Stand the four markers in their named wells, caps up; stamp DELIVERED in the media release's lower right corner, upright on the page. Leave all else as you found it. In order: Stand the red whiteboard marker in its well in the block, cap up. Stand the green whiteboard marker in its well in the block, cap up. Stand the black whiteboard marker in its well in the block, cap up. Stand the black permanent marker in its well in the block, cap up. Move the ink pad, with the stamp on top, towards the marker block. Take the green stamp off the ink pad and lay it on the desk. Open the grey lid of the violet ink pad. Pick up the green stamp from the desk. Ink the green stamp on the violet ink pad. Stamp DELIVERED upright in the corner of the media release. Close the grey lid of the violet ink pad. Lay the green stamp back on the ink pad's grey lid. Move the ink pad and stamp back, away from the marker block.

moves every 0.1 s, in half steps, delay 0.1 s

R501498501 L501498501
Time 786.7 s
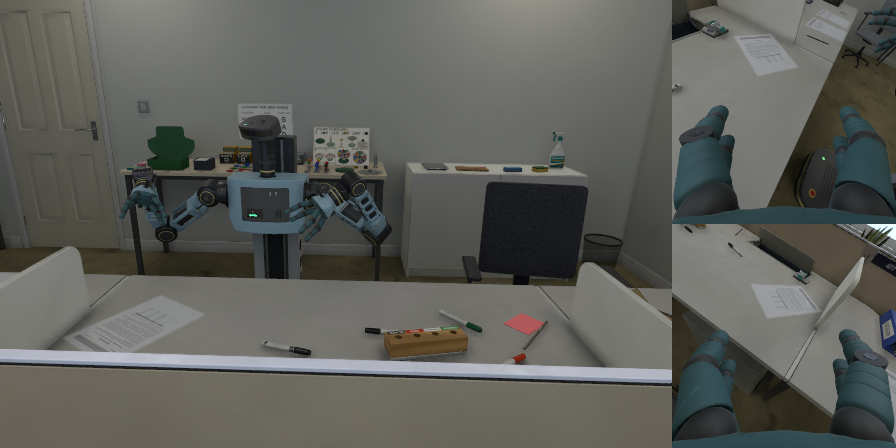C518 R333613620530546416418467453112t519434631i519566631m481566631r481434631e317654704 L470609586420554473457481588112t519566631i519434631m481434631r481566631e539634647

R501496501 L501496501
R501490501e500490500 L500490503e500492500
R500480503e500482500 L500480503e500482500
R500468503e501470501 L500468503e500468500
R500456503e501458501 L501456501e500456500
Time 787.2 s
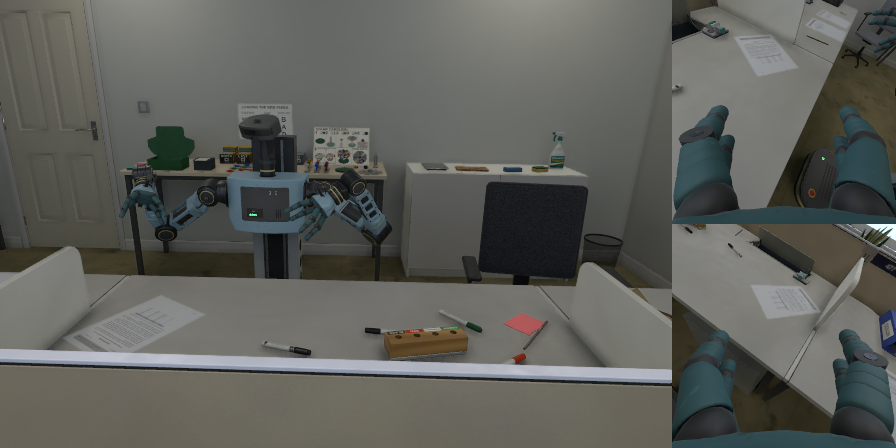C518 R333612619530546416418467453112t519434631i519566631m481566631r481434631e317653704 L470608586420554473457480588112t519566631i519434631m481434631r481566631e539633647

R500446503e500446500 L501446501e499446499
R501434501e496436499 L501434501e499440496
R501428501e493432496 L500428503e497434494
R501428501e493432496 L500428503e497434494
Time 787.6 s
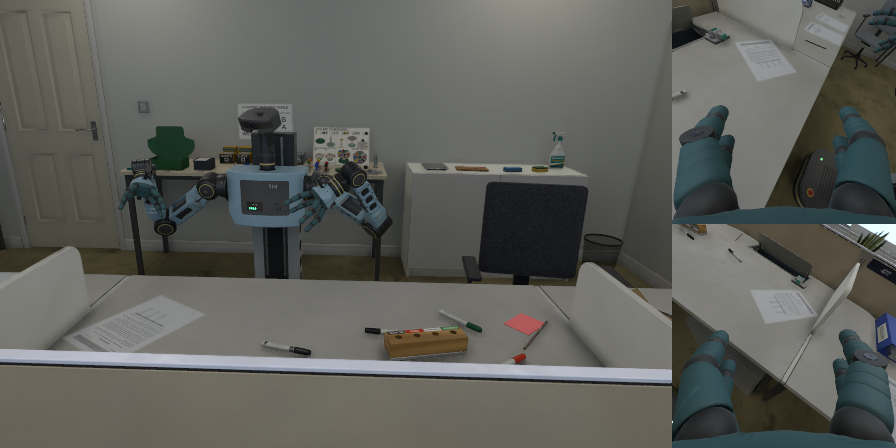C518 R333604620530546416418467453112t519434631i519566631m481566631r481434631e317645704 L470600586420554473457481588112t519566631i519434631m481434631r481566631e539625647

R500434503e496436499 L500434503e500438497
R500440503e500442500 L501442501e500442500
R500442503e500442500 L501442501e500442500
R501440501e500442500 L501442501e500442500
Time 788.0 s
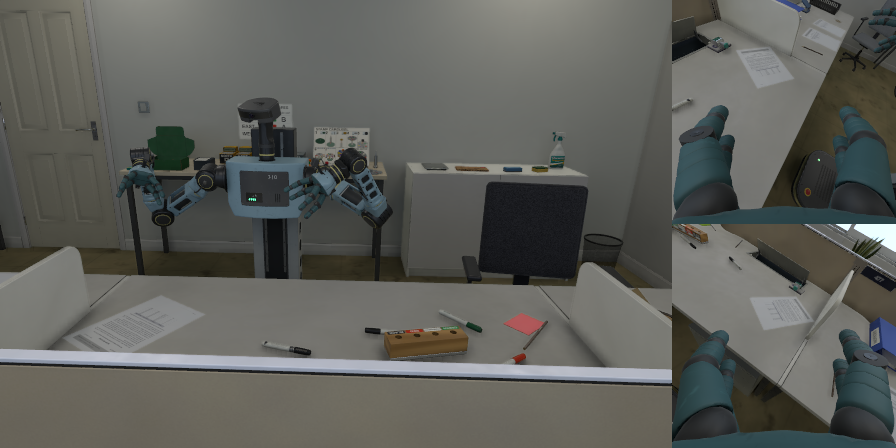C518 R333593620530546416418468453112t519434631i519566631m481566631r481434631e316635703 L470589586420554473457480588112t519566631i519434631m481434631r481566631e538615646

R501442501e500442500 L500442503e500442500
R501440501e500442500 L500440503e499442499
R500442503e501444501 L500442503e500442500
R500440503e500442500 L501440501e499442499
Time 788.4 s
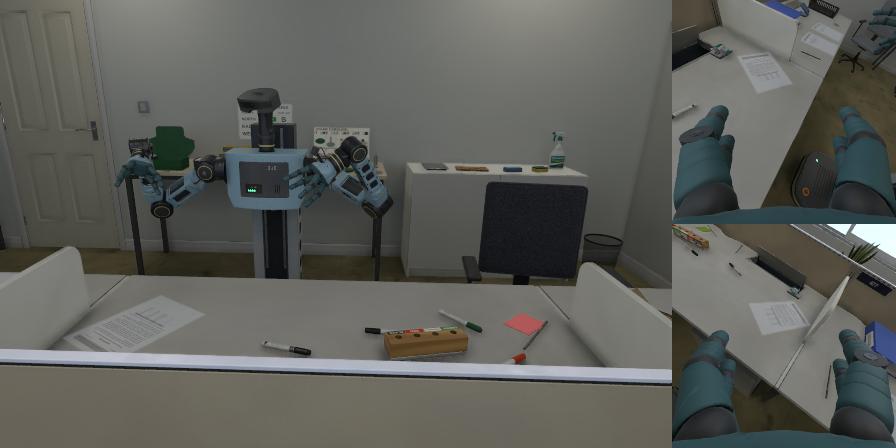C518 R333584620530546416418467453112t519434631i519566631m481566631r481434631e316626703 L470580586420554473457480588112t519566631i519434631m481434631r481566631e538606646

R500442503e500442500 L501442501e500442500
R501444501e501444501 L501444501e500444500
R501442501e500442500 L500442503e500442500
R501440501e500442500 L500440503e500442500
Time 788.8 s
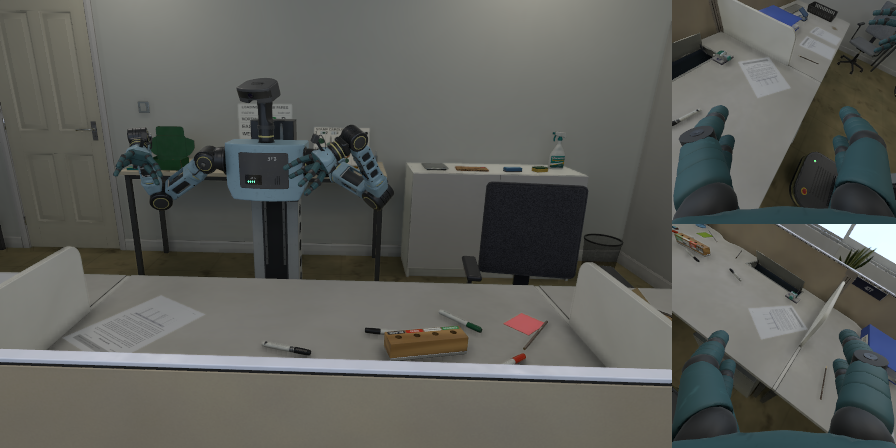C518 R333575620530546416418467453112t519434631i519566631m481566631r481434631e316617703 L470571586420554473457481588112t519566631i519434631m481434631r481566631e538597646

R500440503e500440500 L500440503e500440500
R500440503e500442500 L500440503e500442500
R500442503e500442500 L501442501e500442500
R501442501e500442500 L501442501e499444499
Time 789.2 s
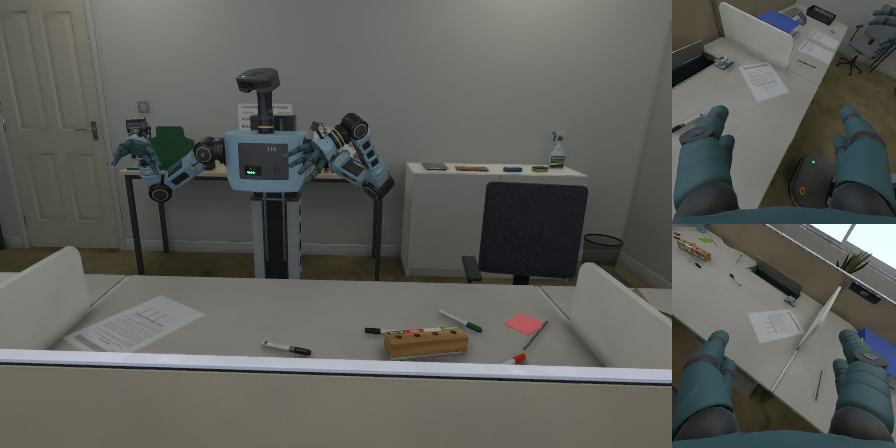C518 R333565620530546416418467453112t519434631i519566631m481566631r481434631e316605703 L470561586420554473457481588112t519566631i519434631m481434631r481566631e539586646

R501442501e500442500 L501442501e499442499
R501440501e500442500 L500440503e499442499
R500440503e500440500 L500440503e500442500
R500440503e500442500 L500440503e500442500
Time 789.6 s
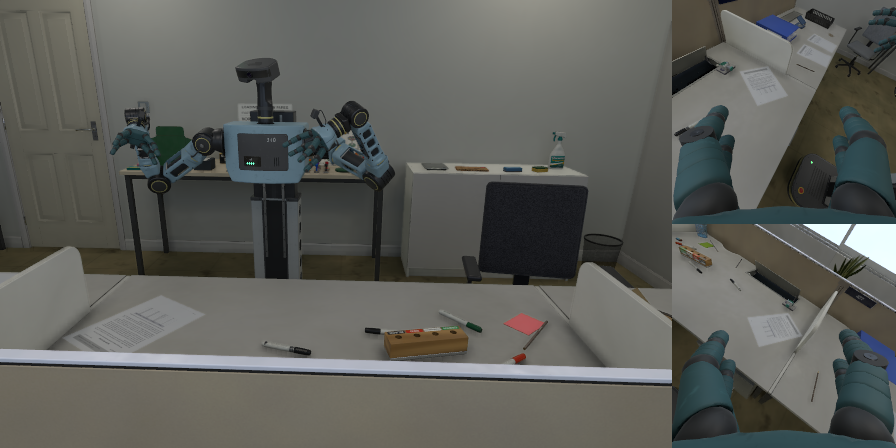C518 R333557619530546416418467453112t519434631i519566631m481566631r481434631e316599703 L470553586420554473457481588112t519566631i519434631m481434631r481566631e538579646

R500446503e503446503 L500446503e500444503
R500454503e508452506 L501454501e501450507
R501466501e508464506 L501466501e503462506
R501478501 L501478501
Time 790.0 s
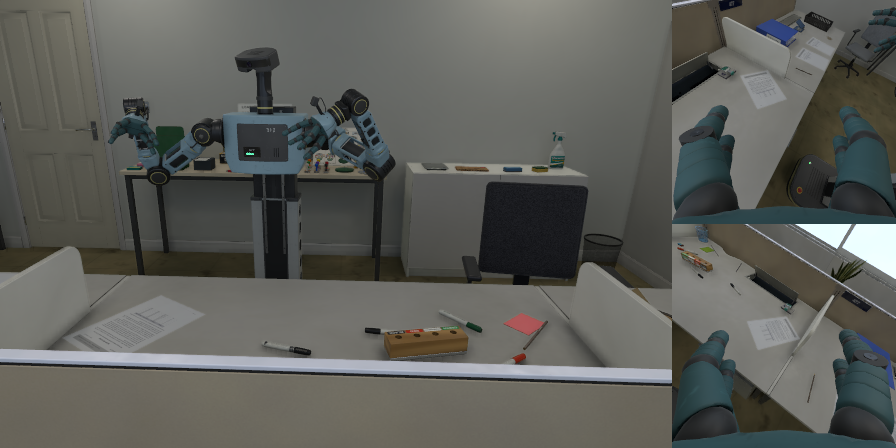C518 R333549619530546416418467453112t519434631i519566631m481566631r481434631e316590704 L470545586420554473457481588112t519566631i519434631m481434631r481566631e539570647

hold
L500494503
R500496503
hold
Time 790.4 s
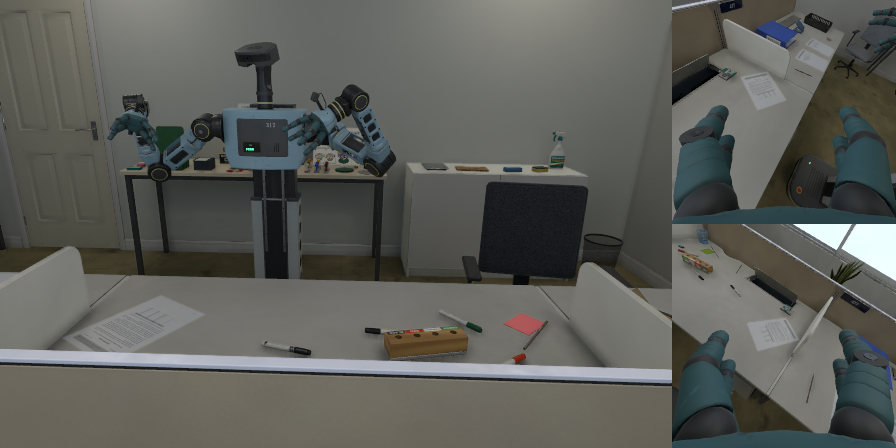C518 R333546619530546416418467453112t519434631i519566631m481566631r481434631e317587704 L470542586420554473457480588112t519566631i519434631m481434631r481566631e539568647

hold
hold
B503504500
B507510500
B511516501
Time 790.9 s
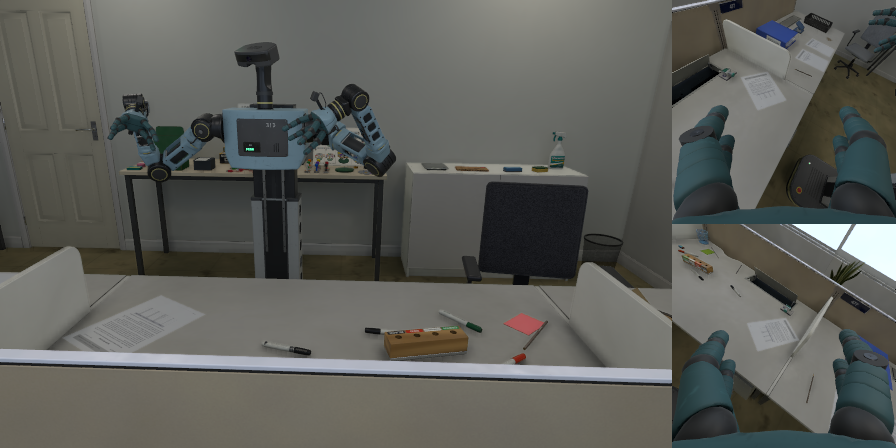C518 R333546619530545416418468453112t519434631i519566631m481566631r481434631e317587703 L470542586421555473457481588112t519566631i519434631m481434631r481566631e539567647

B516522501
B520529502
B524535502
B528539502
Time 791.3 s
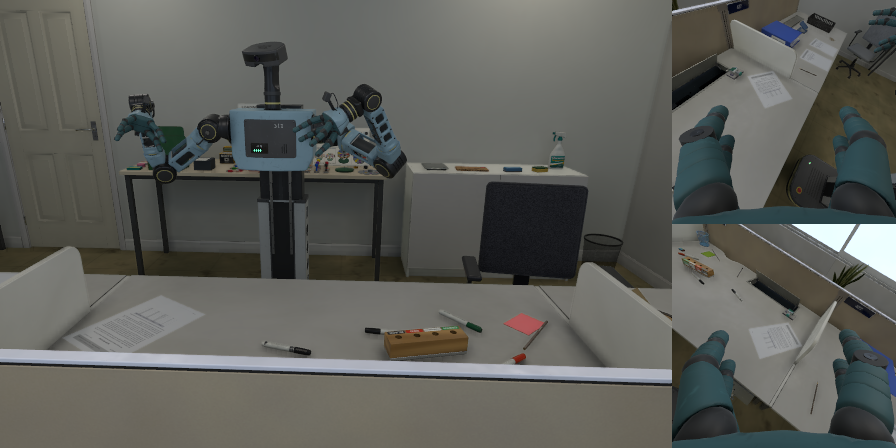C518 R344546611531545416418468452112t519434631i519566631m481566631r481434631e326587696 L481542578421554473457481588112t519566631i519434631m481434631r481566631e548568640

B531544502
B534548502
B537552502
B539555502
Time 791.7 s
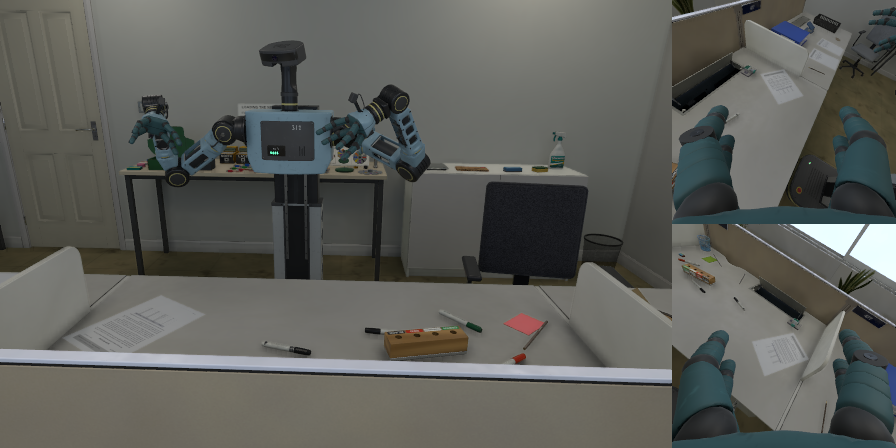C518 R366546593531545417419468452112t519434631i519566631m481566631r481434631e349587677 L503542561421554472456481588112t519566631i519434631m481434631r481566631e571567623

B540557503
B541558503
B542559503
B542560503
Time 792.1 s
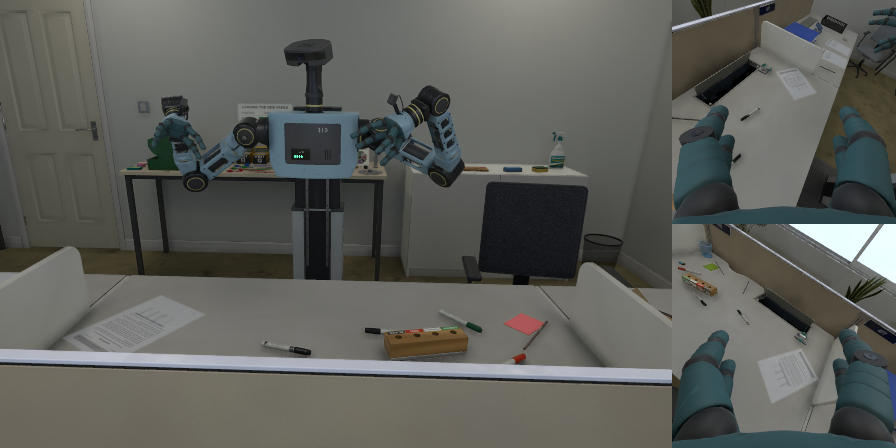C518 R387546576532546417419467451112t519434631i519566631m481566631r481434631e367587662 L525542545421554472455481587112t519566631i519434631m481434631r481566631e590567609

B541559503
B540558503
B539556502
B537553502
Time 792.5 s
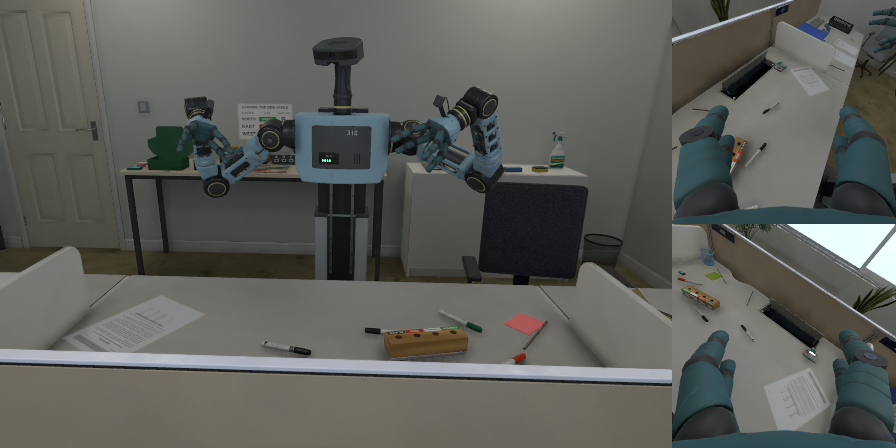C518 R413546556532546417419467451112t519434631i519566631m481566631r481434631e391587643 L551542526421554471455480587112t519566631i519434631m481434631r481566631e615567592

B535549502
B532545503
B529541502
B525536502
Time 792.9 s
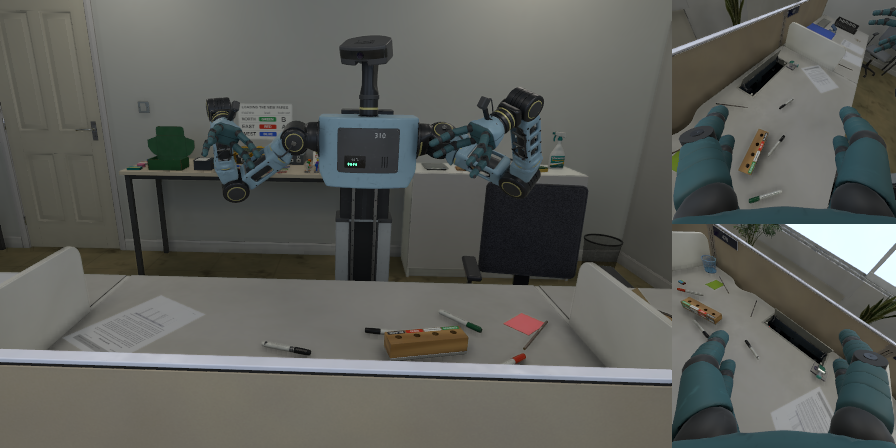C518 R434546540533546417420467450112t519434631i519566631m481566631r481434631e412587626 L572542511421554471454480587112t519566631i519434631m481434631r481566631e636567577

B522531501
B517525501
B513518501
B508511501
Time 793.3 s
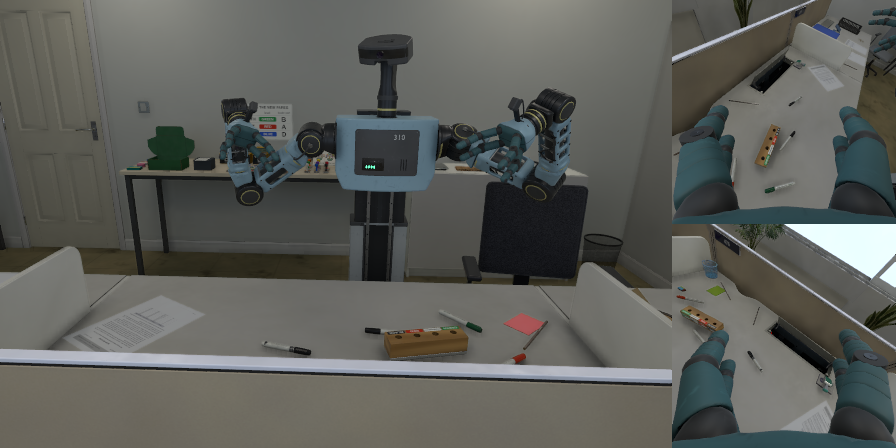C518 R447546530533546418420467450112t519434631i519566631m481566631r481434631e428587614 L586542502421554470454480587112t519566631i519434631m481434631r481566631e651567566

B504505500
hold
hold
hold
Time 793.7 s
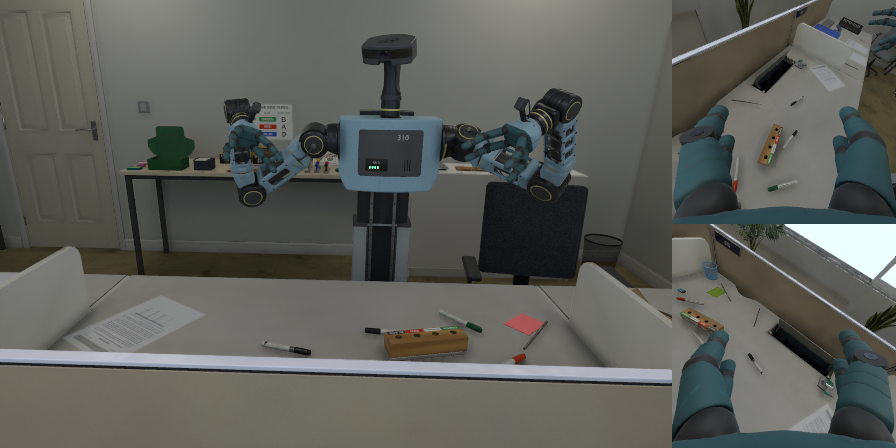C518 R448546530533546417420467450112t519434631i519566631m481566631r481434631e429587613 L586542501421554470454481587112t519566631i519434631m481434631r481566631e653567565

hold
hold
hold
hold
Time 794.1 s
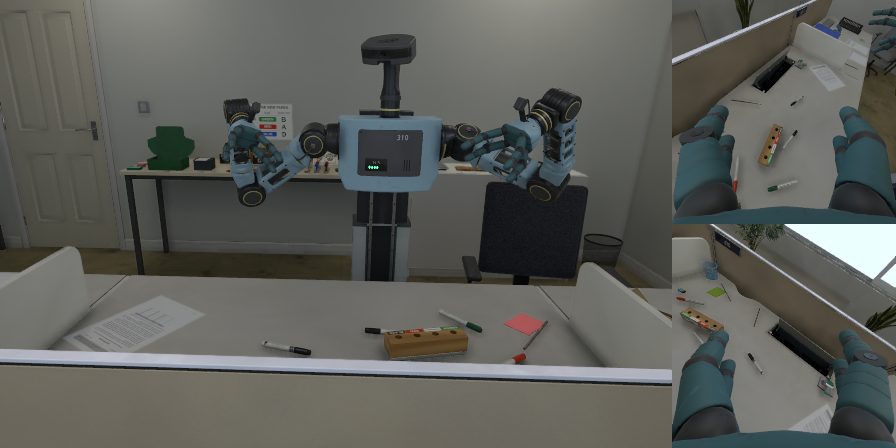C518 R448546529533546417420467450112t519434631i519566631m481566631r481434631e429587613 L586542501421554470454480587112t519566631i519434631m481434631r481566631e652567565

R501500501501498493500t500503500i500497500m500497500r500503500 L500504503504500504500t500497500i500504500m500504500r500496500
R504502496506498486500t500512500i500488500m500488500r500512500 L500510500511498511500t500488500i500512500m500512500r500488500
R508504489511494469500 L500520494524496524500t500488500i500512500m500512500r500488500
R511506483518492453500t500511500i500489500m500489500r500511500 L500532489535494535500t500489500i500511500m500511500r500489500
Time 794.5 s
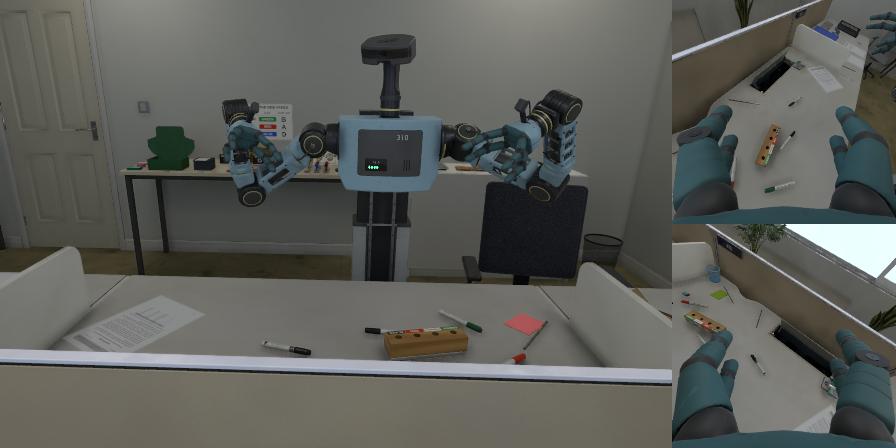C518 R448546529536545418419472449102t519441632i519560632m481560632r481440632e429587613 L586543501420553472454476586103t519559631i519440631m481440631r481560631e652568565

R513510479524490436500t500511499i500490499m500490499r500510499 L499542484549492547500t500489500i500511500m500511500r500489500
R514512477530490425500t500511500i500489500m500489500r500511500 L497550483558490555500t500489500i500511500m500511500r500489500
R513514476533492417500t500511500i500489500m500489500r500511500 L497554483564488561500t500489500i500511500m500511500r500489500
R511514477535492414500t500512500i500488500m500488500r500512500 L500554483566486564500t500489500i500511500m500511500r500489500
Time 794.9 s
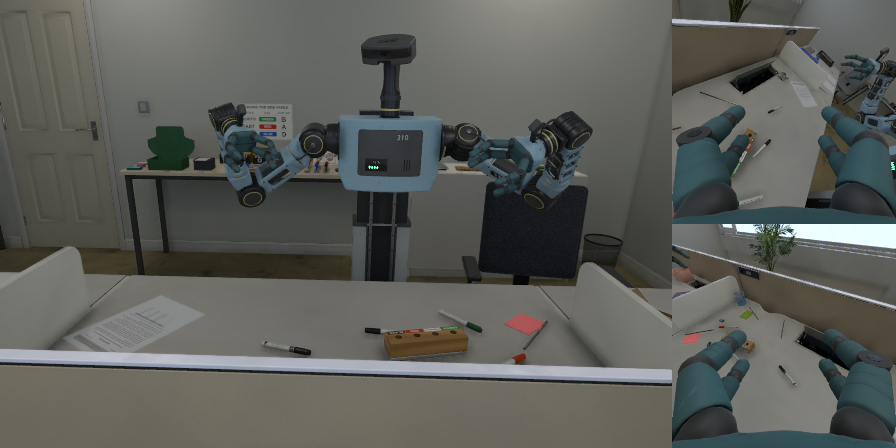C518 R451548525555540427418507443076t519455631i519547631m481547631r481453631e428587611 L585549498410538480461445573076t519545631i519453631m481453631r481547631e651574567

R508514477535494414500t500512500i500489500m500489500r500511500 L501554484568486565500t500489500i500511500m500511500r500489500
R508514477535496414500t500512500i500489500m500489500r500511500 L503554483568486565500t500488500i500511500m500511500r500489500
R507516476537496415500t500510500i500488500m500488500r500512500 L504554482566484564500t500489500i500512500m500512500r500488500
R506518475538498414500t500505500i500490500m500490500r500510500 L504554482566484564500t500495500i500510500m500510500r500490500
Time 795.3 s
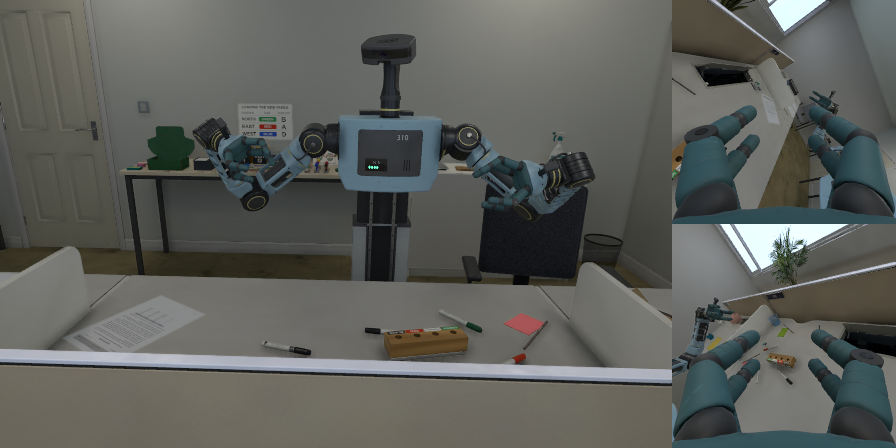C518 R452550522572523435435553446050t519469631i519535631m481535631r481465631e431590609 L585557496402511482482412544051t519532631i519465631m481465631r481535631e647584573

R504518473538498414500t500504500i500495500m500495500r500505500 L507554482568484562500t500496500i500505500m500505500r500495500
R503518475538498414500t500503499i500496499m500496499r500504499 L508554483568484562500t500497499i500503499m500503499r500497499
R503518475540498415500t500509498i500489497m500489497r500511497 L508554483568484562500t500491498i500511497m500511497r500489497
R503520475540498415500t500501500i500498500m500498500r500502500 L510554482566484564500t500499500i500502500m500502500r500498500
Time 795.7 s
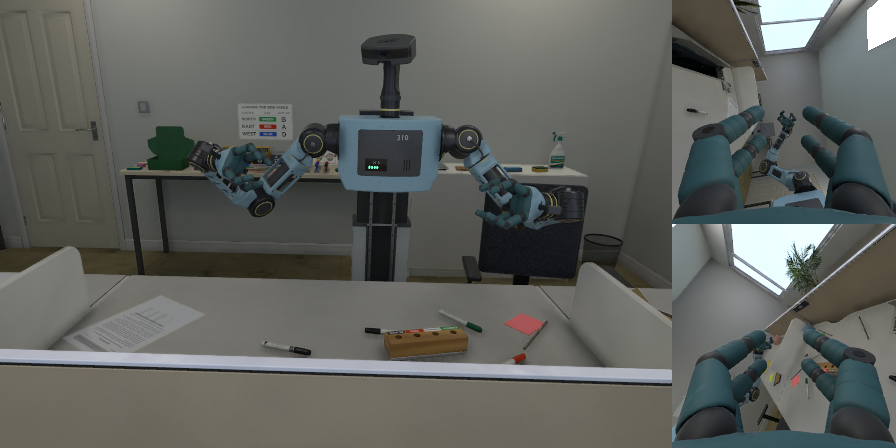C518 R453552517579501439469586460037t519474631i519527631m481527631r481473631e435595608 L586565492405486473512401509038t519526631i519473631m481473631r481528631e643594579

R500520475540500415500 L510554482568484565500
R497522475540500415500t500496501 L511554483568484565500
R497522475540500415500 L513554482568484565500
R496524476540500415500 L514554483566484564500i500499500m500499500r500501500
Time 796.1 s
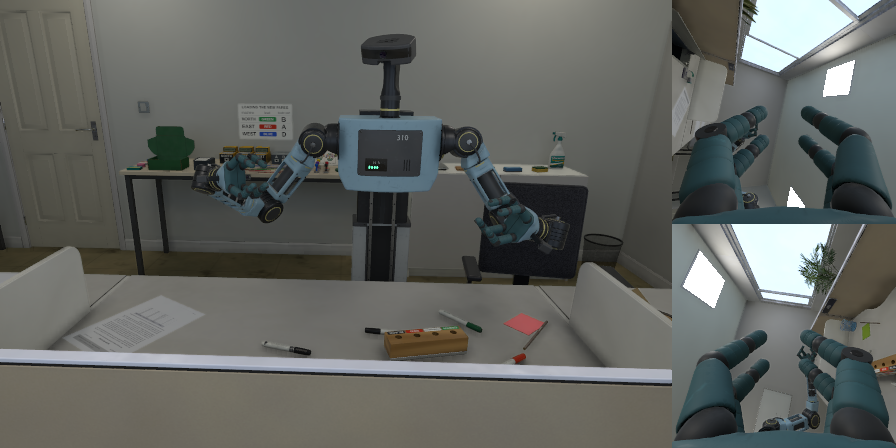C518 R453555512573476436518597483035t519474631i519525631m481525631r481475631e443601610 L588574488418466454549417473035t519526631i519475631m481475631r481525631e635603589

R493524476540500415500 L516554482566484564500
R492526475540500415500 L514554483565486565500
R490528476540498415500 L516554482565486565500
R490528476540498415500 L516556482564486566500
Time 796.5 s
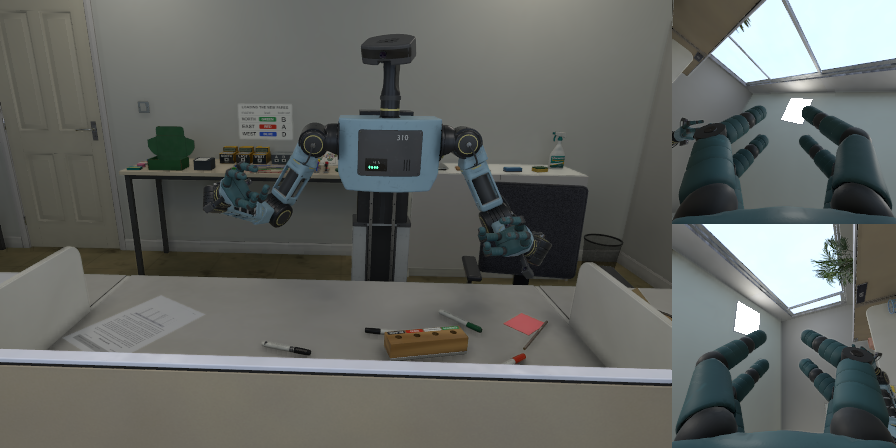C518 R451559508558459430560580503035t519474631i519525631m481525631r481474631e450605612 L590582485435460435575453454036t519526631i519474631m481474631r481526631e630607597

R490530476540498415500 L516556482565486568500
R489530477540498415500 L516556482565486568500
R487532479538498414500 L517556483565486568500
R487532479538500414500 L518556484562486568500
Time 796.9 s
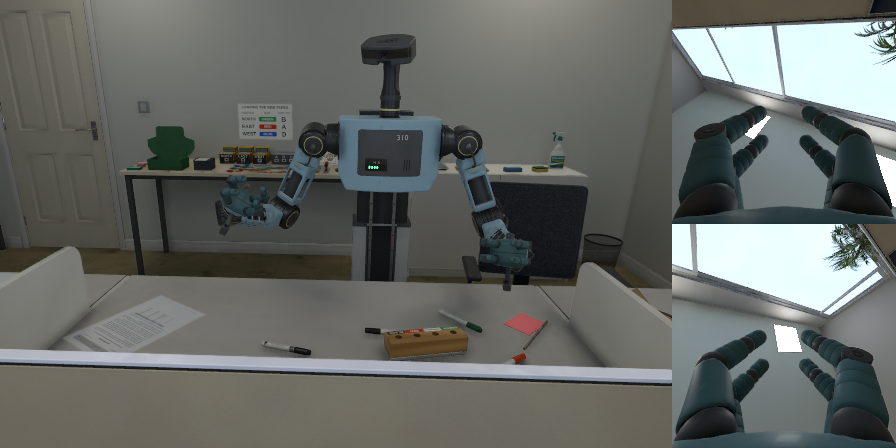C518 R449563504541453422586548517035t519474631i519525631m481526631r481474631e455607615 L593590481452465419587494451036t519526631i519474631m481474631r481526631e626609601

R487532479537500412500 L518556484562486568500
R487534482537498412500 L518556484561484569500
R487536482534498412500 L517556486561484569500
R487538482534498412500 L517556486561484569500
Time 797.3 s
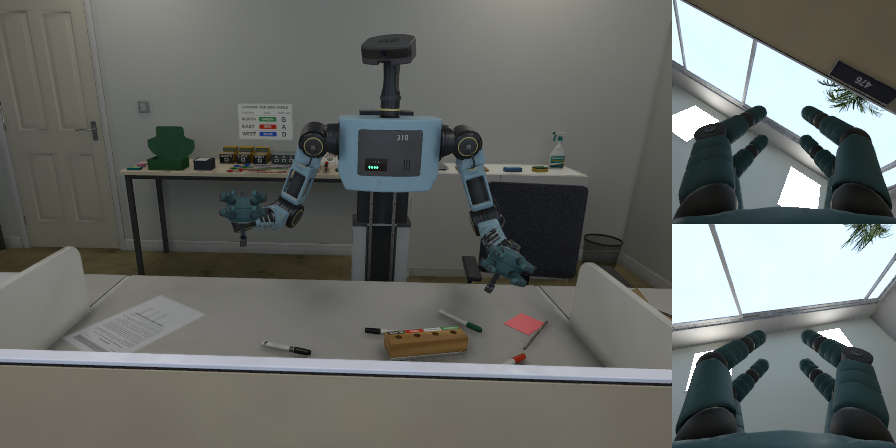C518 R446569500517456412597493523035t519474631i519526631m481526631r481474631e458608621 L597600478472482406582547467036t519526631i519474631m481474631r481526631e625609605

R486540483534500412500 L516556487561484569500
R487540484534500412500 L516556487561484569500
R489542486534502412500 L517556489561484569500
R490542484533502414500 L516556490562482568500
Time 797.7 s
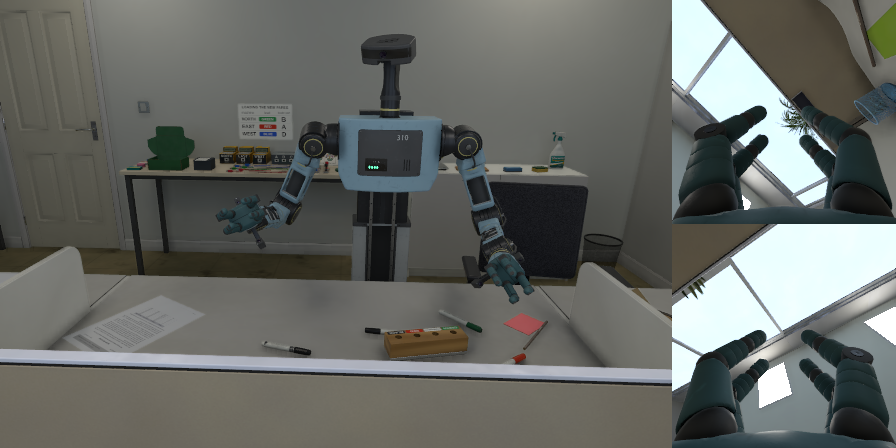C518 R444575497501467406585451518035t519474631i519526631m481526631r481474631e456606623 L599608475482502402563577490036t519526631i519474631m481474631r481526631e626609604

R490542484534502412500 L516558493562482568500
R492542486534504412500 L516556493564482566500
R494542486535504414500 L514556494564480566500
R496542487535506414500 L516556496565480565500
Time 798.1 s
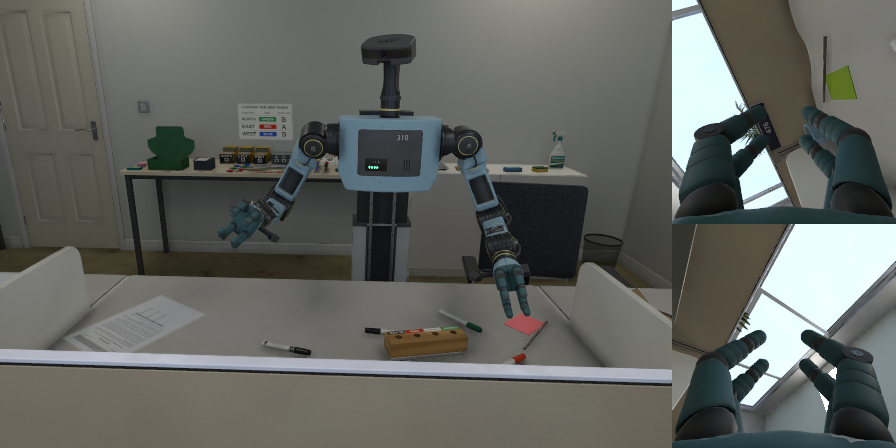C518 R442582494489487402553415505035t519474631i519526631m481526631r481474631e450603624 L602618474485529405530592524036t519526631i519474631m481474631r481526631e629607600

R499544487538506414500 L516556499566480564500
R499544490540508415500 L513554501566480564500
R500544492542508415500 L513552504566480564500
R501542493544510417500e472488458 L511552508566480564500
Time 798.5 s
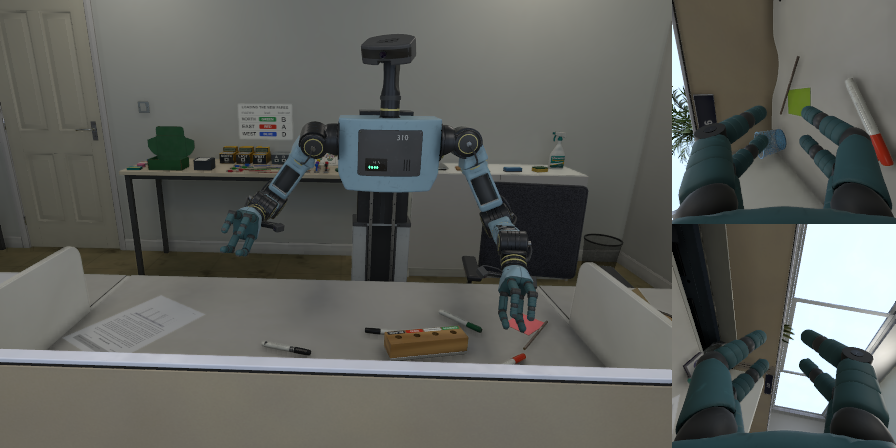C518 R441589492485513402509401486035t519474631i519526631m481526631r481474631e444600621 L604628473481555419494582557036t519526631i519474631m481474631r481526631e631606594

R501540496545510418500 L511550511566482564500
R504536499545510418500 L508552514568482562500
R506532503547510419500 L508552517568484562500
R507528507548510421500 L507552521565484559500
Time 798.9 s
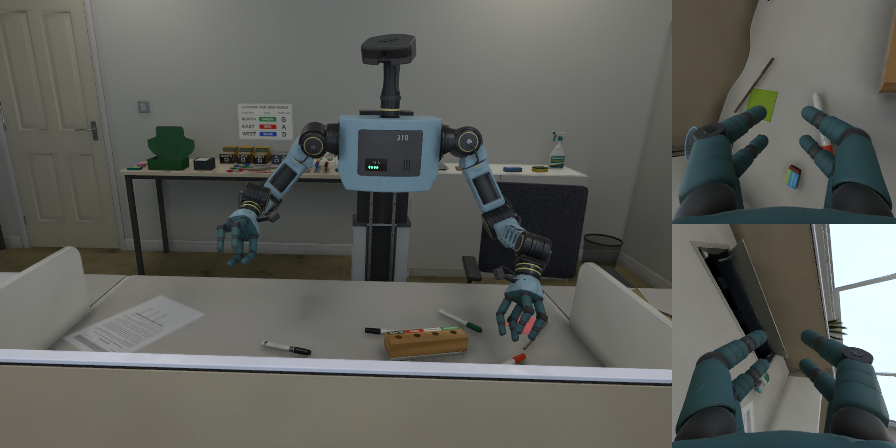C518 R441597491492541409465414464035t519474631i519526631m481526631r481474631e440598614 L605637475466572439464550579036t519526631i519474631m481474631r481526631e630604586

R508526511550510419500 L506548523557486554500
R508520514551510421500 L504542524548488545500
R510518518551510424500 L503534520537490534500
R510514521551510426500 L503524514525494523500
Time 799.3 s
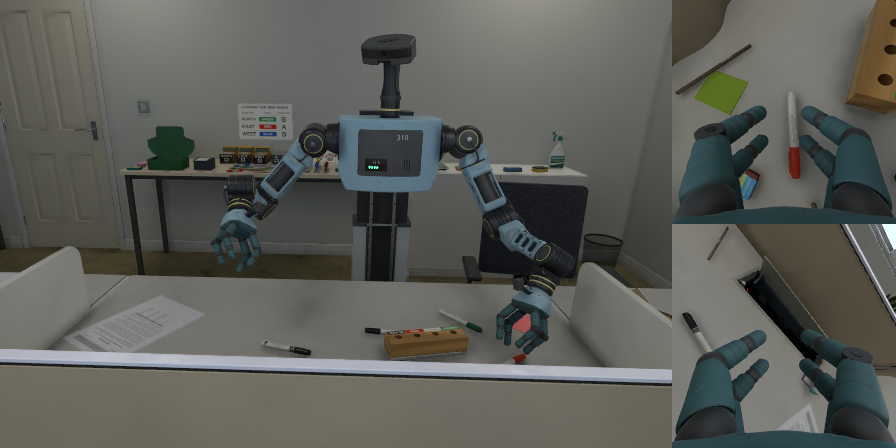C518 R443602493510563423432448448035t519474631i519526631m481526631r481474631e437597607 L606645479448575459449511585036t519526631i519474631m481474631r481526631e628603579

R507512521545508435500
R506508520540508446500 L501506504506498506500
R504506516531504460500
R503504514521504473500
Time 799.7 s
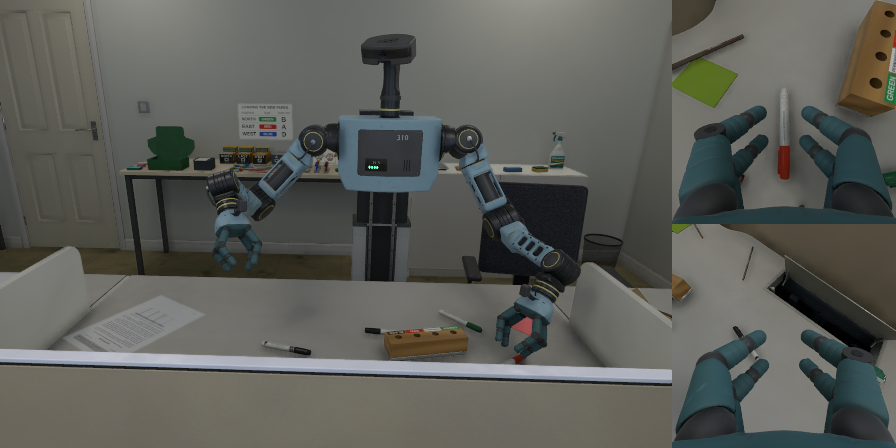C518 R444604496532573440417491444035t519474631i519526631m481526631r481474631e436595598 L606647480444574464446500584036t519526631i519474631m481474631r481526631e628602576

R501502510513502484500
hold
hold
R501498501
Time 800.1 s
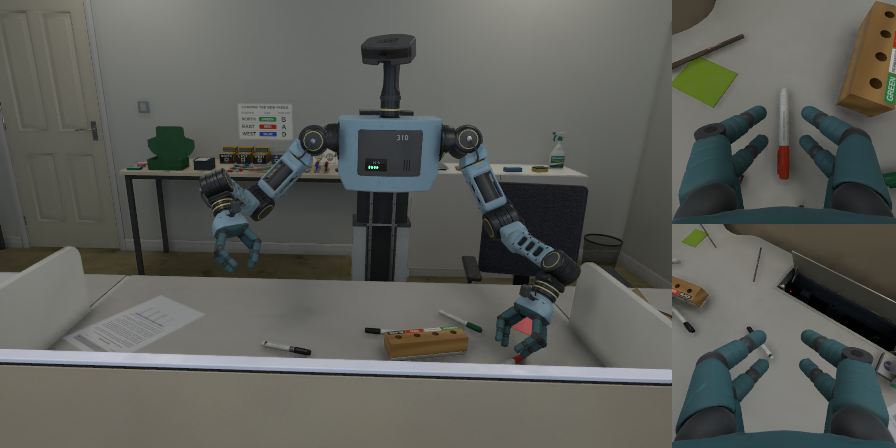C518 R445605497537574444417500445035t519474631i519526631m481526631r481474631e436594597 L606647480444574464446500584036t519526631i519474631m481474631r481526631e628602576

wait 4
L501498504
R501498504
hold
hold
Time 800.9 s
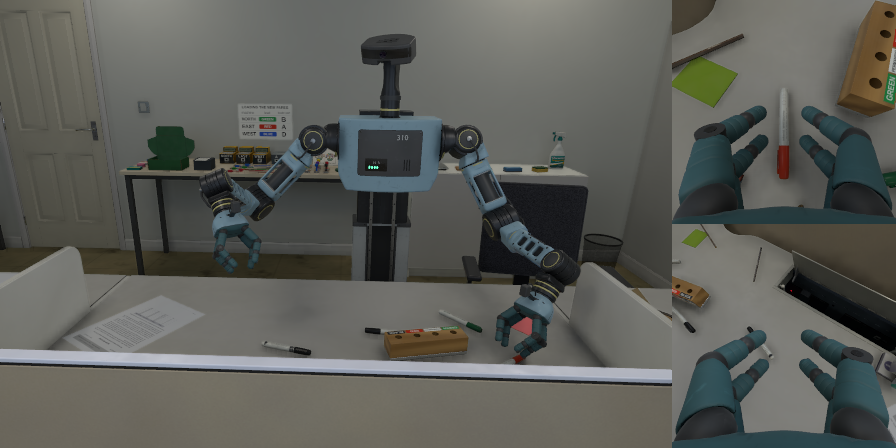C518 R445604497537574444417500445035t519474631i519526631m481526631r481474631e436594597 L606647480444574464446500584036t519526631i519474631m481474631r481526631e628602576

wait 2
L501500501
L500504503
L499508501
L499510501
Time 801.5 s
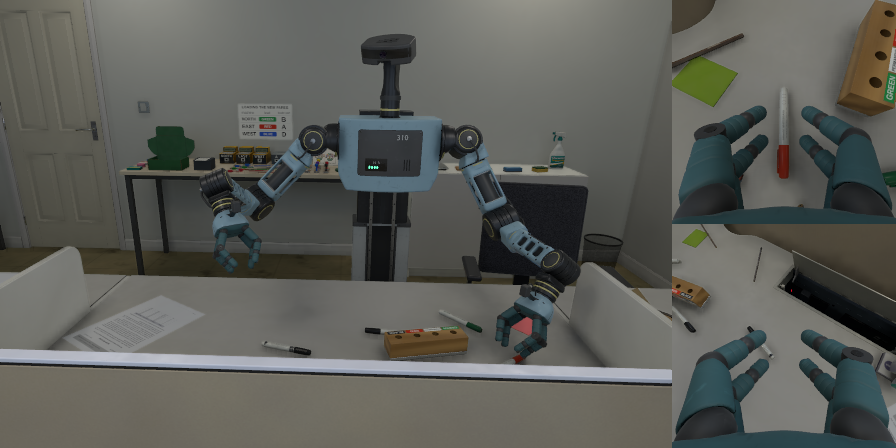C518 R445604497537574444417500445035t519474631i519526631m481526631r481474631e436594597 L606648480444574464446500584036t519526631i519474631m481474631r481526631e628602576

L499512501
L499512501
L497510500
L499510499
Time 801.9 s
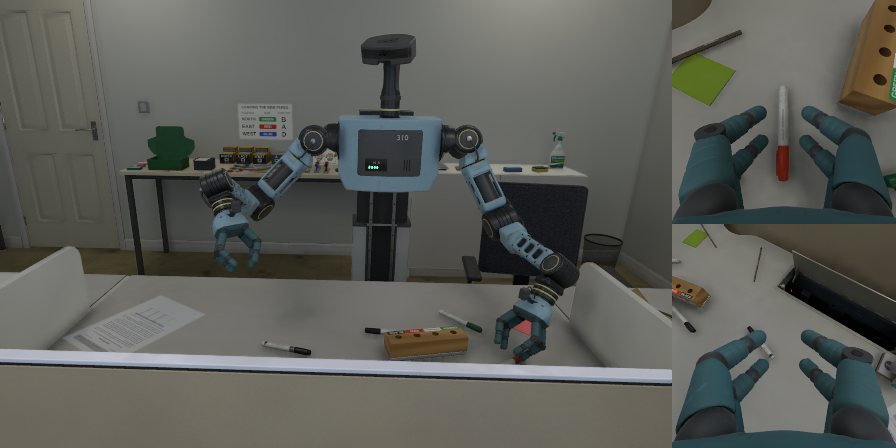C518 R445604497537574444417500445035t519474631i519526631m481526631r481474631e436594597 L606650480444574464446500584036t519526631i519474631m481474631r481526631e627602576

L499510499
L500512500500498500500
L499510501
L497512500
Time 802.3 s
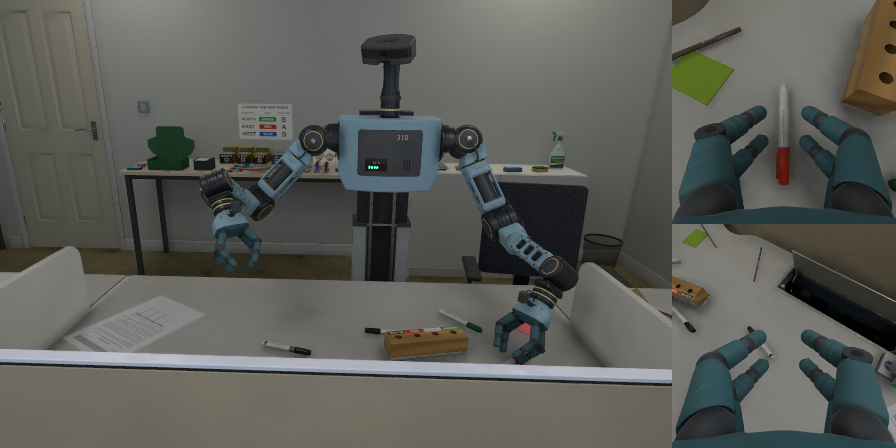C518 R445604497537574444417500445035t519474631i519526631m481526631r481474631e436594597 L605651480444574464446500584036t519526631i519474631m481474631r481526631e626602576

L497512500
L497512500
L497510500
L497510500
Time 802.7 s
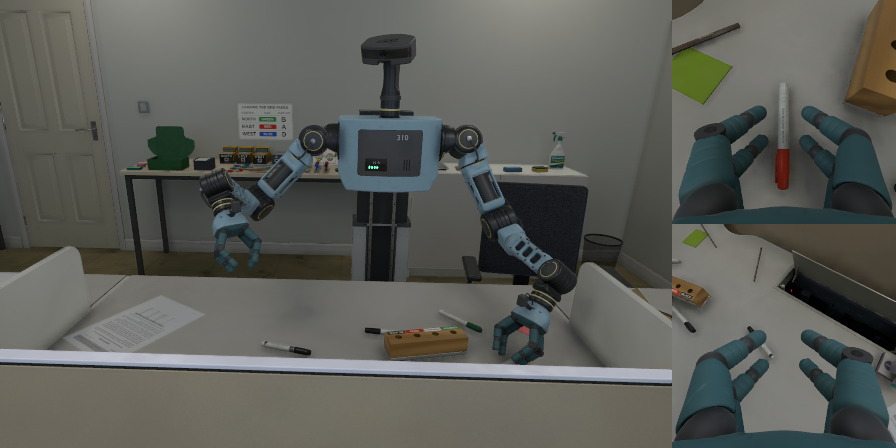C518 R445604497537574444417500445035t519474631i519526631m481526631r481474631e436594597 L605654480444574463445500584036t519526631i519474631m481474631r481526631e626602575

L497510500
L497512500
L497512500
L499512501
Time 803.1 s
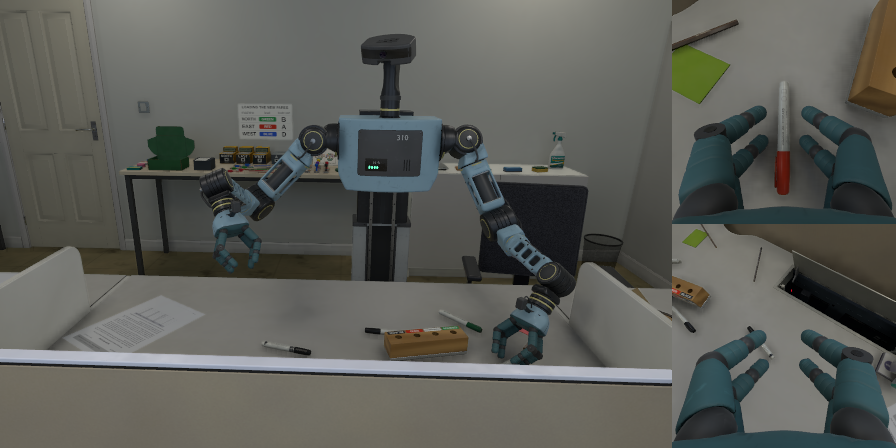C518 R445604497537574444417500445035t519474631i519526631m481526631r481474631e436594597 L604655479444574463445500584036t519526631i519474631m481474631r481526631e625602575

L499512501
L501498501
hold
L501498501
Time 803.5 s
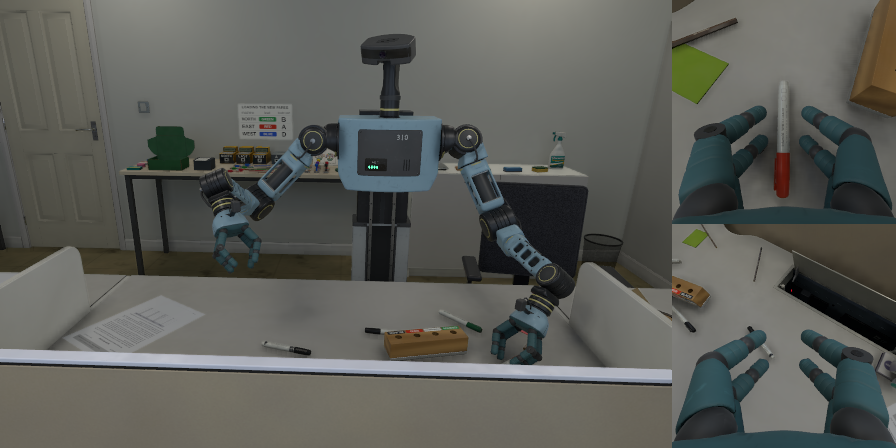C518 R445604498537574444417500445035t519474631i519526631m481526631r481474631e436594597 L604656479444574463445500584036t519526631i519474631m481474631r481526631e625602574

hold
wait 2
Lt500498500i500501500m500501500r500499500
Lt500495500i500505500m500505500r500495500
Lt500495500
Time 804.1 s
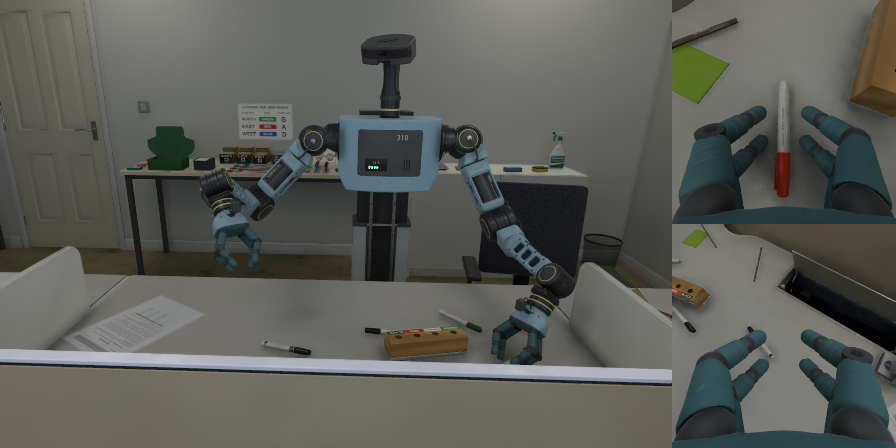C518 R445604497537574444417500445035t519474631i519526631m481526631r481474631e436594597 L604656479444574463445500584035t519526631i519474631m481474631r481526631e625602574

L499500501t500495500i500505500m500505500r500495500
Lt500495500i500505500m500505500r500495500
Lt500495500i500505500m500505500r500495500
Lt500495500i500505500m500505500r500495500
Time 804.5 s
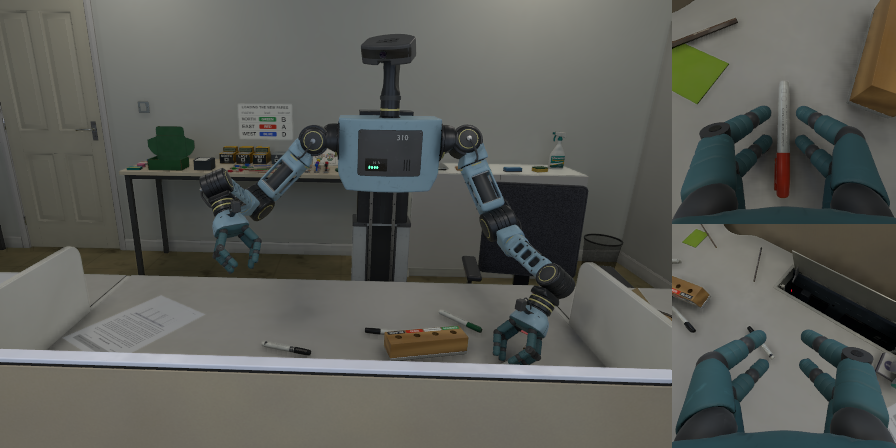C518 R445604497537574444417500445035t519474631i519526631m481526631r481474631e436594597 L604656479444574463445500584024t519519631i519480631m481479631r481521631e625602574

Lt500495500i500505500m500505500r500495500
Lt500495500i500505500m500505500r500495500
Lt500495500i500505500m500505500r500495500
Lt500494500i500505500m500505500r500495500
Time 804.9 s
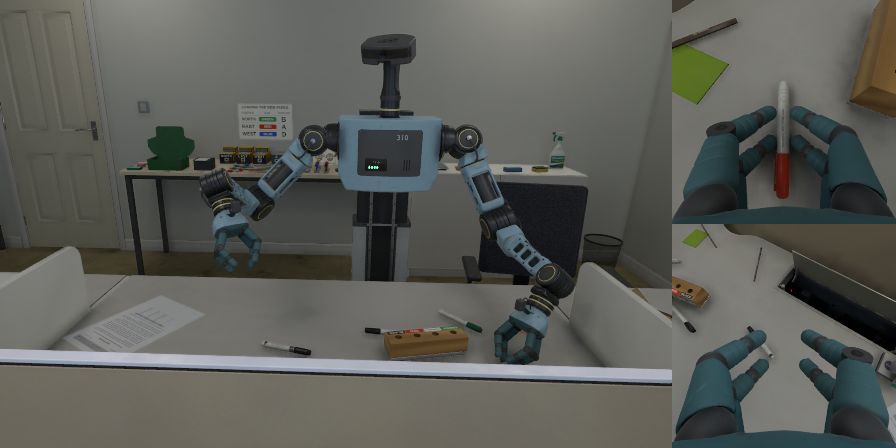C518 R445604497537574444417500445035t519474631i519526631m481526631r481474631e436594597 L604656479444574463445500584011t519513631i519486631m481485631r481515631e625602574

Lt500494500i500505500m500501500r500497500
Lt500494500i500505500r500500499
Li500505500
Li500505500
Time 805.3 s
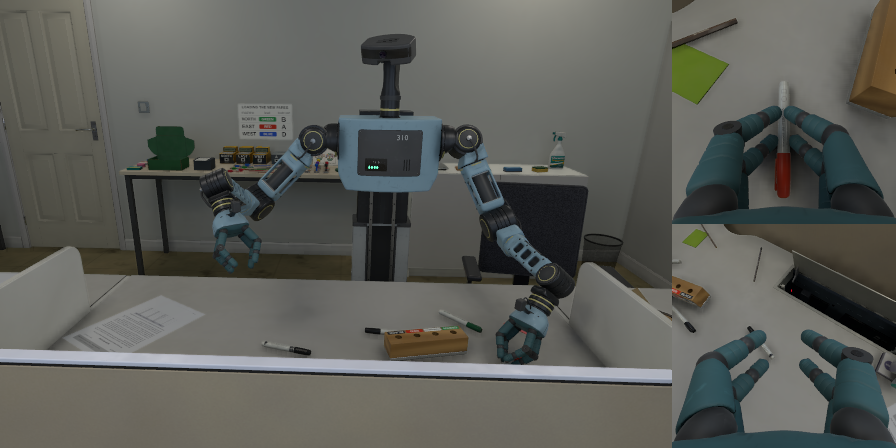C518 R445604497537574444417500445035t519474631i519526631m481526631r481474631e436594597 L604656479444574463445500584000t519506631i519491631m481486632r481514632e625602574

Lt500497498i500505498m500507498r500493498
L501494501t500495497i500507496m500510497r500489497
L500482503t500497498i500504497m500506498r500493498
L494464503496504496500
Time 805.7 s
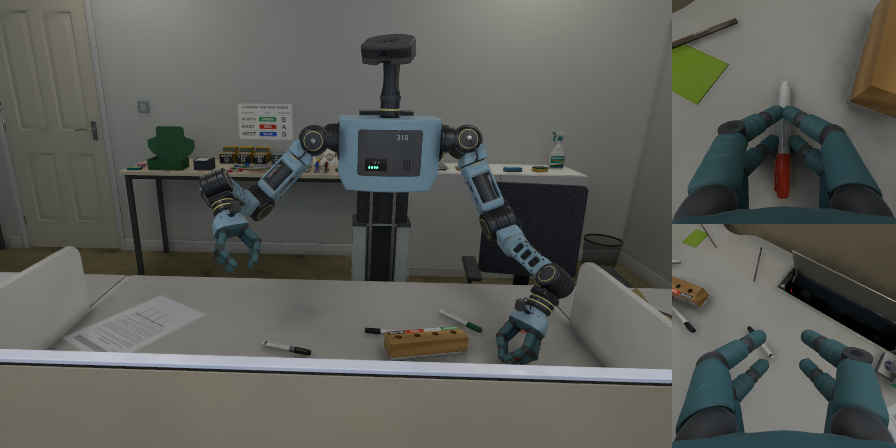C518 R445604497537574444417500445035t519474631i519526631m481526631r481474631e436594597 L604656479444574463445500584000t519505631i519493631m481487631r481513631e625602574

L483444508484514487500r500494498
L469432514472526477500m500506498
L455428520458538466500
L446432523449546458500
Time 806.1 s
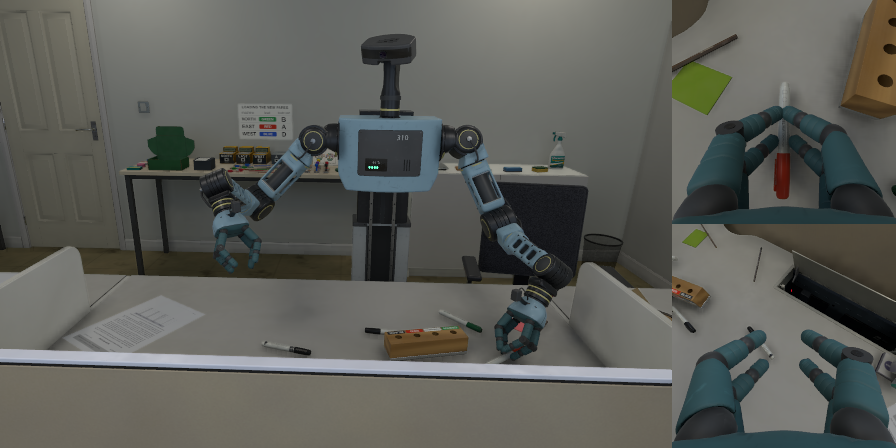C518 R445604497537574444417500445035t519474631i519526631m481526631r481474631e436594597 L602649480446575462450508586000t519505631i519492631m481487631r481513631e626603577

L436438524446552452500t500498499i500504498
L435444525445554448500
L431448527448556445500i500503498
L429452528449556443500
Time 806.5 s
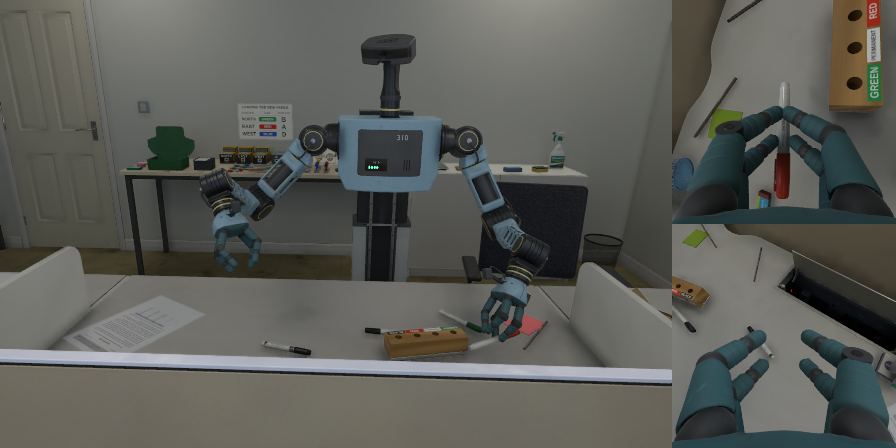C518 R445604497537574444417500445035t519474631i519526631m481526631r481474631e436594597 L593639483454576454480542589000t519505631i519492631m481487631r481513631e629604584

L429456528451556442500
L429460528453556439500
L428462530456556436500
L429464528458554435500
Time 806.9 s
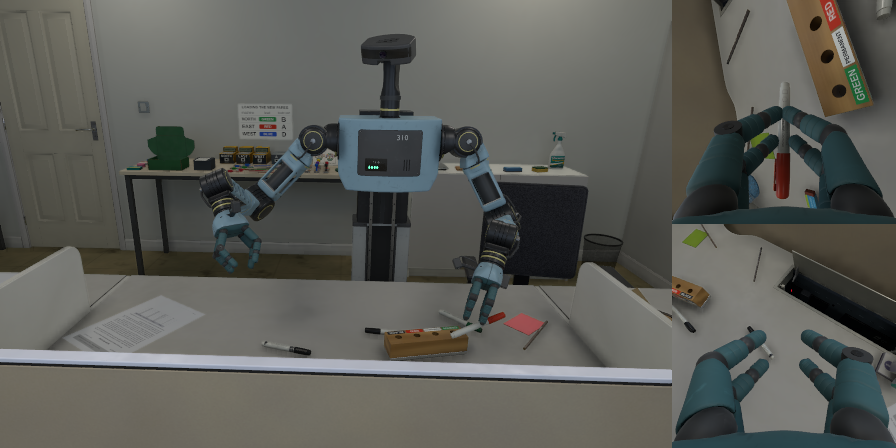C518 R445604497537574444417500445035t519474631i519526631m481526631r481474631e436594597 L583632487464575445522564574000t519505631i519492630m481487631r481513631e632604587

L429466528459554434500
L429470528462554431500
L429474528463554429500
L432478528467552428500
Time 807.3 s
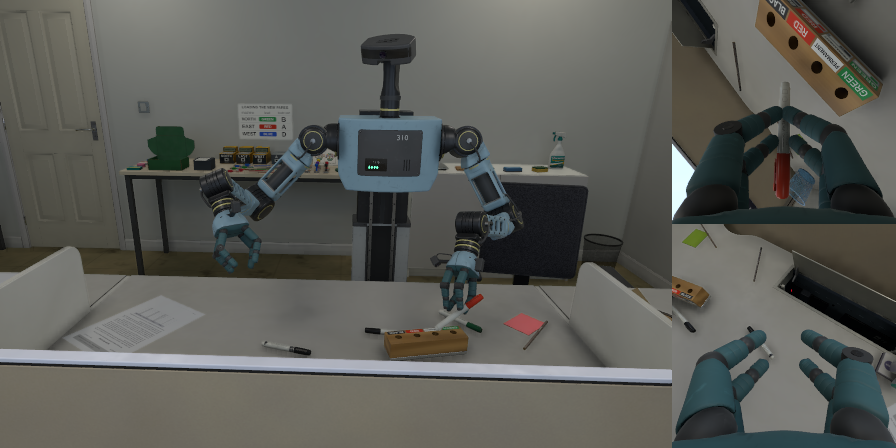C518 R445604497537574444417500445035t519474631i519526631m481526631r481474631e436594597 L572627491474574438564562546000t519505631i519492630m481487631r481513631e633602584

L434482527469552426500
L436488524472550426500
L441496523476546428500
L448508521480540435500
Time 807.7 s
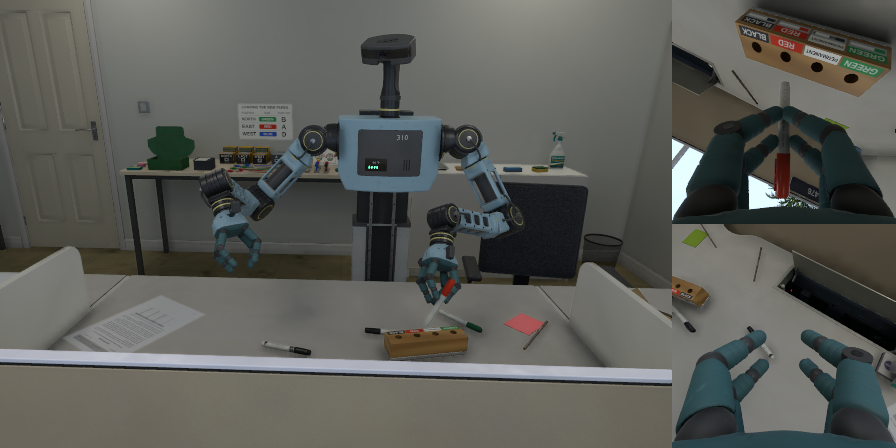C518 R445604497537574444417500445035t519474631i519526631m481526631r481474631e436594597 L561624495484571431592535515000t519505631i519492630m481487631r481513631e630601577

L458524520486532446500
L469534514490524462500
L482536510494514477500
L492530506
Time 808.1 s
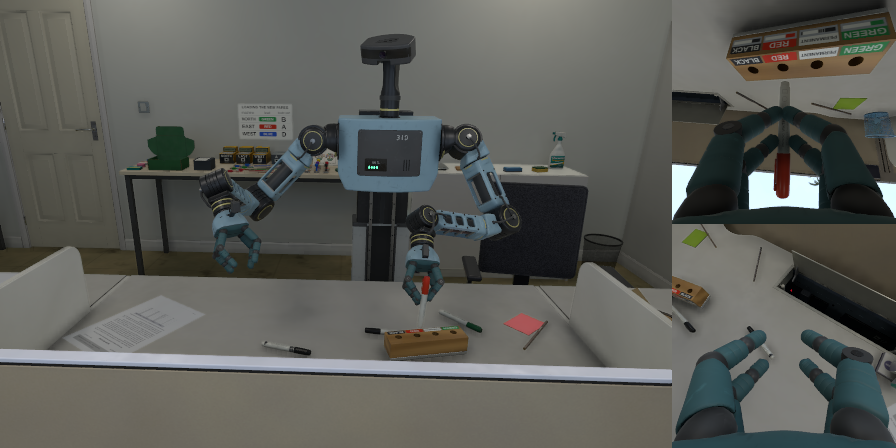C518 R444605497537574444417500445035t519474631i519526631m481526631r481474631e436594597 L554627497493568427600505494000t519505631i519492630m481487631r481513631e625601572

L499520504
hold
hold
hold
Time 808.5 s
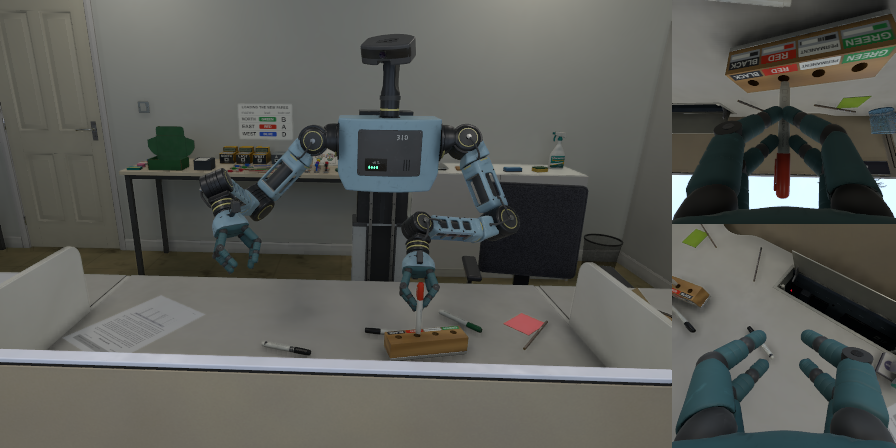C518 R445605497537574444417500445035t519474631i519526631m481526631r481474631e436594597 L552631498494567426600500492000t519505631i519492630m481487631r481513631e624601573

hold
L500500503
L499502504
L499504504
L499506504
L500508503
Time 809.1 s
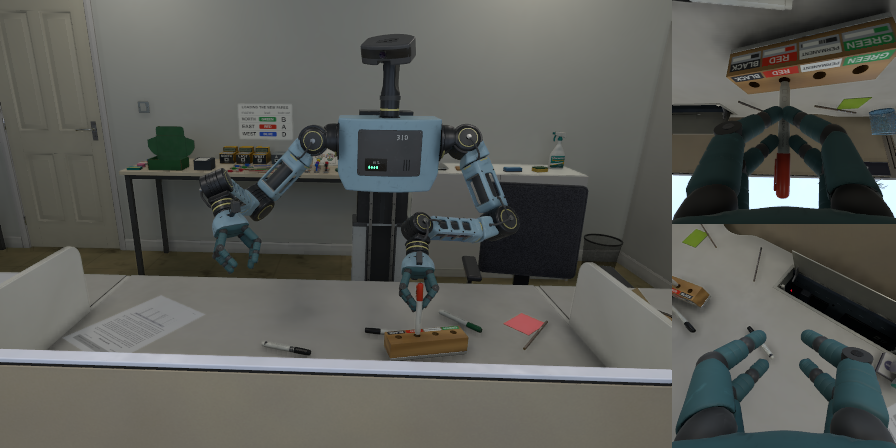C518 R445605497537574444417500445035t519474631i519526631m481526631r481474631e436594597 L552631498494567426600500492000t519505631i519492630m481487631r481513631e624602573

L500510503
L501510501i500504499
L501512501
L501512501
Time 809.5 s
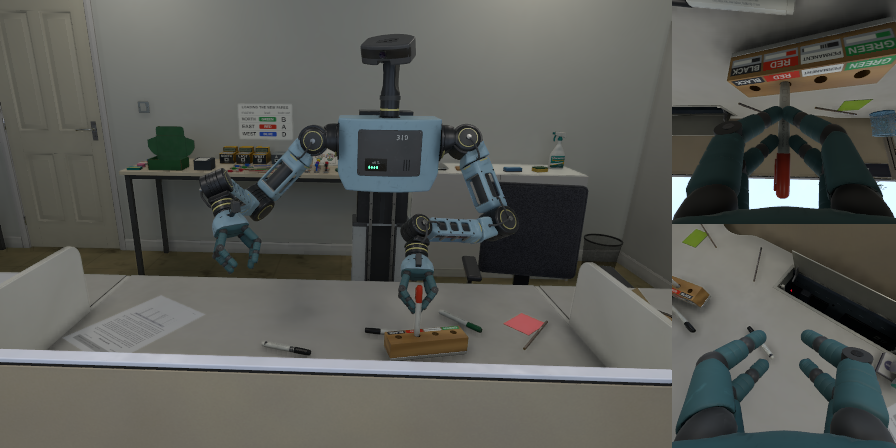C518 R445605497537574444417500445035t519474631i519526631m481526631r481474631e436594597 L552633498494567426600500492000t519505631i519492630m481487631r481513631e624602573

L501514501
L501514501
L501514501
L501514501
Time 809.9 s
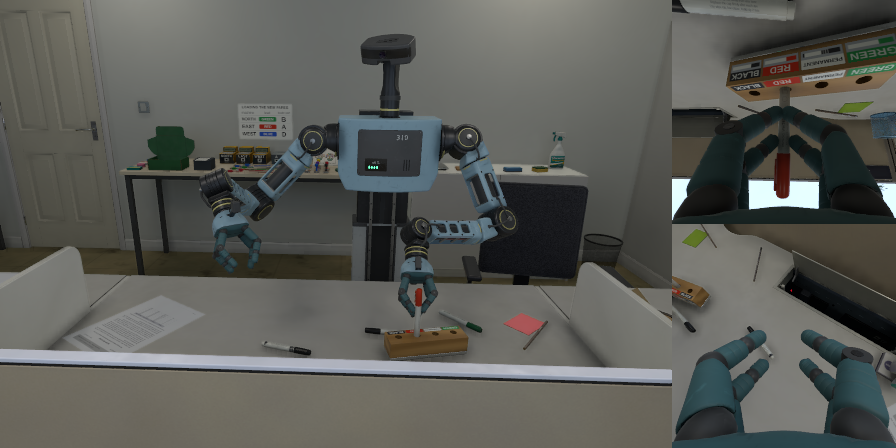C518 R445605497537574444417500445035t519474631i519526631m481526631r481474631e436594597 L552635498494567426600500491000t519505631i519492631m481487631r481513631e623602574

L503514503
L503512503
L503512503
L501514501
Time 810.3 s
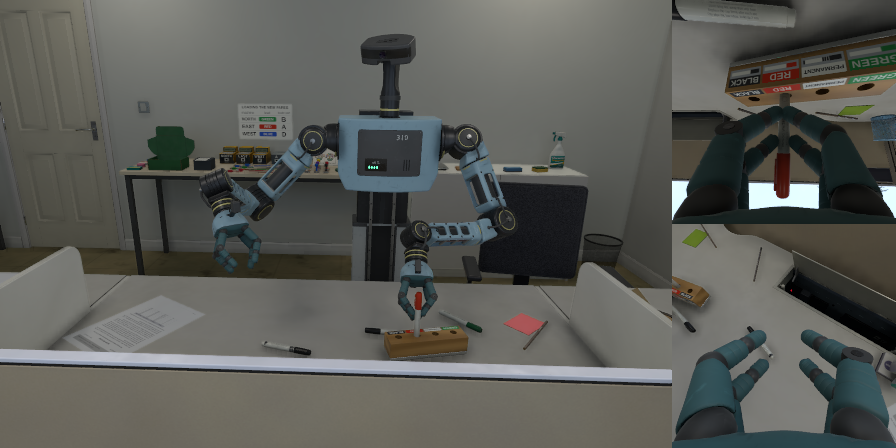C518 R444605497537574444417500445035t519474631i519526631m481526631r481474631e436594597 L552638498494567426600500492000t519505631i519492631m481487631r481513631e623603574

L501514501
L501514501
L501514501
L501514501
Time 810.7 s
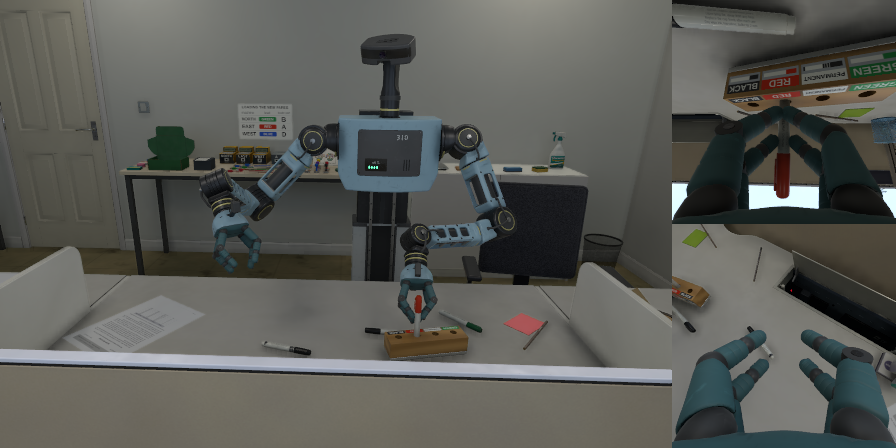C518 R445605497537574444417500445035t519474631i519526631m481526631r481474631e436594597 L552640498494567426600500492000t519505631i519492631m481487631r481513631e623603575

L501514501
L503514503
L503512503
L501512501
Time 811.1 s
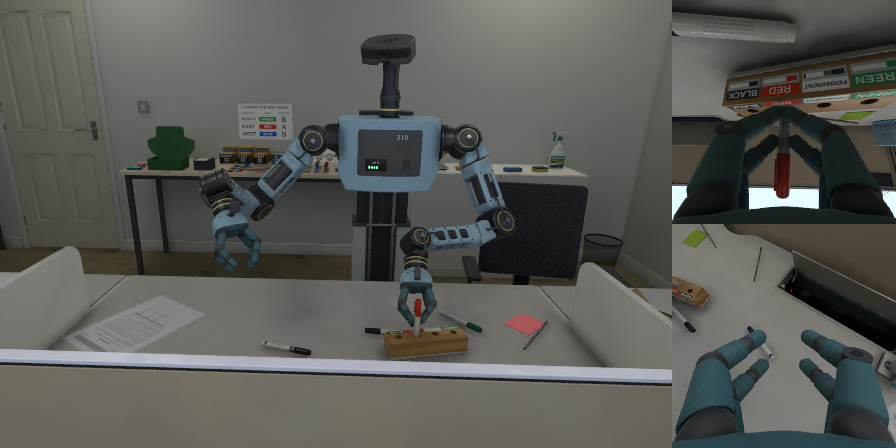C518 R445605497537574444417500445035t519474631i519526631m481526631r481474631e436594597 L552642498494567426600500492000t519505631i519492631m481487631r481513631e623603575

L501514501
L501498501
hold
hold
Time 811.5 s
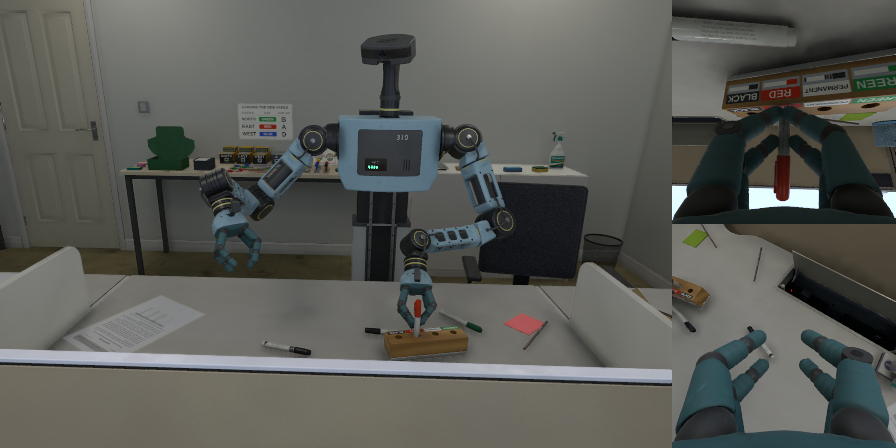C518 R445604497537574444417500445035t519474631i519526631m481526631r481474631e436594597 L552643498494567426600500492000t519505631i519492631m481487631r481513631e623603575

hold
hold
Lt500499499
Li500503498
hold
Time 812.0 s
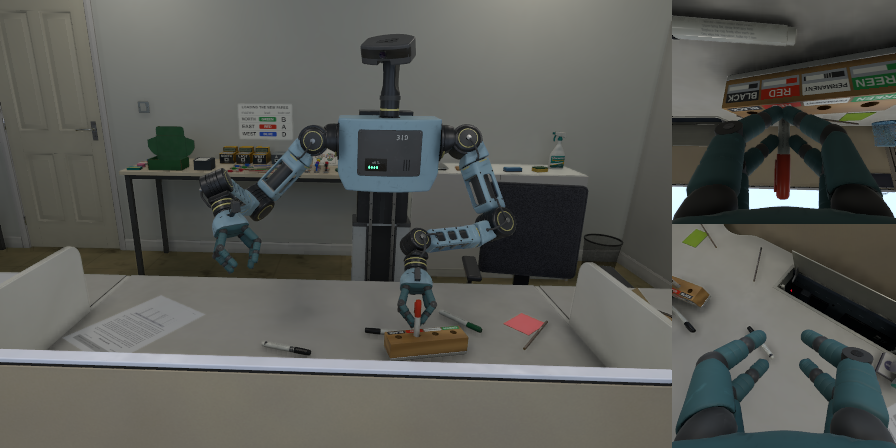C518 R445604497537574444417500445035t519474631i519526631m481526631r481474631e436594597 L552643498494567426600500492000t519505630i519492630m481487631r481513631e623603575

Li500503499
Lt500503500i500498500m500502499r500498499
Lt500513501i500489501m500494499r500506500
Lt500520501i500482501m500488500r500512500
Lt500518501m500487500r500513500
Li500489500m500491500r500509500
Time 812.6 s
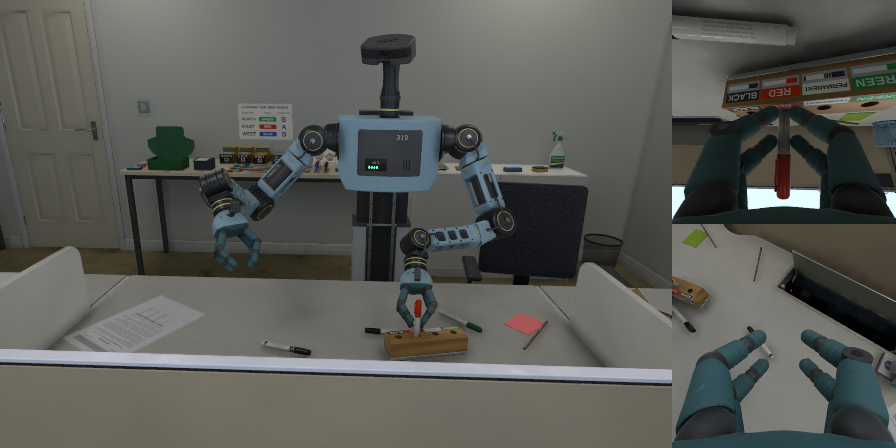C518 R445605497537574444417500445035t519474631i519526631m481526631r481474631e436594597 L552643498494567426600500492016t519516631i519484631m481483631r481517631e623603575

Lt500503500i500496500
hold
L503498503
L503490511
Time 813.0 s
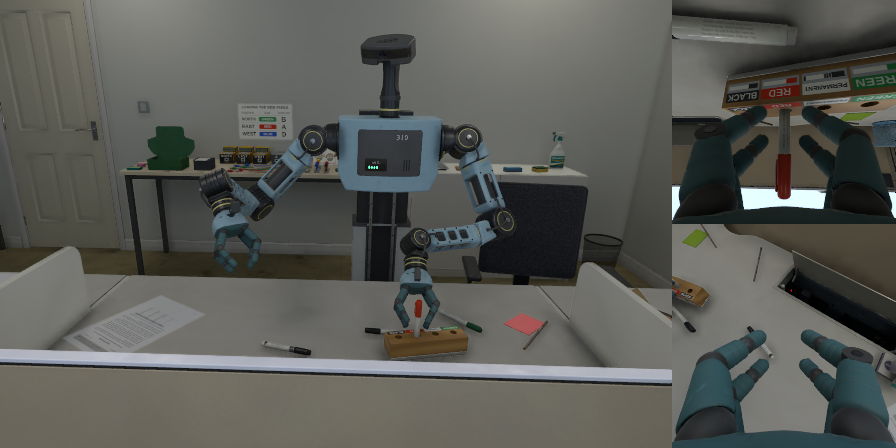C518 R445605497537574444417500445035t519474631i519526631m481526631r481474631e436594597 L552643498494567426600500492036t519526631i519474631m481474631r481526631e623603575

L507480521501500501500
L520466540513496510500
L537456554528492520500
L555456561548486531500
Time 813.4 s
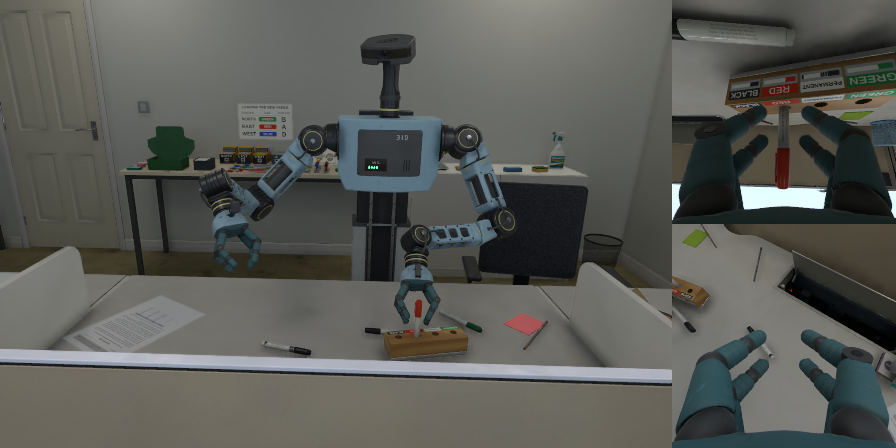C518 R444605497537574444417500445035t519474631i519526631m481526631r481474631e436594597 L553640500493568427600501492035t519526631i519474631m481474631r481526631e624603576

L571462559562480540500
L581474555572474541500
L585482551579470540500
L586490550583468535500
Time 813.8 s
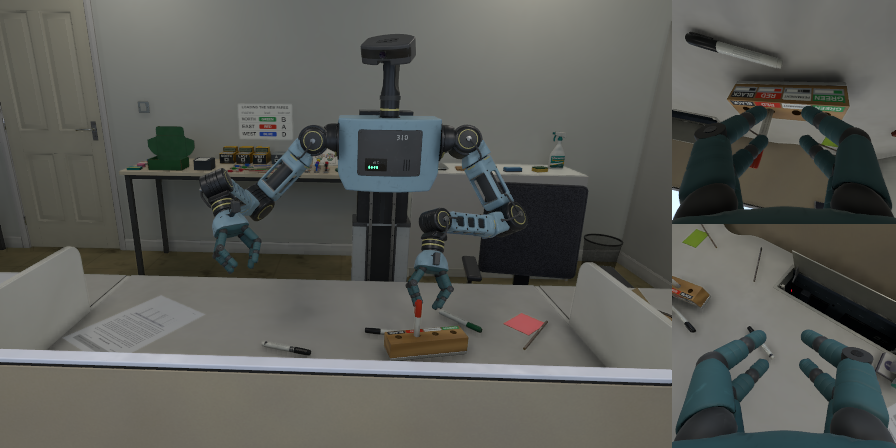C518 R445604497537574444417500445035t519474631i519526631m481526631r481474631e436594597 L562635510485584448598520505035t519526631i519474631m481474631r481526631e634600580

L586496547585466531500
L588504542588464525500
L586510541589462518500
L583520538589462513500
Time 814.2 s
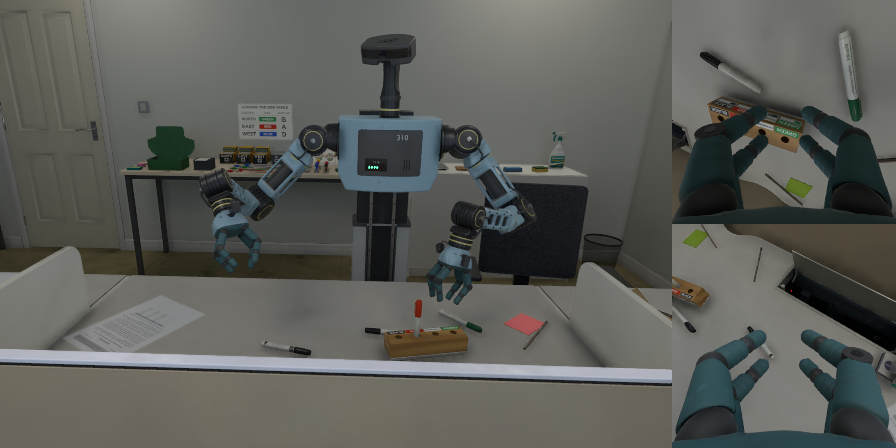C518 R445604497537574444417500445035t519474631i519526631m481526631r481474631e436594597 L575635518475596485590528533035t519526631i519474631m481474631r481526631e640597581

L576530537588464508500e496490473
L562546534578470504500e497488472
L547558530562478500500
L530558524541486499500
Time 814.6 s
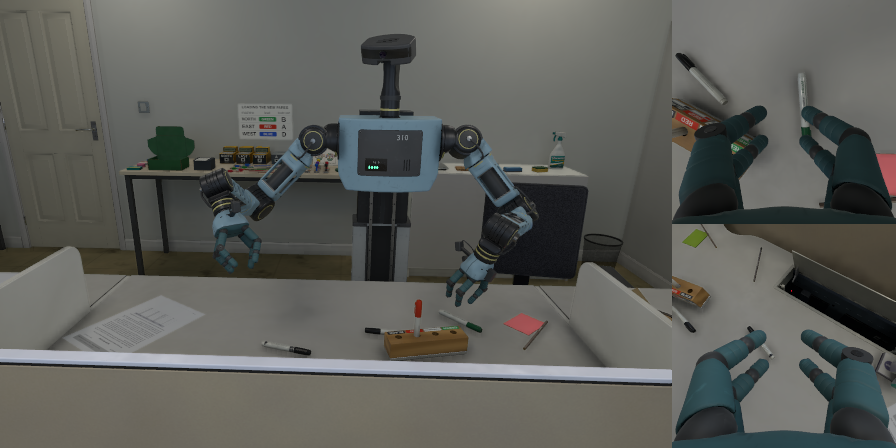C518 R445604497537574444417500445035t519474631i519526631m481526631r481474631e436594597 L587639524469592524580512559035t519526631i519474631m481474631r481526631e640595578

L514548517
L506532511
hold
hold
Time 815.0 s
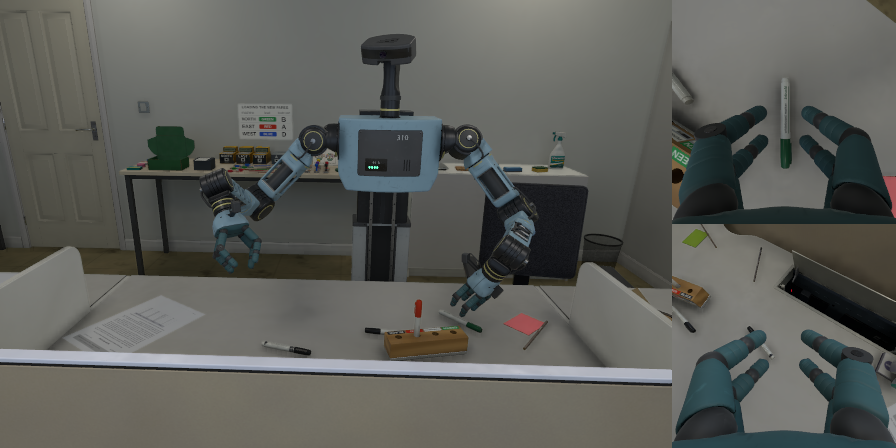C518 R445604497537574444417500445035t519474631i519526631m481526631r481474631e436594597 L590647527467586538576500565035t519526631i519474631m481474631r481526631e639595577

hold
hold
hold
L500508503t500494500i500505500m500505500r500495500
L497516506
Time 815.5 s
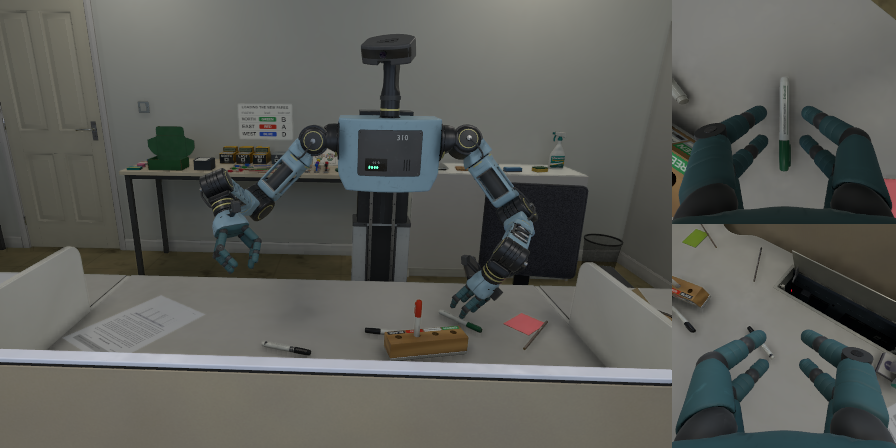C518 R445604497537574444417500445035t519474631i519526631m481526631r481474631e436594597 L590648527467587538576500565035t519526631i519474631m481474631r481526631e639595577

L496532510t500494500i500505500r500495500
L496542513t500494500i500505500m500505500r500495500
L497542511t500494500i500505500m500505500r500495500
L497532508t500494500i500505500m500505500r500495500
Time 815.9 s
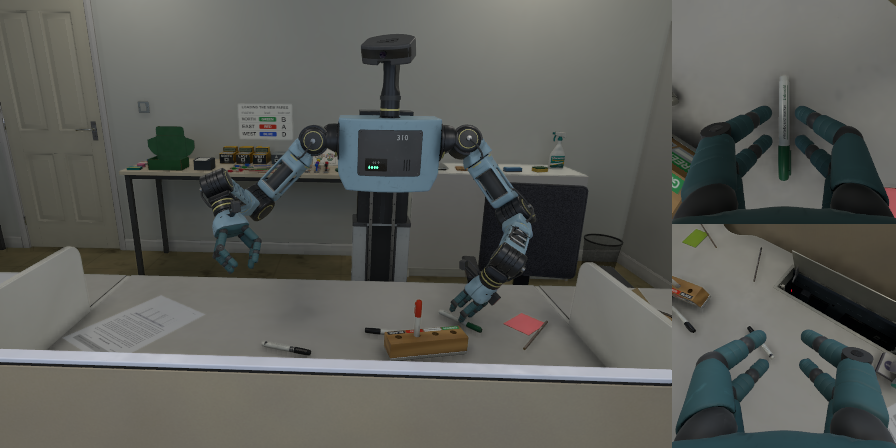C518 R445604497537574444417500445035t519474631i519526631m481526631r481474631e436594597 L590653529467586538576500565021t519518631i519480631m481480631r481520631e638596577

L499520507t500494500i500505500m500505500r500495500
Lt500494500i500505500m500505500r500495500
Lt500494500i500505500m500505500r500495500
Lt500494500i500505500m500505500r500495500
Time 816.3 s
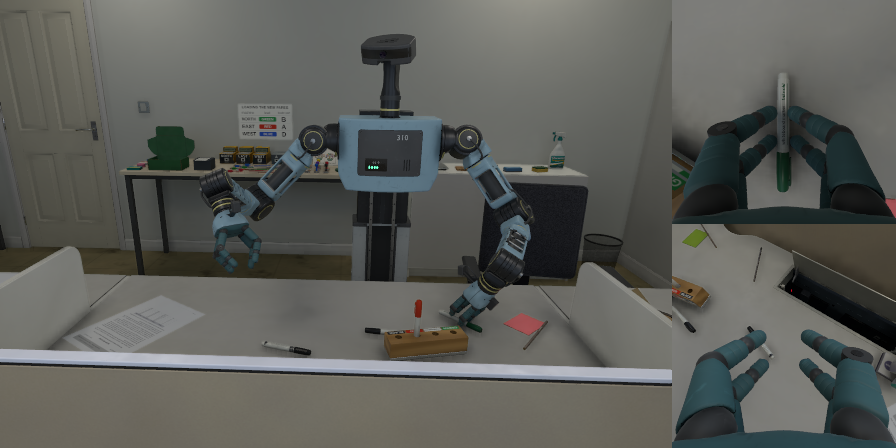C518 R445604497537574444417500445035t519474631i519526631m481526631r481474631e436594597 L589656529467586538576500565008t519510632i519486631m481485631r481515631e637597578

Lt500494500i500505500m500502500r500495500
Li500505500m500499500r500500499
Li500505500r500500499
Lt500498499m500502499r500498499
Lt500495497i500506497m500507498r500492498
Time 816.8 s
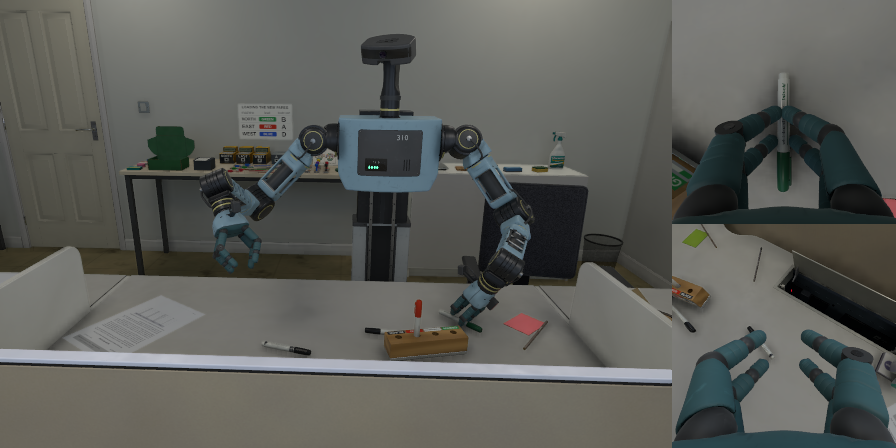C518 R445604497537574444417500445035t519474631i519526631m481526631r481474631e436594597 L589656529468587538576500565000t519505632i519491632m481486631r481514631e637597578

Lt500495498i500505497r500493498
Lm500506498
Lr500494498
L500492500
L500478500
L497454494490502499500
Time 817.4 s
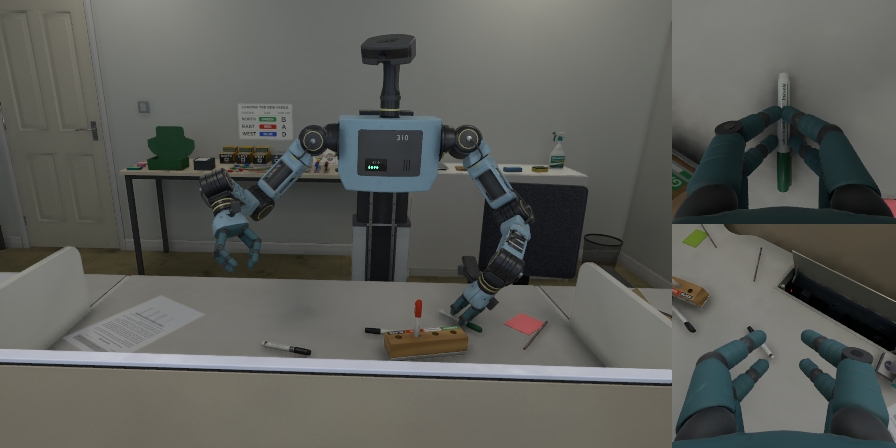C518 R445604497537574444417500445035t519474631i519526631m481526631r481474631e436594597 L589656529468587538576500565000t519503631i519491631m481487631r481513631e637597578

L492432486475504497500t500497498i500505498
L484418476453508493500
L477414466436512487500t500498498i500504498
L473418459425516484500
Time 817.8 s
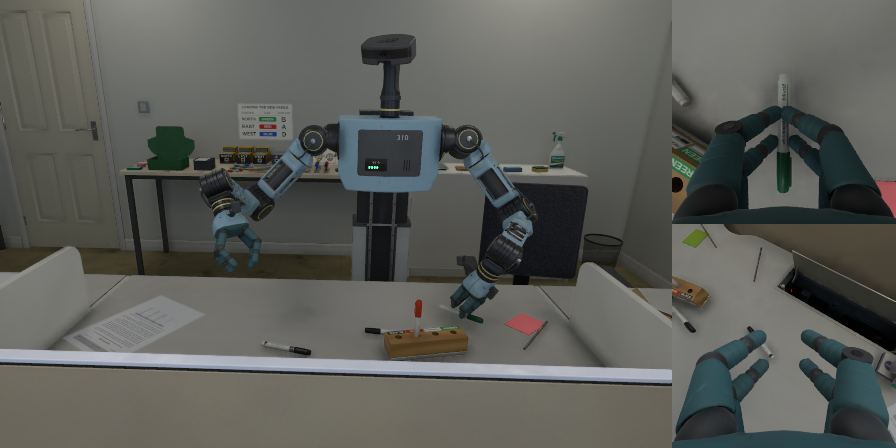C518 R445604497537574444417500445035t519474631i519526631m481526631r481474631e436594597 L588648527470591529577506563000t519503631i519491631m481487631r481513631e640595579

L470424456418518480500
L467432453417520476500
L466438452415520472500
L466444452417520467500
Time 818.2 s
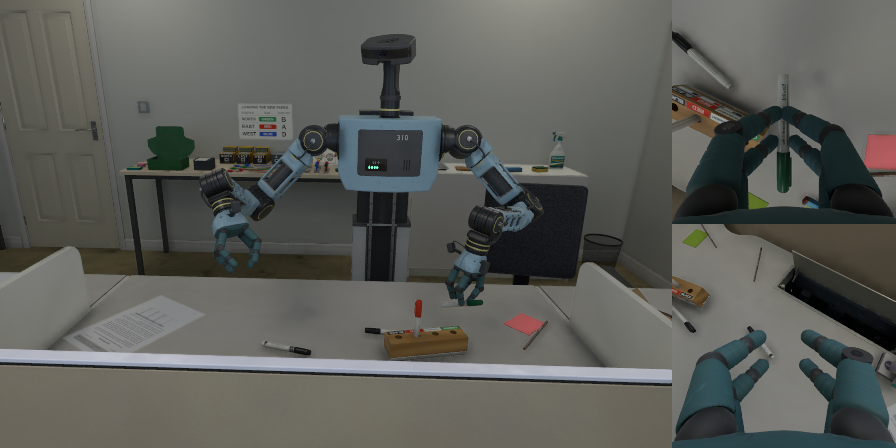C518 R445604497537574444417500445035t519474631i519526631m481526631r481474631e436594597 L584636519481598491584521550000t519504630i519491631m481487631r481513631e645593581

L466448452418518463500
L467456453419518459500
L469464455421516455500
L470476459425512453500
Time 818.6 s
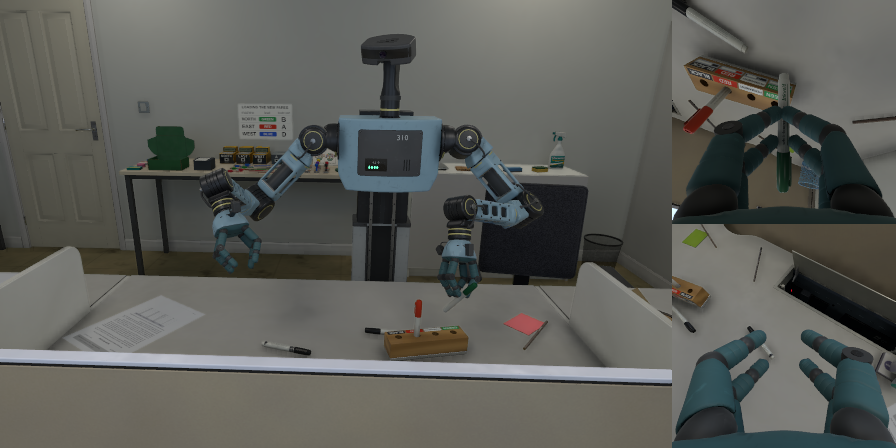C518 R445604497537574444417500445035t519474631i519526631m481526631r481474631e436594597 L579628509498584446593520529000t519504630i519491631m481487631r481513631e643594580

L473488465429510455500t500498499
L479506473441506460500
L483526480455504469500i500503498
L489538489470502479500
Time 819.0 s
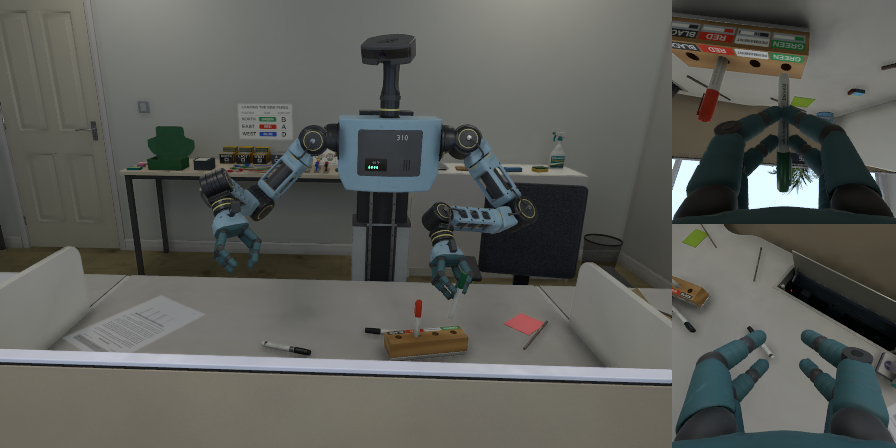C518 R445604497537574444417500445035t519474631i519526631m481526631r481474631e436594597 L575625503512559420598507519000t519504631i519491631m481487631r481513631e637597579

L496538496
L499528499
L501516501
hold
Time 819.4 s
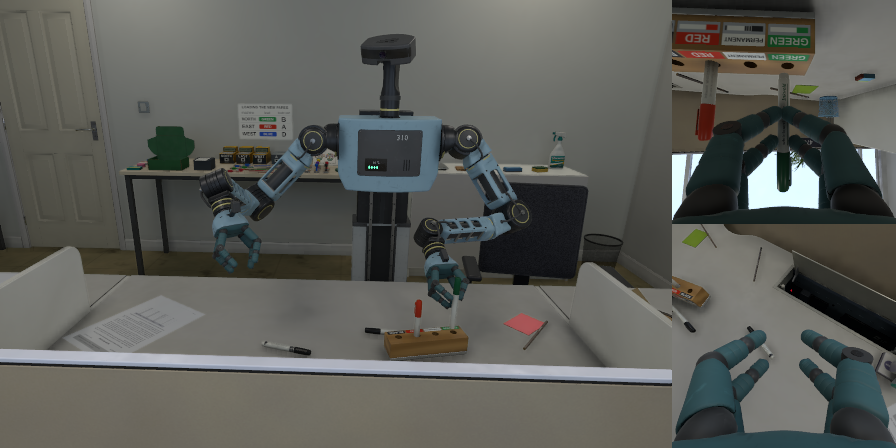C518 R445605497537574444417500445035t519474631i519526631m481526631r481474631e436594597 L574630501515550415598502518000t519504630i519491630m481487631r481513631e636599580

hold
hold
hold
L504500501
L507502501
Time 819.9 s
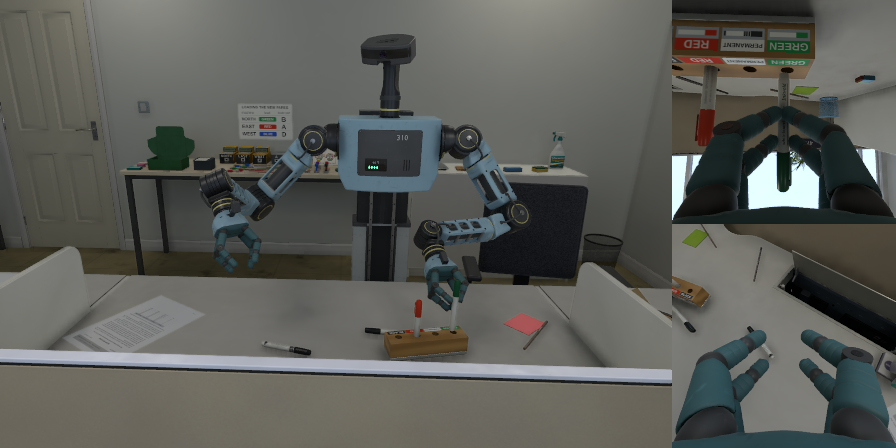C518 R445605497537574444417500445035t519474631i519526631m481526631r481474631e436594597 L574631501515550415598501518000t519504630i519491630m481487631r481513631e635599580

hold
L504504501
L504506501
L503510503
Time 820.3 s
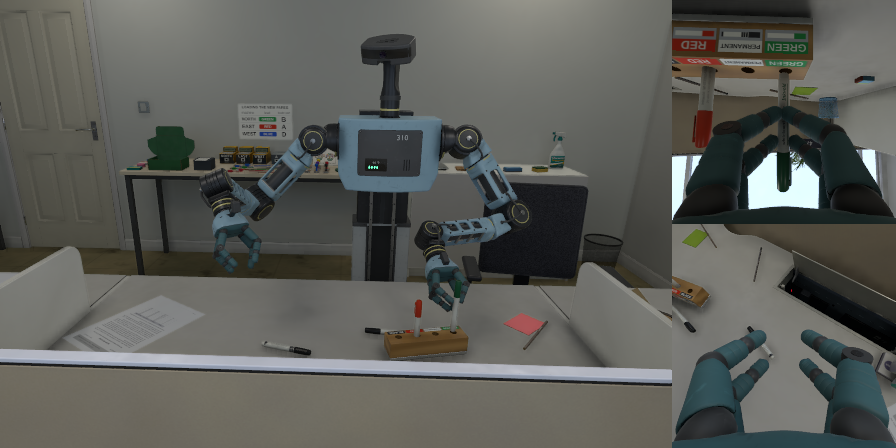C518 R445604497537574444417500445035t519474631i519526631m481526631r481474631e436594597 L575632501515550415598501518000t519504630i519491630m481487631r481513631e636599580

L503512503
L501514501
L501514501
L501514501
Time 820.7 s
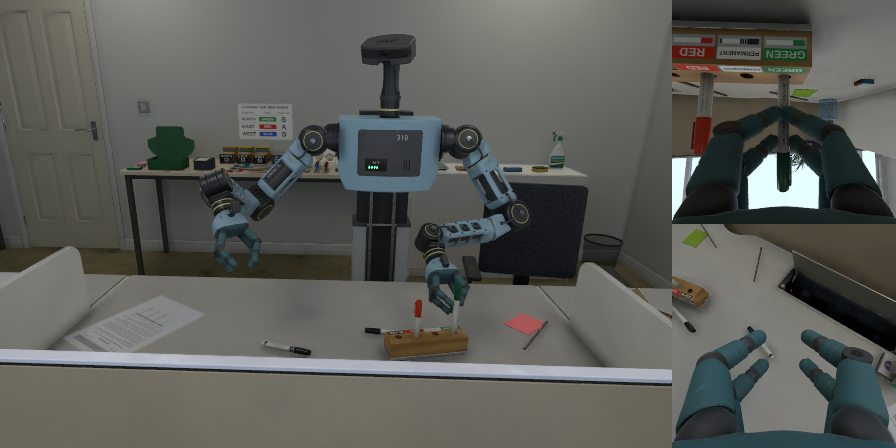C518 R445604497537574444417500445035t519474631i519526631m481526631r481474631e436594597 L575634501515550415598501518000t519504630i519491630m481487631r481513631e636599581

L501514501
L501514501
L501514501
L501514501
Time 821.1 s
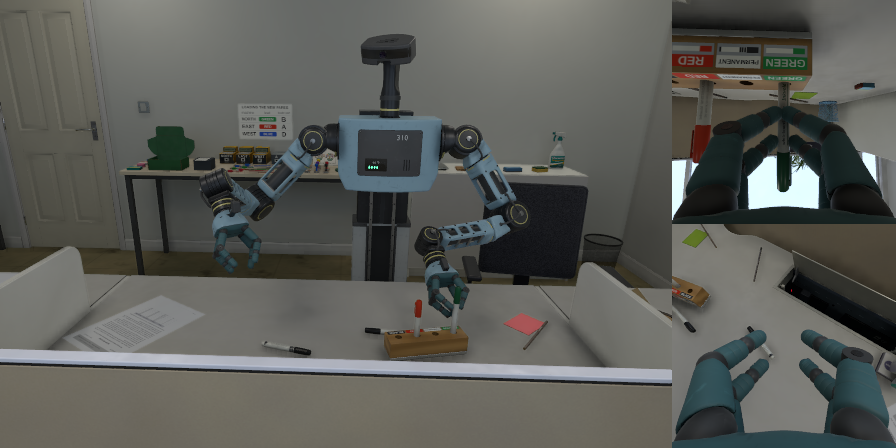C518 R445604497537574444417500445035t519474631i519526631m481526631r481474631e436594597 L575636501515550415598501518000t519504630i519491630m481487631r481513631e635600581

L500514503
L500514503
L503514503
L503514503
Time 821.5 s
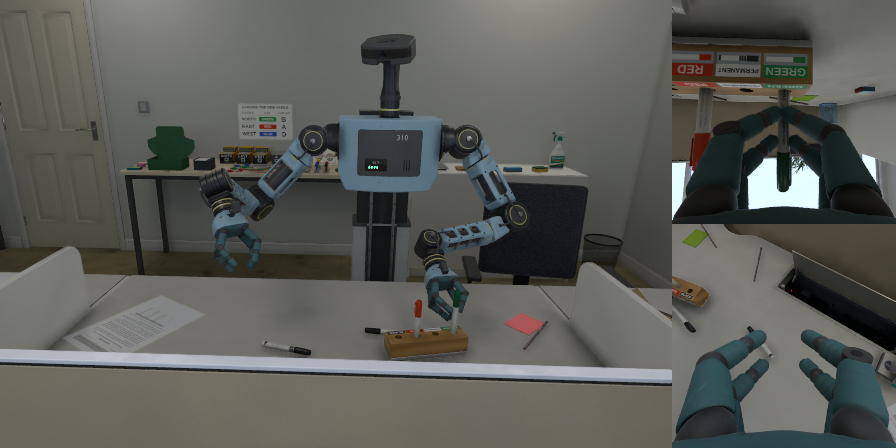C518 R445605497537574444417500445035t519474631i519526631m481526631r481474631e436594597 L575638501515550415598501518000t519504630i519491630m481487631r481513631e635600581

L503514503
L501514501
L501514501
L501514501
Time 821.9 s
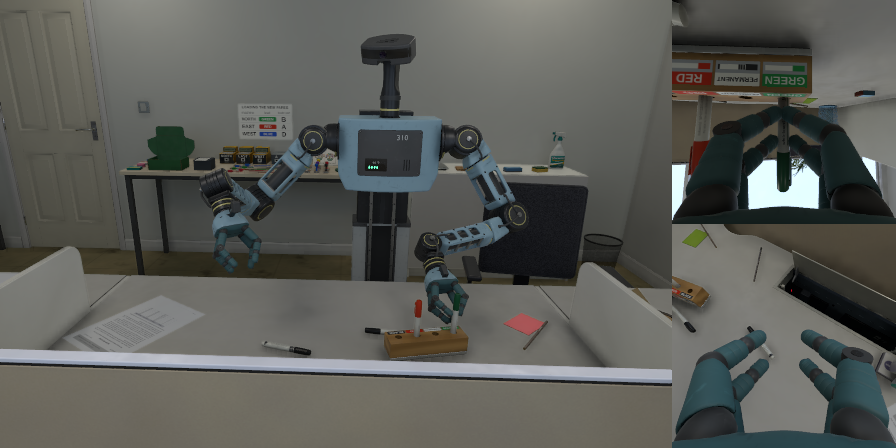C518 R445604497537574444417500445035t519474631i519526631m481526631r481474631e436594597 L575641501515550415598501518000t519504630i519491630m481487631r481513631e634601582

L501514501
L501514501
L501514501
L503514503
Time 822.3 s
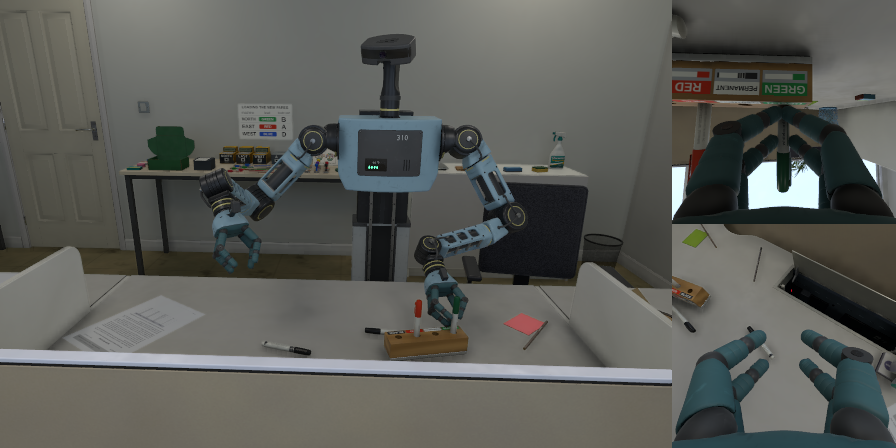C518 R445604497537574444417500445035t519474631i519526631m481526631r481474631e436594597 L575643501515550414598501518000t519504630i519491630m481487631r481512631e634601582

L501498501
hold
hold
hold
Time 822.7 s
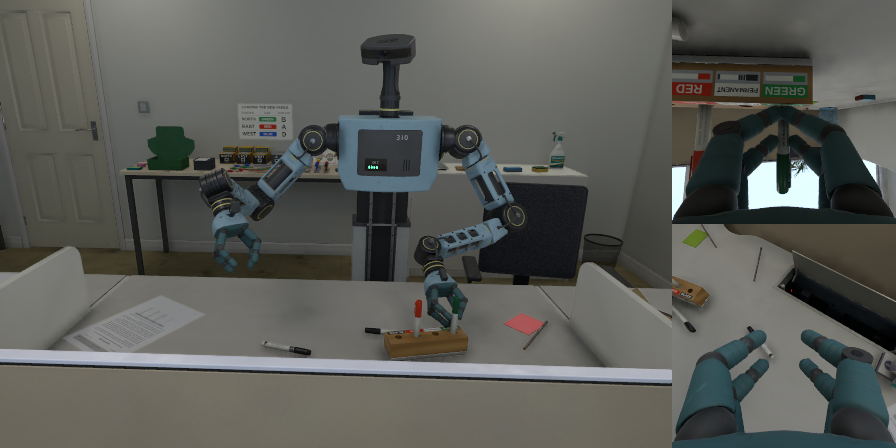C518 R445605497537574444417500445035t519474631i519526631m481526631r481474631e436594597 L575643501515550415598501518000t519504630i519491630m481487631r481512631e634601582

hold
hold
R513502504500498500500 L503498503t500500499i500502499m500505498r500495498
R530508507500492500500 L501496504t500508500i500495500m500499499r500501499
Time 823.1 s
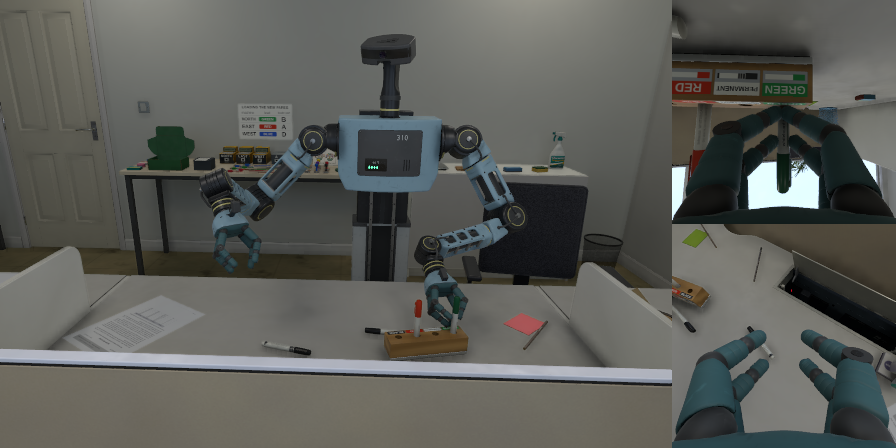C518 R445605497537574444417500445035t519474631i519526631m481526631r481474631e436594597 L575643501515550415598501518000t519504630i519491630m481487631r481512631e634601582

R558518513500484497500 L500486508t500518501i500486501m500491500r500509500
R585528517500474497500 L500470514t500522501i500482501m500488500r500513500
R615538524500464494500 L503440517500498506500m500489501r500512501
R634546527500458494500 L506412514500494514500t500508500i500492500m500493500r500508500
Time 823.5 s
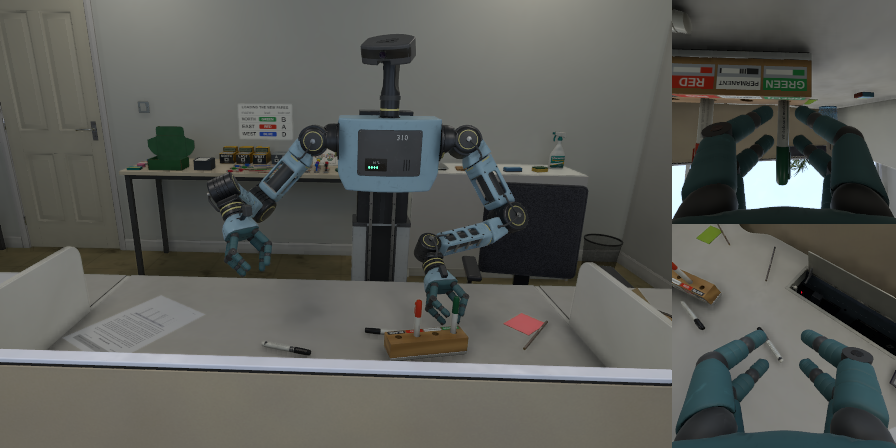C518 R456609499544574449424501435035t519474631i519526631m481526631r481474631e438597598 L575639503515550415598502518033t519525631i519476631m481477631r481523631e635601582

R648552530499456493500 L517396500499484535500
R653554531497456492500 L527392484500474557500r500501500
R654556530496456490500 L538404470500466574500t500499500i500501500
R656558531496456490500 L545416466500462582500i500501500e531480508
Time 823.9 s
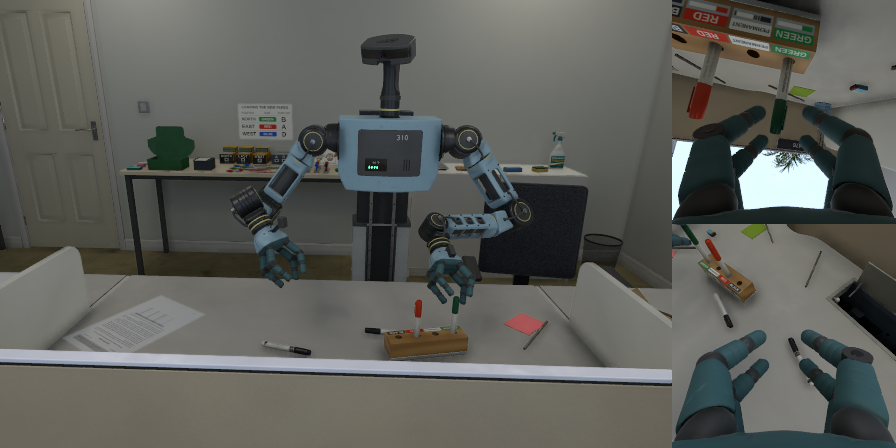C518 R476616503556572459438503421035t519474631i519526631m481526631r481474631e442600599 L577625502512553416594521527038t519527631i519473631m481474631r481526631e638599583

R654560530494458489500 L550430465501460583500
R654562530494458489500 L554438466503458585500
R653566528493460487500 L558448467506456585500
R650570528492460486500 L562456472507454583500
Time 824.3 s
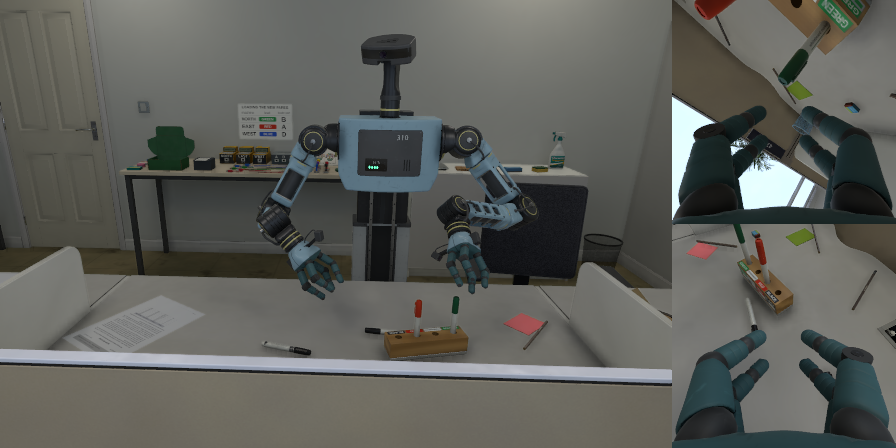C518 R500625508568568471458503409035t519474631i519526631m481526631r481474631e449604598 L584614496505559419568557546036t519526631i519474631m481474631r481526631e642596585

R646574527492462486500 L565462475508452582500
R637578524490464487500 L566466479510452581500
R616578520493470490500 L571472483513450581500
R592576513494478492500 L572478487514450579500
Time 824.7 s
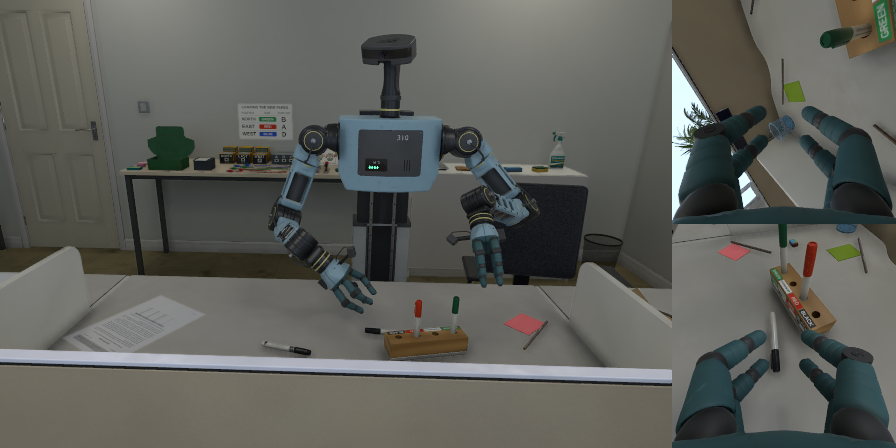C518 R523637512577561483477501403035t519474631i519526631m481526631r481474631e459608595 L594609492497563423523575561036t519526631i519474631m481474631r481526631e645595588

R562564508 L575482493517448579500
R537548506 L575486499517446579500
R518528504 L578490504520446576500
L578496507521446575500
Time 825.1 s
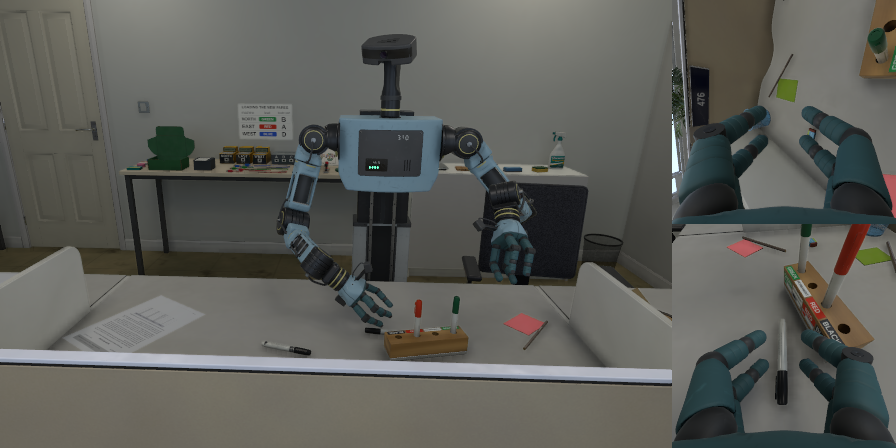C518 R533646513580559488485500401035t519474631i519526631m481526631r481474631e465610593 L606606491490568427473568568036t519526631i519474631m481474631r481526631e645597593

R501506501 L581500513523444574500
L581504518525444574500
L581508524527444569500
L579512528527444566500
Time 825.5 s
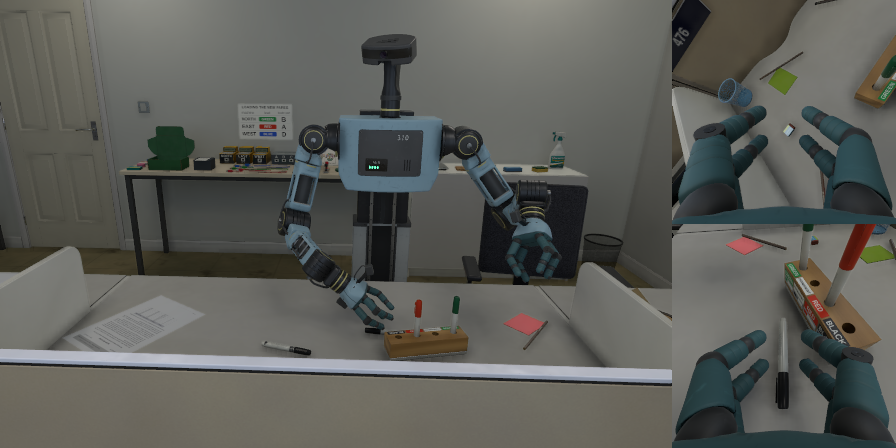C518 R534648513580559488485500401035t519474631i519526631m481526631r481474631e466610593 L618606493482571432431540560036t519526631i519474631m481474631r481526631e642600598

L574514531527450558500
L565514531523458548500
L551512528517470534500
L537510523511482520500
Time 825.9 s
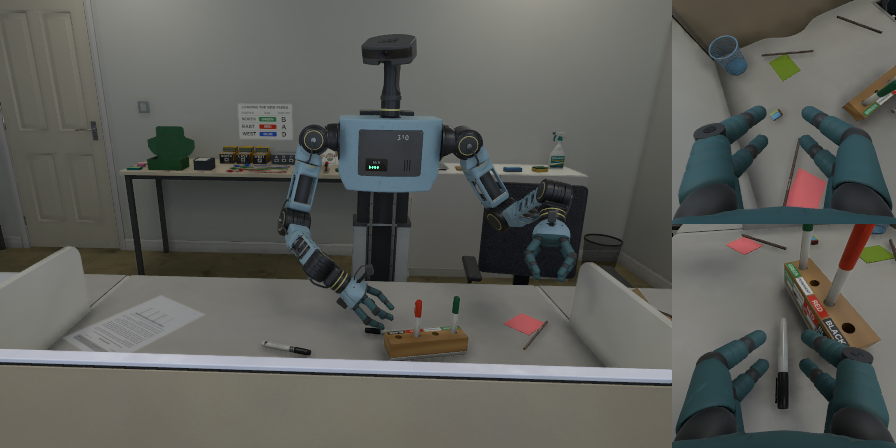C518 R534648513580559488485500401035t519474631i519526631m481526631r481474631e466610593 L630609497476574437410507542036t519526631i519474631m481474631r481526631e638602600

L521506516506490508500
L510504510
L503500506500498500500
hold
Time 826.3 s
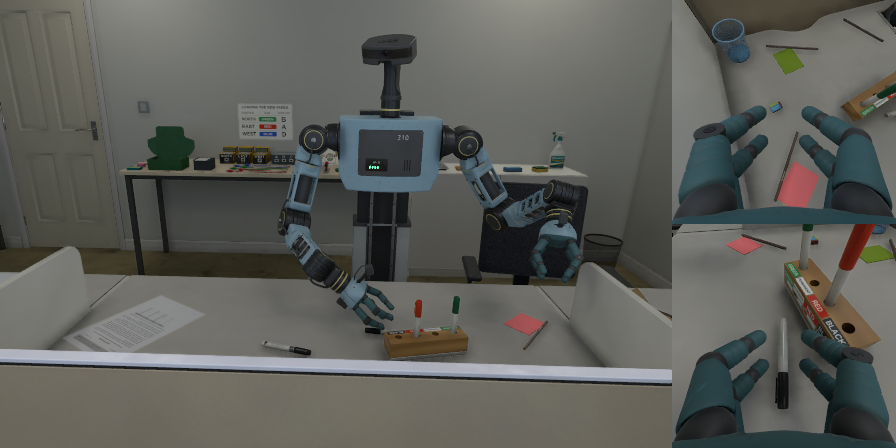C518 R534648513580559488485500401035t519474631i519526631m481526631r481474631e466610593 L634610499476574438407500537036t519526631i519474631m481474631r481526631e637603601

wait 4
R497498500 L496498501
hold
hold
hold
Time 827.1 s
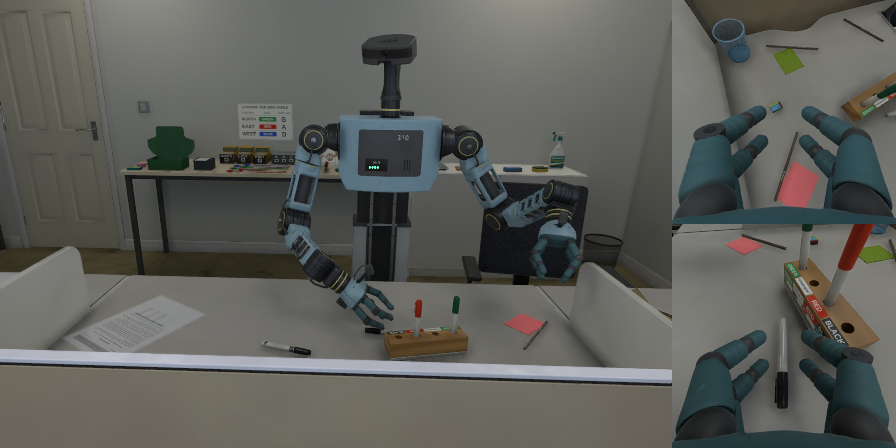C518 R534648513580559488485500401035t519474631i519526631m481526631r481474631e466610592 L633610499476574438407500537036t519526631i519474631m481474631r481526631e637603602

hold
R501508504t500505500i500494500m500494500r500506500
R504518504
R510532504t500505500
R513540504t500505500i500494500m500494500r500506500
R513538504t500505500i500494500m500494500r500506500
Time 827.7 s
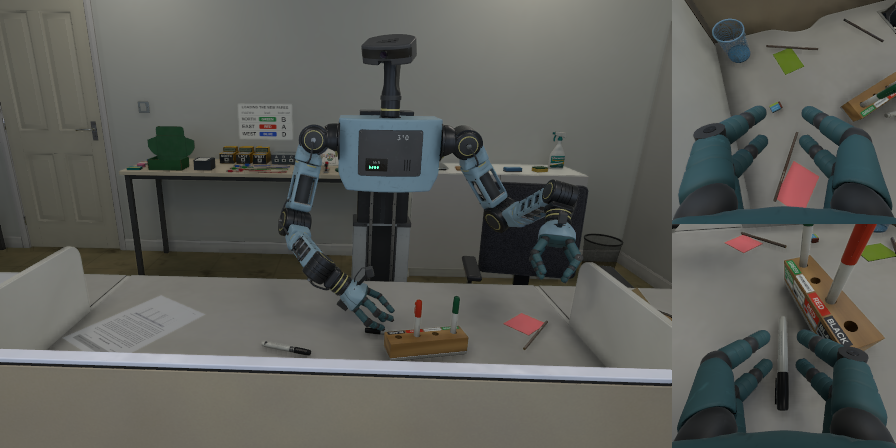C518 R534650513580559488485500401026t519479631i519521631m481521631r481479631e467610592 L633610499476574438407500537036t519526631i519474631m481474631r481526631e637603602

R510530501t500505500r500506500
R506518503t500505500i500494500m500494500r500506500
R501508501t500505500i500494500m500494500r500506500
Rt500505500i500494500m500494500r500506500
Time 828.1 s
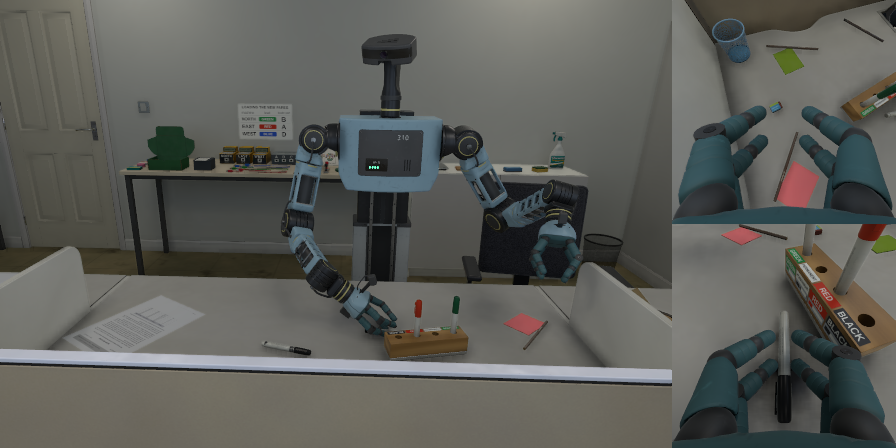C518 R536655513580559488485500401014t519484631i519515631m481515631r481486631e469611592 L633610499476574438407500537036t519526631i519474631m481474631r481526631e637603602

R499502501t500505500i500494500m500500499r500500499
Rt500505500i500494500m500500499r500500499
Rt500505500i500494500
Rt500505500
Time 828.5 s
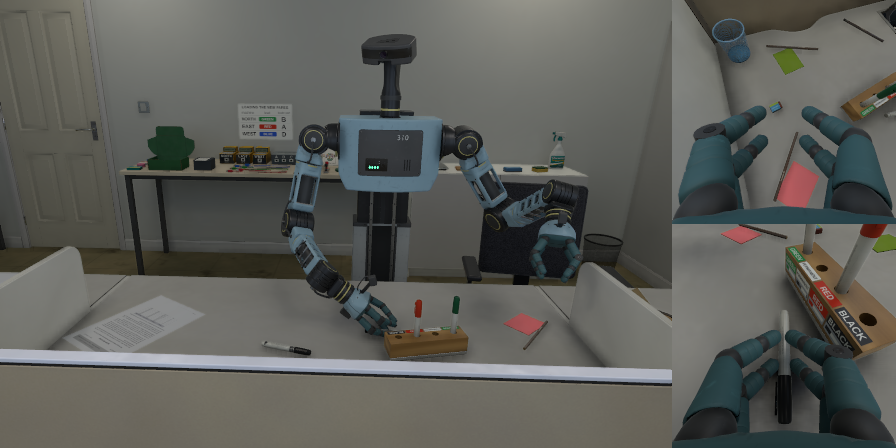C518 R536655513580559488485500401000t519491631i519507631m481514631r481486631e469611592 L633610499476574438407500537036t519526631i519474631m481474631r481526631e637603602

Rt500501499i500497498m500496499r500504499
Rt500502498i500495497m500494498r500506498
hold
R499498501
R499488501
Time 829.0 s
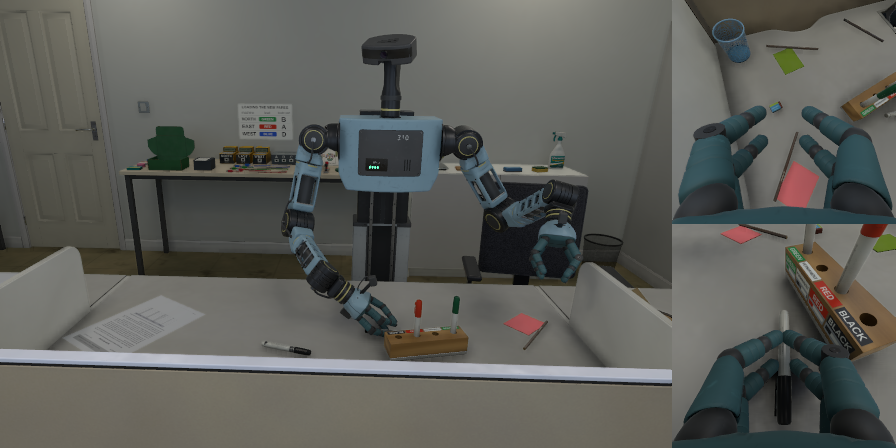C518 R536656513580559488485500401000t519492630i519505631m481513631r481487631e469611592 L633610499476574438407500537036t519526631i519474631m481474631r481526631e637603602

R499472501497498500500
R500450497484492507500
R500432494467484513500
R501426490451476521500
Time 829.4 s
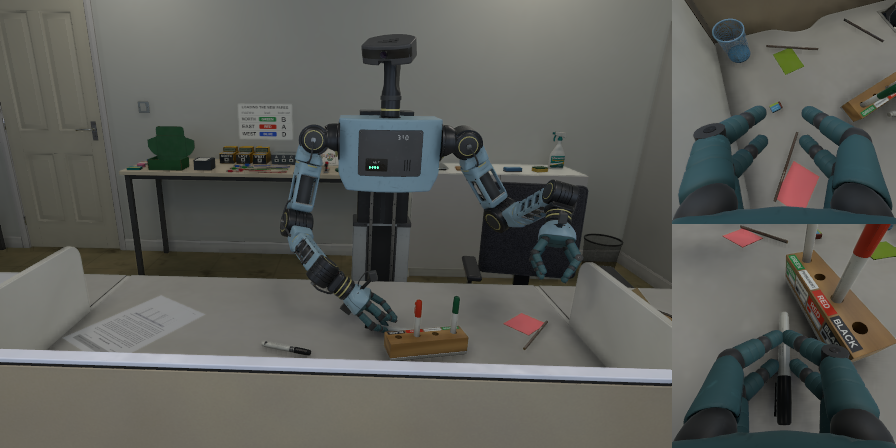C518 R536650512579560486488493401000t519492630i519505631m481513631r481487631e467610592 L633610499476574438407500537036t519526631i519474631m481474631r481526631e637603602

R503426486438468528500
R503432483431462533500
R503438480428456538500
R503444480429454540500
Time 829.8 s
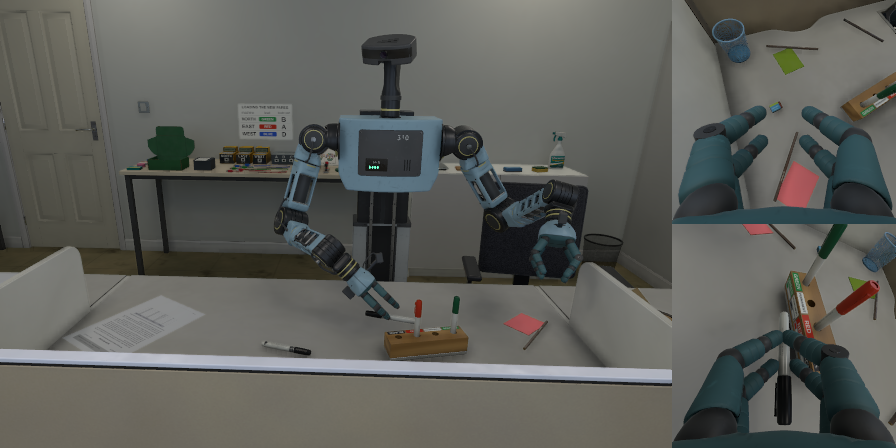C518 R536640510572566479506464407000t519492630i519505631m481513631r481487631e464609591 L633610499476574438407500537036t519526631i519474631m481474631r481526631e637603602

R503448480429452542500
R503452480432452545500t500502499i500497498
R503454480434450547500e484480462
R503458480438450548500
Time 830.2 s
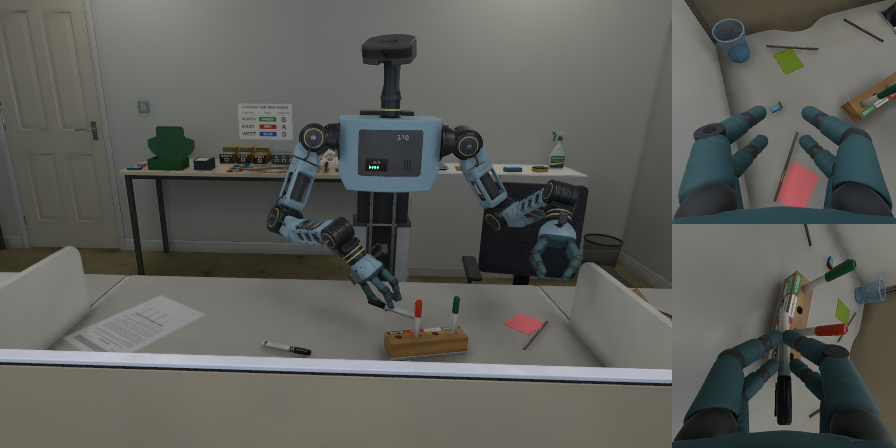C518 R537632506562572470539438432000t519492630i519505631m481513631r481487631e460606586 L633610499476574438407500537036t519526631i519474631m481474631r481526631e637603602

R503460480441448551500
R503462480442448552500
R503466480445446555500
R503470480448446558500
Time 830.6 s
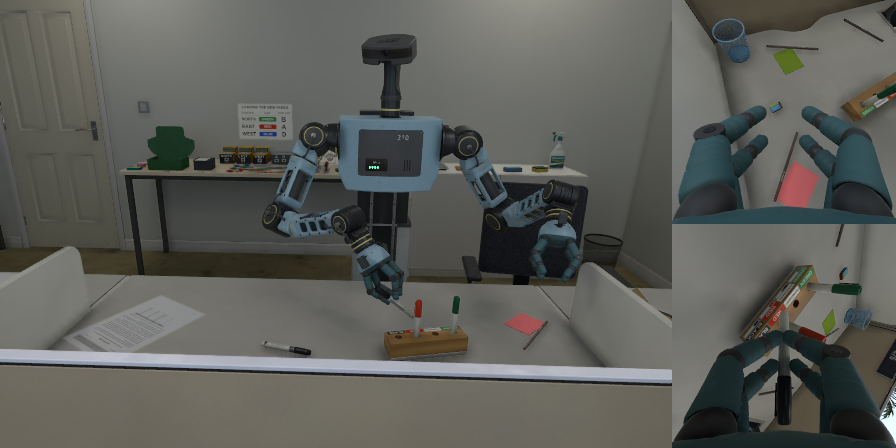C518 R537627503551577461571437469000t519492630i519506630m481513631r481487631e458603579 L633610499476574438407500537036t519526631i519474631m481474631r481526631e637603602

R503472480450444558500
R503478480453444561500
R503484480456444561500
R501492482462446561500
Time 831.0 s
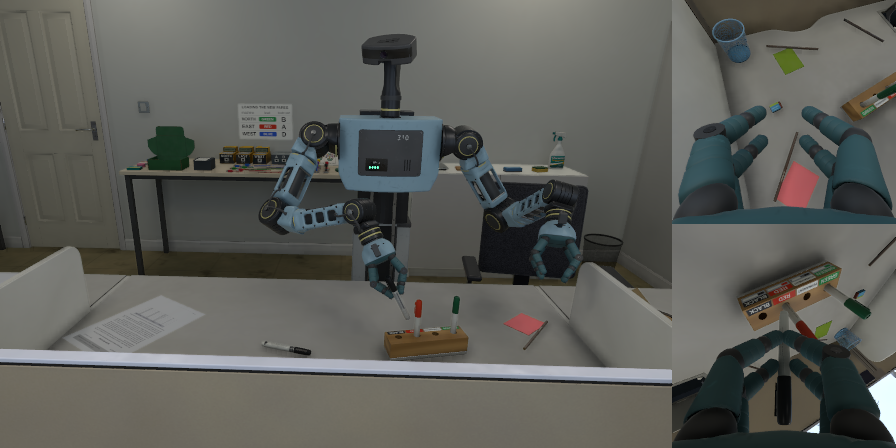C518 R538623499539580454591460508000t519492630i519506630m481513631r481487631e457597571 L633610499476574438407500537036t519526631i519474631m481474631r481526631e637603602

R501502484466450557500
R501518487475460548500
R501530490482470535500
R500534494489482523500
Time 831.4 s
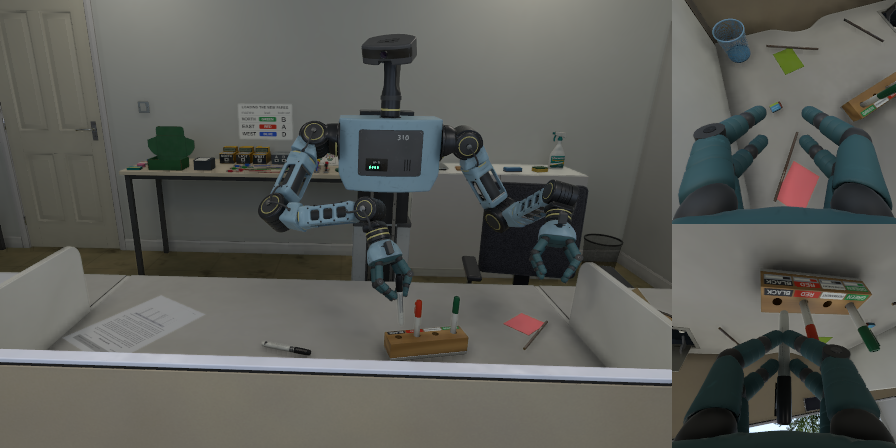C518 R538624496527581448593492537000t519492630i519506630m481513631r481487631e458593564 L633610499476574438407500537036t519526631i519474631m481474631r481526631e637603602

R499532499
R499522501
hold
hold
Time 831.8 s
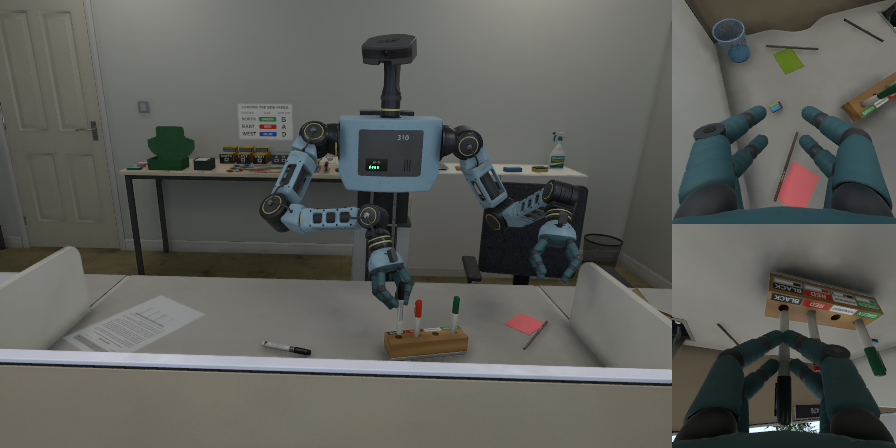C518 R538629496524581447591500542000t519492630i519506630m481513631r481487631e459592563 L633610499476574438407500537036t519526631i519474631m481474631r481526631e637603602

hold
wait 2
R499502501
R499504501
R499506501
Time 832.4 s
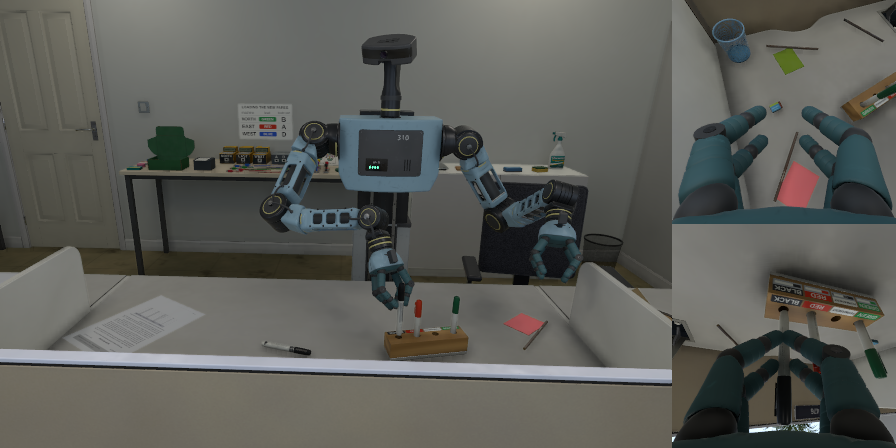C518 R538629496524581447591500542000t519492630i519506630m481513631r481487631e459593563 L633610499476574438407500537036t519526631i519474631m481474631r481526631e637603602

R499506501
R499508501
R499510501
R499512501t500501499
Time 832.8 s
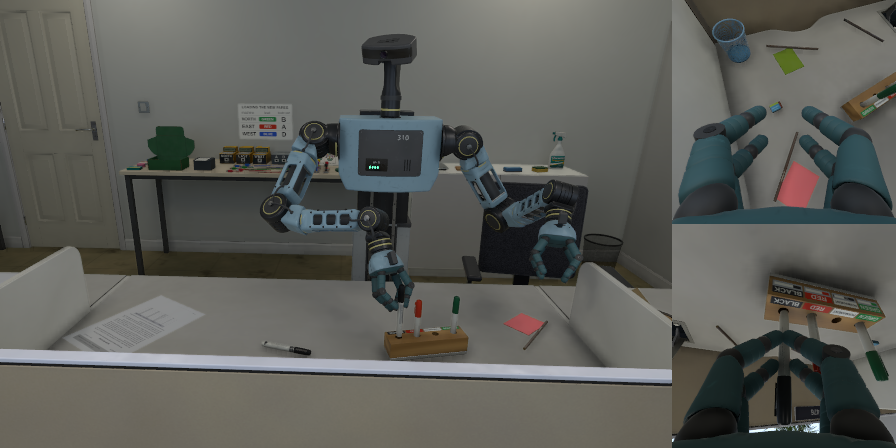C518 R538630496524581447591500542000t519492630i519506630m481513631r481487631e459593564 L633610499476574438407500537036t519526631i519474631m481474631r481526631e637603602

R499514501
R499514501
R499512501
R497512503t500502500
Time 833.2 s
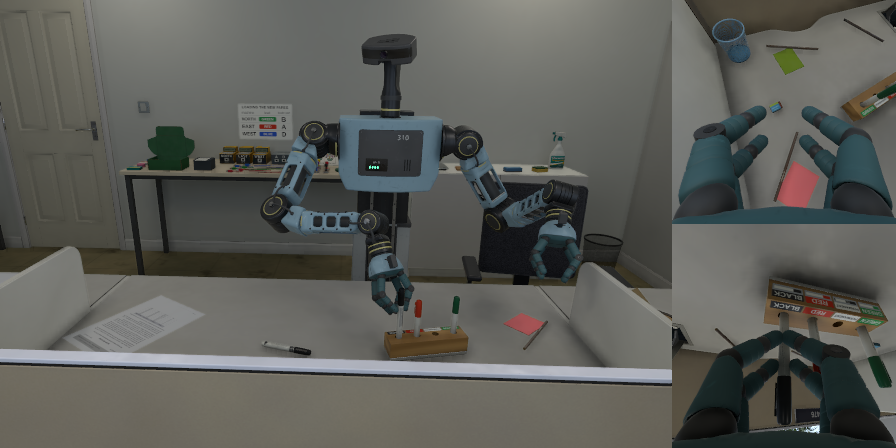C518 R538633495524581447591500542000t519492630i519505630m481513631r481487631e459593564 L633610499476574438407500537036t519526631i519474631m481474631r481526631e637603602

R497512503
R497514503
R499514501
R500514503
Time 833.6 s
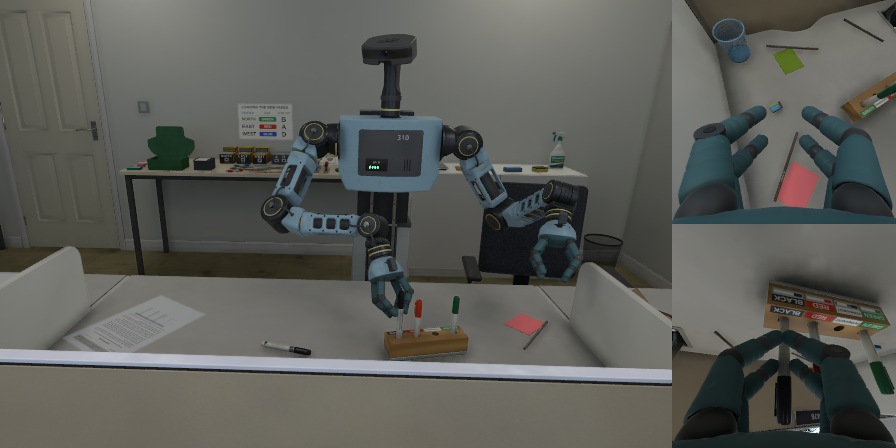C518 R538635496524581447591500542000t519492630i519505630m481513631r481487631e459594565 L633610499476574438407500537036t519526631i519474631m481474631r481526631e637603602

R500514503
R500514503i500496499
R497514503
R499514501
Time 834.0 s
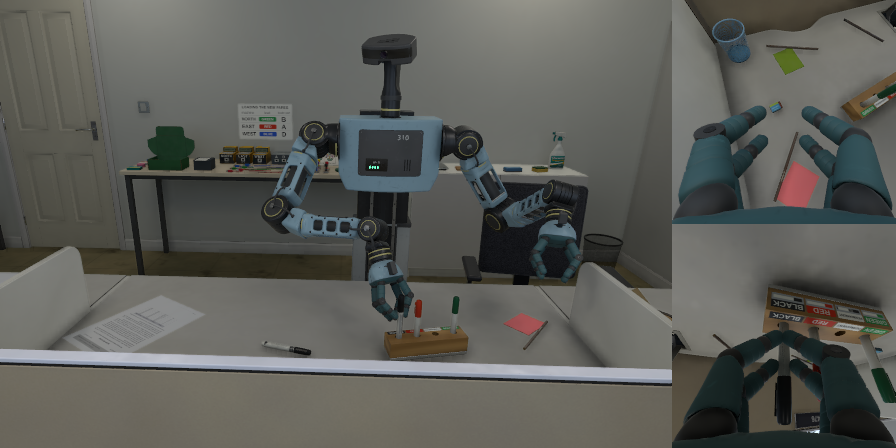C518 R538637496524581447591500542000t519492630i519505630m481513631r481487631e460594565 L633610499476574438407500537036t519526631i519474631m481474631r481526631e637603602

R499512501
R499512501
R499512501
R497514503
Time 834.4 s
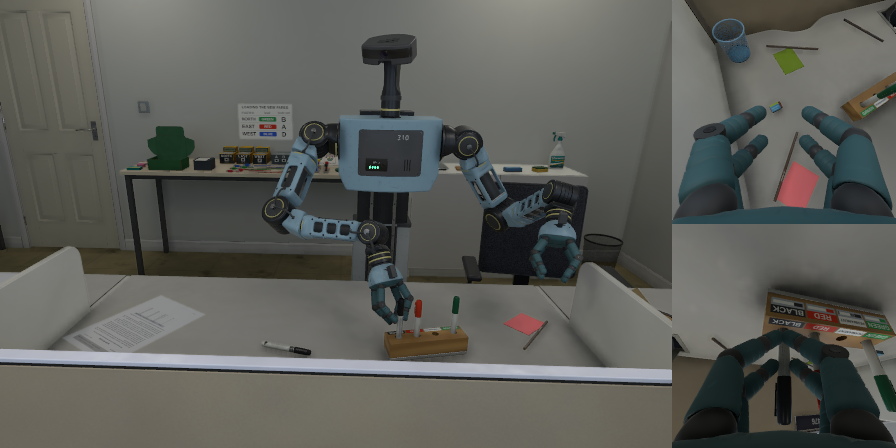C518 R538639496524581447591500542000t519492631i519505631m481513631r481487631e460595566 L633610499476574438407500537036t519526631i519474631m481474631r481526631e637603602

R499514501
R499514501
R499514501
R499498501
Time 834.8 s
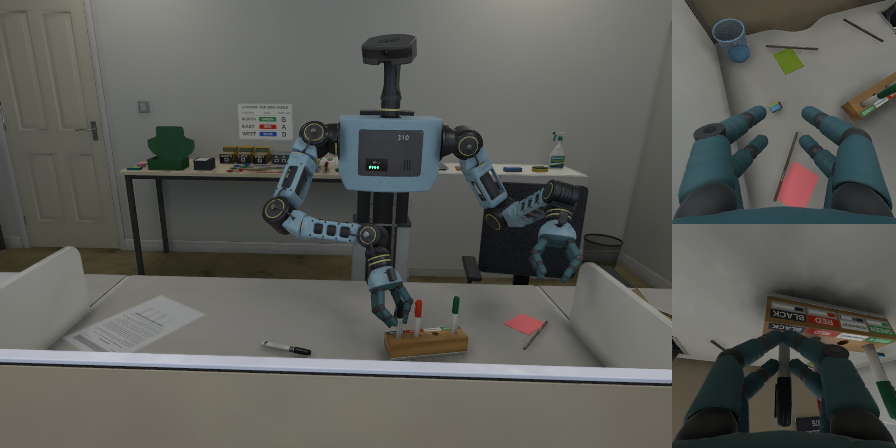C518 R538641496525581446591500542000t519492631i519505631m481513631r481487631e460595566 L633610499476574438407500537036t519526631i519474631m481474631r481526631e637603602

hold
hold
R499498501
hold
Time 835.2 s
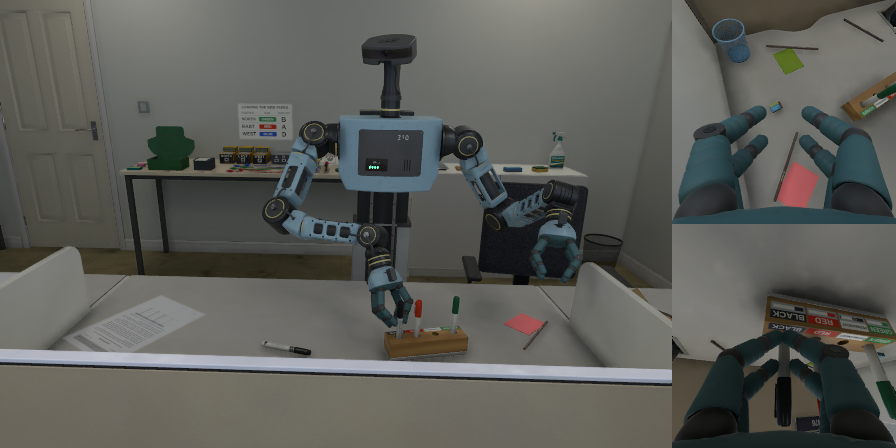C518 R538641495524581446591500542000t519492631i519505631m481513631r481487631e460595566 L633610499476574438407500537036t519526631i519474631m481474631r481526631e637603602

hold
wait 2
Ri500498499m500496499r500504499
Rt500495500i500505500m500502499r500499499
Rt500486501i500516501m500509500r500491500
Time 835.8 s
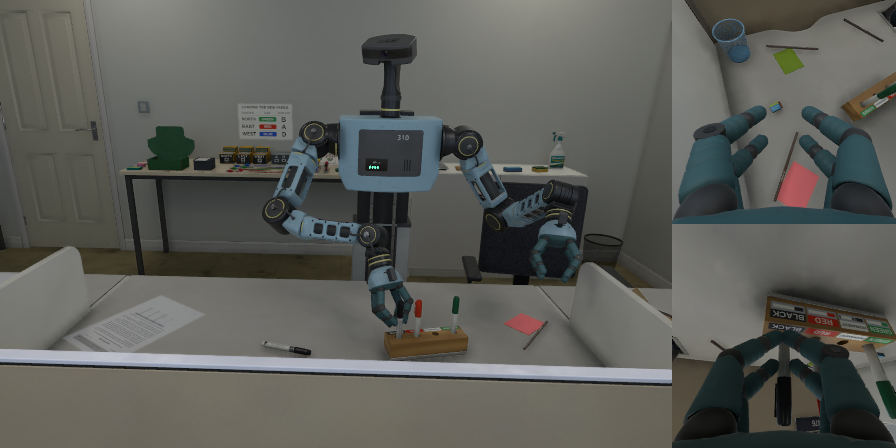C518 R538641496524581447591500542000t519492631i519505631m481513631r481487631e460595566 L633610499476574438407500537036t519526631i519474631m481474631r481526631e637603602

Rt500483500i500520500m500512500r500488500
Rm500511500r500488500
Rt500493500m500507500r500493500
Ri500504500
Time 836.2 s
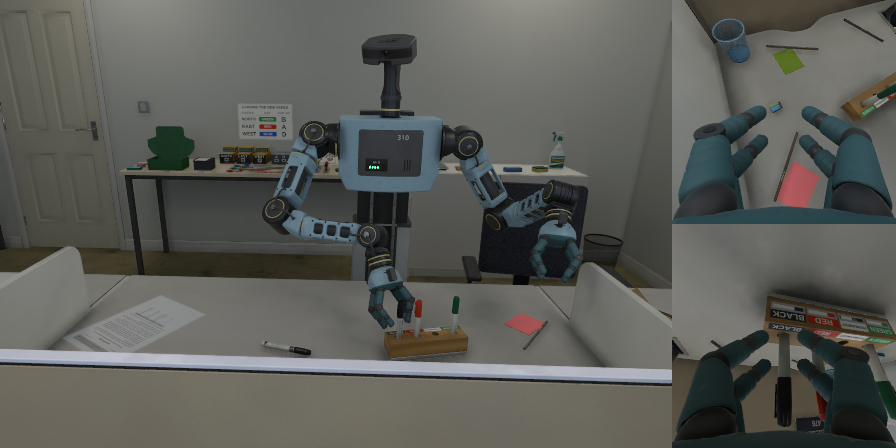C518 R538641496524581447591500542033t519475631i519524631m481525631r481475631e460595566 L633610499476574438407500537036t519526631i519474631m481474631r481526631e637603602

hold
R496494504
R493484510
R480470517501496504500
R456456521507490518500
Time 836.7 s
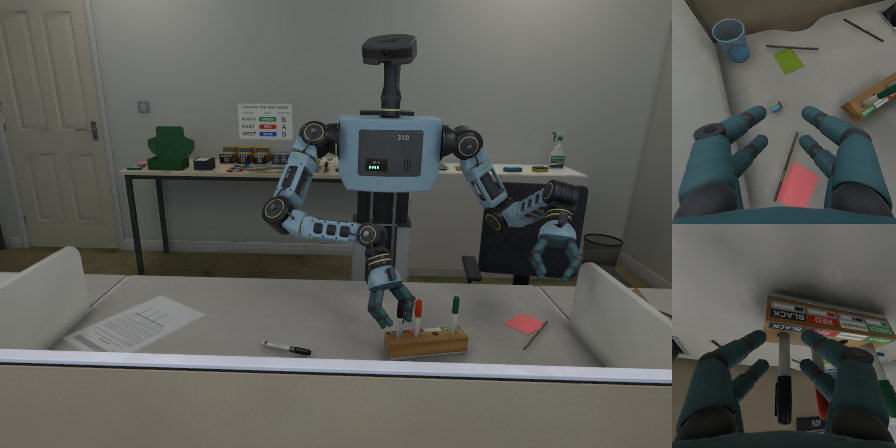C518 R538640496524581447591500542035t519474631i519526631m481526631r481474631e460595566 L633610499476574438407500537036t519526631i519474631m481474631r481526631e637603602

R426450520514484534500
R400456510525474551500
R381468500533468561500
R370482492540462565500
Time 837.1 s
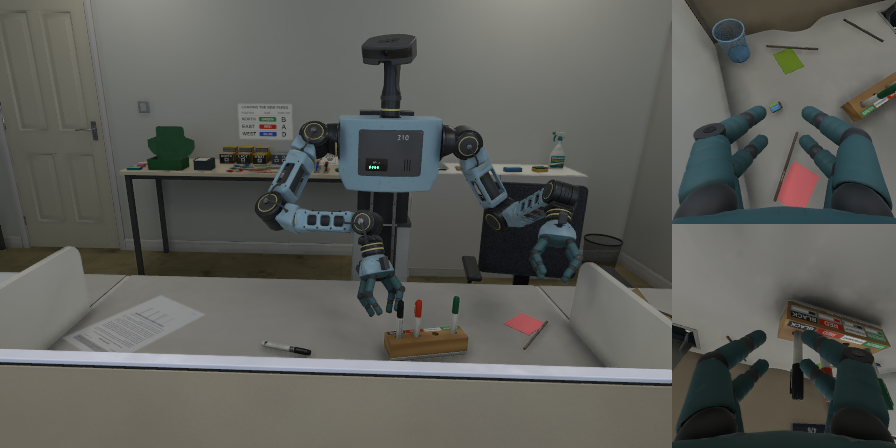C518 R529634499516587453587510549035t519474631i519526631m481526631r481474631e454590564 L633610499476574438407500537036t519526631i519474631m481474631r481526631e637603602

R364492486542460565500
R364500483548458562500
R361508480551458559500
R363516479557458557500
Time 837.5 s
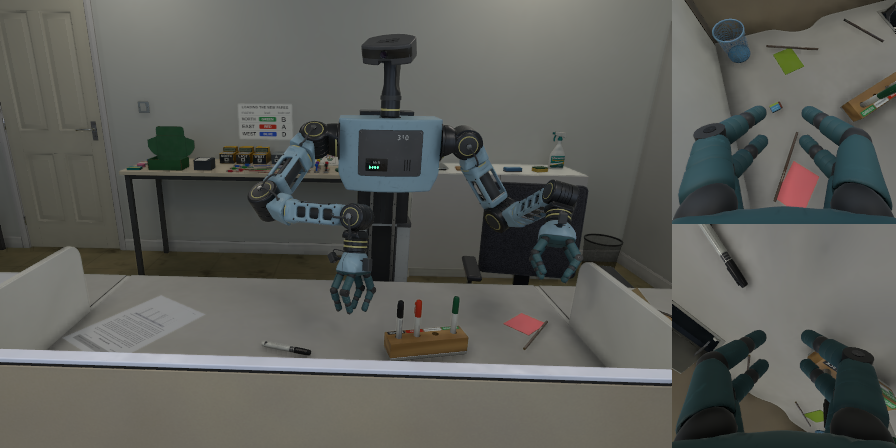C518 R508633497492596473568525569035t519474631i519526631m481526631r481474631e451581558 L633610499476574438407500537036t519526631i519474631m481474631r481526631e637603602

R364526477558458552500
R368536479562460548500
R378546480558464541500
R397556484549470533500
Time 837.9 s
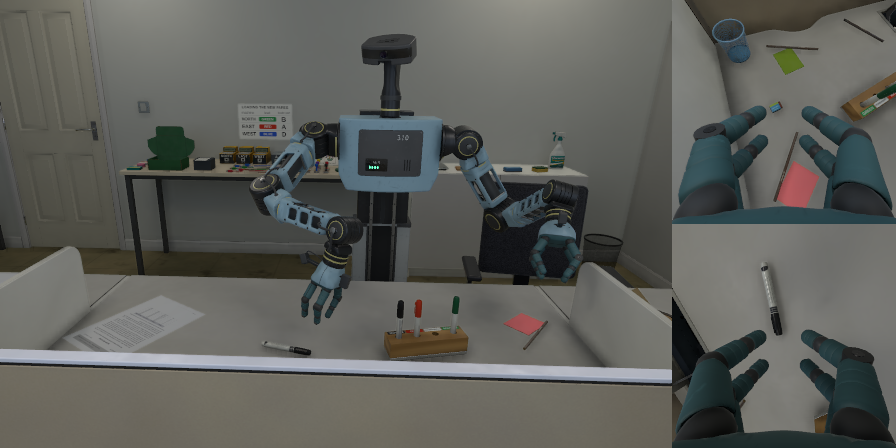C518 R485637494465594501541514590035t519474631i519526631m481526631r481474631e456575551 L633610499476574438407500537036t519526631i519474631m481474631r481526631e637603602

R421560492537478523500
R448554499
R469542503510494507500
R484526504
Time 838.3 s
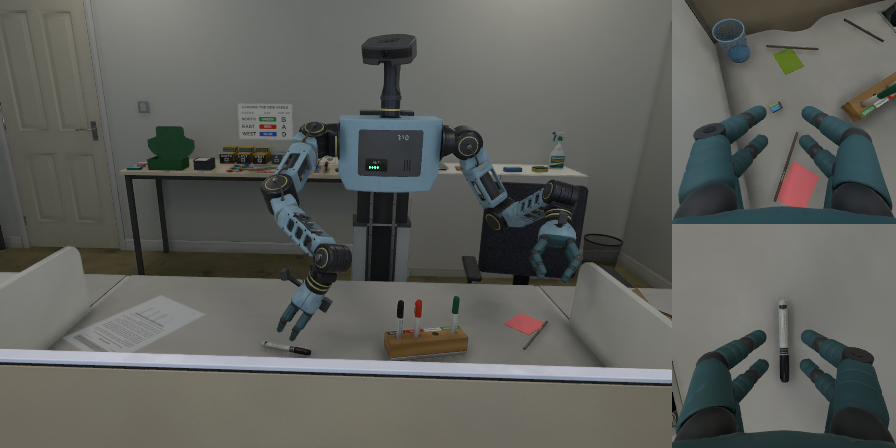C518 R473646492454587515530500595035t519474631i519526631m481526631r481474631e463576549 L633610499476574438407500537036t519526631i519474631m481474631r481526631e637603602

hold
hold
hold
hold
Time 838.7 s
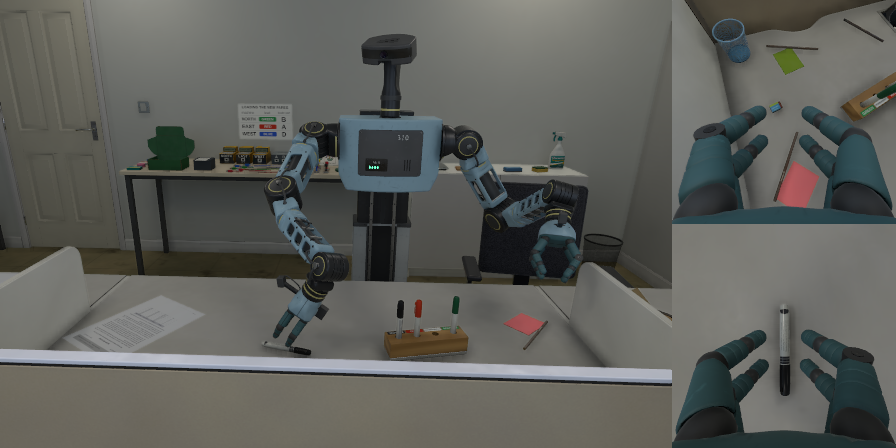C518 R471649492453587515530499596035t519474631i519526631m481526631r481474631e464576549 L633610499476574438407500537036t519526631i519474631m481474631r481526631e637603602

R497508503t500504500i500496500m500497500r500503500
R493516504t500505500i500495500m500496500r500505500
R489532506t500505500i500495500m500496500
R486542508t500505500i500495500m500496500r500504500
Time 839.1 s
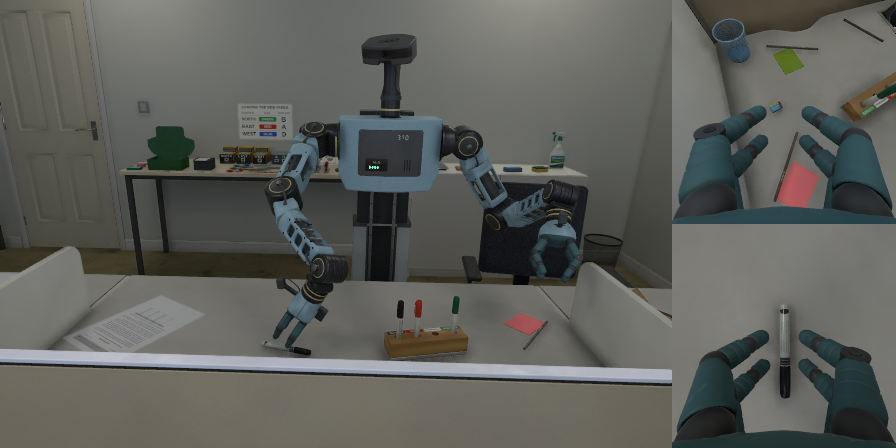C518 R471651492453587515530500595027t519478631i519522631m481523631r481478631e464577549 L633610499476574438407500537036t519526631i519474631m481474631r481526631e637603602

R489540508t500505500i500495500m500496500r500504500
R490532507t500505500i500495500m500496500r500504500
R493518504t500505500i500495500m500496500r500504500
Rt500505500i500495500m500496500r500504500
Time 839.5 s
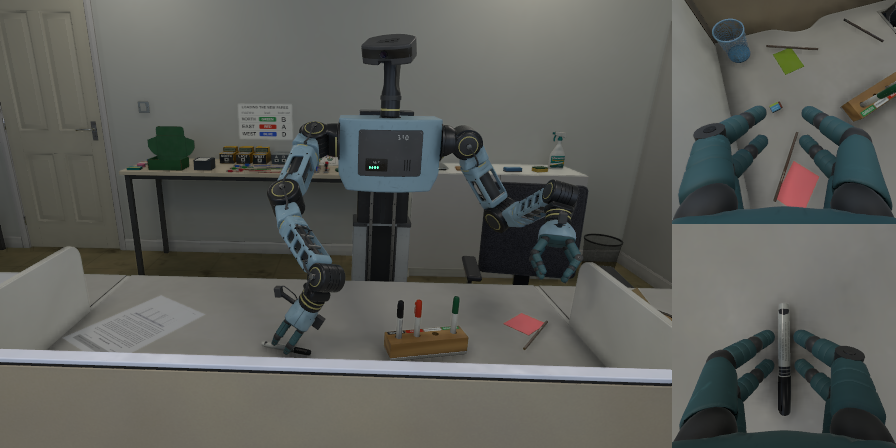C518 R469656493453587515530499596016t519484631i519516631m481519631r481482631e466579550 L633610499476574438407500537036t519526631i519474631m481474631r481526631e637603602

Rt500505500i500495500m500496500r500504500
Rt500505500i500495500m500496500r500504500
Rt500505500i500495500m500496500r500504500
Rt500505500i500495500m500496500r500504500
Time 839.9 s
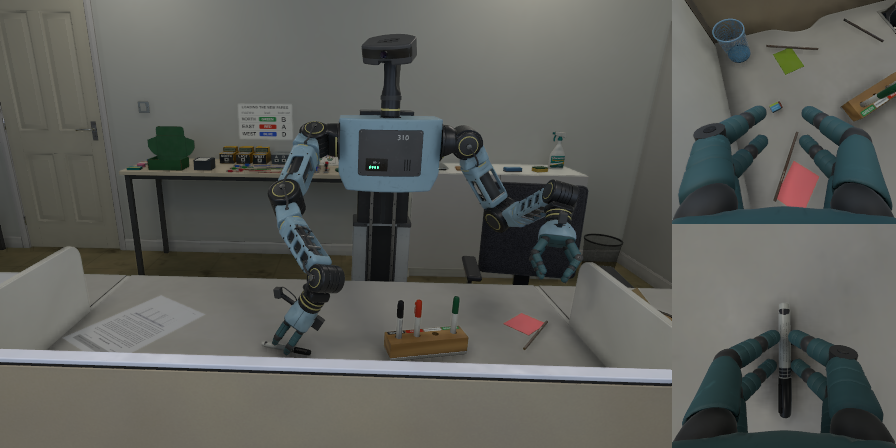C518 R469657493453587515530500596006t519489631i519512631m481515631r481484631e466579550 L633610499476574438407500537036t519526631i519474631m481474631r481526631e637603602

Rt500505500i500495500m500499500r500504500
Rt500504500i500495500m500502500r500499500
R499504504t500501499i500498499m500498499r500502499
Rt500504497i500493496m500492497r500508497
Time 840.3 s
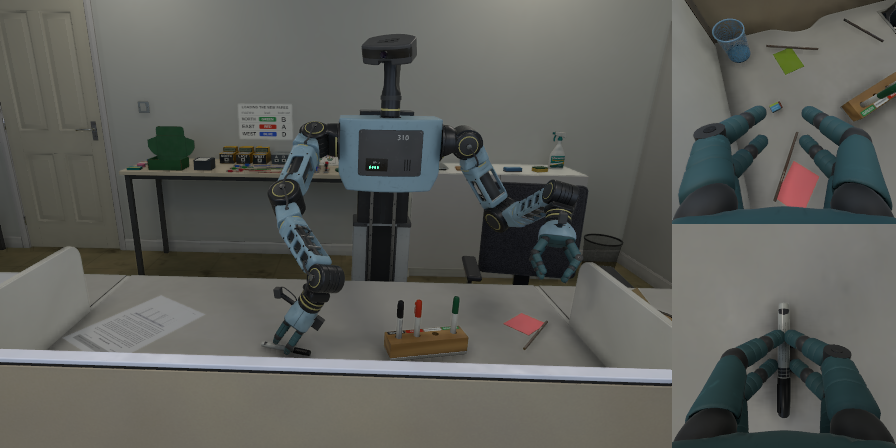C518 R469657493453587515530500596000t519494632i519508632m481514631r481485631e466579550 L633610499476574438407500537036t519526631i519474631m481474631r481526631e637603602

R499500504t500502498i500496497m500495499r500505499
R499490504t500503499i500496498
R500474506
R504442516499500501500m500496499
R513414530494502500500
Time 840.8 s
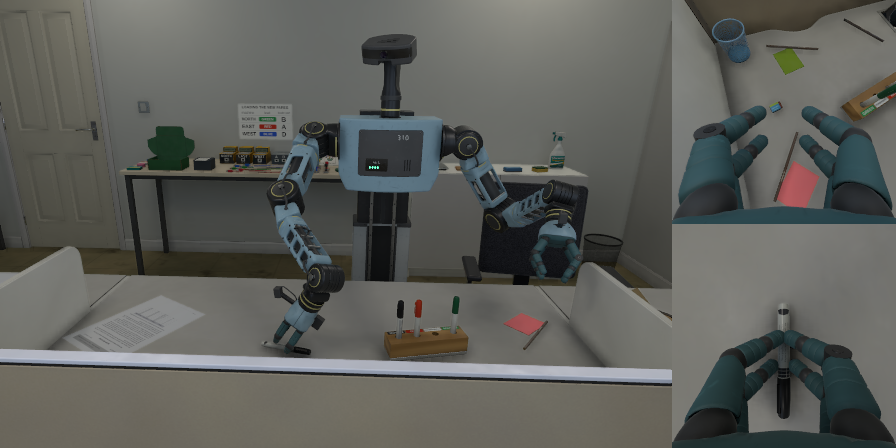C518 R469655493453587515530500596000t519494631i519507630m481513631r481486631e463578550 L633610499476574438407500537036t519526631i519474631m481474631r481526631e637603602

R528396554480508497500
R545388576466514492500
R562392591453520487500
R576402596446524483500
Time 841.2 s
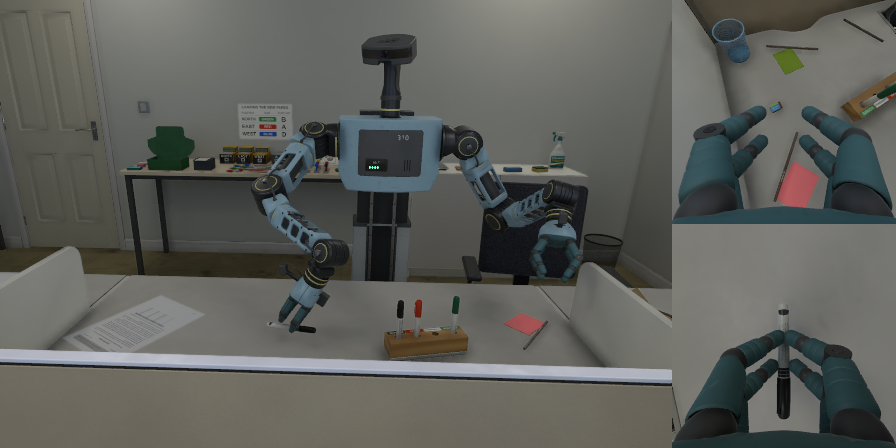C518 R474640501455589506533510594000t519494631i519507630m481513631r481486631e448576556 L633610499476574438407500537036t519526631i519474631m481474631r481526631e637603602

R589414592441528477500e446496540
R599424582438532475500e470506530
R609432572438532469500
R617440561438532463500
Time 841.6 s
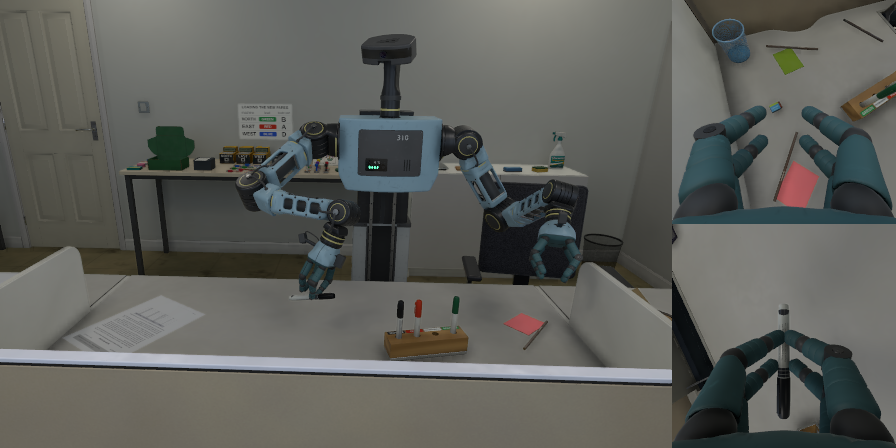C518 R486628512463592485546532583000t519494631i519507630m481513631r481486631e442576561 L633610499476574438407500537036t519526631i519474631m481474631r481526631e637603602

R623448547439532459500
R629456535441530455500t500502499i500497499
R633462520442530450500
R636470506445528448500
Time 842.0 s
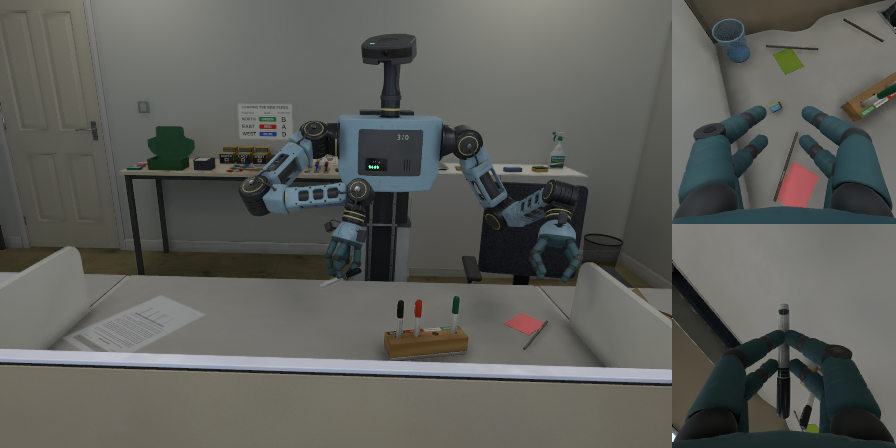C518 R508618520478587457568545557000t519494631i519507631m481513631r481486631e448582561 L633610499476574438407500537036t519526631i519474631m481474631r481526631e637603602

R637478493446524446500
R639486480449522443500
R637494467451520442500
R636502455455518441500
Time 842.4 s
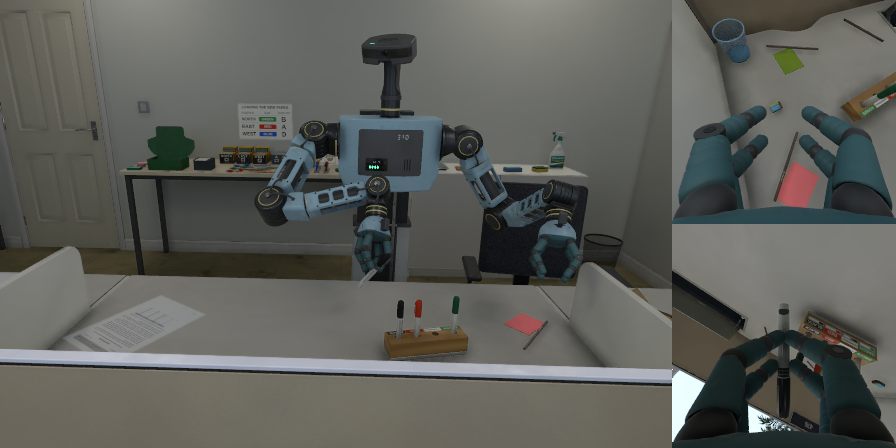C518 R527615518492578437585538536000t519494631i519507631m481513631r481486631e457587560 L633610499476574438407500537036t519526631i519474631m481474631r481526631e637603602

R633514443458514441500
R629530436462510442500
R616548432466506449500
R598564436473504459500
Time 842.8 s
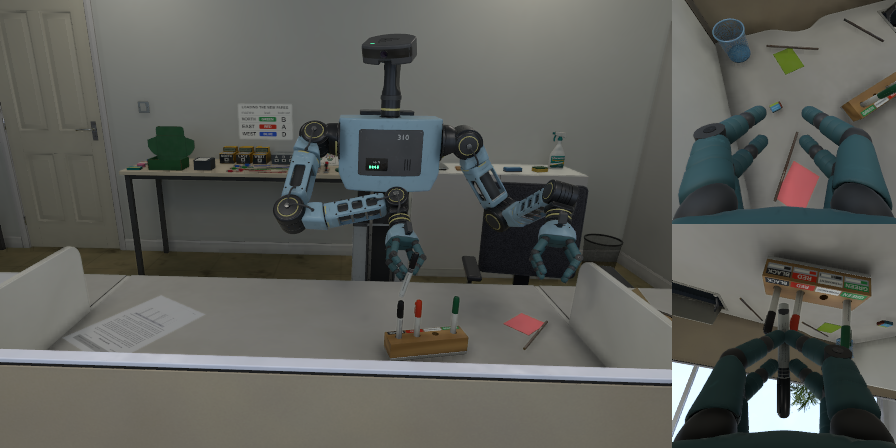C518 R551617508508559420597513520000t519494631i519507631m481513631r481486631e472594561 L633610499476574438407500537036t519526631i519474631m481474631r481526631e637603602

R569572451484500473500
R542576466492498486500
R520564483e521508504
R507550493
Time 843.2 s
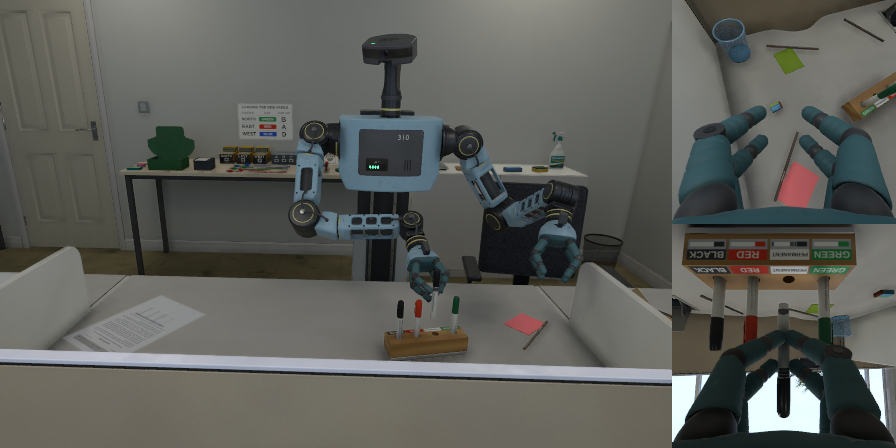C518 R562626501514550415598501517000t519494631i519507631m481513631r481486631e479597562 L633610499476574438407500537036t519526631i519474631m481474631r481526631e637603602

R500530497
hold
hold
hold
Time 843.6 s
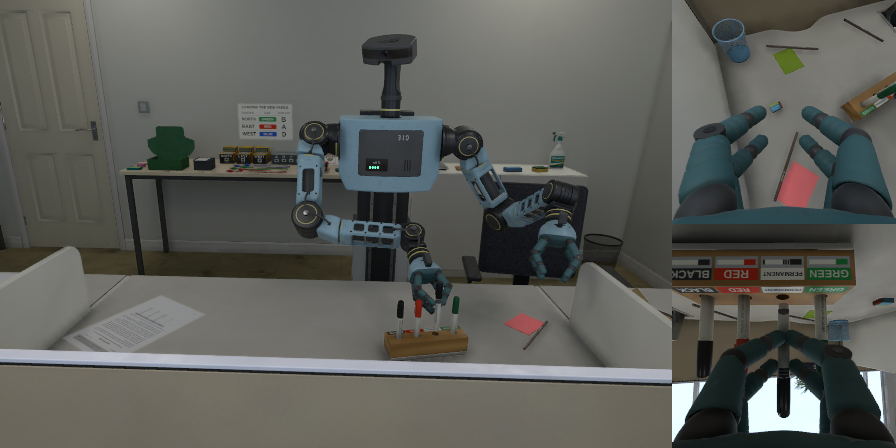C518 R563632499516549414598500518000t519494631i519507631m481513631r481486631e480597563 L633610499476574438407500537036t519526631i519474631m481474631r481526631e637603602

hold
hold
R497496503496500499500
R497492503493500496500
R496496504490500496500
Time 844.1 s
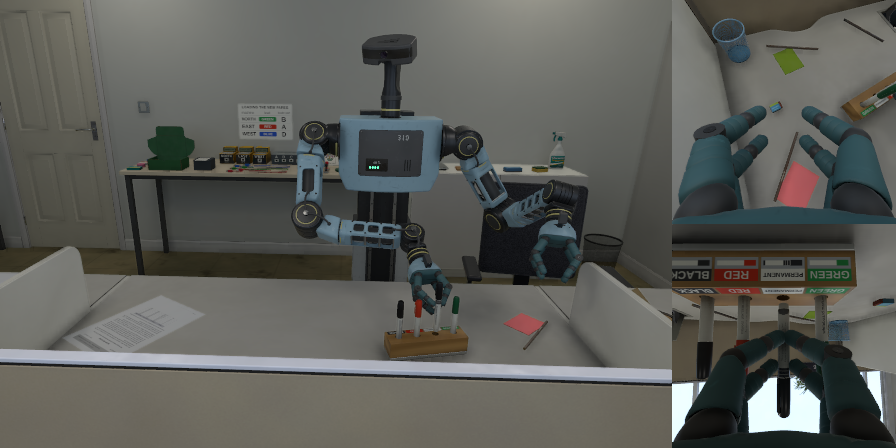C518 R563632499516549414598500518000t519494631i519507631m481513631r481486631e480597563 L633610499476574438407500537036t519526631i519474631m481474631r481526631e637603602

R496502504490498496500
R497504503
hold
hold
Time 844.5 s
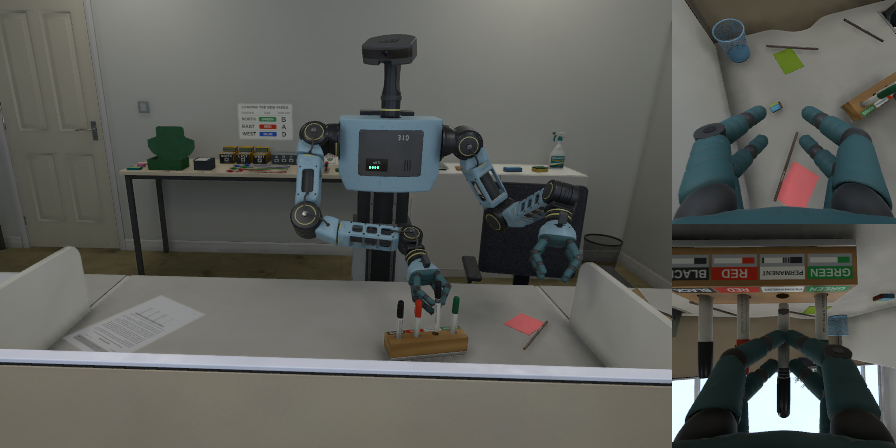C518 R563632500517545412598499519000t519494631i519507631m481513631r481486631e479598563 L633610499476574438407500537036t519526631i519474631m481474631r481526631e637603602

hold
R499496501497500500500
R497494500494500500500
R497494500487500501500
R497496500482500501500
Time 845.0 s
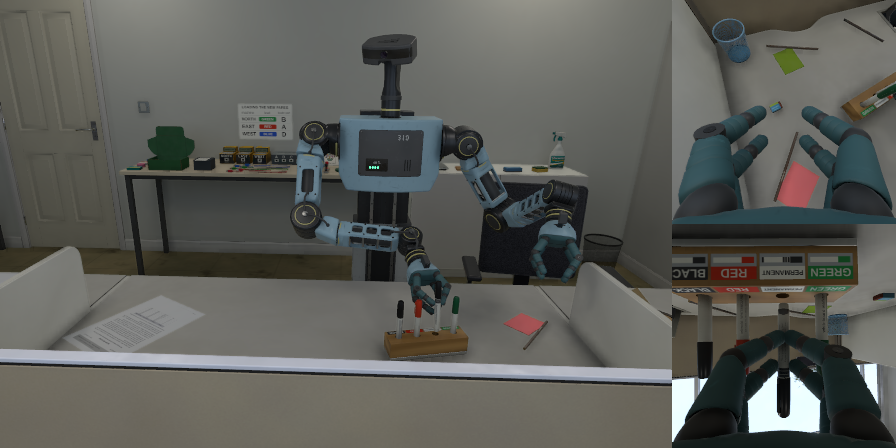C518 R563632500518543412598499519000t519494631i519507631m481513631r481486631e479598563 L633610499476574438407500537036t519526631i519474631m481474631r481526631e637603602

R499502501484500501500
R499506501487498501500
hold
R499504501
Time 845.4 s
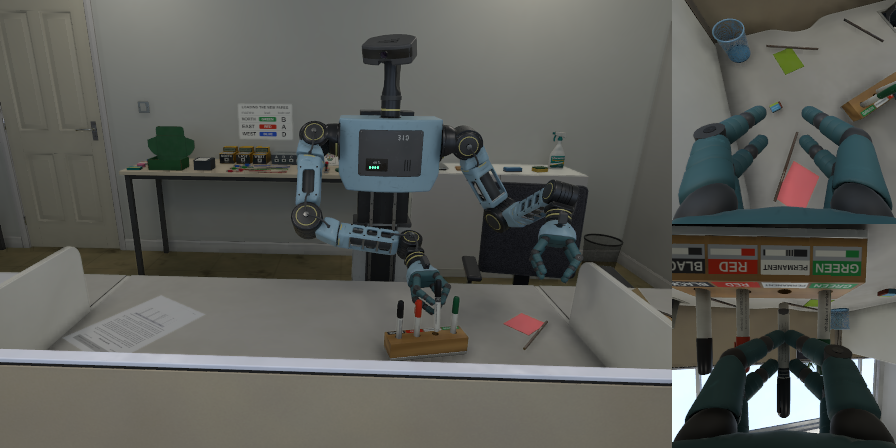C518 R563632499517536408598502519000t519494631i519507631m481513631r481486631e479599564 L633610499476574438407500537036t519526631i519474631m481474631r481526631e637603602

hold
hold
hold
R499500501
R497504500
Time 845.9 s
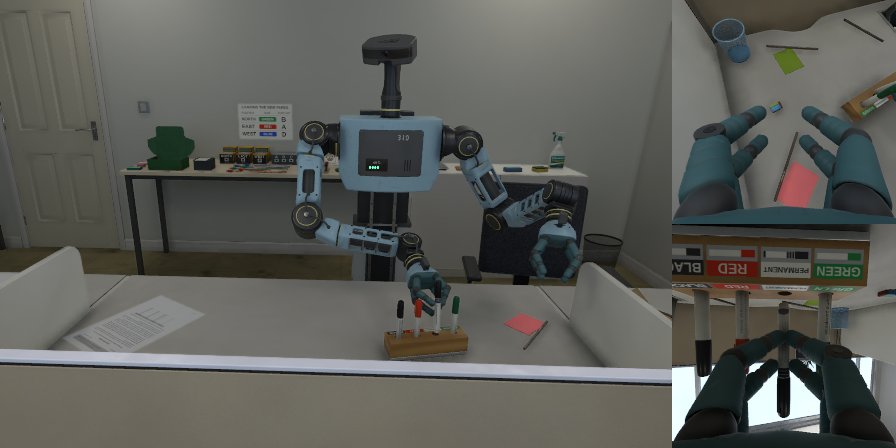C518 R563633499518535408598503520000t519494631i519507631m481513631r481486631e479599564 L633610499476574438407500537036t519526631i519474631m481474631r481526631e637603602

R497506497
hold
R497506500
R499508501
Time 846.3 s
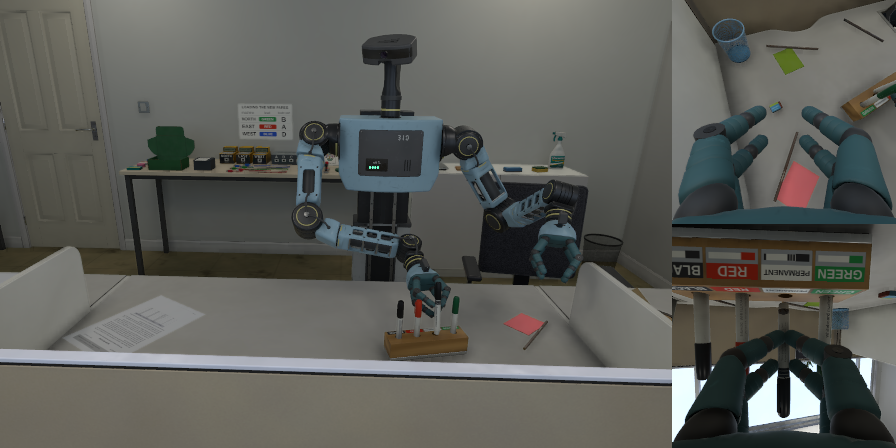C518 R563634499518535408598502520000t519494631i519507631m481513631r481486631e480599564 L633610499476574438407500537036t519526631i519474631m481474631r481526631e637603602

R497512503
R499514501
R499514501
R499514501
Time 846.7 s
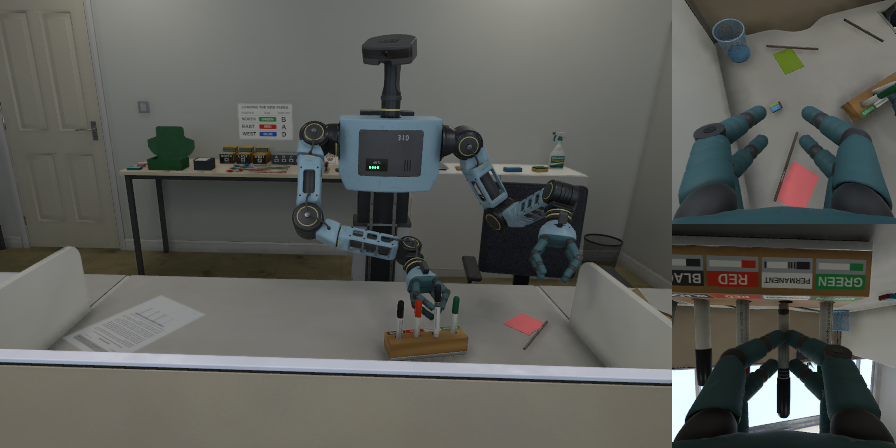C518 R563635498518535408598502520000t519494631i519507631m481513631r481486631e480599565 L633610499476574438407500537036t519526631i519474631m481474631r481526631e637603602

R499498501
hold
hold
hold
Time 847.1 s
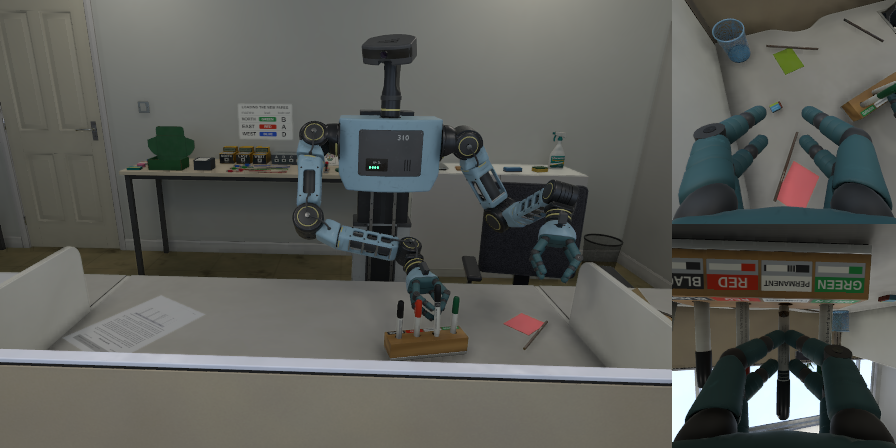C518 R563636498518535408598502520000t519494631i519507631m481512631r481486631e480599565 L633610499476574438407500537036t519526631i519474631m481474631r481526631e637603602

hold
hold
hold
R497494503500502500500
R497490503
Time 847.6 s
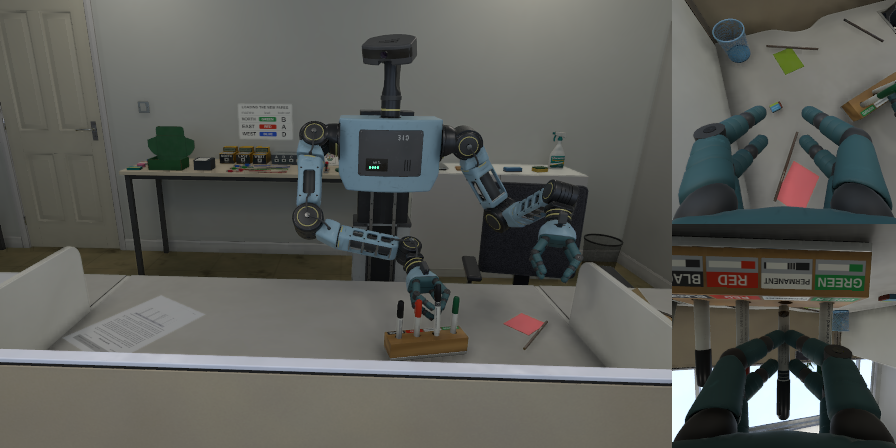C518 R563636498518535408598502520000t519494631i519507631m481512631r481486631e480599565 L633610499476574438407500537036t519526631i519474631m481474631r481526631e637603602

R497486503
R499488501
R499490501
hold
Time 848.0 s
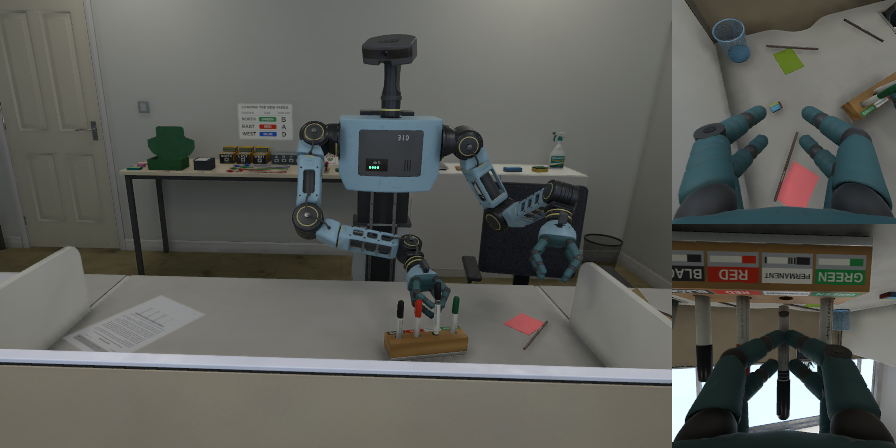C518 R563634499517535408598503519000t519494631i519507631m481512631r481486631e480599565 L633610499476574438407500537036t519526631i519474631m481474631r481526631e637603602

hold
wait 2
R500498500
R501498496
hold
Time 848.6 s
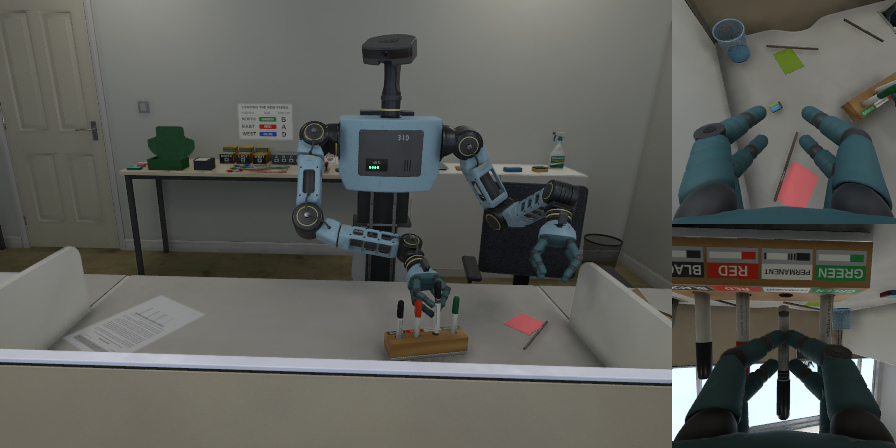C518 R563633499517535408598503519000t519494631i519507631m481512631r481486631e480599565 L633610499476574438407500537036t519526631i519474631m481474631r481526631e637603602

R500500497
R499504499
R499508501
R499510501
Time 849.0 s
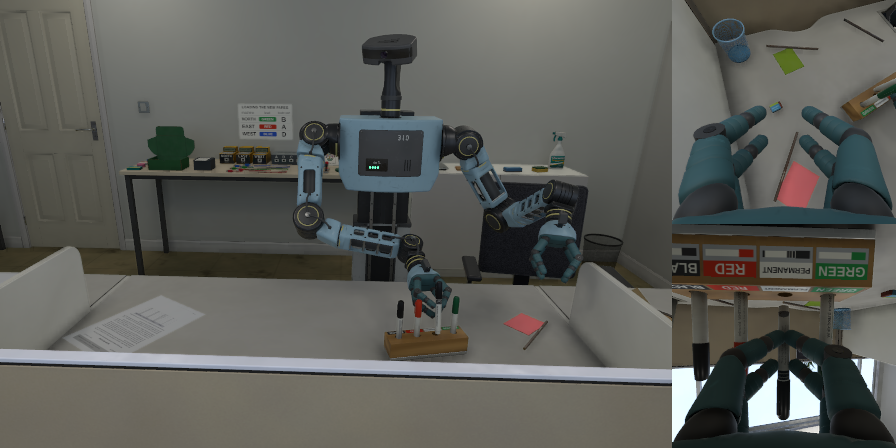C518 R563634498517535408598503519000t519494631i519507631m481512631r481486631e480599564 L633610499476574438407500537036t519526631i519474631m481474631r481526631e637603602

R499512501
R499514501
R499514501
R497514503
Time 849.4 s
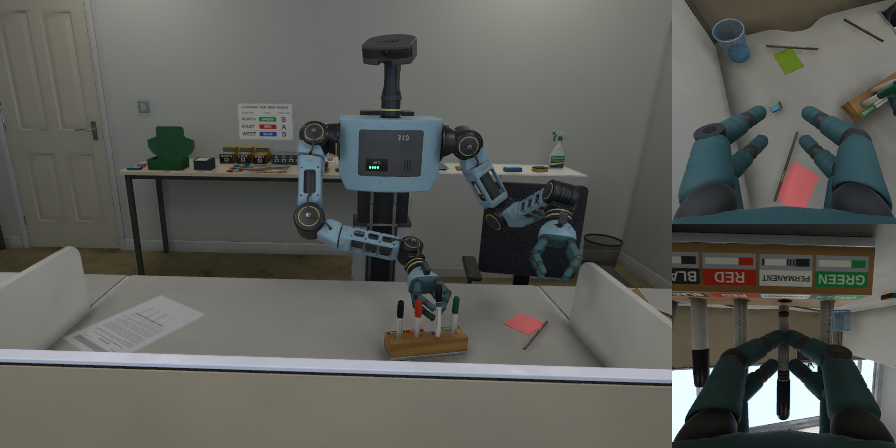C518 R563636498517535408598503519000t519494631i519507631m481512631r481486631e481599565 L633610499476574438407500537036t519526631i519474631m481474631r481526631e637603602

R499498501
hold
hold
R497496500
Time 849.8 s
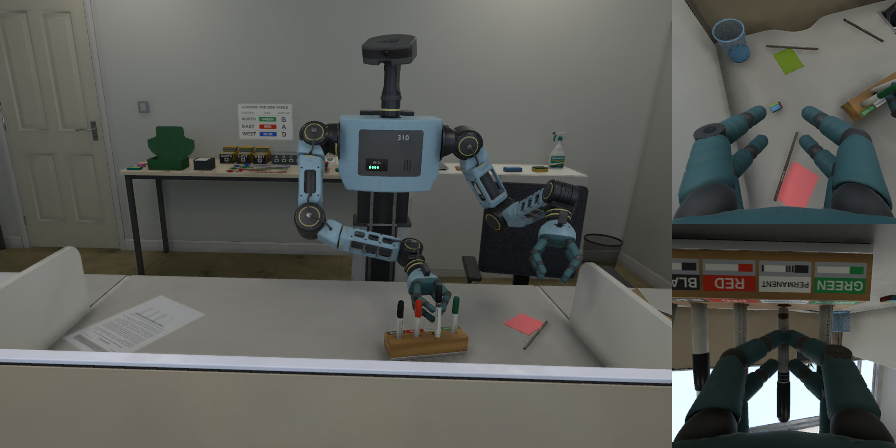C518 R563636498517535408598502519000t519494631i519507631m481512631r481486631e481599565 L633610499476574438407500537036t519526631i519474631m481474631r481526631e637603602

hold
hold
hold
hold
R499492501
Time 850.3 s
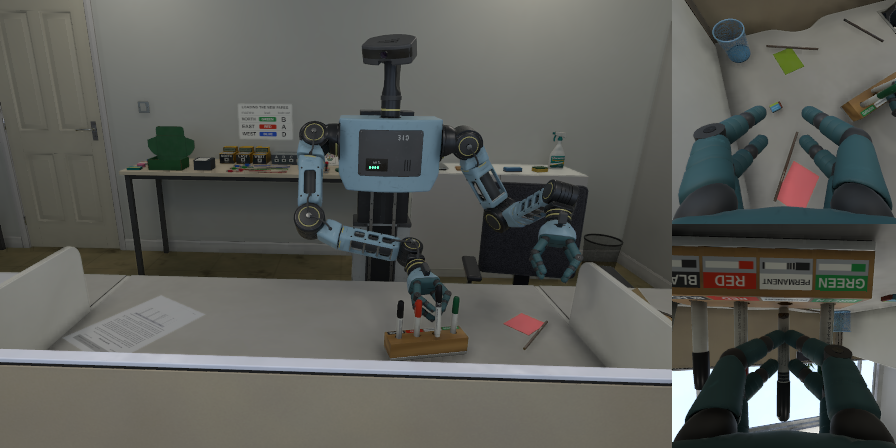C518 R563636498517535408598503519000t519494631i519507631m481512631r481486631e481599565 L633610499476574438407500537036t519526631i519474631m481474631r481526631e637603602

R497486503499500499500
R497482503
R497482503
hold
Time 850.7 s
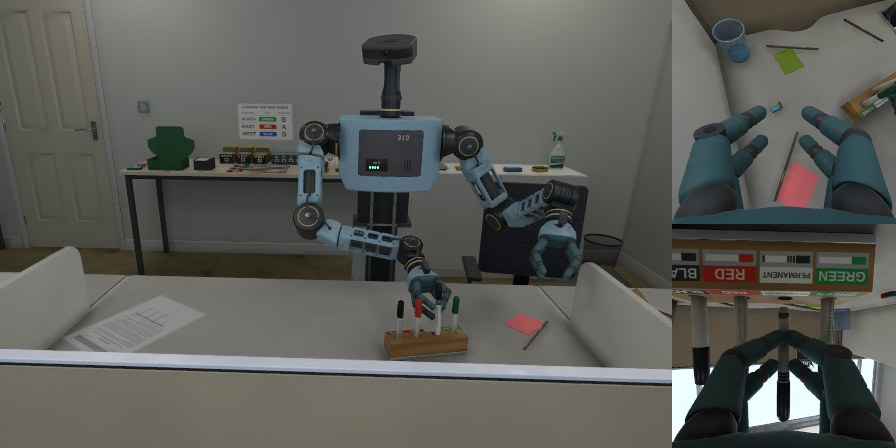C518 R563634498517535408598502519000t519494631i519507631m481512631r481486631e481599565 L633610499476574438407500537036t519526631i519474631m481474631r481526631e637603602

hold
hold
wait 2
R497500506
R497502508
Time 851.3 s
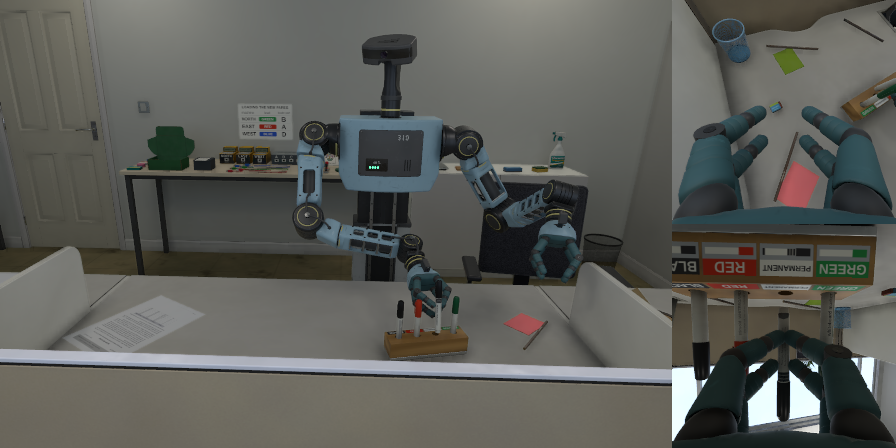C518 R563633498517535408598502519000t519494631i519507631m481512631r481486631e480599565 L633610499476574438407500537036t519526631i519474631m481474631r481526631e637603602

R497504511
R497504511
R497504508
R497506506
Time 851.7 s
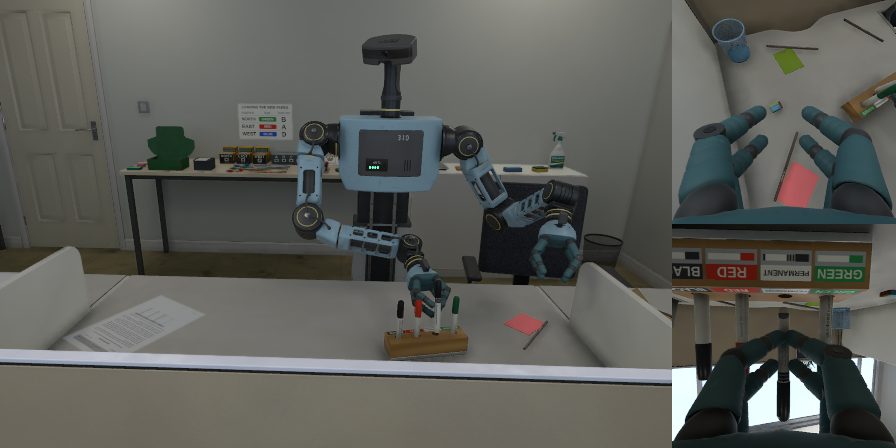C518 R563634499517535408598502519000t519494631i519507631m481512631r481486631e480600565 L633610499476574438407500537036t519526631i519474631m481474631r481526631e637603602

R497508503
R497510503
R497512503
R499512501
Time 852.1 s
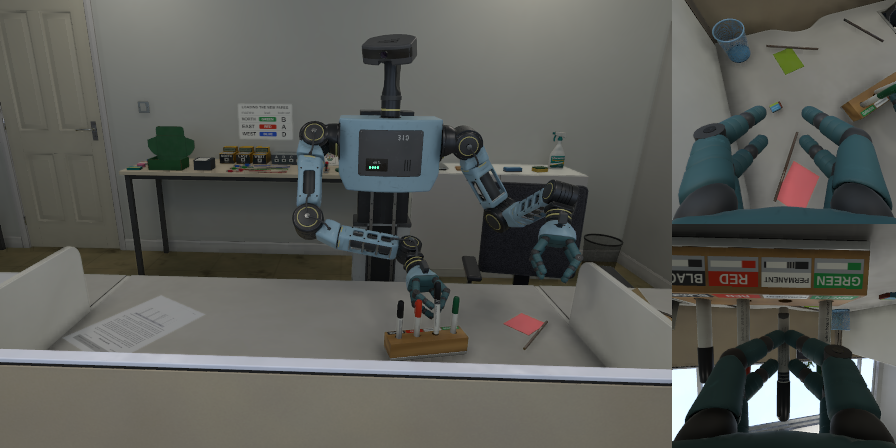C518 R563635499517534408598502519000t519494631i519507631m481512631r481486631e480600566 L633610499476574438407500537036t519526631i519474631m481474631r481526631e637603602

R499512501
R499514501
R499514501
R499498501
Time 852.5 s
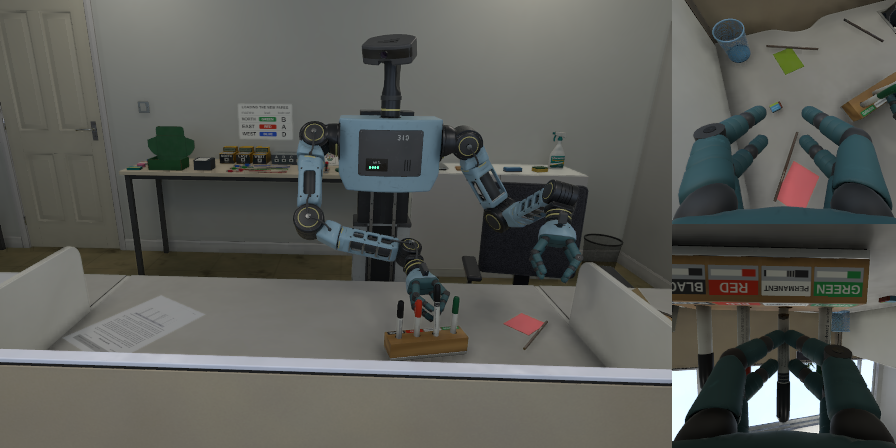C518 R563637499517534408598502519000t519494631i519507631m481512631r481486631e481600566 L633610499476574438407500537036t519526631i519474631m481474631r481526631e637603602

hold
hold
R499494501
hold
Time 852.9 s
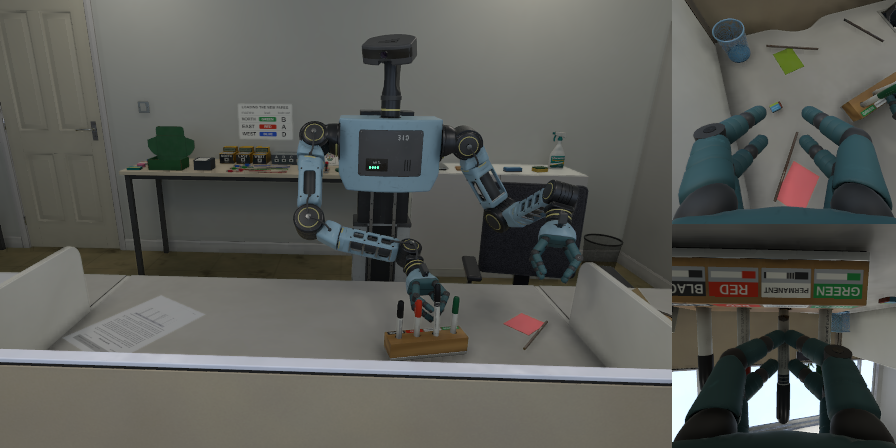C518 R563637499517535408598502519000t519494631i519507631m481512631r481486631e481600566 L633610499476574438407500537036t519526631i519474631m481474631r481526631e637603602

hold
hold
R499492501
R499486501
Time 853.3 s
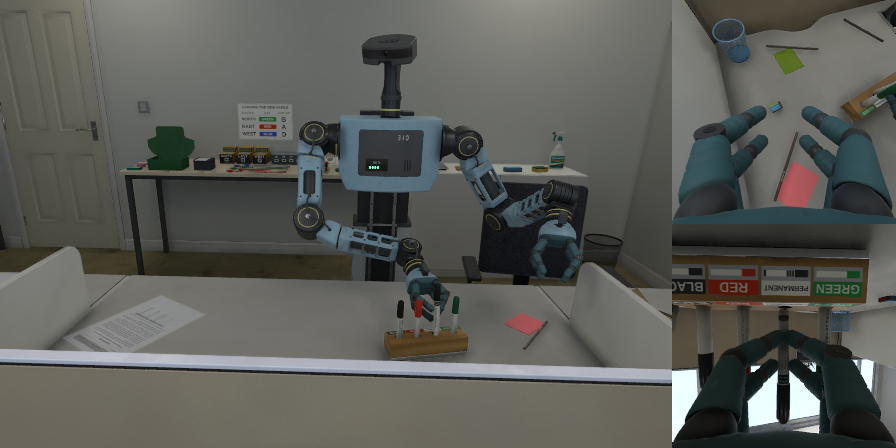C518 R563637499517535408598502519000t519494631i519507631m481512631r481486631e480600566 L633610499476574438407500537036t519526631i519474631m481474631r481526631e637603602

R497482503
R497482503
hold
R499492501
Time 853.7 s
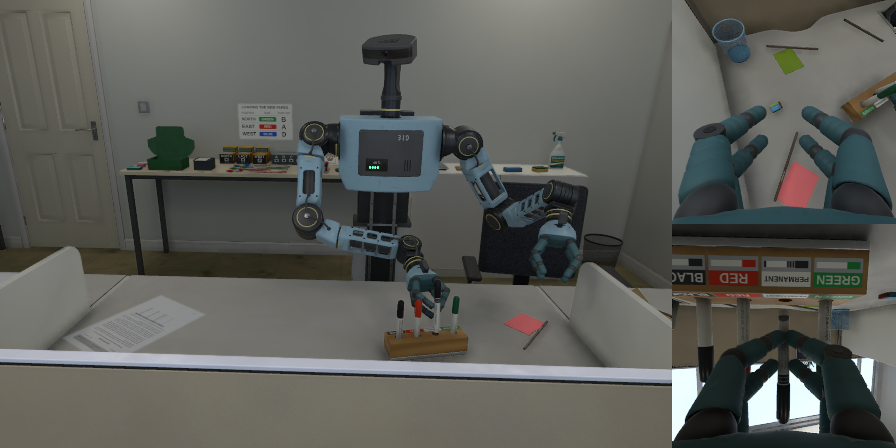C518 R563634499517535408598502519000t519494631i519507631m481512631r481486631e480600566 L633610499476574438407500537036t519526631i519474631m481474631r481526631e637603602

hold
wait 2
R499498501503500500500
R499498501507500501500
R499498501513500501500
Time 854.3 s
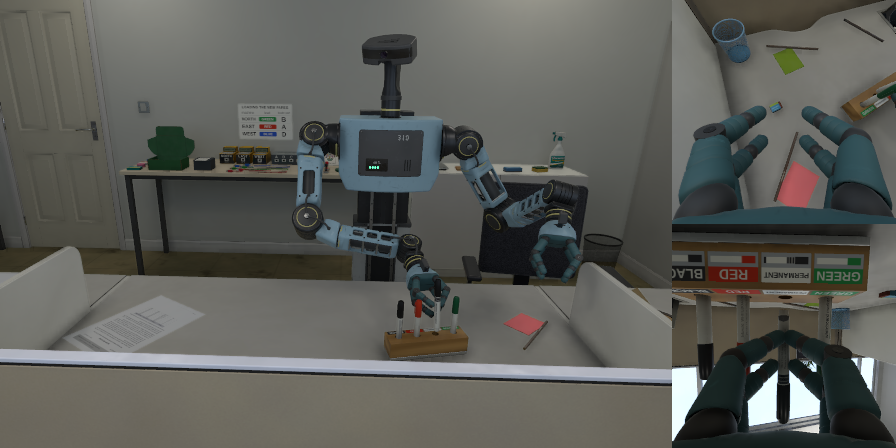C518 R563634499517535408598502519000t519494631i519507631m481512631r481486631e480600566 L633610499476574438407500537036t519526631i519474631m481474631r481526631e637603602

R499498501518500501500
R499498501521500501500
R500500503521500501500
R500504503
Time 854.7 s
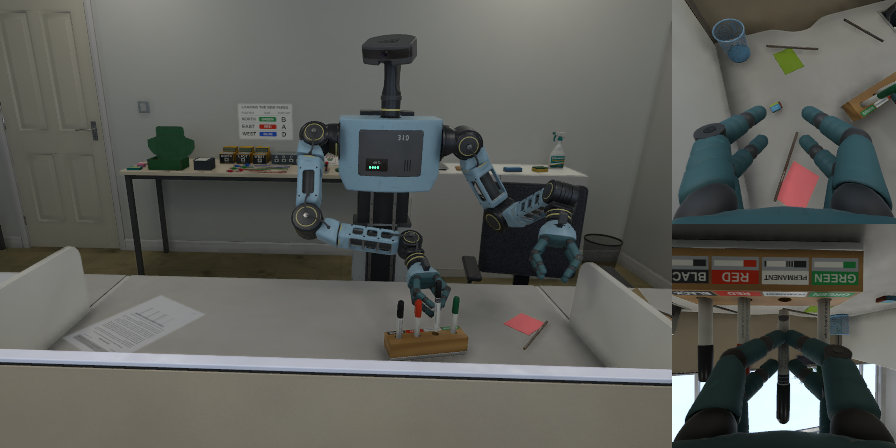C518 R563634499517543411598501519000t519494631i519507631m481512631r481486631e480599565 L633610499476574438407500537036t519526631i519474631m481474631r481526631e637603602

R500504503
hold
hold
hold
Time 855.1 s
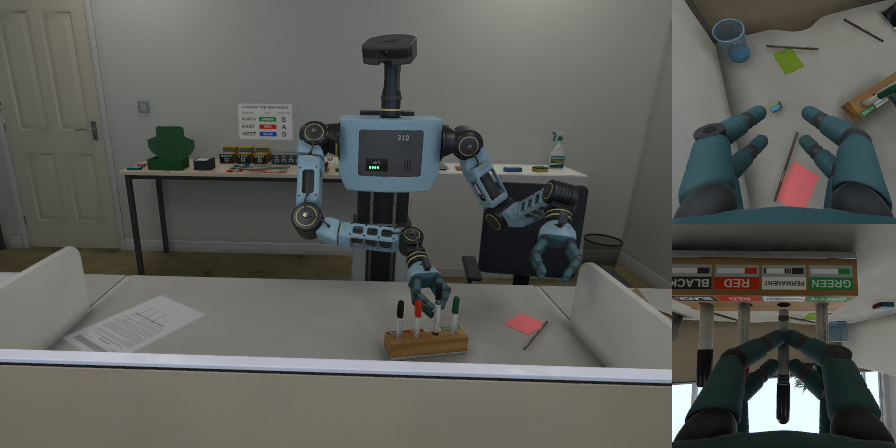C518 R563635499517548414598501519000t519494631i519507631m481512631r481486631e480599565 L633610499476574438407500537036t519526631i519474631m481474631r481526631e637603602

R499500501
R499504501
R499508501
R497512503
R497512503
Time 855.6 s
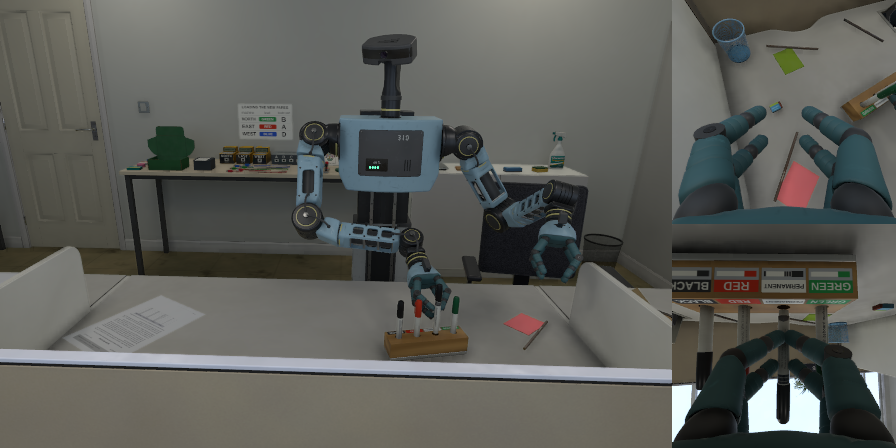C518 R563636499517548414598501519000t519494631i519507631m481512631r481486631e480599565 L633610499476574438407500537036t519526631i519474631m481474631r481526631e637603602

R497514503
R499514501
R499514501
R499514501503500500500
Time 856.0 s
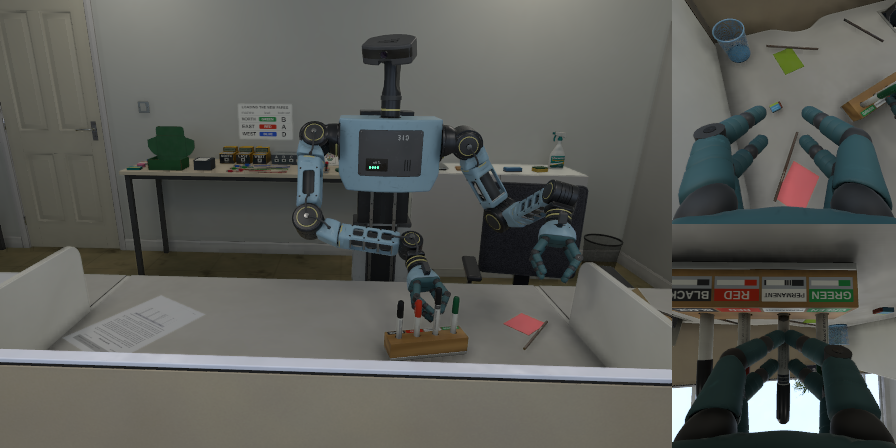C518 R563638499517548414598501519000t519494631i519507631m481512631r481486631e480600565 L633610499476574438407500537036t519526631i519474631m481474631r481526631e637603602

R497512503507500501500
R497510503511500503500
R499508504518500504500
R499508504524500504500
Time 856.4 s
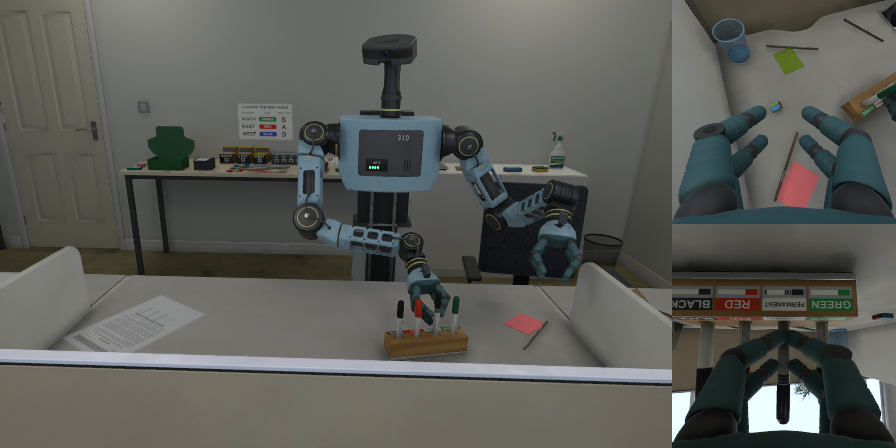C518 R563640500516552416598501519000t519494631i519507631m481512631r481486631e481600565 L633610499476574438407500537036t519526631i519474631m481474631r481526631e637603602

R499506504527500504500
R497506503528500506500
R497506503528500506500
R499506501528500506500
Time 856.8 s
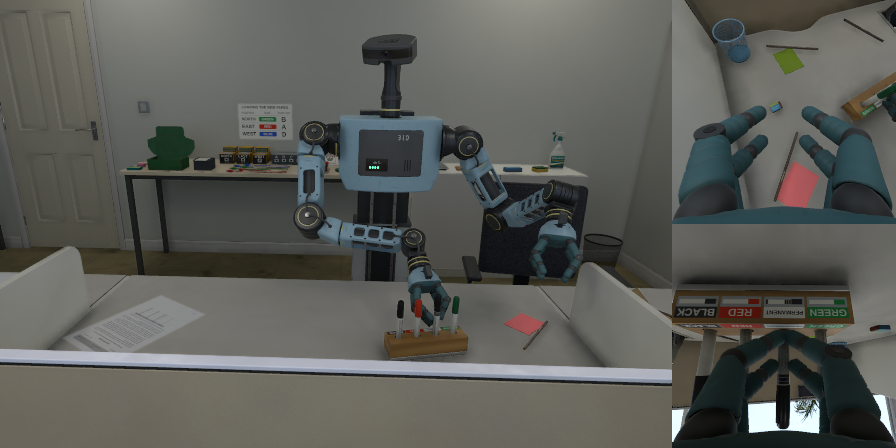C518 R563642500514563424598501519000t519494631i519507631m481512631r481486631e482599564 L633610499476574438407500537036t519526631i519474631m481474631r481526631e637603602

R500506503527500504500
R499506501524500504500
R497508503518500504500
R497508503513500501500
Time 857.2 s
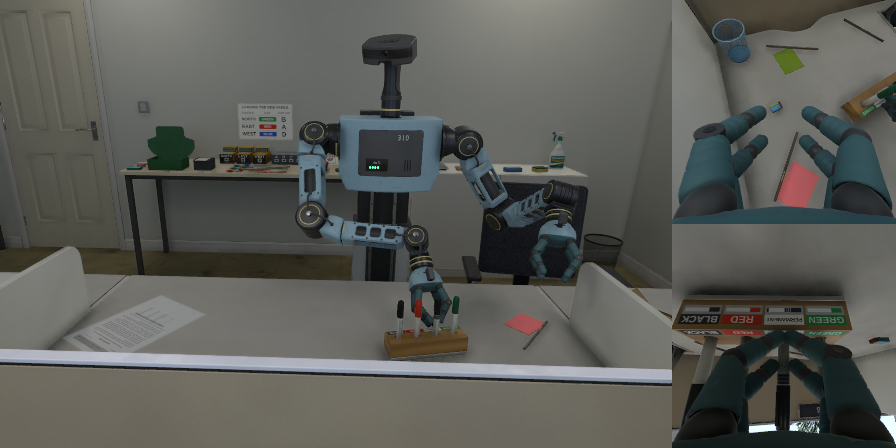C518 R563644500512574434598501519000t519494631i519507631m481512631r481486631e484598563 L633610499476574438407500537036t519526631i519474631m481474631r481526631e637603602

R499508501
R499508501
Rt500505498i500491496m500491497r500509497
R499498501t500509495i500485492m500485493r500516493
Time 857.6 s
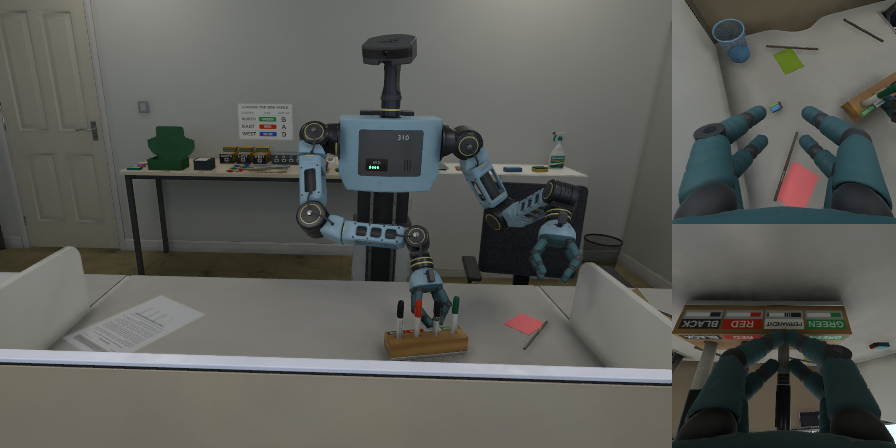C518 R563644501512576437598500519000t518494630i519507631m481512631r481486631e484597562 L633610500476574438407500537036t519526631i519474631m481474631r481526631e637603602

Rt500510495i500483492m500484493r500517493
Ri500484492
Rm500485493r500516493
hold
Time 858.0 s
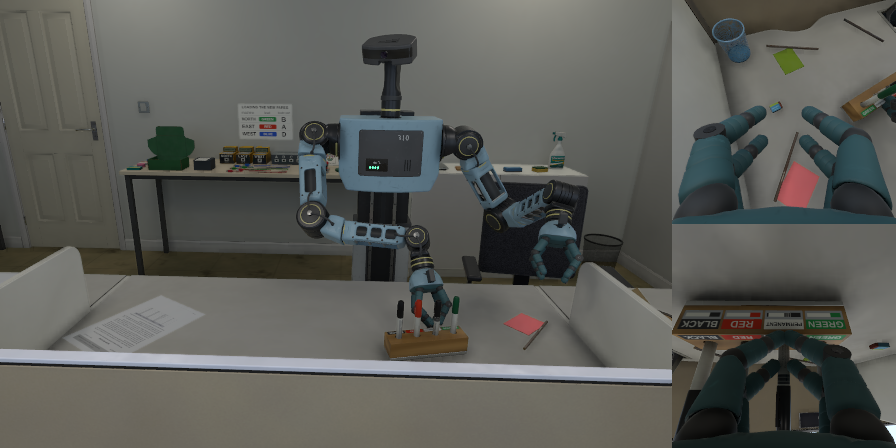C518 R563644500512577437598500519000t518495630i519506630m481511630r481488630e484597562 L633610499476574438407500537036t519526631i519474631m481474631r481526631e637603602

hold
Ri500485492
Rt500507496i500488493m500487494r500513494
Rt500493502i500502500m500499500r500501500
Rt500465507i500534507m500529506r500472506
Rt500443503i500556503m500551502r500450502
Rt500445500i500557499m500551499r500450499
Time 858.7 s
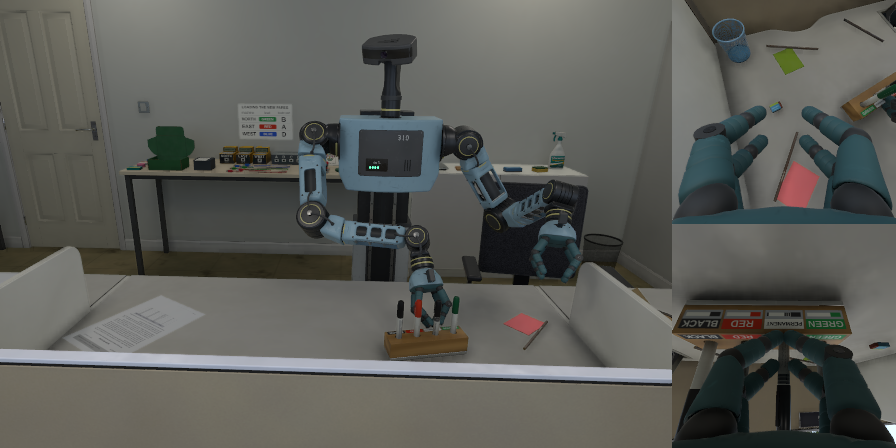C518 R563644501512577437598500520005t518489632i519511632m481515632r481484632e484597562 L633610499476574438407500537036t519526631i519474631m481474631r481526631e637603602

Rt500448489i500542493r500465495
Rt500478492i500519495m500536492r500468493
Rt500495498i500506498m500542490r500463491
Rt500506502m500547486r500458487
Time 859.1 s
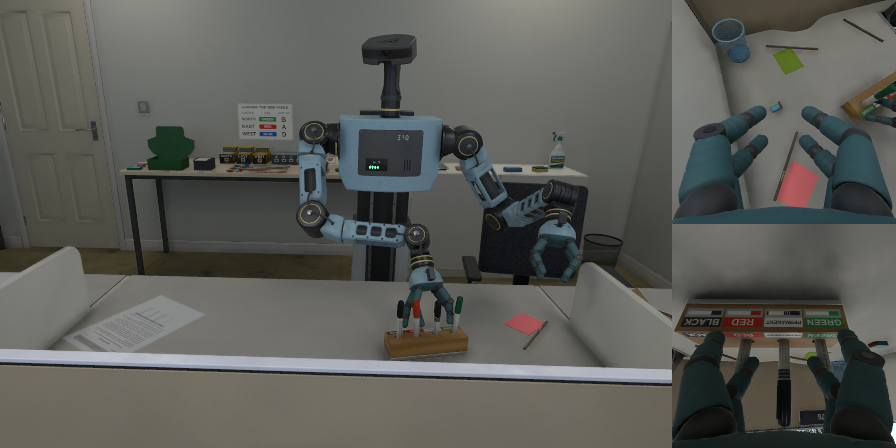C518 R563643501512576436598501519112t518427629i519566631m481536636r481462636e484597562 L633610500476574438407500537036t519526631i519474631m481474631r481526631e637603601

R494500506t500506503m500552482r500453484
R490492516503500500500t500504501i500499500m500556477r500448480
R470480527504510490500i500499500m500560473r500443476
R445464535506522480500t500501500m500563469r500439472
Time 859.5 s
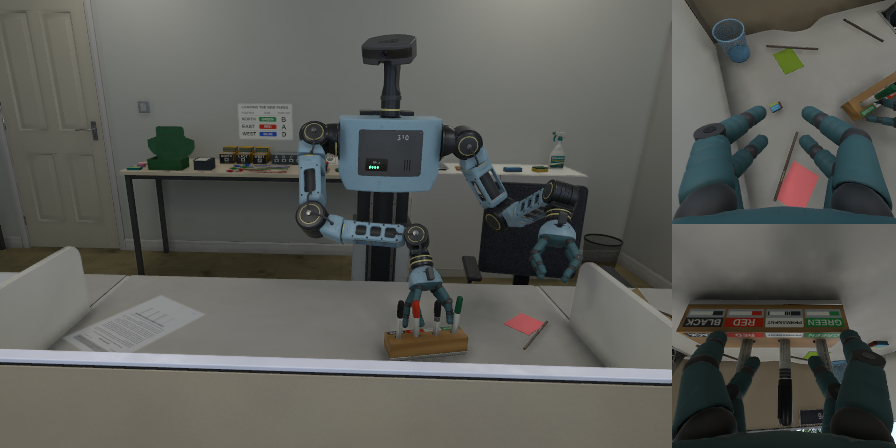C518 R562643501512576436598500519112t518433631i519567631m481537637r481463637e484597562 L633610499476574438407500537036t519526631i519474631m481474631r481526631e637603601

R417452535507538465500m500565465r500435468
R398448528510548453500m500537479r500462479
R388454516513556445500m500487508r500511506
R381456506513560442500m500472519r500526517
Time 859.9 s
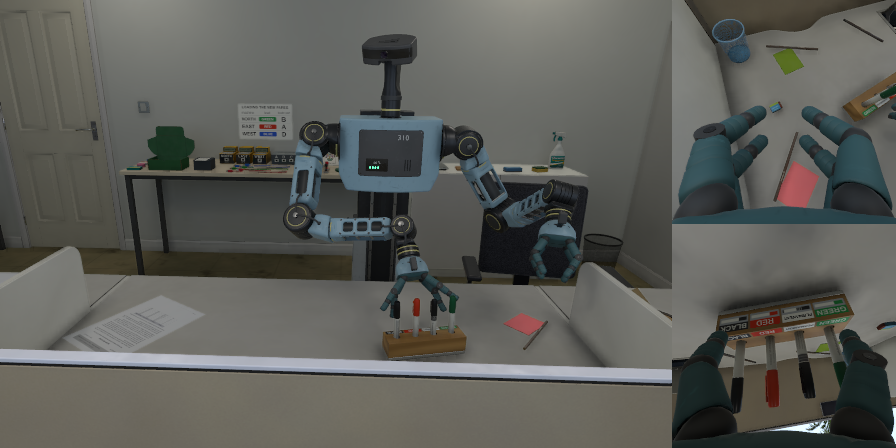C518 R550637507515577438598481500112t518434631i519566631m481596611r481406613e469601569 L633610500476574438407500537036t519526631i519474631m481474631r481526631e637603602

R378458500516562442500m500474517r500525516
R374458499516562442500m500484508
R373458497516562442500r500508503
R371458496517562443500r500504501
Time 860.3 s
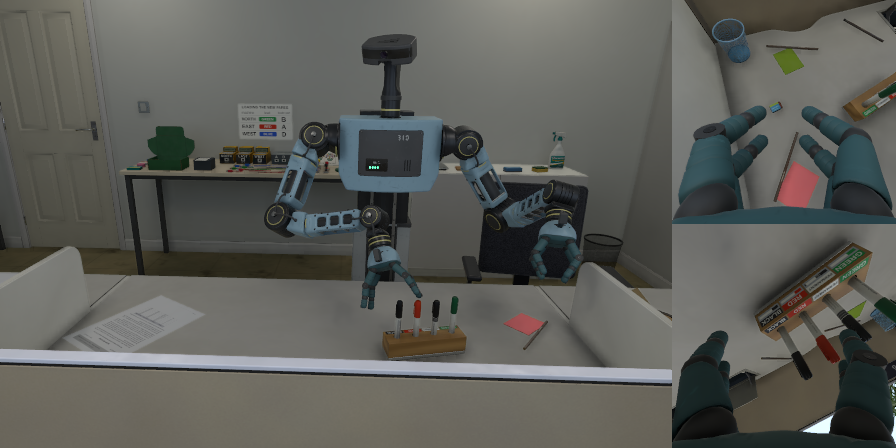C518 R535631507519577439585457471112t518434631i519566631m481570630r481430630e458602577 L633610499476574438407500537036t519526631i519474631m481474631r481526631e637603602

R371460493517562443500
R373460492518562445500
R373460489518562445500e431472558
R373460489520560443500e436468555
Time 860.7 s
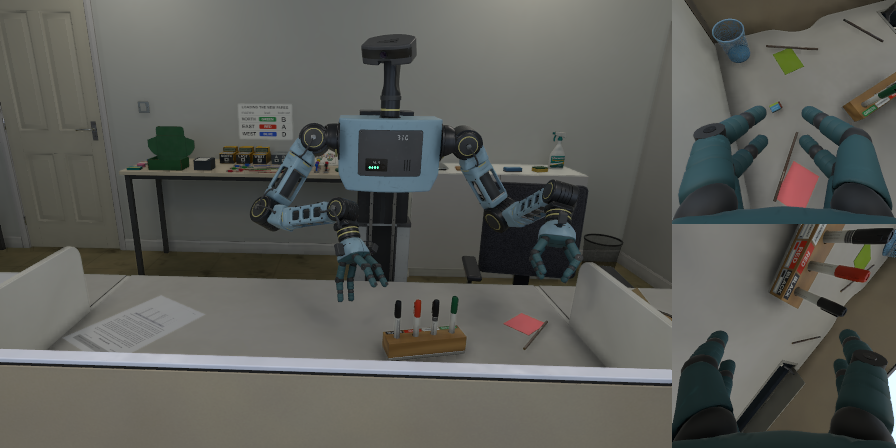C518 R515625506523577440554439442112t518434631i519566631m481566631r481434631e446600588 L633610499476574438407500537036t519526631i519474631m481474631r481526631e637603602

R374462487521560445500
R374462487521560445500
R374464487523560446500
R374464487523560446500
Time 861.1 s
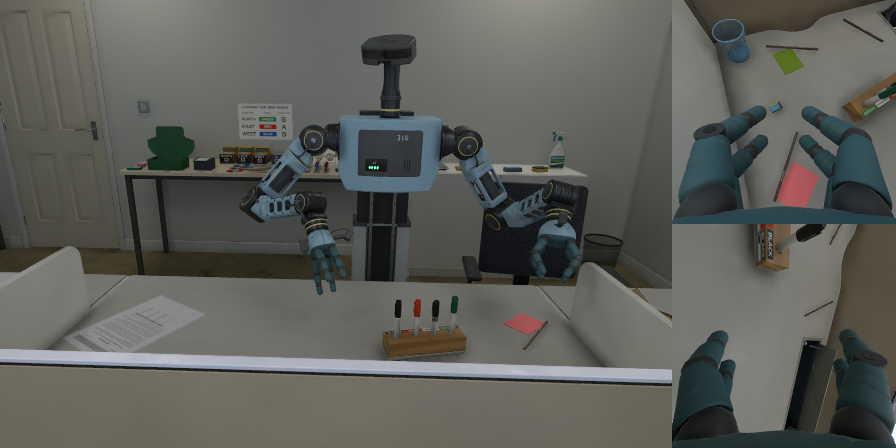C518 R495619504527576441513437424112t518434631i519566631m481566631r481434631e437595596 L633610499476574438407500537036t519526631i519474631m481474631r481526631e637603602

R376464486525560446500
R377464487525560446500
R378464486527560445500
R380466487527560445500
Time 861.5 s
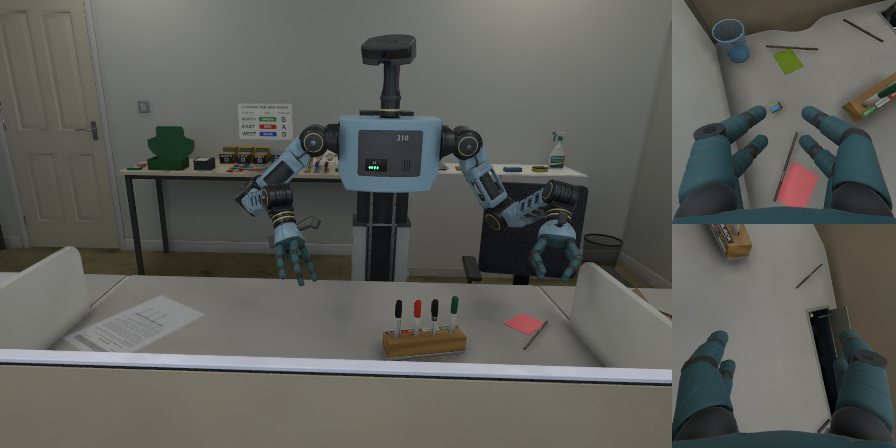C518 R476614501530576442469450419112t518434631i519566631m481566631r481434631e433592602 L633610499476574438407500537036t519526631i519474631m481474631r481526631e637603602

R384466486528560446500
R390468486528558449500
R404472489527552453500
R419478490523544460500
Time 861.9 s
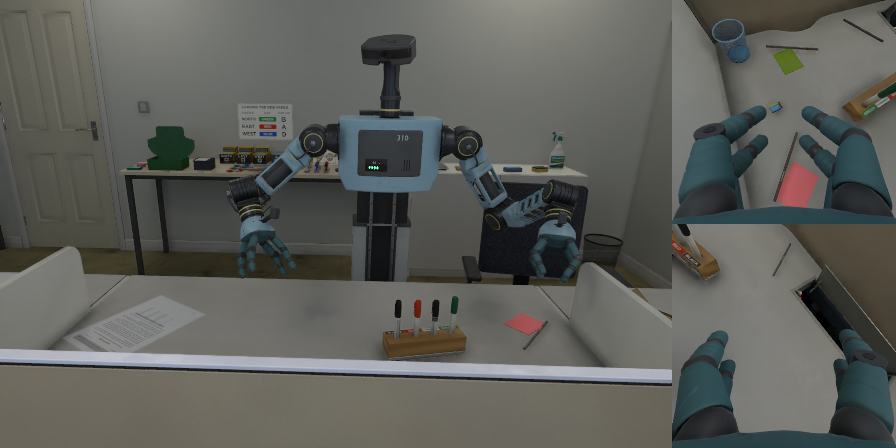C518 R458608499535575443434477429112t518434631i519566631m481566631r481434631e432591602 L633610499476574438407500537036t519526631i519474631m481474631r481526631e637603601

R439482493517534472500
R456486496511522483500
R473490499506512492500
hold
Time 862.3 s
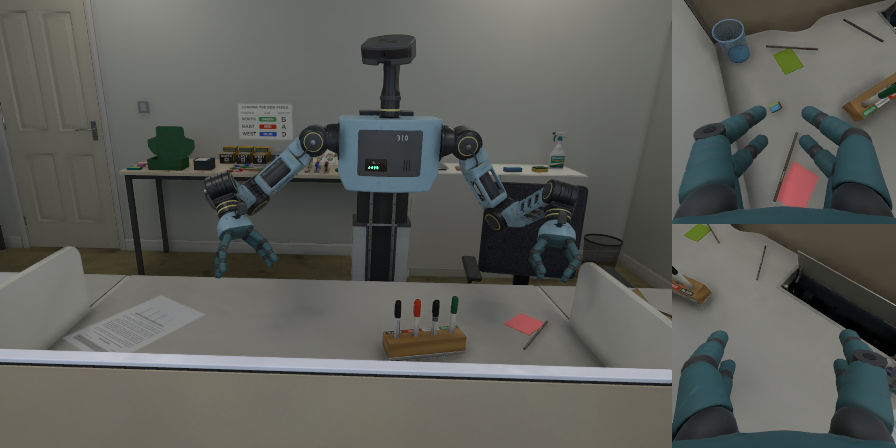C518 R447606497537574444418498443112t518434631i519566631m481566631r481434631e432591600 L633610499476574438407500537036t519526631i519474631m481474631r481526631e637603602

hold
hold
hold
R501500501500500500500
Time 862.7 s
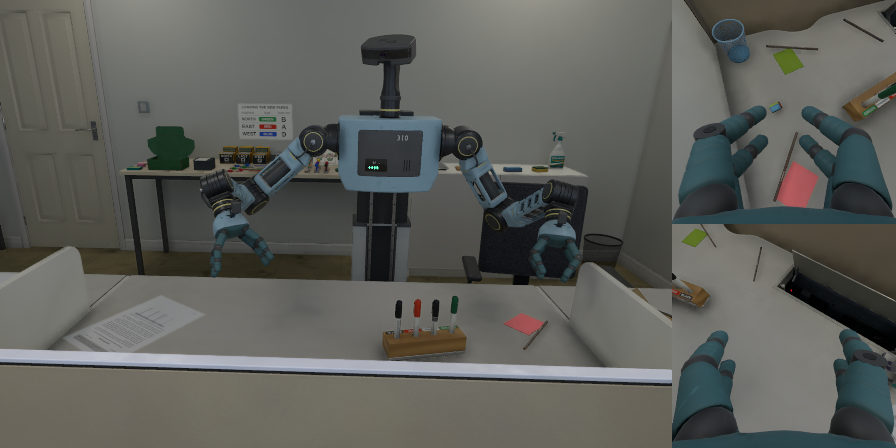C518 R445605497537574444417500445112t518434631i519566631m481566631r481434631e431590600 L633610499476574438407500537036t519526631i519474631m481474631r481526631e637603602

hold
B502498500
B509492500
R499500501 B519482500
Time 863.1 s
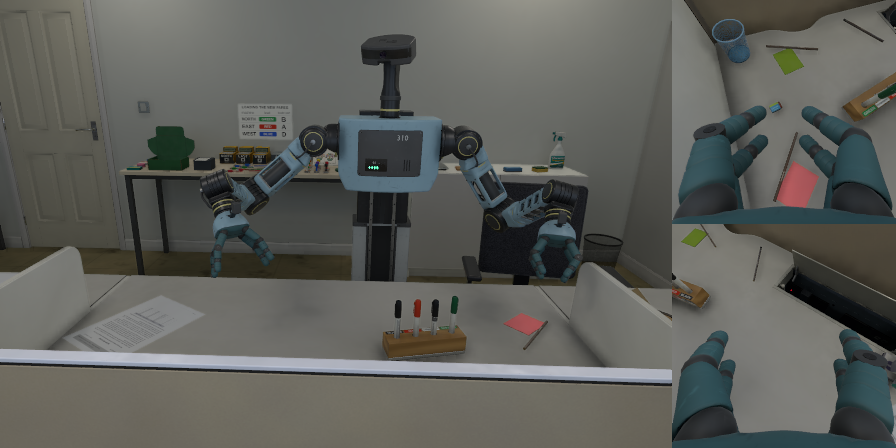C518 R445605497537574444417500445112t518434631i519566631m481566631r481434631e431590599 L633610499476574438407500537036t519526631i519474631m481474631r481526631e637603601

B530471499
B538464499
B541461499
B540461499
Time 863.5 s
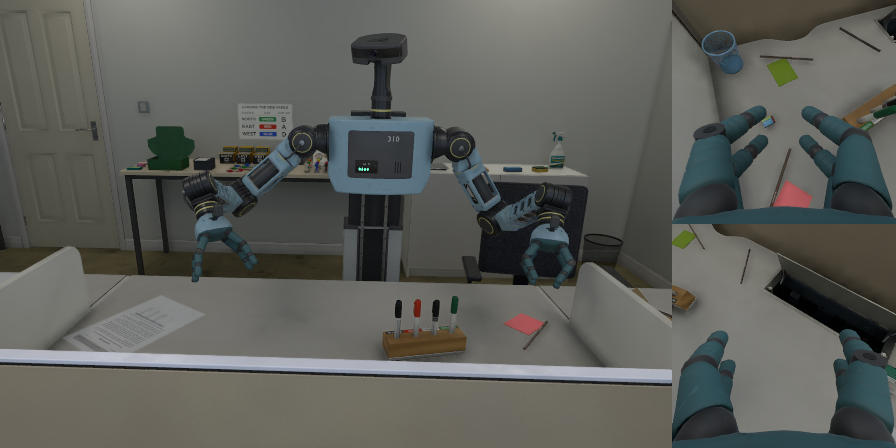C518 R434605487537574444416500445112t518434631i519566631m481566631r481434631e420590588 L622610488475574438407500537036t519526631i519474631m481474631r481526631e626603590

B536465499
B528473500
B517484500
hold
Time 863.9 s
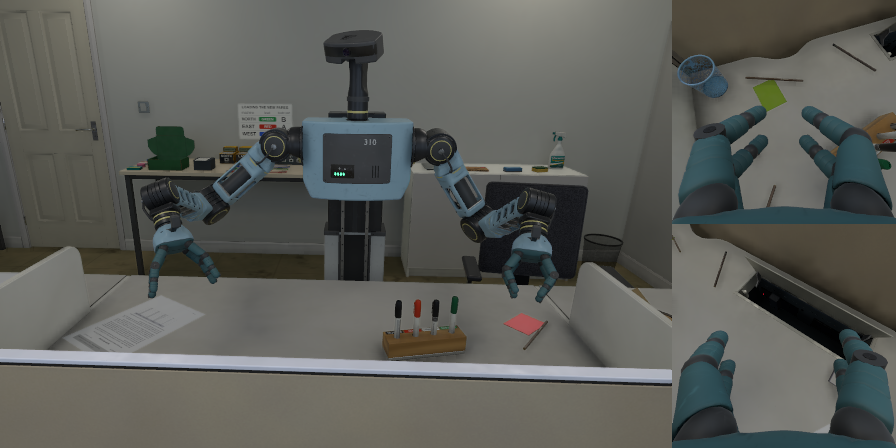C518 R417606471537574444416500445112t518434631i519566631m481566631r481434631e405590574 L605610472476575438407501537036t519526631i519474631m481474631r481526631e611603575

hold
hold
hold
hold
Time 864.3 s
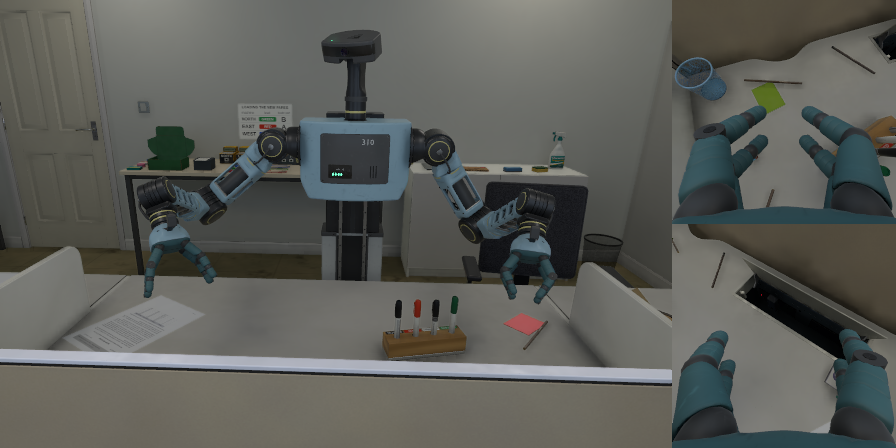C518 R417604471537574444416500445112t518434631i519566631m481566631r481434631e403590573 L605610472475574438407500537036t519526631i519474631m481474631r481526631e609603574

hold
hold
hold
hold
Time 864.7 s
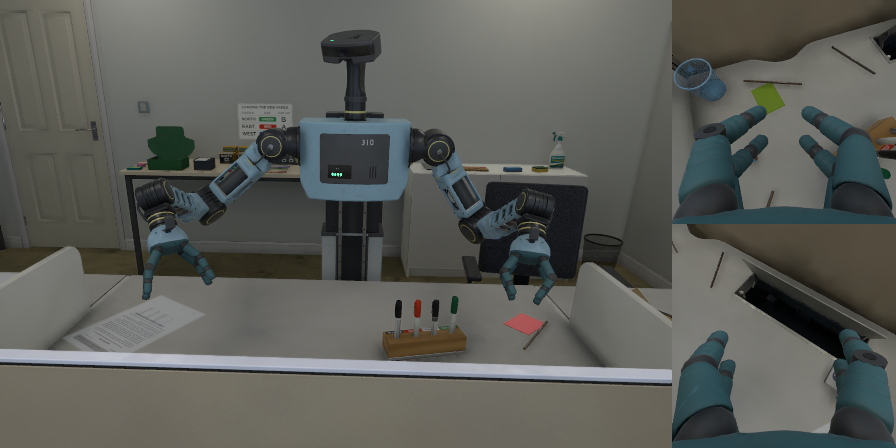C518 R416605470537574444416500445112t518434631i519566631m481566631r481434631e403590572 L604610471476574438407500537036t519526631i519474631m481474631r481526631e609603573

hold
hold
hold
hold
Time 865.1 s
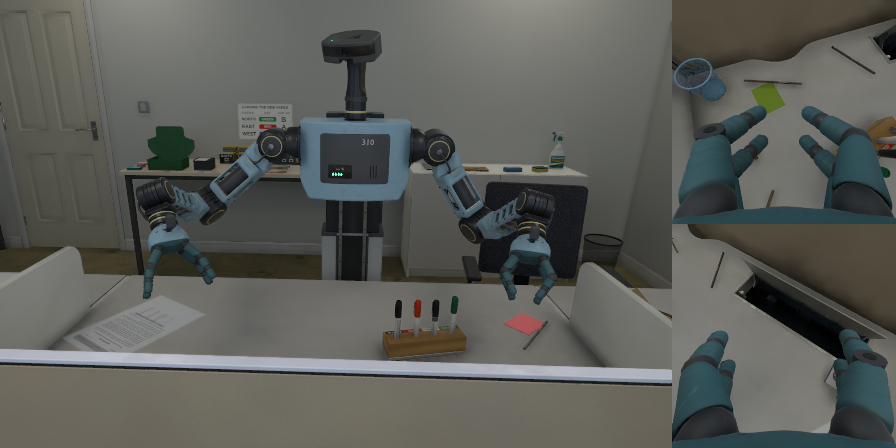C518 R416605470537574444416500445112t518434631i519566631m481566631r481434631e403590572 L605610471475574438407500537036t519526631i519474631m481474631r481526631e609603573

hold
R492506500500504500500
R476516496501510501500
R449536489501522501500
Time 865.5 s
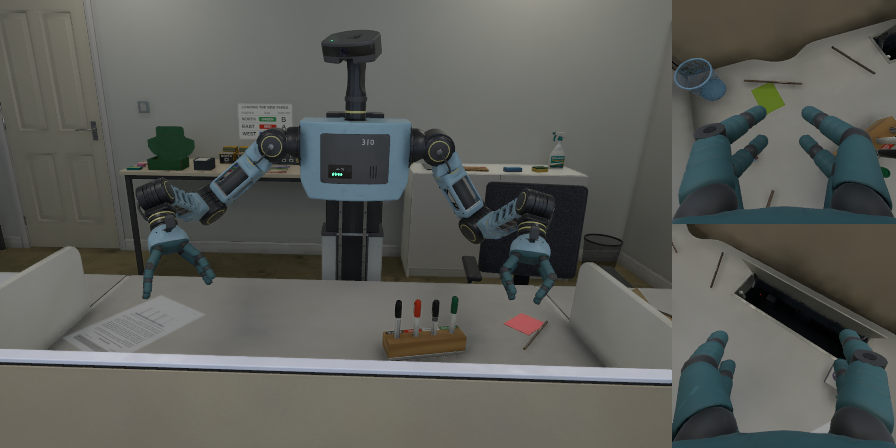C518 R416606470536574444416500446112t518434631i519566631m481566631r481434631e403590572 L605610471475574438407500537036t519526631i519474631m481474631r481526631e609603574

R425556482501532501500
R401576475503542500500
R385592470501548501500
R377604467501550501500
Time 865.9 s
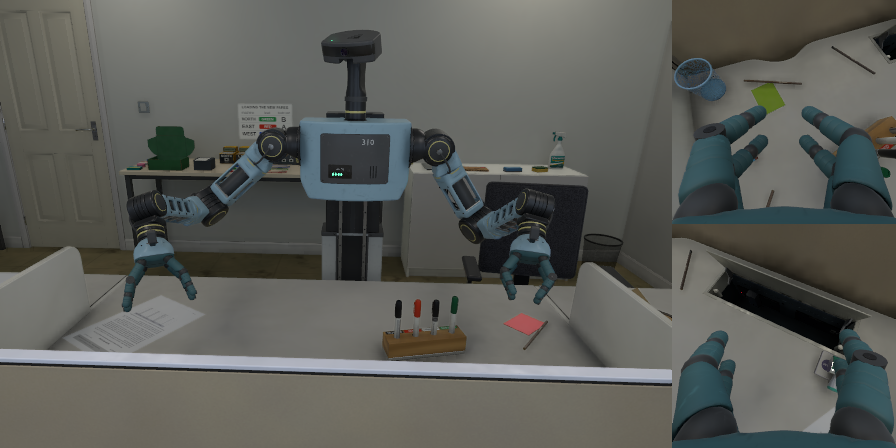C518 R404614466527575440408501460112t518434631i519566631m481566631r481434631e404591572 L605610471475574438407500537036t519526631i519474631m481474631r481526631e609603574

R376612466500550503500
R380618465499550501500
R390622466497548503500
R414618470497540503500
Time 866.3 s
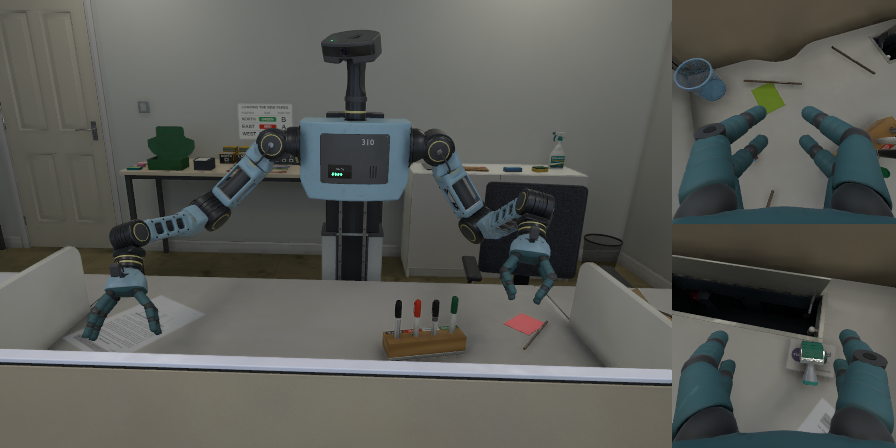C518 R385632460511575435401501485112t518434631i519566631m481566631r481434631e407594568 L605610471476574438407500537036t519526631i519474631m481474631r481526631e609603574

R438608475497528503500
R463584483497518503500
R483560489
R494536494
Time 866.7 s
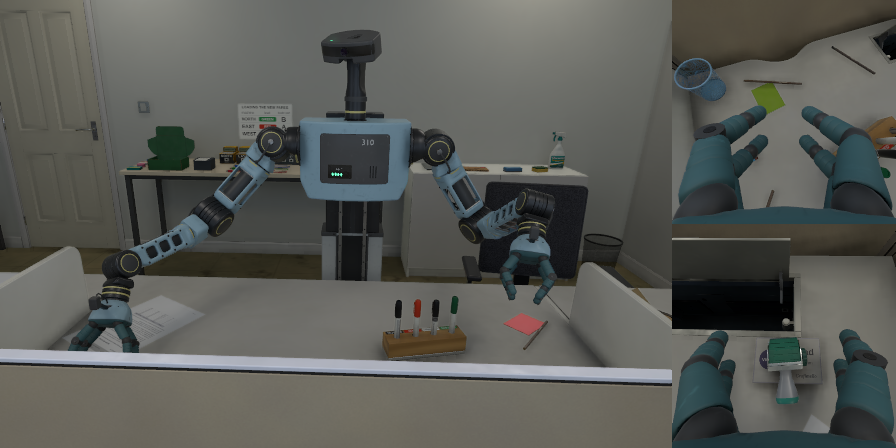C518 R374648456501574433400501500112t518434631i519566631m481566631r481434631e411595559 L605610471476574438407500537036t519526631i519474631m481474631r481526631e609603574

hold
hold
hold
hold
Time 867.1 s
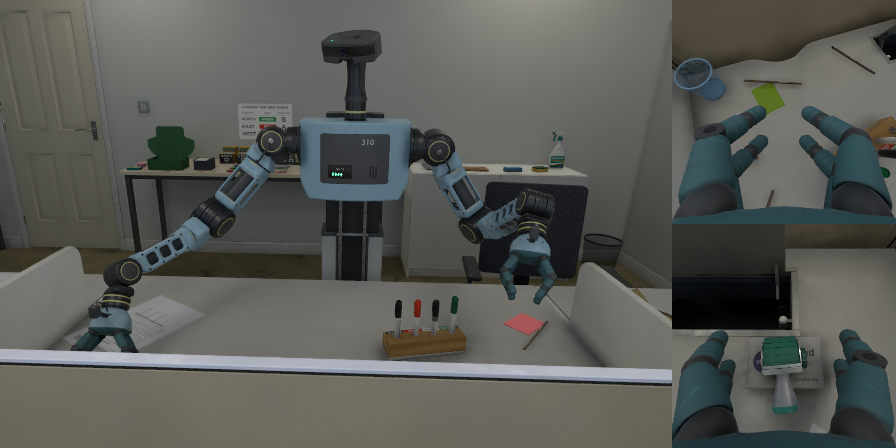C518 R374651455499574433400500502112t518434631i519566631m481566631r481434631e413595557 L605610471476574438407500537036t519526631i519474631m481474631r481526631e609603574

hold
R500500497
R499506496500502500500
R499514493
R499522493
R499522496
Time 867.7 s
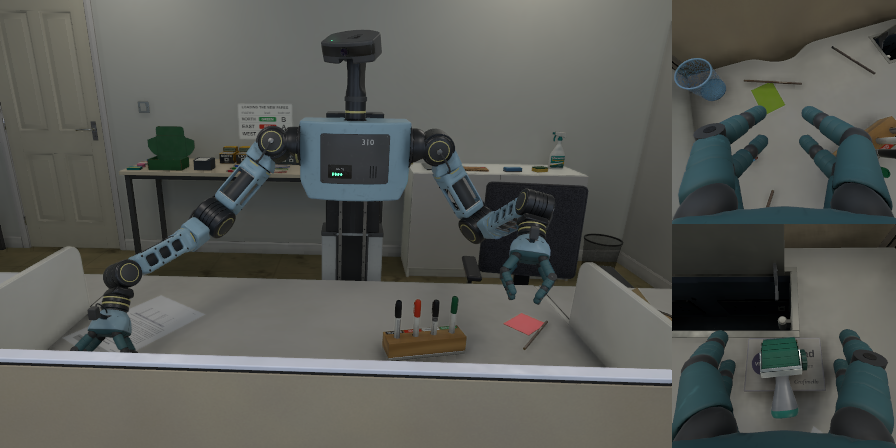C518 R374652455499574433400500502112t518434631i519566631m481566631r481434631e413595556 L605610471476574438407500537036t519526631i519474631m481474631r481526631e609603574

R499518499
hold
hold
hold
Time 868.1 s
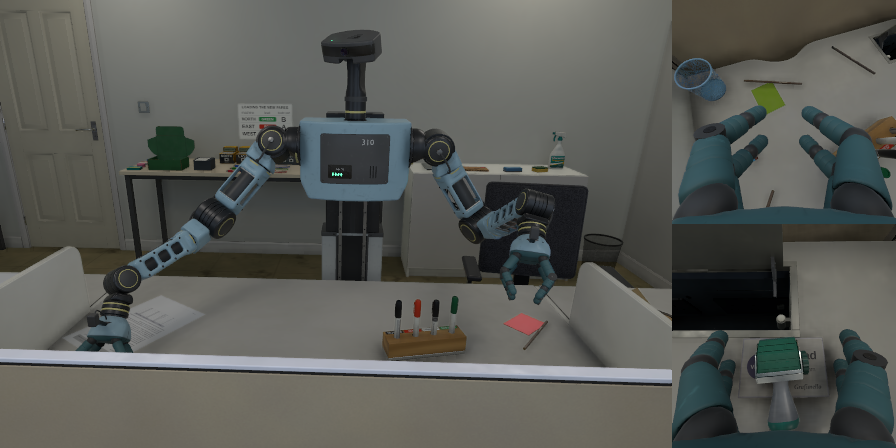C518 R373656454498574433400500502112t518434631i519566631m481566631r481434631e414594553 L605610471476574438407500537036t519526631i519474631m481474631r481526631e609603574

hold
hold
hold
R503498503
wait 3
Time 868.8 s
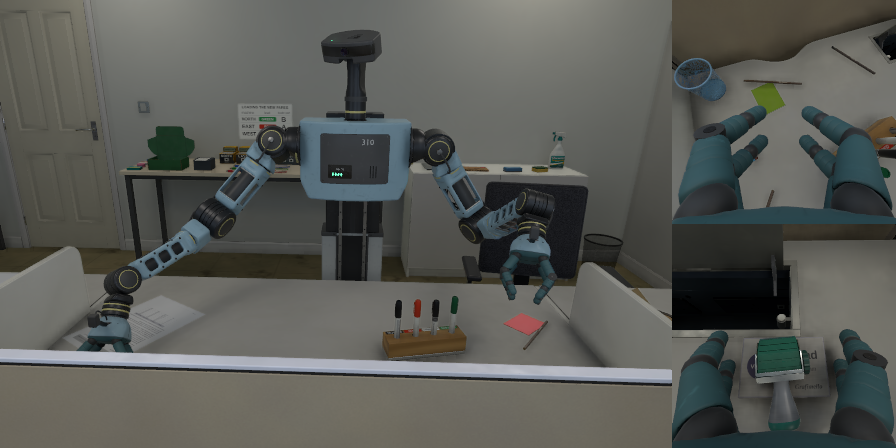C518 R374656454498574433400500503112t518434631i519566631m481566631r481434631e414594553 L605610471476574438407500537036t519526631i519474631m481474631r481526631e609603574

Rt500506500i500494500m500494500r500507500
Rt500512500i500488500m500488500r500513500
Rt500512500m500488500
Rt500512500i500489500m500489500r500512500
Rt500505500i500491500m500501500r500499500
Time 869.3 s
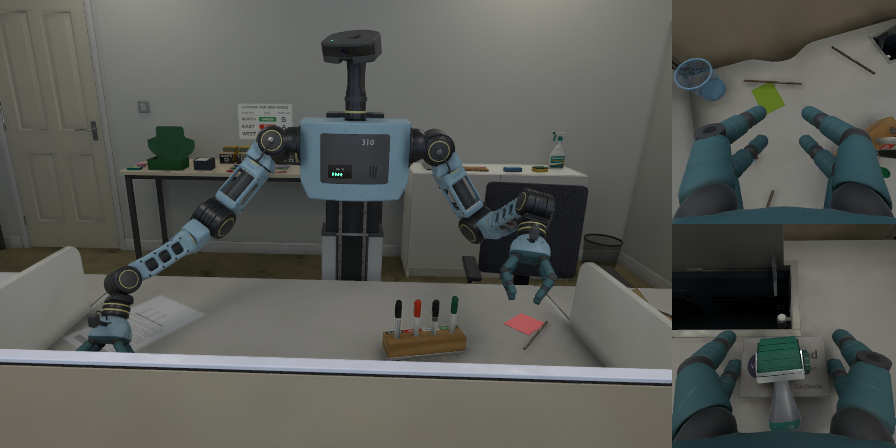C518 R374656454498574433400500502097t518444631i519557632m481557631r481444631e414594553 L605610471476574438407500537036t519526631i519474631m481474631r481526631e609603574

Rt500505500i500496499
Ri500496500
Rt500503500m500492501r500508501
Rt500510501i500486501m500480502r500520502
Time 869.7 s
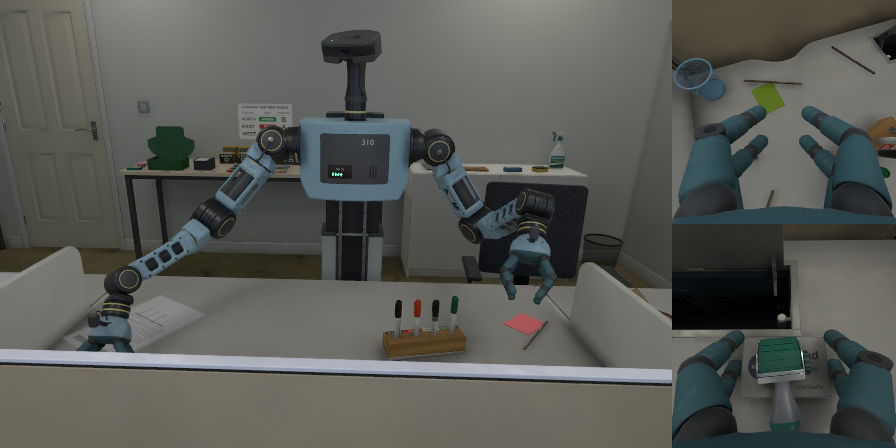C518 R374656454498574433400500502082t518451631i519549631m481558631r481443631e414594553 L605610471476574438407500537036t519526631i519474631m481474631r481526631e609603574

Rt500518500i500474499m500468501r500532500
Rt500521499i500468497m500462499r500538498
Rt500492499i500509499m500492500r500507500
Rm500491500r500507500
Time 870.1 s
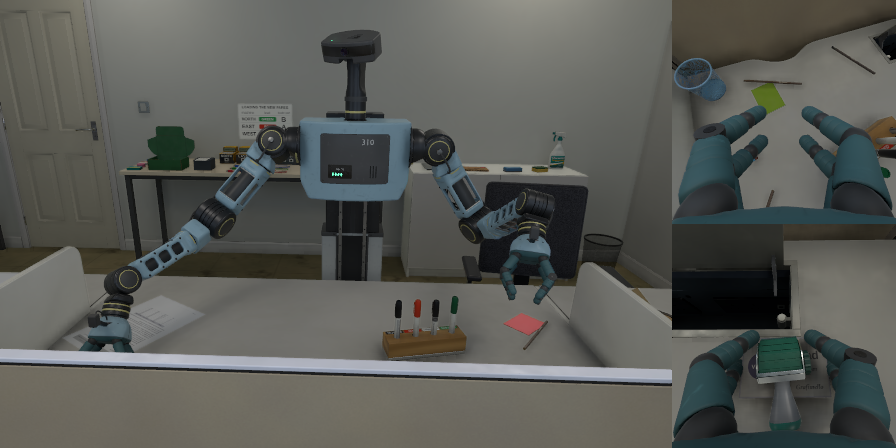C518 R374656454498574433400500502041t518468631i519525631m481555631r481446631e414594553 L605610471476574438407500537036t519526631i519474631m481474631r481526631e609603574

Rm500489500r500509500
Rm500487500r500511500
Rm500486500r500513500
Rm500485500r500514501
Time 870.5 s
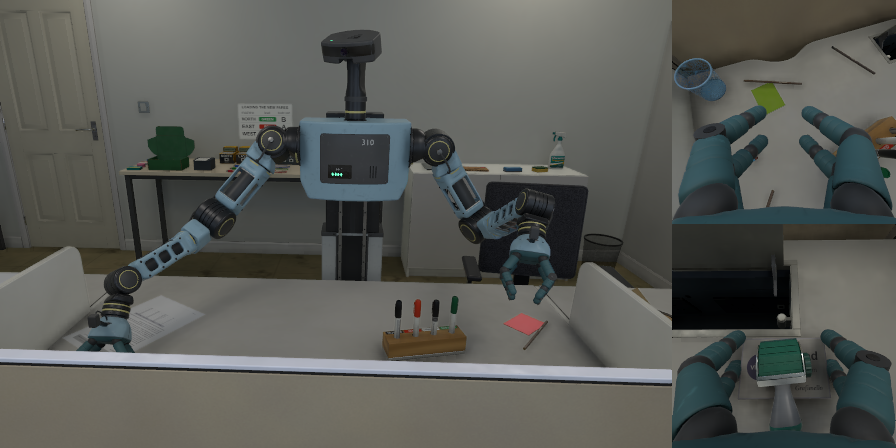C518 R374656454498574433400500502079t518452631i519547631m481555630r481444630e414594553 L605610471476574438407500537036t519526631i519474631m481474631r481526631e609603574

Rm500484501r500516501
Rm500483501r500517501
Rm500482501r500519501
Rm500481501r500520501
Rm500480501r500522501
Rm500478501r500523501
Rm500477501r500524501
Rm500476501r500526501
Rm500475501r500527501
R501492501m500473501r500528501
R503484503m500472501r500529501
R510472507500498500500m500471501r500530501
R520464514500496500500m500469501r500532501
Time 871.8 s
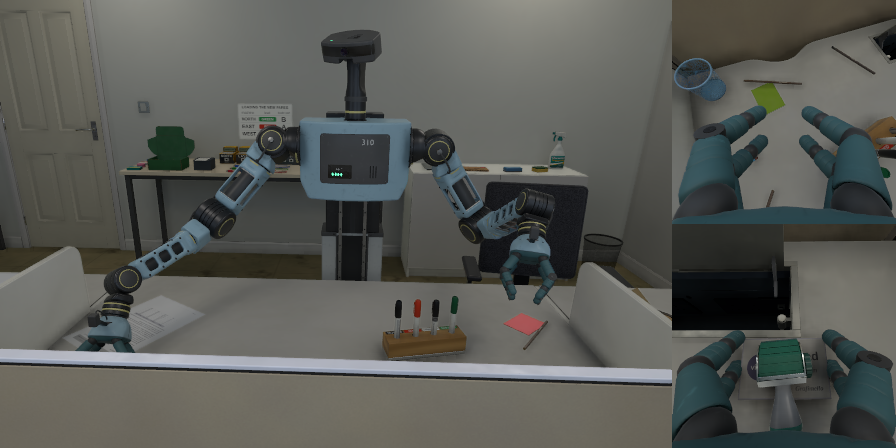C518 R374655454498574433400500502080t518452631i519548631m481555630r481446630e414594553 L605610471476574438407500537036t519526631i519474631m481474631r481526631e609603574

R534460523500488500500m500468501r500533500
R551462531500480500500m500466500r500534500
R566466541500470500500m500465500r500535499
R579470548500462500500m500464499r500536499
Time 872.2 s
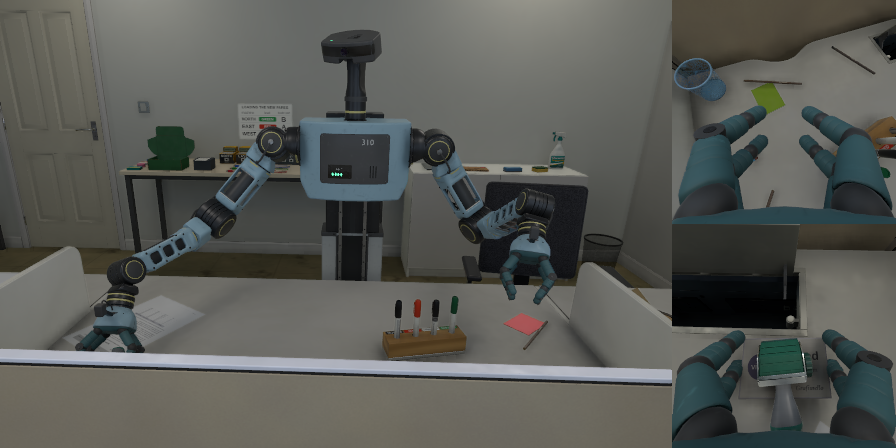C518 R378650457501574433400500498080t518452631i519548631m481555630r481446630e413596560 L605610471476574438407500537036t519526631i519474631m481474631r481526631e609603574

R592474555500456500500m500463499
R599478559499454499500m500461499r500538498
R605480562499452499500m500460498r500539498
R609484564500452497500m500459498r500540497
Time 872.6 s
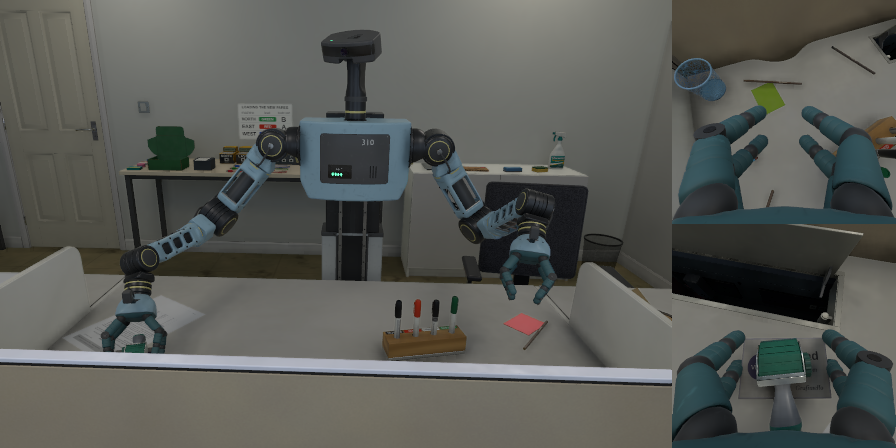C518 R391646464515574435403499477080t518452631i519548631m481555630r481446630e412598571 L605610471475574438407500537036t519526631i519474631m481474631r481526631e609603574

R610486565501450499500m500458497r500541497e494498557
R612488566501450499500m500457496r500542496e493496552
R612490566501450499500m500456496r500543496e494494548
R613490565500452497500m500455495r500544495
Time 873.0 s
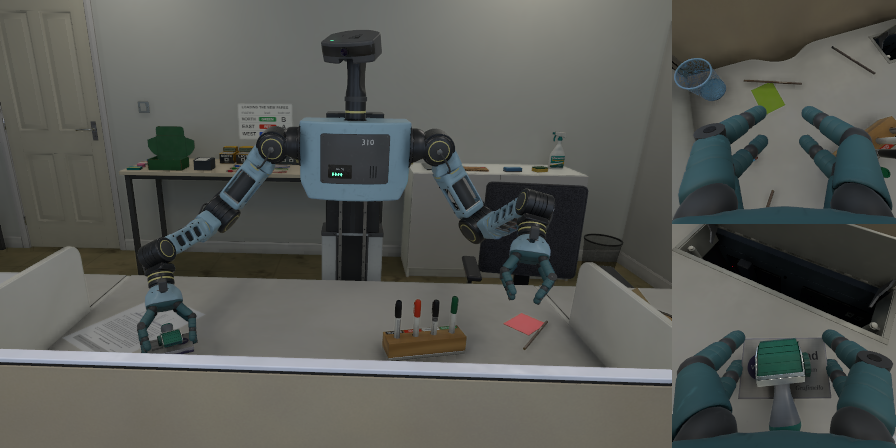C518 R408644474530575441411499454080t518452631i519548631m481554630r481446630e411599581 L605610471475574438407500537036t519526631i519474631m481474631r481526631e609603573

R615492566500452497500m500454495r500545495
R615494566500452497500m500453494
R616496568500452497500m500452494r500546494
R616496568499452499500r500547494
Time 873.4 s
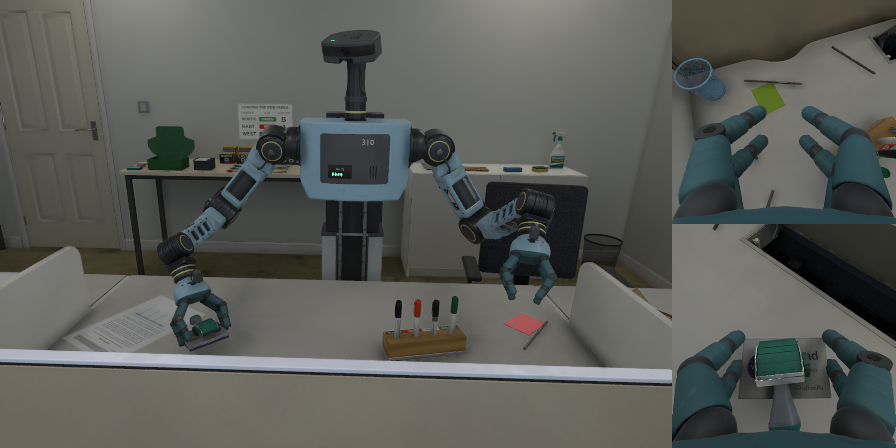C518 R426642484544575450426500433080t518452631i519548631m481554630r481446630e411598587 L605610471476574438407500537036t519526631i519474631m481474631r481526631e609603573

R616496568499452499500
R615498566500452500500r500548494
R615498566501454499500
R615500566501454499500
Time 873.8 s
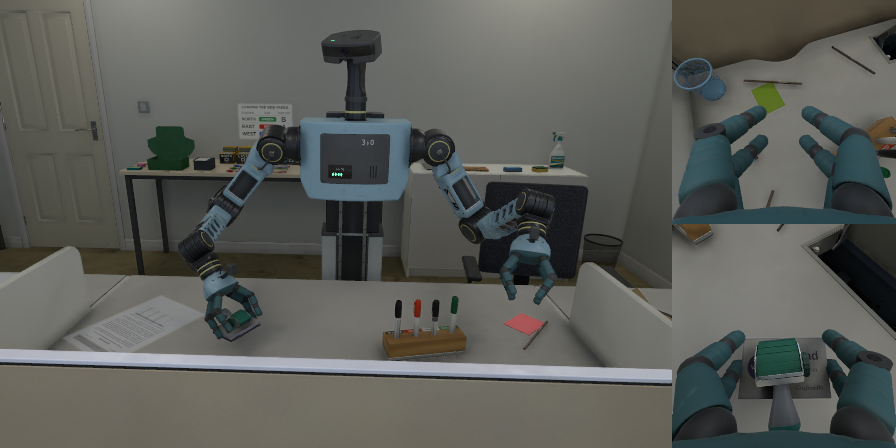C518 R444642495555574463445499417080t518452631i519548631m481554630r481446631e412598592 L605610471476574438407500537036t519526631i519474631m481474631r481526631e609603573

R616502568501454499500
R616502568501452499500
R616502565500452497500
R616502565500452497500
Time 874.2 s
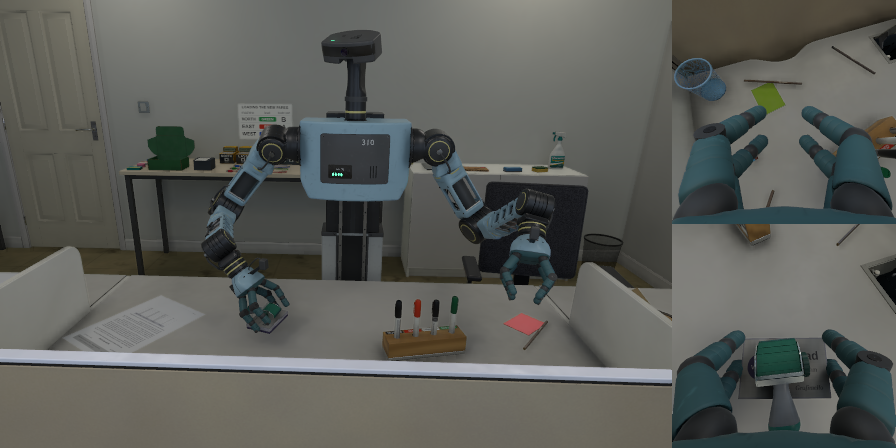C518 R465643506563575480469500405080t518452631i519548631m481554630r481446631e413598592 L605610471476574438407500537036t519526631i519474631m481474631r481526631e609603573

R613504565499452499500
R613506565500452500500
R613508565500452500500
R613508562500452500500
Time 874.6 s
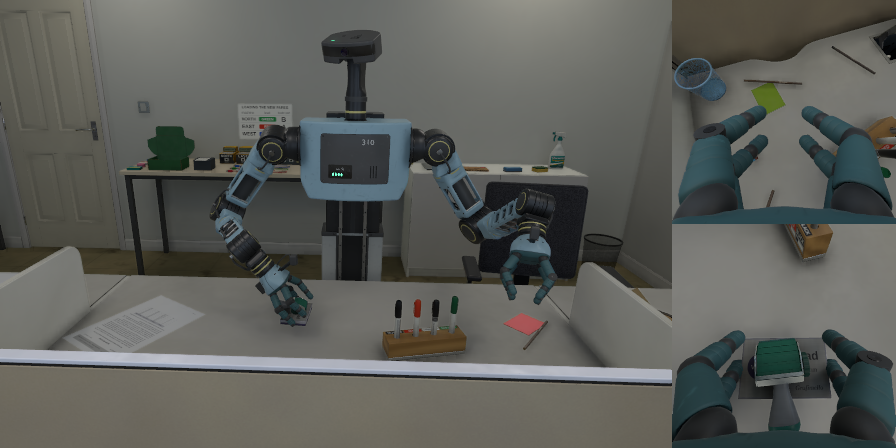C518 R480643515566575494491500400080t518452631i519548631m481554630r481446631e414600589 L605610471476574438407500537036t519526631i519474631m481474631r481526631e609603573

R612510564501452499500
R610512562501452499500
R607516559499452499500
R603518558499452499500
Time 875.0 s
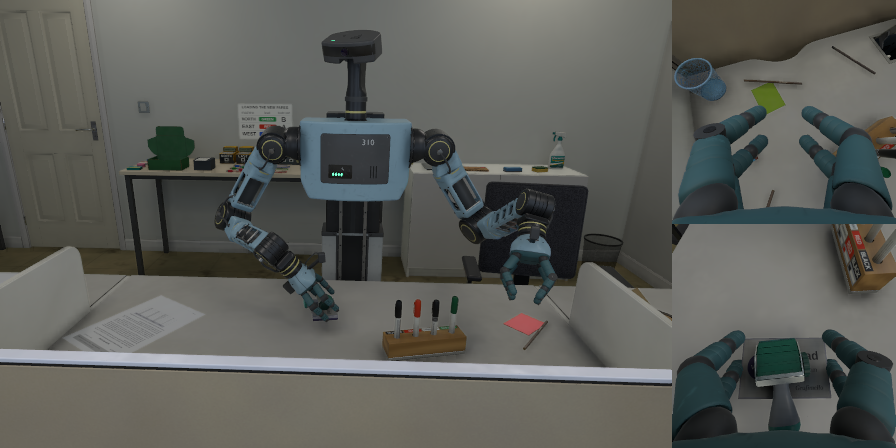C518 R498645525566575511516500401080t518452631i519548631m481554630r481446631e420605583 L605610471476574438407500537036t519526631i519474631m481474631r481526631e609603573

R595522555499456499500
R585526548500460500500
R566534538500470500500
R549538530500480500500
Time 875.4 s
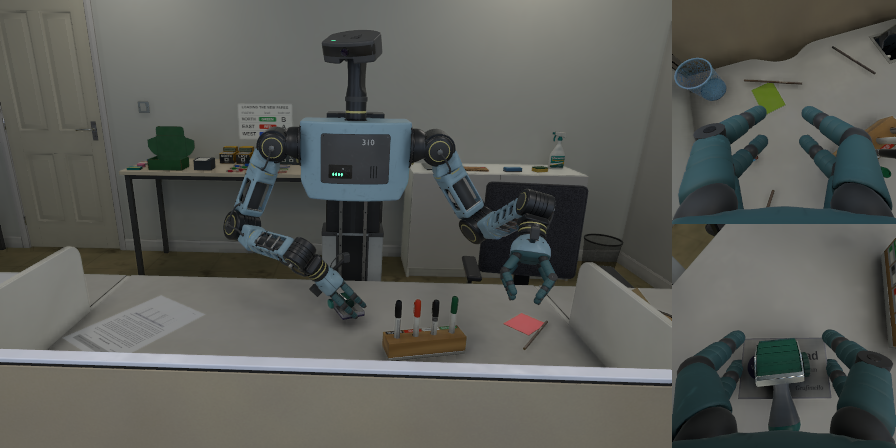C518 R513649534561574526540500408080t518452631i519548631m481554630r481446631e429609577 L605610471476574438407500537036t519526631i519474631m481474631r481526631e609603573

R531536520
R514530511
R506520506
R500510503
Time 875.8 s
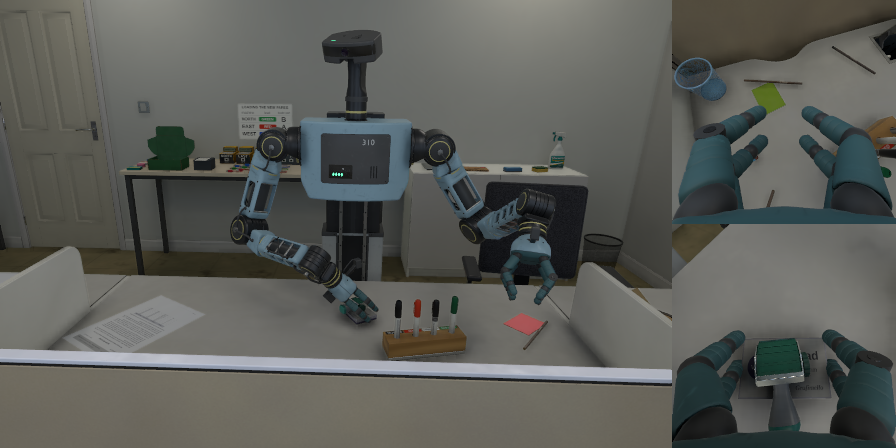C518 R520654538559574532548500412080t518452631i519548631m481554630r481446631e434611575 L605610471475574438407500537036t519526631i519474631m481474631r481526631e609603573

hold
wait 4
R496500501
hold
hold
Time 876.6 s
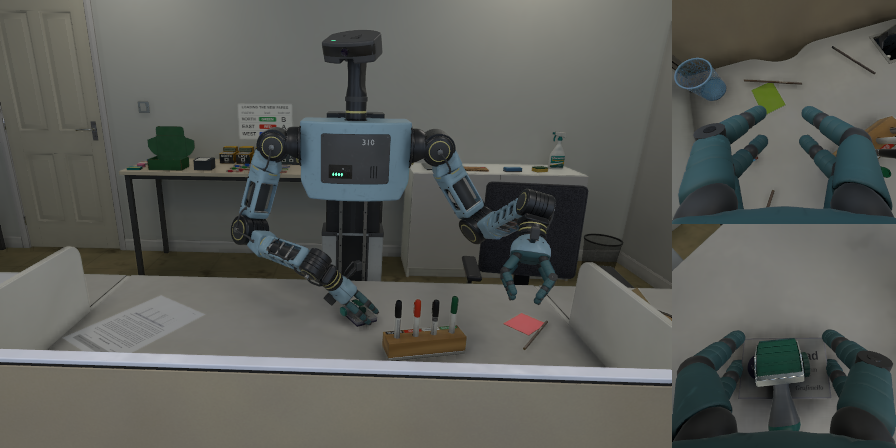C518 R520656538559574532547500412080t518452631i519548631m481554630r481446631e434611575 L605610471475574438407500537036t519526631i519474631m481474631r481526631e609603573

hold
Rt500494500i500506500m500499501r500500501
Rt500483500i500518500m500512500r500487500
Rm500514500r500485500
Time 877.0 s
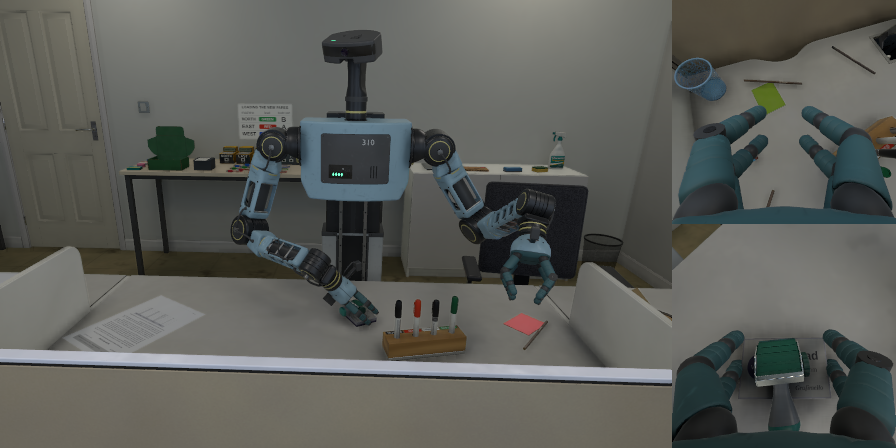C518 R520656538559574532547500412085t518449631i519550631m481555630r481445631e434611575 L605610471475574438407500537036t519526631i519474631m481474631r481526631e609603573

Rm500514499r500486499
Rt500496500m500505500r500495500
Rm500499500r500501500
Rm500497501
hold
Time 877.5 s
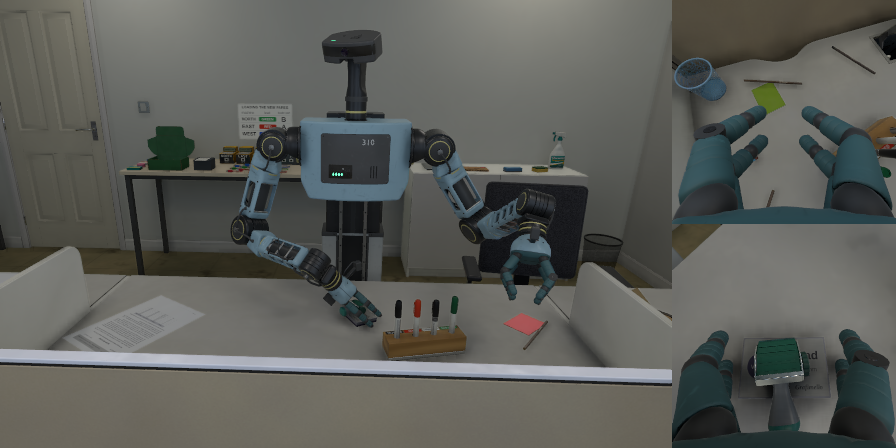C518 R519656538559574532547500412112t518434631i519566631m481567631r481433631e434611575 L605610471475574438407500537036t519526631i519474631m481474631r481526631e609603573

Rr500501500
R499496501t500502500i500498500m500498500r500502500
R496482499501498496500t500506502i500490503m500490503r500510503e503500500
R489468497504494493500t500503500i500497500m500497500r500503500
R469456489511486480500t500507502i500488503m500488503r500512503
R453456482517482472500t500499499i500502499m500503499r500498499
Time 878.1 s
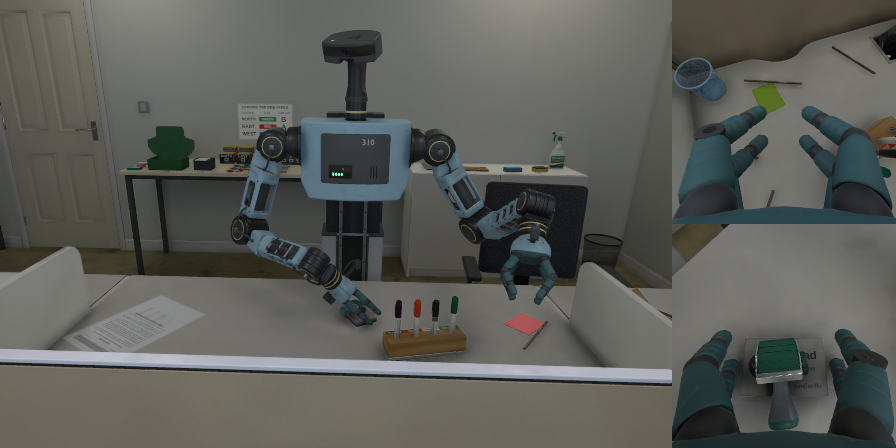C518 R519654538560573533548500412106t518438632i519561632m481561633r481439632e434610575 L605610471475574438407500537036t519526631i519474631m481474631r481526631e609603573

R452476480518482470500i500503499m500503499
R466500486514488477500i500506498
R482510493508492486500
Rm500501499
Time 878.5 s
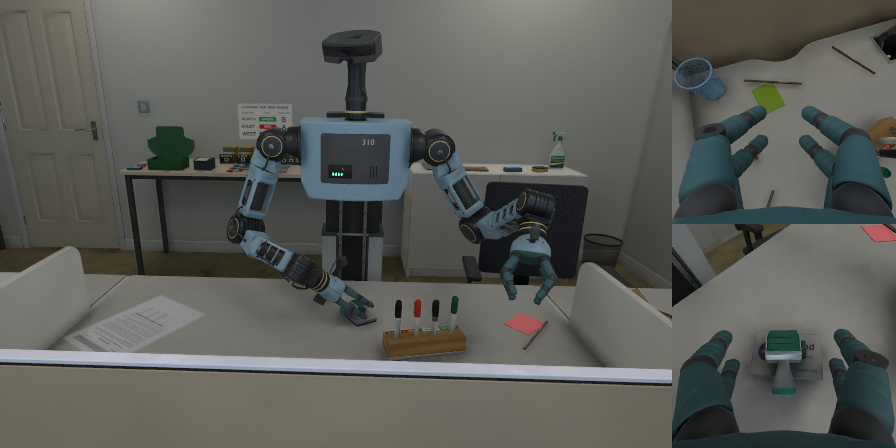C518 R512650535566560545556500417108t518437631i519562632m481562632r481438632e431609572 L605610471475574438407500537036t519526631i519474631m481474631r481526631e609603573

R496504501
hold
hold
hold
hold
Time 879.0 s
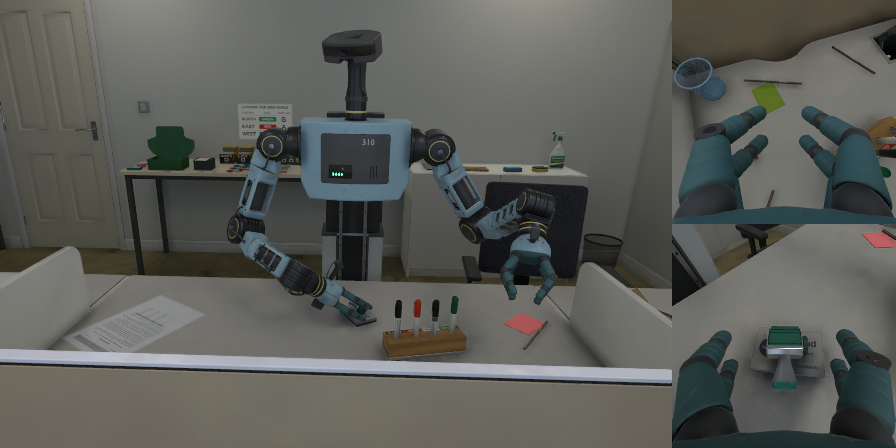C518 R512650535566559546557500418110t518437631i519563631m481563631r481437631e432609572 L605610471475574438407500537036t519526631i519474631m481474631r481526631e609603574

Rm500495501r500503500
Rm500488503r500512503
Rm500488503r500512503
Rm500488503r500512503
Rm500488502r500513502
Rm500487502r500513502
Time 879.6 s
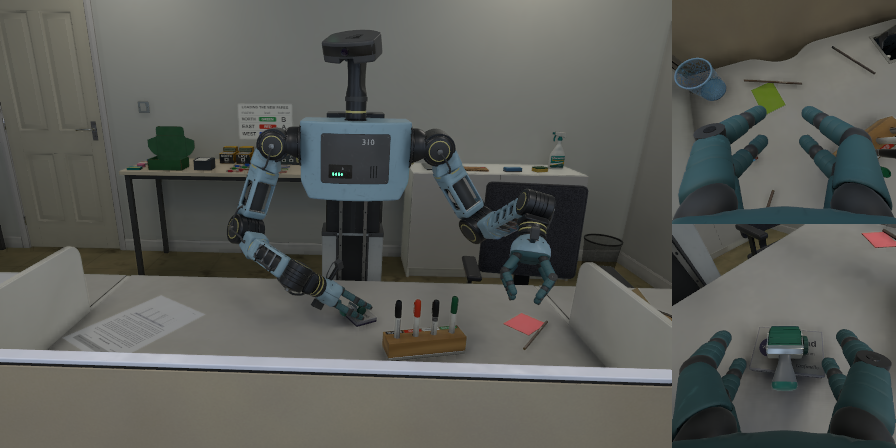C518 R512650535566559546557500418110t518437631i519563631m481550634r481449634e431609572 L605610471475574438407500537036t519526631i519474631m481474631r481526631e609603573

Rm500487501r500513501
Rm500487500r500513500
Rm500487500r500513500
Rm500488499r500512499
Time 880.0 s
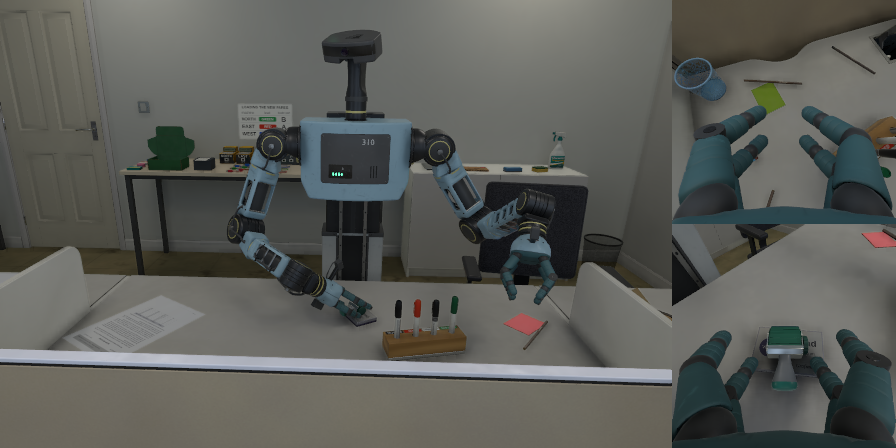C518 R512650535566559546557500418110t518437631i519563631m481538636r481462636e431609572 L605610471475574438407500537036t519526631i519474631m481474631r481526631e609603573

Rm500488499r500512499
Rm500488498r500512498
Rm500488498r500512498
Rm500488497r500512497
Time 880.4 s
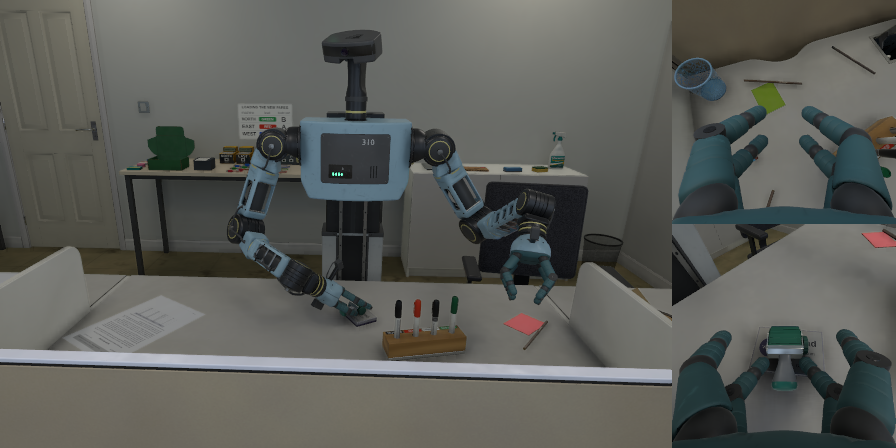C518 R512650535566559546557500418110t518437631i519563631m481524635r481476635e432609572 L605610471475574438407500537036t519526631i519474631m481474631r481526631e609603573

Rm500488497r500512497 Lt500506500i500494500m500494500r500506500
Rm500488496r500512496 Lt500518500i500482500m500482500r500518500
Lt500529500i500471500m500471500r500529500
Lt500532500i500465500m500466500r500535500
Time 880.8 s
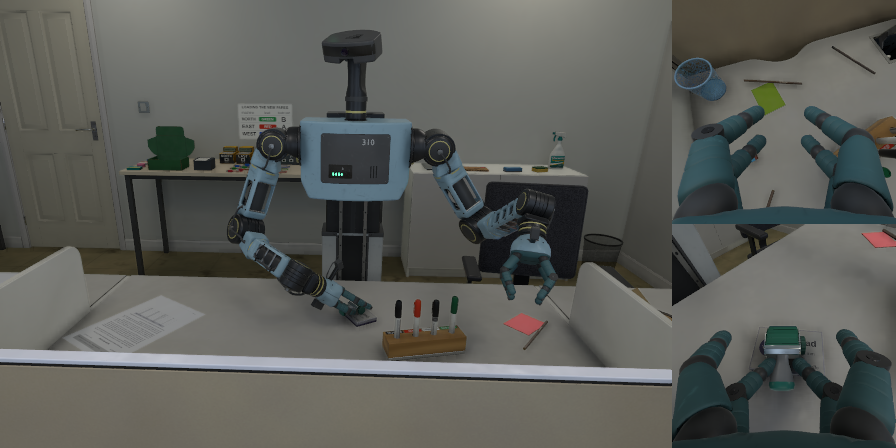C518 R512650535566559546557500418110t518437631i519563631m481518633r481483633e432609572 L605610471475574438407500537047t519532631i519469631m481469631r481531631e609603573

Lm500474499
Lt500514499m500484499
hold
hold
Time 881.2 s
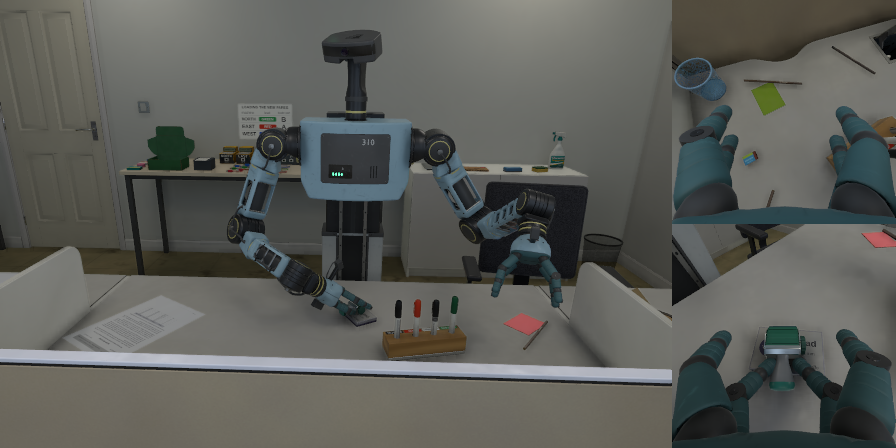C518 R512650535566559546557500418110t518437631i519563631m481518633r481484633e431609572 L605610471475574438407500537112t518564631i519436632m481436631r481564632e609603573

R499498501 L496498501
R499496501 L486496500
R500490500 L470492496501502499500
R499482496 L439488493504504493500
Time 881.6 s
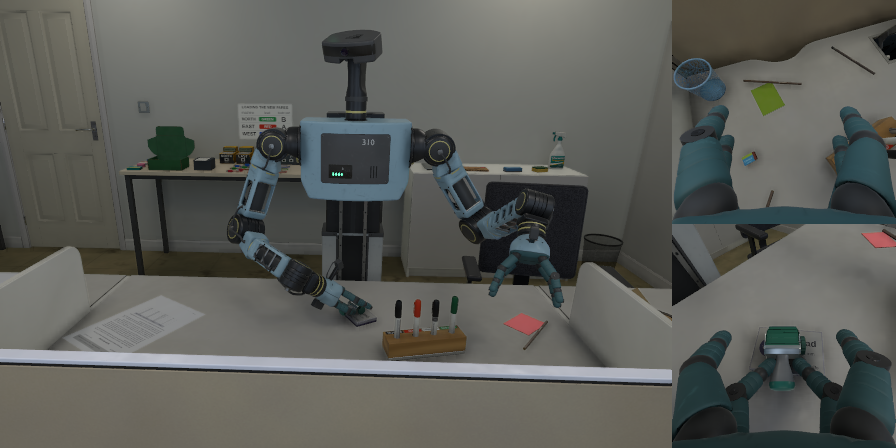C518 R512650535566559546557500418110t518437631i519563631m481518633r481484633e431609572 L604610471475574438407500537112t518567631i519434631m481434631r481566631e609603573

R500472489 L408484493508508489500
R500470475500502500500 L376482497513514482500
R501472459500506500500 L352484504517520477500
R500478446 L340490518521522476500
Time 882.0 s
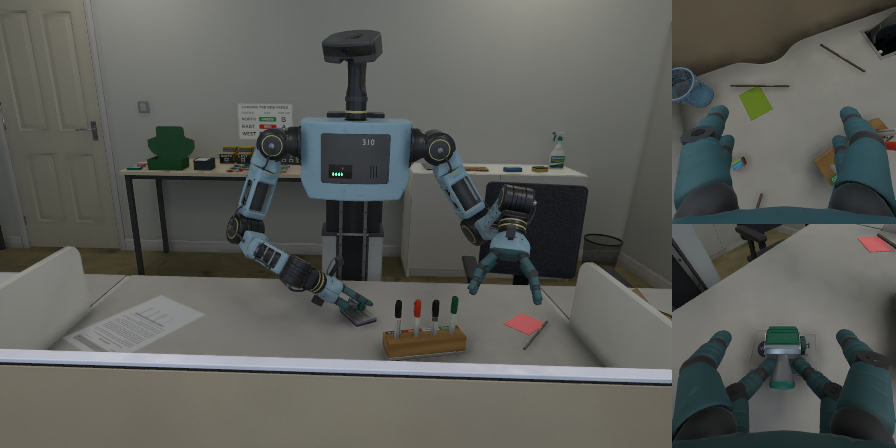C518 R512646531567559546557500418110t518437631i519563631m481518633r481484633e432609569 L587608470478580444410506543112t518567631i519434631m481434631r481566631e609603566

R500486438500506500500 L335494533521524476500
R501492436500506500500 L339502548524526476500
R503496435499508499500 L342510562524528476500
R503502432499508499500 L350518576525530477500e451500436
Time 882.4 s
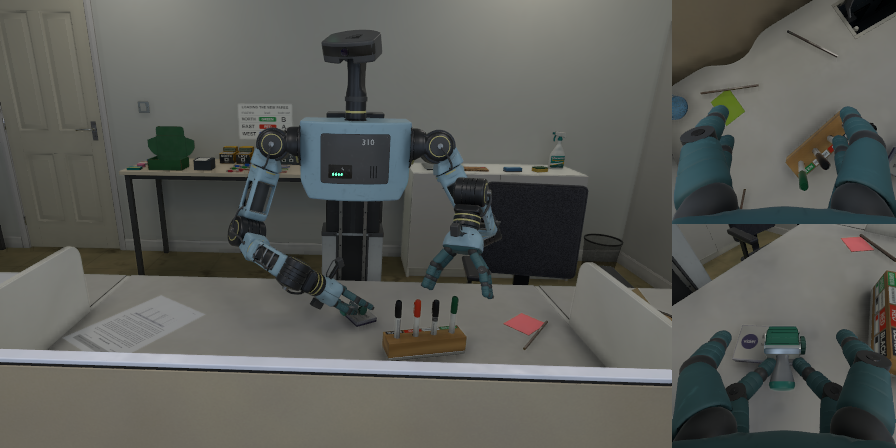C518 R512644523568559544554500416110t518437631i519563631m481518633r481484633e434609564 L565608475483588455416511553112t518567631i519434631m481434631r481566631e606602557

R503504432499508499500 L356526588525530477500e469488438
R503508432500506500500 L367534599525530480500e490472436
R503512435499506501500 L378544610525530480500e501462434
R503518438499506501500 L394554620527528482500e503460438
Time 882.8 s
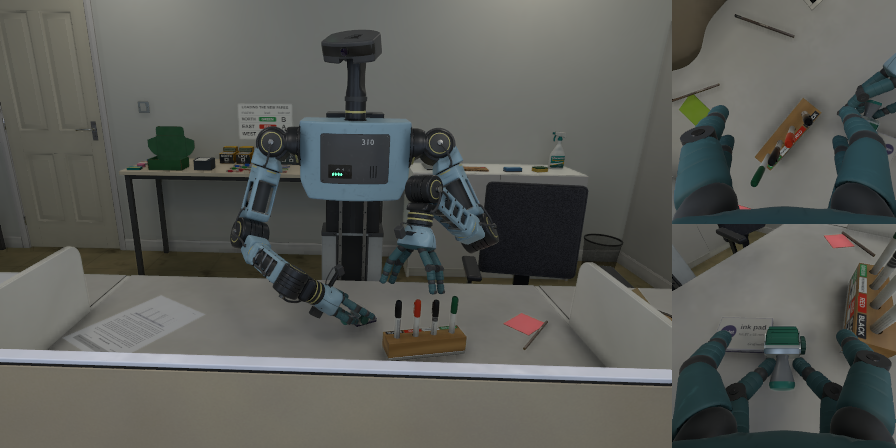C518 R513645512570558542551500414110t518437631i519563631m481518633r481484633e438608557 L542612488488594469427513567112t518567631i519434631m481434631r481566631e600601547

R503522441499506501500 L407564627528528483500e500460441
R503526449499506501500 L419572632528528486500e496462445
R501528459 L431578634527526487500e489466452
R500528472499504501500 L445586637527526487500e482488473
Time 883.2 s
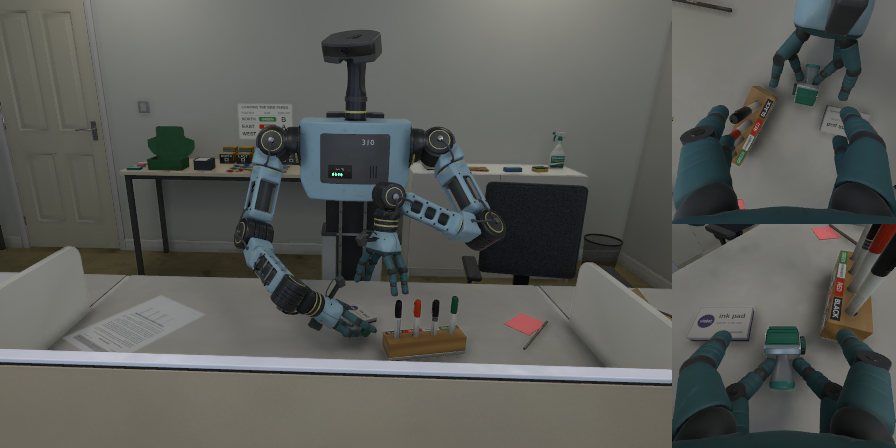C518 R513649502571558540549500413110t518437631i519563631m481518633r481484633e442606550 L528622507494598483439510578112t518567631i519434631m481434631r481566631e600595537

R500528483 L455594636525524489500e475512500
R500522492 L466604630523520492500e477530523
R500516497 L473610617520516494500
R500514500 L484610589
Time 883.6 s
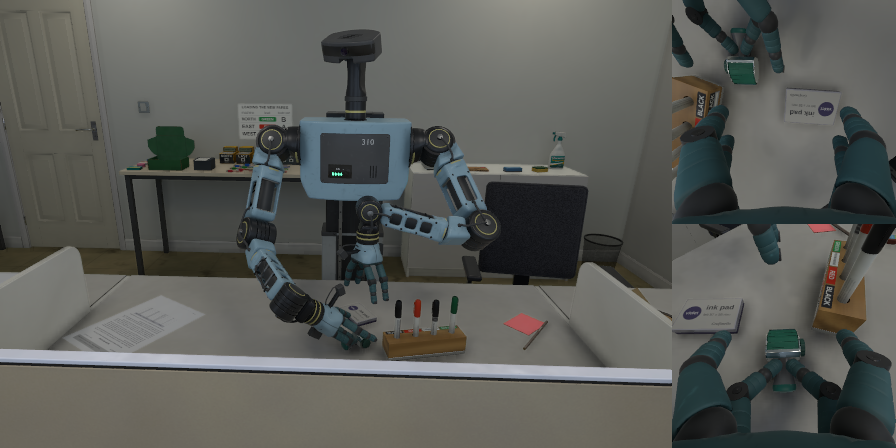C518 R513652499571559539548500412110t518437631i519563631m481510631r481490631e444605547 L521637528500600495449504586112t518567631i519434631m481434631r481566631e596595535

Rm500494498r500505499 L493602561508506500500
Rr500507498 L499582535504504501500
Rm501491497 L500558520
Rm501491497 L500532511
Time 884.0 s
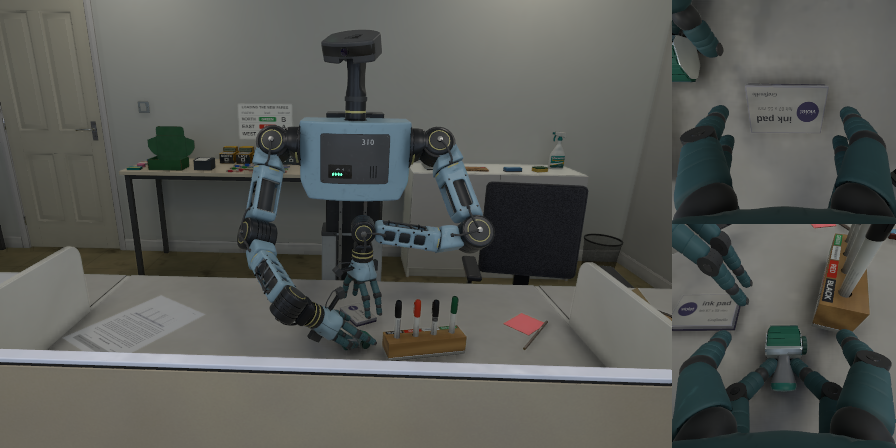C518 R514654499571559539548500412110t518437631i519563631m481514632r481485633e445605547 L519653537500600500452500588112t518567631i519434631m481434631r481566631e595600541

hold
hold
R500500503
hold
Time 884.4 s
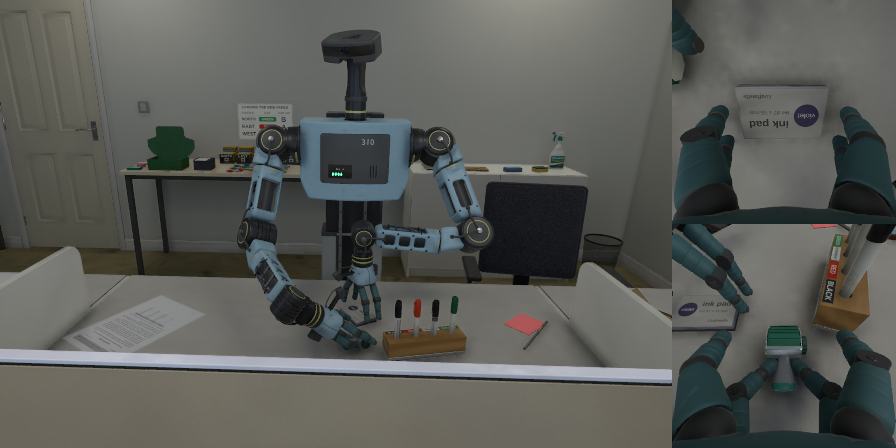C518 R513654499571559538548500412110t518437631i519563631m481514632r481485633e445605547 L519655538500600500453500588112t518567631i519434631m481434631r481566631e595600542

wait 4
R501500501
hold
hold
Rm500493498r500507498
Rm500498499r500502499
Rt500499500i500501500m500501500r500499500
Rt500497500i500503500m500503500r500497500
Rm500505500r500495500
Rm500524499r500474498
Rm500538499r500459497
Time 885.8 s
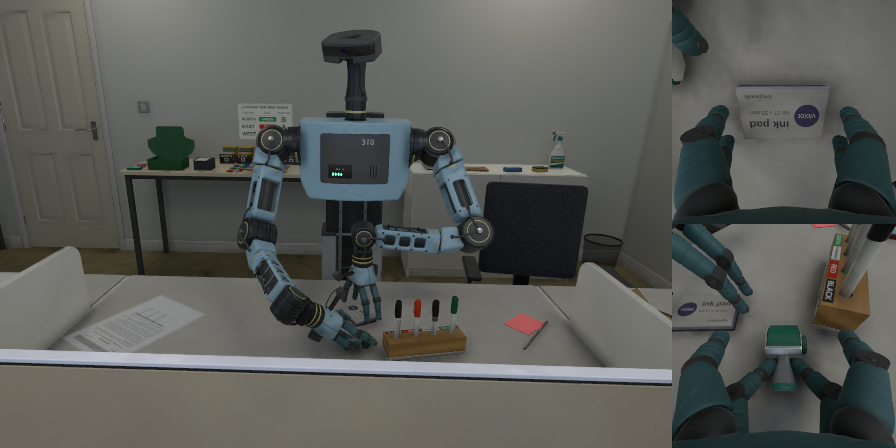C518 R514654499571559538548500412112t518434631i519565631m481516632r481483633e445605547 L519655538500600500453500588112t518567631i519434631m481434631r481566631e595600542

R500498503m500542499r500458498
Rr500472499
Rm500517499
Rm500510498r500492499
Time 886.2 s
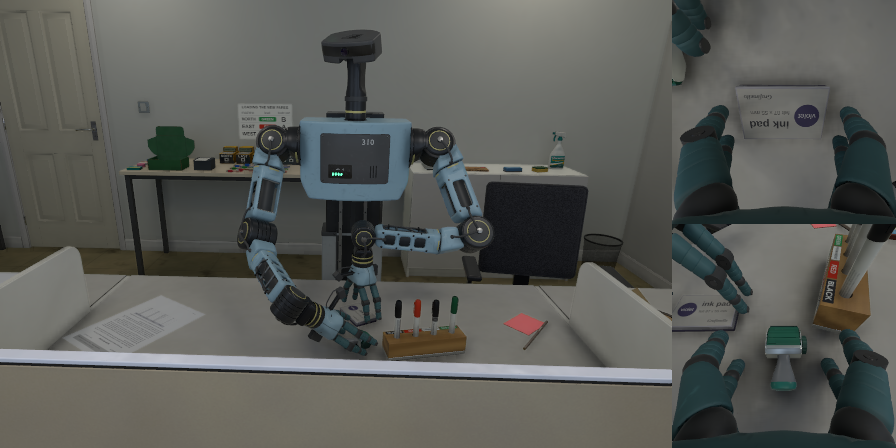C518 R514654499571559538548500412112t518434631i519566631m481556632r481442632e445605547 L519655538500600500453500588112t518567631i519434631m481434631r481566631e595600542

Rm500506499 L500502500
L499508499
L499514499
L499520499
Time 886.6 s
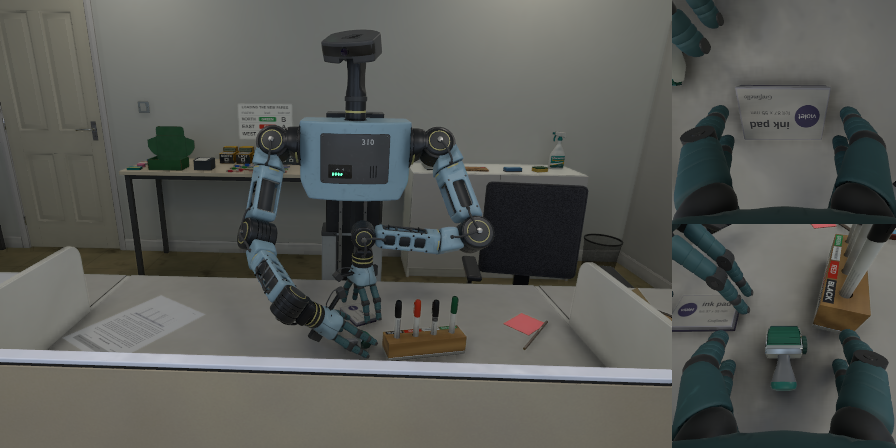C518 R514654499571559538548500412112t518434631i519566631m481565631r481434631e445605547 L519656538500600500453500588112t518567631i519434631m481434631r481566631e595600542

L499520501
L499518501
hold
hold
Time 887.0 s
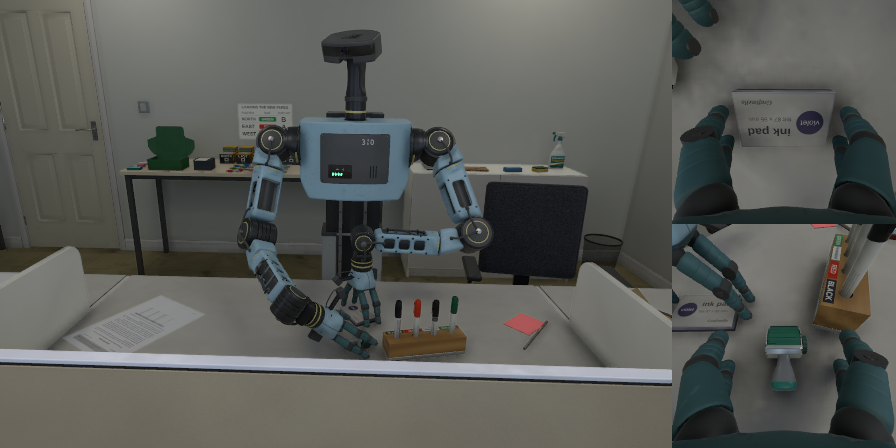C518 R514654499571559538548500412112t518434631i519566631m481566631r481434631e445605547 L519659538500600500453500588112t518567631i519434631m481434631r481566631e595601543

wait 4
L501502501
hold
hold
hold
R499494501 Lt500490500i500509500m500510500r500491500
R496486501 Lt500487500i500512500m500512500r500488500
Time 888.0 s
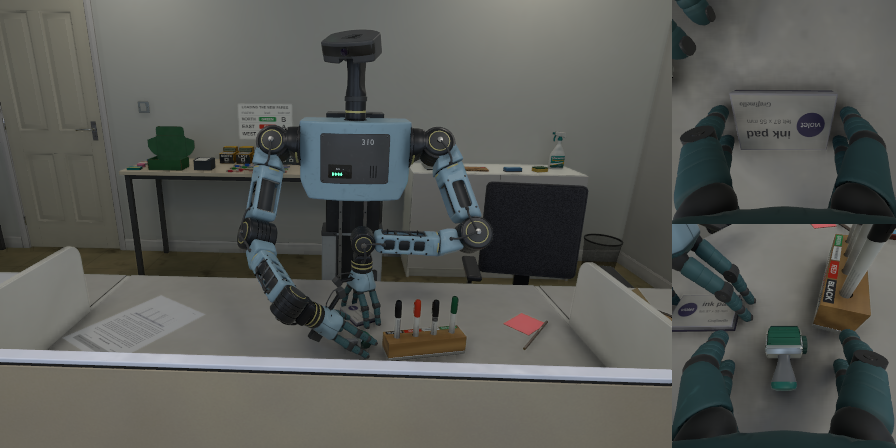C518 R514654499571559538548500412112t518434631i519566631m481566631r481434631e445605547 L519659538500600500453500588112t518565631i519435631m481435631r481565631e595601543

R493474507500500497500 Lt500488500i500512500m500512500
R490466518501500496500 Lt500489500i500512500m500512500r500489500
R492460534504500493500 Lt500499500i500503500m500502500r500490500
R493462549506500492500 Lt500485502i500522503m500522503r500479503
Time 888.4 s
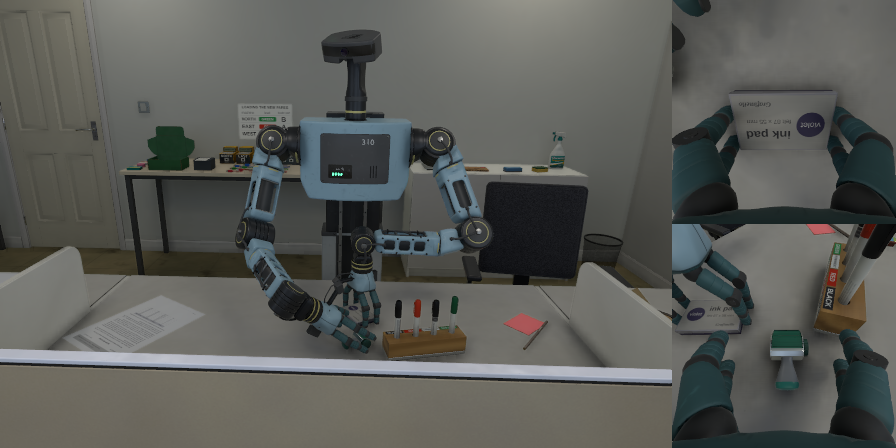C518 R513650501572558538547500412112t518434631i519566631m481566631r481434631e443605548 L519659538500600500453500588096t519555631i519443630m481444630r481556631e595601543

R496466561506500489500 L501500501497500506500t500471500i500545499m500545498r500458499
R499470566506500489500 L503498503494500511500t500458496i500562489m500562489r500442490
R501474569506500489500 L506496503486500523500r500441489
R504478572506498489500 L507494504480500534500e566480524
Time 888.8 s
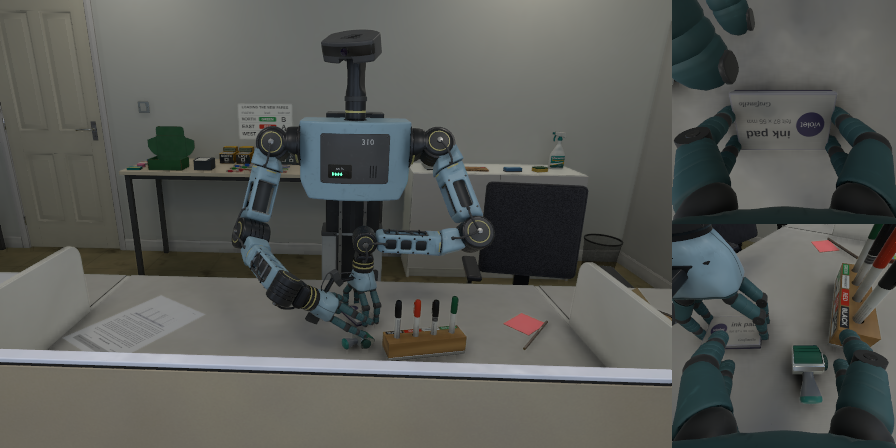C518 R512645509575553540547500412112t518434631i519566631m481566631r481434631e439607555 L519659538497600499453500588092t519553631i519445631m481445631r481554632e596601543

R506480574507498490500 L508492506475500545500t500460496
R508484574507498490500 L511492506470500555500
R511486574507500490500 L513490507465500564500
R511488574506500489500 L516490510462500569500
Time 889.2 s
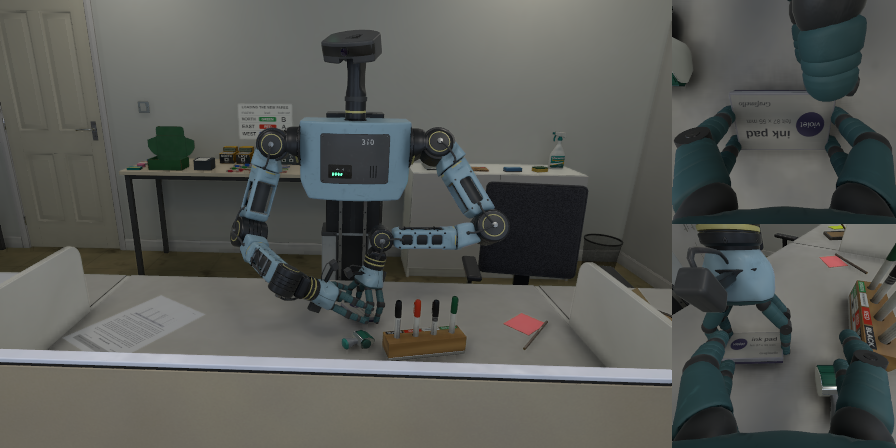C518 R513642521577548542547500412112t518434631i519566631m481566631r481434631e436609564 L520658538473595486452500588092t519553631i519445631m481445631r481553632e608597548

R514490571504500490500 L518490510459500572500
R517494568504500490500 L517490511459500572500
R517498557504498493500 L516492513463502568500
R518500547 L511492517466504562500
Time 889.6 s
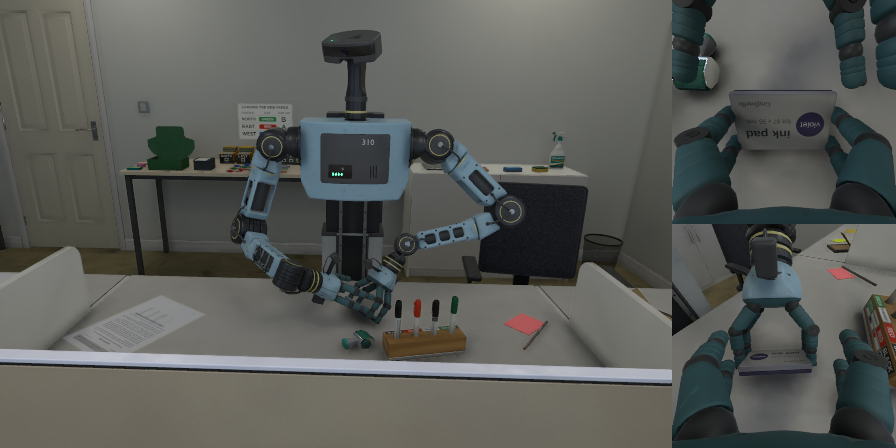C518 R515641531580543542547500412112t518434631i519566631m481566631r481434631e433610573 L521656537442574466450500587092t519553631i519445631m481445631r481553632e623589562

R518502535503500497500 L503488517470506555500e497502658
R517504528 L504496518475508545500
R516506521501500499500 L513504518479506535500e408520736
R513506516 L528516520484502524500e391514714
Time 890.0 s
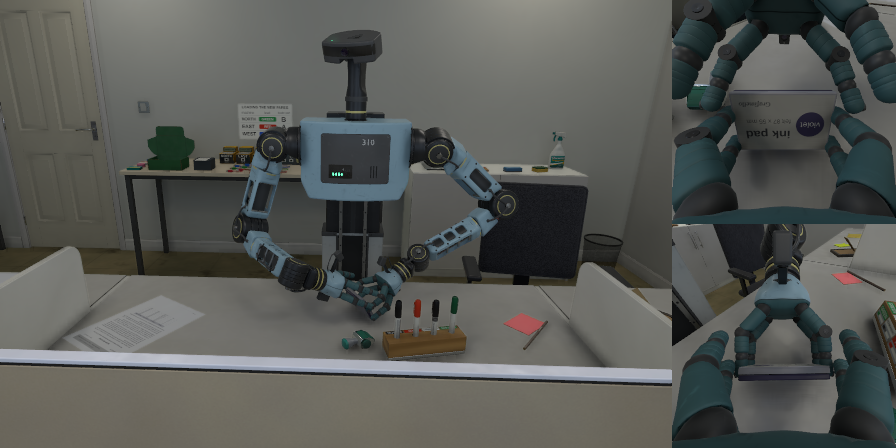C518 R518641537580541543547500412112t518434631i519566631m481566631r481434631e434611577 L520652538421546458453499588092t519553631i519445631m481445631r481553632e625589583

R510506510 L535520518490498516500e397504663
R507504507 L528516514493496510500e428500595
L514508506496496507500
hold
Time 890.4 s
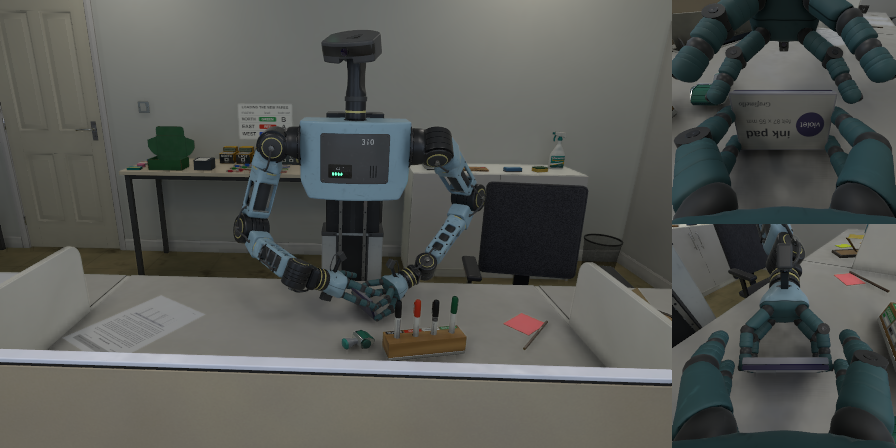C518 R520642539580541543547500412112t518434631i519566631m481566631r481433631e435611578 L524655541417535456453500588092t519553631i519445631m481445631r481553632e611591611

hold
hold
hold
hold
hold
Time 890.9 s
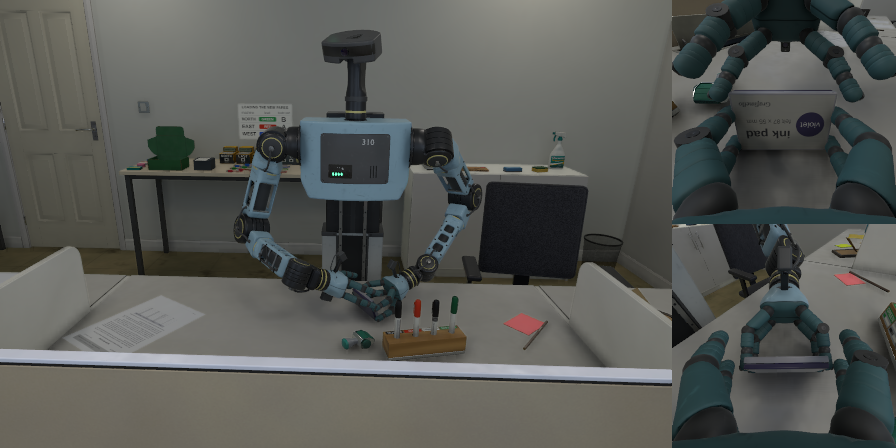C518 R520642539580541543547500412112t518434631i519566631m481566631r481433631e435611578 L524655540417534455452500588092t519553631i519445631m481445631r481553632e608591613

R499500499
L497498500
R499500499
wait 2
R501500501
R503498503
hold
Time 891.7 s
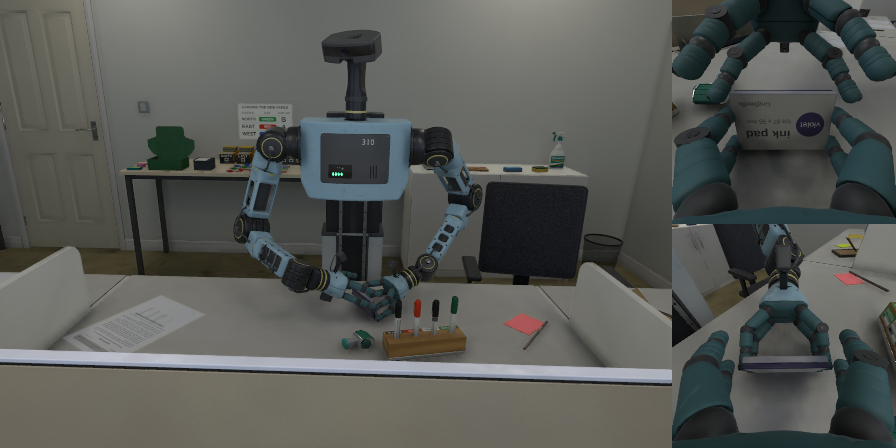C518 R520642538580541543547500412112t518434631i519566631m481566631r481433631e435611578 L524655540417534455452500588092t519553631i519445631m481445631r481553632e608591613

hold
hold
Rt500506500i500494500m500493500r500507500
Rt500512500i500488500m500487500r500513500
Rt500511500m500488500r500513500
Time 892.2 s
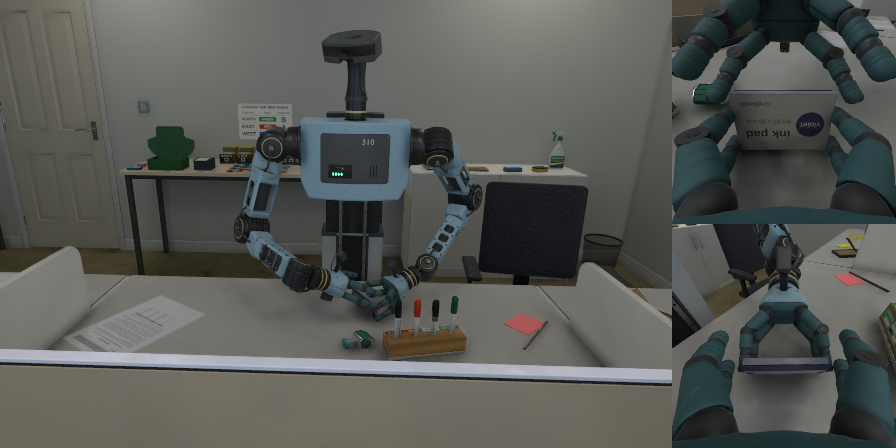C518 R520642538580541543547500412112t518435631i519565631m481565631r481435631e435611578 L524655540417534455452500588092t519553631i519445631m481445631r481553632e608591613

Rt500511500i500489500m500489500r500512500
Rt500502500i500497501m500495501r500504501
Rt500511502i500480503m500477503r500522503
Rt500524501i500460498m500455499r500543498
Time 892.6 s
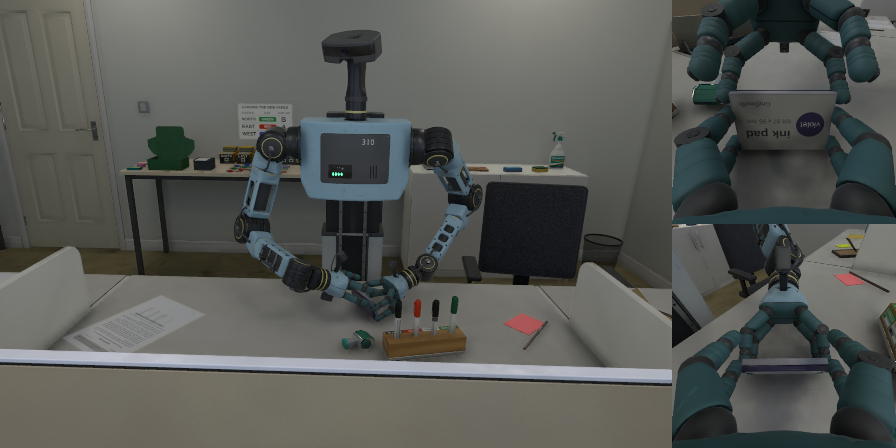C518 R520642538580541543547500412088t518448632i519553632m481557630r481445631e435611578 L524655540417534455453500588092t519553631i519445631m481445631r481553632e608591613

Rt500536497i500445489m500439490r500559489
Ri500456487r500559488
Rt500483498i500527499m500492499r500506499
Rm500490499r500507499
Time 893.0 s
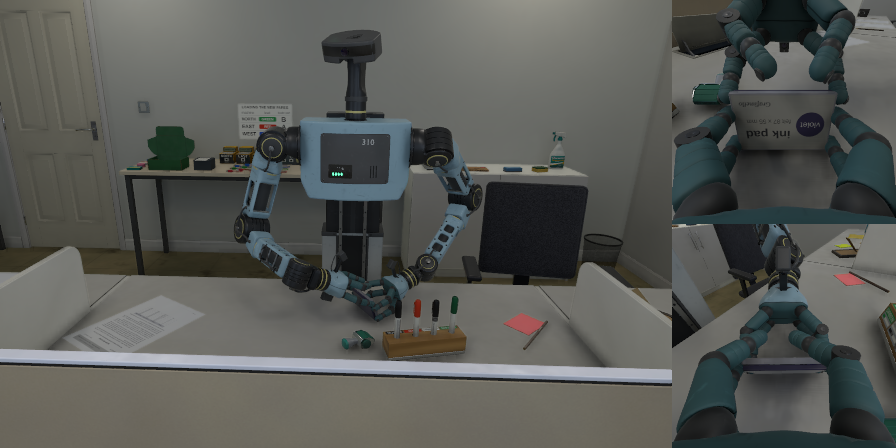C518 R520642538580541543547500412010t518480631i519506627m481555632r481447632e435611578 L524655540417534455453500588092t519553631i519445631m481445631r481553632e608591613

Rm500489499r500508499
Rm500486500r500511500
Rt500497500m500485501r500512500
Rm500483501r500513500
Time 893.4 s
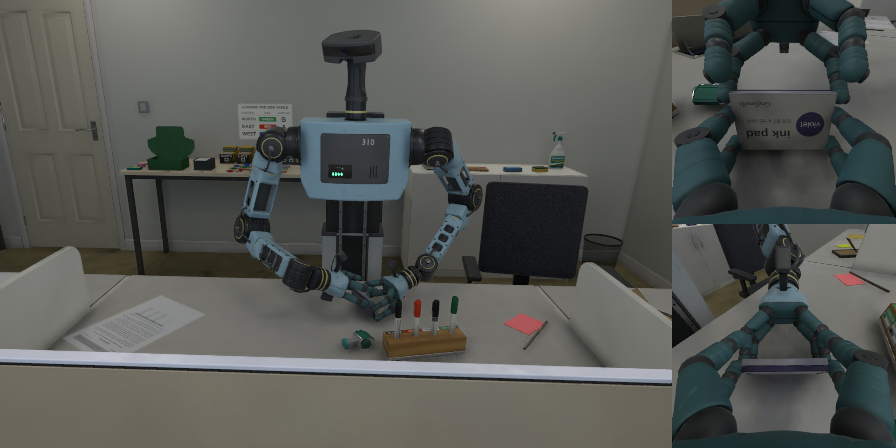C518 R521642538580541544548500412076t518453631i519545632m481556629r481445630e435611578 L524655540417534455453500588092t519553631i519445631m481445631r481553632e609591613

Rm500482501r500514501
Rm500480501r500516501
R496500499m500479501r500517501
R494502497m500478502r500518502
R490504496m500476501r500519502
R486506494m500475501r500521502
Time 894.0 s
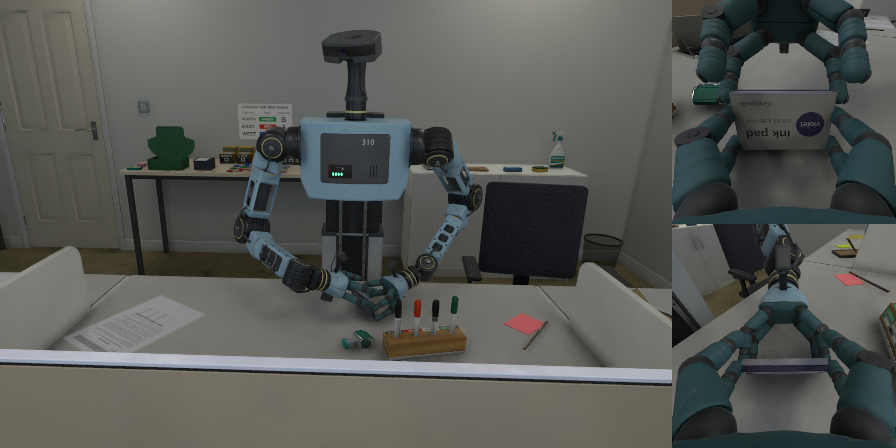C518 R520642538580541543548500412080t518452631i519548631m481555629r481445629e435611578 L524655540417534455453500588092t519553631i519445631m481445631r481553632e609591613

R480510492m500474501r500522502
R479514490m500472501r500523502
R477518489m500471501r500525501
R477520489m500470501r500526501
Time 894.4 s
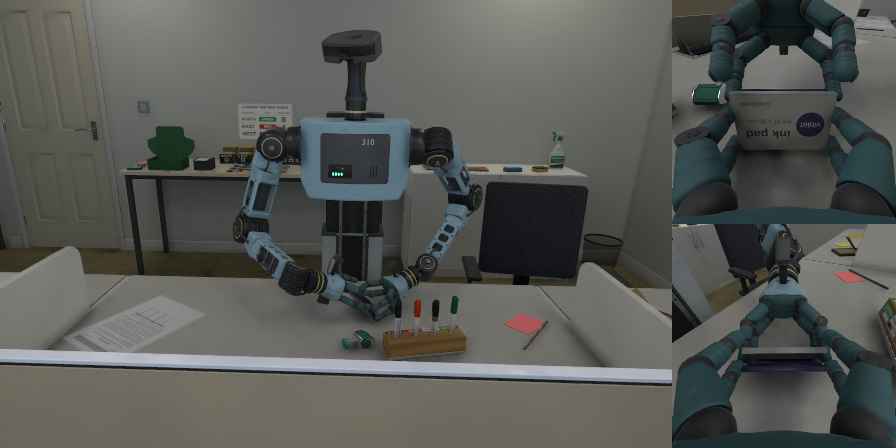C518 R518644537580540544548500412080t518452631i519548631m481555630r481445630e434611578 L524655540417534456453500588092t519553631i519445631m481445631r481553632e609591613

R477524489m500469501r500527501
R479528490m500468500r500528501
R480530492m500466500r500530501
R483530494m500465499r500531500
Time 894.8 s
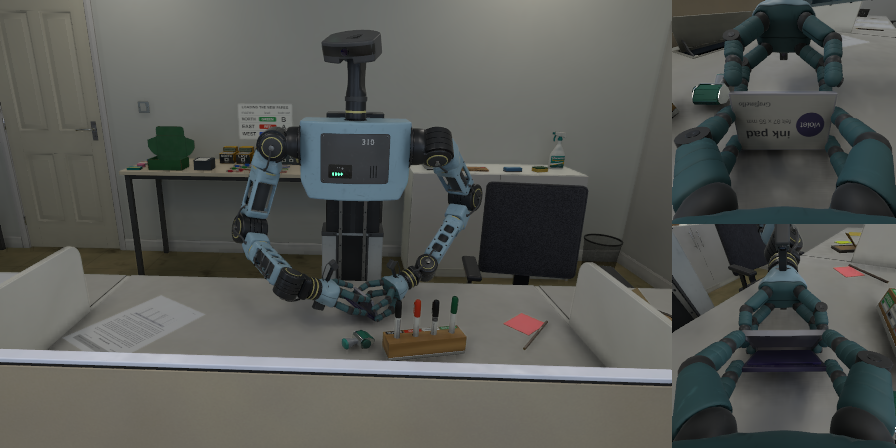C518 R515647535581540544547500412080t518452631i519548631m481555630r481445630e434610577 L524655540417534455453500588092t519553631i519445631m481445631r481553632e608591613

R486532494m500464499r500532500
R489530497m500463498r500533499
R493528499m500462498r500534499
R494524500m500461498r500536499
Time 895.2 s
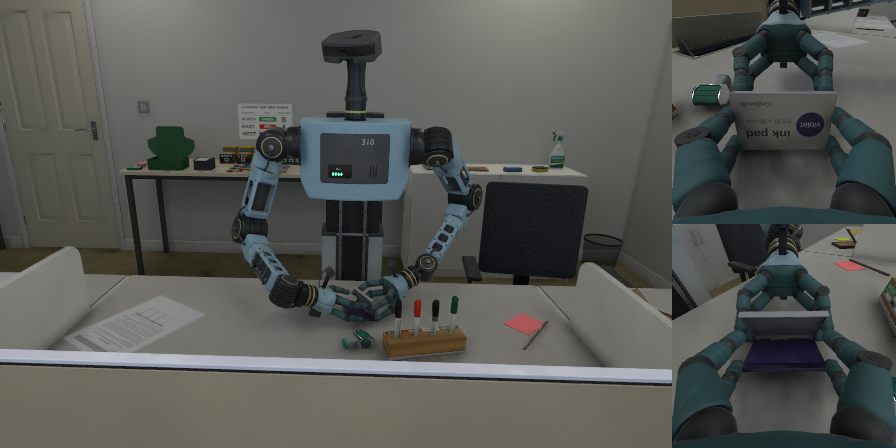C518 R512652534581540543547500412080t518452631i519548631m481554630r481446630e434610576 L524654540417534455453500588092t519553631i519445631m481445631r481553632e608591613

R497520500m500459497r500537498
Rm500458497r500538498
R500508500m500457496r500539497
Rm500456496r500540497
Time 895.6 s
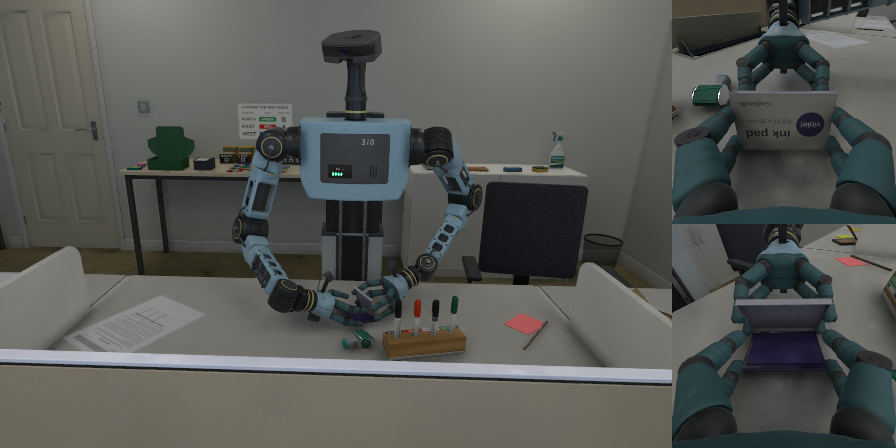C518 R512655534581540543547500412080t518452631i519548631m481554630r481446630e434611575 L524654540417534456453501588092t519553631i519445631m481445631r481553632e609591613

Rm500455496r500541497
Rm500454495r500542496
Rm500453495r500543496
Rm500452494r500544495 Lr500443489
Rt500494500i500506500m500500501r500500501
Rt500482500i500518500m500513501r500487501
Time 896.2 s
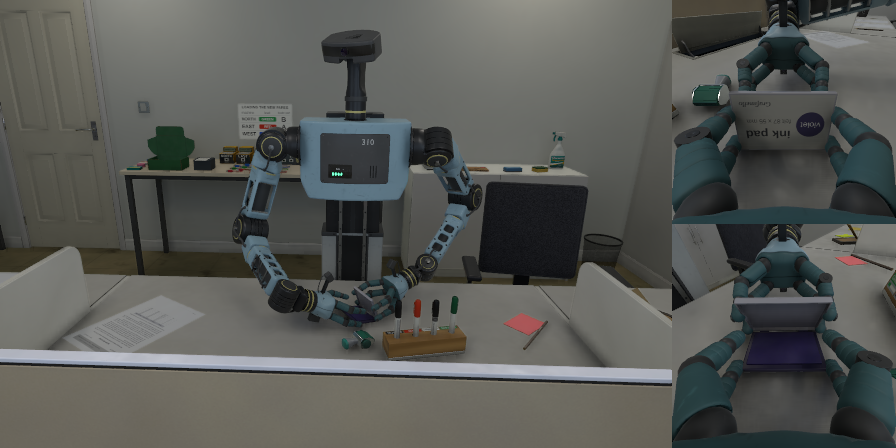C518 R512655534581540543547500412080t518452631i519548631m481554630r481446630e434611575 L524654540417534456453501588092t519553631i519445631m481445631r481553632e609591613

Rm500515500r500485500
Rm500513499r500486499
Rm500504499r500496499
Rm500499500r500501500
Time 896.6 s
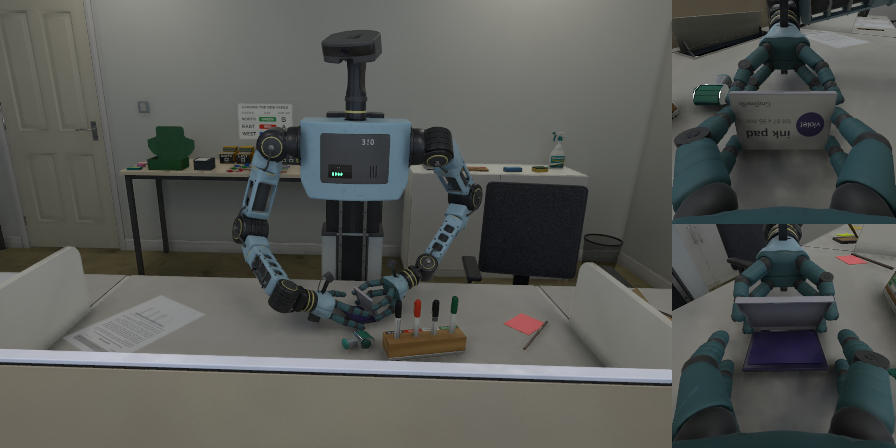C518 R512655534580541543547500412112t518434631i519565631m481569630r481431631e434611575 L524654540417534455453501588092t519553631i519445631m481445631r481553632e609591613

Rm500497501
hold
Rr500501500
R500498500t500502500i500498500m500497500r500503500
R497488500t500507502i500490503m500490503r500510503
R494476494t500503500i500497500m500497500r500503500
R490454476497500503500t500508502i500487503m500488503r500513503
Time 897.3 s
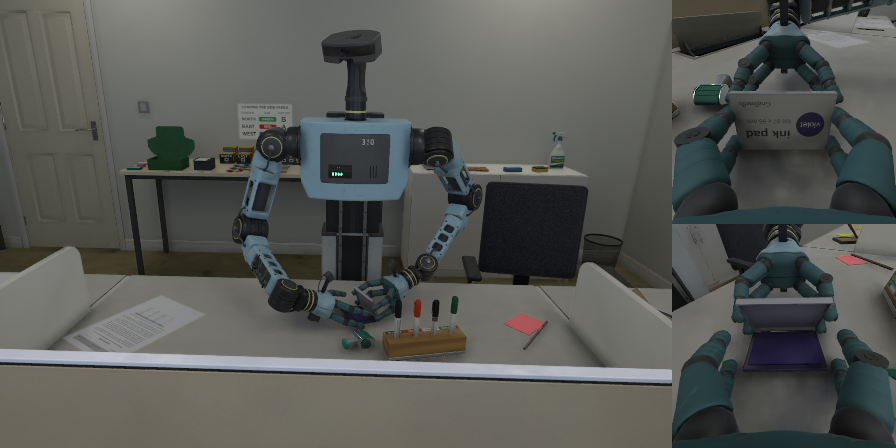C518 R512654534580541543547500412108t518438632i519562632m481562632r481438632e434611575 L524654540417534455453501588092t519553631i519445631m481445631r481553632e608591613

R487438451496500507500t500498499i500503499m500502499r500498499
R492440412493500513500t500498499
R496456380492500517500i500506498
R504482360489500520500
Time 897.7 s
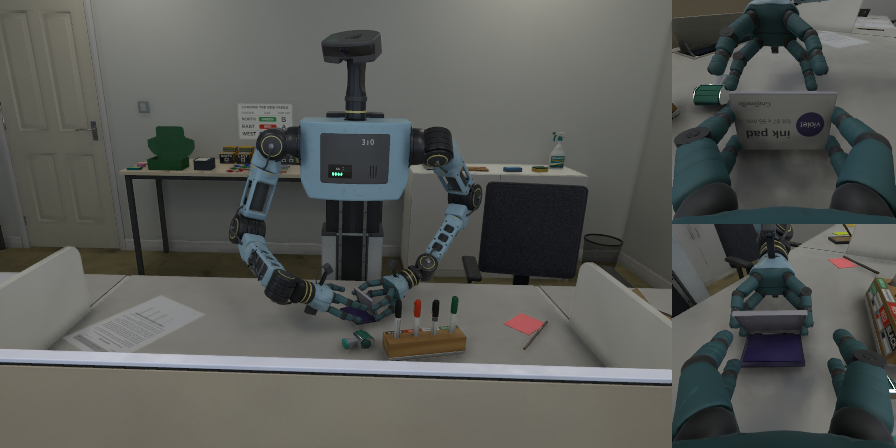C518 R510646525578545542547500412107t518438631i519561632m481561632r481439632e433610571 L524654540417534455453501588092t519553631i519445631m481445631r481553632e608591613

R510506357487500521500
R516530380489500520500
R518544408490500516500
R517548446
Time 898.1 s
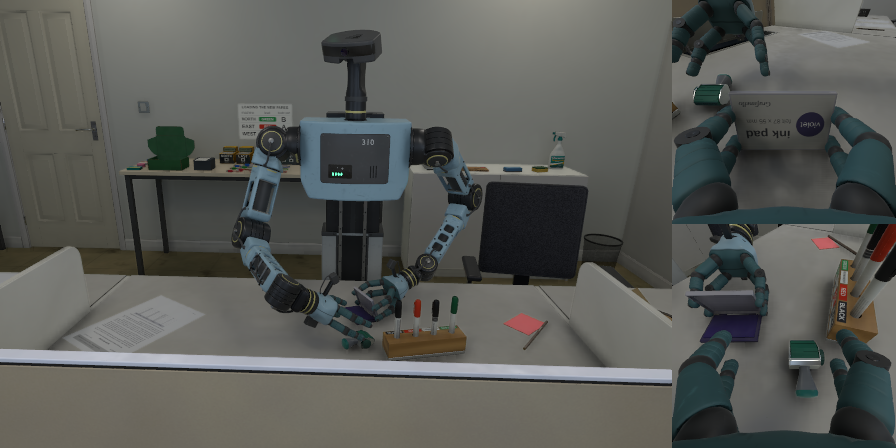C518 R511648504573555540548500412109t518437631i519563631m481562632r481438631e439607553 L524654540417534455452500588092t519553631i519445631m481445631r481553632e608591613

R513540473
R508528492
hold
R501506501499502501500
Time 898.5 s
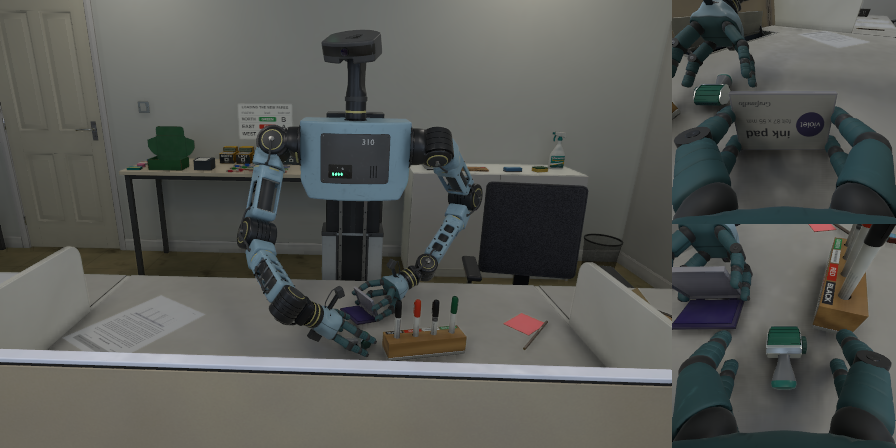C518 R513654499571558539548500412109t518437631i519563631m481562632r481438631e445604546 L524654540417534455452501588092t519553631i519445631m481445631r481553632e608591613

hold
hold
hold
Rm500497500r500504500
Rm500489502r500511502
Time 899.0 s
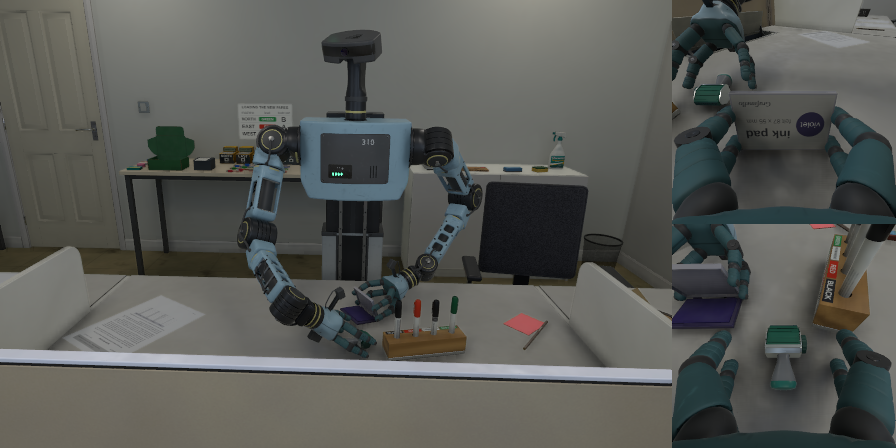C518 R513654499571559538547500412109t518437631i519563631m481562632r481438631e445605546 L524654540417534455452501588092t519553631i519445631m481445631r481553632e608591613

Rm500479504r500521504
Rm500479503r500521503
Rm500479502r500521502
Rm500479500r500521500
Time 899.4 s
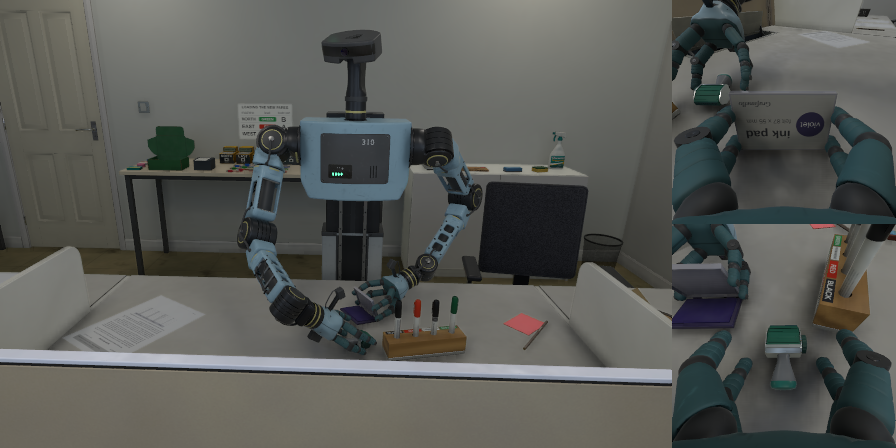C518 R513654499571559538547500412109t518437631i519563631m481544635r481457635e445605547 L524654540417534455452501588092t519553631i519445631m481445631r481553632e608591613

Rm500480499r500520499
Rm500480497r500520497
Rm500480496r500520496
Rm500481494r500519494
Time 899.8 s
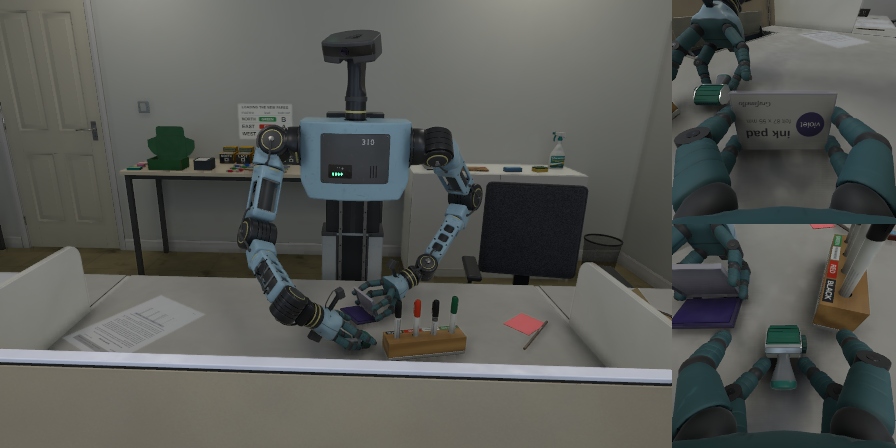C518 R513654499571559538547500412109t518437631i519563631m481521634r481479634e445605547 L524654540417534455452501588092t519553631i519445631m481445631r481553632e608591613

Rm500481493r500519493
Rm500482492r500518492
Rm500482492r500518492
hold
R500498500499500501500
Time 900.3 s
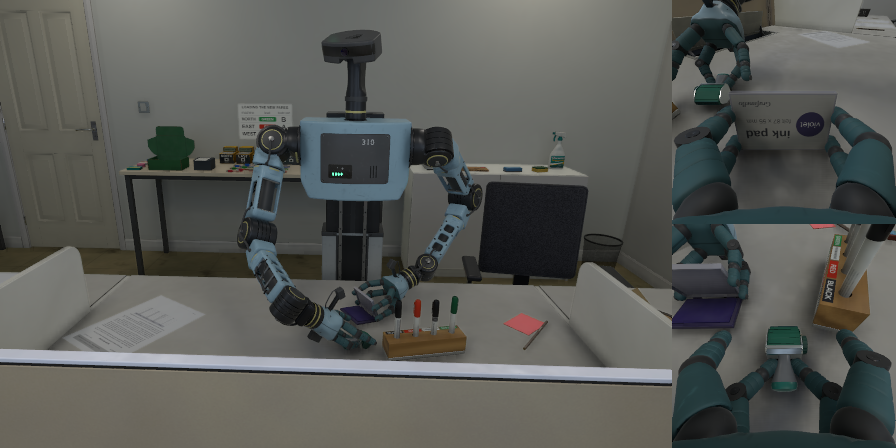C518 R513654499571559538547500412109t518437631i519563631m481514632r481486632e445605547 L524654540417534455452501588092t519553631i519445631m481445631r481553632e608591613

R501496501496502507500
R506492503492504514500
R510488507487504527500
R516482510480504540500
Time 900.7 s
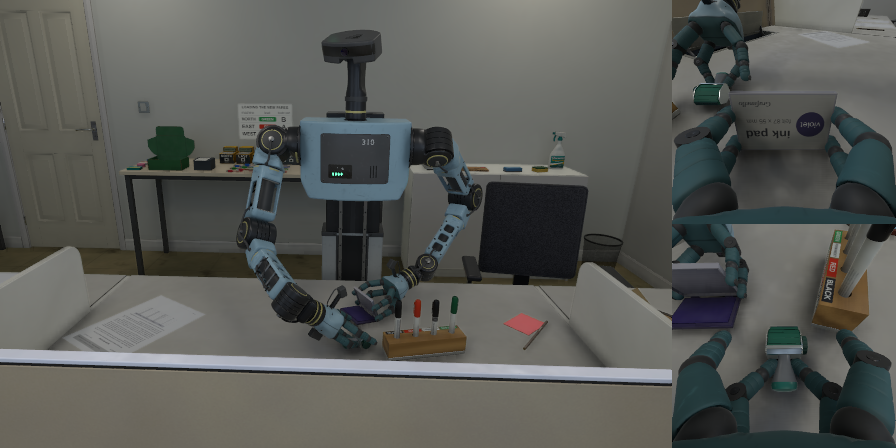C518 R514654499569563536546500411109t518437631i519563631m481514632r481486632e444605547 L524654540417534455452501588092t519553631i519445631m481445631r481553632e608591613

R521480513475502551500
R527474516469500559500
R531462517466500565500
R530444516463498565500
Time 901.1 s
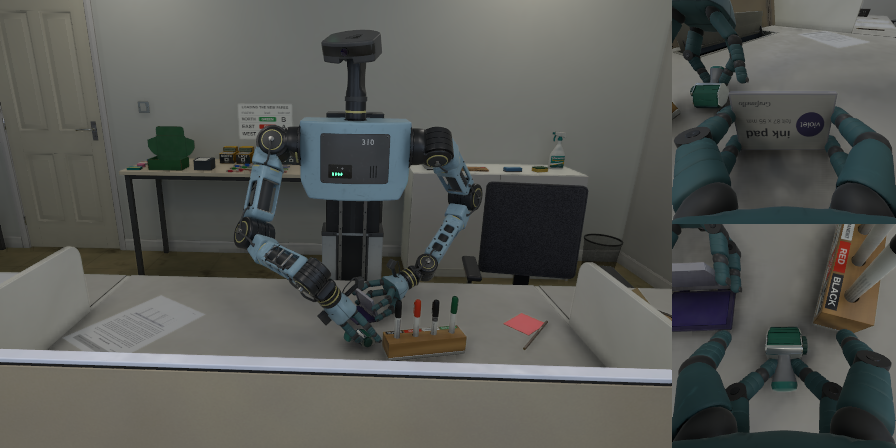C518 R517651501549583526546501411109t518437631i519563631m481514632r481486632e443605547 L524654540417534455452501588092t519553631i519445631m481445631r481553632e608591613

R518426516463490559500
R500416514463476548500
R480434514465454530500
R463462514467434513500
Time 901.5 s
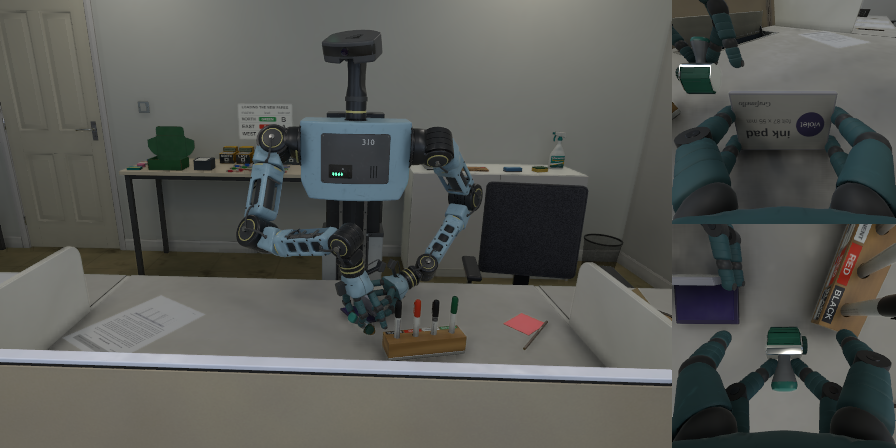C518 R518640503518598507555497417109t518437631i519563631m481514632r481486632e446601540 L524654540417534455453500588092t519553631i519445631m481445631r481553632e608591613

R453490516473418499500
R449506517479410487500
R452512520480408483500
R453514521480408480500
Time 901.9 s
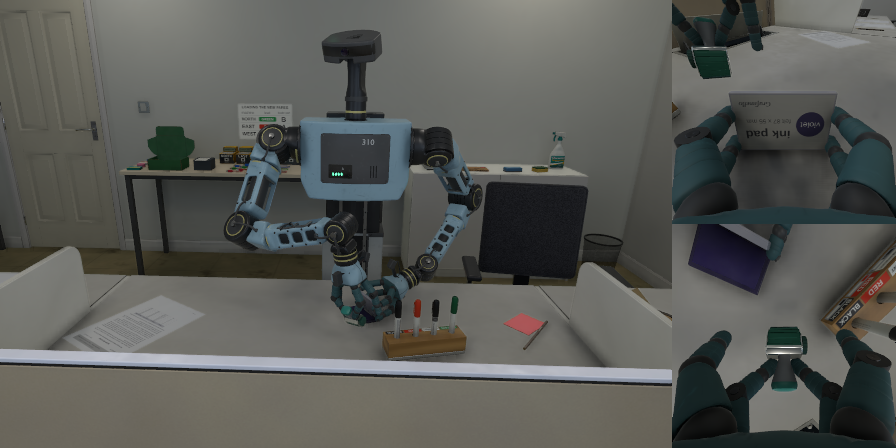C518 R512639505518598502582486445109t518437631i519563631m481514632r481486632e438599540 L524654540417534455453501588092t519553631i519445631m481445631r481553632e608591613

R458512525479408479500
R460510531476408479500
R466506534473410479500
R470502538470410479500
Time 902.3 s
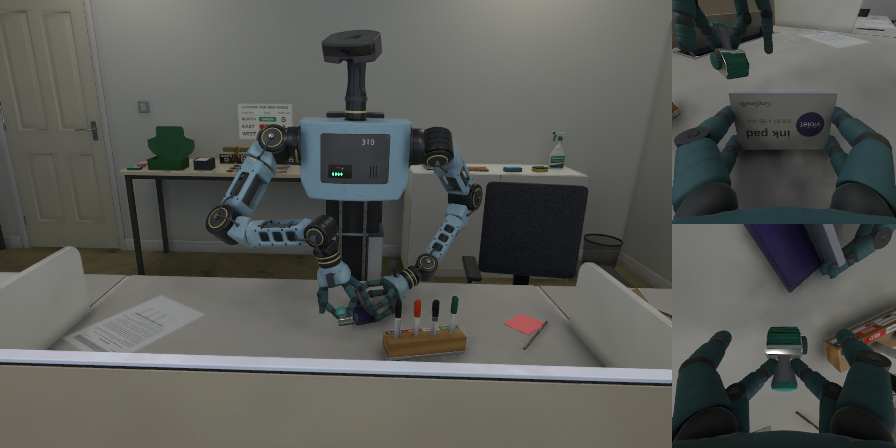C518 R506641509528596501596472493109t518437631i519563631m481514632r481486632e425596544 L524654540417534455453501588092t519553631i519445631m481445631r481553632e608591613

R475498540467412479500
R479496544465412479500
R484492547460412480500
R490488549460414480500
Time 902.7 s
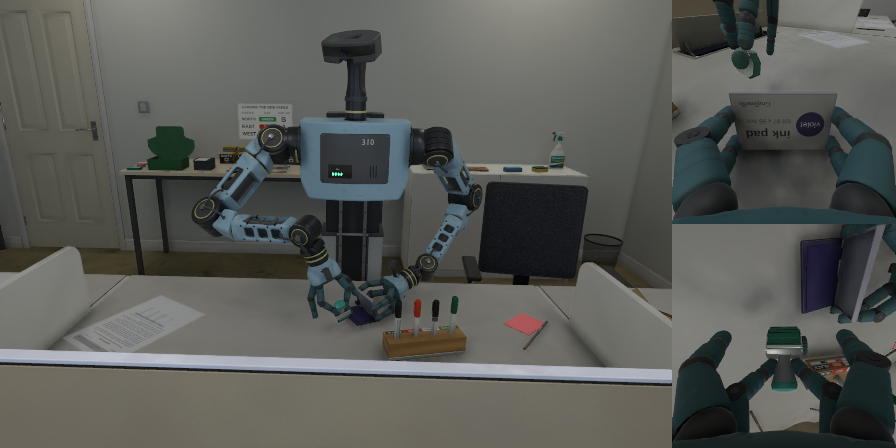C518 R502641515539592500583465543109t518437631i519563631m481514632r481486632e414592549 L524654540417534455453501588092t519553631i519445631m481445631r481553632e608591613

R494486554458414480500
R501484555455416480500
R507482558452418480500
R513482561451420482500
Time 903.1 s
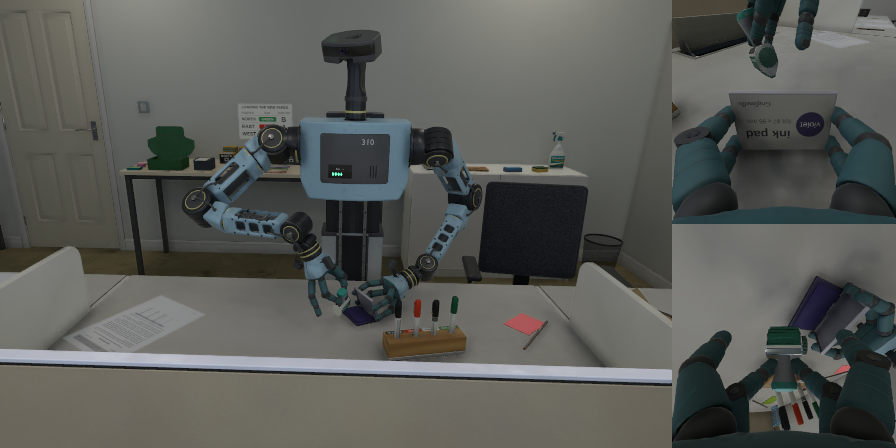C518 R501638523548587499551473582109t518437631i519563631m481514632r481486632e406587554 L524654540417534455452501588092t519553631i519445631m481445631r481553632e608591613

R521490564452424483500
R528504562455432483500
R533528550466450489500
R531548537479470493500
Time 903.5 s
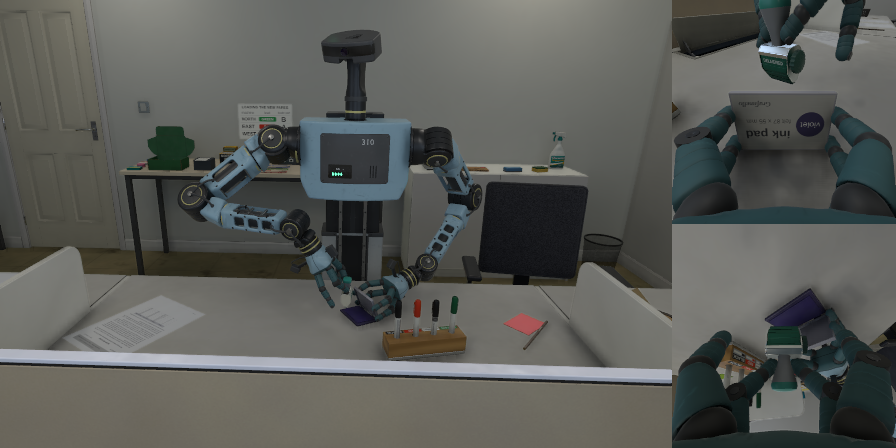C518 R505637532557582498512494599109t518437631i519563631m481514632r481486632e402584558 L524654540417534455452501588092t519553631i519445631m481445631r481553632e608591613

R524550521
R516542513
R507526504
hold
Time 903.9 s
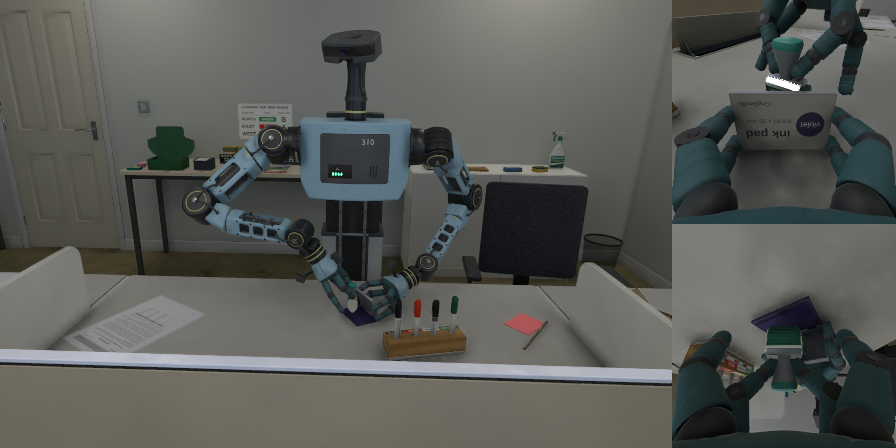C518 R509645535559581498503500600109t518437631i519563631m481514632r481486632e404587559 L524654540417534455452501588092t519553631i519445631m481445631r481553632e609591613

Lt500459495r500444489
R500502500500500500500
hold
hold
hold
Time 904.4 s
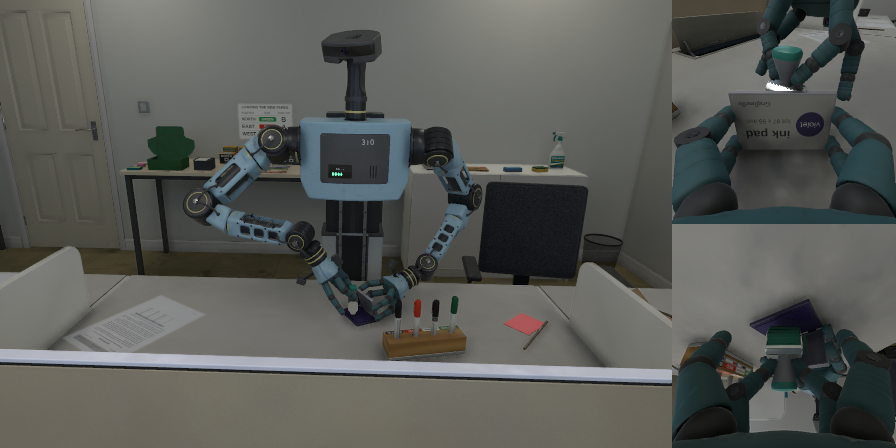C518 R509646535559581498503500600109t518437631i519563631m481514632r481486632e405588559 L524654540417534455452501588092t519553631i519445631m481445631r481553632e608591613

R500508500
R500514500
R500518503
R501516501
R500514500
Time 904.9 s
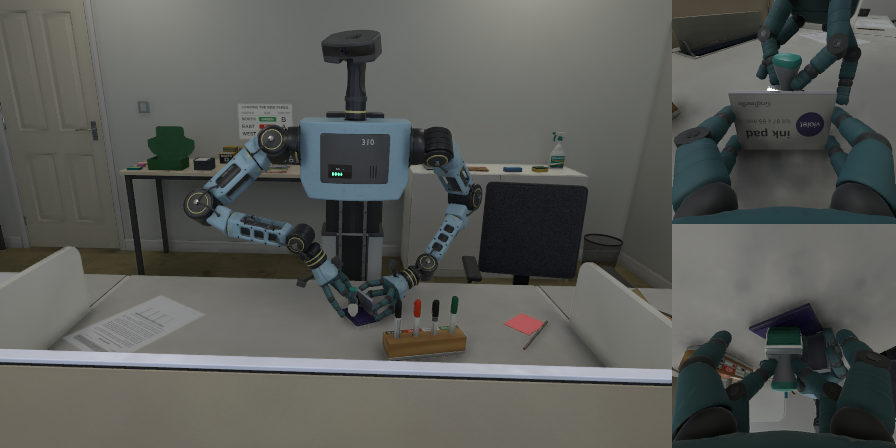C518 R509648536559581498503500600109t518437631i519563631m481514632r481486632e405588559 L524654540417534455452501588092t519553631i519445631m481445631r481553632e608591613

R500512500
R499514501
R499512501
R497510500
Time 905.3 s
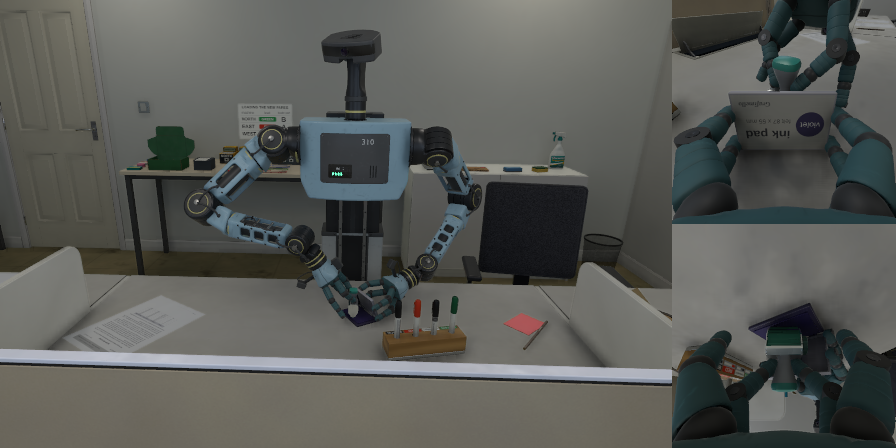C518 R509648536560580498503500600109t518437631i519563631m481514631r481486632e405588559 L524654540417534455452501588092t519552631i519445631m481445631r481553632e608591613

hold
R499508499
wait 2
R490500496
R477492489
R455476472
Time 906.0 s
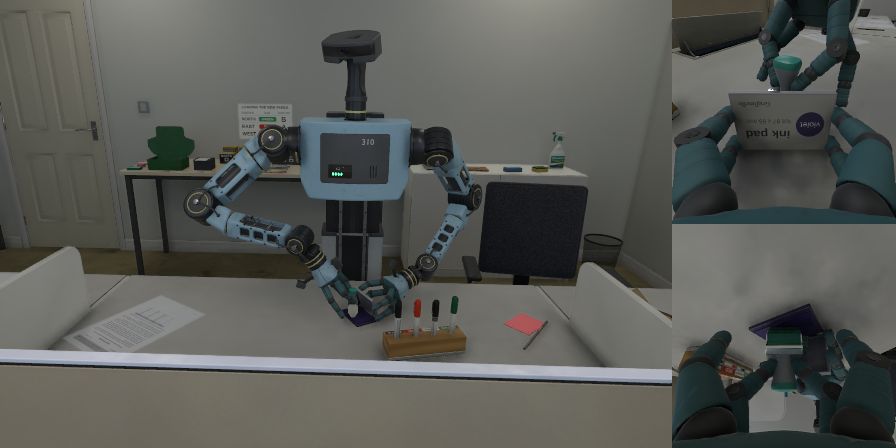C518 R508648535559580498503500600109t518437631i519563631m481514631r481486631e405588560 L524654540417534455452501588092t519553631i519445631m481445631r481553632e608591613

R432460455501504501500
R404454438503512506500
R384454426507522510500
R370460421510534516500
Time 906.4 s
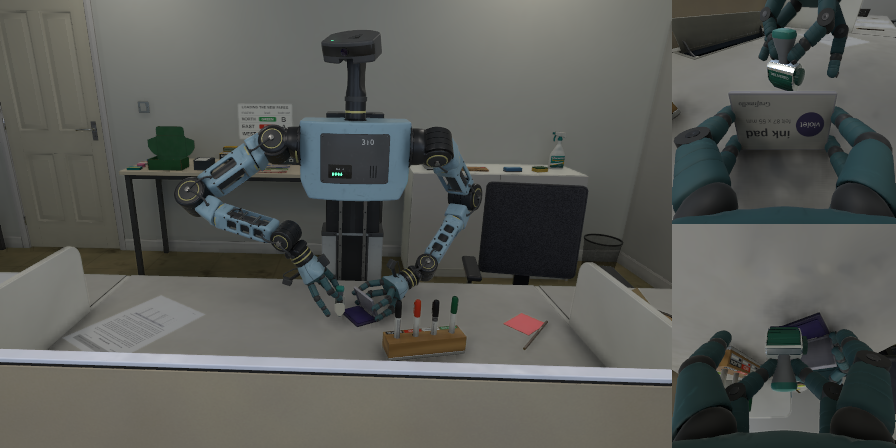C518 R497643528558582497506499600109t518437631i519563631m481514631r481486631e399581560 L524654540417534455453501588092t519553631i519445631m481445631r481553632e608591613

R363466422511542517500
R359472429513550518500 L499502501503500497500
R357476436513554518500 L496502501507500493500e537496466
R356478446511558520500 L492500500511502486500e572492417
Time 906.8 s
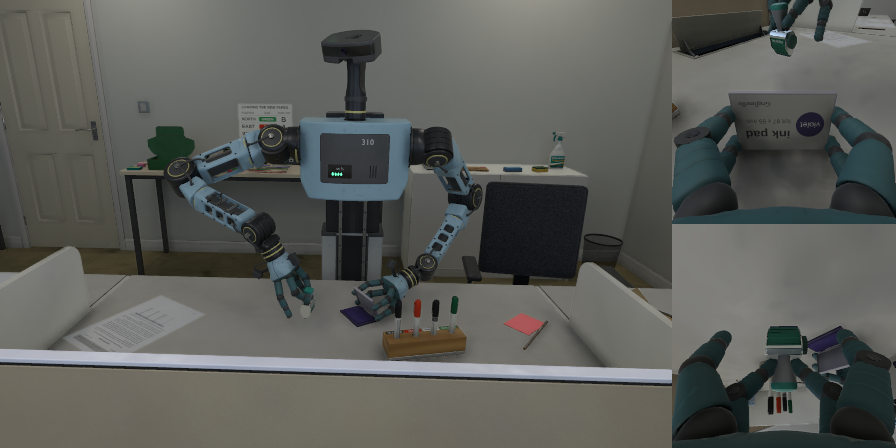C518 R476638516549587490529494596109t518437631i519563631m481514631r481486631e391568564 L524654540418535455452501588092t519553631i519445631m481445631r481553632e609591613

R356480455510560518500 L486496497514502480500
R368482467508556517500 L492496497516500476500e607478299
R385486479506552514500 L503500497517498472500e583472301
R397488487504548513500 L514508500518498467500
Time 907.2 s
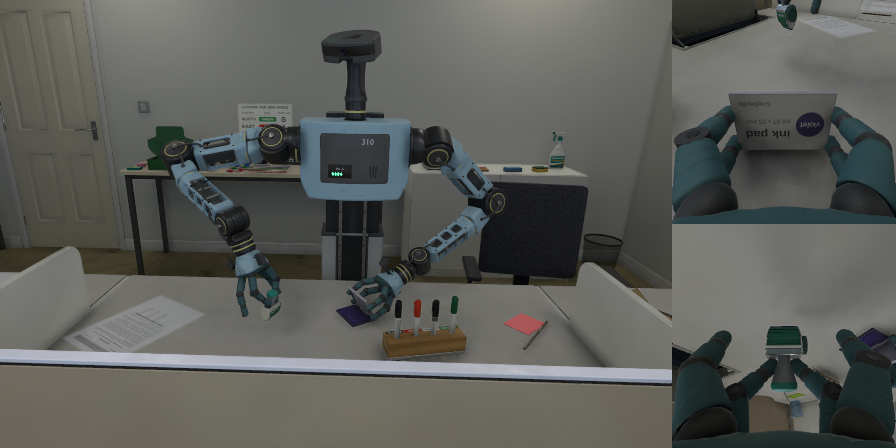C518 R451635509535592481560493580109t518437631i519563631m481514631r481486631e387554572 L520653539422547458453499588092t519552631i519445631m481445631r481553632e625589586

R391490496503552511500 L513510499521500459500
R377488504501558513500 L503510500525502452500
R364488514499566513500 L496510501528502446500
R357488524496570513500 L492510503533504442500
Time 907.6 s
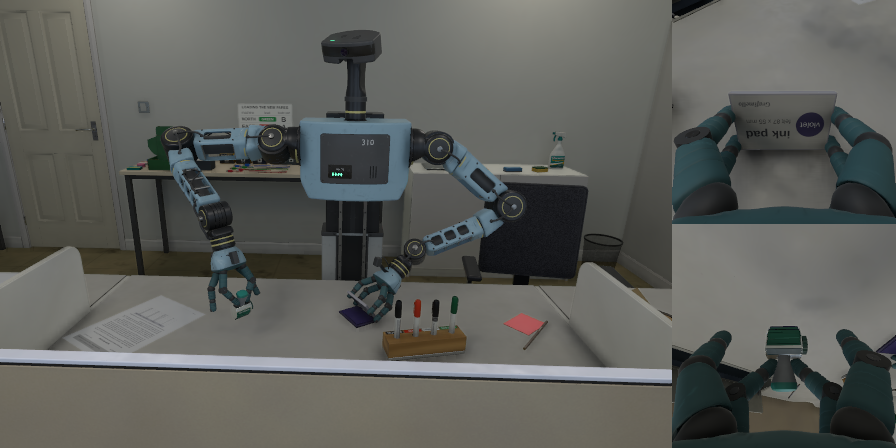C518 R436634508524594475578496562109t518437631i519563631m481514631r481486631e386547577 L521655538433564462451500587092t519552631i519445631m481445631r481553632e627587571

R359490537494572511500 L489508503535504442500
R361490551492574511500 L489508503534504443500
R367490562489572508500e521430564 L489510503533504445500
R373492574486572508500 L490510501530502448500
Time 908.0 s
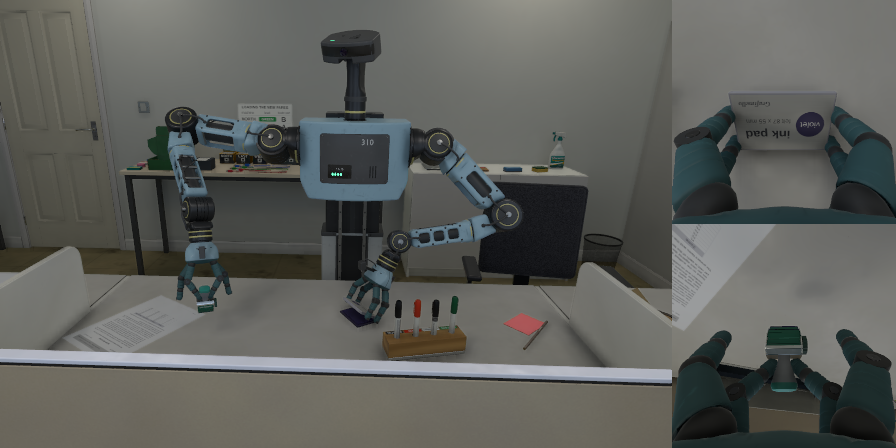C518 R413632513507594466596503527109t518437631i519563631m481514631r481486631e387534586 L520657538457587476452500588092t519552631i519445631m481445631r481553632e620591557

R378496585483570506500 L490510499528502452500
R383498595482570504500 L490510499525500458500
R391502606477568503500 L492508500523500463500
R397506615476566501500 L493508499518500467500
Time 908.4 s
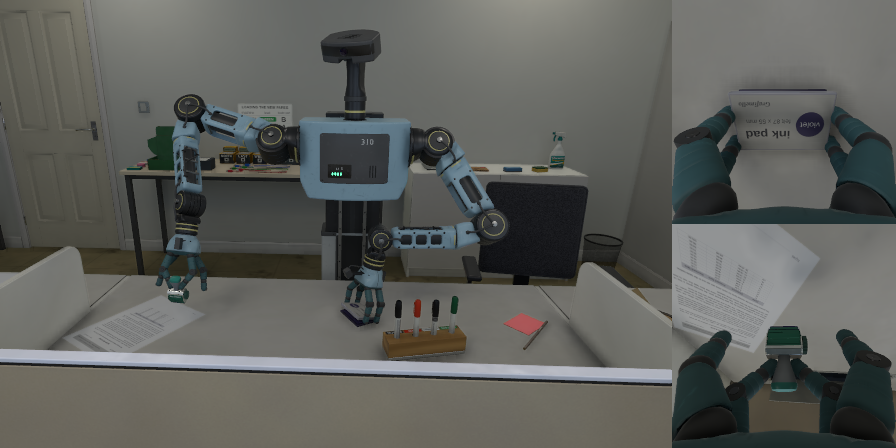C518 R393632526489590458599507489109t518437631i519563631m481514631r481486631e391525597 L520658538481598490453500588092t519552631i519445631m481445631r481553632e608597547

R408516623476564501500e555534632 L494506500514498475500
R418526627475558500500e566556634 L494506500510498482500
R436542620479548499500e568570622 L496504499507498487500
R450554609482536499500e562574596
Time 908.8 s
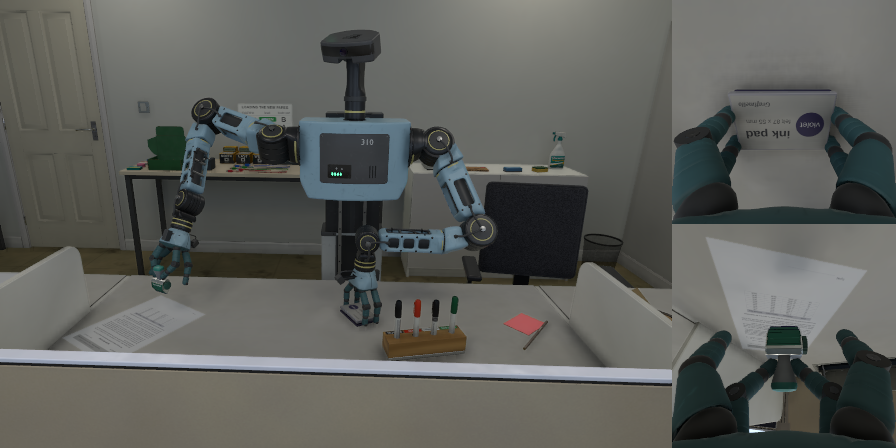C518 R375635546472583452588503453109t518437631i519563631m481514631r481486631e402531621 L519659538496600498453500588092t519552631i519445631m481445631r481553632e598600543

R470564581490524499500e544572564 L499504499
R483566554e525566537
R493558530e510554516
R497544514
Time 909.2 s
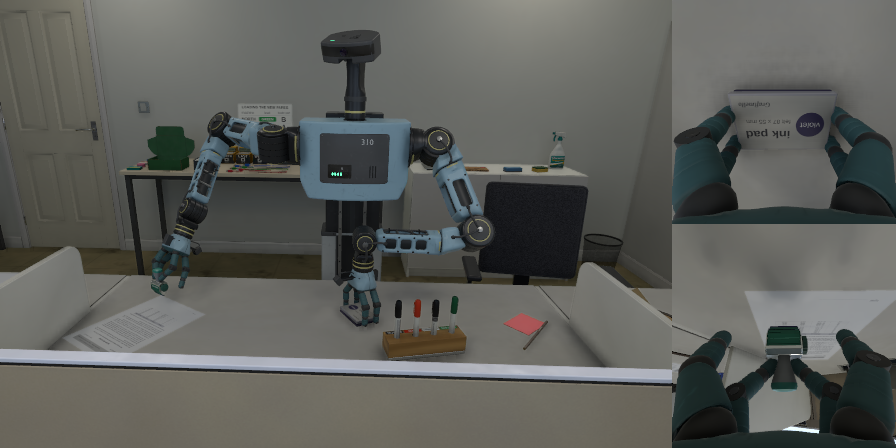C518 R371643556468581451583500445109t518437631i519563631m481514631r481486631e407540629 L519659538498600499453500588092t519552631i519445631m481445631r481553632e597600542

R500526506 Lt500459496m501559489r501445490
R501512501
hold
hold
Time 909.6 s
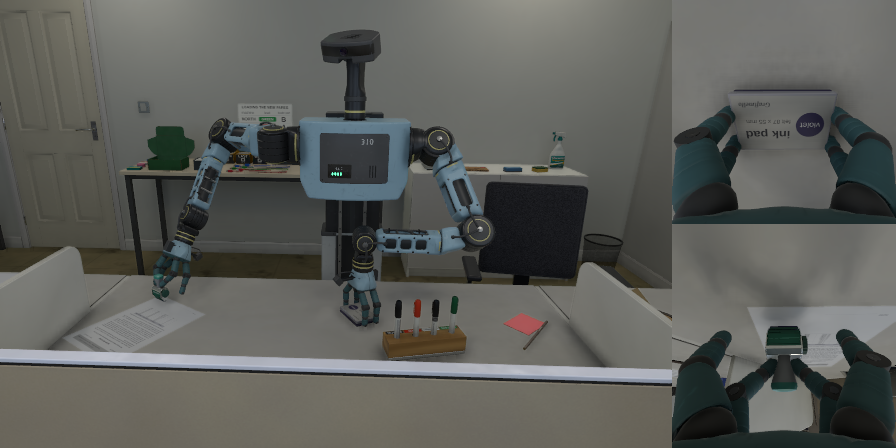C518 R371648557468581451583500444109t518437631i519563631m481514631r481486631e407545630 L519659538498600499453500588092t519552631i519445631m481445631r481553632e597600542

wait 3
R503498500
hold
R503496500
hold
R503498500
hold
hold
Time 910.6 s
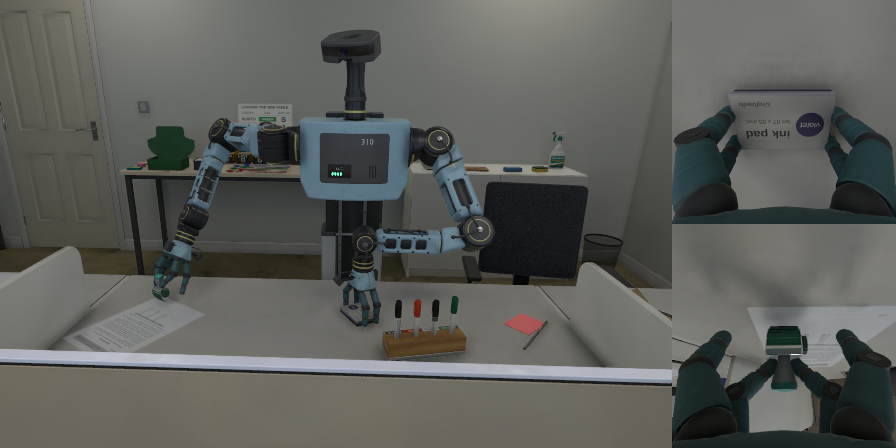C518 R371648557468581451583500444109t518437631i519563631m481514631r481486631e407545630 L519659538498600499453500588092t519552631i519445631m481445631r481553632e597600542

hold
L503500500500500500500
hold
hold
L500500500
L501500501
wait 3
R501500501 L500502500t500466498i501550494m501549494r501455495
R503504500 L499504499t500487501i500519502m500519502r500482501
R503508500 Lt500501500i500499500m500499500r500501500
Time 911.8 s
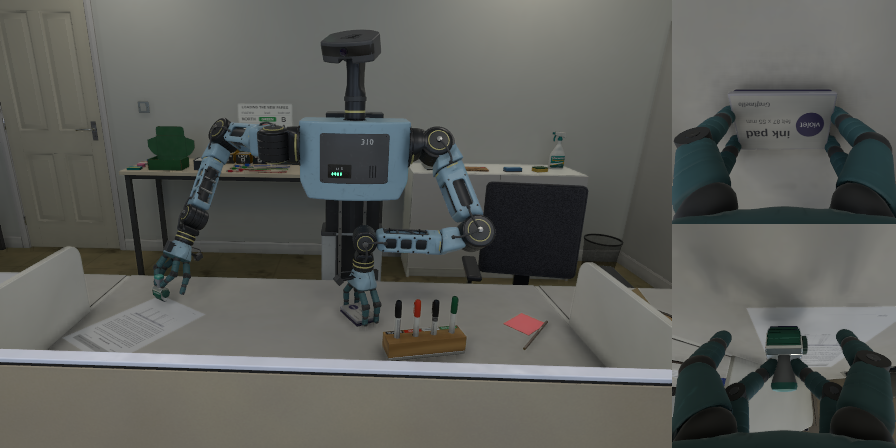C518 R371648557468581451583500444109t518437631i519563631m481514631r481486631e407545630 L519659538498600499453500588092t519553631i519445631m481445631r481553632e597600542

R503512500 Lt500503500i500497500m500497500r500503500
R501514501 Lt500505500i500496500m500496500r500505500
R501514501 L500500500t500511500i500491500m500491500r500510500
R500512500 L500494500m500490500r500511499
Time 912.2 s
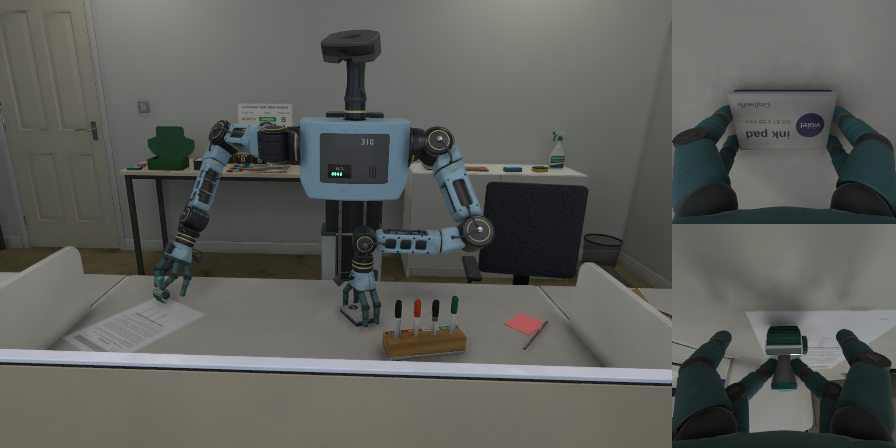C518 R371650557468581451583500444109t518437631i519563631m481514631r481486631e407547630 L519659538498600499453500588099t519556631i519441631m481442631r481556631e596600542

R503510500 L500488500t500505500i500497500m500490499r500512498
L501478499m500495499
L501472499m500502500r500499500
L501474499m500504500
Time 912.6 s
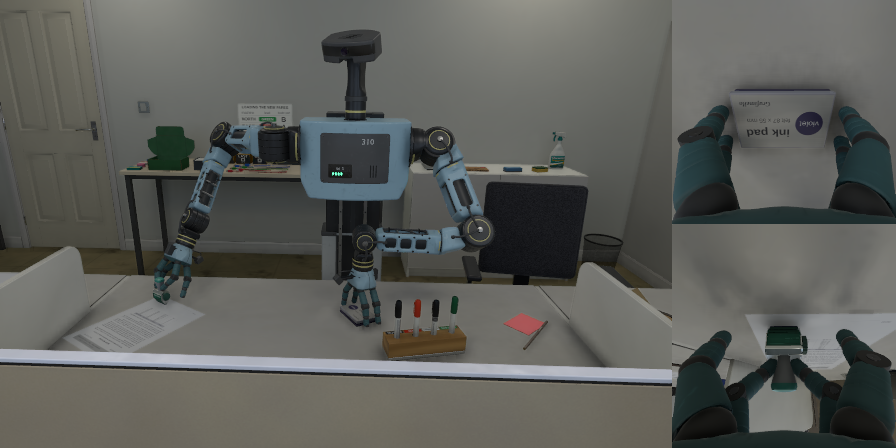C518 R371651557467581451583500444109t518437631i519563631m481514631r481486631e408548630 L519658538498600499453500588112t519565631i519435631m481431631r481568630e596600542

L500478500r500496501
Lm500502500
R500508500 Lr500499500
hold
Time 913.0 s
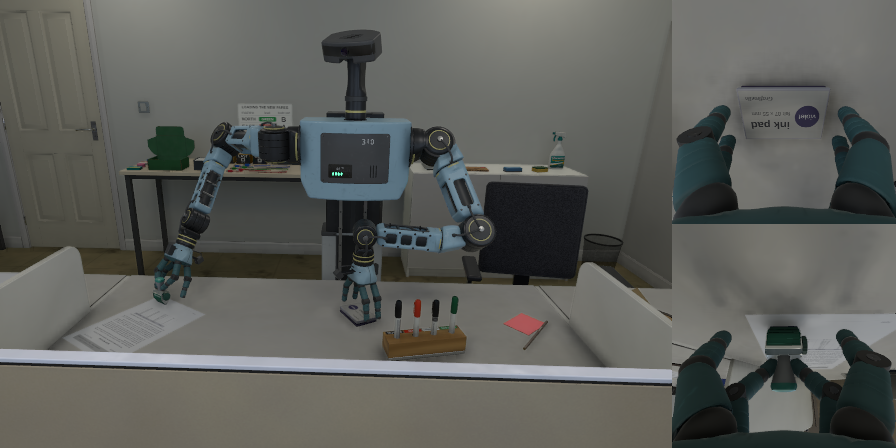C518 R371651557467580451583500444109t518437631i519563631m481513631r481486631e408548630 L519654538498600499453500588112t519564631i519436631m481435631r481565631e596599542

hold
R500498500 L489492511508498500500
R503484497 L477488523517498500500
R508464483506504492500 L465482535528498500500
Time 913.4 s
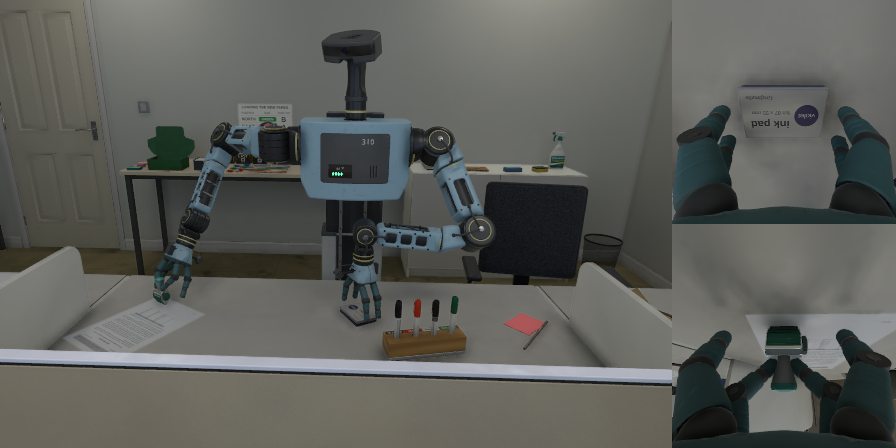C518 R371651557467581451583500444109t518437631i519563631m481513631r481486631e408548630 L519654538498600500453499588112t519564631i519436631m481436631r481564631e596600541

R520444469511508483500 L459478544535498499500
R538444448521514473500 L458476545537498500500
R559454429528520466500e426408378 L459478541535498501500
R583474414534524460500e429442367 L467488533528498500500
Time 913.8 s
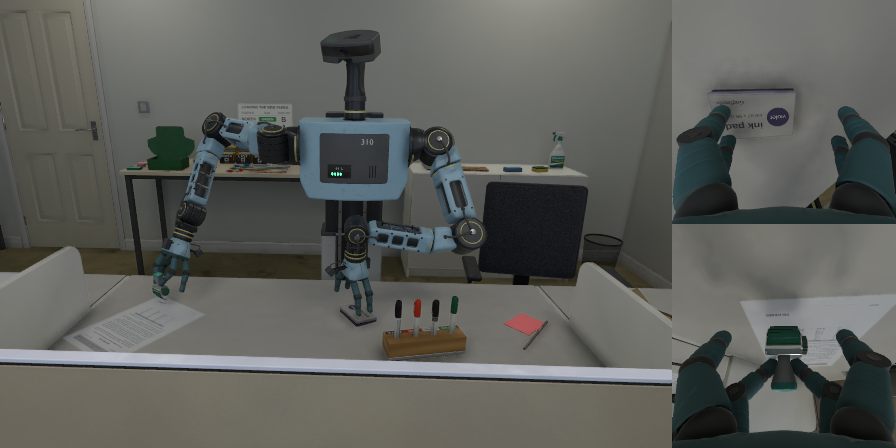C518 R374643553472587458580497440109t518437631i519563631m481514631r481486631e399533618 L512650546498598518452483586112t519564631i519436631m481436631r481564631e588603542

R602488410535526459500 L477500523520500500500
R617496414537526460500 L489510514
R627500418535526465500 L496518507
R634500425533524467500 L501522504
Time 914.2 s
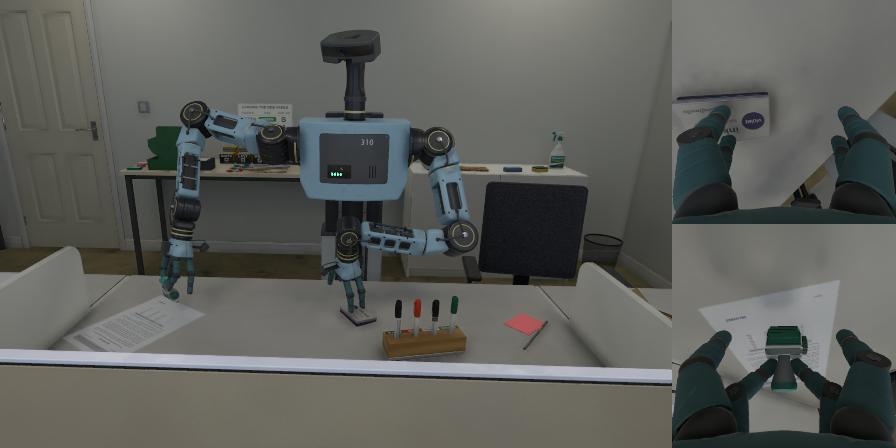C518 R388641539487597479570494429110t518437631i519563631m481514631r481486631e390532600 L508650549498596529451474583112t519564631i519436631m481436631r481564631e585604542

R637500431530522473500 L503524503
R639500438525518477500 L504522501
R641500443521514482500 L503522500
R644498452517512486500 L503518500
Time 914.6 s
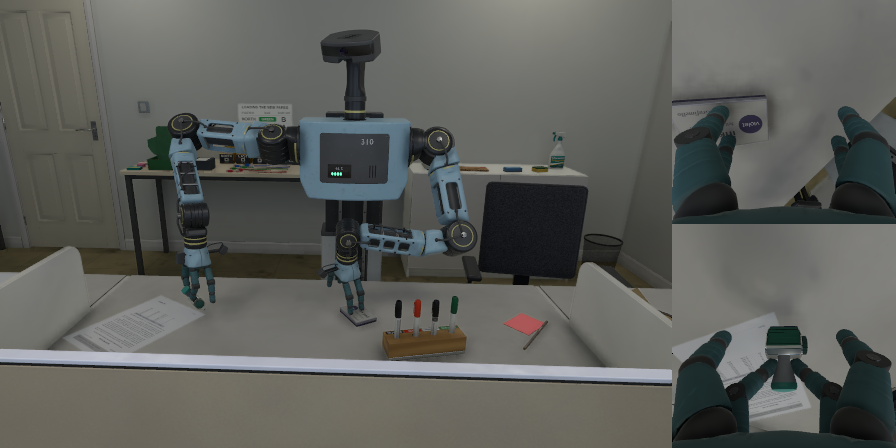C518 R407642530498600494561496421109t518437631i519563631m481514631r481486631e387540589 L508651549498596527451476584112t519564631i519435630m481436631r481564631e585604543

R648496459514508489500 L504510499i500502501e501498496
R651494467510506493500 L504500499
R653494475 L506486500i500502502
R654490484e524560402 L516466501
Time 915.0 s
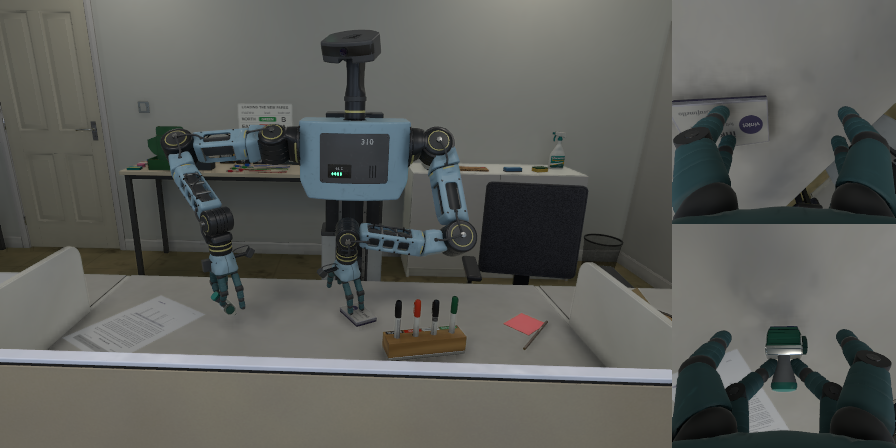C518 R430641523505600503556500417109t518437631i519563631m481514631r481486631e386550575 L508652549499597525451477584112t519564631i519436630m481436631r481564631e585604542

R654486496e533556400 L527440501
R656484506e541554397 L542412477500498503500i500499500e538466465
R653482511 L552392448493496504500i500499499e554434435
R653482517 L558388414486492506500e564420428
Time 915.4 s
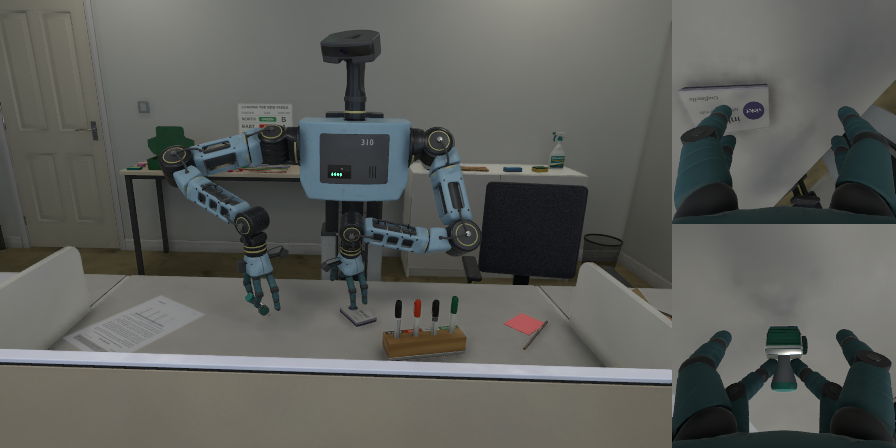C518 R453640521505600504556500417109t518437631i519563631m481514631r481486631e391560559 L511644548498596528451474583112t519564631i519437632m481436631r481564631e588602540

R651482521 L562392390482488507500e568420441
R651482530 L564402377480486508500
R650480537 L568410370476486510500
R648482544 L574418367475486511500
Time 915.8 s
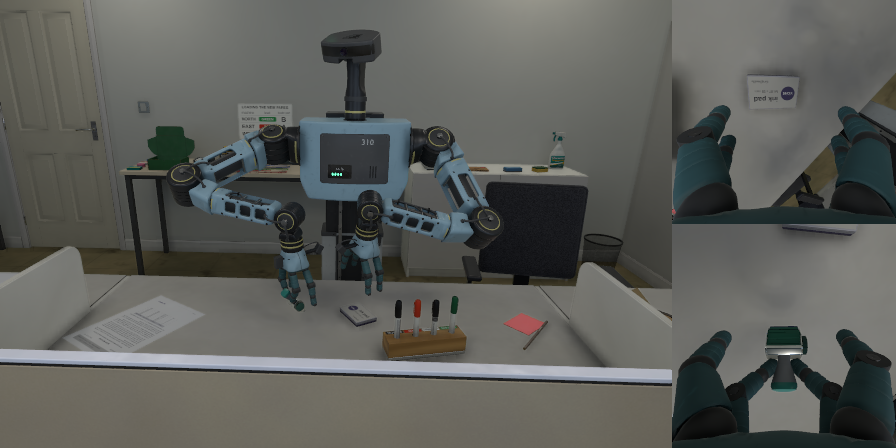C518 R477638524505600504556500417109t518437631i519563631m481514631r481486631e402569542 L520628533492598520448479583112t519564631i519436631m481436631r481564631e598590531

R646484547 L579424364472484511500
R643490552 L585432364470484513500
R636496554e632544451 L592436366470482513500
R622506557500500497500e622538466 L599444370470482516500
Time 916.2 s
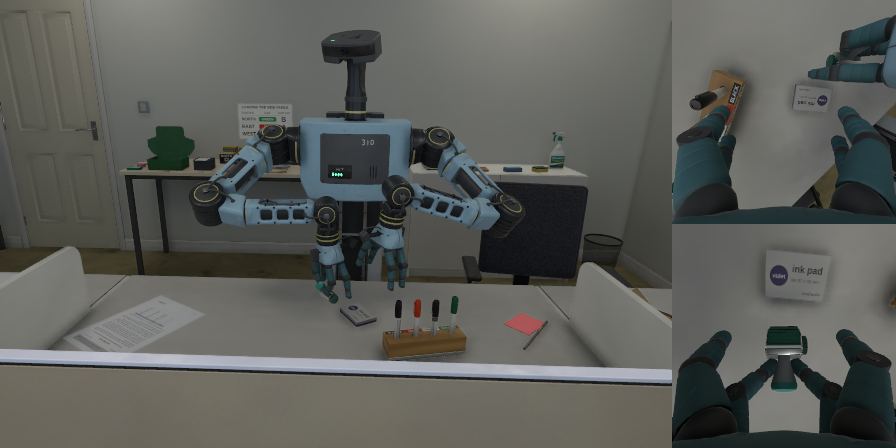C518 R500635530505600504556500417109t518437631i519563631m481514631r481486631e421578530 L531616512485599506442486580112t519564631i519436631m481436631r481564631e610581531

R603518552 L606448374470482516500
R575534541503500494500 L615456380469482517500
R545546528507500487500 L622462387467482518500
R517548511513500479500 L629468394467480518500
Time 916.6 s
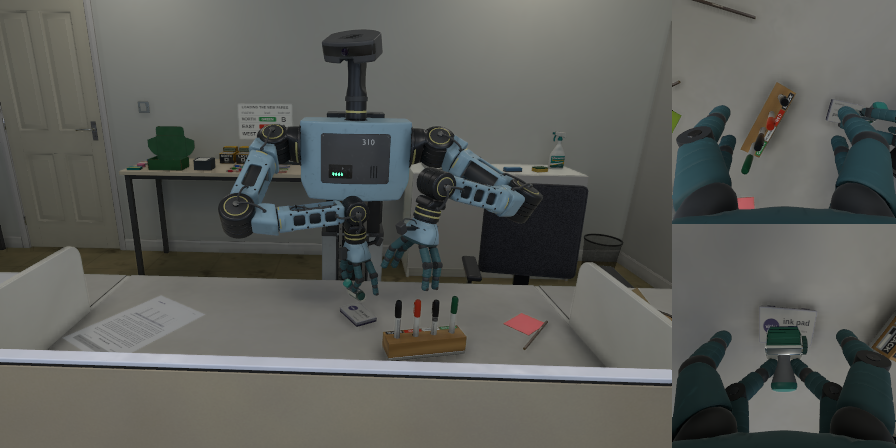C518 R517638538505600504556501417109t518437631i519563631m481514631r481486631e438584525 L547608491476597489436493576112t519564631i519436631m481436631r481564631e622573537

R496544501520500469500 L637474402466480520500
R480534492525500460500 L646482414466480520500
R473526487530500453500 L653490424467480521500
R472520483533500448500 L657500439467480521500
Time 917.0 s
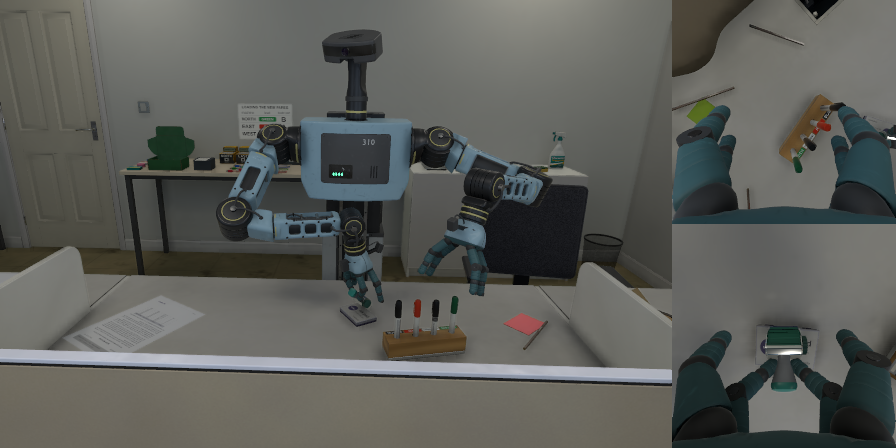C518 R519645539519597514556501417109t518437631i519563631m481514631r481486631e433587530 L567603474468590471428497570112t519564631i519436631m481436631r481564631e633565549

R472516483535500445500 L657506453467482521500
R473516482535502445500 L646510470473484518500
R473516482534502446500 L626512482477486514500
R475516483531502449500 L595510493484490510500
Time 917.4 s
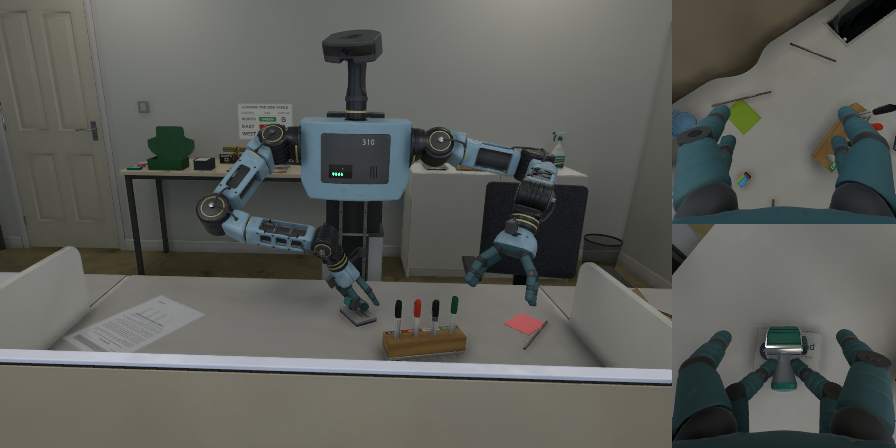C518 R516648537547582533556501417110t518437631i519563631m481514631r481486631e417587540 L594604465460578453422498563112t519564631i519436631m481436631r481564631e640551564

R479514484527502456500 L564508499490494504500
R484512490521502465500 L534504503
R490508493514502475500
R494504497508502483500
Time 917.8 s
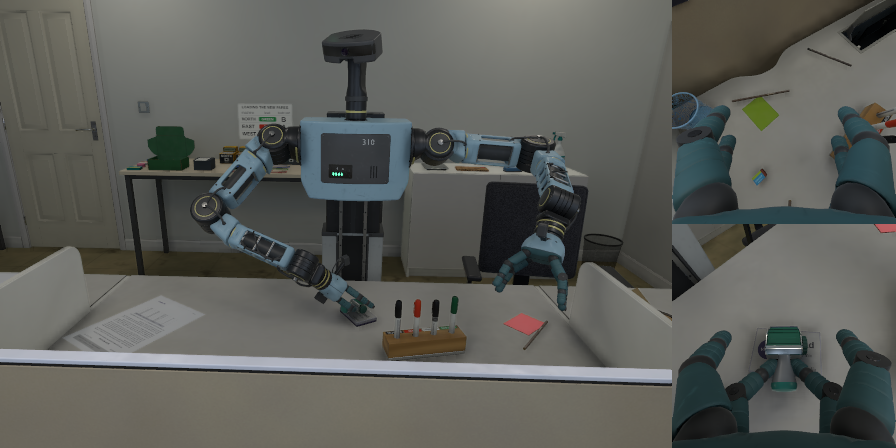C518 R513649535563565543556501417110t518437631i519563631m481514631r481486631e414588545 L604606464459575447420499560112t519564631i519436631m481436631r481564631e641547567

hold
R497500500
hold
hold
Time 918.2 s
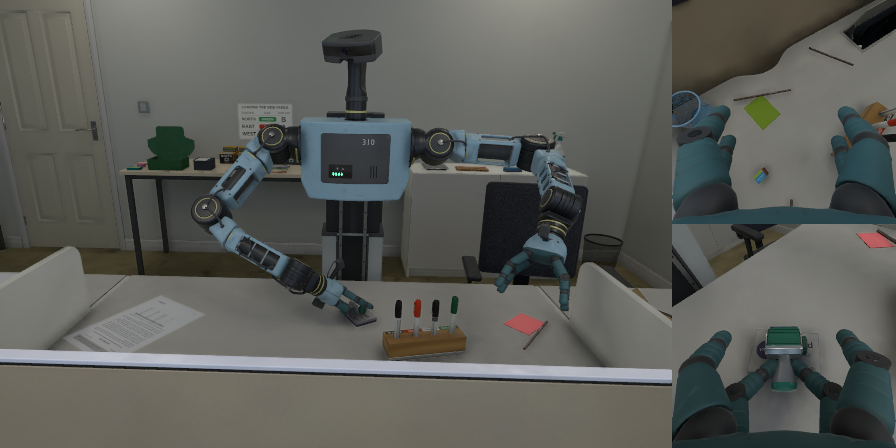C518 R513650535568559545555500417109t518437631i519563631m481514631r481486631e414590546 L605606464460574447420499560112t519564631i519436631m481436631r481564631e641547567

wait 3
R497500506
L497498503
R494500506
R496500504
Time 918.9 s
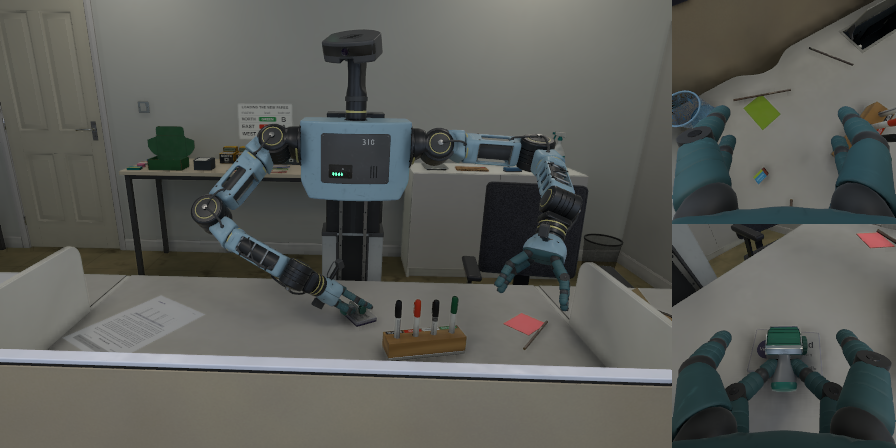C518 R513650535568559545555500417109t518437631i519563631m481514631r481486631e414590547 L604606464460575447420499560112t519564631i519436631m481436631r481564631e641547567

R497500503 L499498504
hold
hold
hold
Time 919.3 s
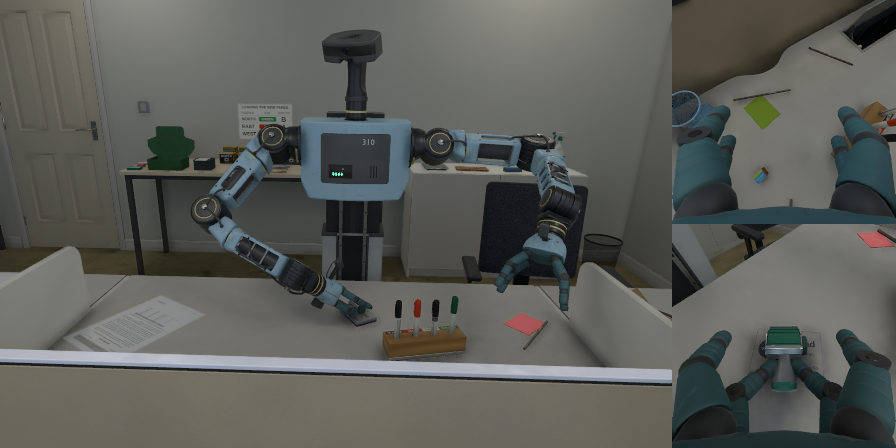C518 R512650535568559545555500417109t518437631i519563631m481514631r481486631e414590547 L604606464460575447420499560112t519564631i519436631m481436631r481564631e641547567

Rm500490496r500510496
Rm500499500r500501500
Rt500498500i500502500m500502500r500498500
Rt500497500i500503500m500504500r500496500
Rm500514499r500486499
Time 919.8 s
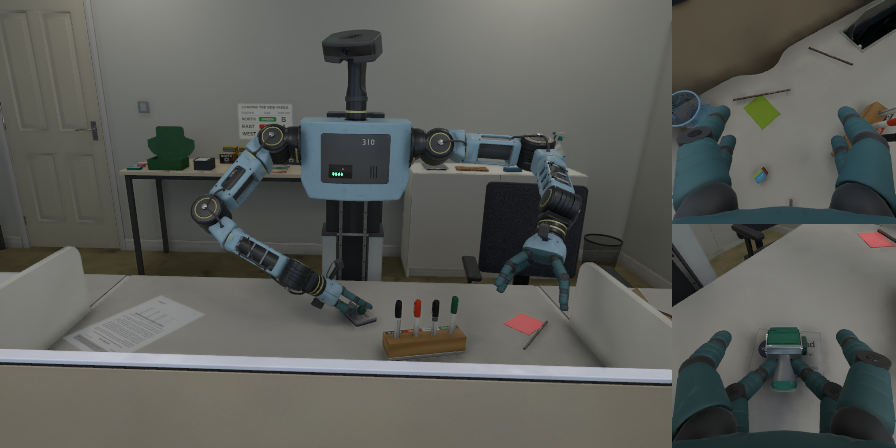C518 R512650535568559545555500417110t518437631i519563631m481515632r481485632e414590547 L604606464460575447420499560112t519564631i519436631m481436631r481564631e641547567

Rm500532499r500468499
Rm500542499r500455498
Rm500540499r500460499
Rm500526499
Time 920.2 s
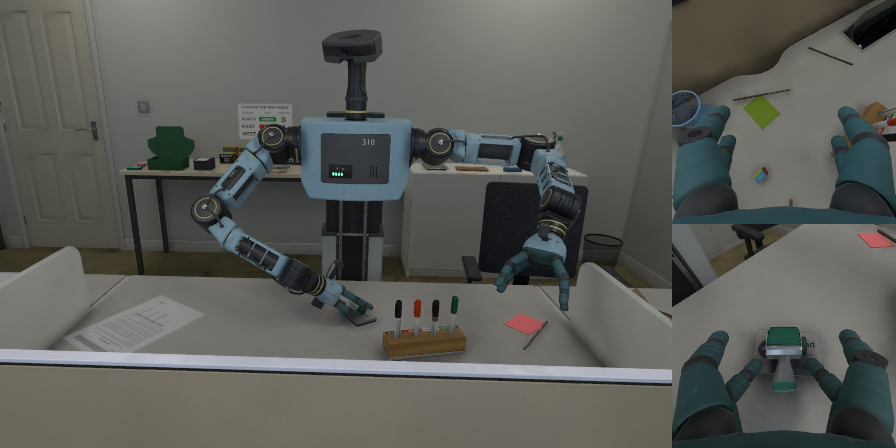C518 R512650535568559545555500417112t518434631i519566631m481540632r481459632e414590547 L604606464460575447420499560112t519564631i519436631m481436631r481564631e641547567

Rr500488499
hold
R500500503497500503500
R501500504496502507500
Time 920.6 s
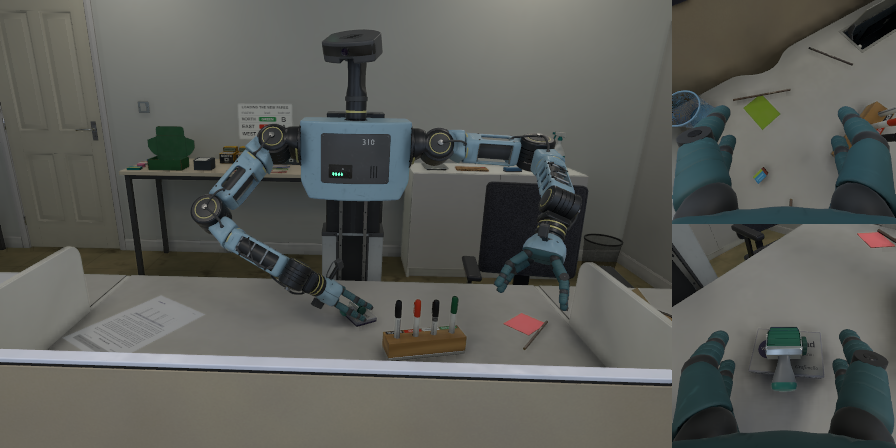C518 R512650535568559545555500417112t518434631i519566631m481566631r481434631e414590547 L604606464460575447420499560112t519564631i519436631m481436631r481564631e641547567

R507500507493506513500
R513500510489510520500
R523504514486512523500
R531508517484512524500e516496476
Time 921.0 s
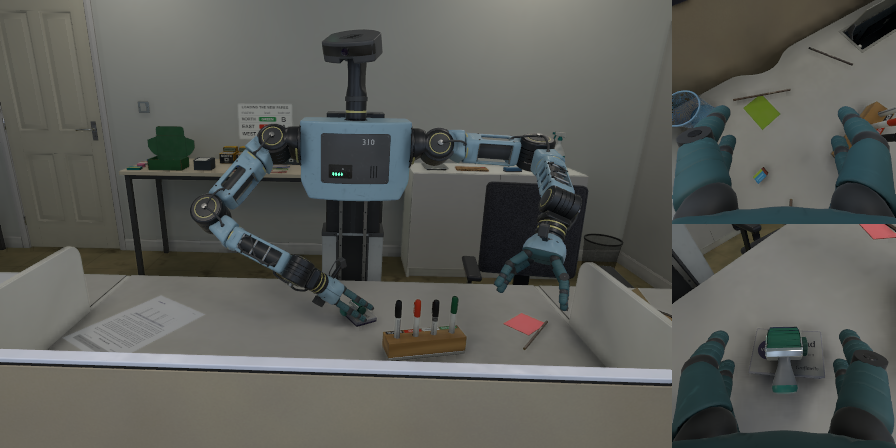C518 R513651536565564541553501415112t518434631i519566631m481566631r481433631e414589546 L604606464460575447420499560112t519564631i519436631m481436631r481564631e641547567

R533516518487510518500
R530522516
R520522511496504507500
R510520507
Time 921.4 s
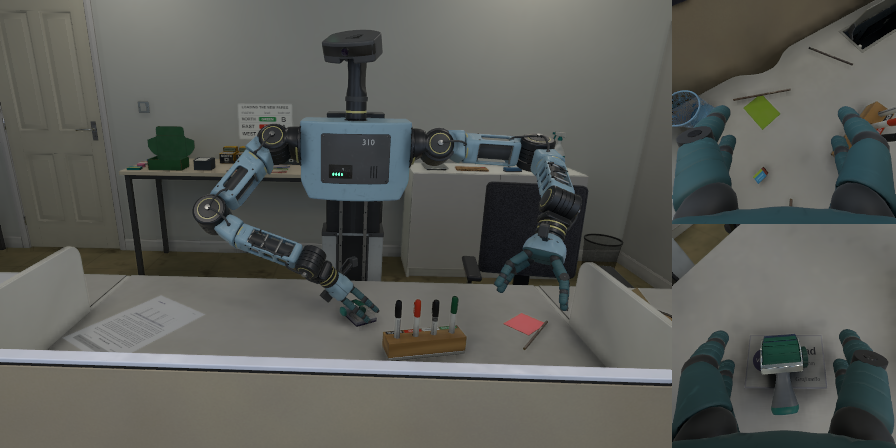C518 R518653538559573533548500413112t518434631i519566631m481566631r481433631e416589543 L605606465460575447420499560112t519564631i519436631m481436631r481564631e641547567

hold
hold
hold
hold
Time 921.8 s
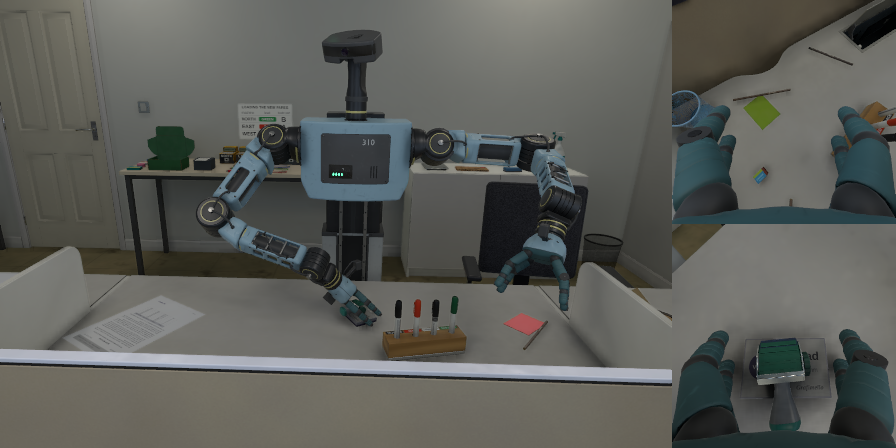C518 R519656538559574532548500412112t518434631i519566631m481566631r481433631e418590543 L604606464460575447420499560112t519564631i519436631m481436631r481564631e641547567

Rt500503500i500497500m500496500r500504500
Rt500512500i500488500m500488500r500513500
R499500501t500512500
Rt500511500i500489500m500489500r500511500
Rt500503500m500501500r500506500
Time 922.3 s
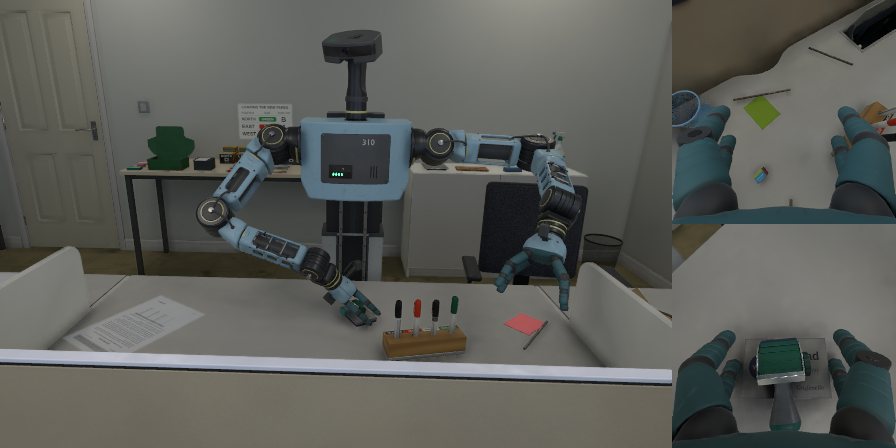C518 R519656538559574532548500412097t518444631i519557632m481558632r481443631e418590543 L604606464460575447420499560112t519564631i519436631m481436631r481564631e641547567

Rt500502501i500496502m500494502r500506502
Rt500509502i500485503m500482503r500518503
Rt500518501i500473501m500467501r500530501
Rt500519500i500470499m500464500r500535500
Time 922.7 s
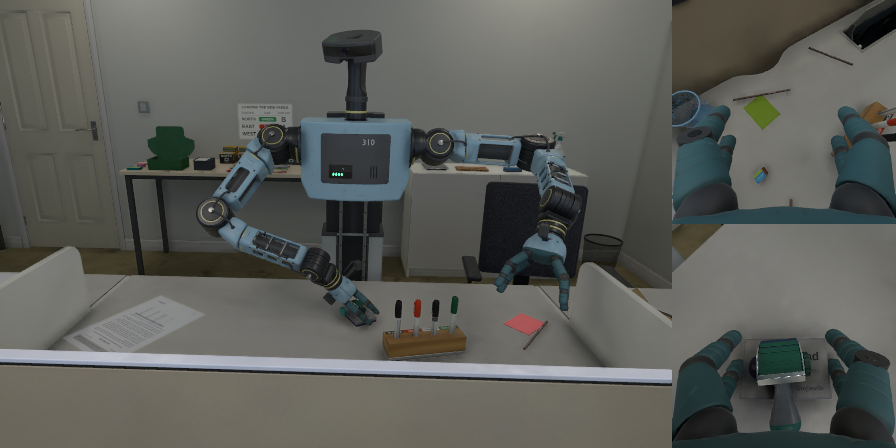C518 R519656538559574532548500412084t518449632i519550633m481557632r481446632e418590543 L604606464460575447420499560112t519564631i519436631m481436631r481564631e641547567

hold
Rt500486499i500520498m500496500r500504500
Rt500486499i500523498m500491499r500507499
Rm500489499r500509499
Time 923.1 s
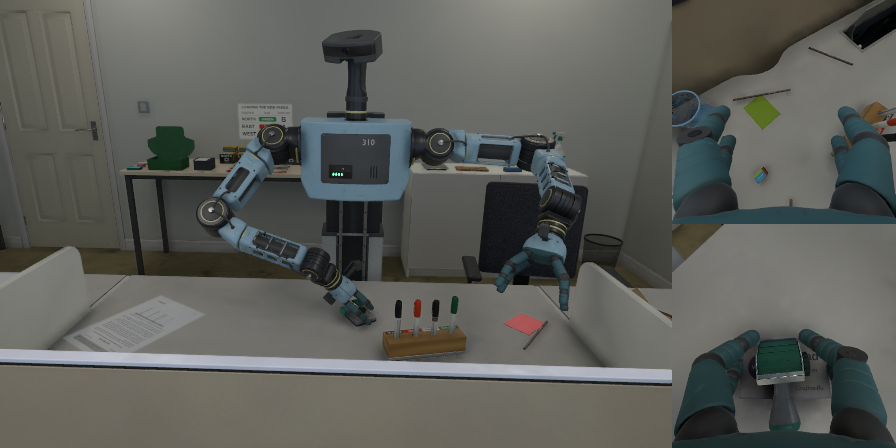C518 R519656538558574532548500412045t518464633i519526633m481556632r481446632e418590543 L604606464460575447420499560112t519564631i519436631m481436631r481564631e641547567

Rm500487499r500511499
Rm500486499r500513499
Rm500485500r500514500
Ri500501500m500484501r500516501
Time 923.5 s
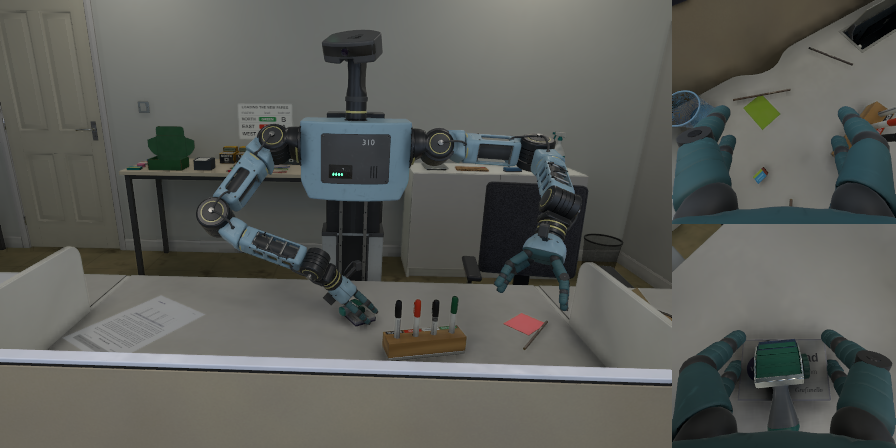C518 R519656538559574532548500412079t518452631i519547631m481555629r481445629e418590543 L604606464460575447420499560112t519564631i519436631m481436631r481564631e641547567

Rm500483501r500517501
Rm500482502r500519502
Rm500481502r500520502
Rm500479502r500521502
Rm500478502r500522502
Rm500477502r500524502
Rm500475502r500525502
Rm500474501r500526502
Rm500473501r500527502
R499494501m500472501r500529501
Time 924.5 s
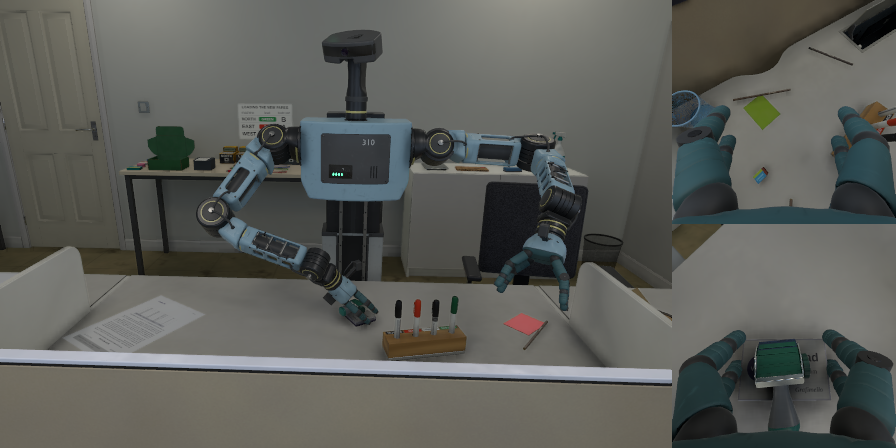C518 R519656538559574532548500412079t518452631i519548631m481555630r481445630e418590543 L604606464460575447420499560112t519564631i519436631m481436631r481564631e641547567

R497488503m500470501r500530501
R492476497499502499500m500469500r500531500
R482466493499504499500m500468500r500532500
R466462483500510500500m500467499r500534499 L497498503
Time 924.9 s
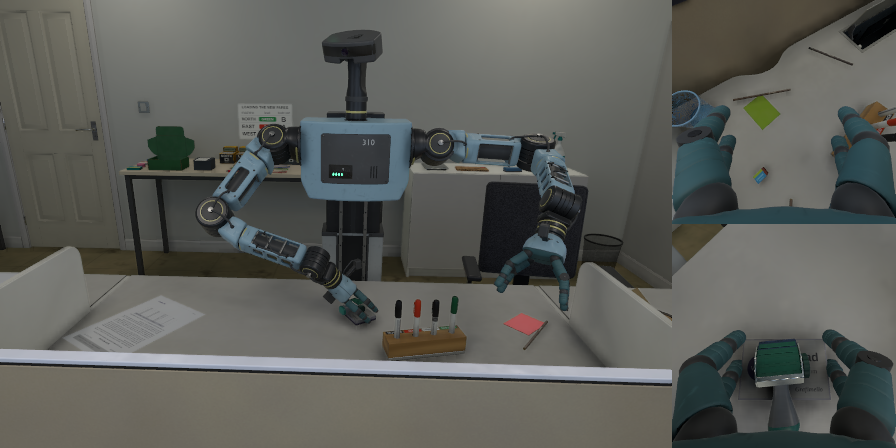C518 R519654538559574532548500412079t518452631i519548631m481554630r481446630e417590543 L604606464460575447420499560112t519564631i519436631m481436631r481564631e641547567

R451462476500518500500m500465499r500535499
R435466466500528500500m500464499r500536499
R421470460500536500500m500463498r500537498
R407476452500540500500m500462498r500538498
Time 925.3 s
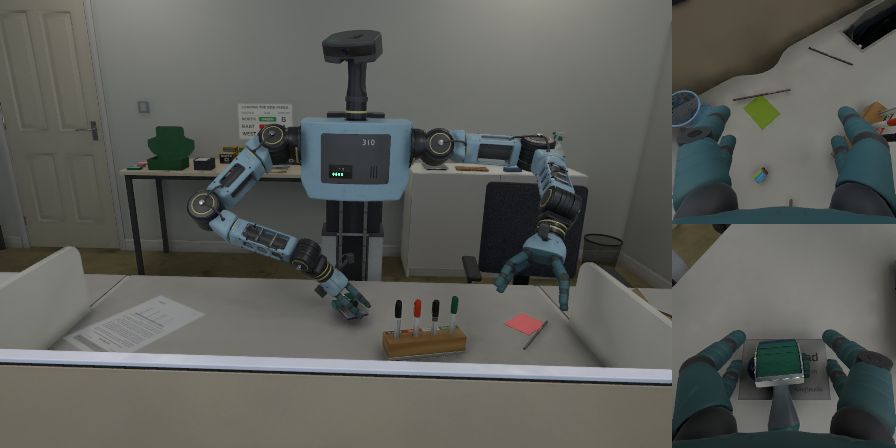C518 R513649535561574527540500408079t518452631i519548631m481554630r481446630e410586546 L604606464460574447420499560112t519564631i519436631m481436631r481564631e641547567

R400478448500544500500m500461498r500539497
R393482443500546500500m500460497r500540497
R391484442500546500500m500459497r500541496
R387488441500546500500m500458496r500542496
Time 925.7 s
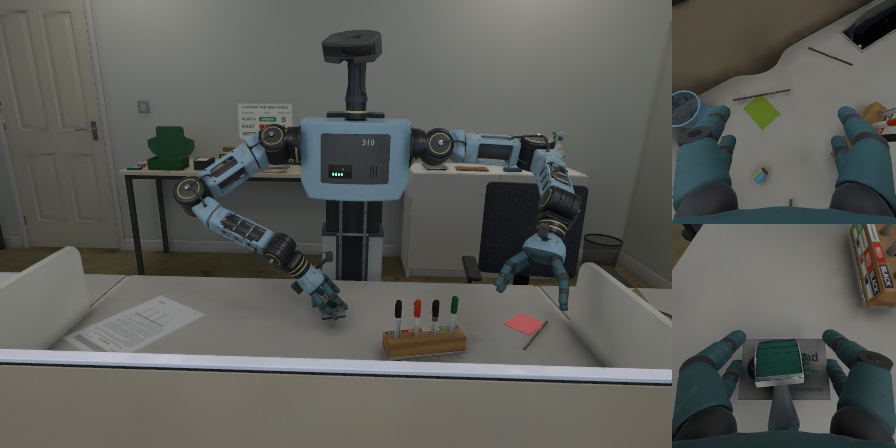C518 R498645526566574512518500402079t518452631i519548631m481554630r481446630e399577554 L604606465460574447420499560112t519564631i519436631m481436631r481564631e641547567

R387488441499546499500m500457496r500543495
R385490439500546500500m500456495r500544495
R385492439500546500500m500455495
R384494438500546500500m500454495r500545495
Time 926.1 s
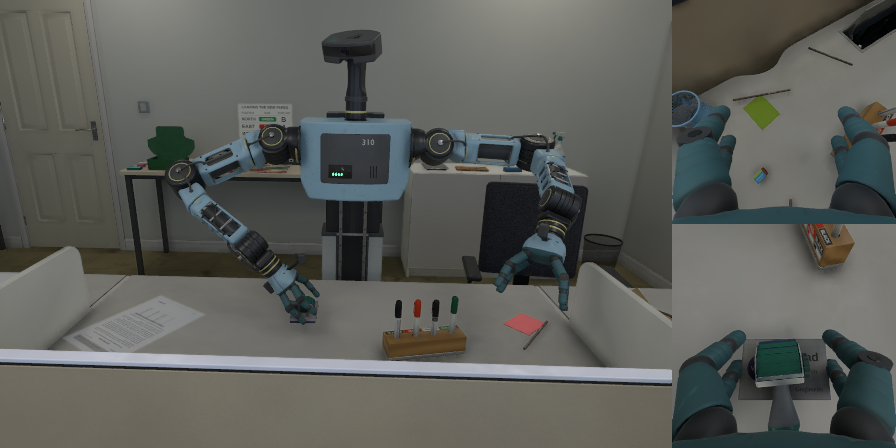C518 R481643516567574496493500400079t518452631i519548631m481554630r481446630e392568563 L604606465460574447420499560112t519564631i519436631m481436631r481564631e641547567

R384494438499546501500m500453495
R384494438499546501500r500546494
R384496438499546501500m500452494r500547494
R384496438499546501500
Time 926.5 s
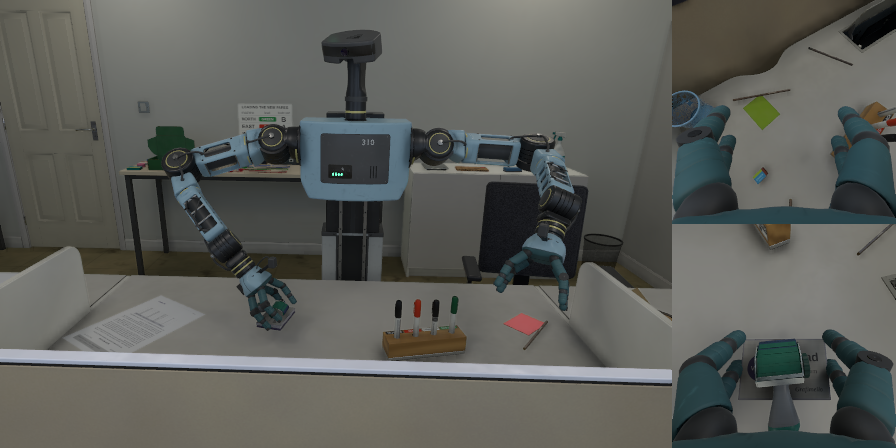C518 R463643506564574480469501405079t518452631i519548631m481554630r481446630e389561569 L604606465460575447420499560112t519564631i519436631m481436631r481564631e641547567

R384498438499546501500r500548494
R384498438500546500500
R384500438500546500500
R385500436500546500500
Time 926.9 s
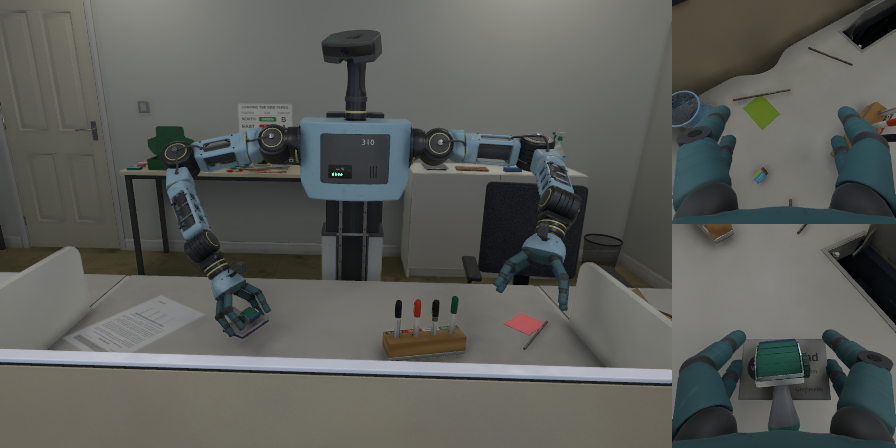C518 R445642496557574465447500415079t518452631i519548631m481554630r481446630e387557572 L604606465460575447420499560112t519564631i519436631m481436631r481564631e641547567

R385502436499546501500
R385502436499548501500
R385504439499548501500
R387504438499548501500
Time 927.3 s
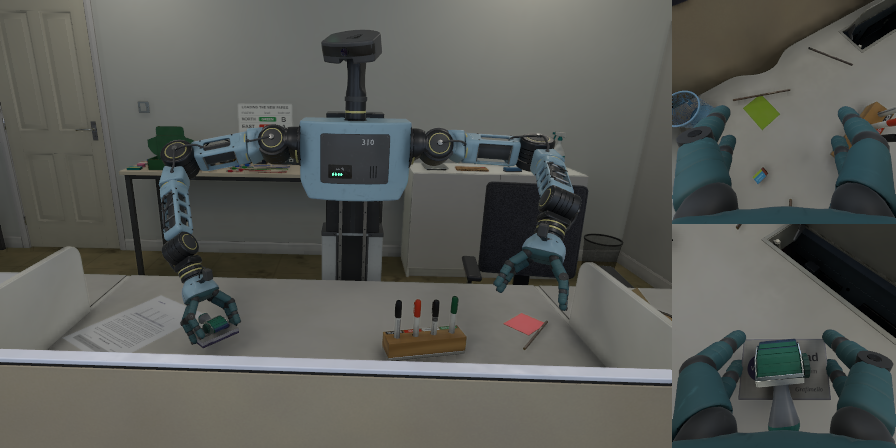C518 R427643485547574452428501431080t518452631i519548631m481554630r481446630e387556572 L604606465460575447420499560112t519564631i519436631m481436631r481564631e641547567

R388506439499546501500e506514480
R390506438499546501500e507514473
R390508438499548501500
R391510439499548501500
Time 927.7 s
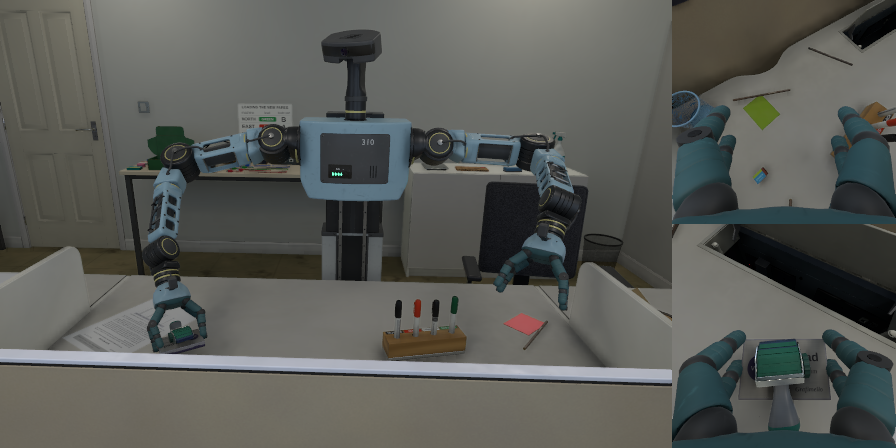C518 R409644475533574442413501451080t518452631i519548631m481554630r481446630e388558569 L604606465460575447420500560112t519564631i519436631m481436631r481564631e641547567

R393512441500548500500
R395516441500548500500
R398518441500548503500
R407524446500546503500
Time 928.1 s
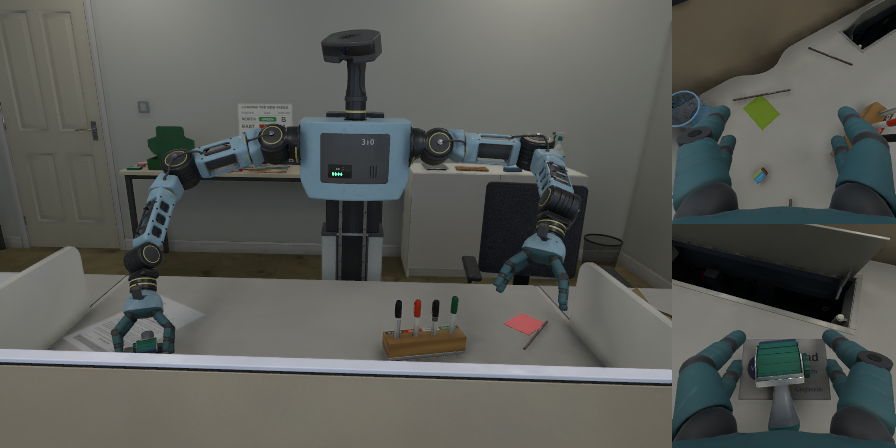C518 R392646465518574435403501475080t518452631i519548631m481554630r481446630e390562564 L604606465460575447420500560112t519564631i519436631m481436631r481564631e641547567

R415526452500540503500
R431532462499532501500
R448538470499522501500
R467540482
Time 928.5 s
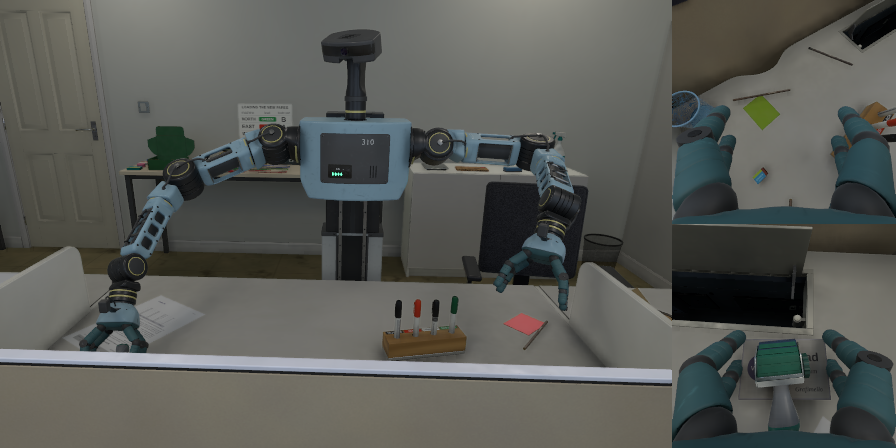C518 R378650457503574433400501497080t518452631i519548631m481554630r481446630e394568556 L604606464460575447420500560112t519564631i519436631m481436631r481564631e641546567

R483534492501506501500
R494524497
R499512501
hold
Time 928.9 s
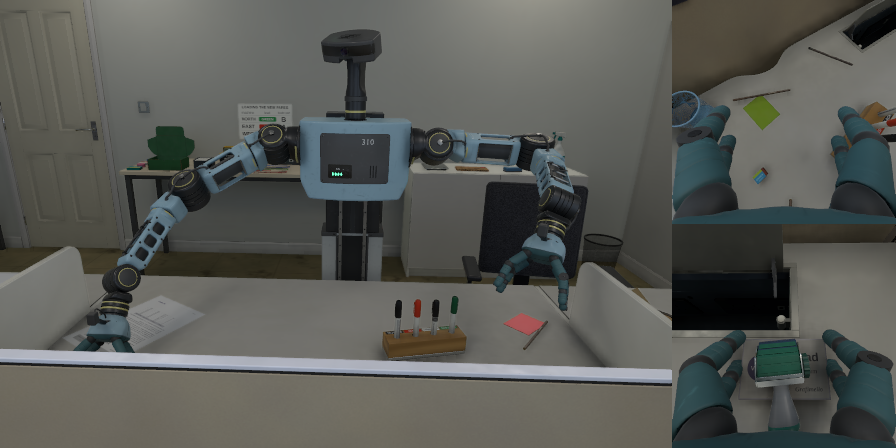C518 R373655454499574433400501502080t518452631i519548631m481554630r481446630e399574551 L604606464460575447420500560112t519564631i519436631m481436631r481564631e641546567

hold
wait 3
R503498500
hold
R503496500
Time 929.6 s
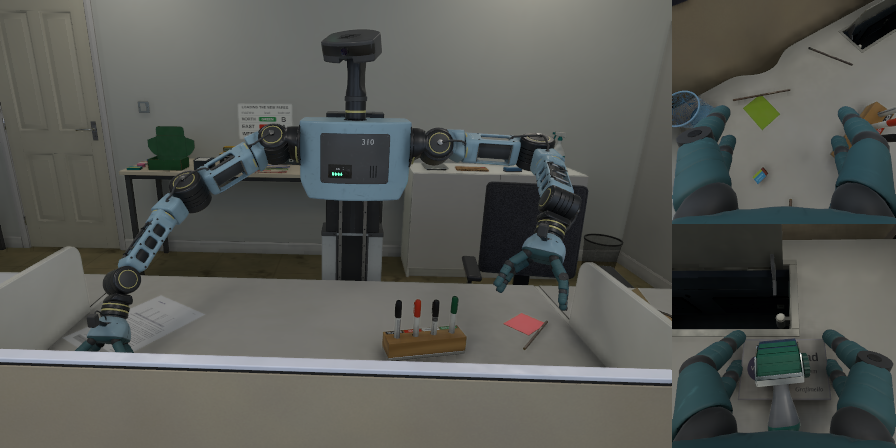C518 R373656454499575433400500502080t518452631i519548631m481554630r481446630e400574551 L604606465460575447420499560112t519564631i519436631m481436631r481564631e641546567

hold
hold
hold
Rt500496500i500504500m500497501r500502501
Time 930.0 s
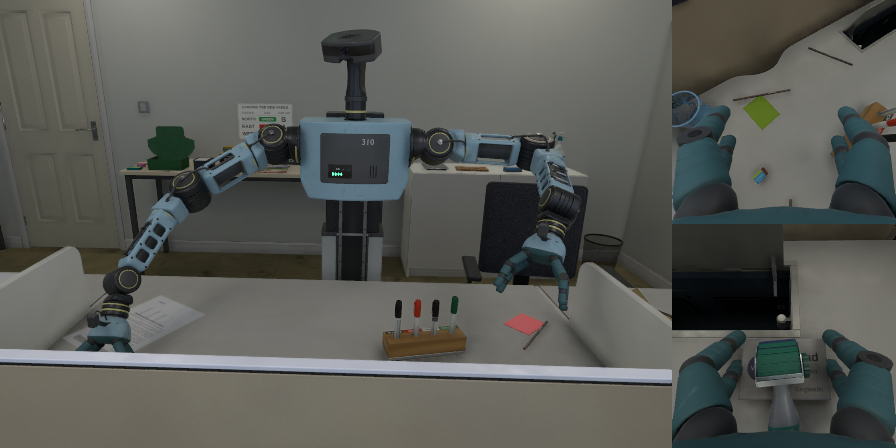C518 R374656454499575433400500502080t518452631i519548631m481554630r481446630e399574551 L604606464460575447420499560112t519564631i519436631m481436631r481564631e641546567

Rt500484500i500516500m500510501r500490501
Rt500483500i500518500m500514500r500486500
Ri500514500m500514500r500486500
Rt500495499m500506499r500494499
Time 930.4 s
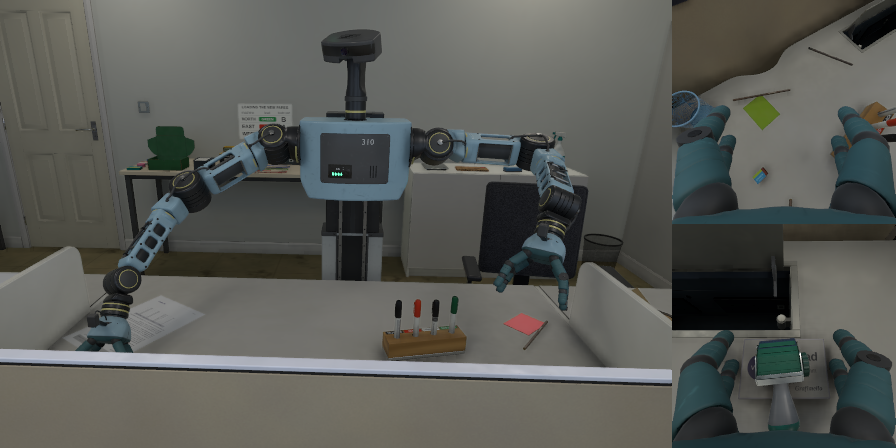C518 R374656454499575433400500502112t518436632i519564631m481566631r481434631e399574551 L604606465460575447420499560112t519564631i519436631m481436631r481564631e641546567

Rm500501500r500500499
Rt500499500m500497500r500503500
hold
hold
R503484506
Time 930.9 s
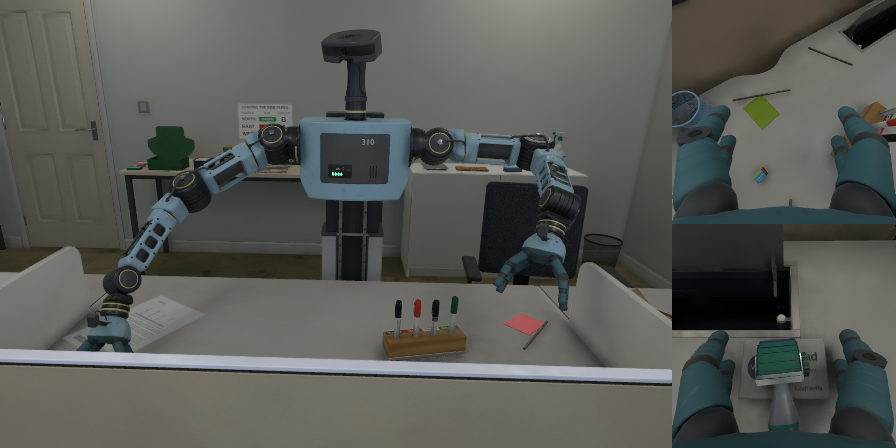C518 R374656454499575433400500502112t518434631i519566631m481566631r481434631e399574551 L604606465460575447420499560112t519564631i519436631m481436631r481564631e641546567

R504462510
R511426520
R518394533
R525380542
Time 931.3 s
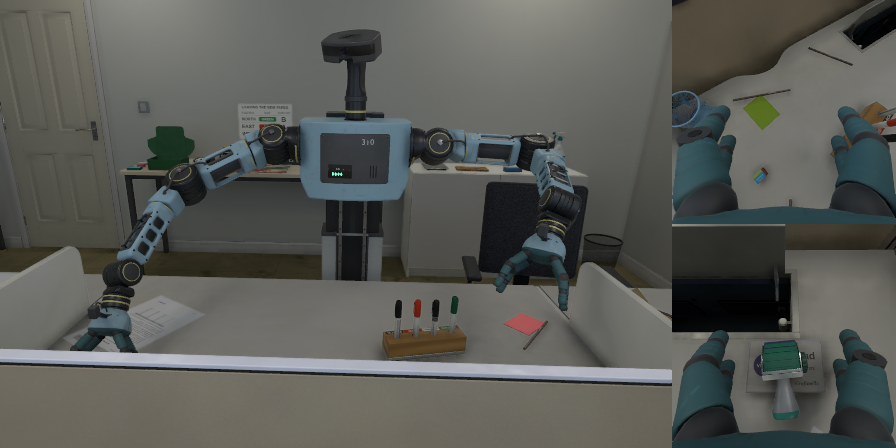C518 R374649455498575433400500502112t518434631i519566631m481566631r481434631e396570553 L604606464460575447420499560112t519564631i519436631m481436631r481564631e641546567

R528380545
R525402537
R518428527
R513458516
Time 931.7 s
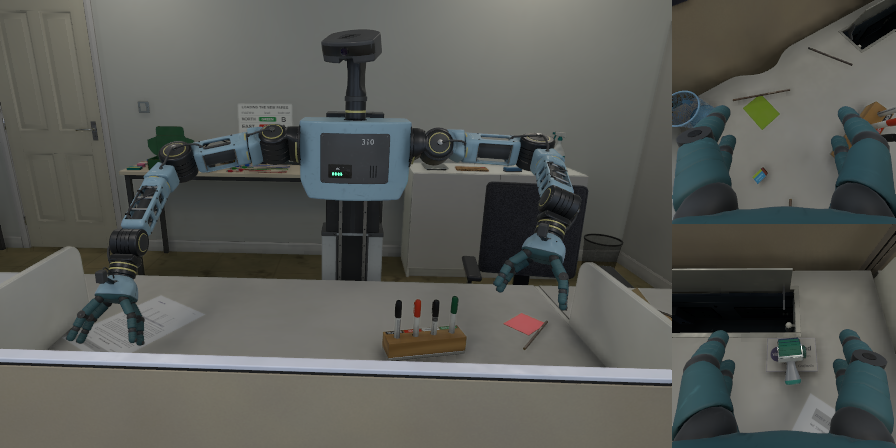C518 R378632461498574433400500502112t518434631i519566631m481566631r481434631e389556564 L604606465460575447420499560112t519564631i519436631m481436631r481564631e641547567

hold
hold
hold
R500496503
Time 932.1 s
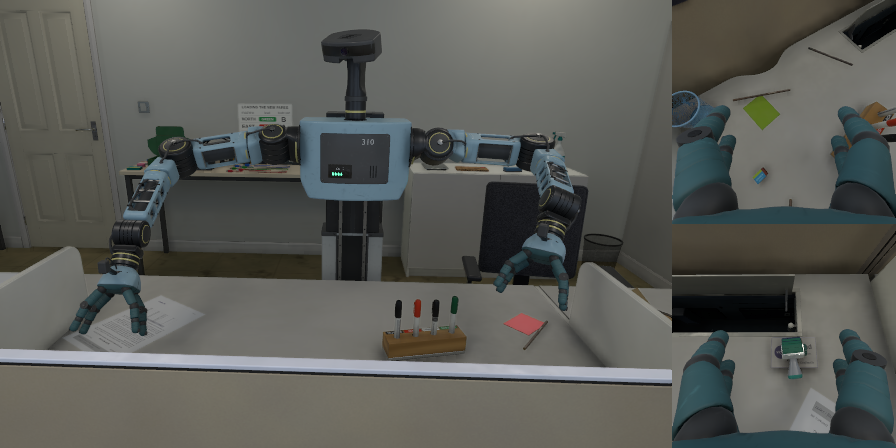C518 R379629462498575433400500502112t518434631i519566631m481566631r481434631e387553567 L604606464460575447420499560112t519564631i519436631m481436631r481564631e641547567

hold
hold
hold
hold
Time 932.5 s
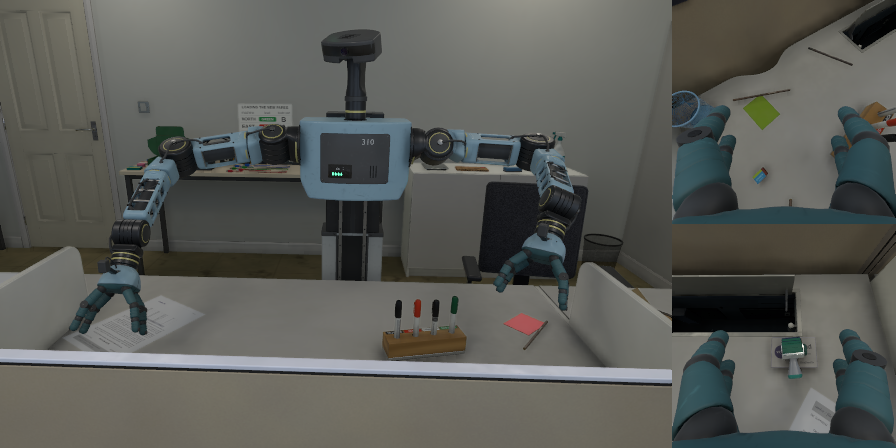C518 R379628462499575433400500502112t518434631i519566631m481566631r481434631e387553567 L604606465460575447420499560112t519564631i519436631m481436631r481564631e641547567

hold
hold
hold
hold
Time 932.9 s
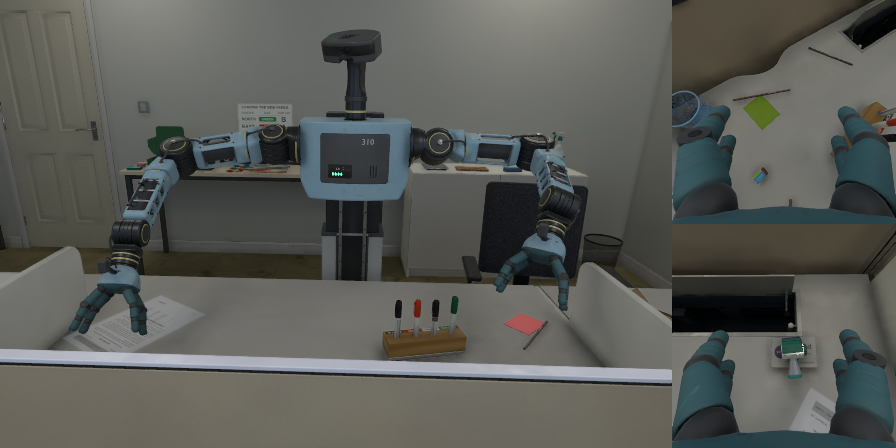C518 R379628462499575433400500502112t518434631i519566631m481566631r481434631e387553567 L604606465460575447420499560112t519564631i519436631m481436631r481564631e641547567

done
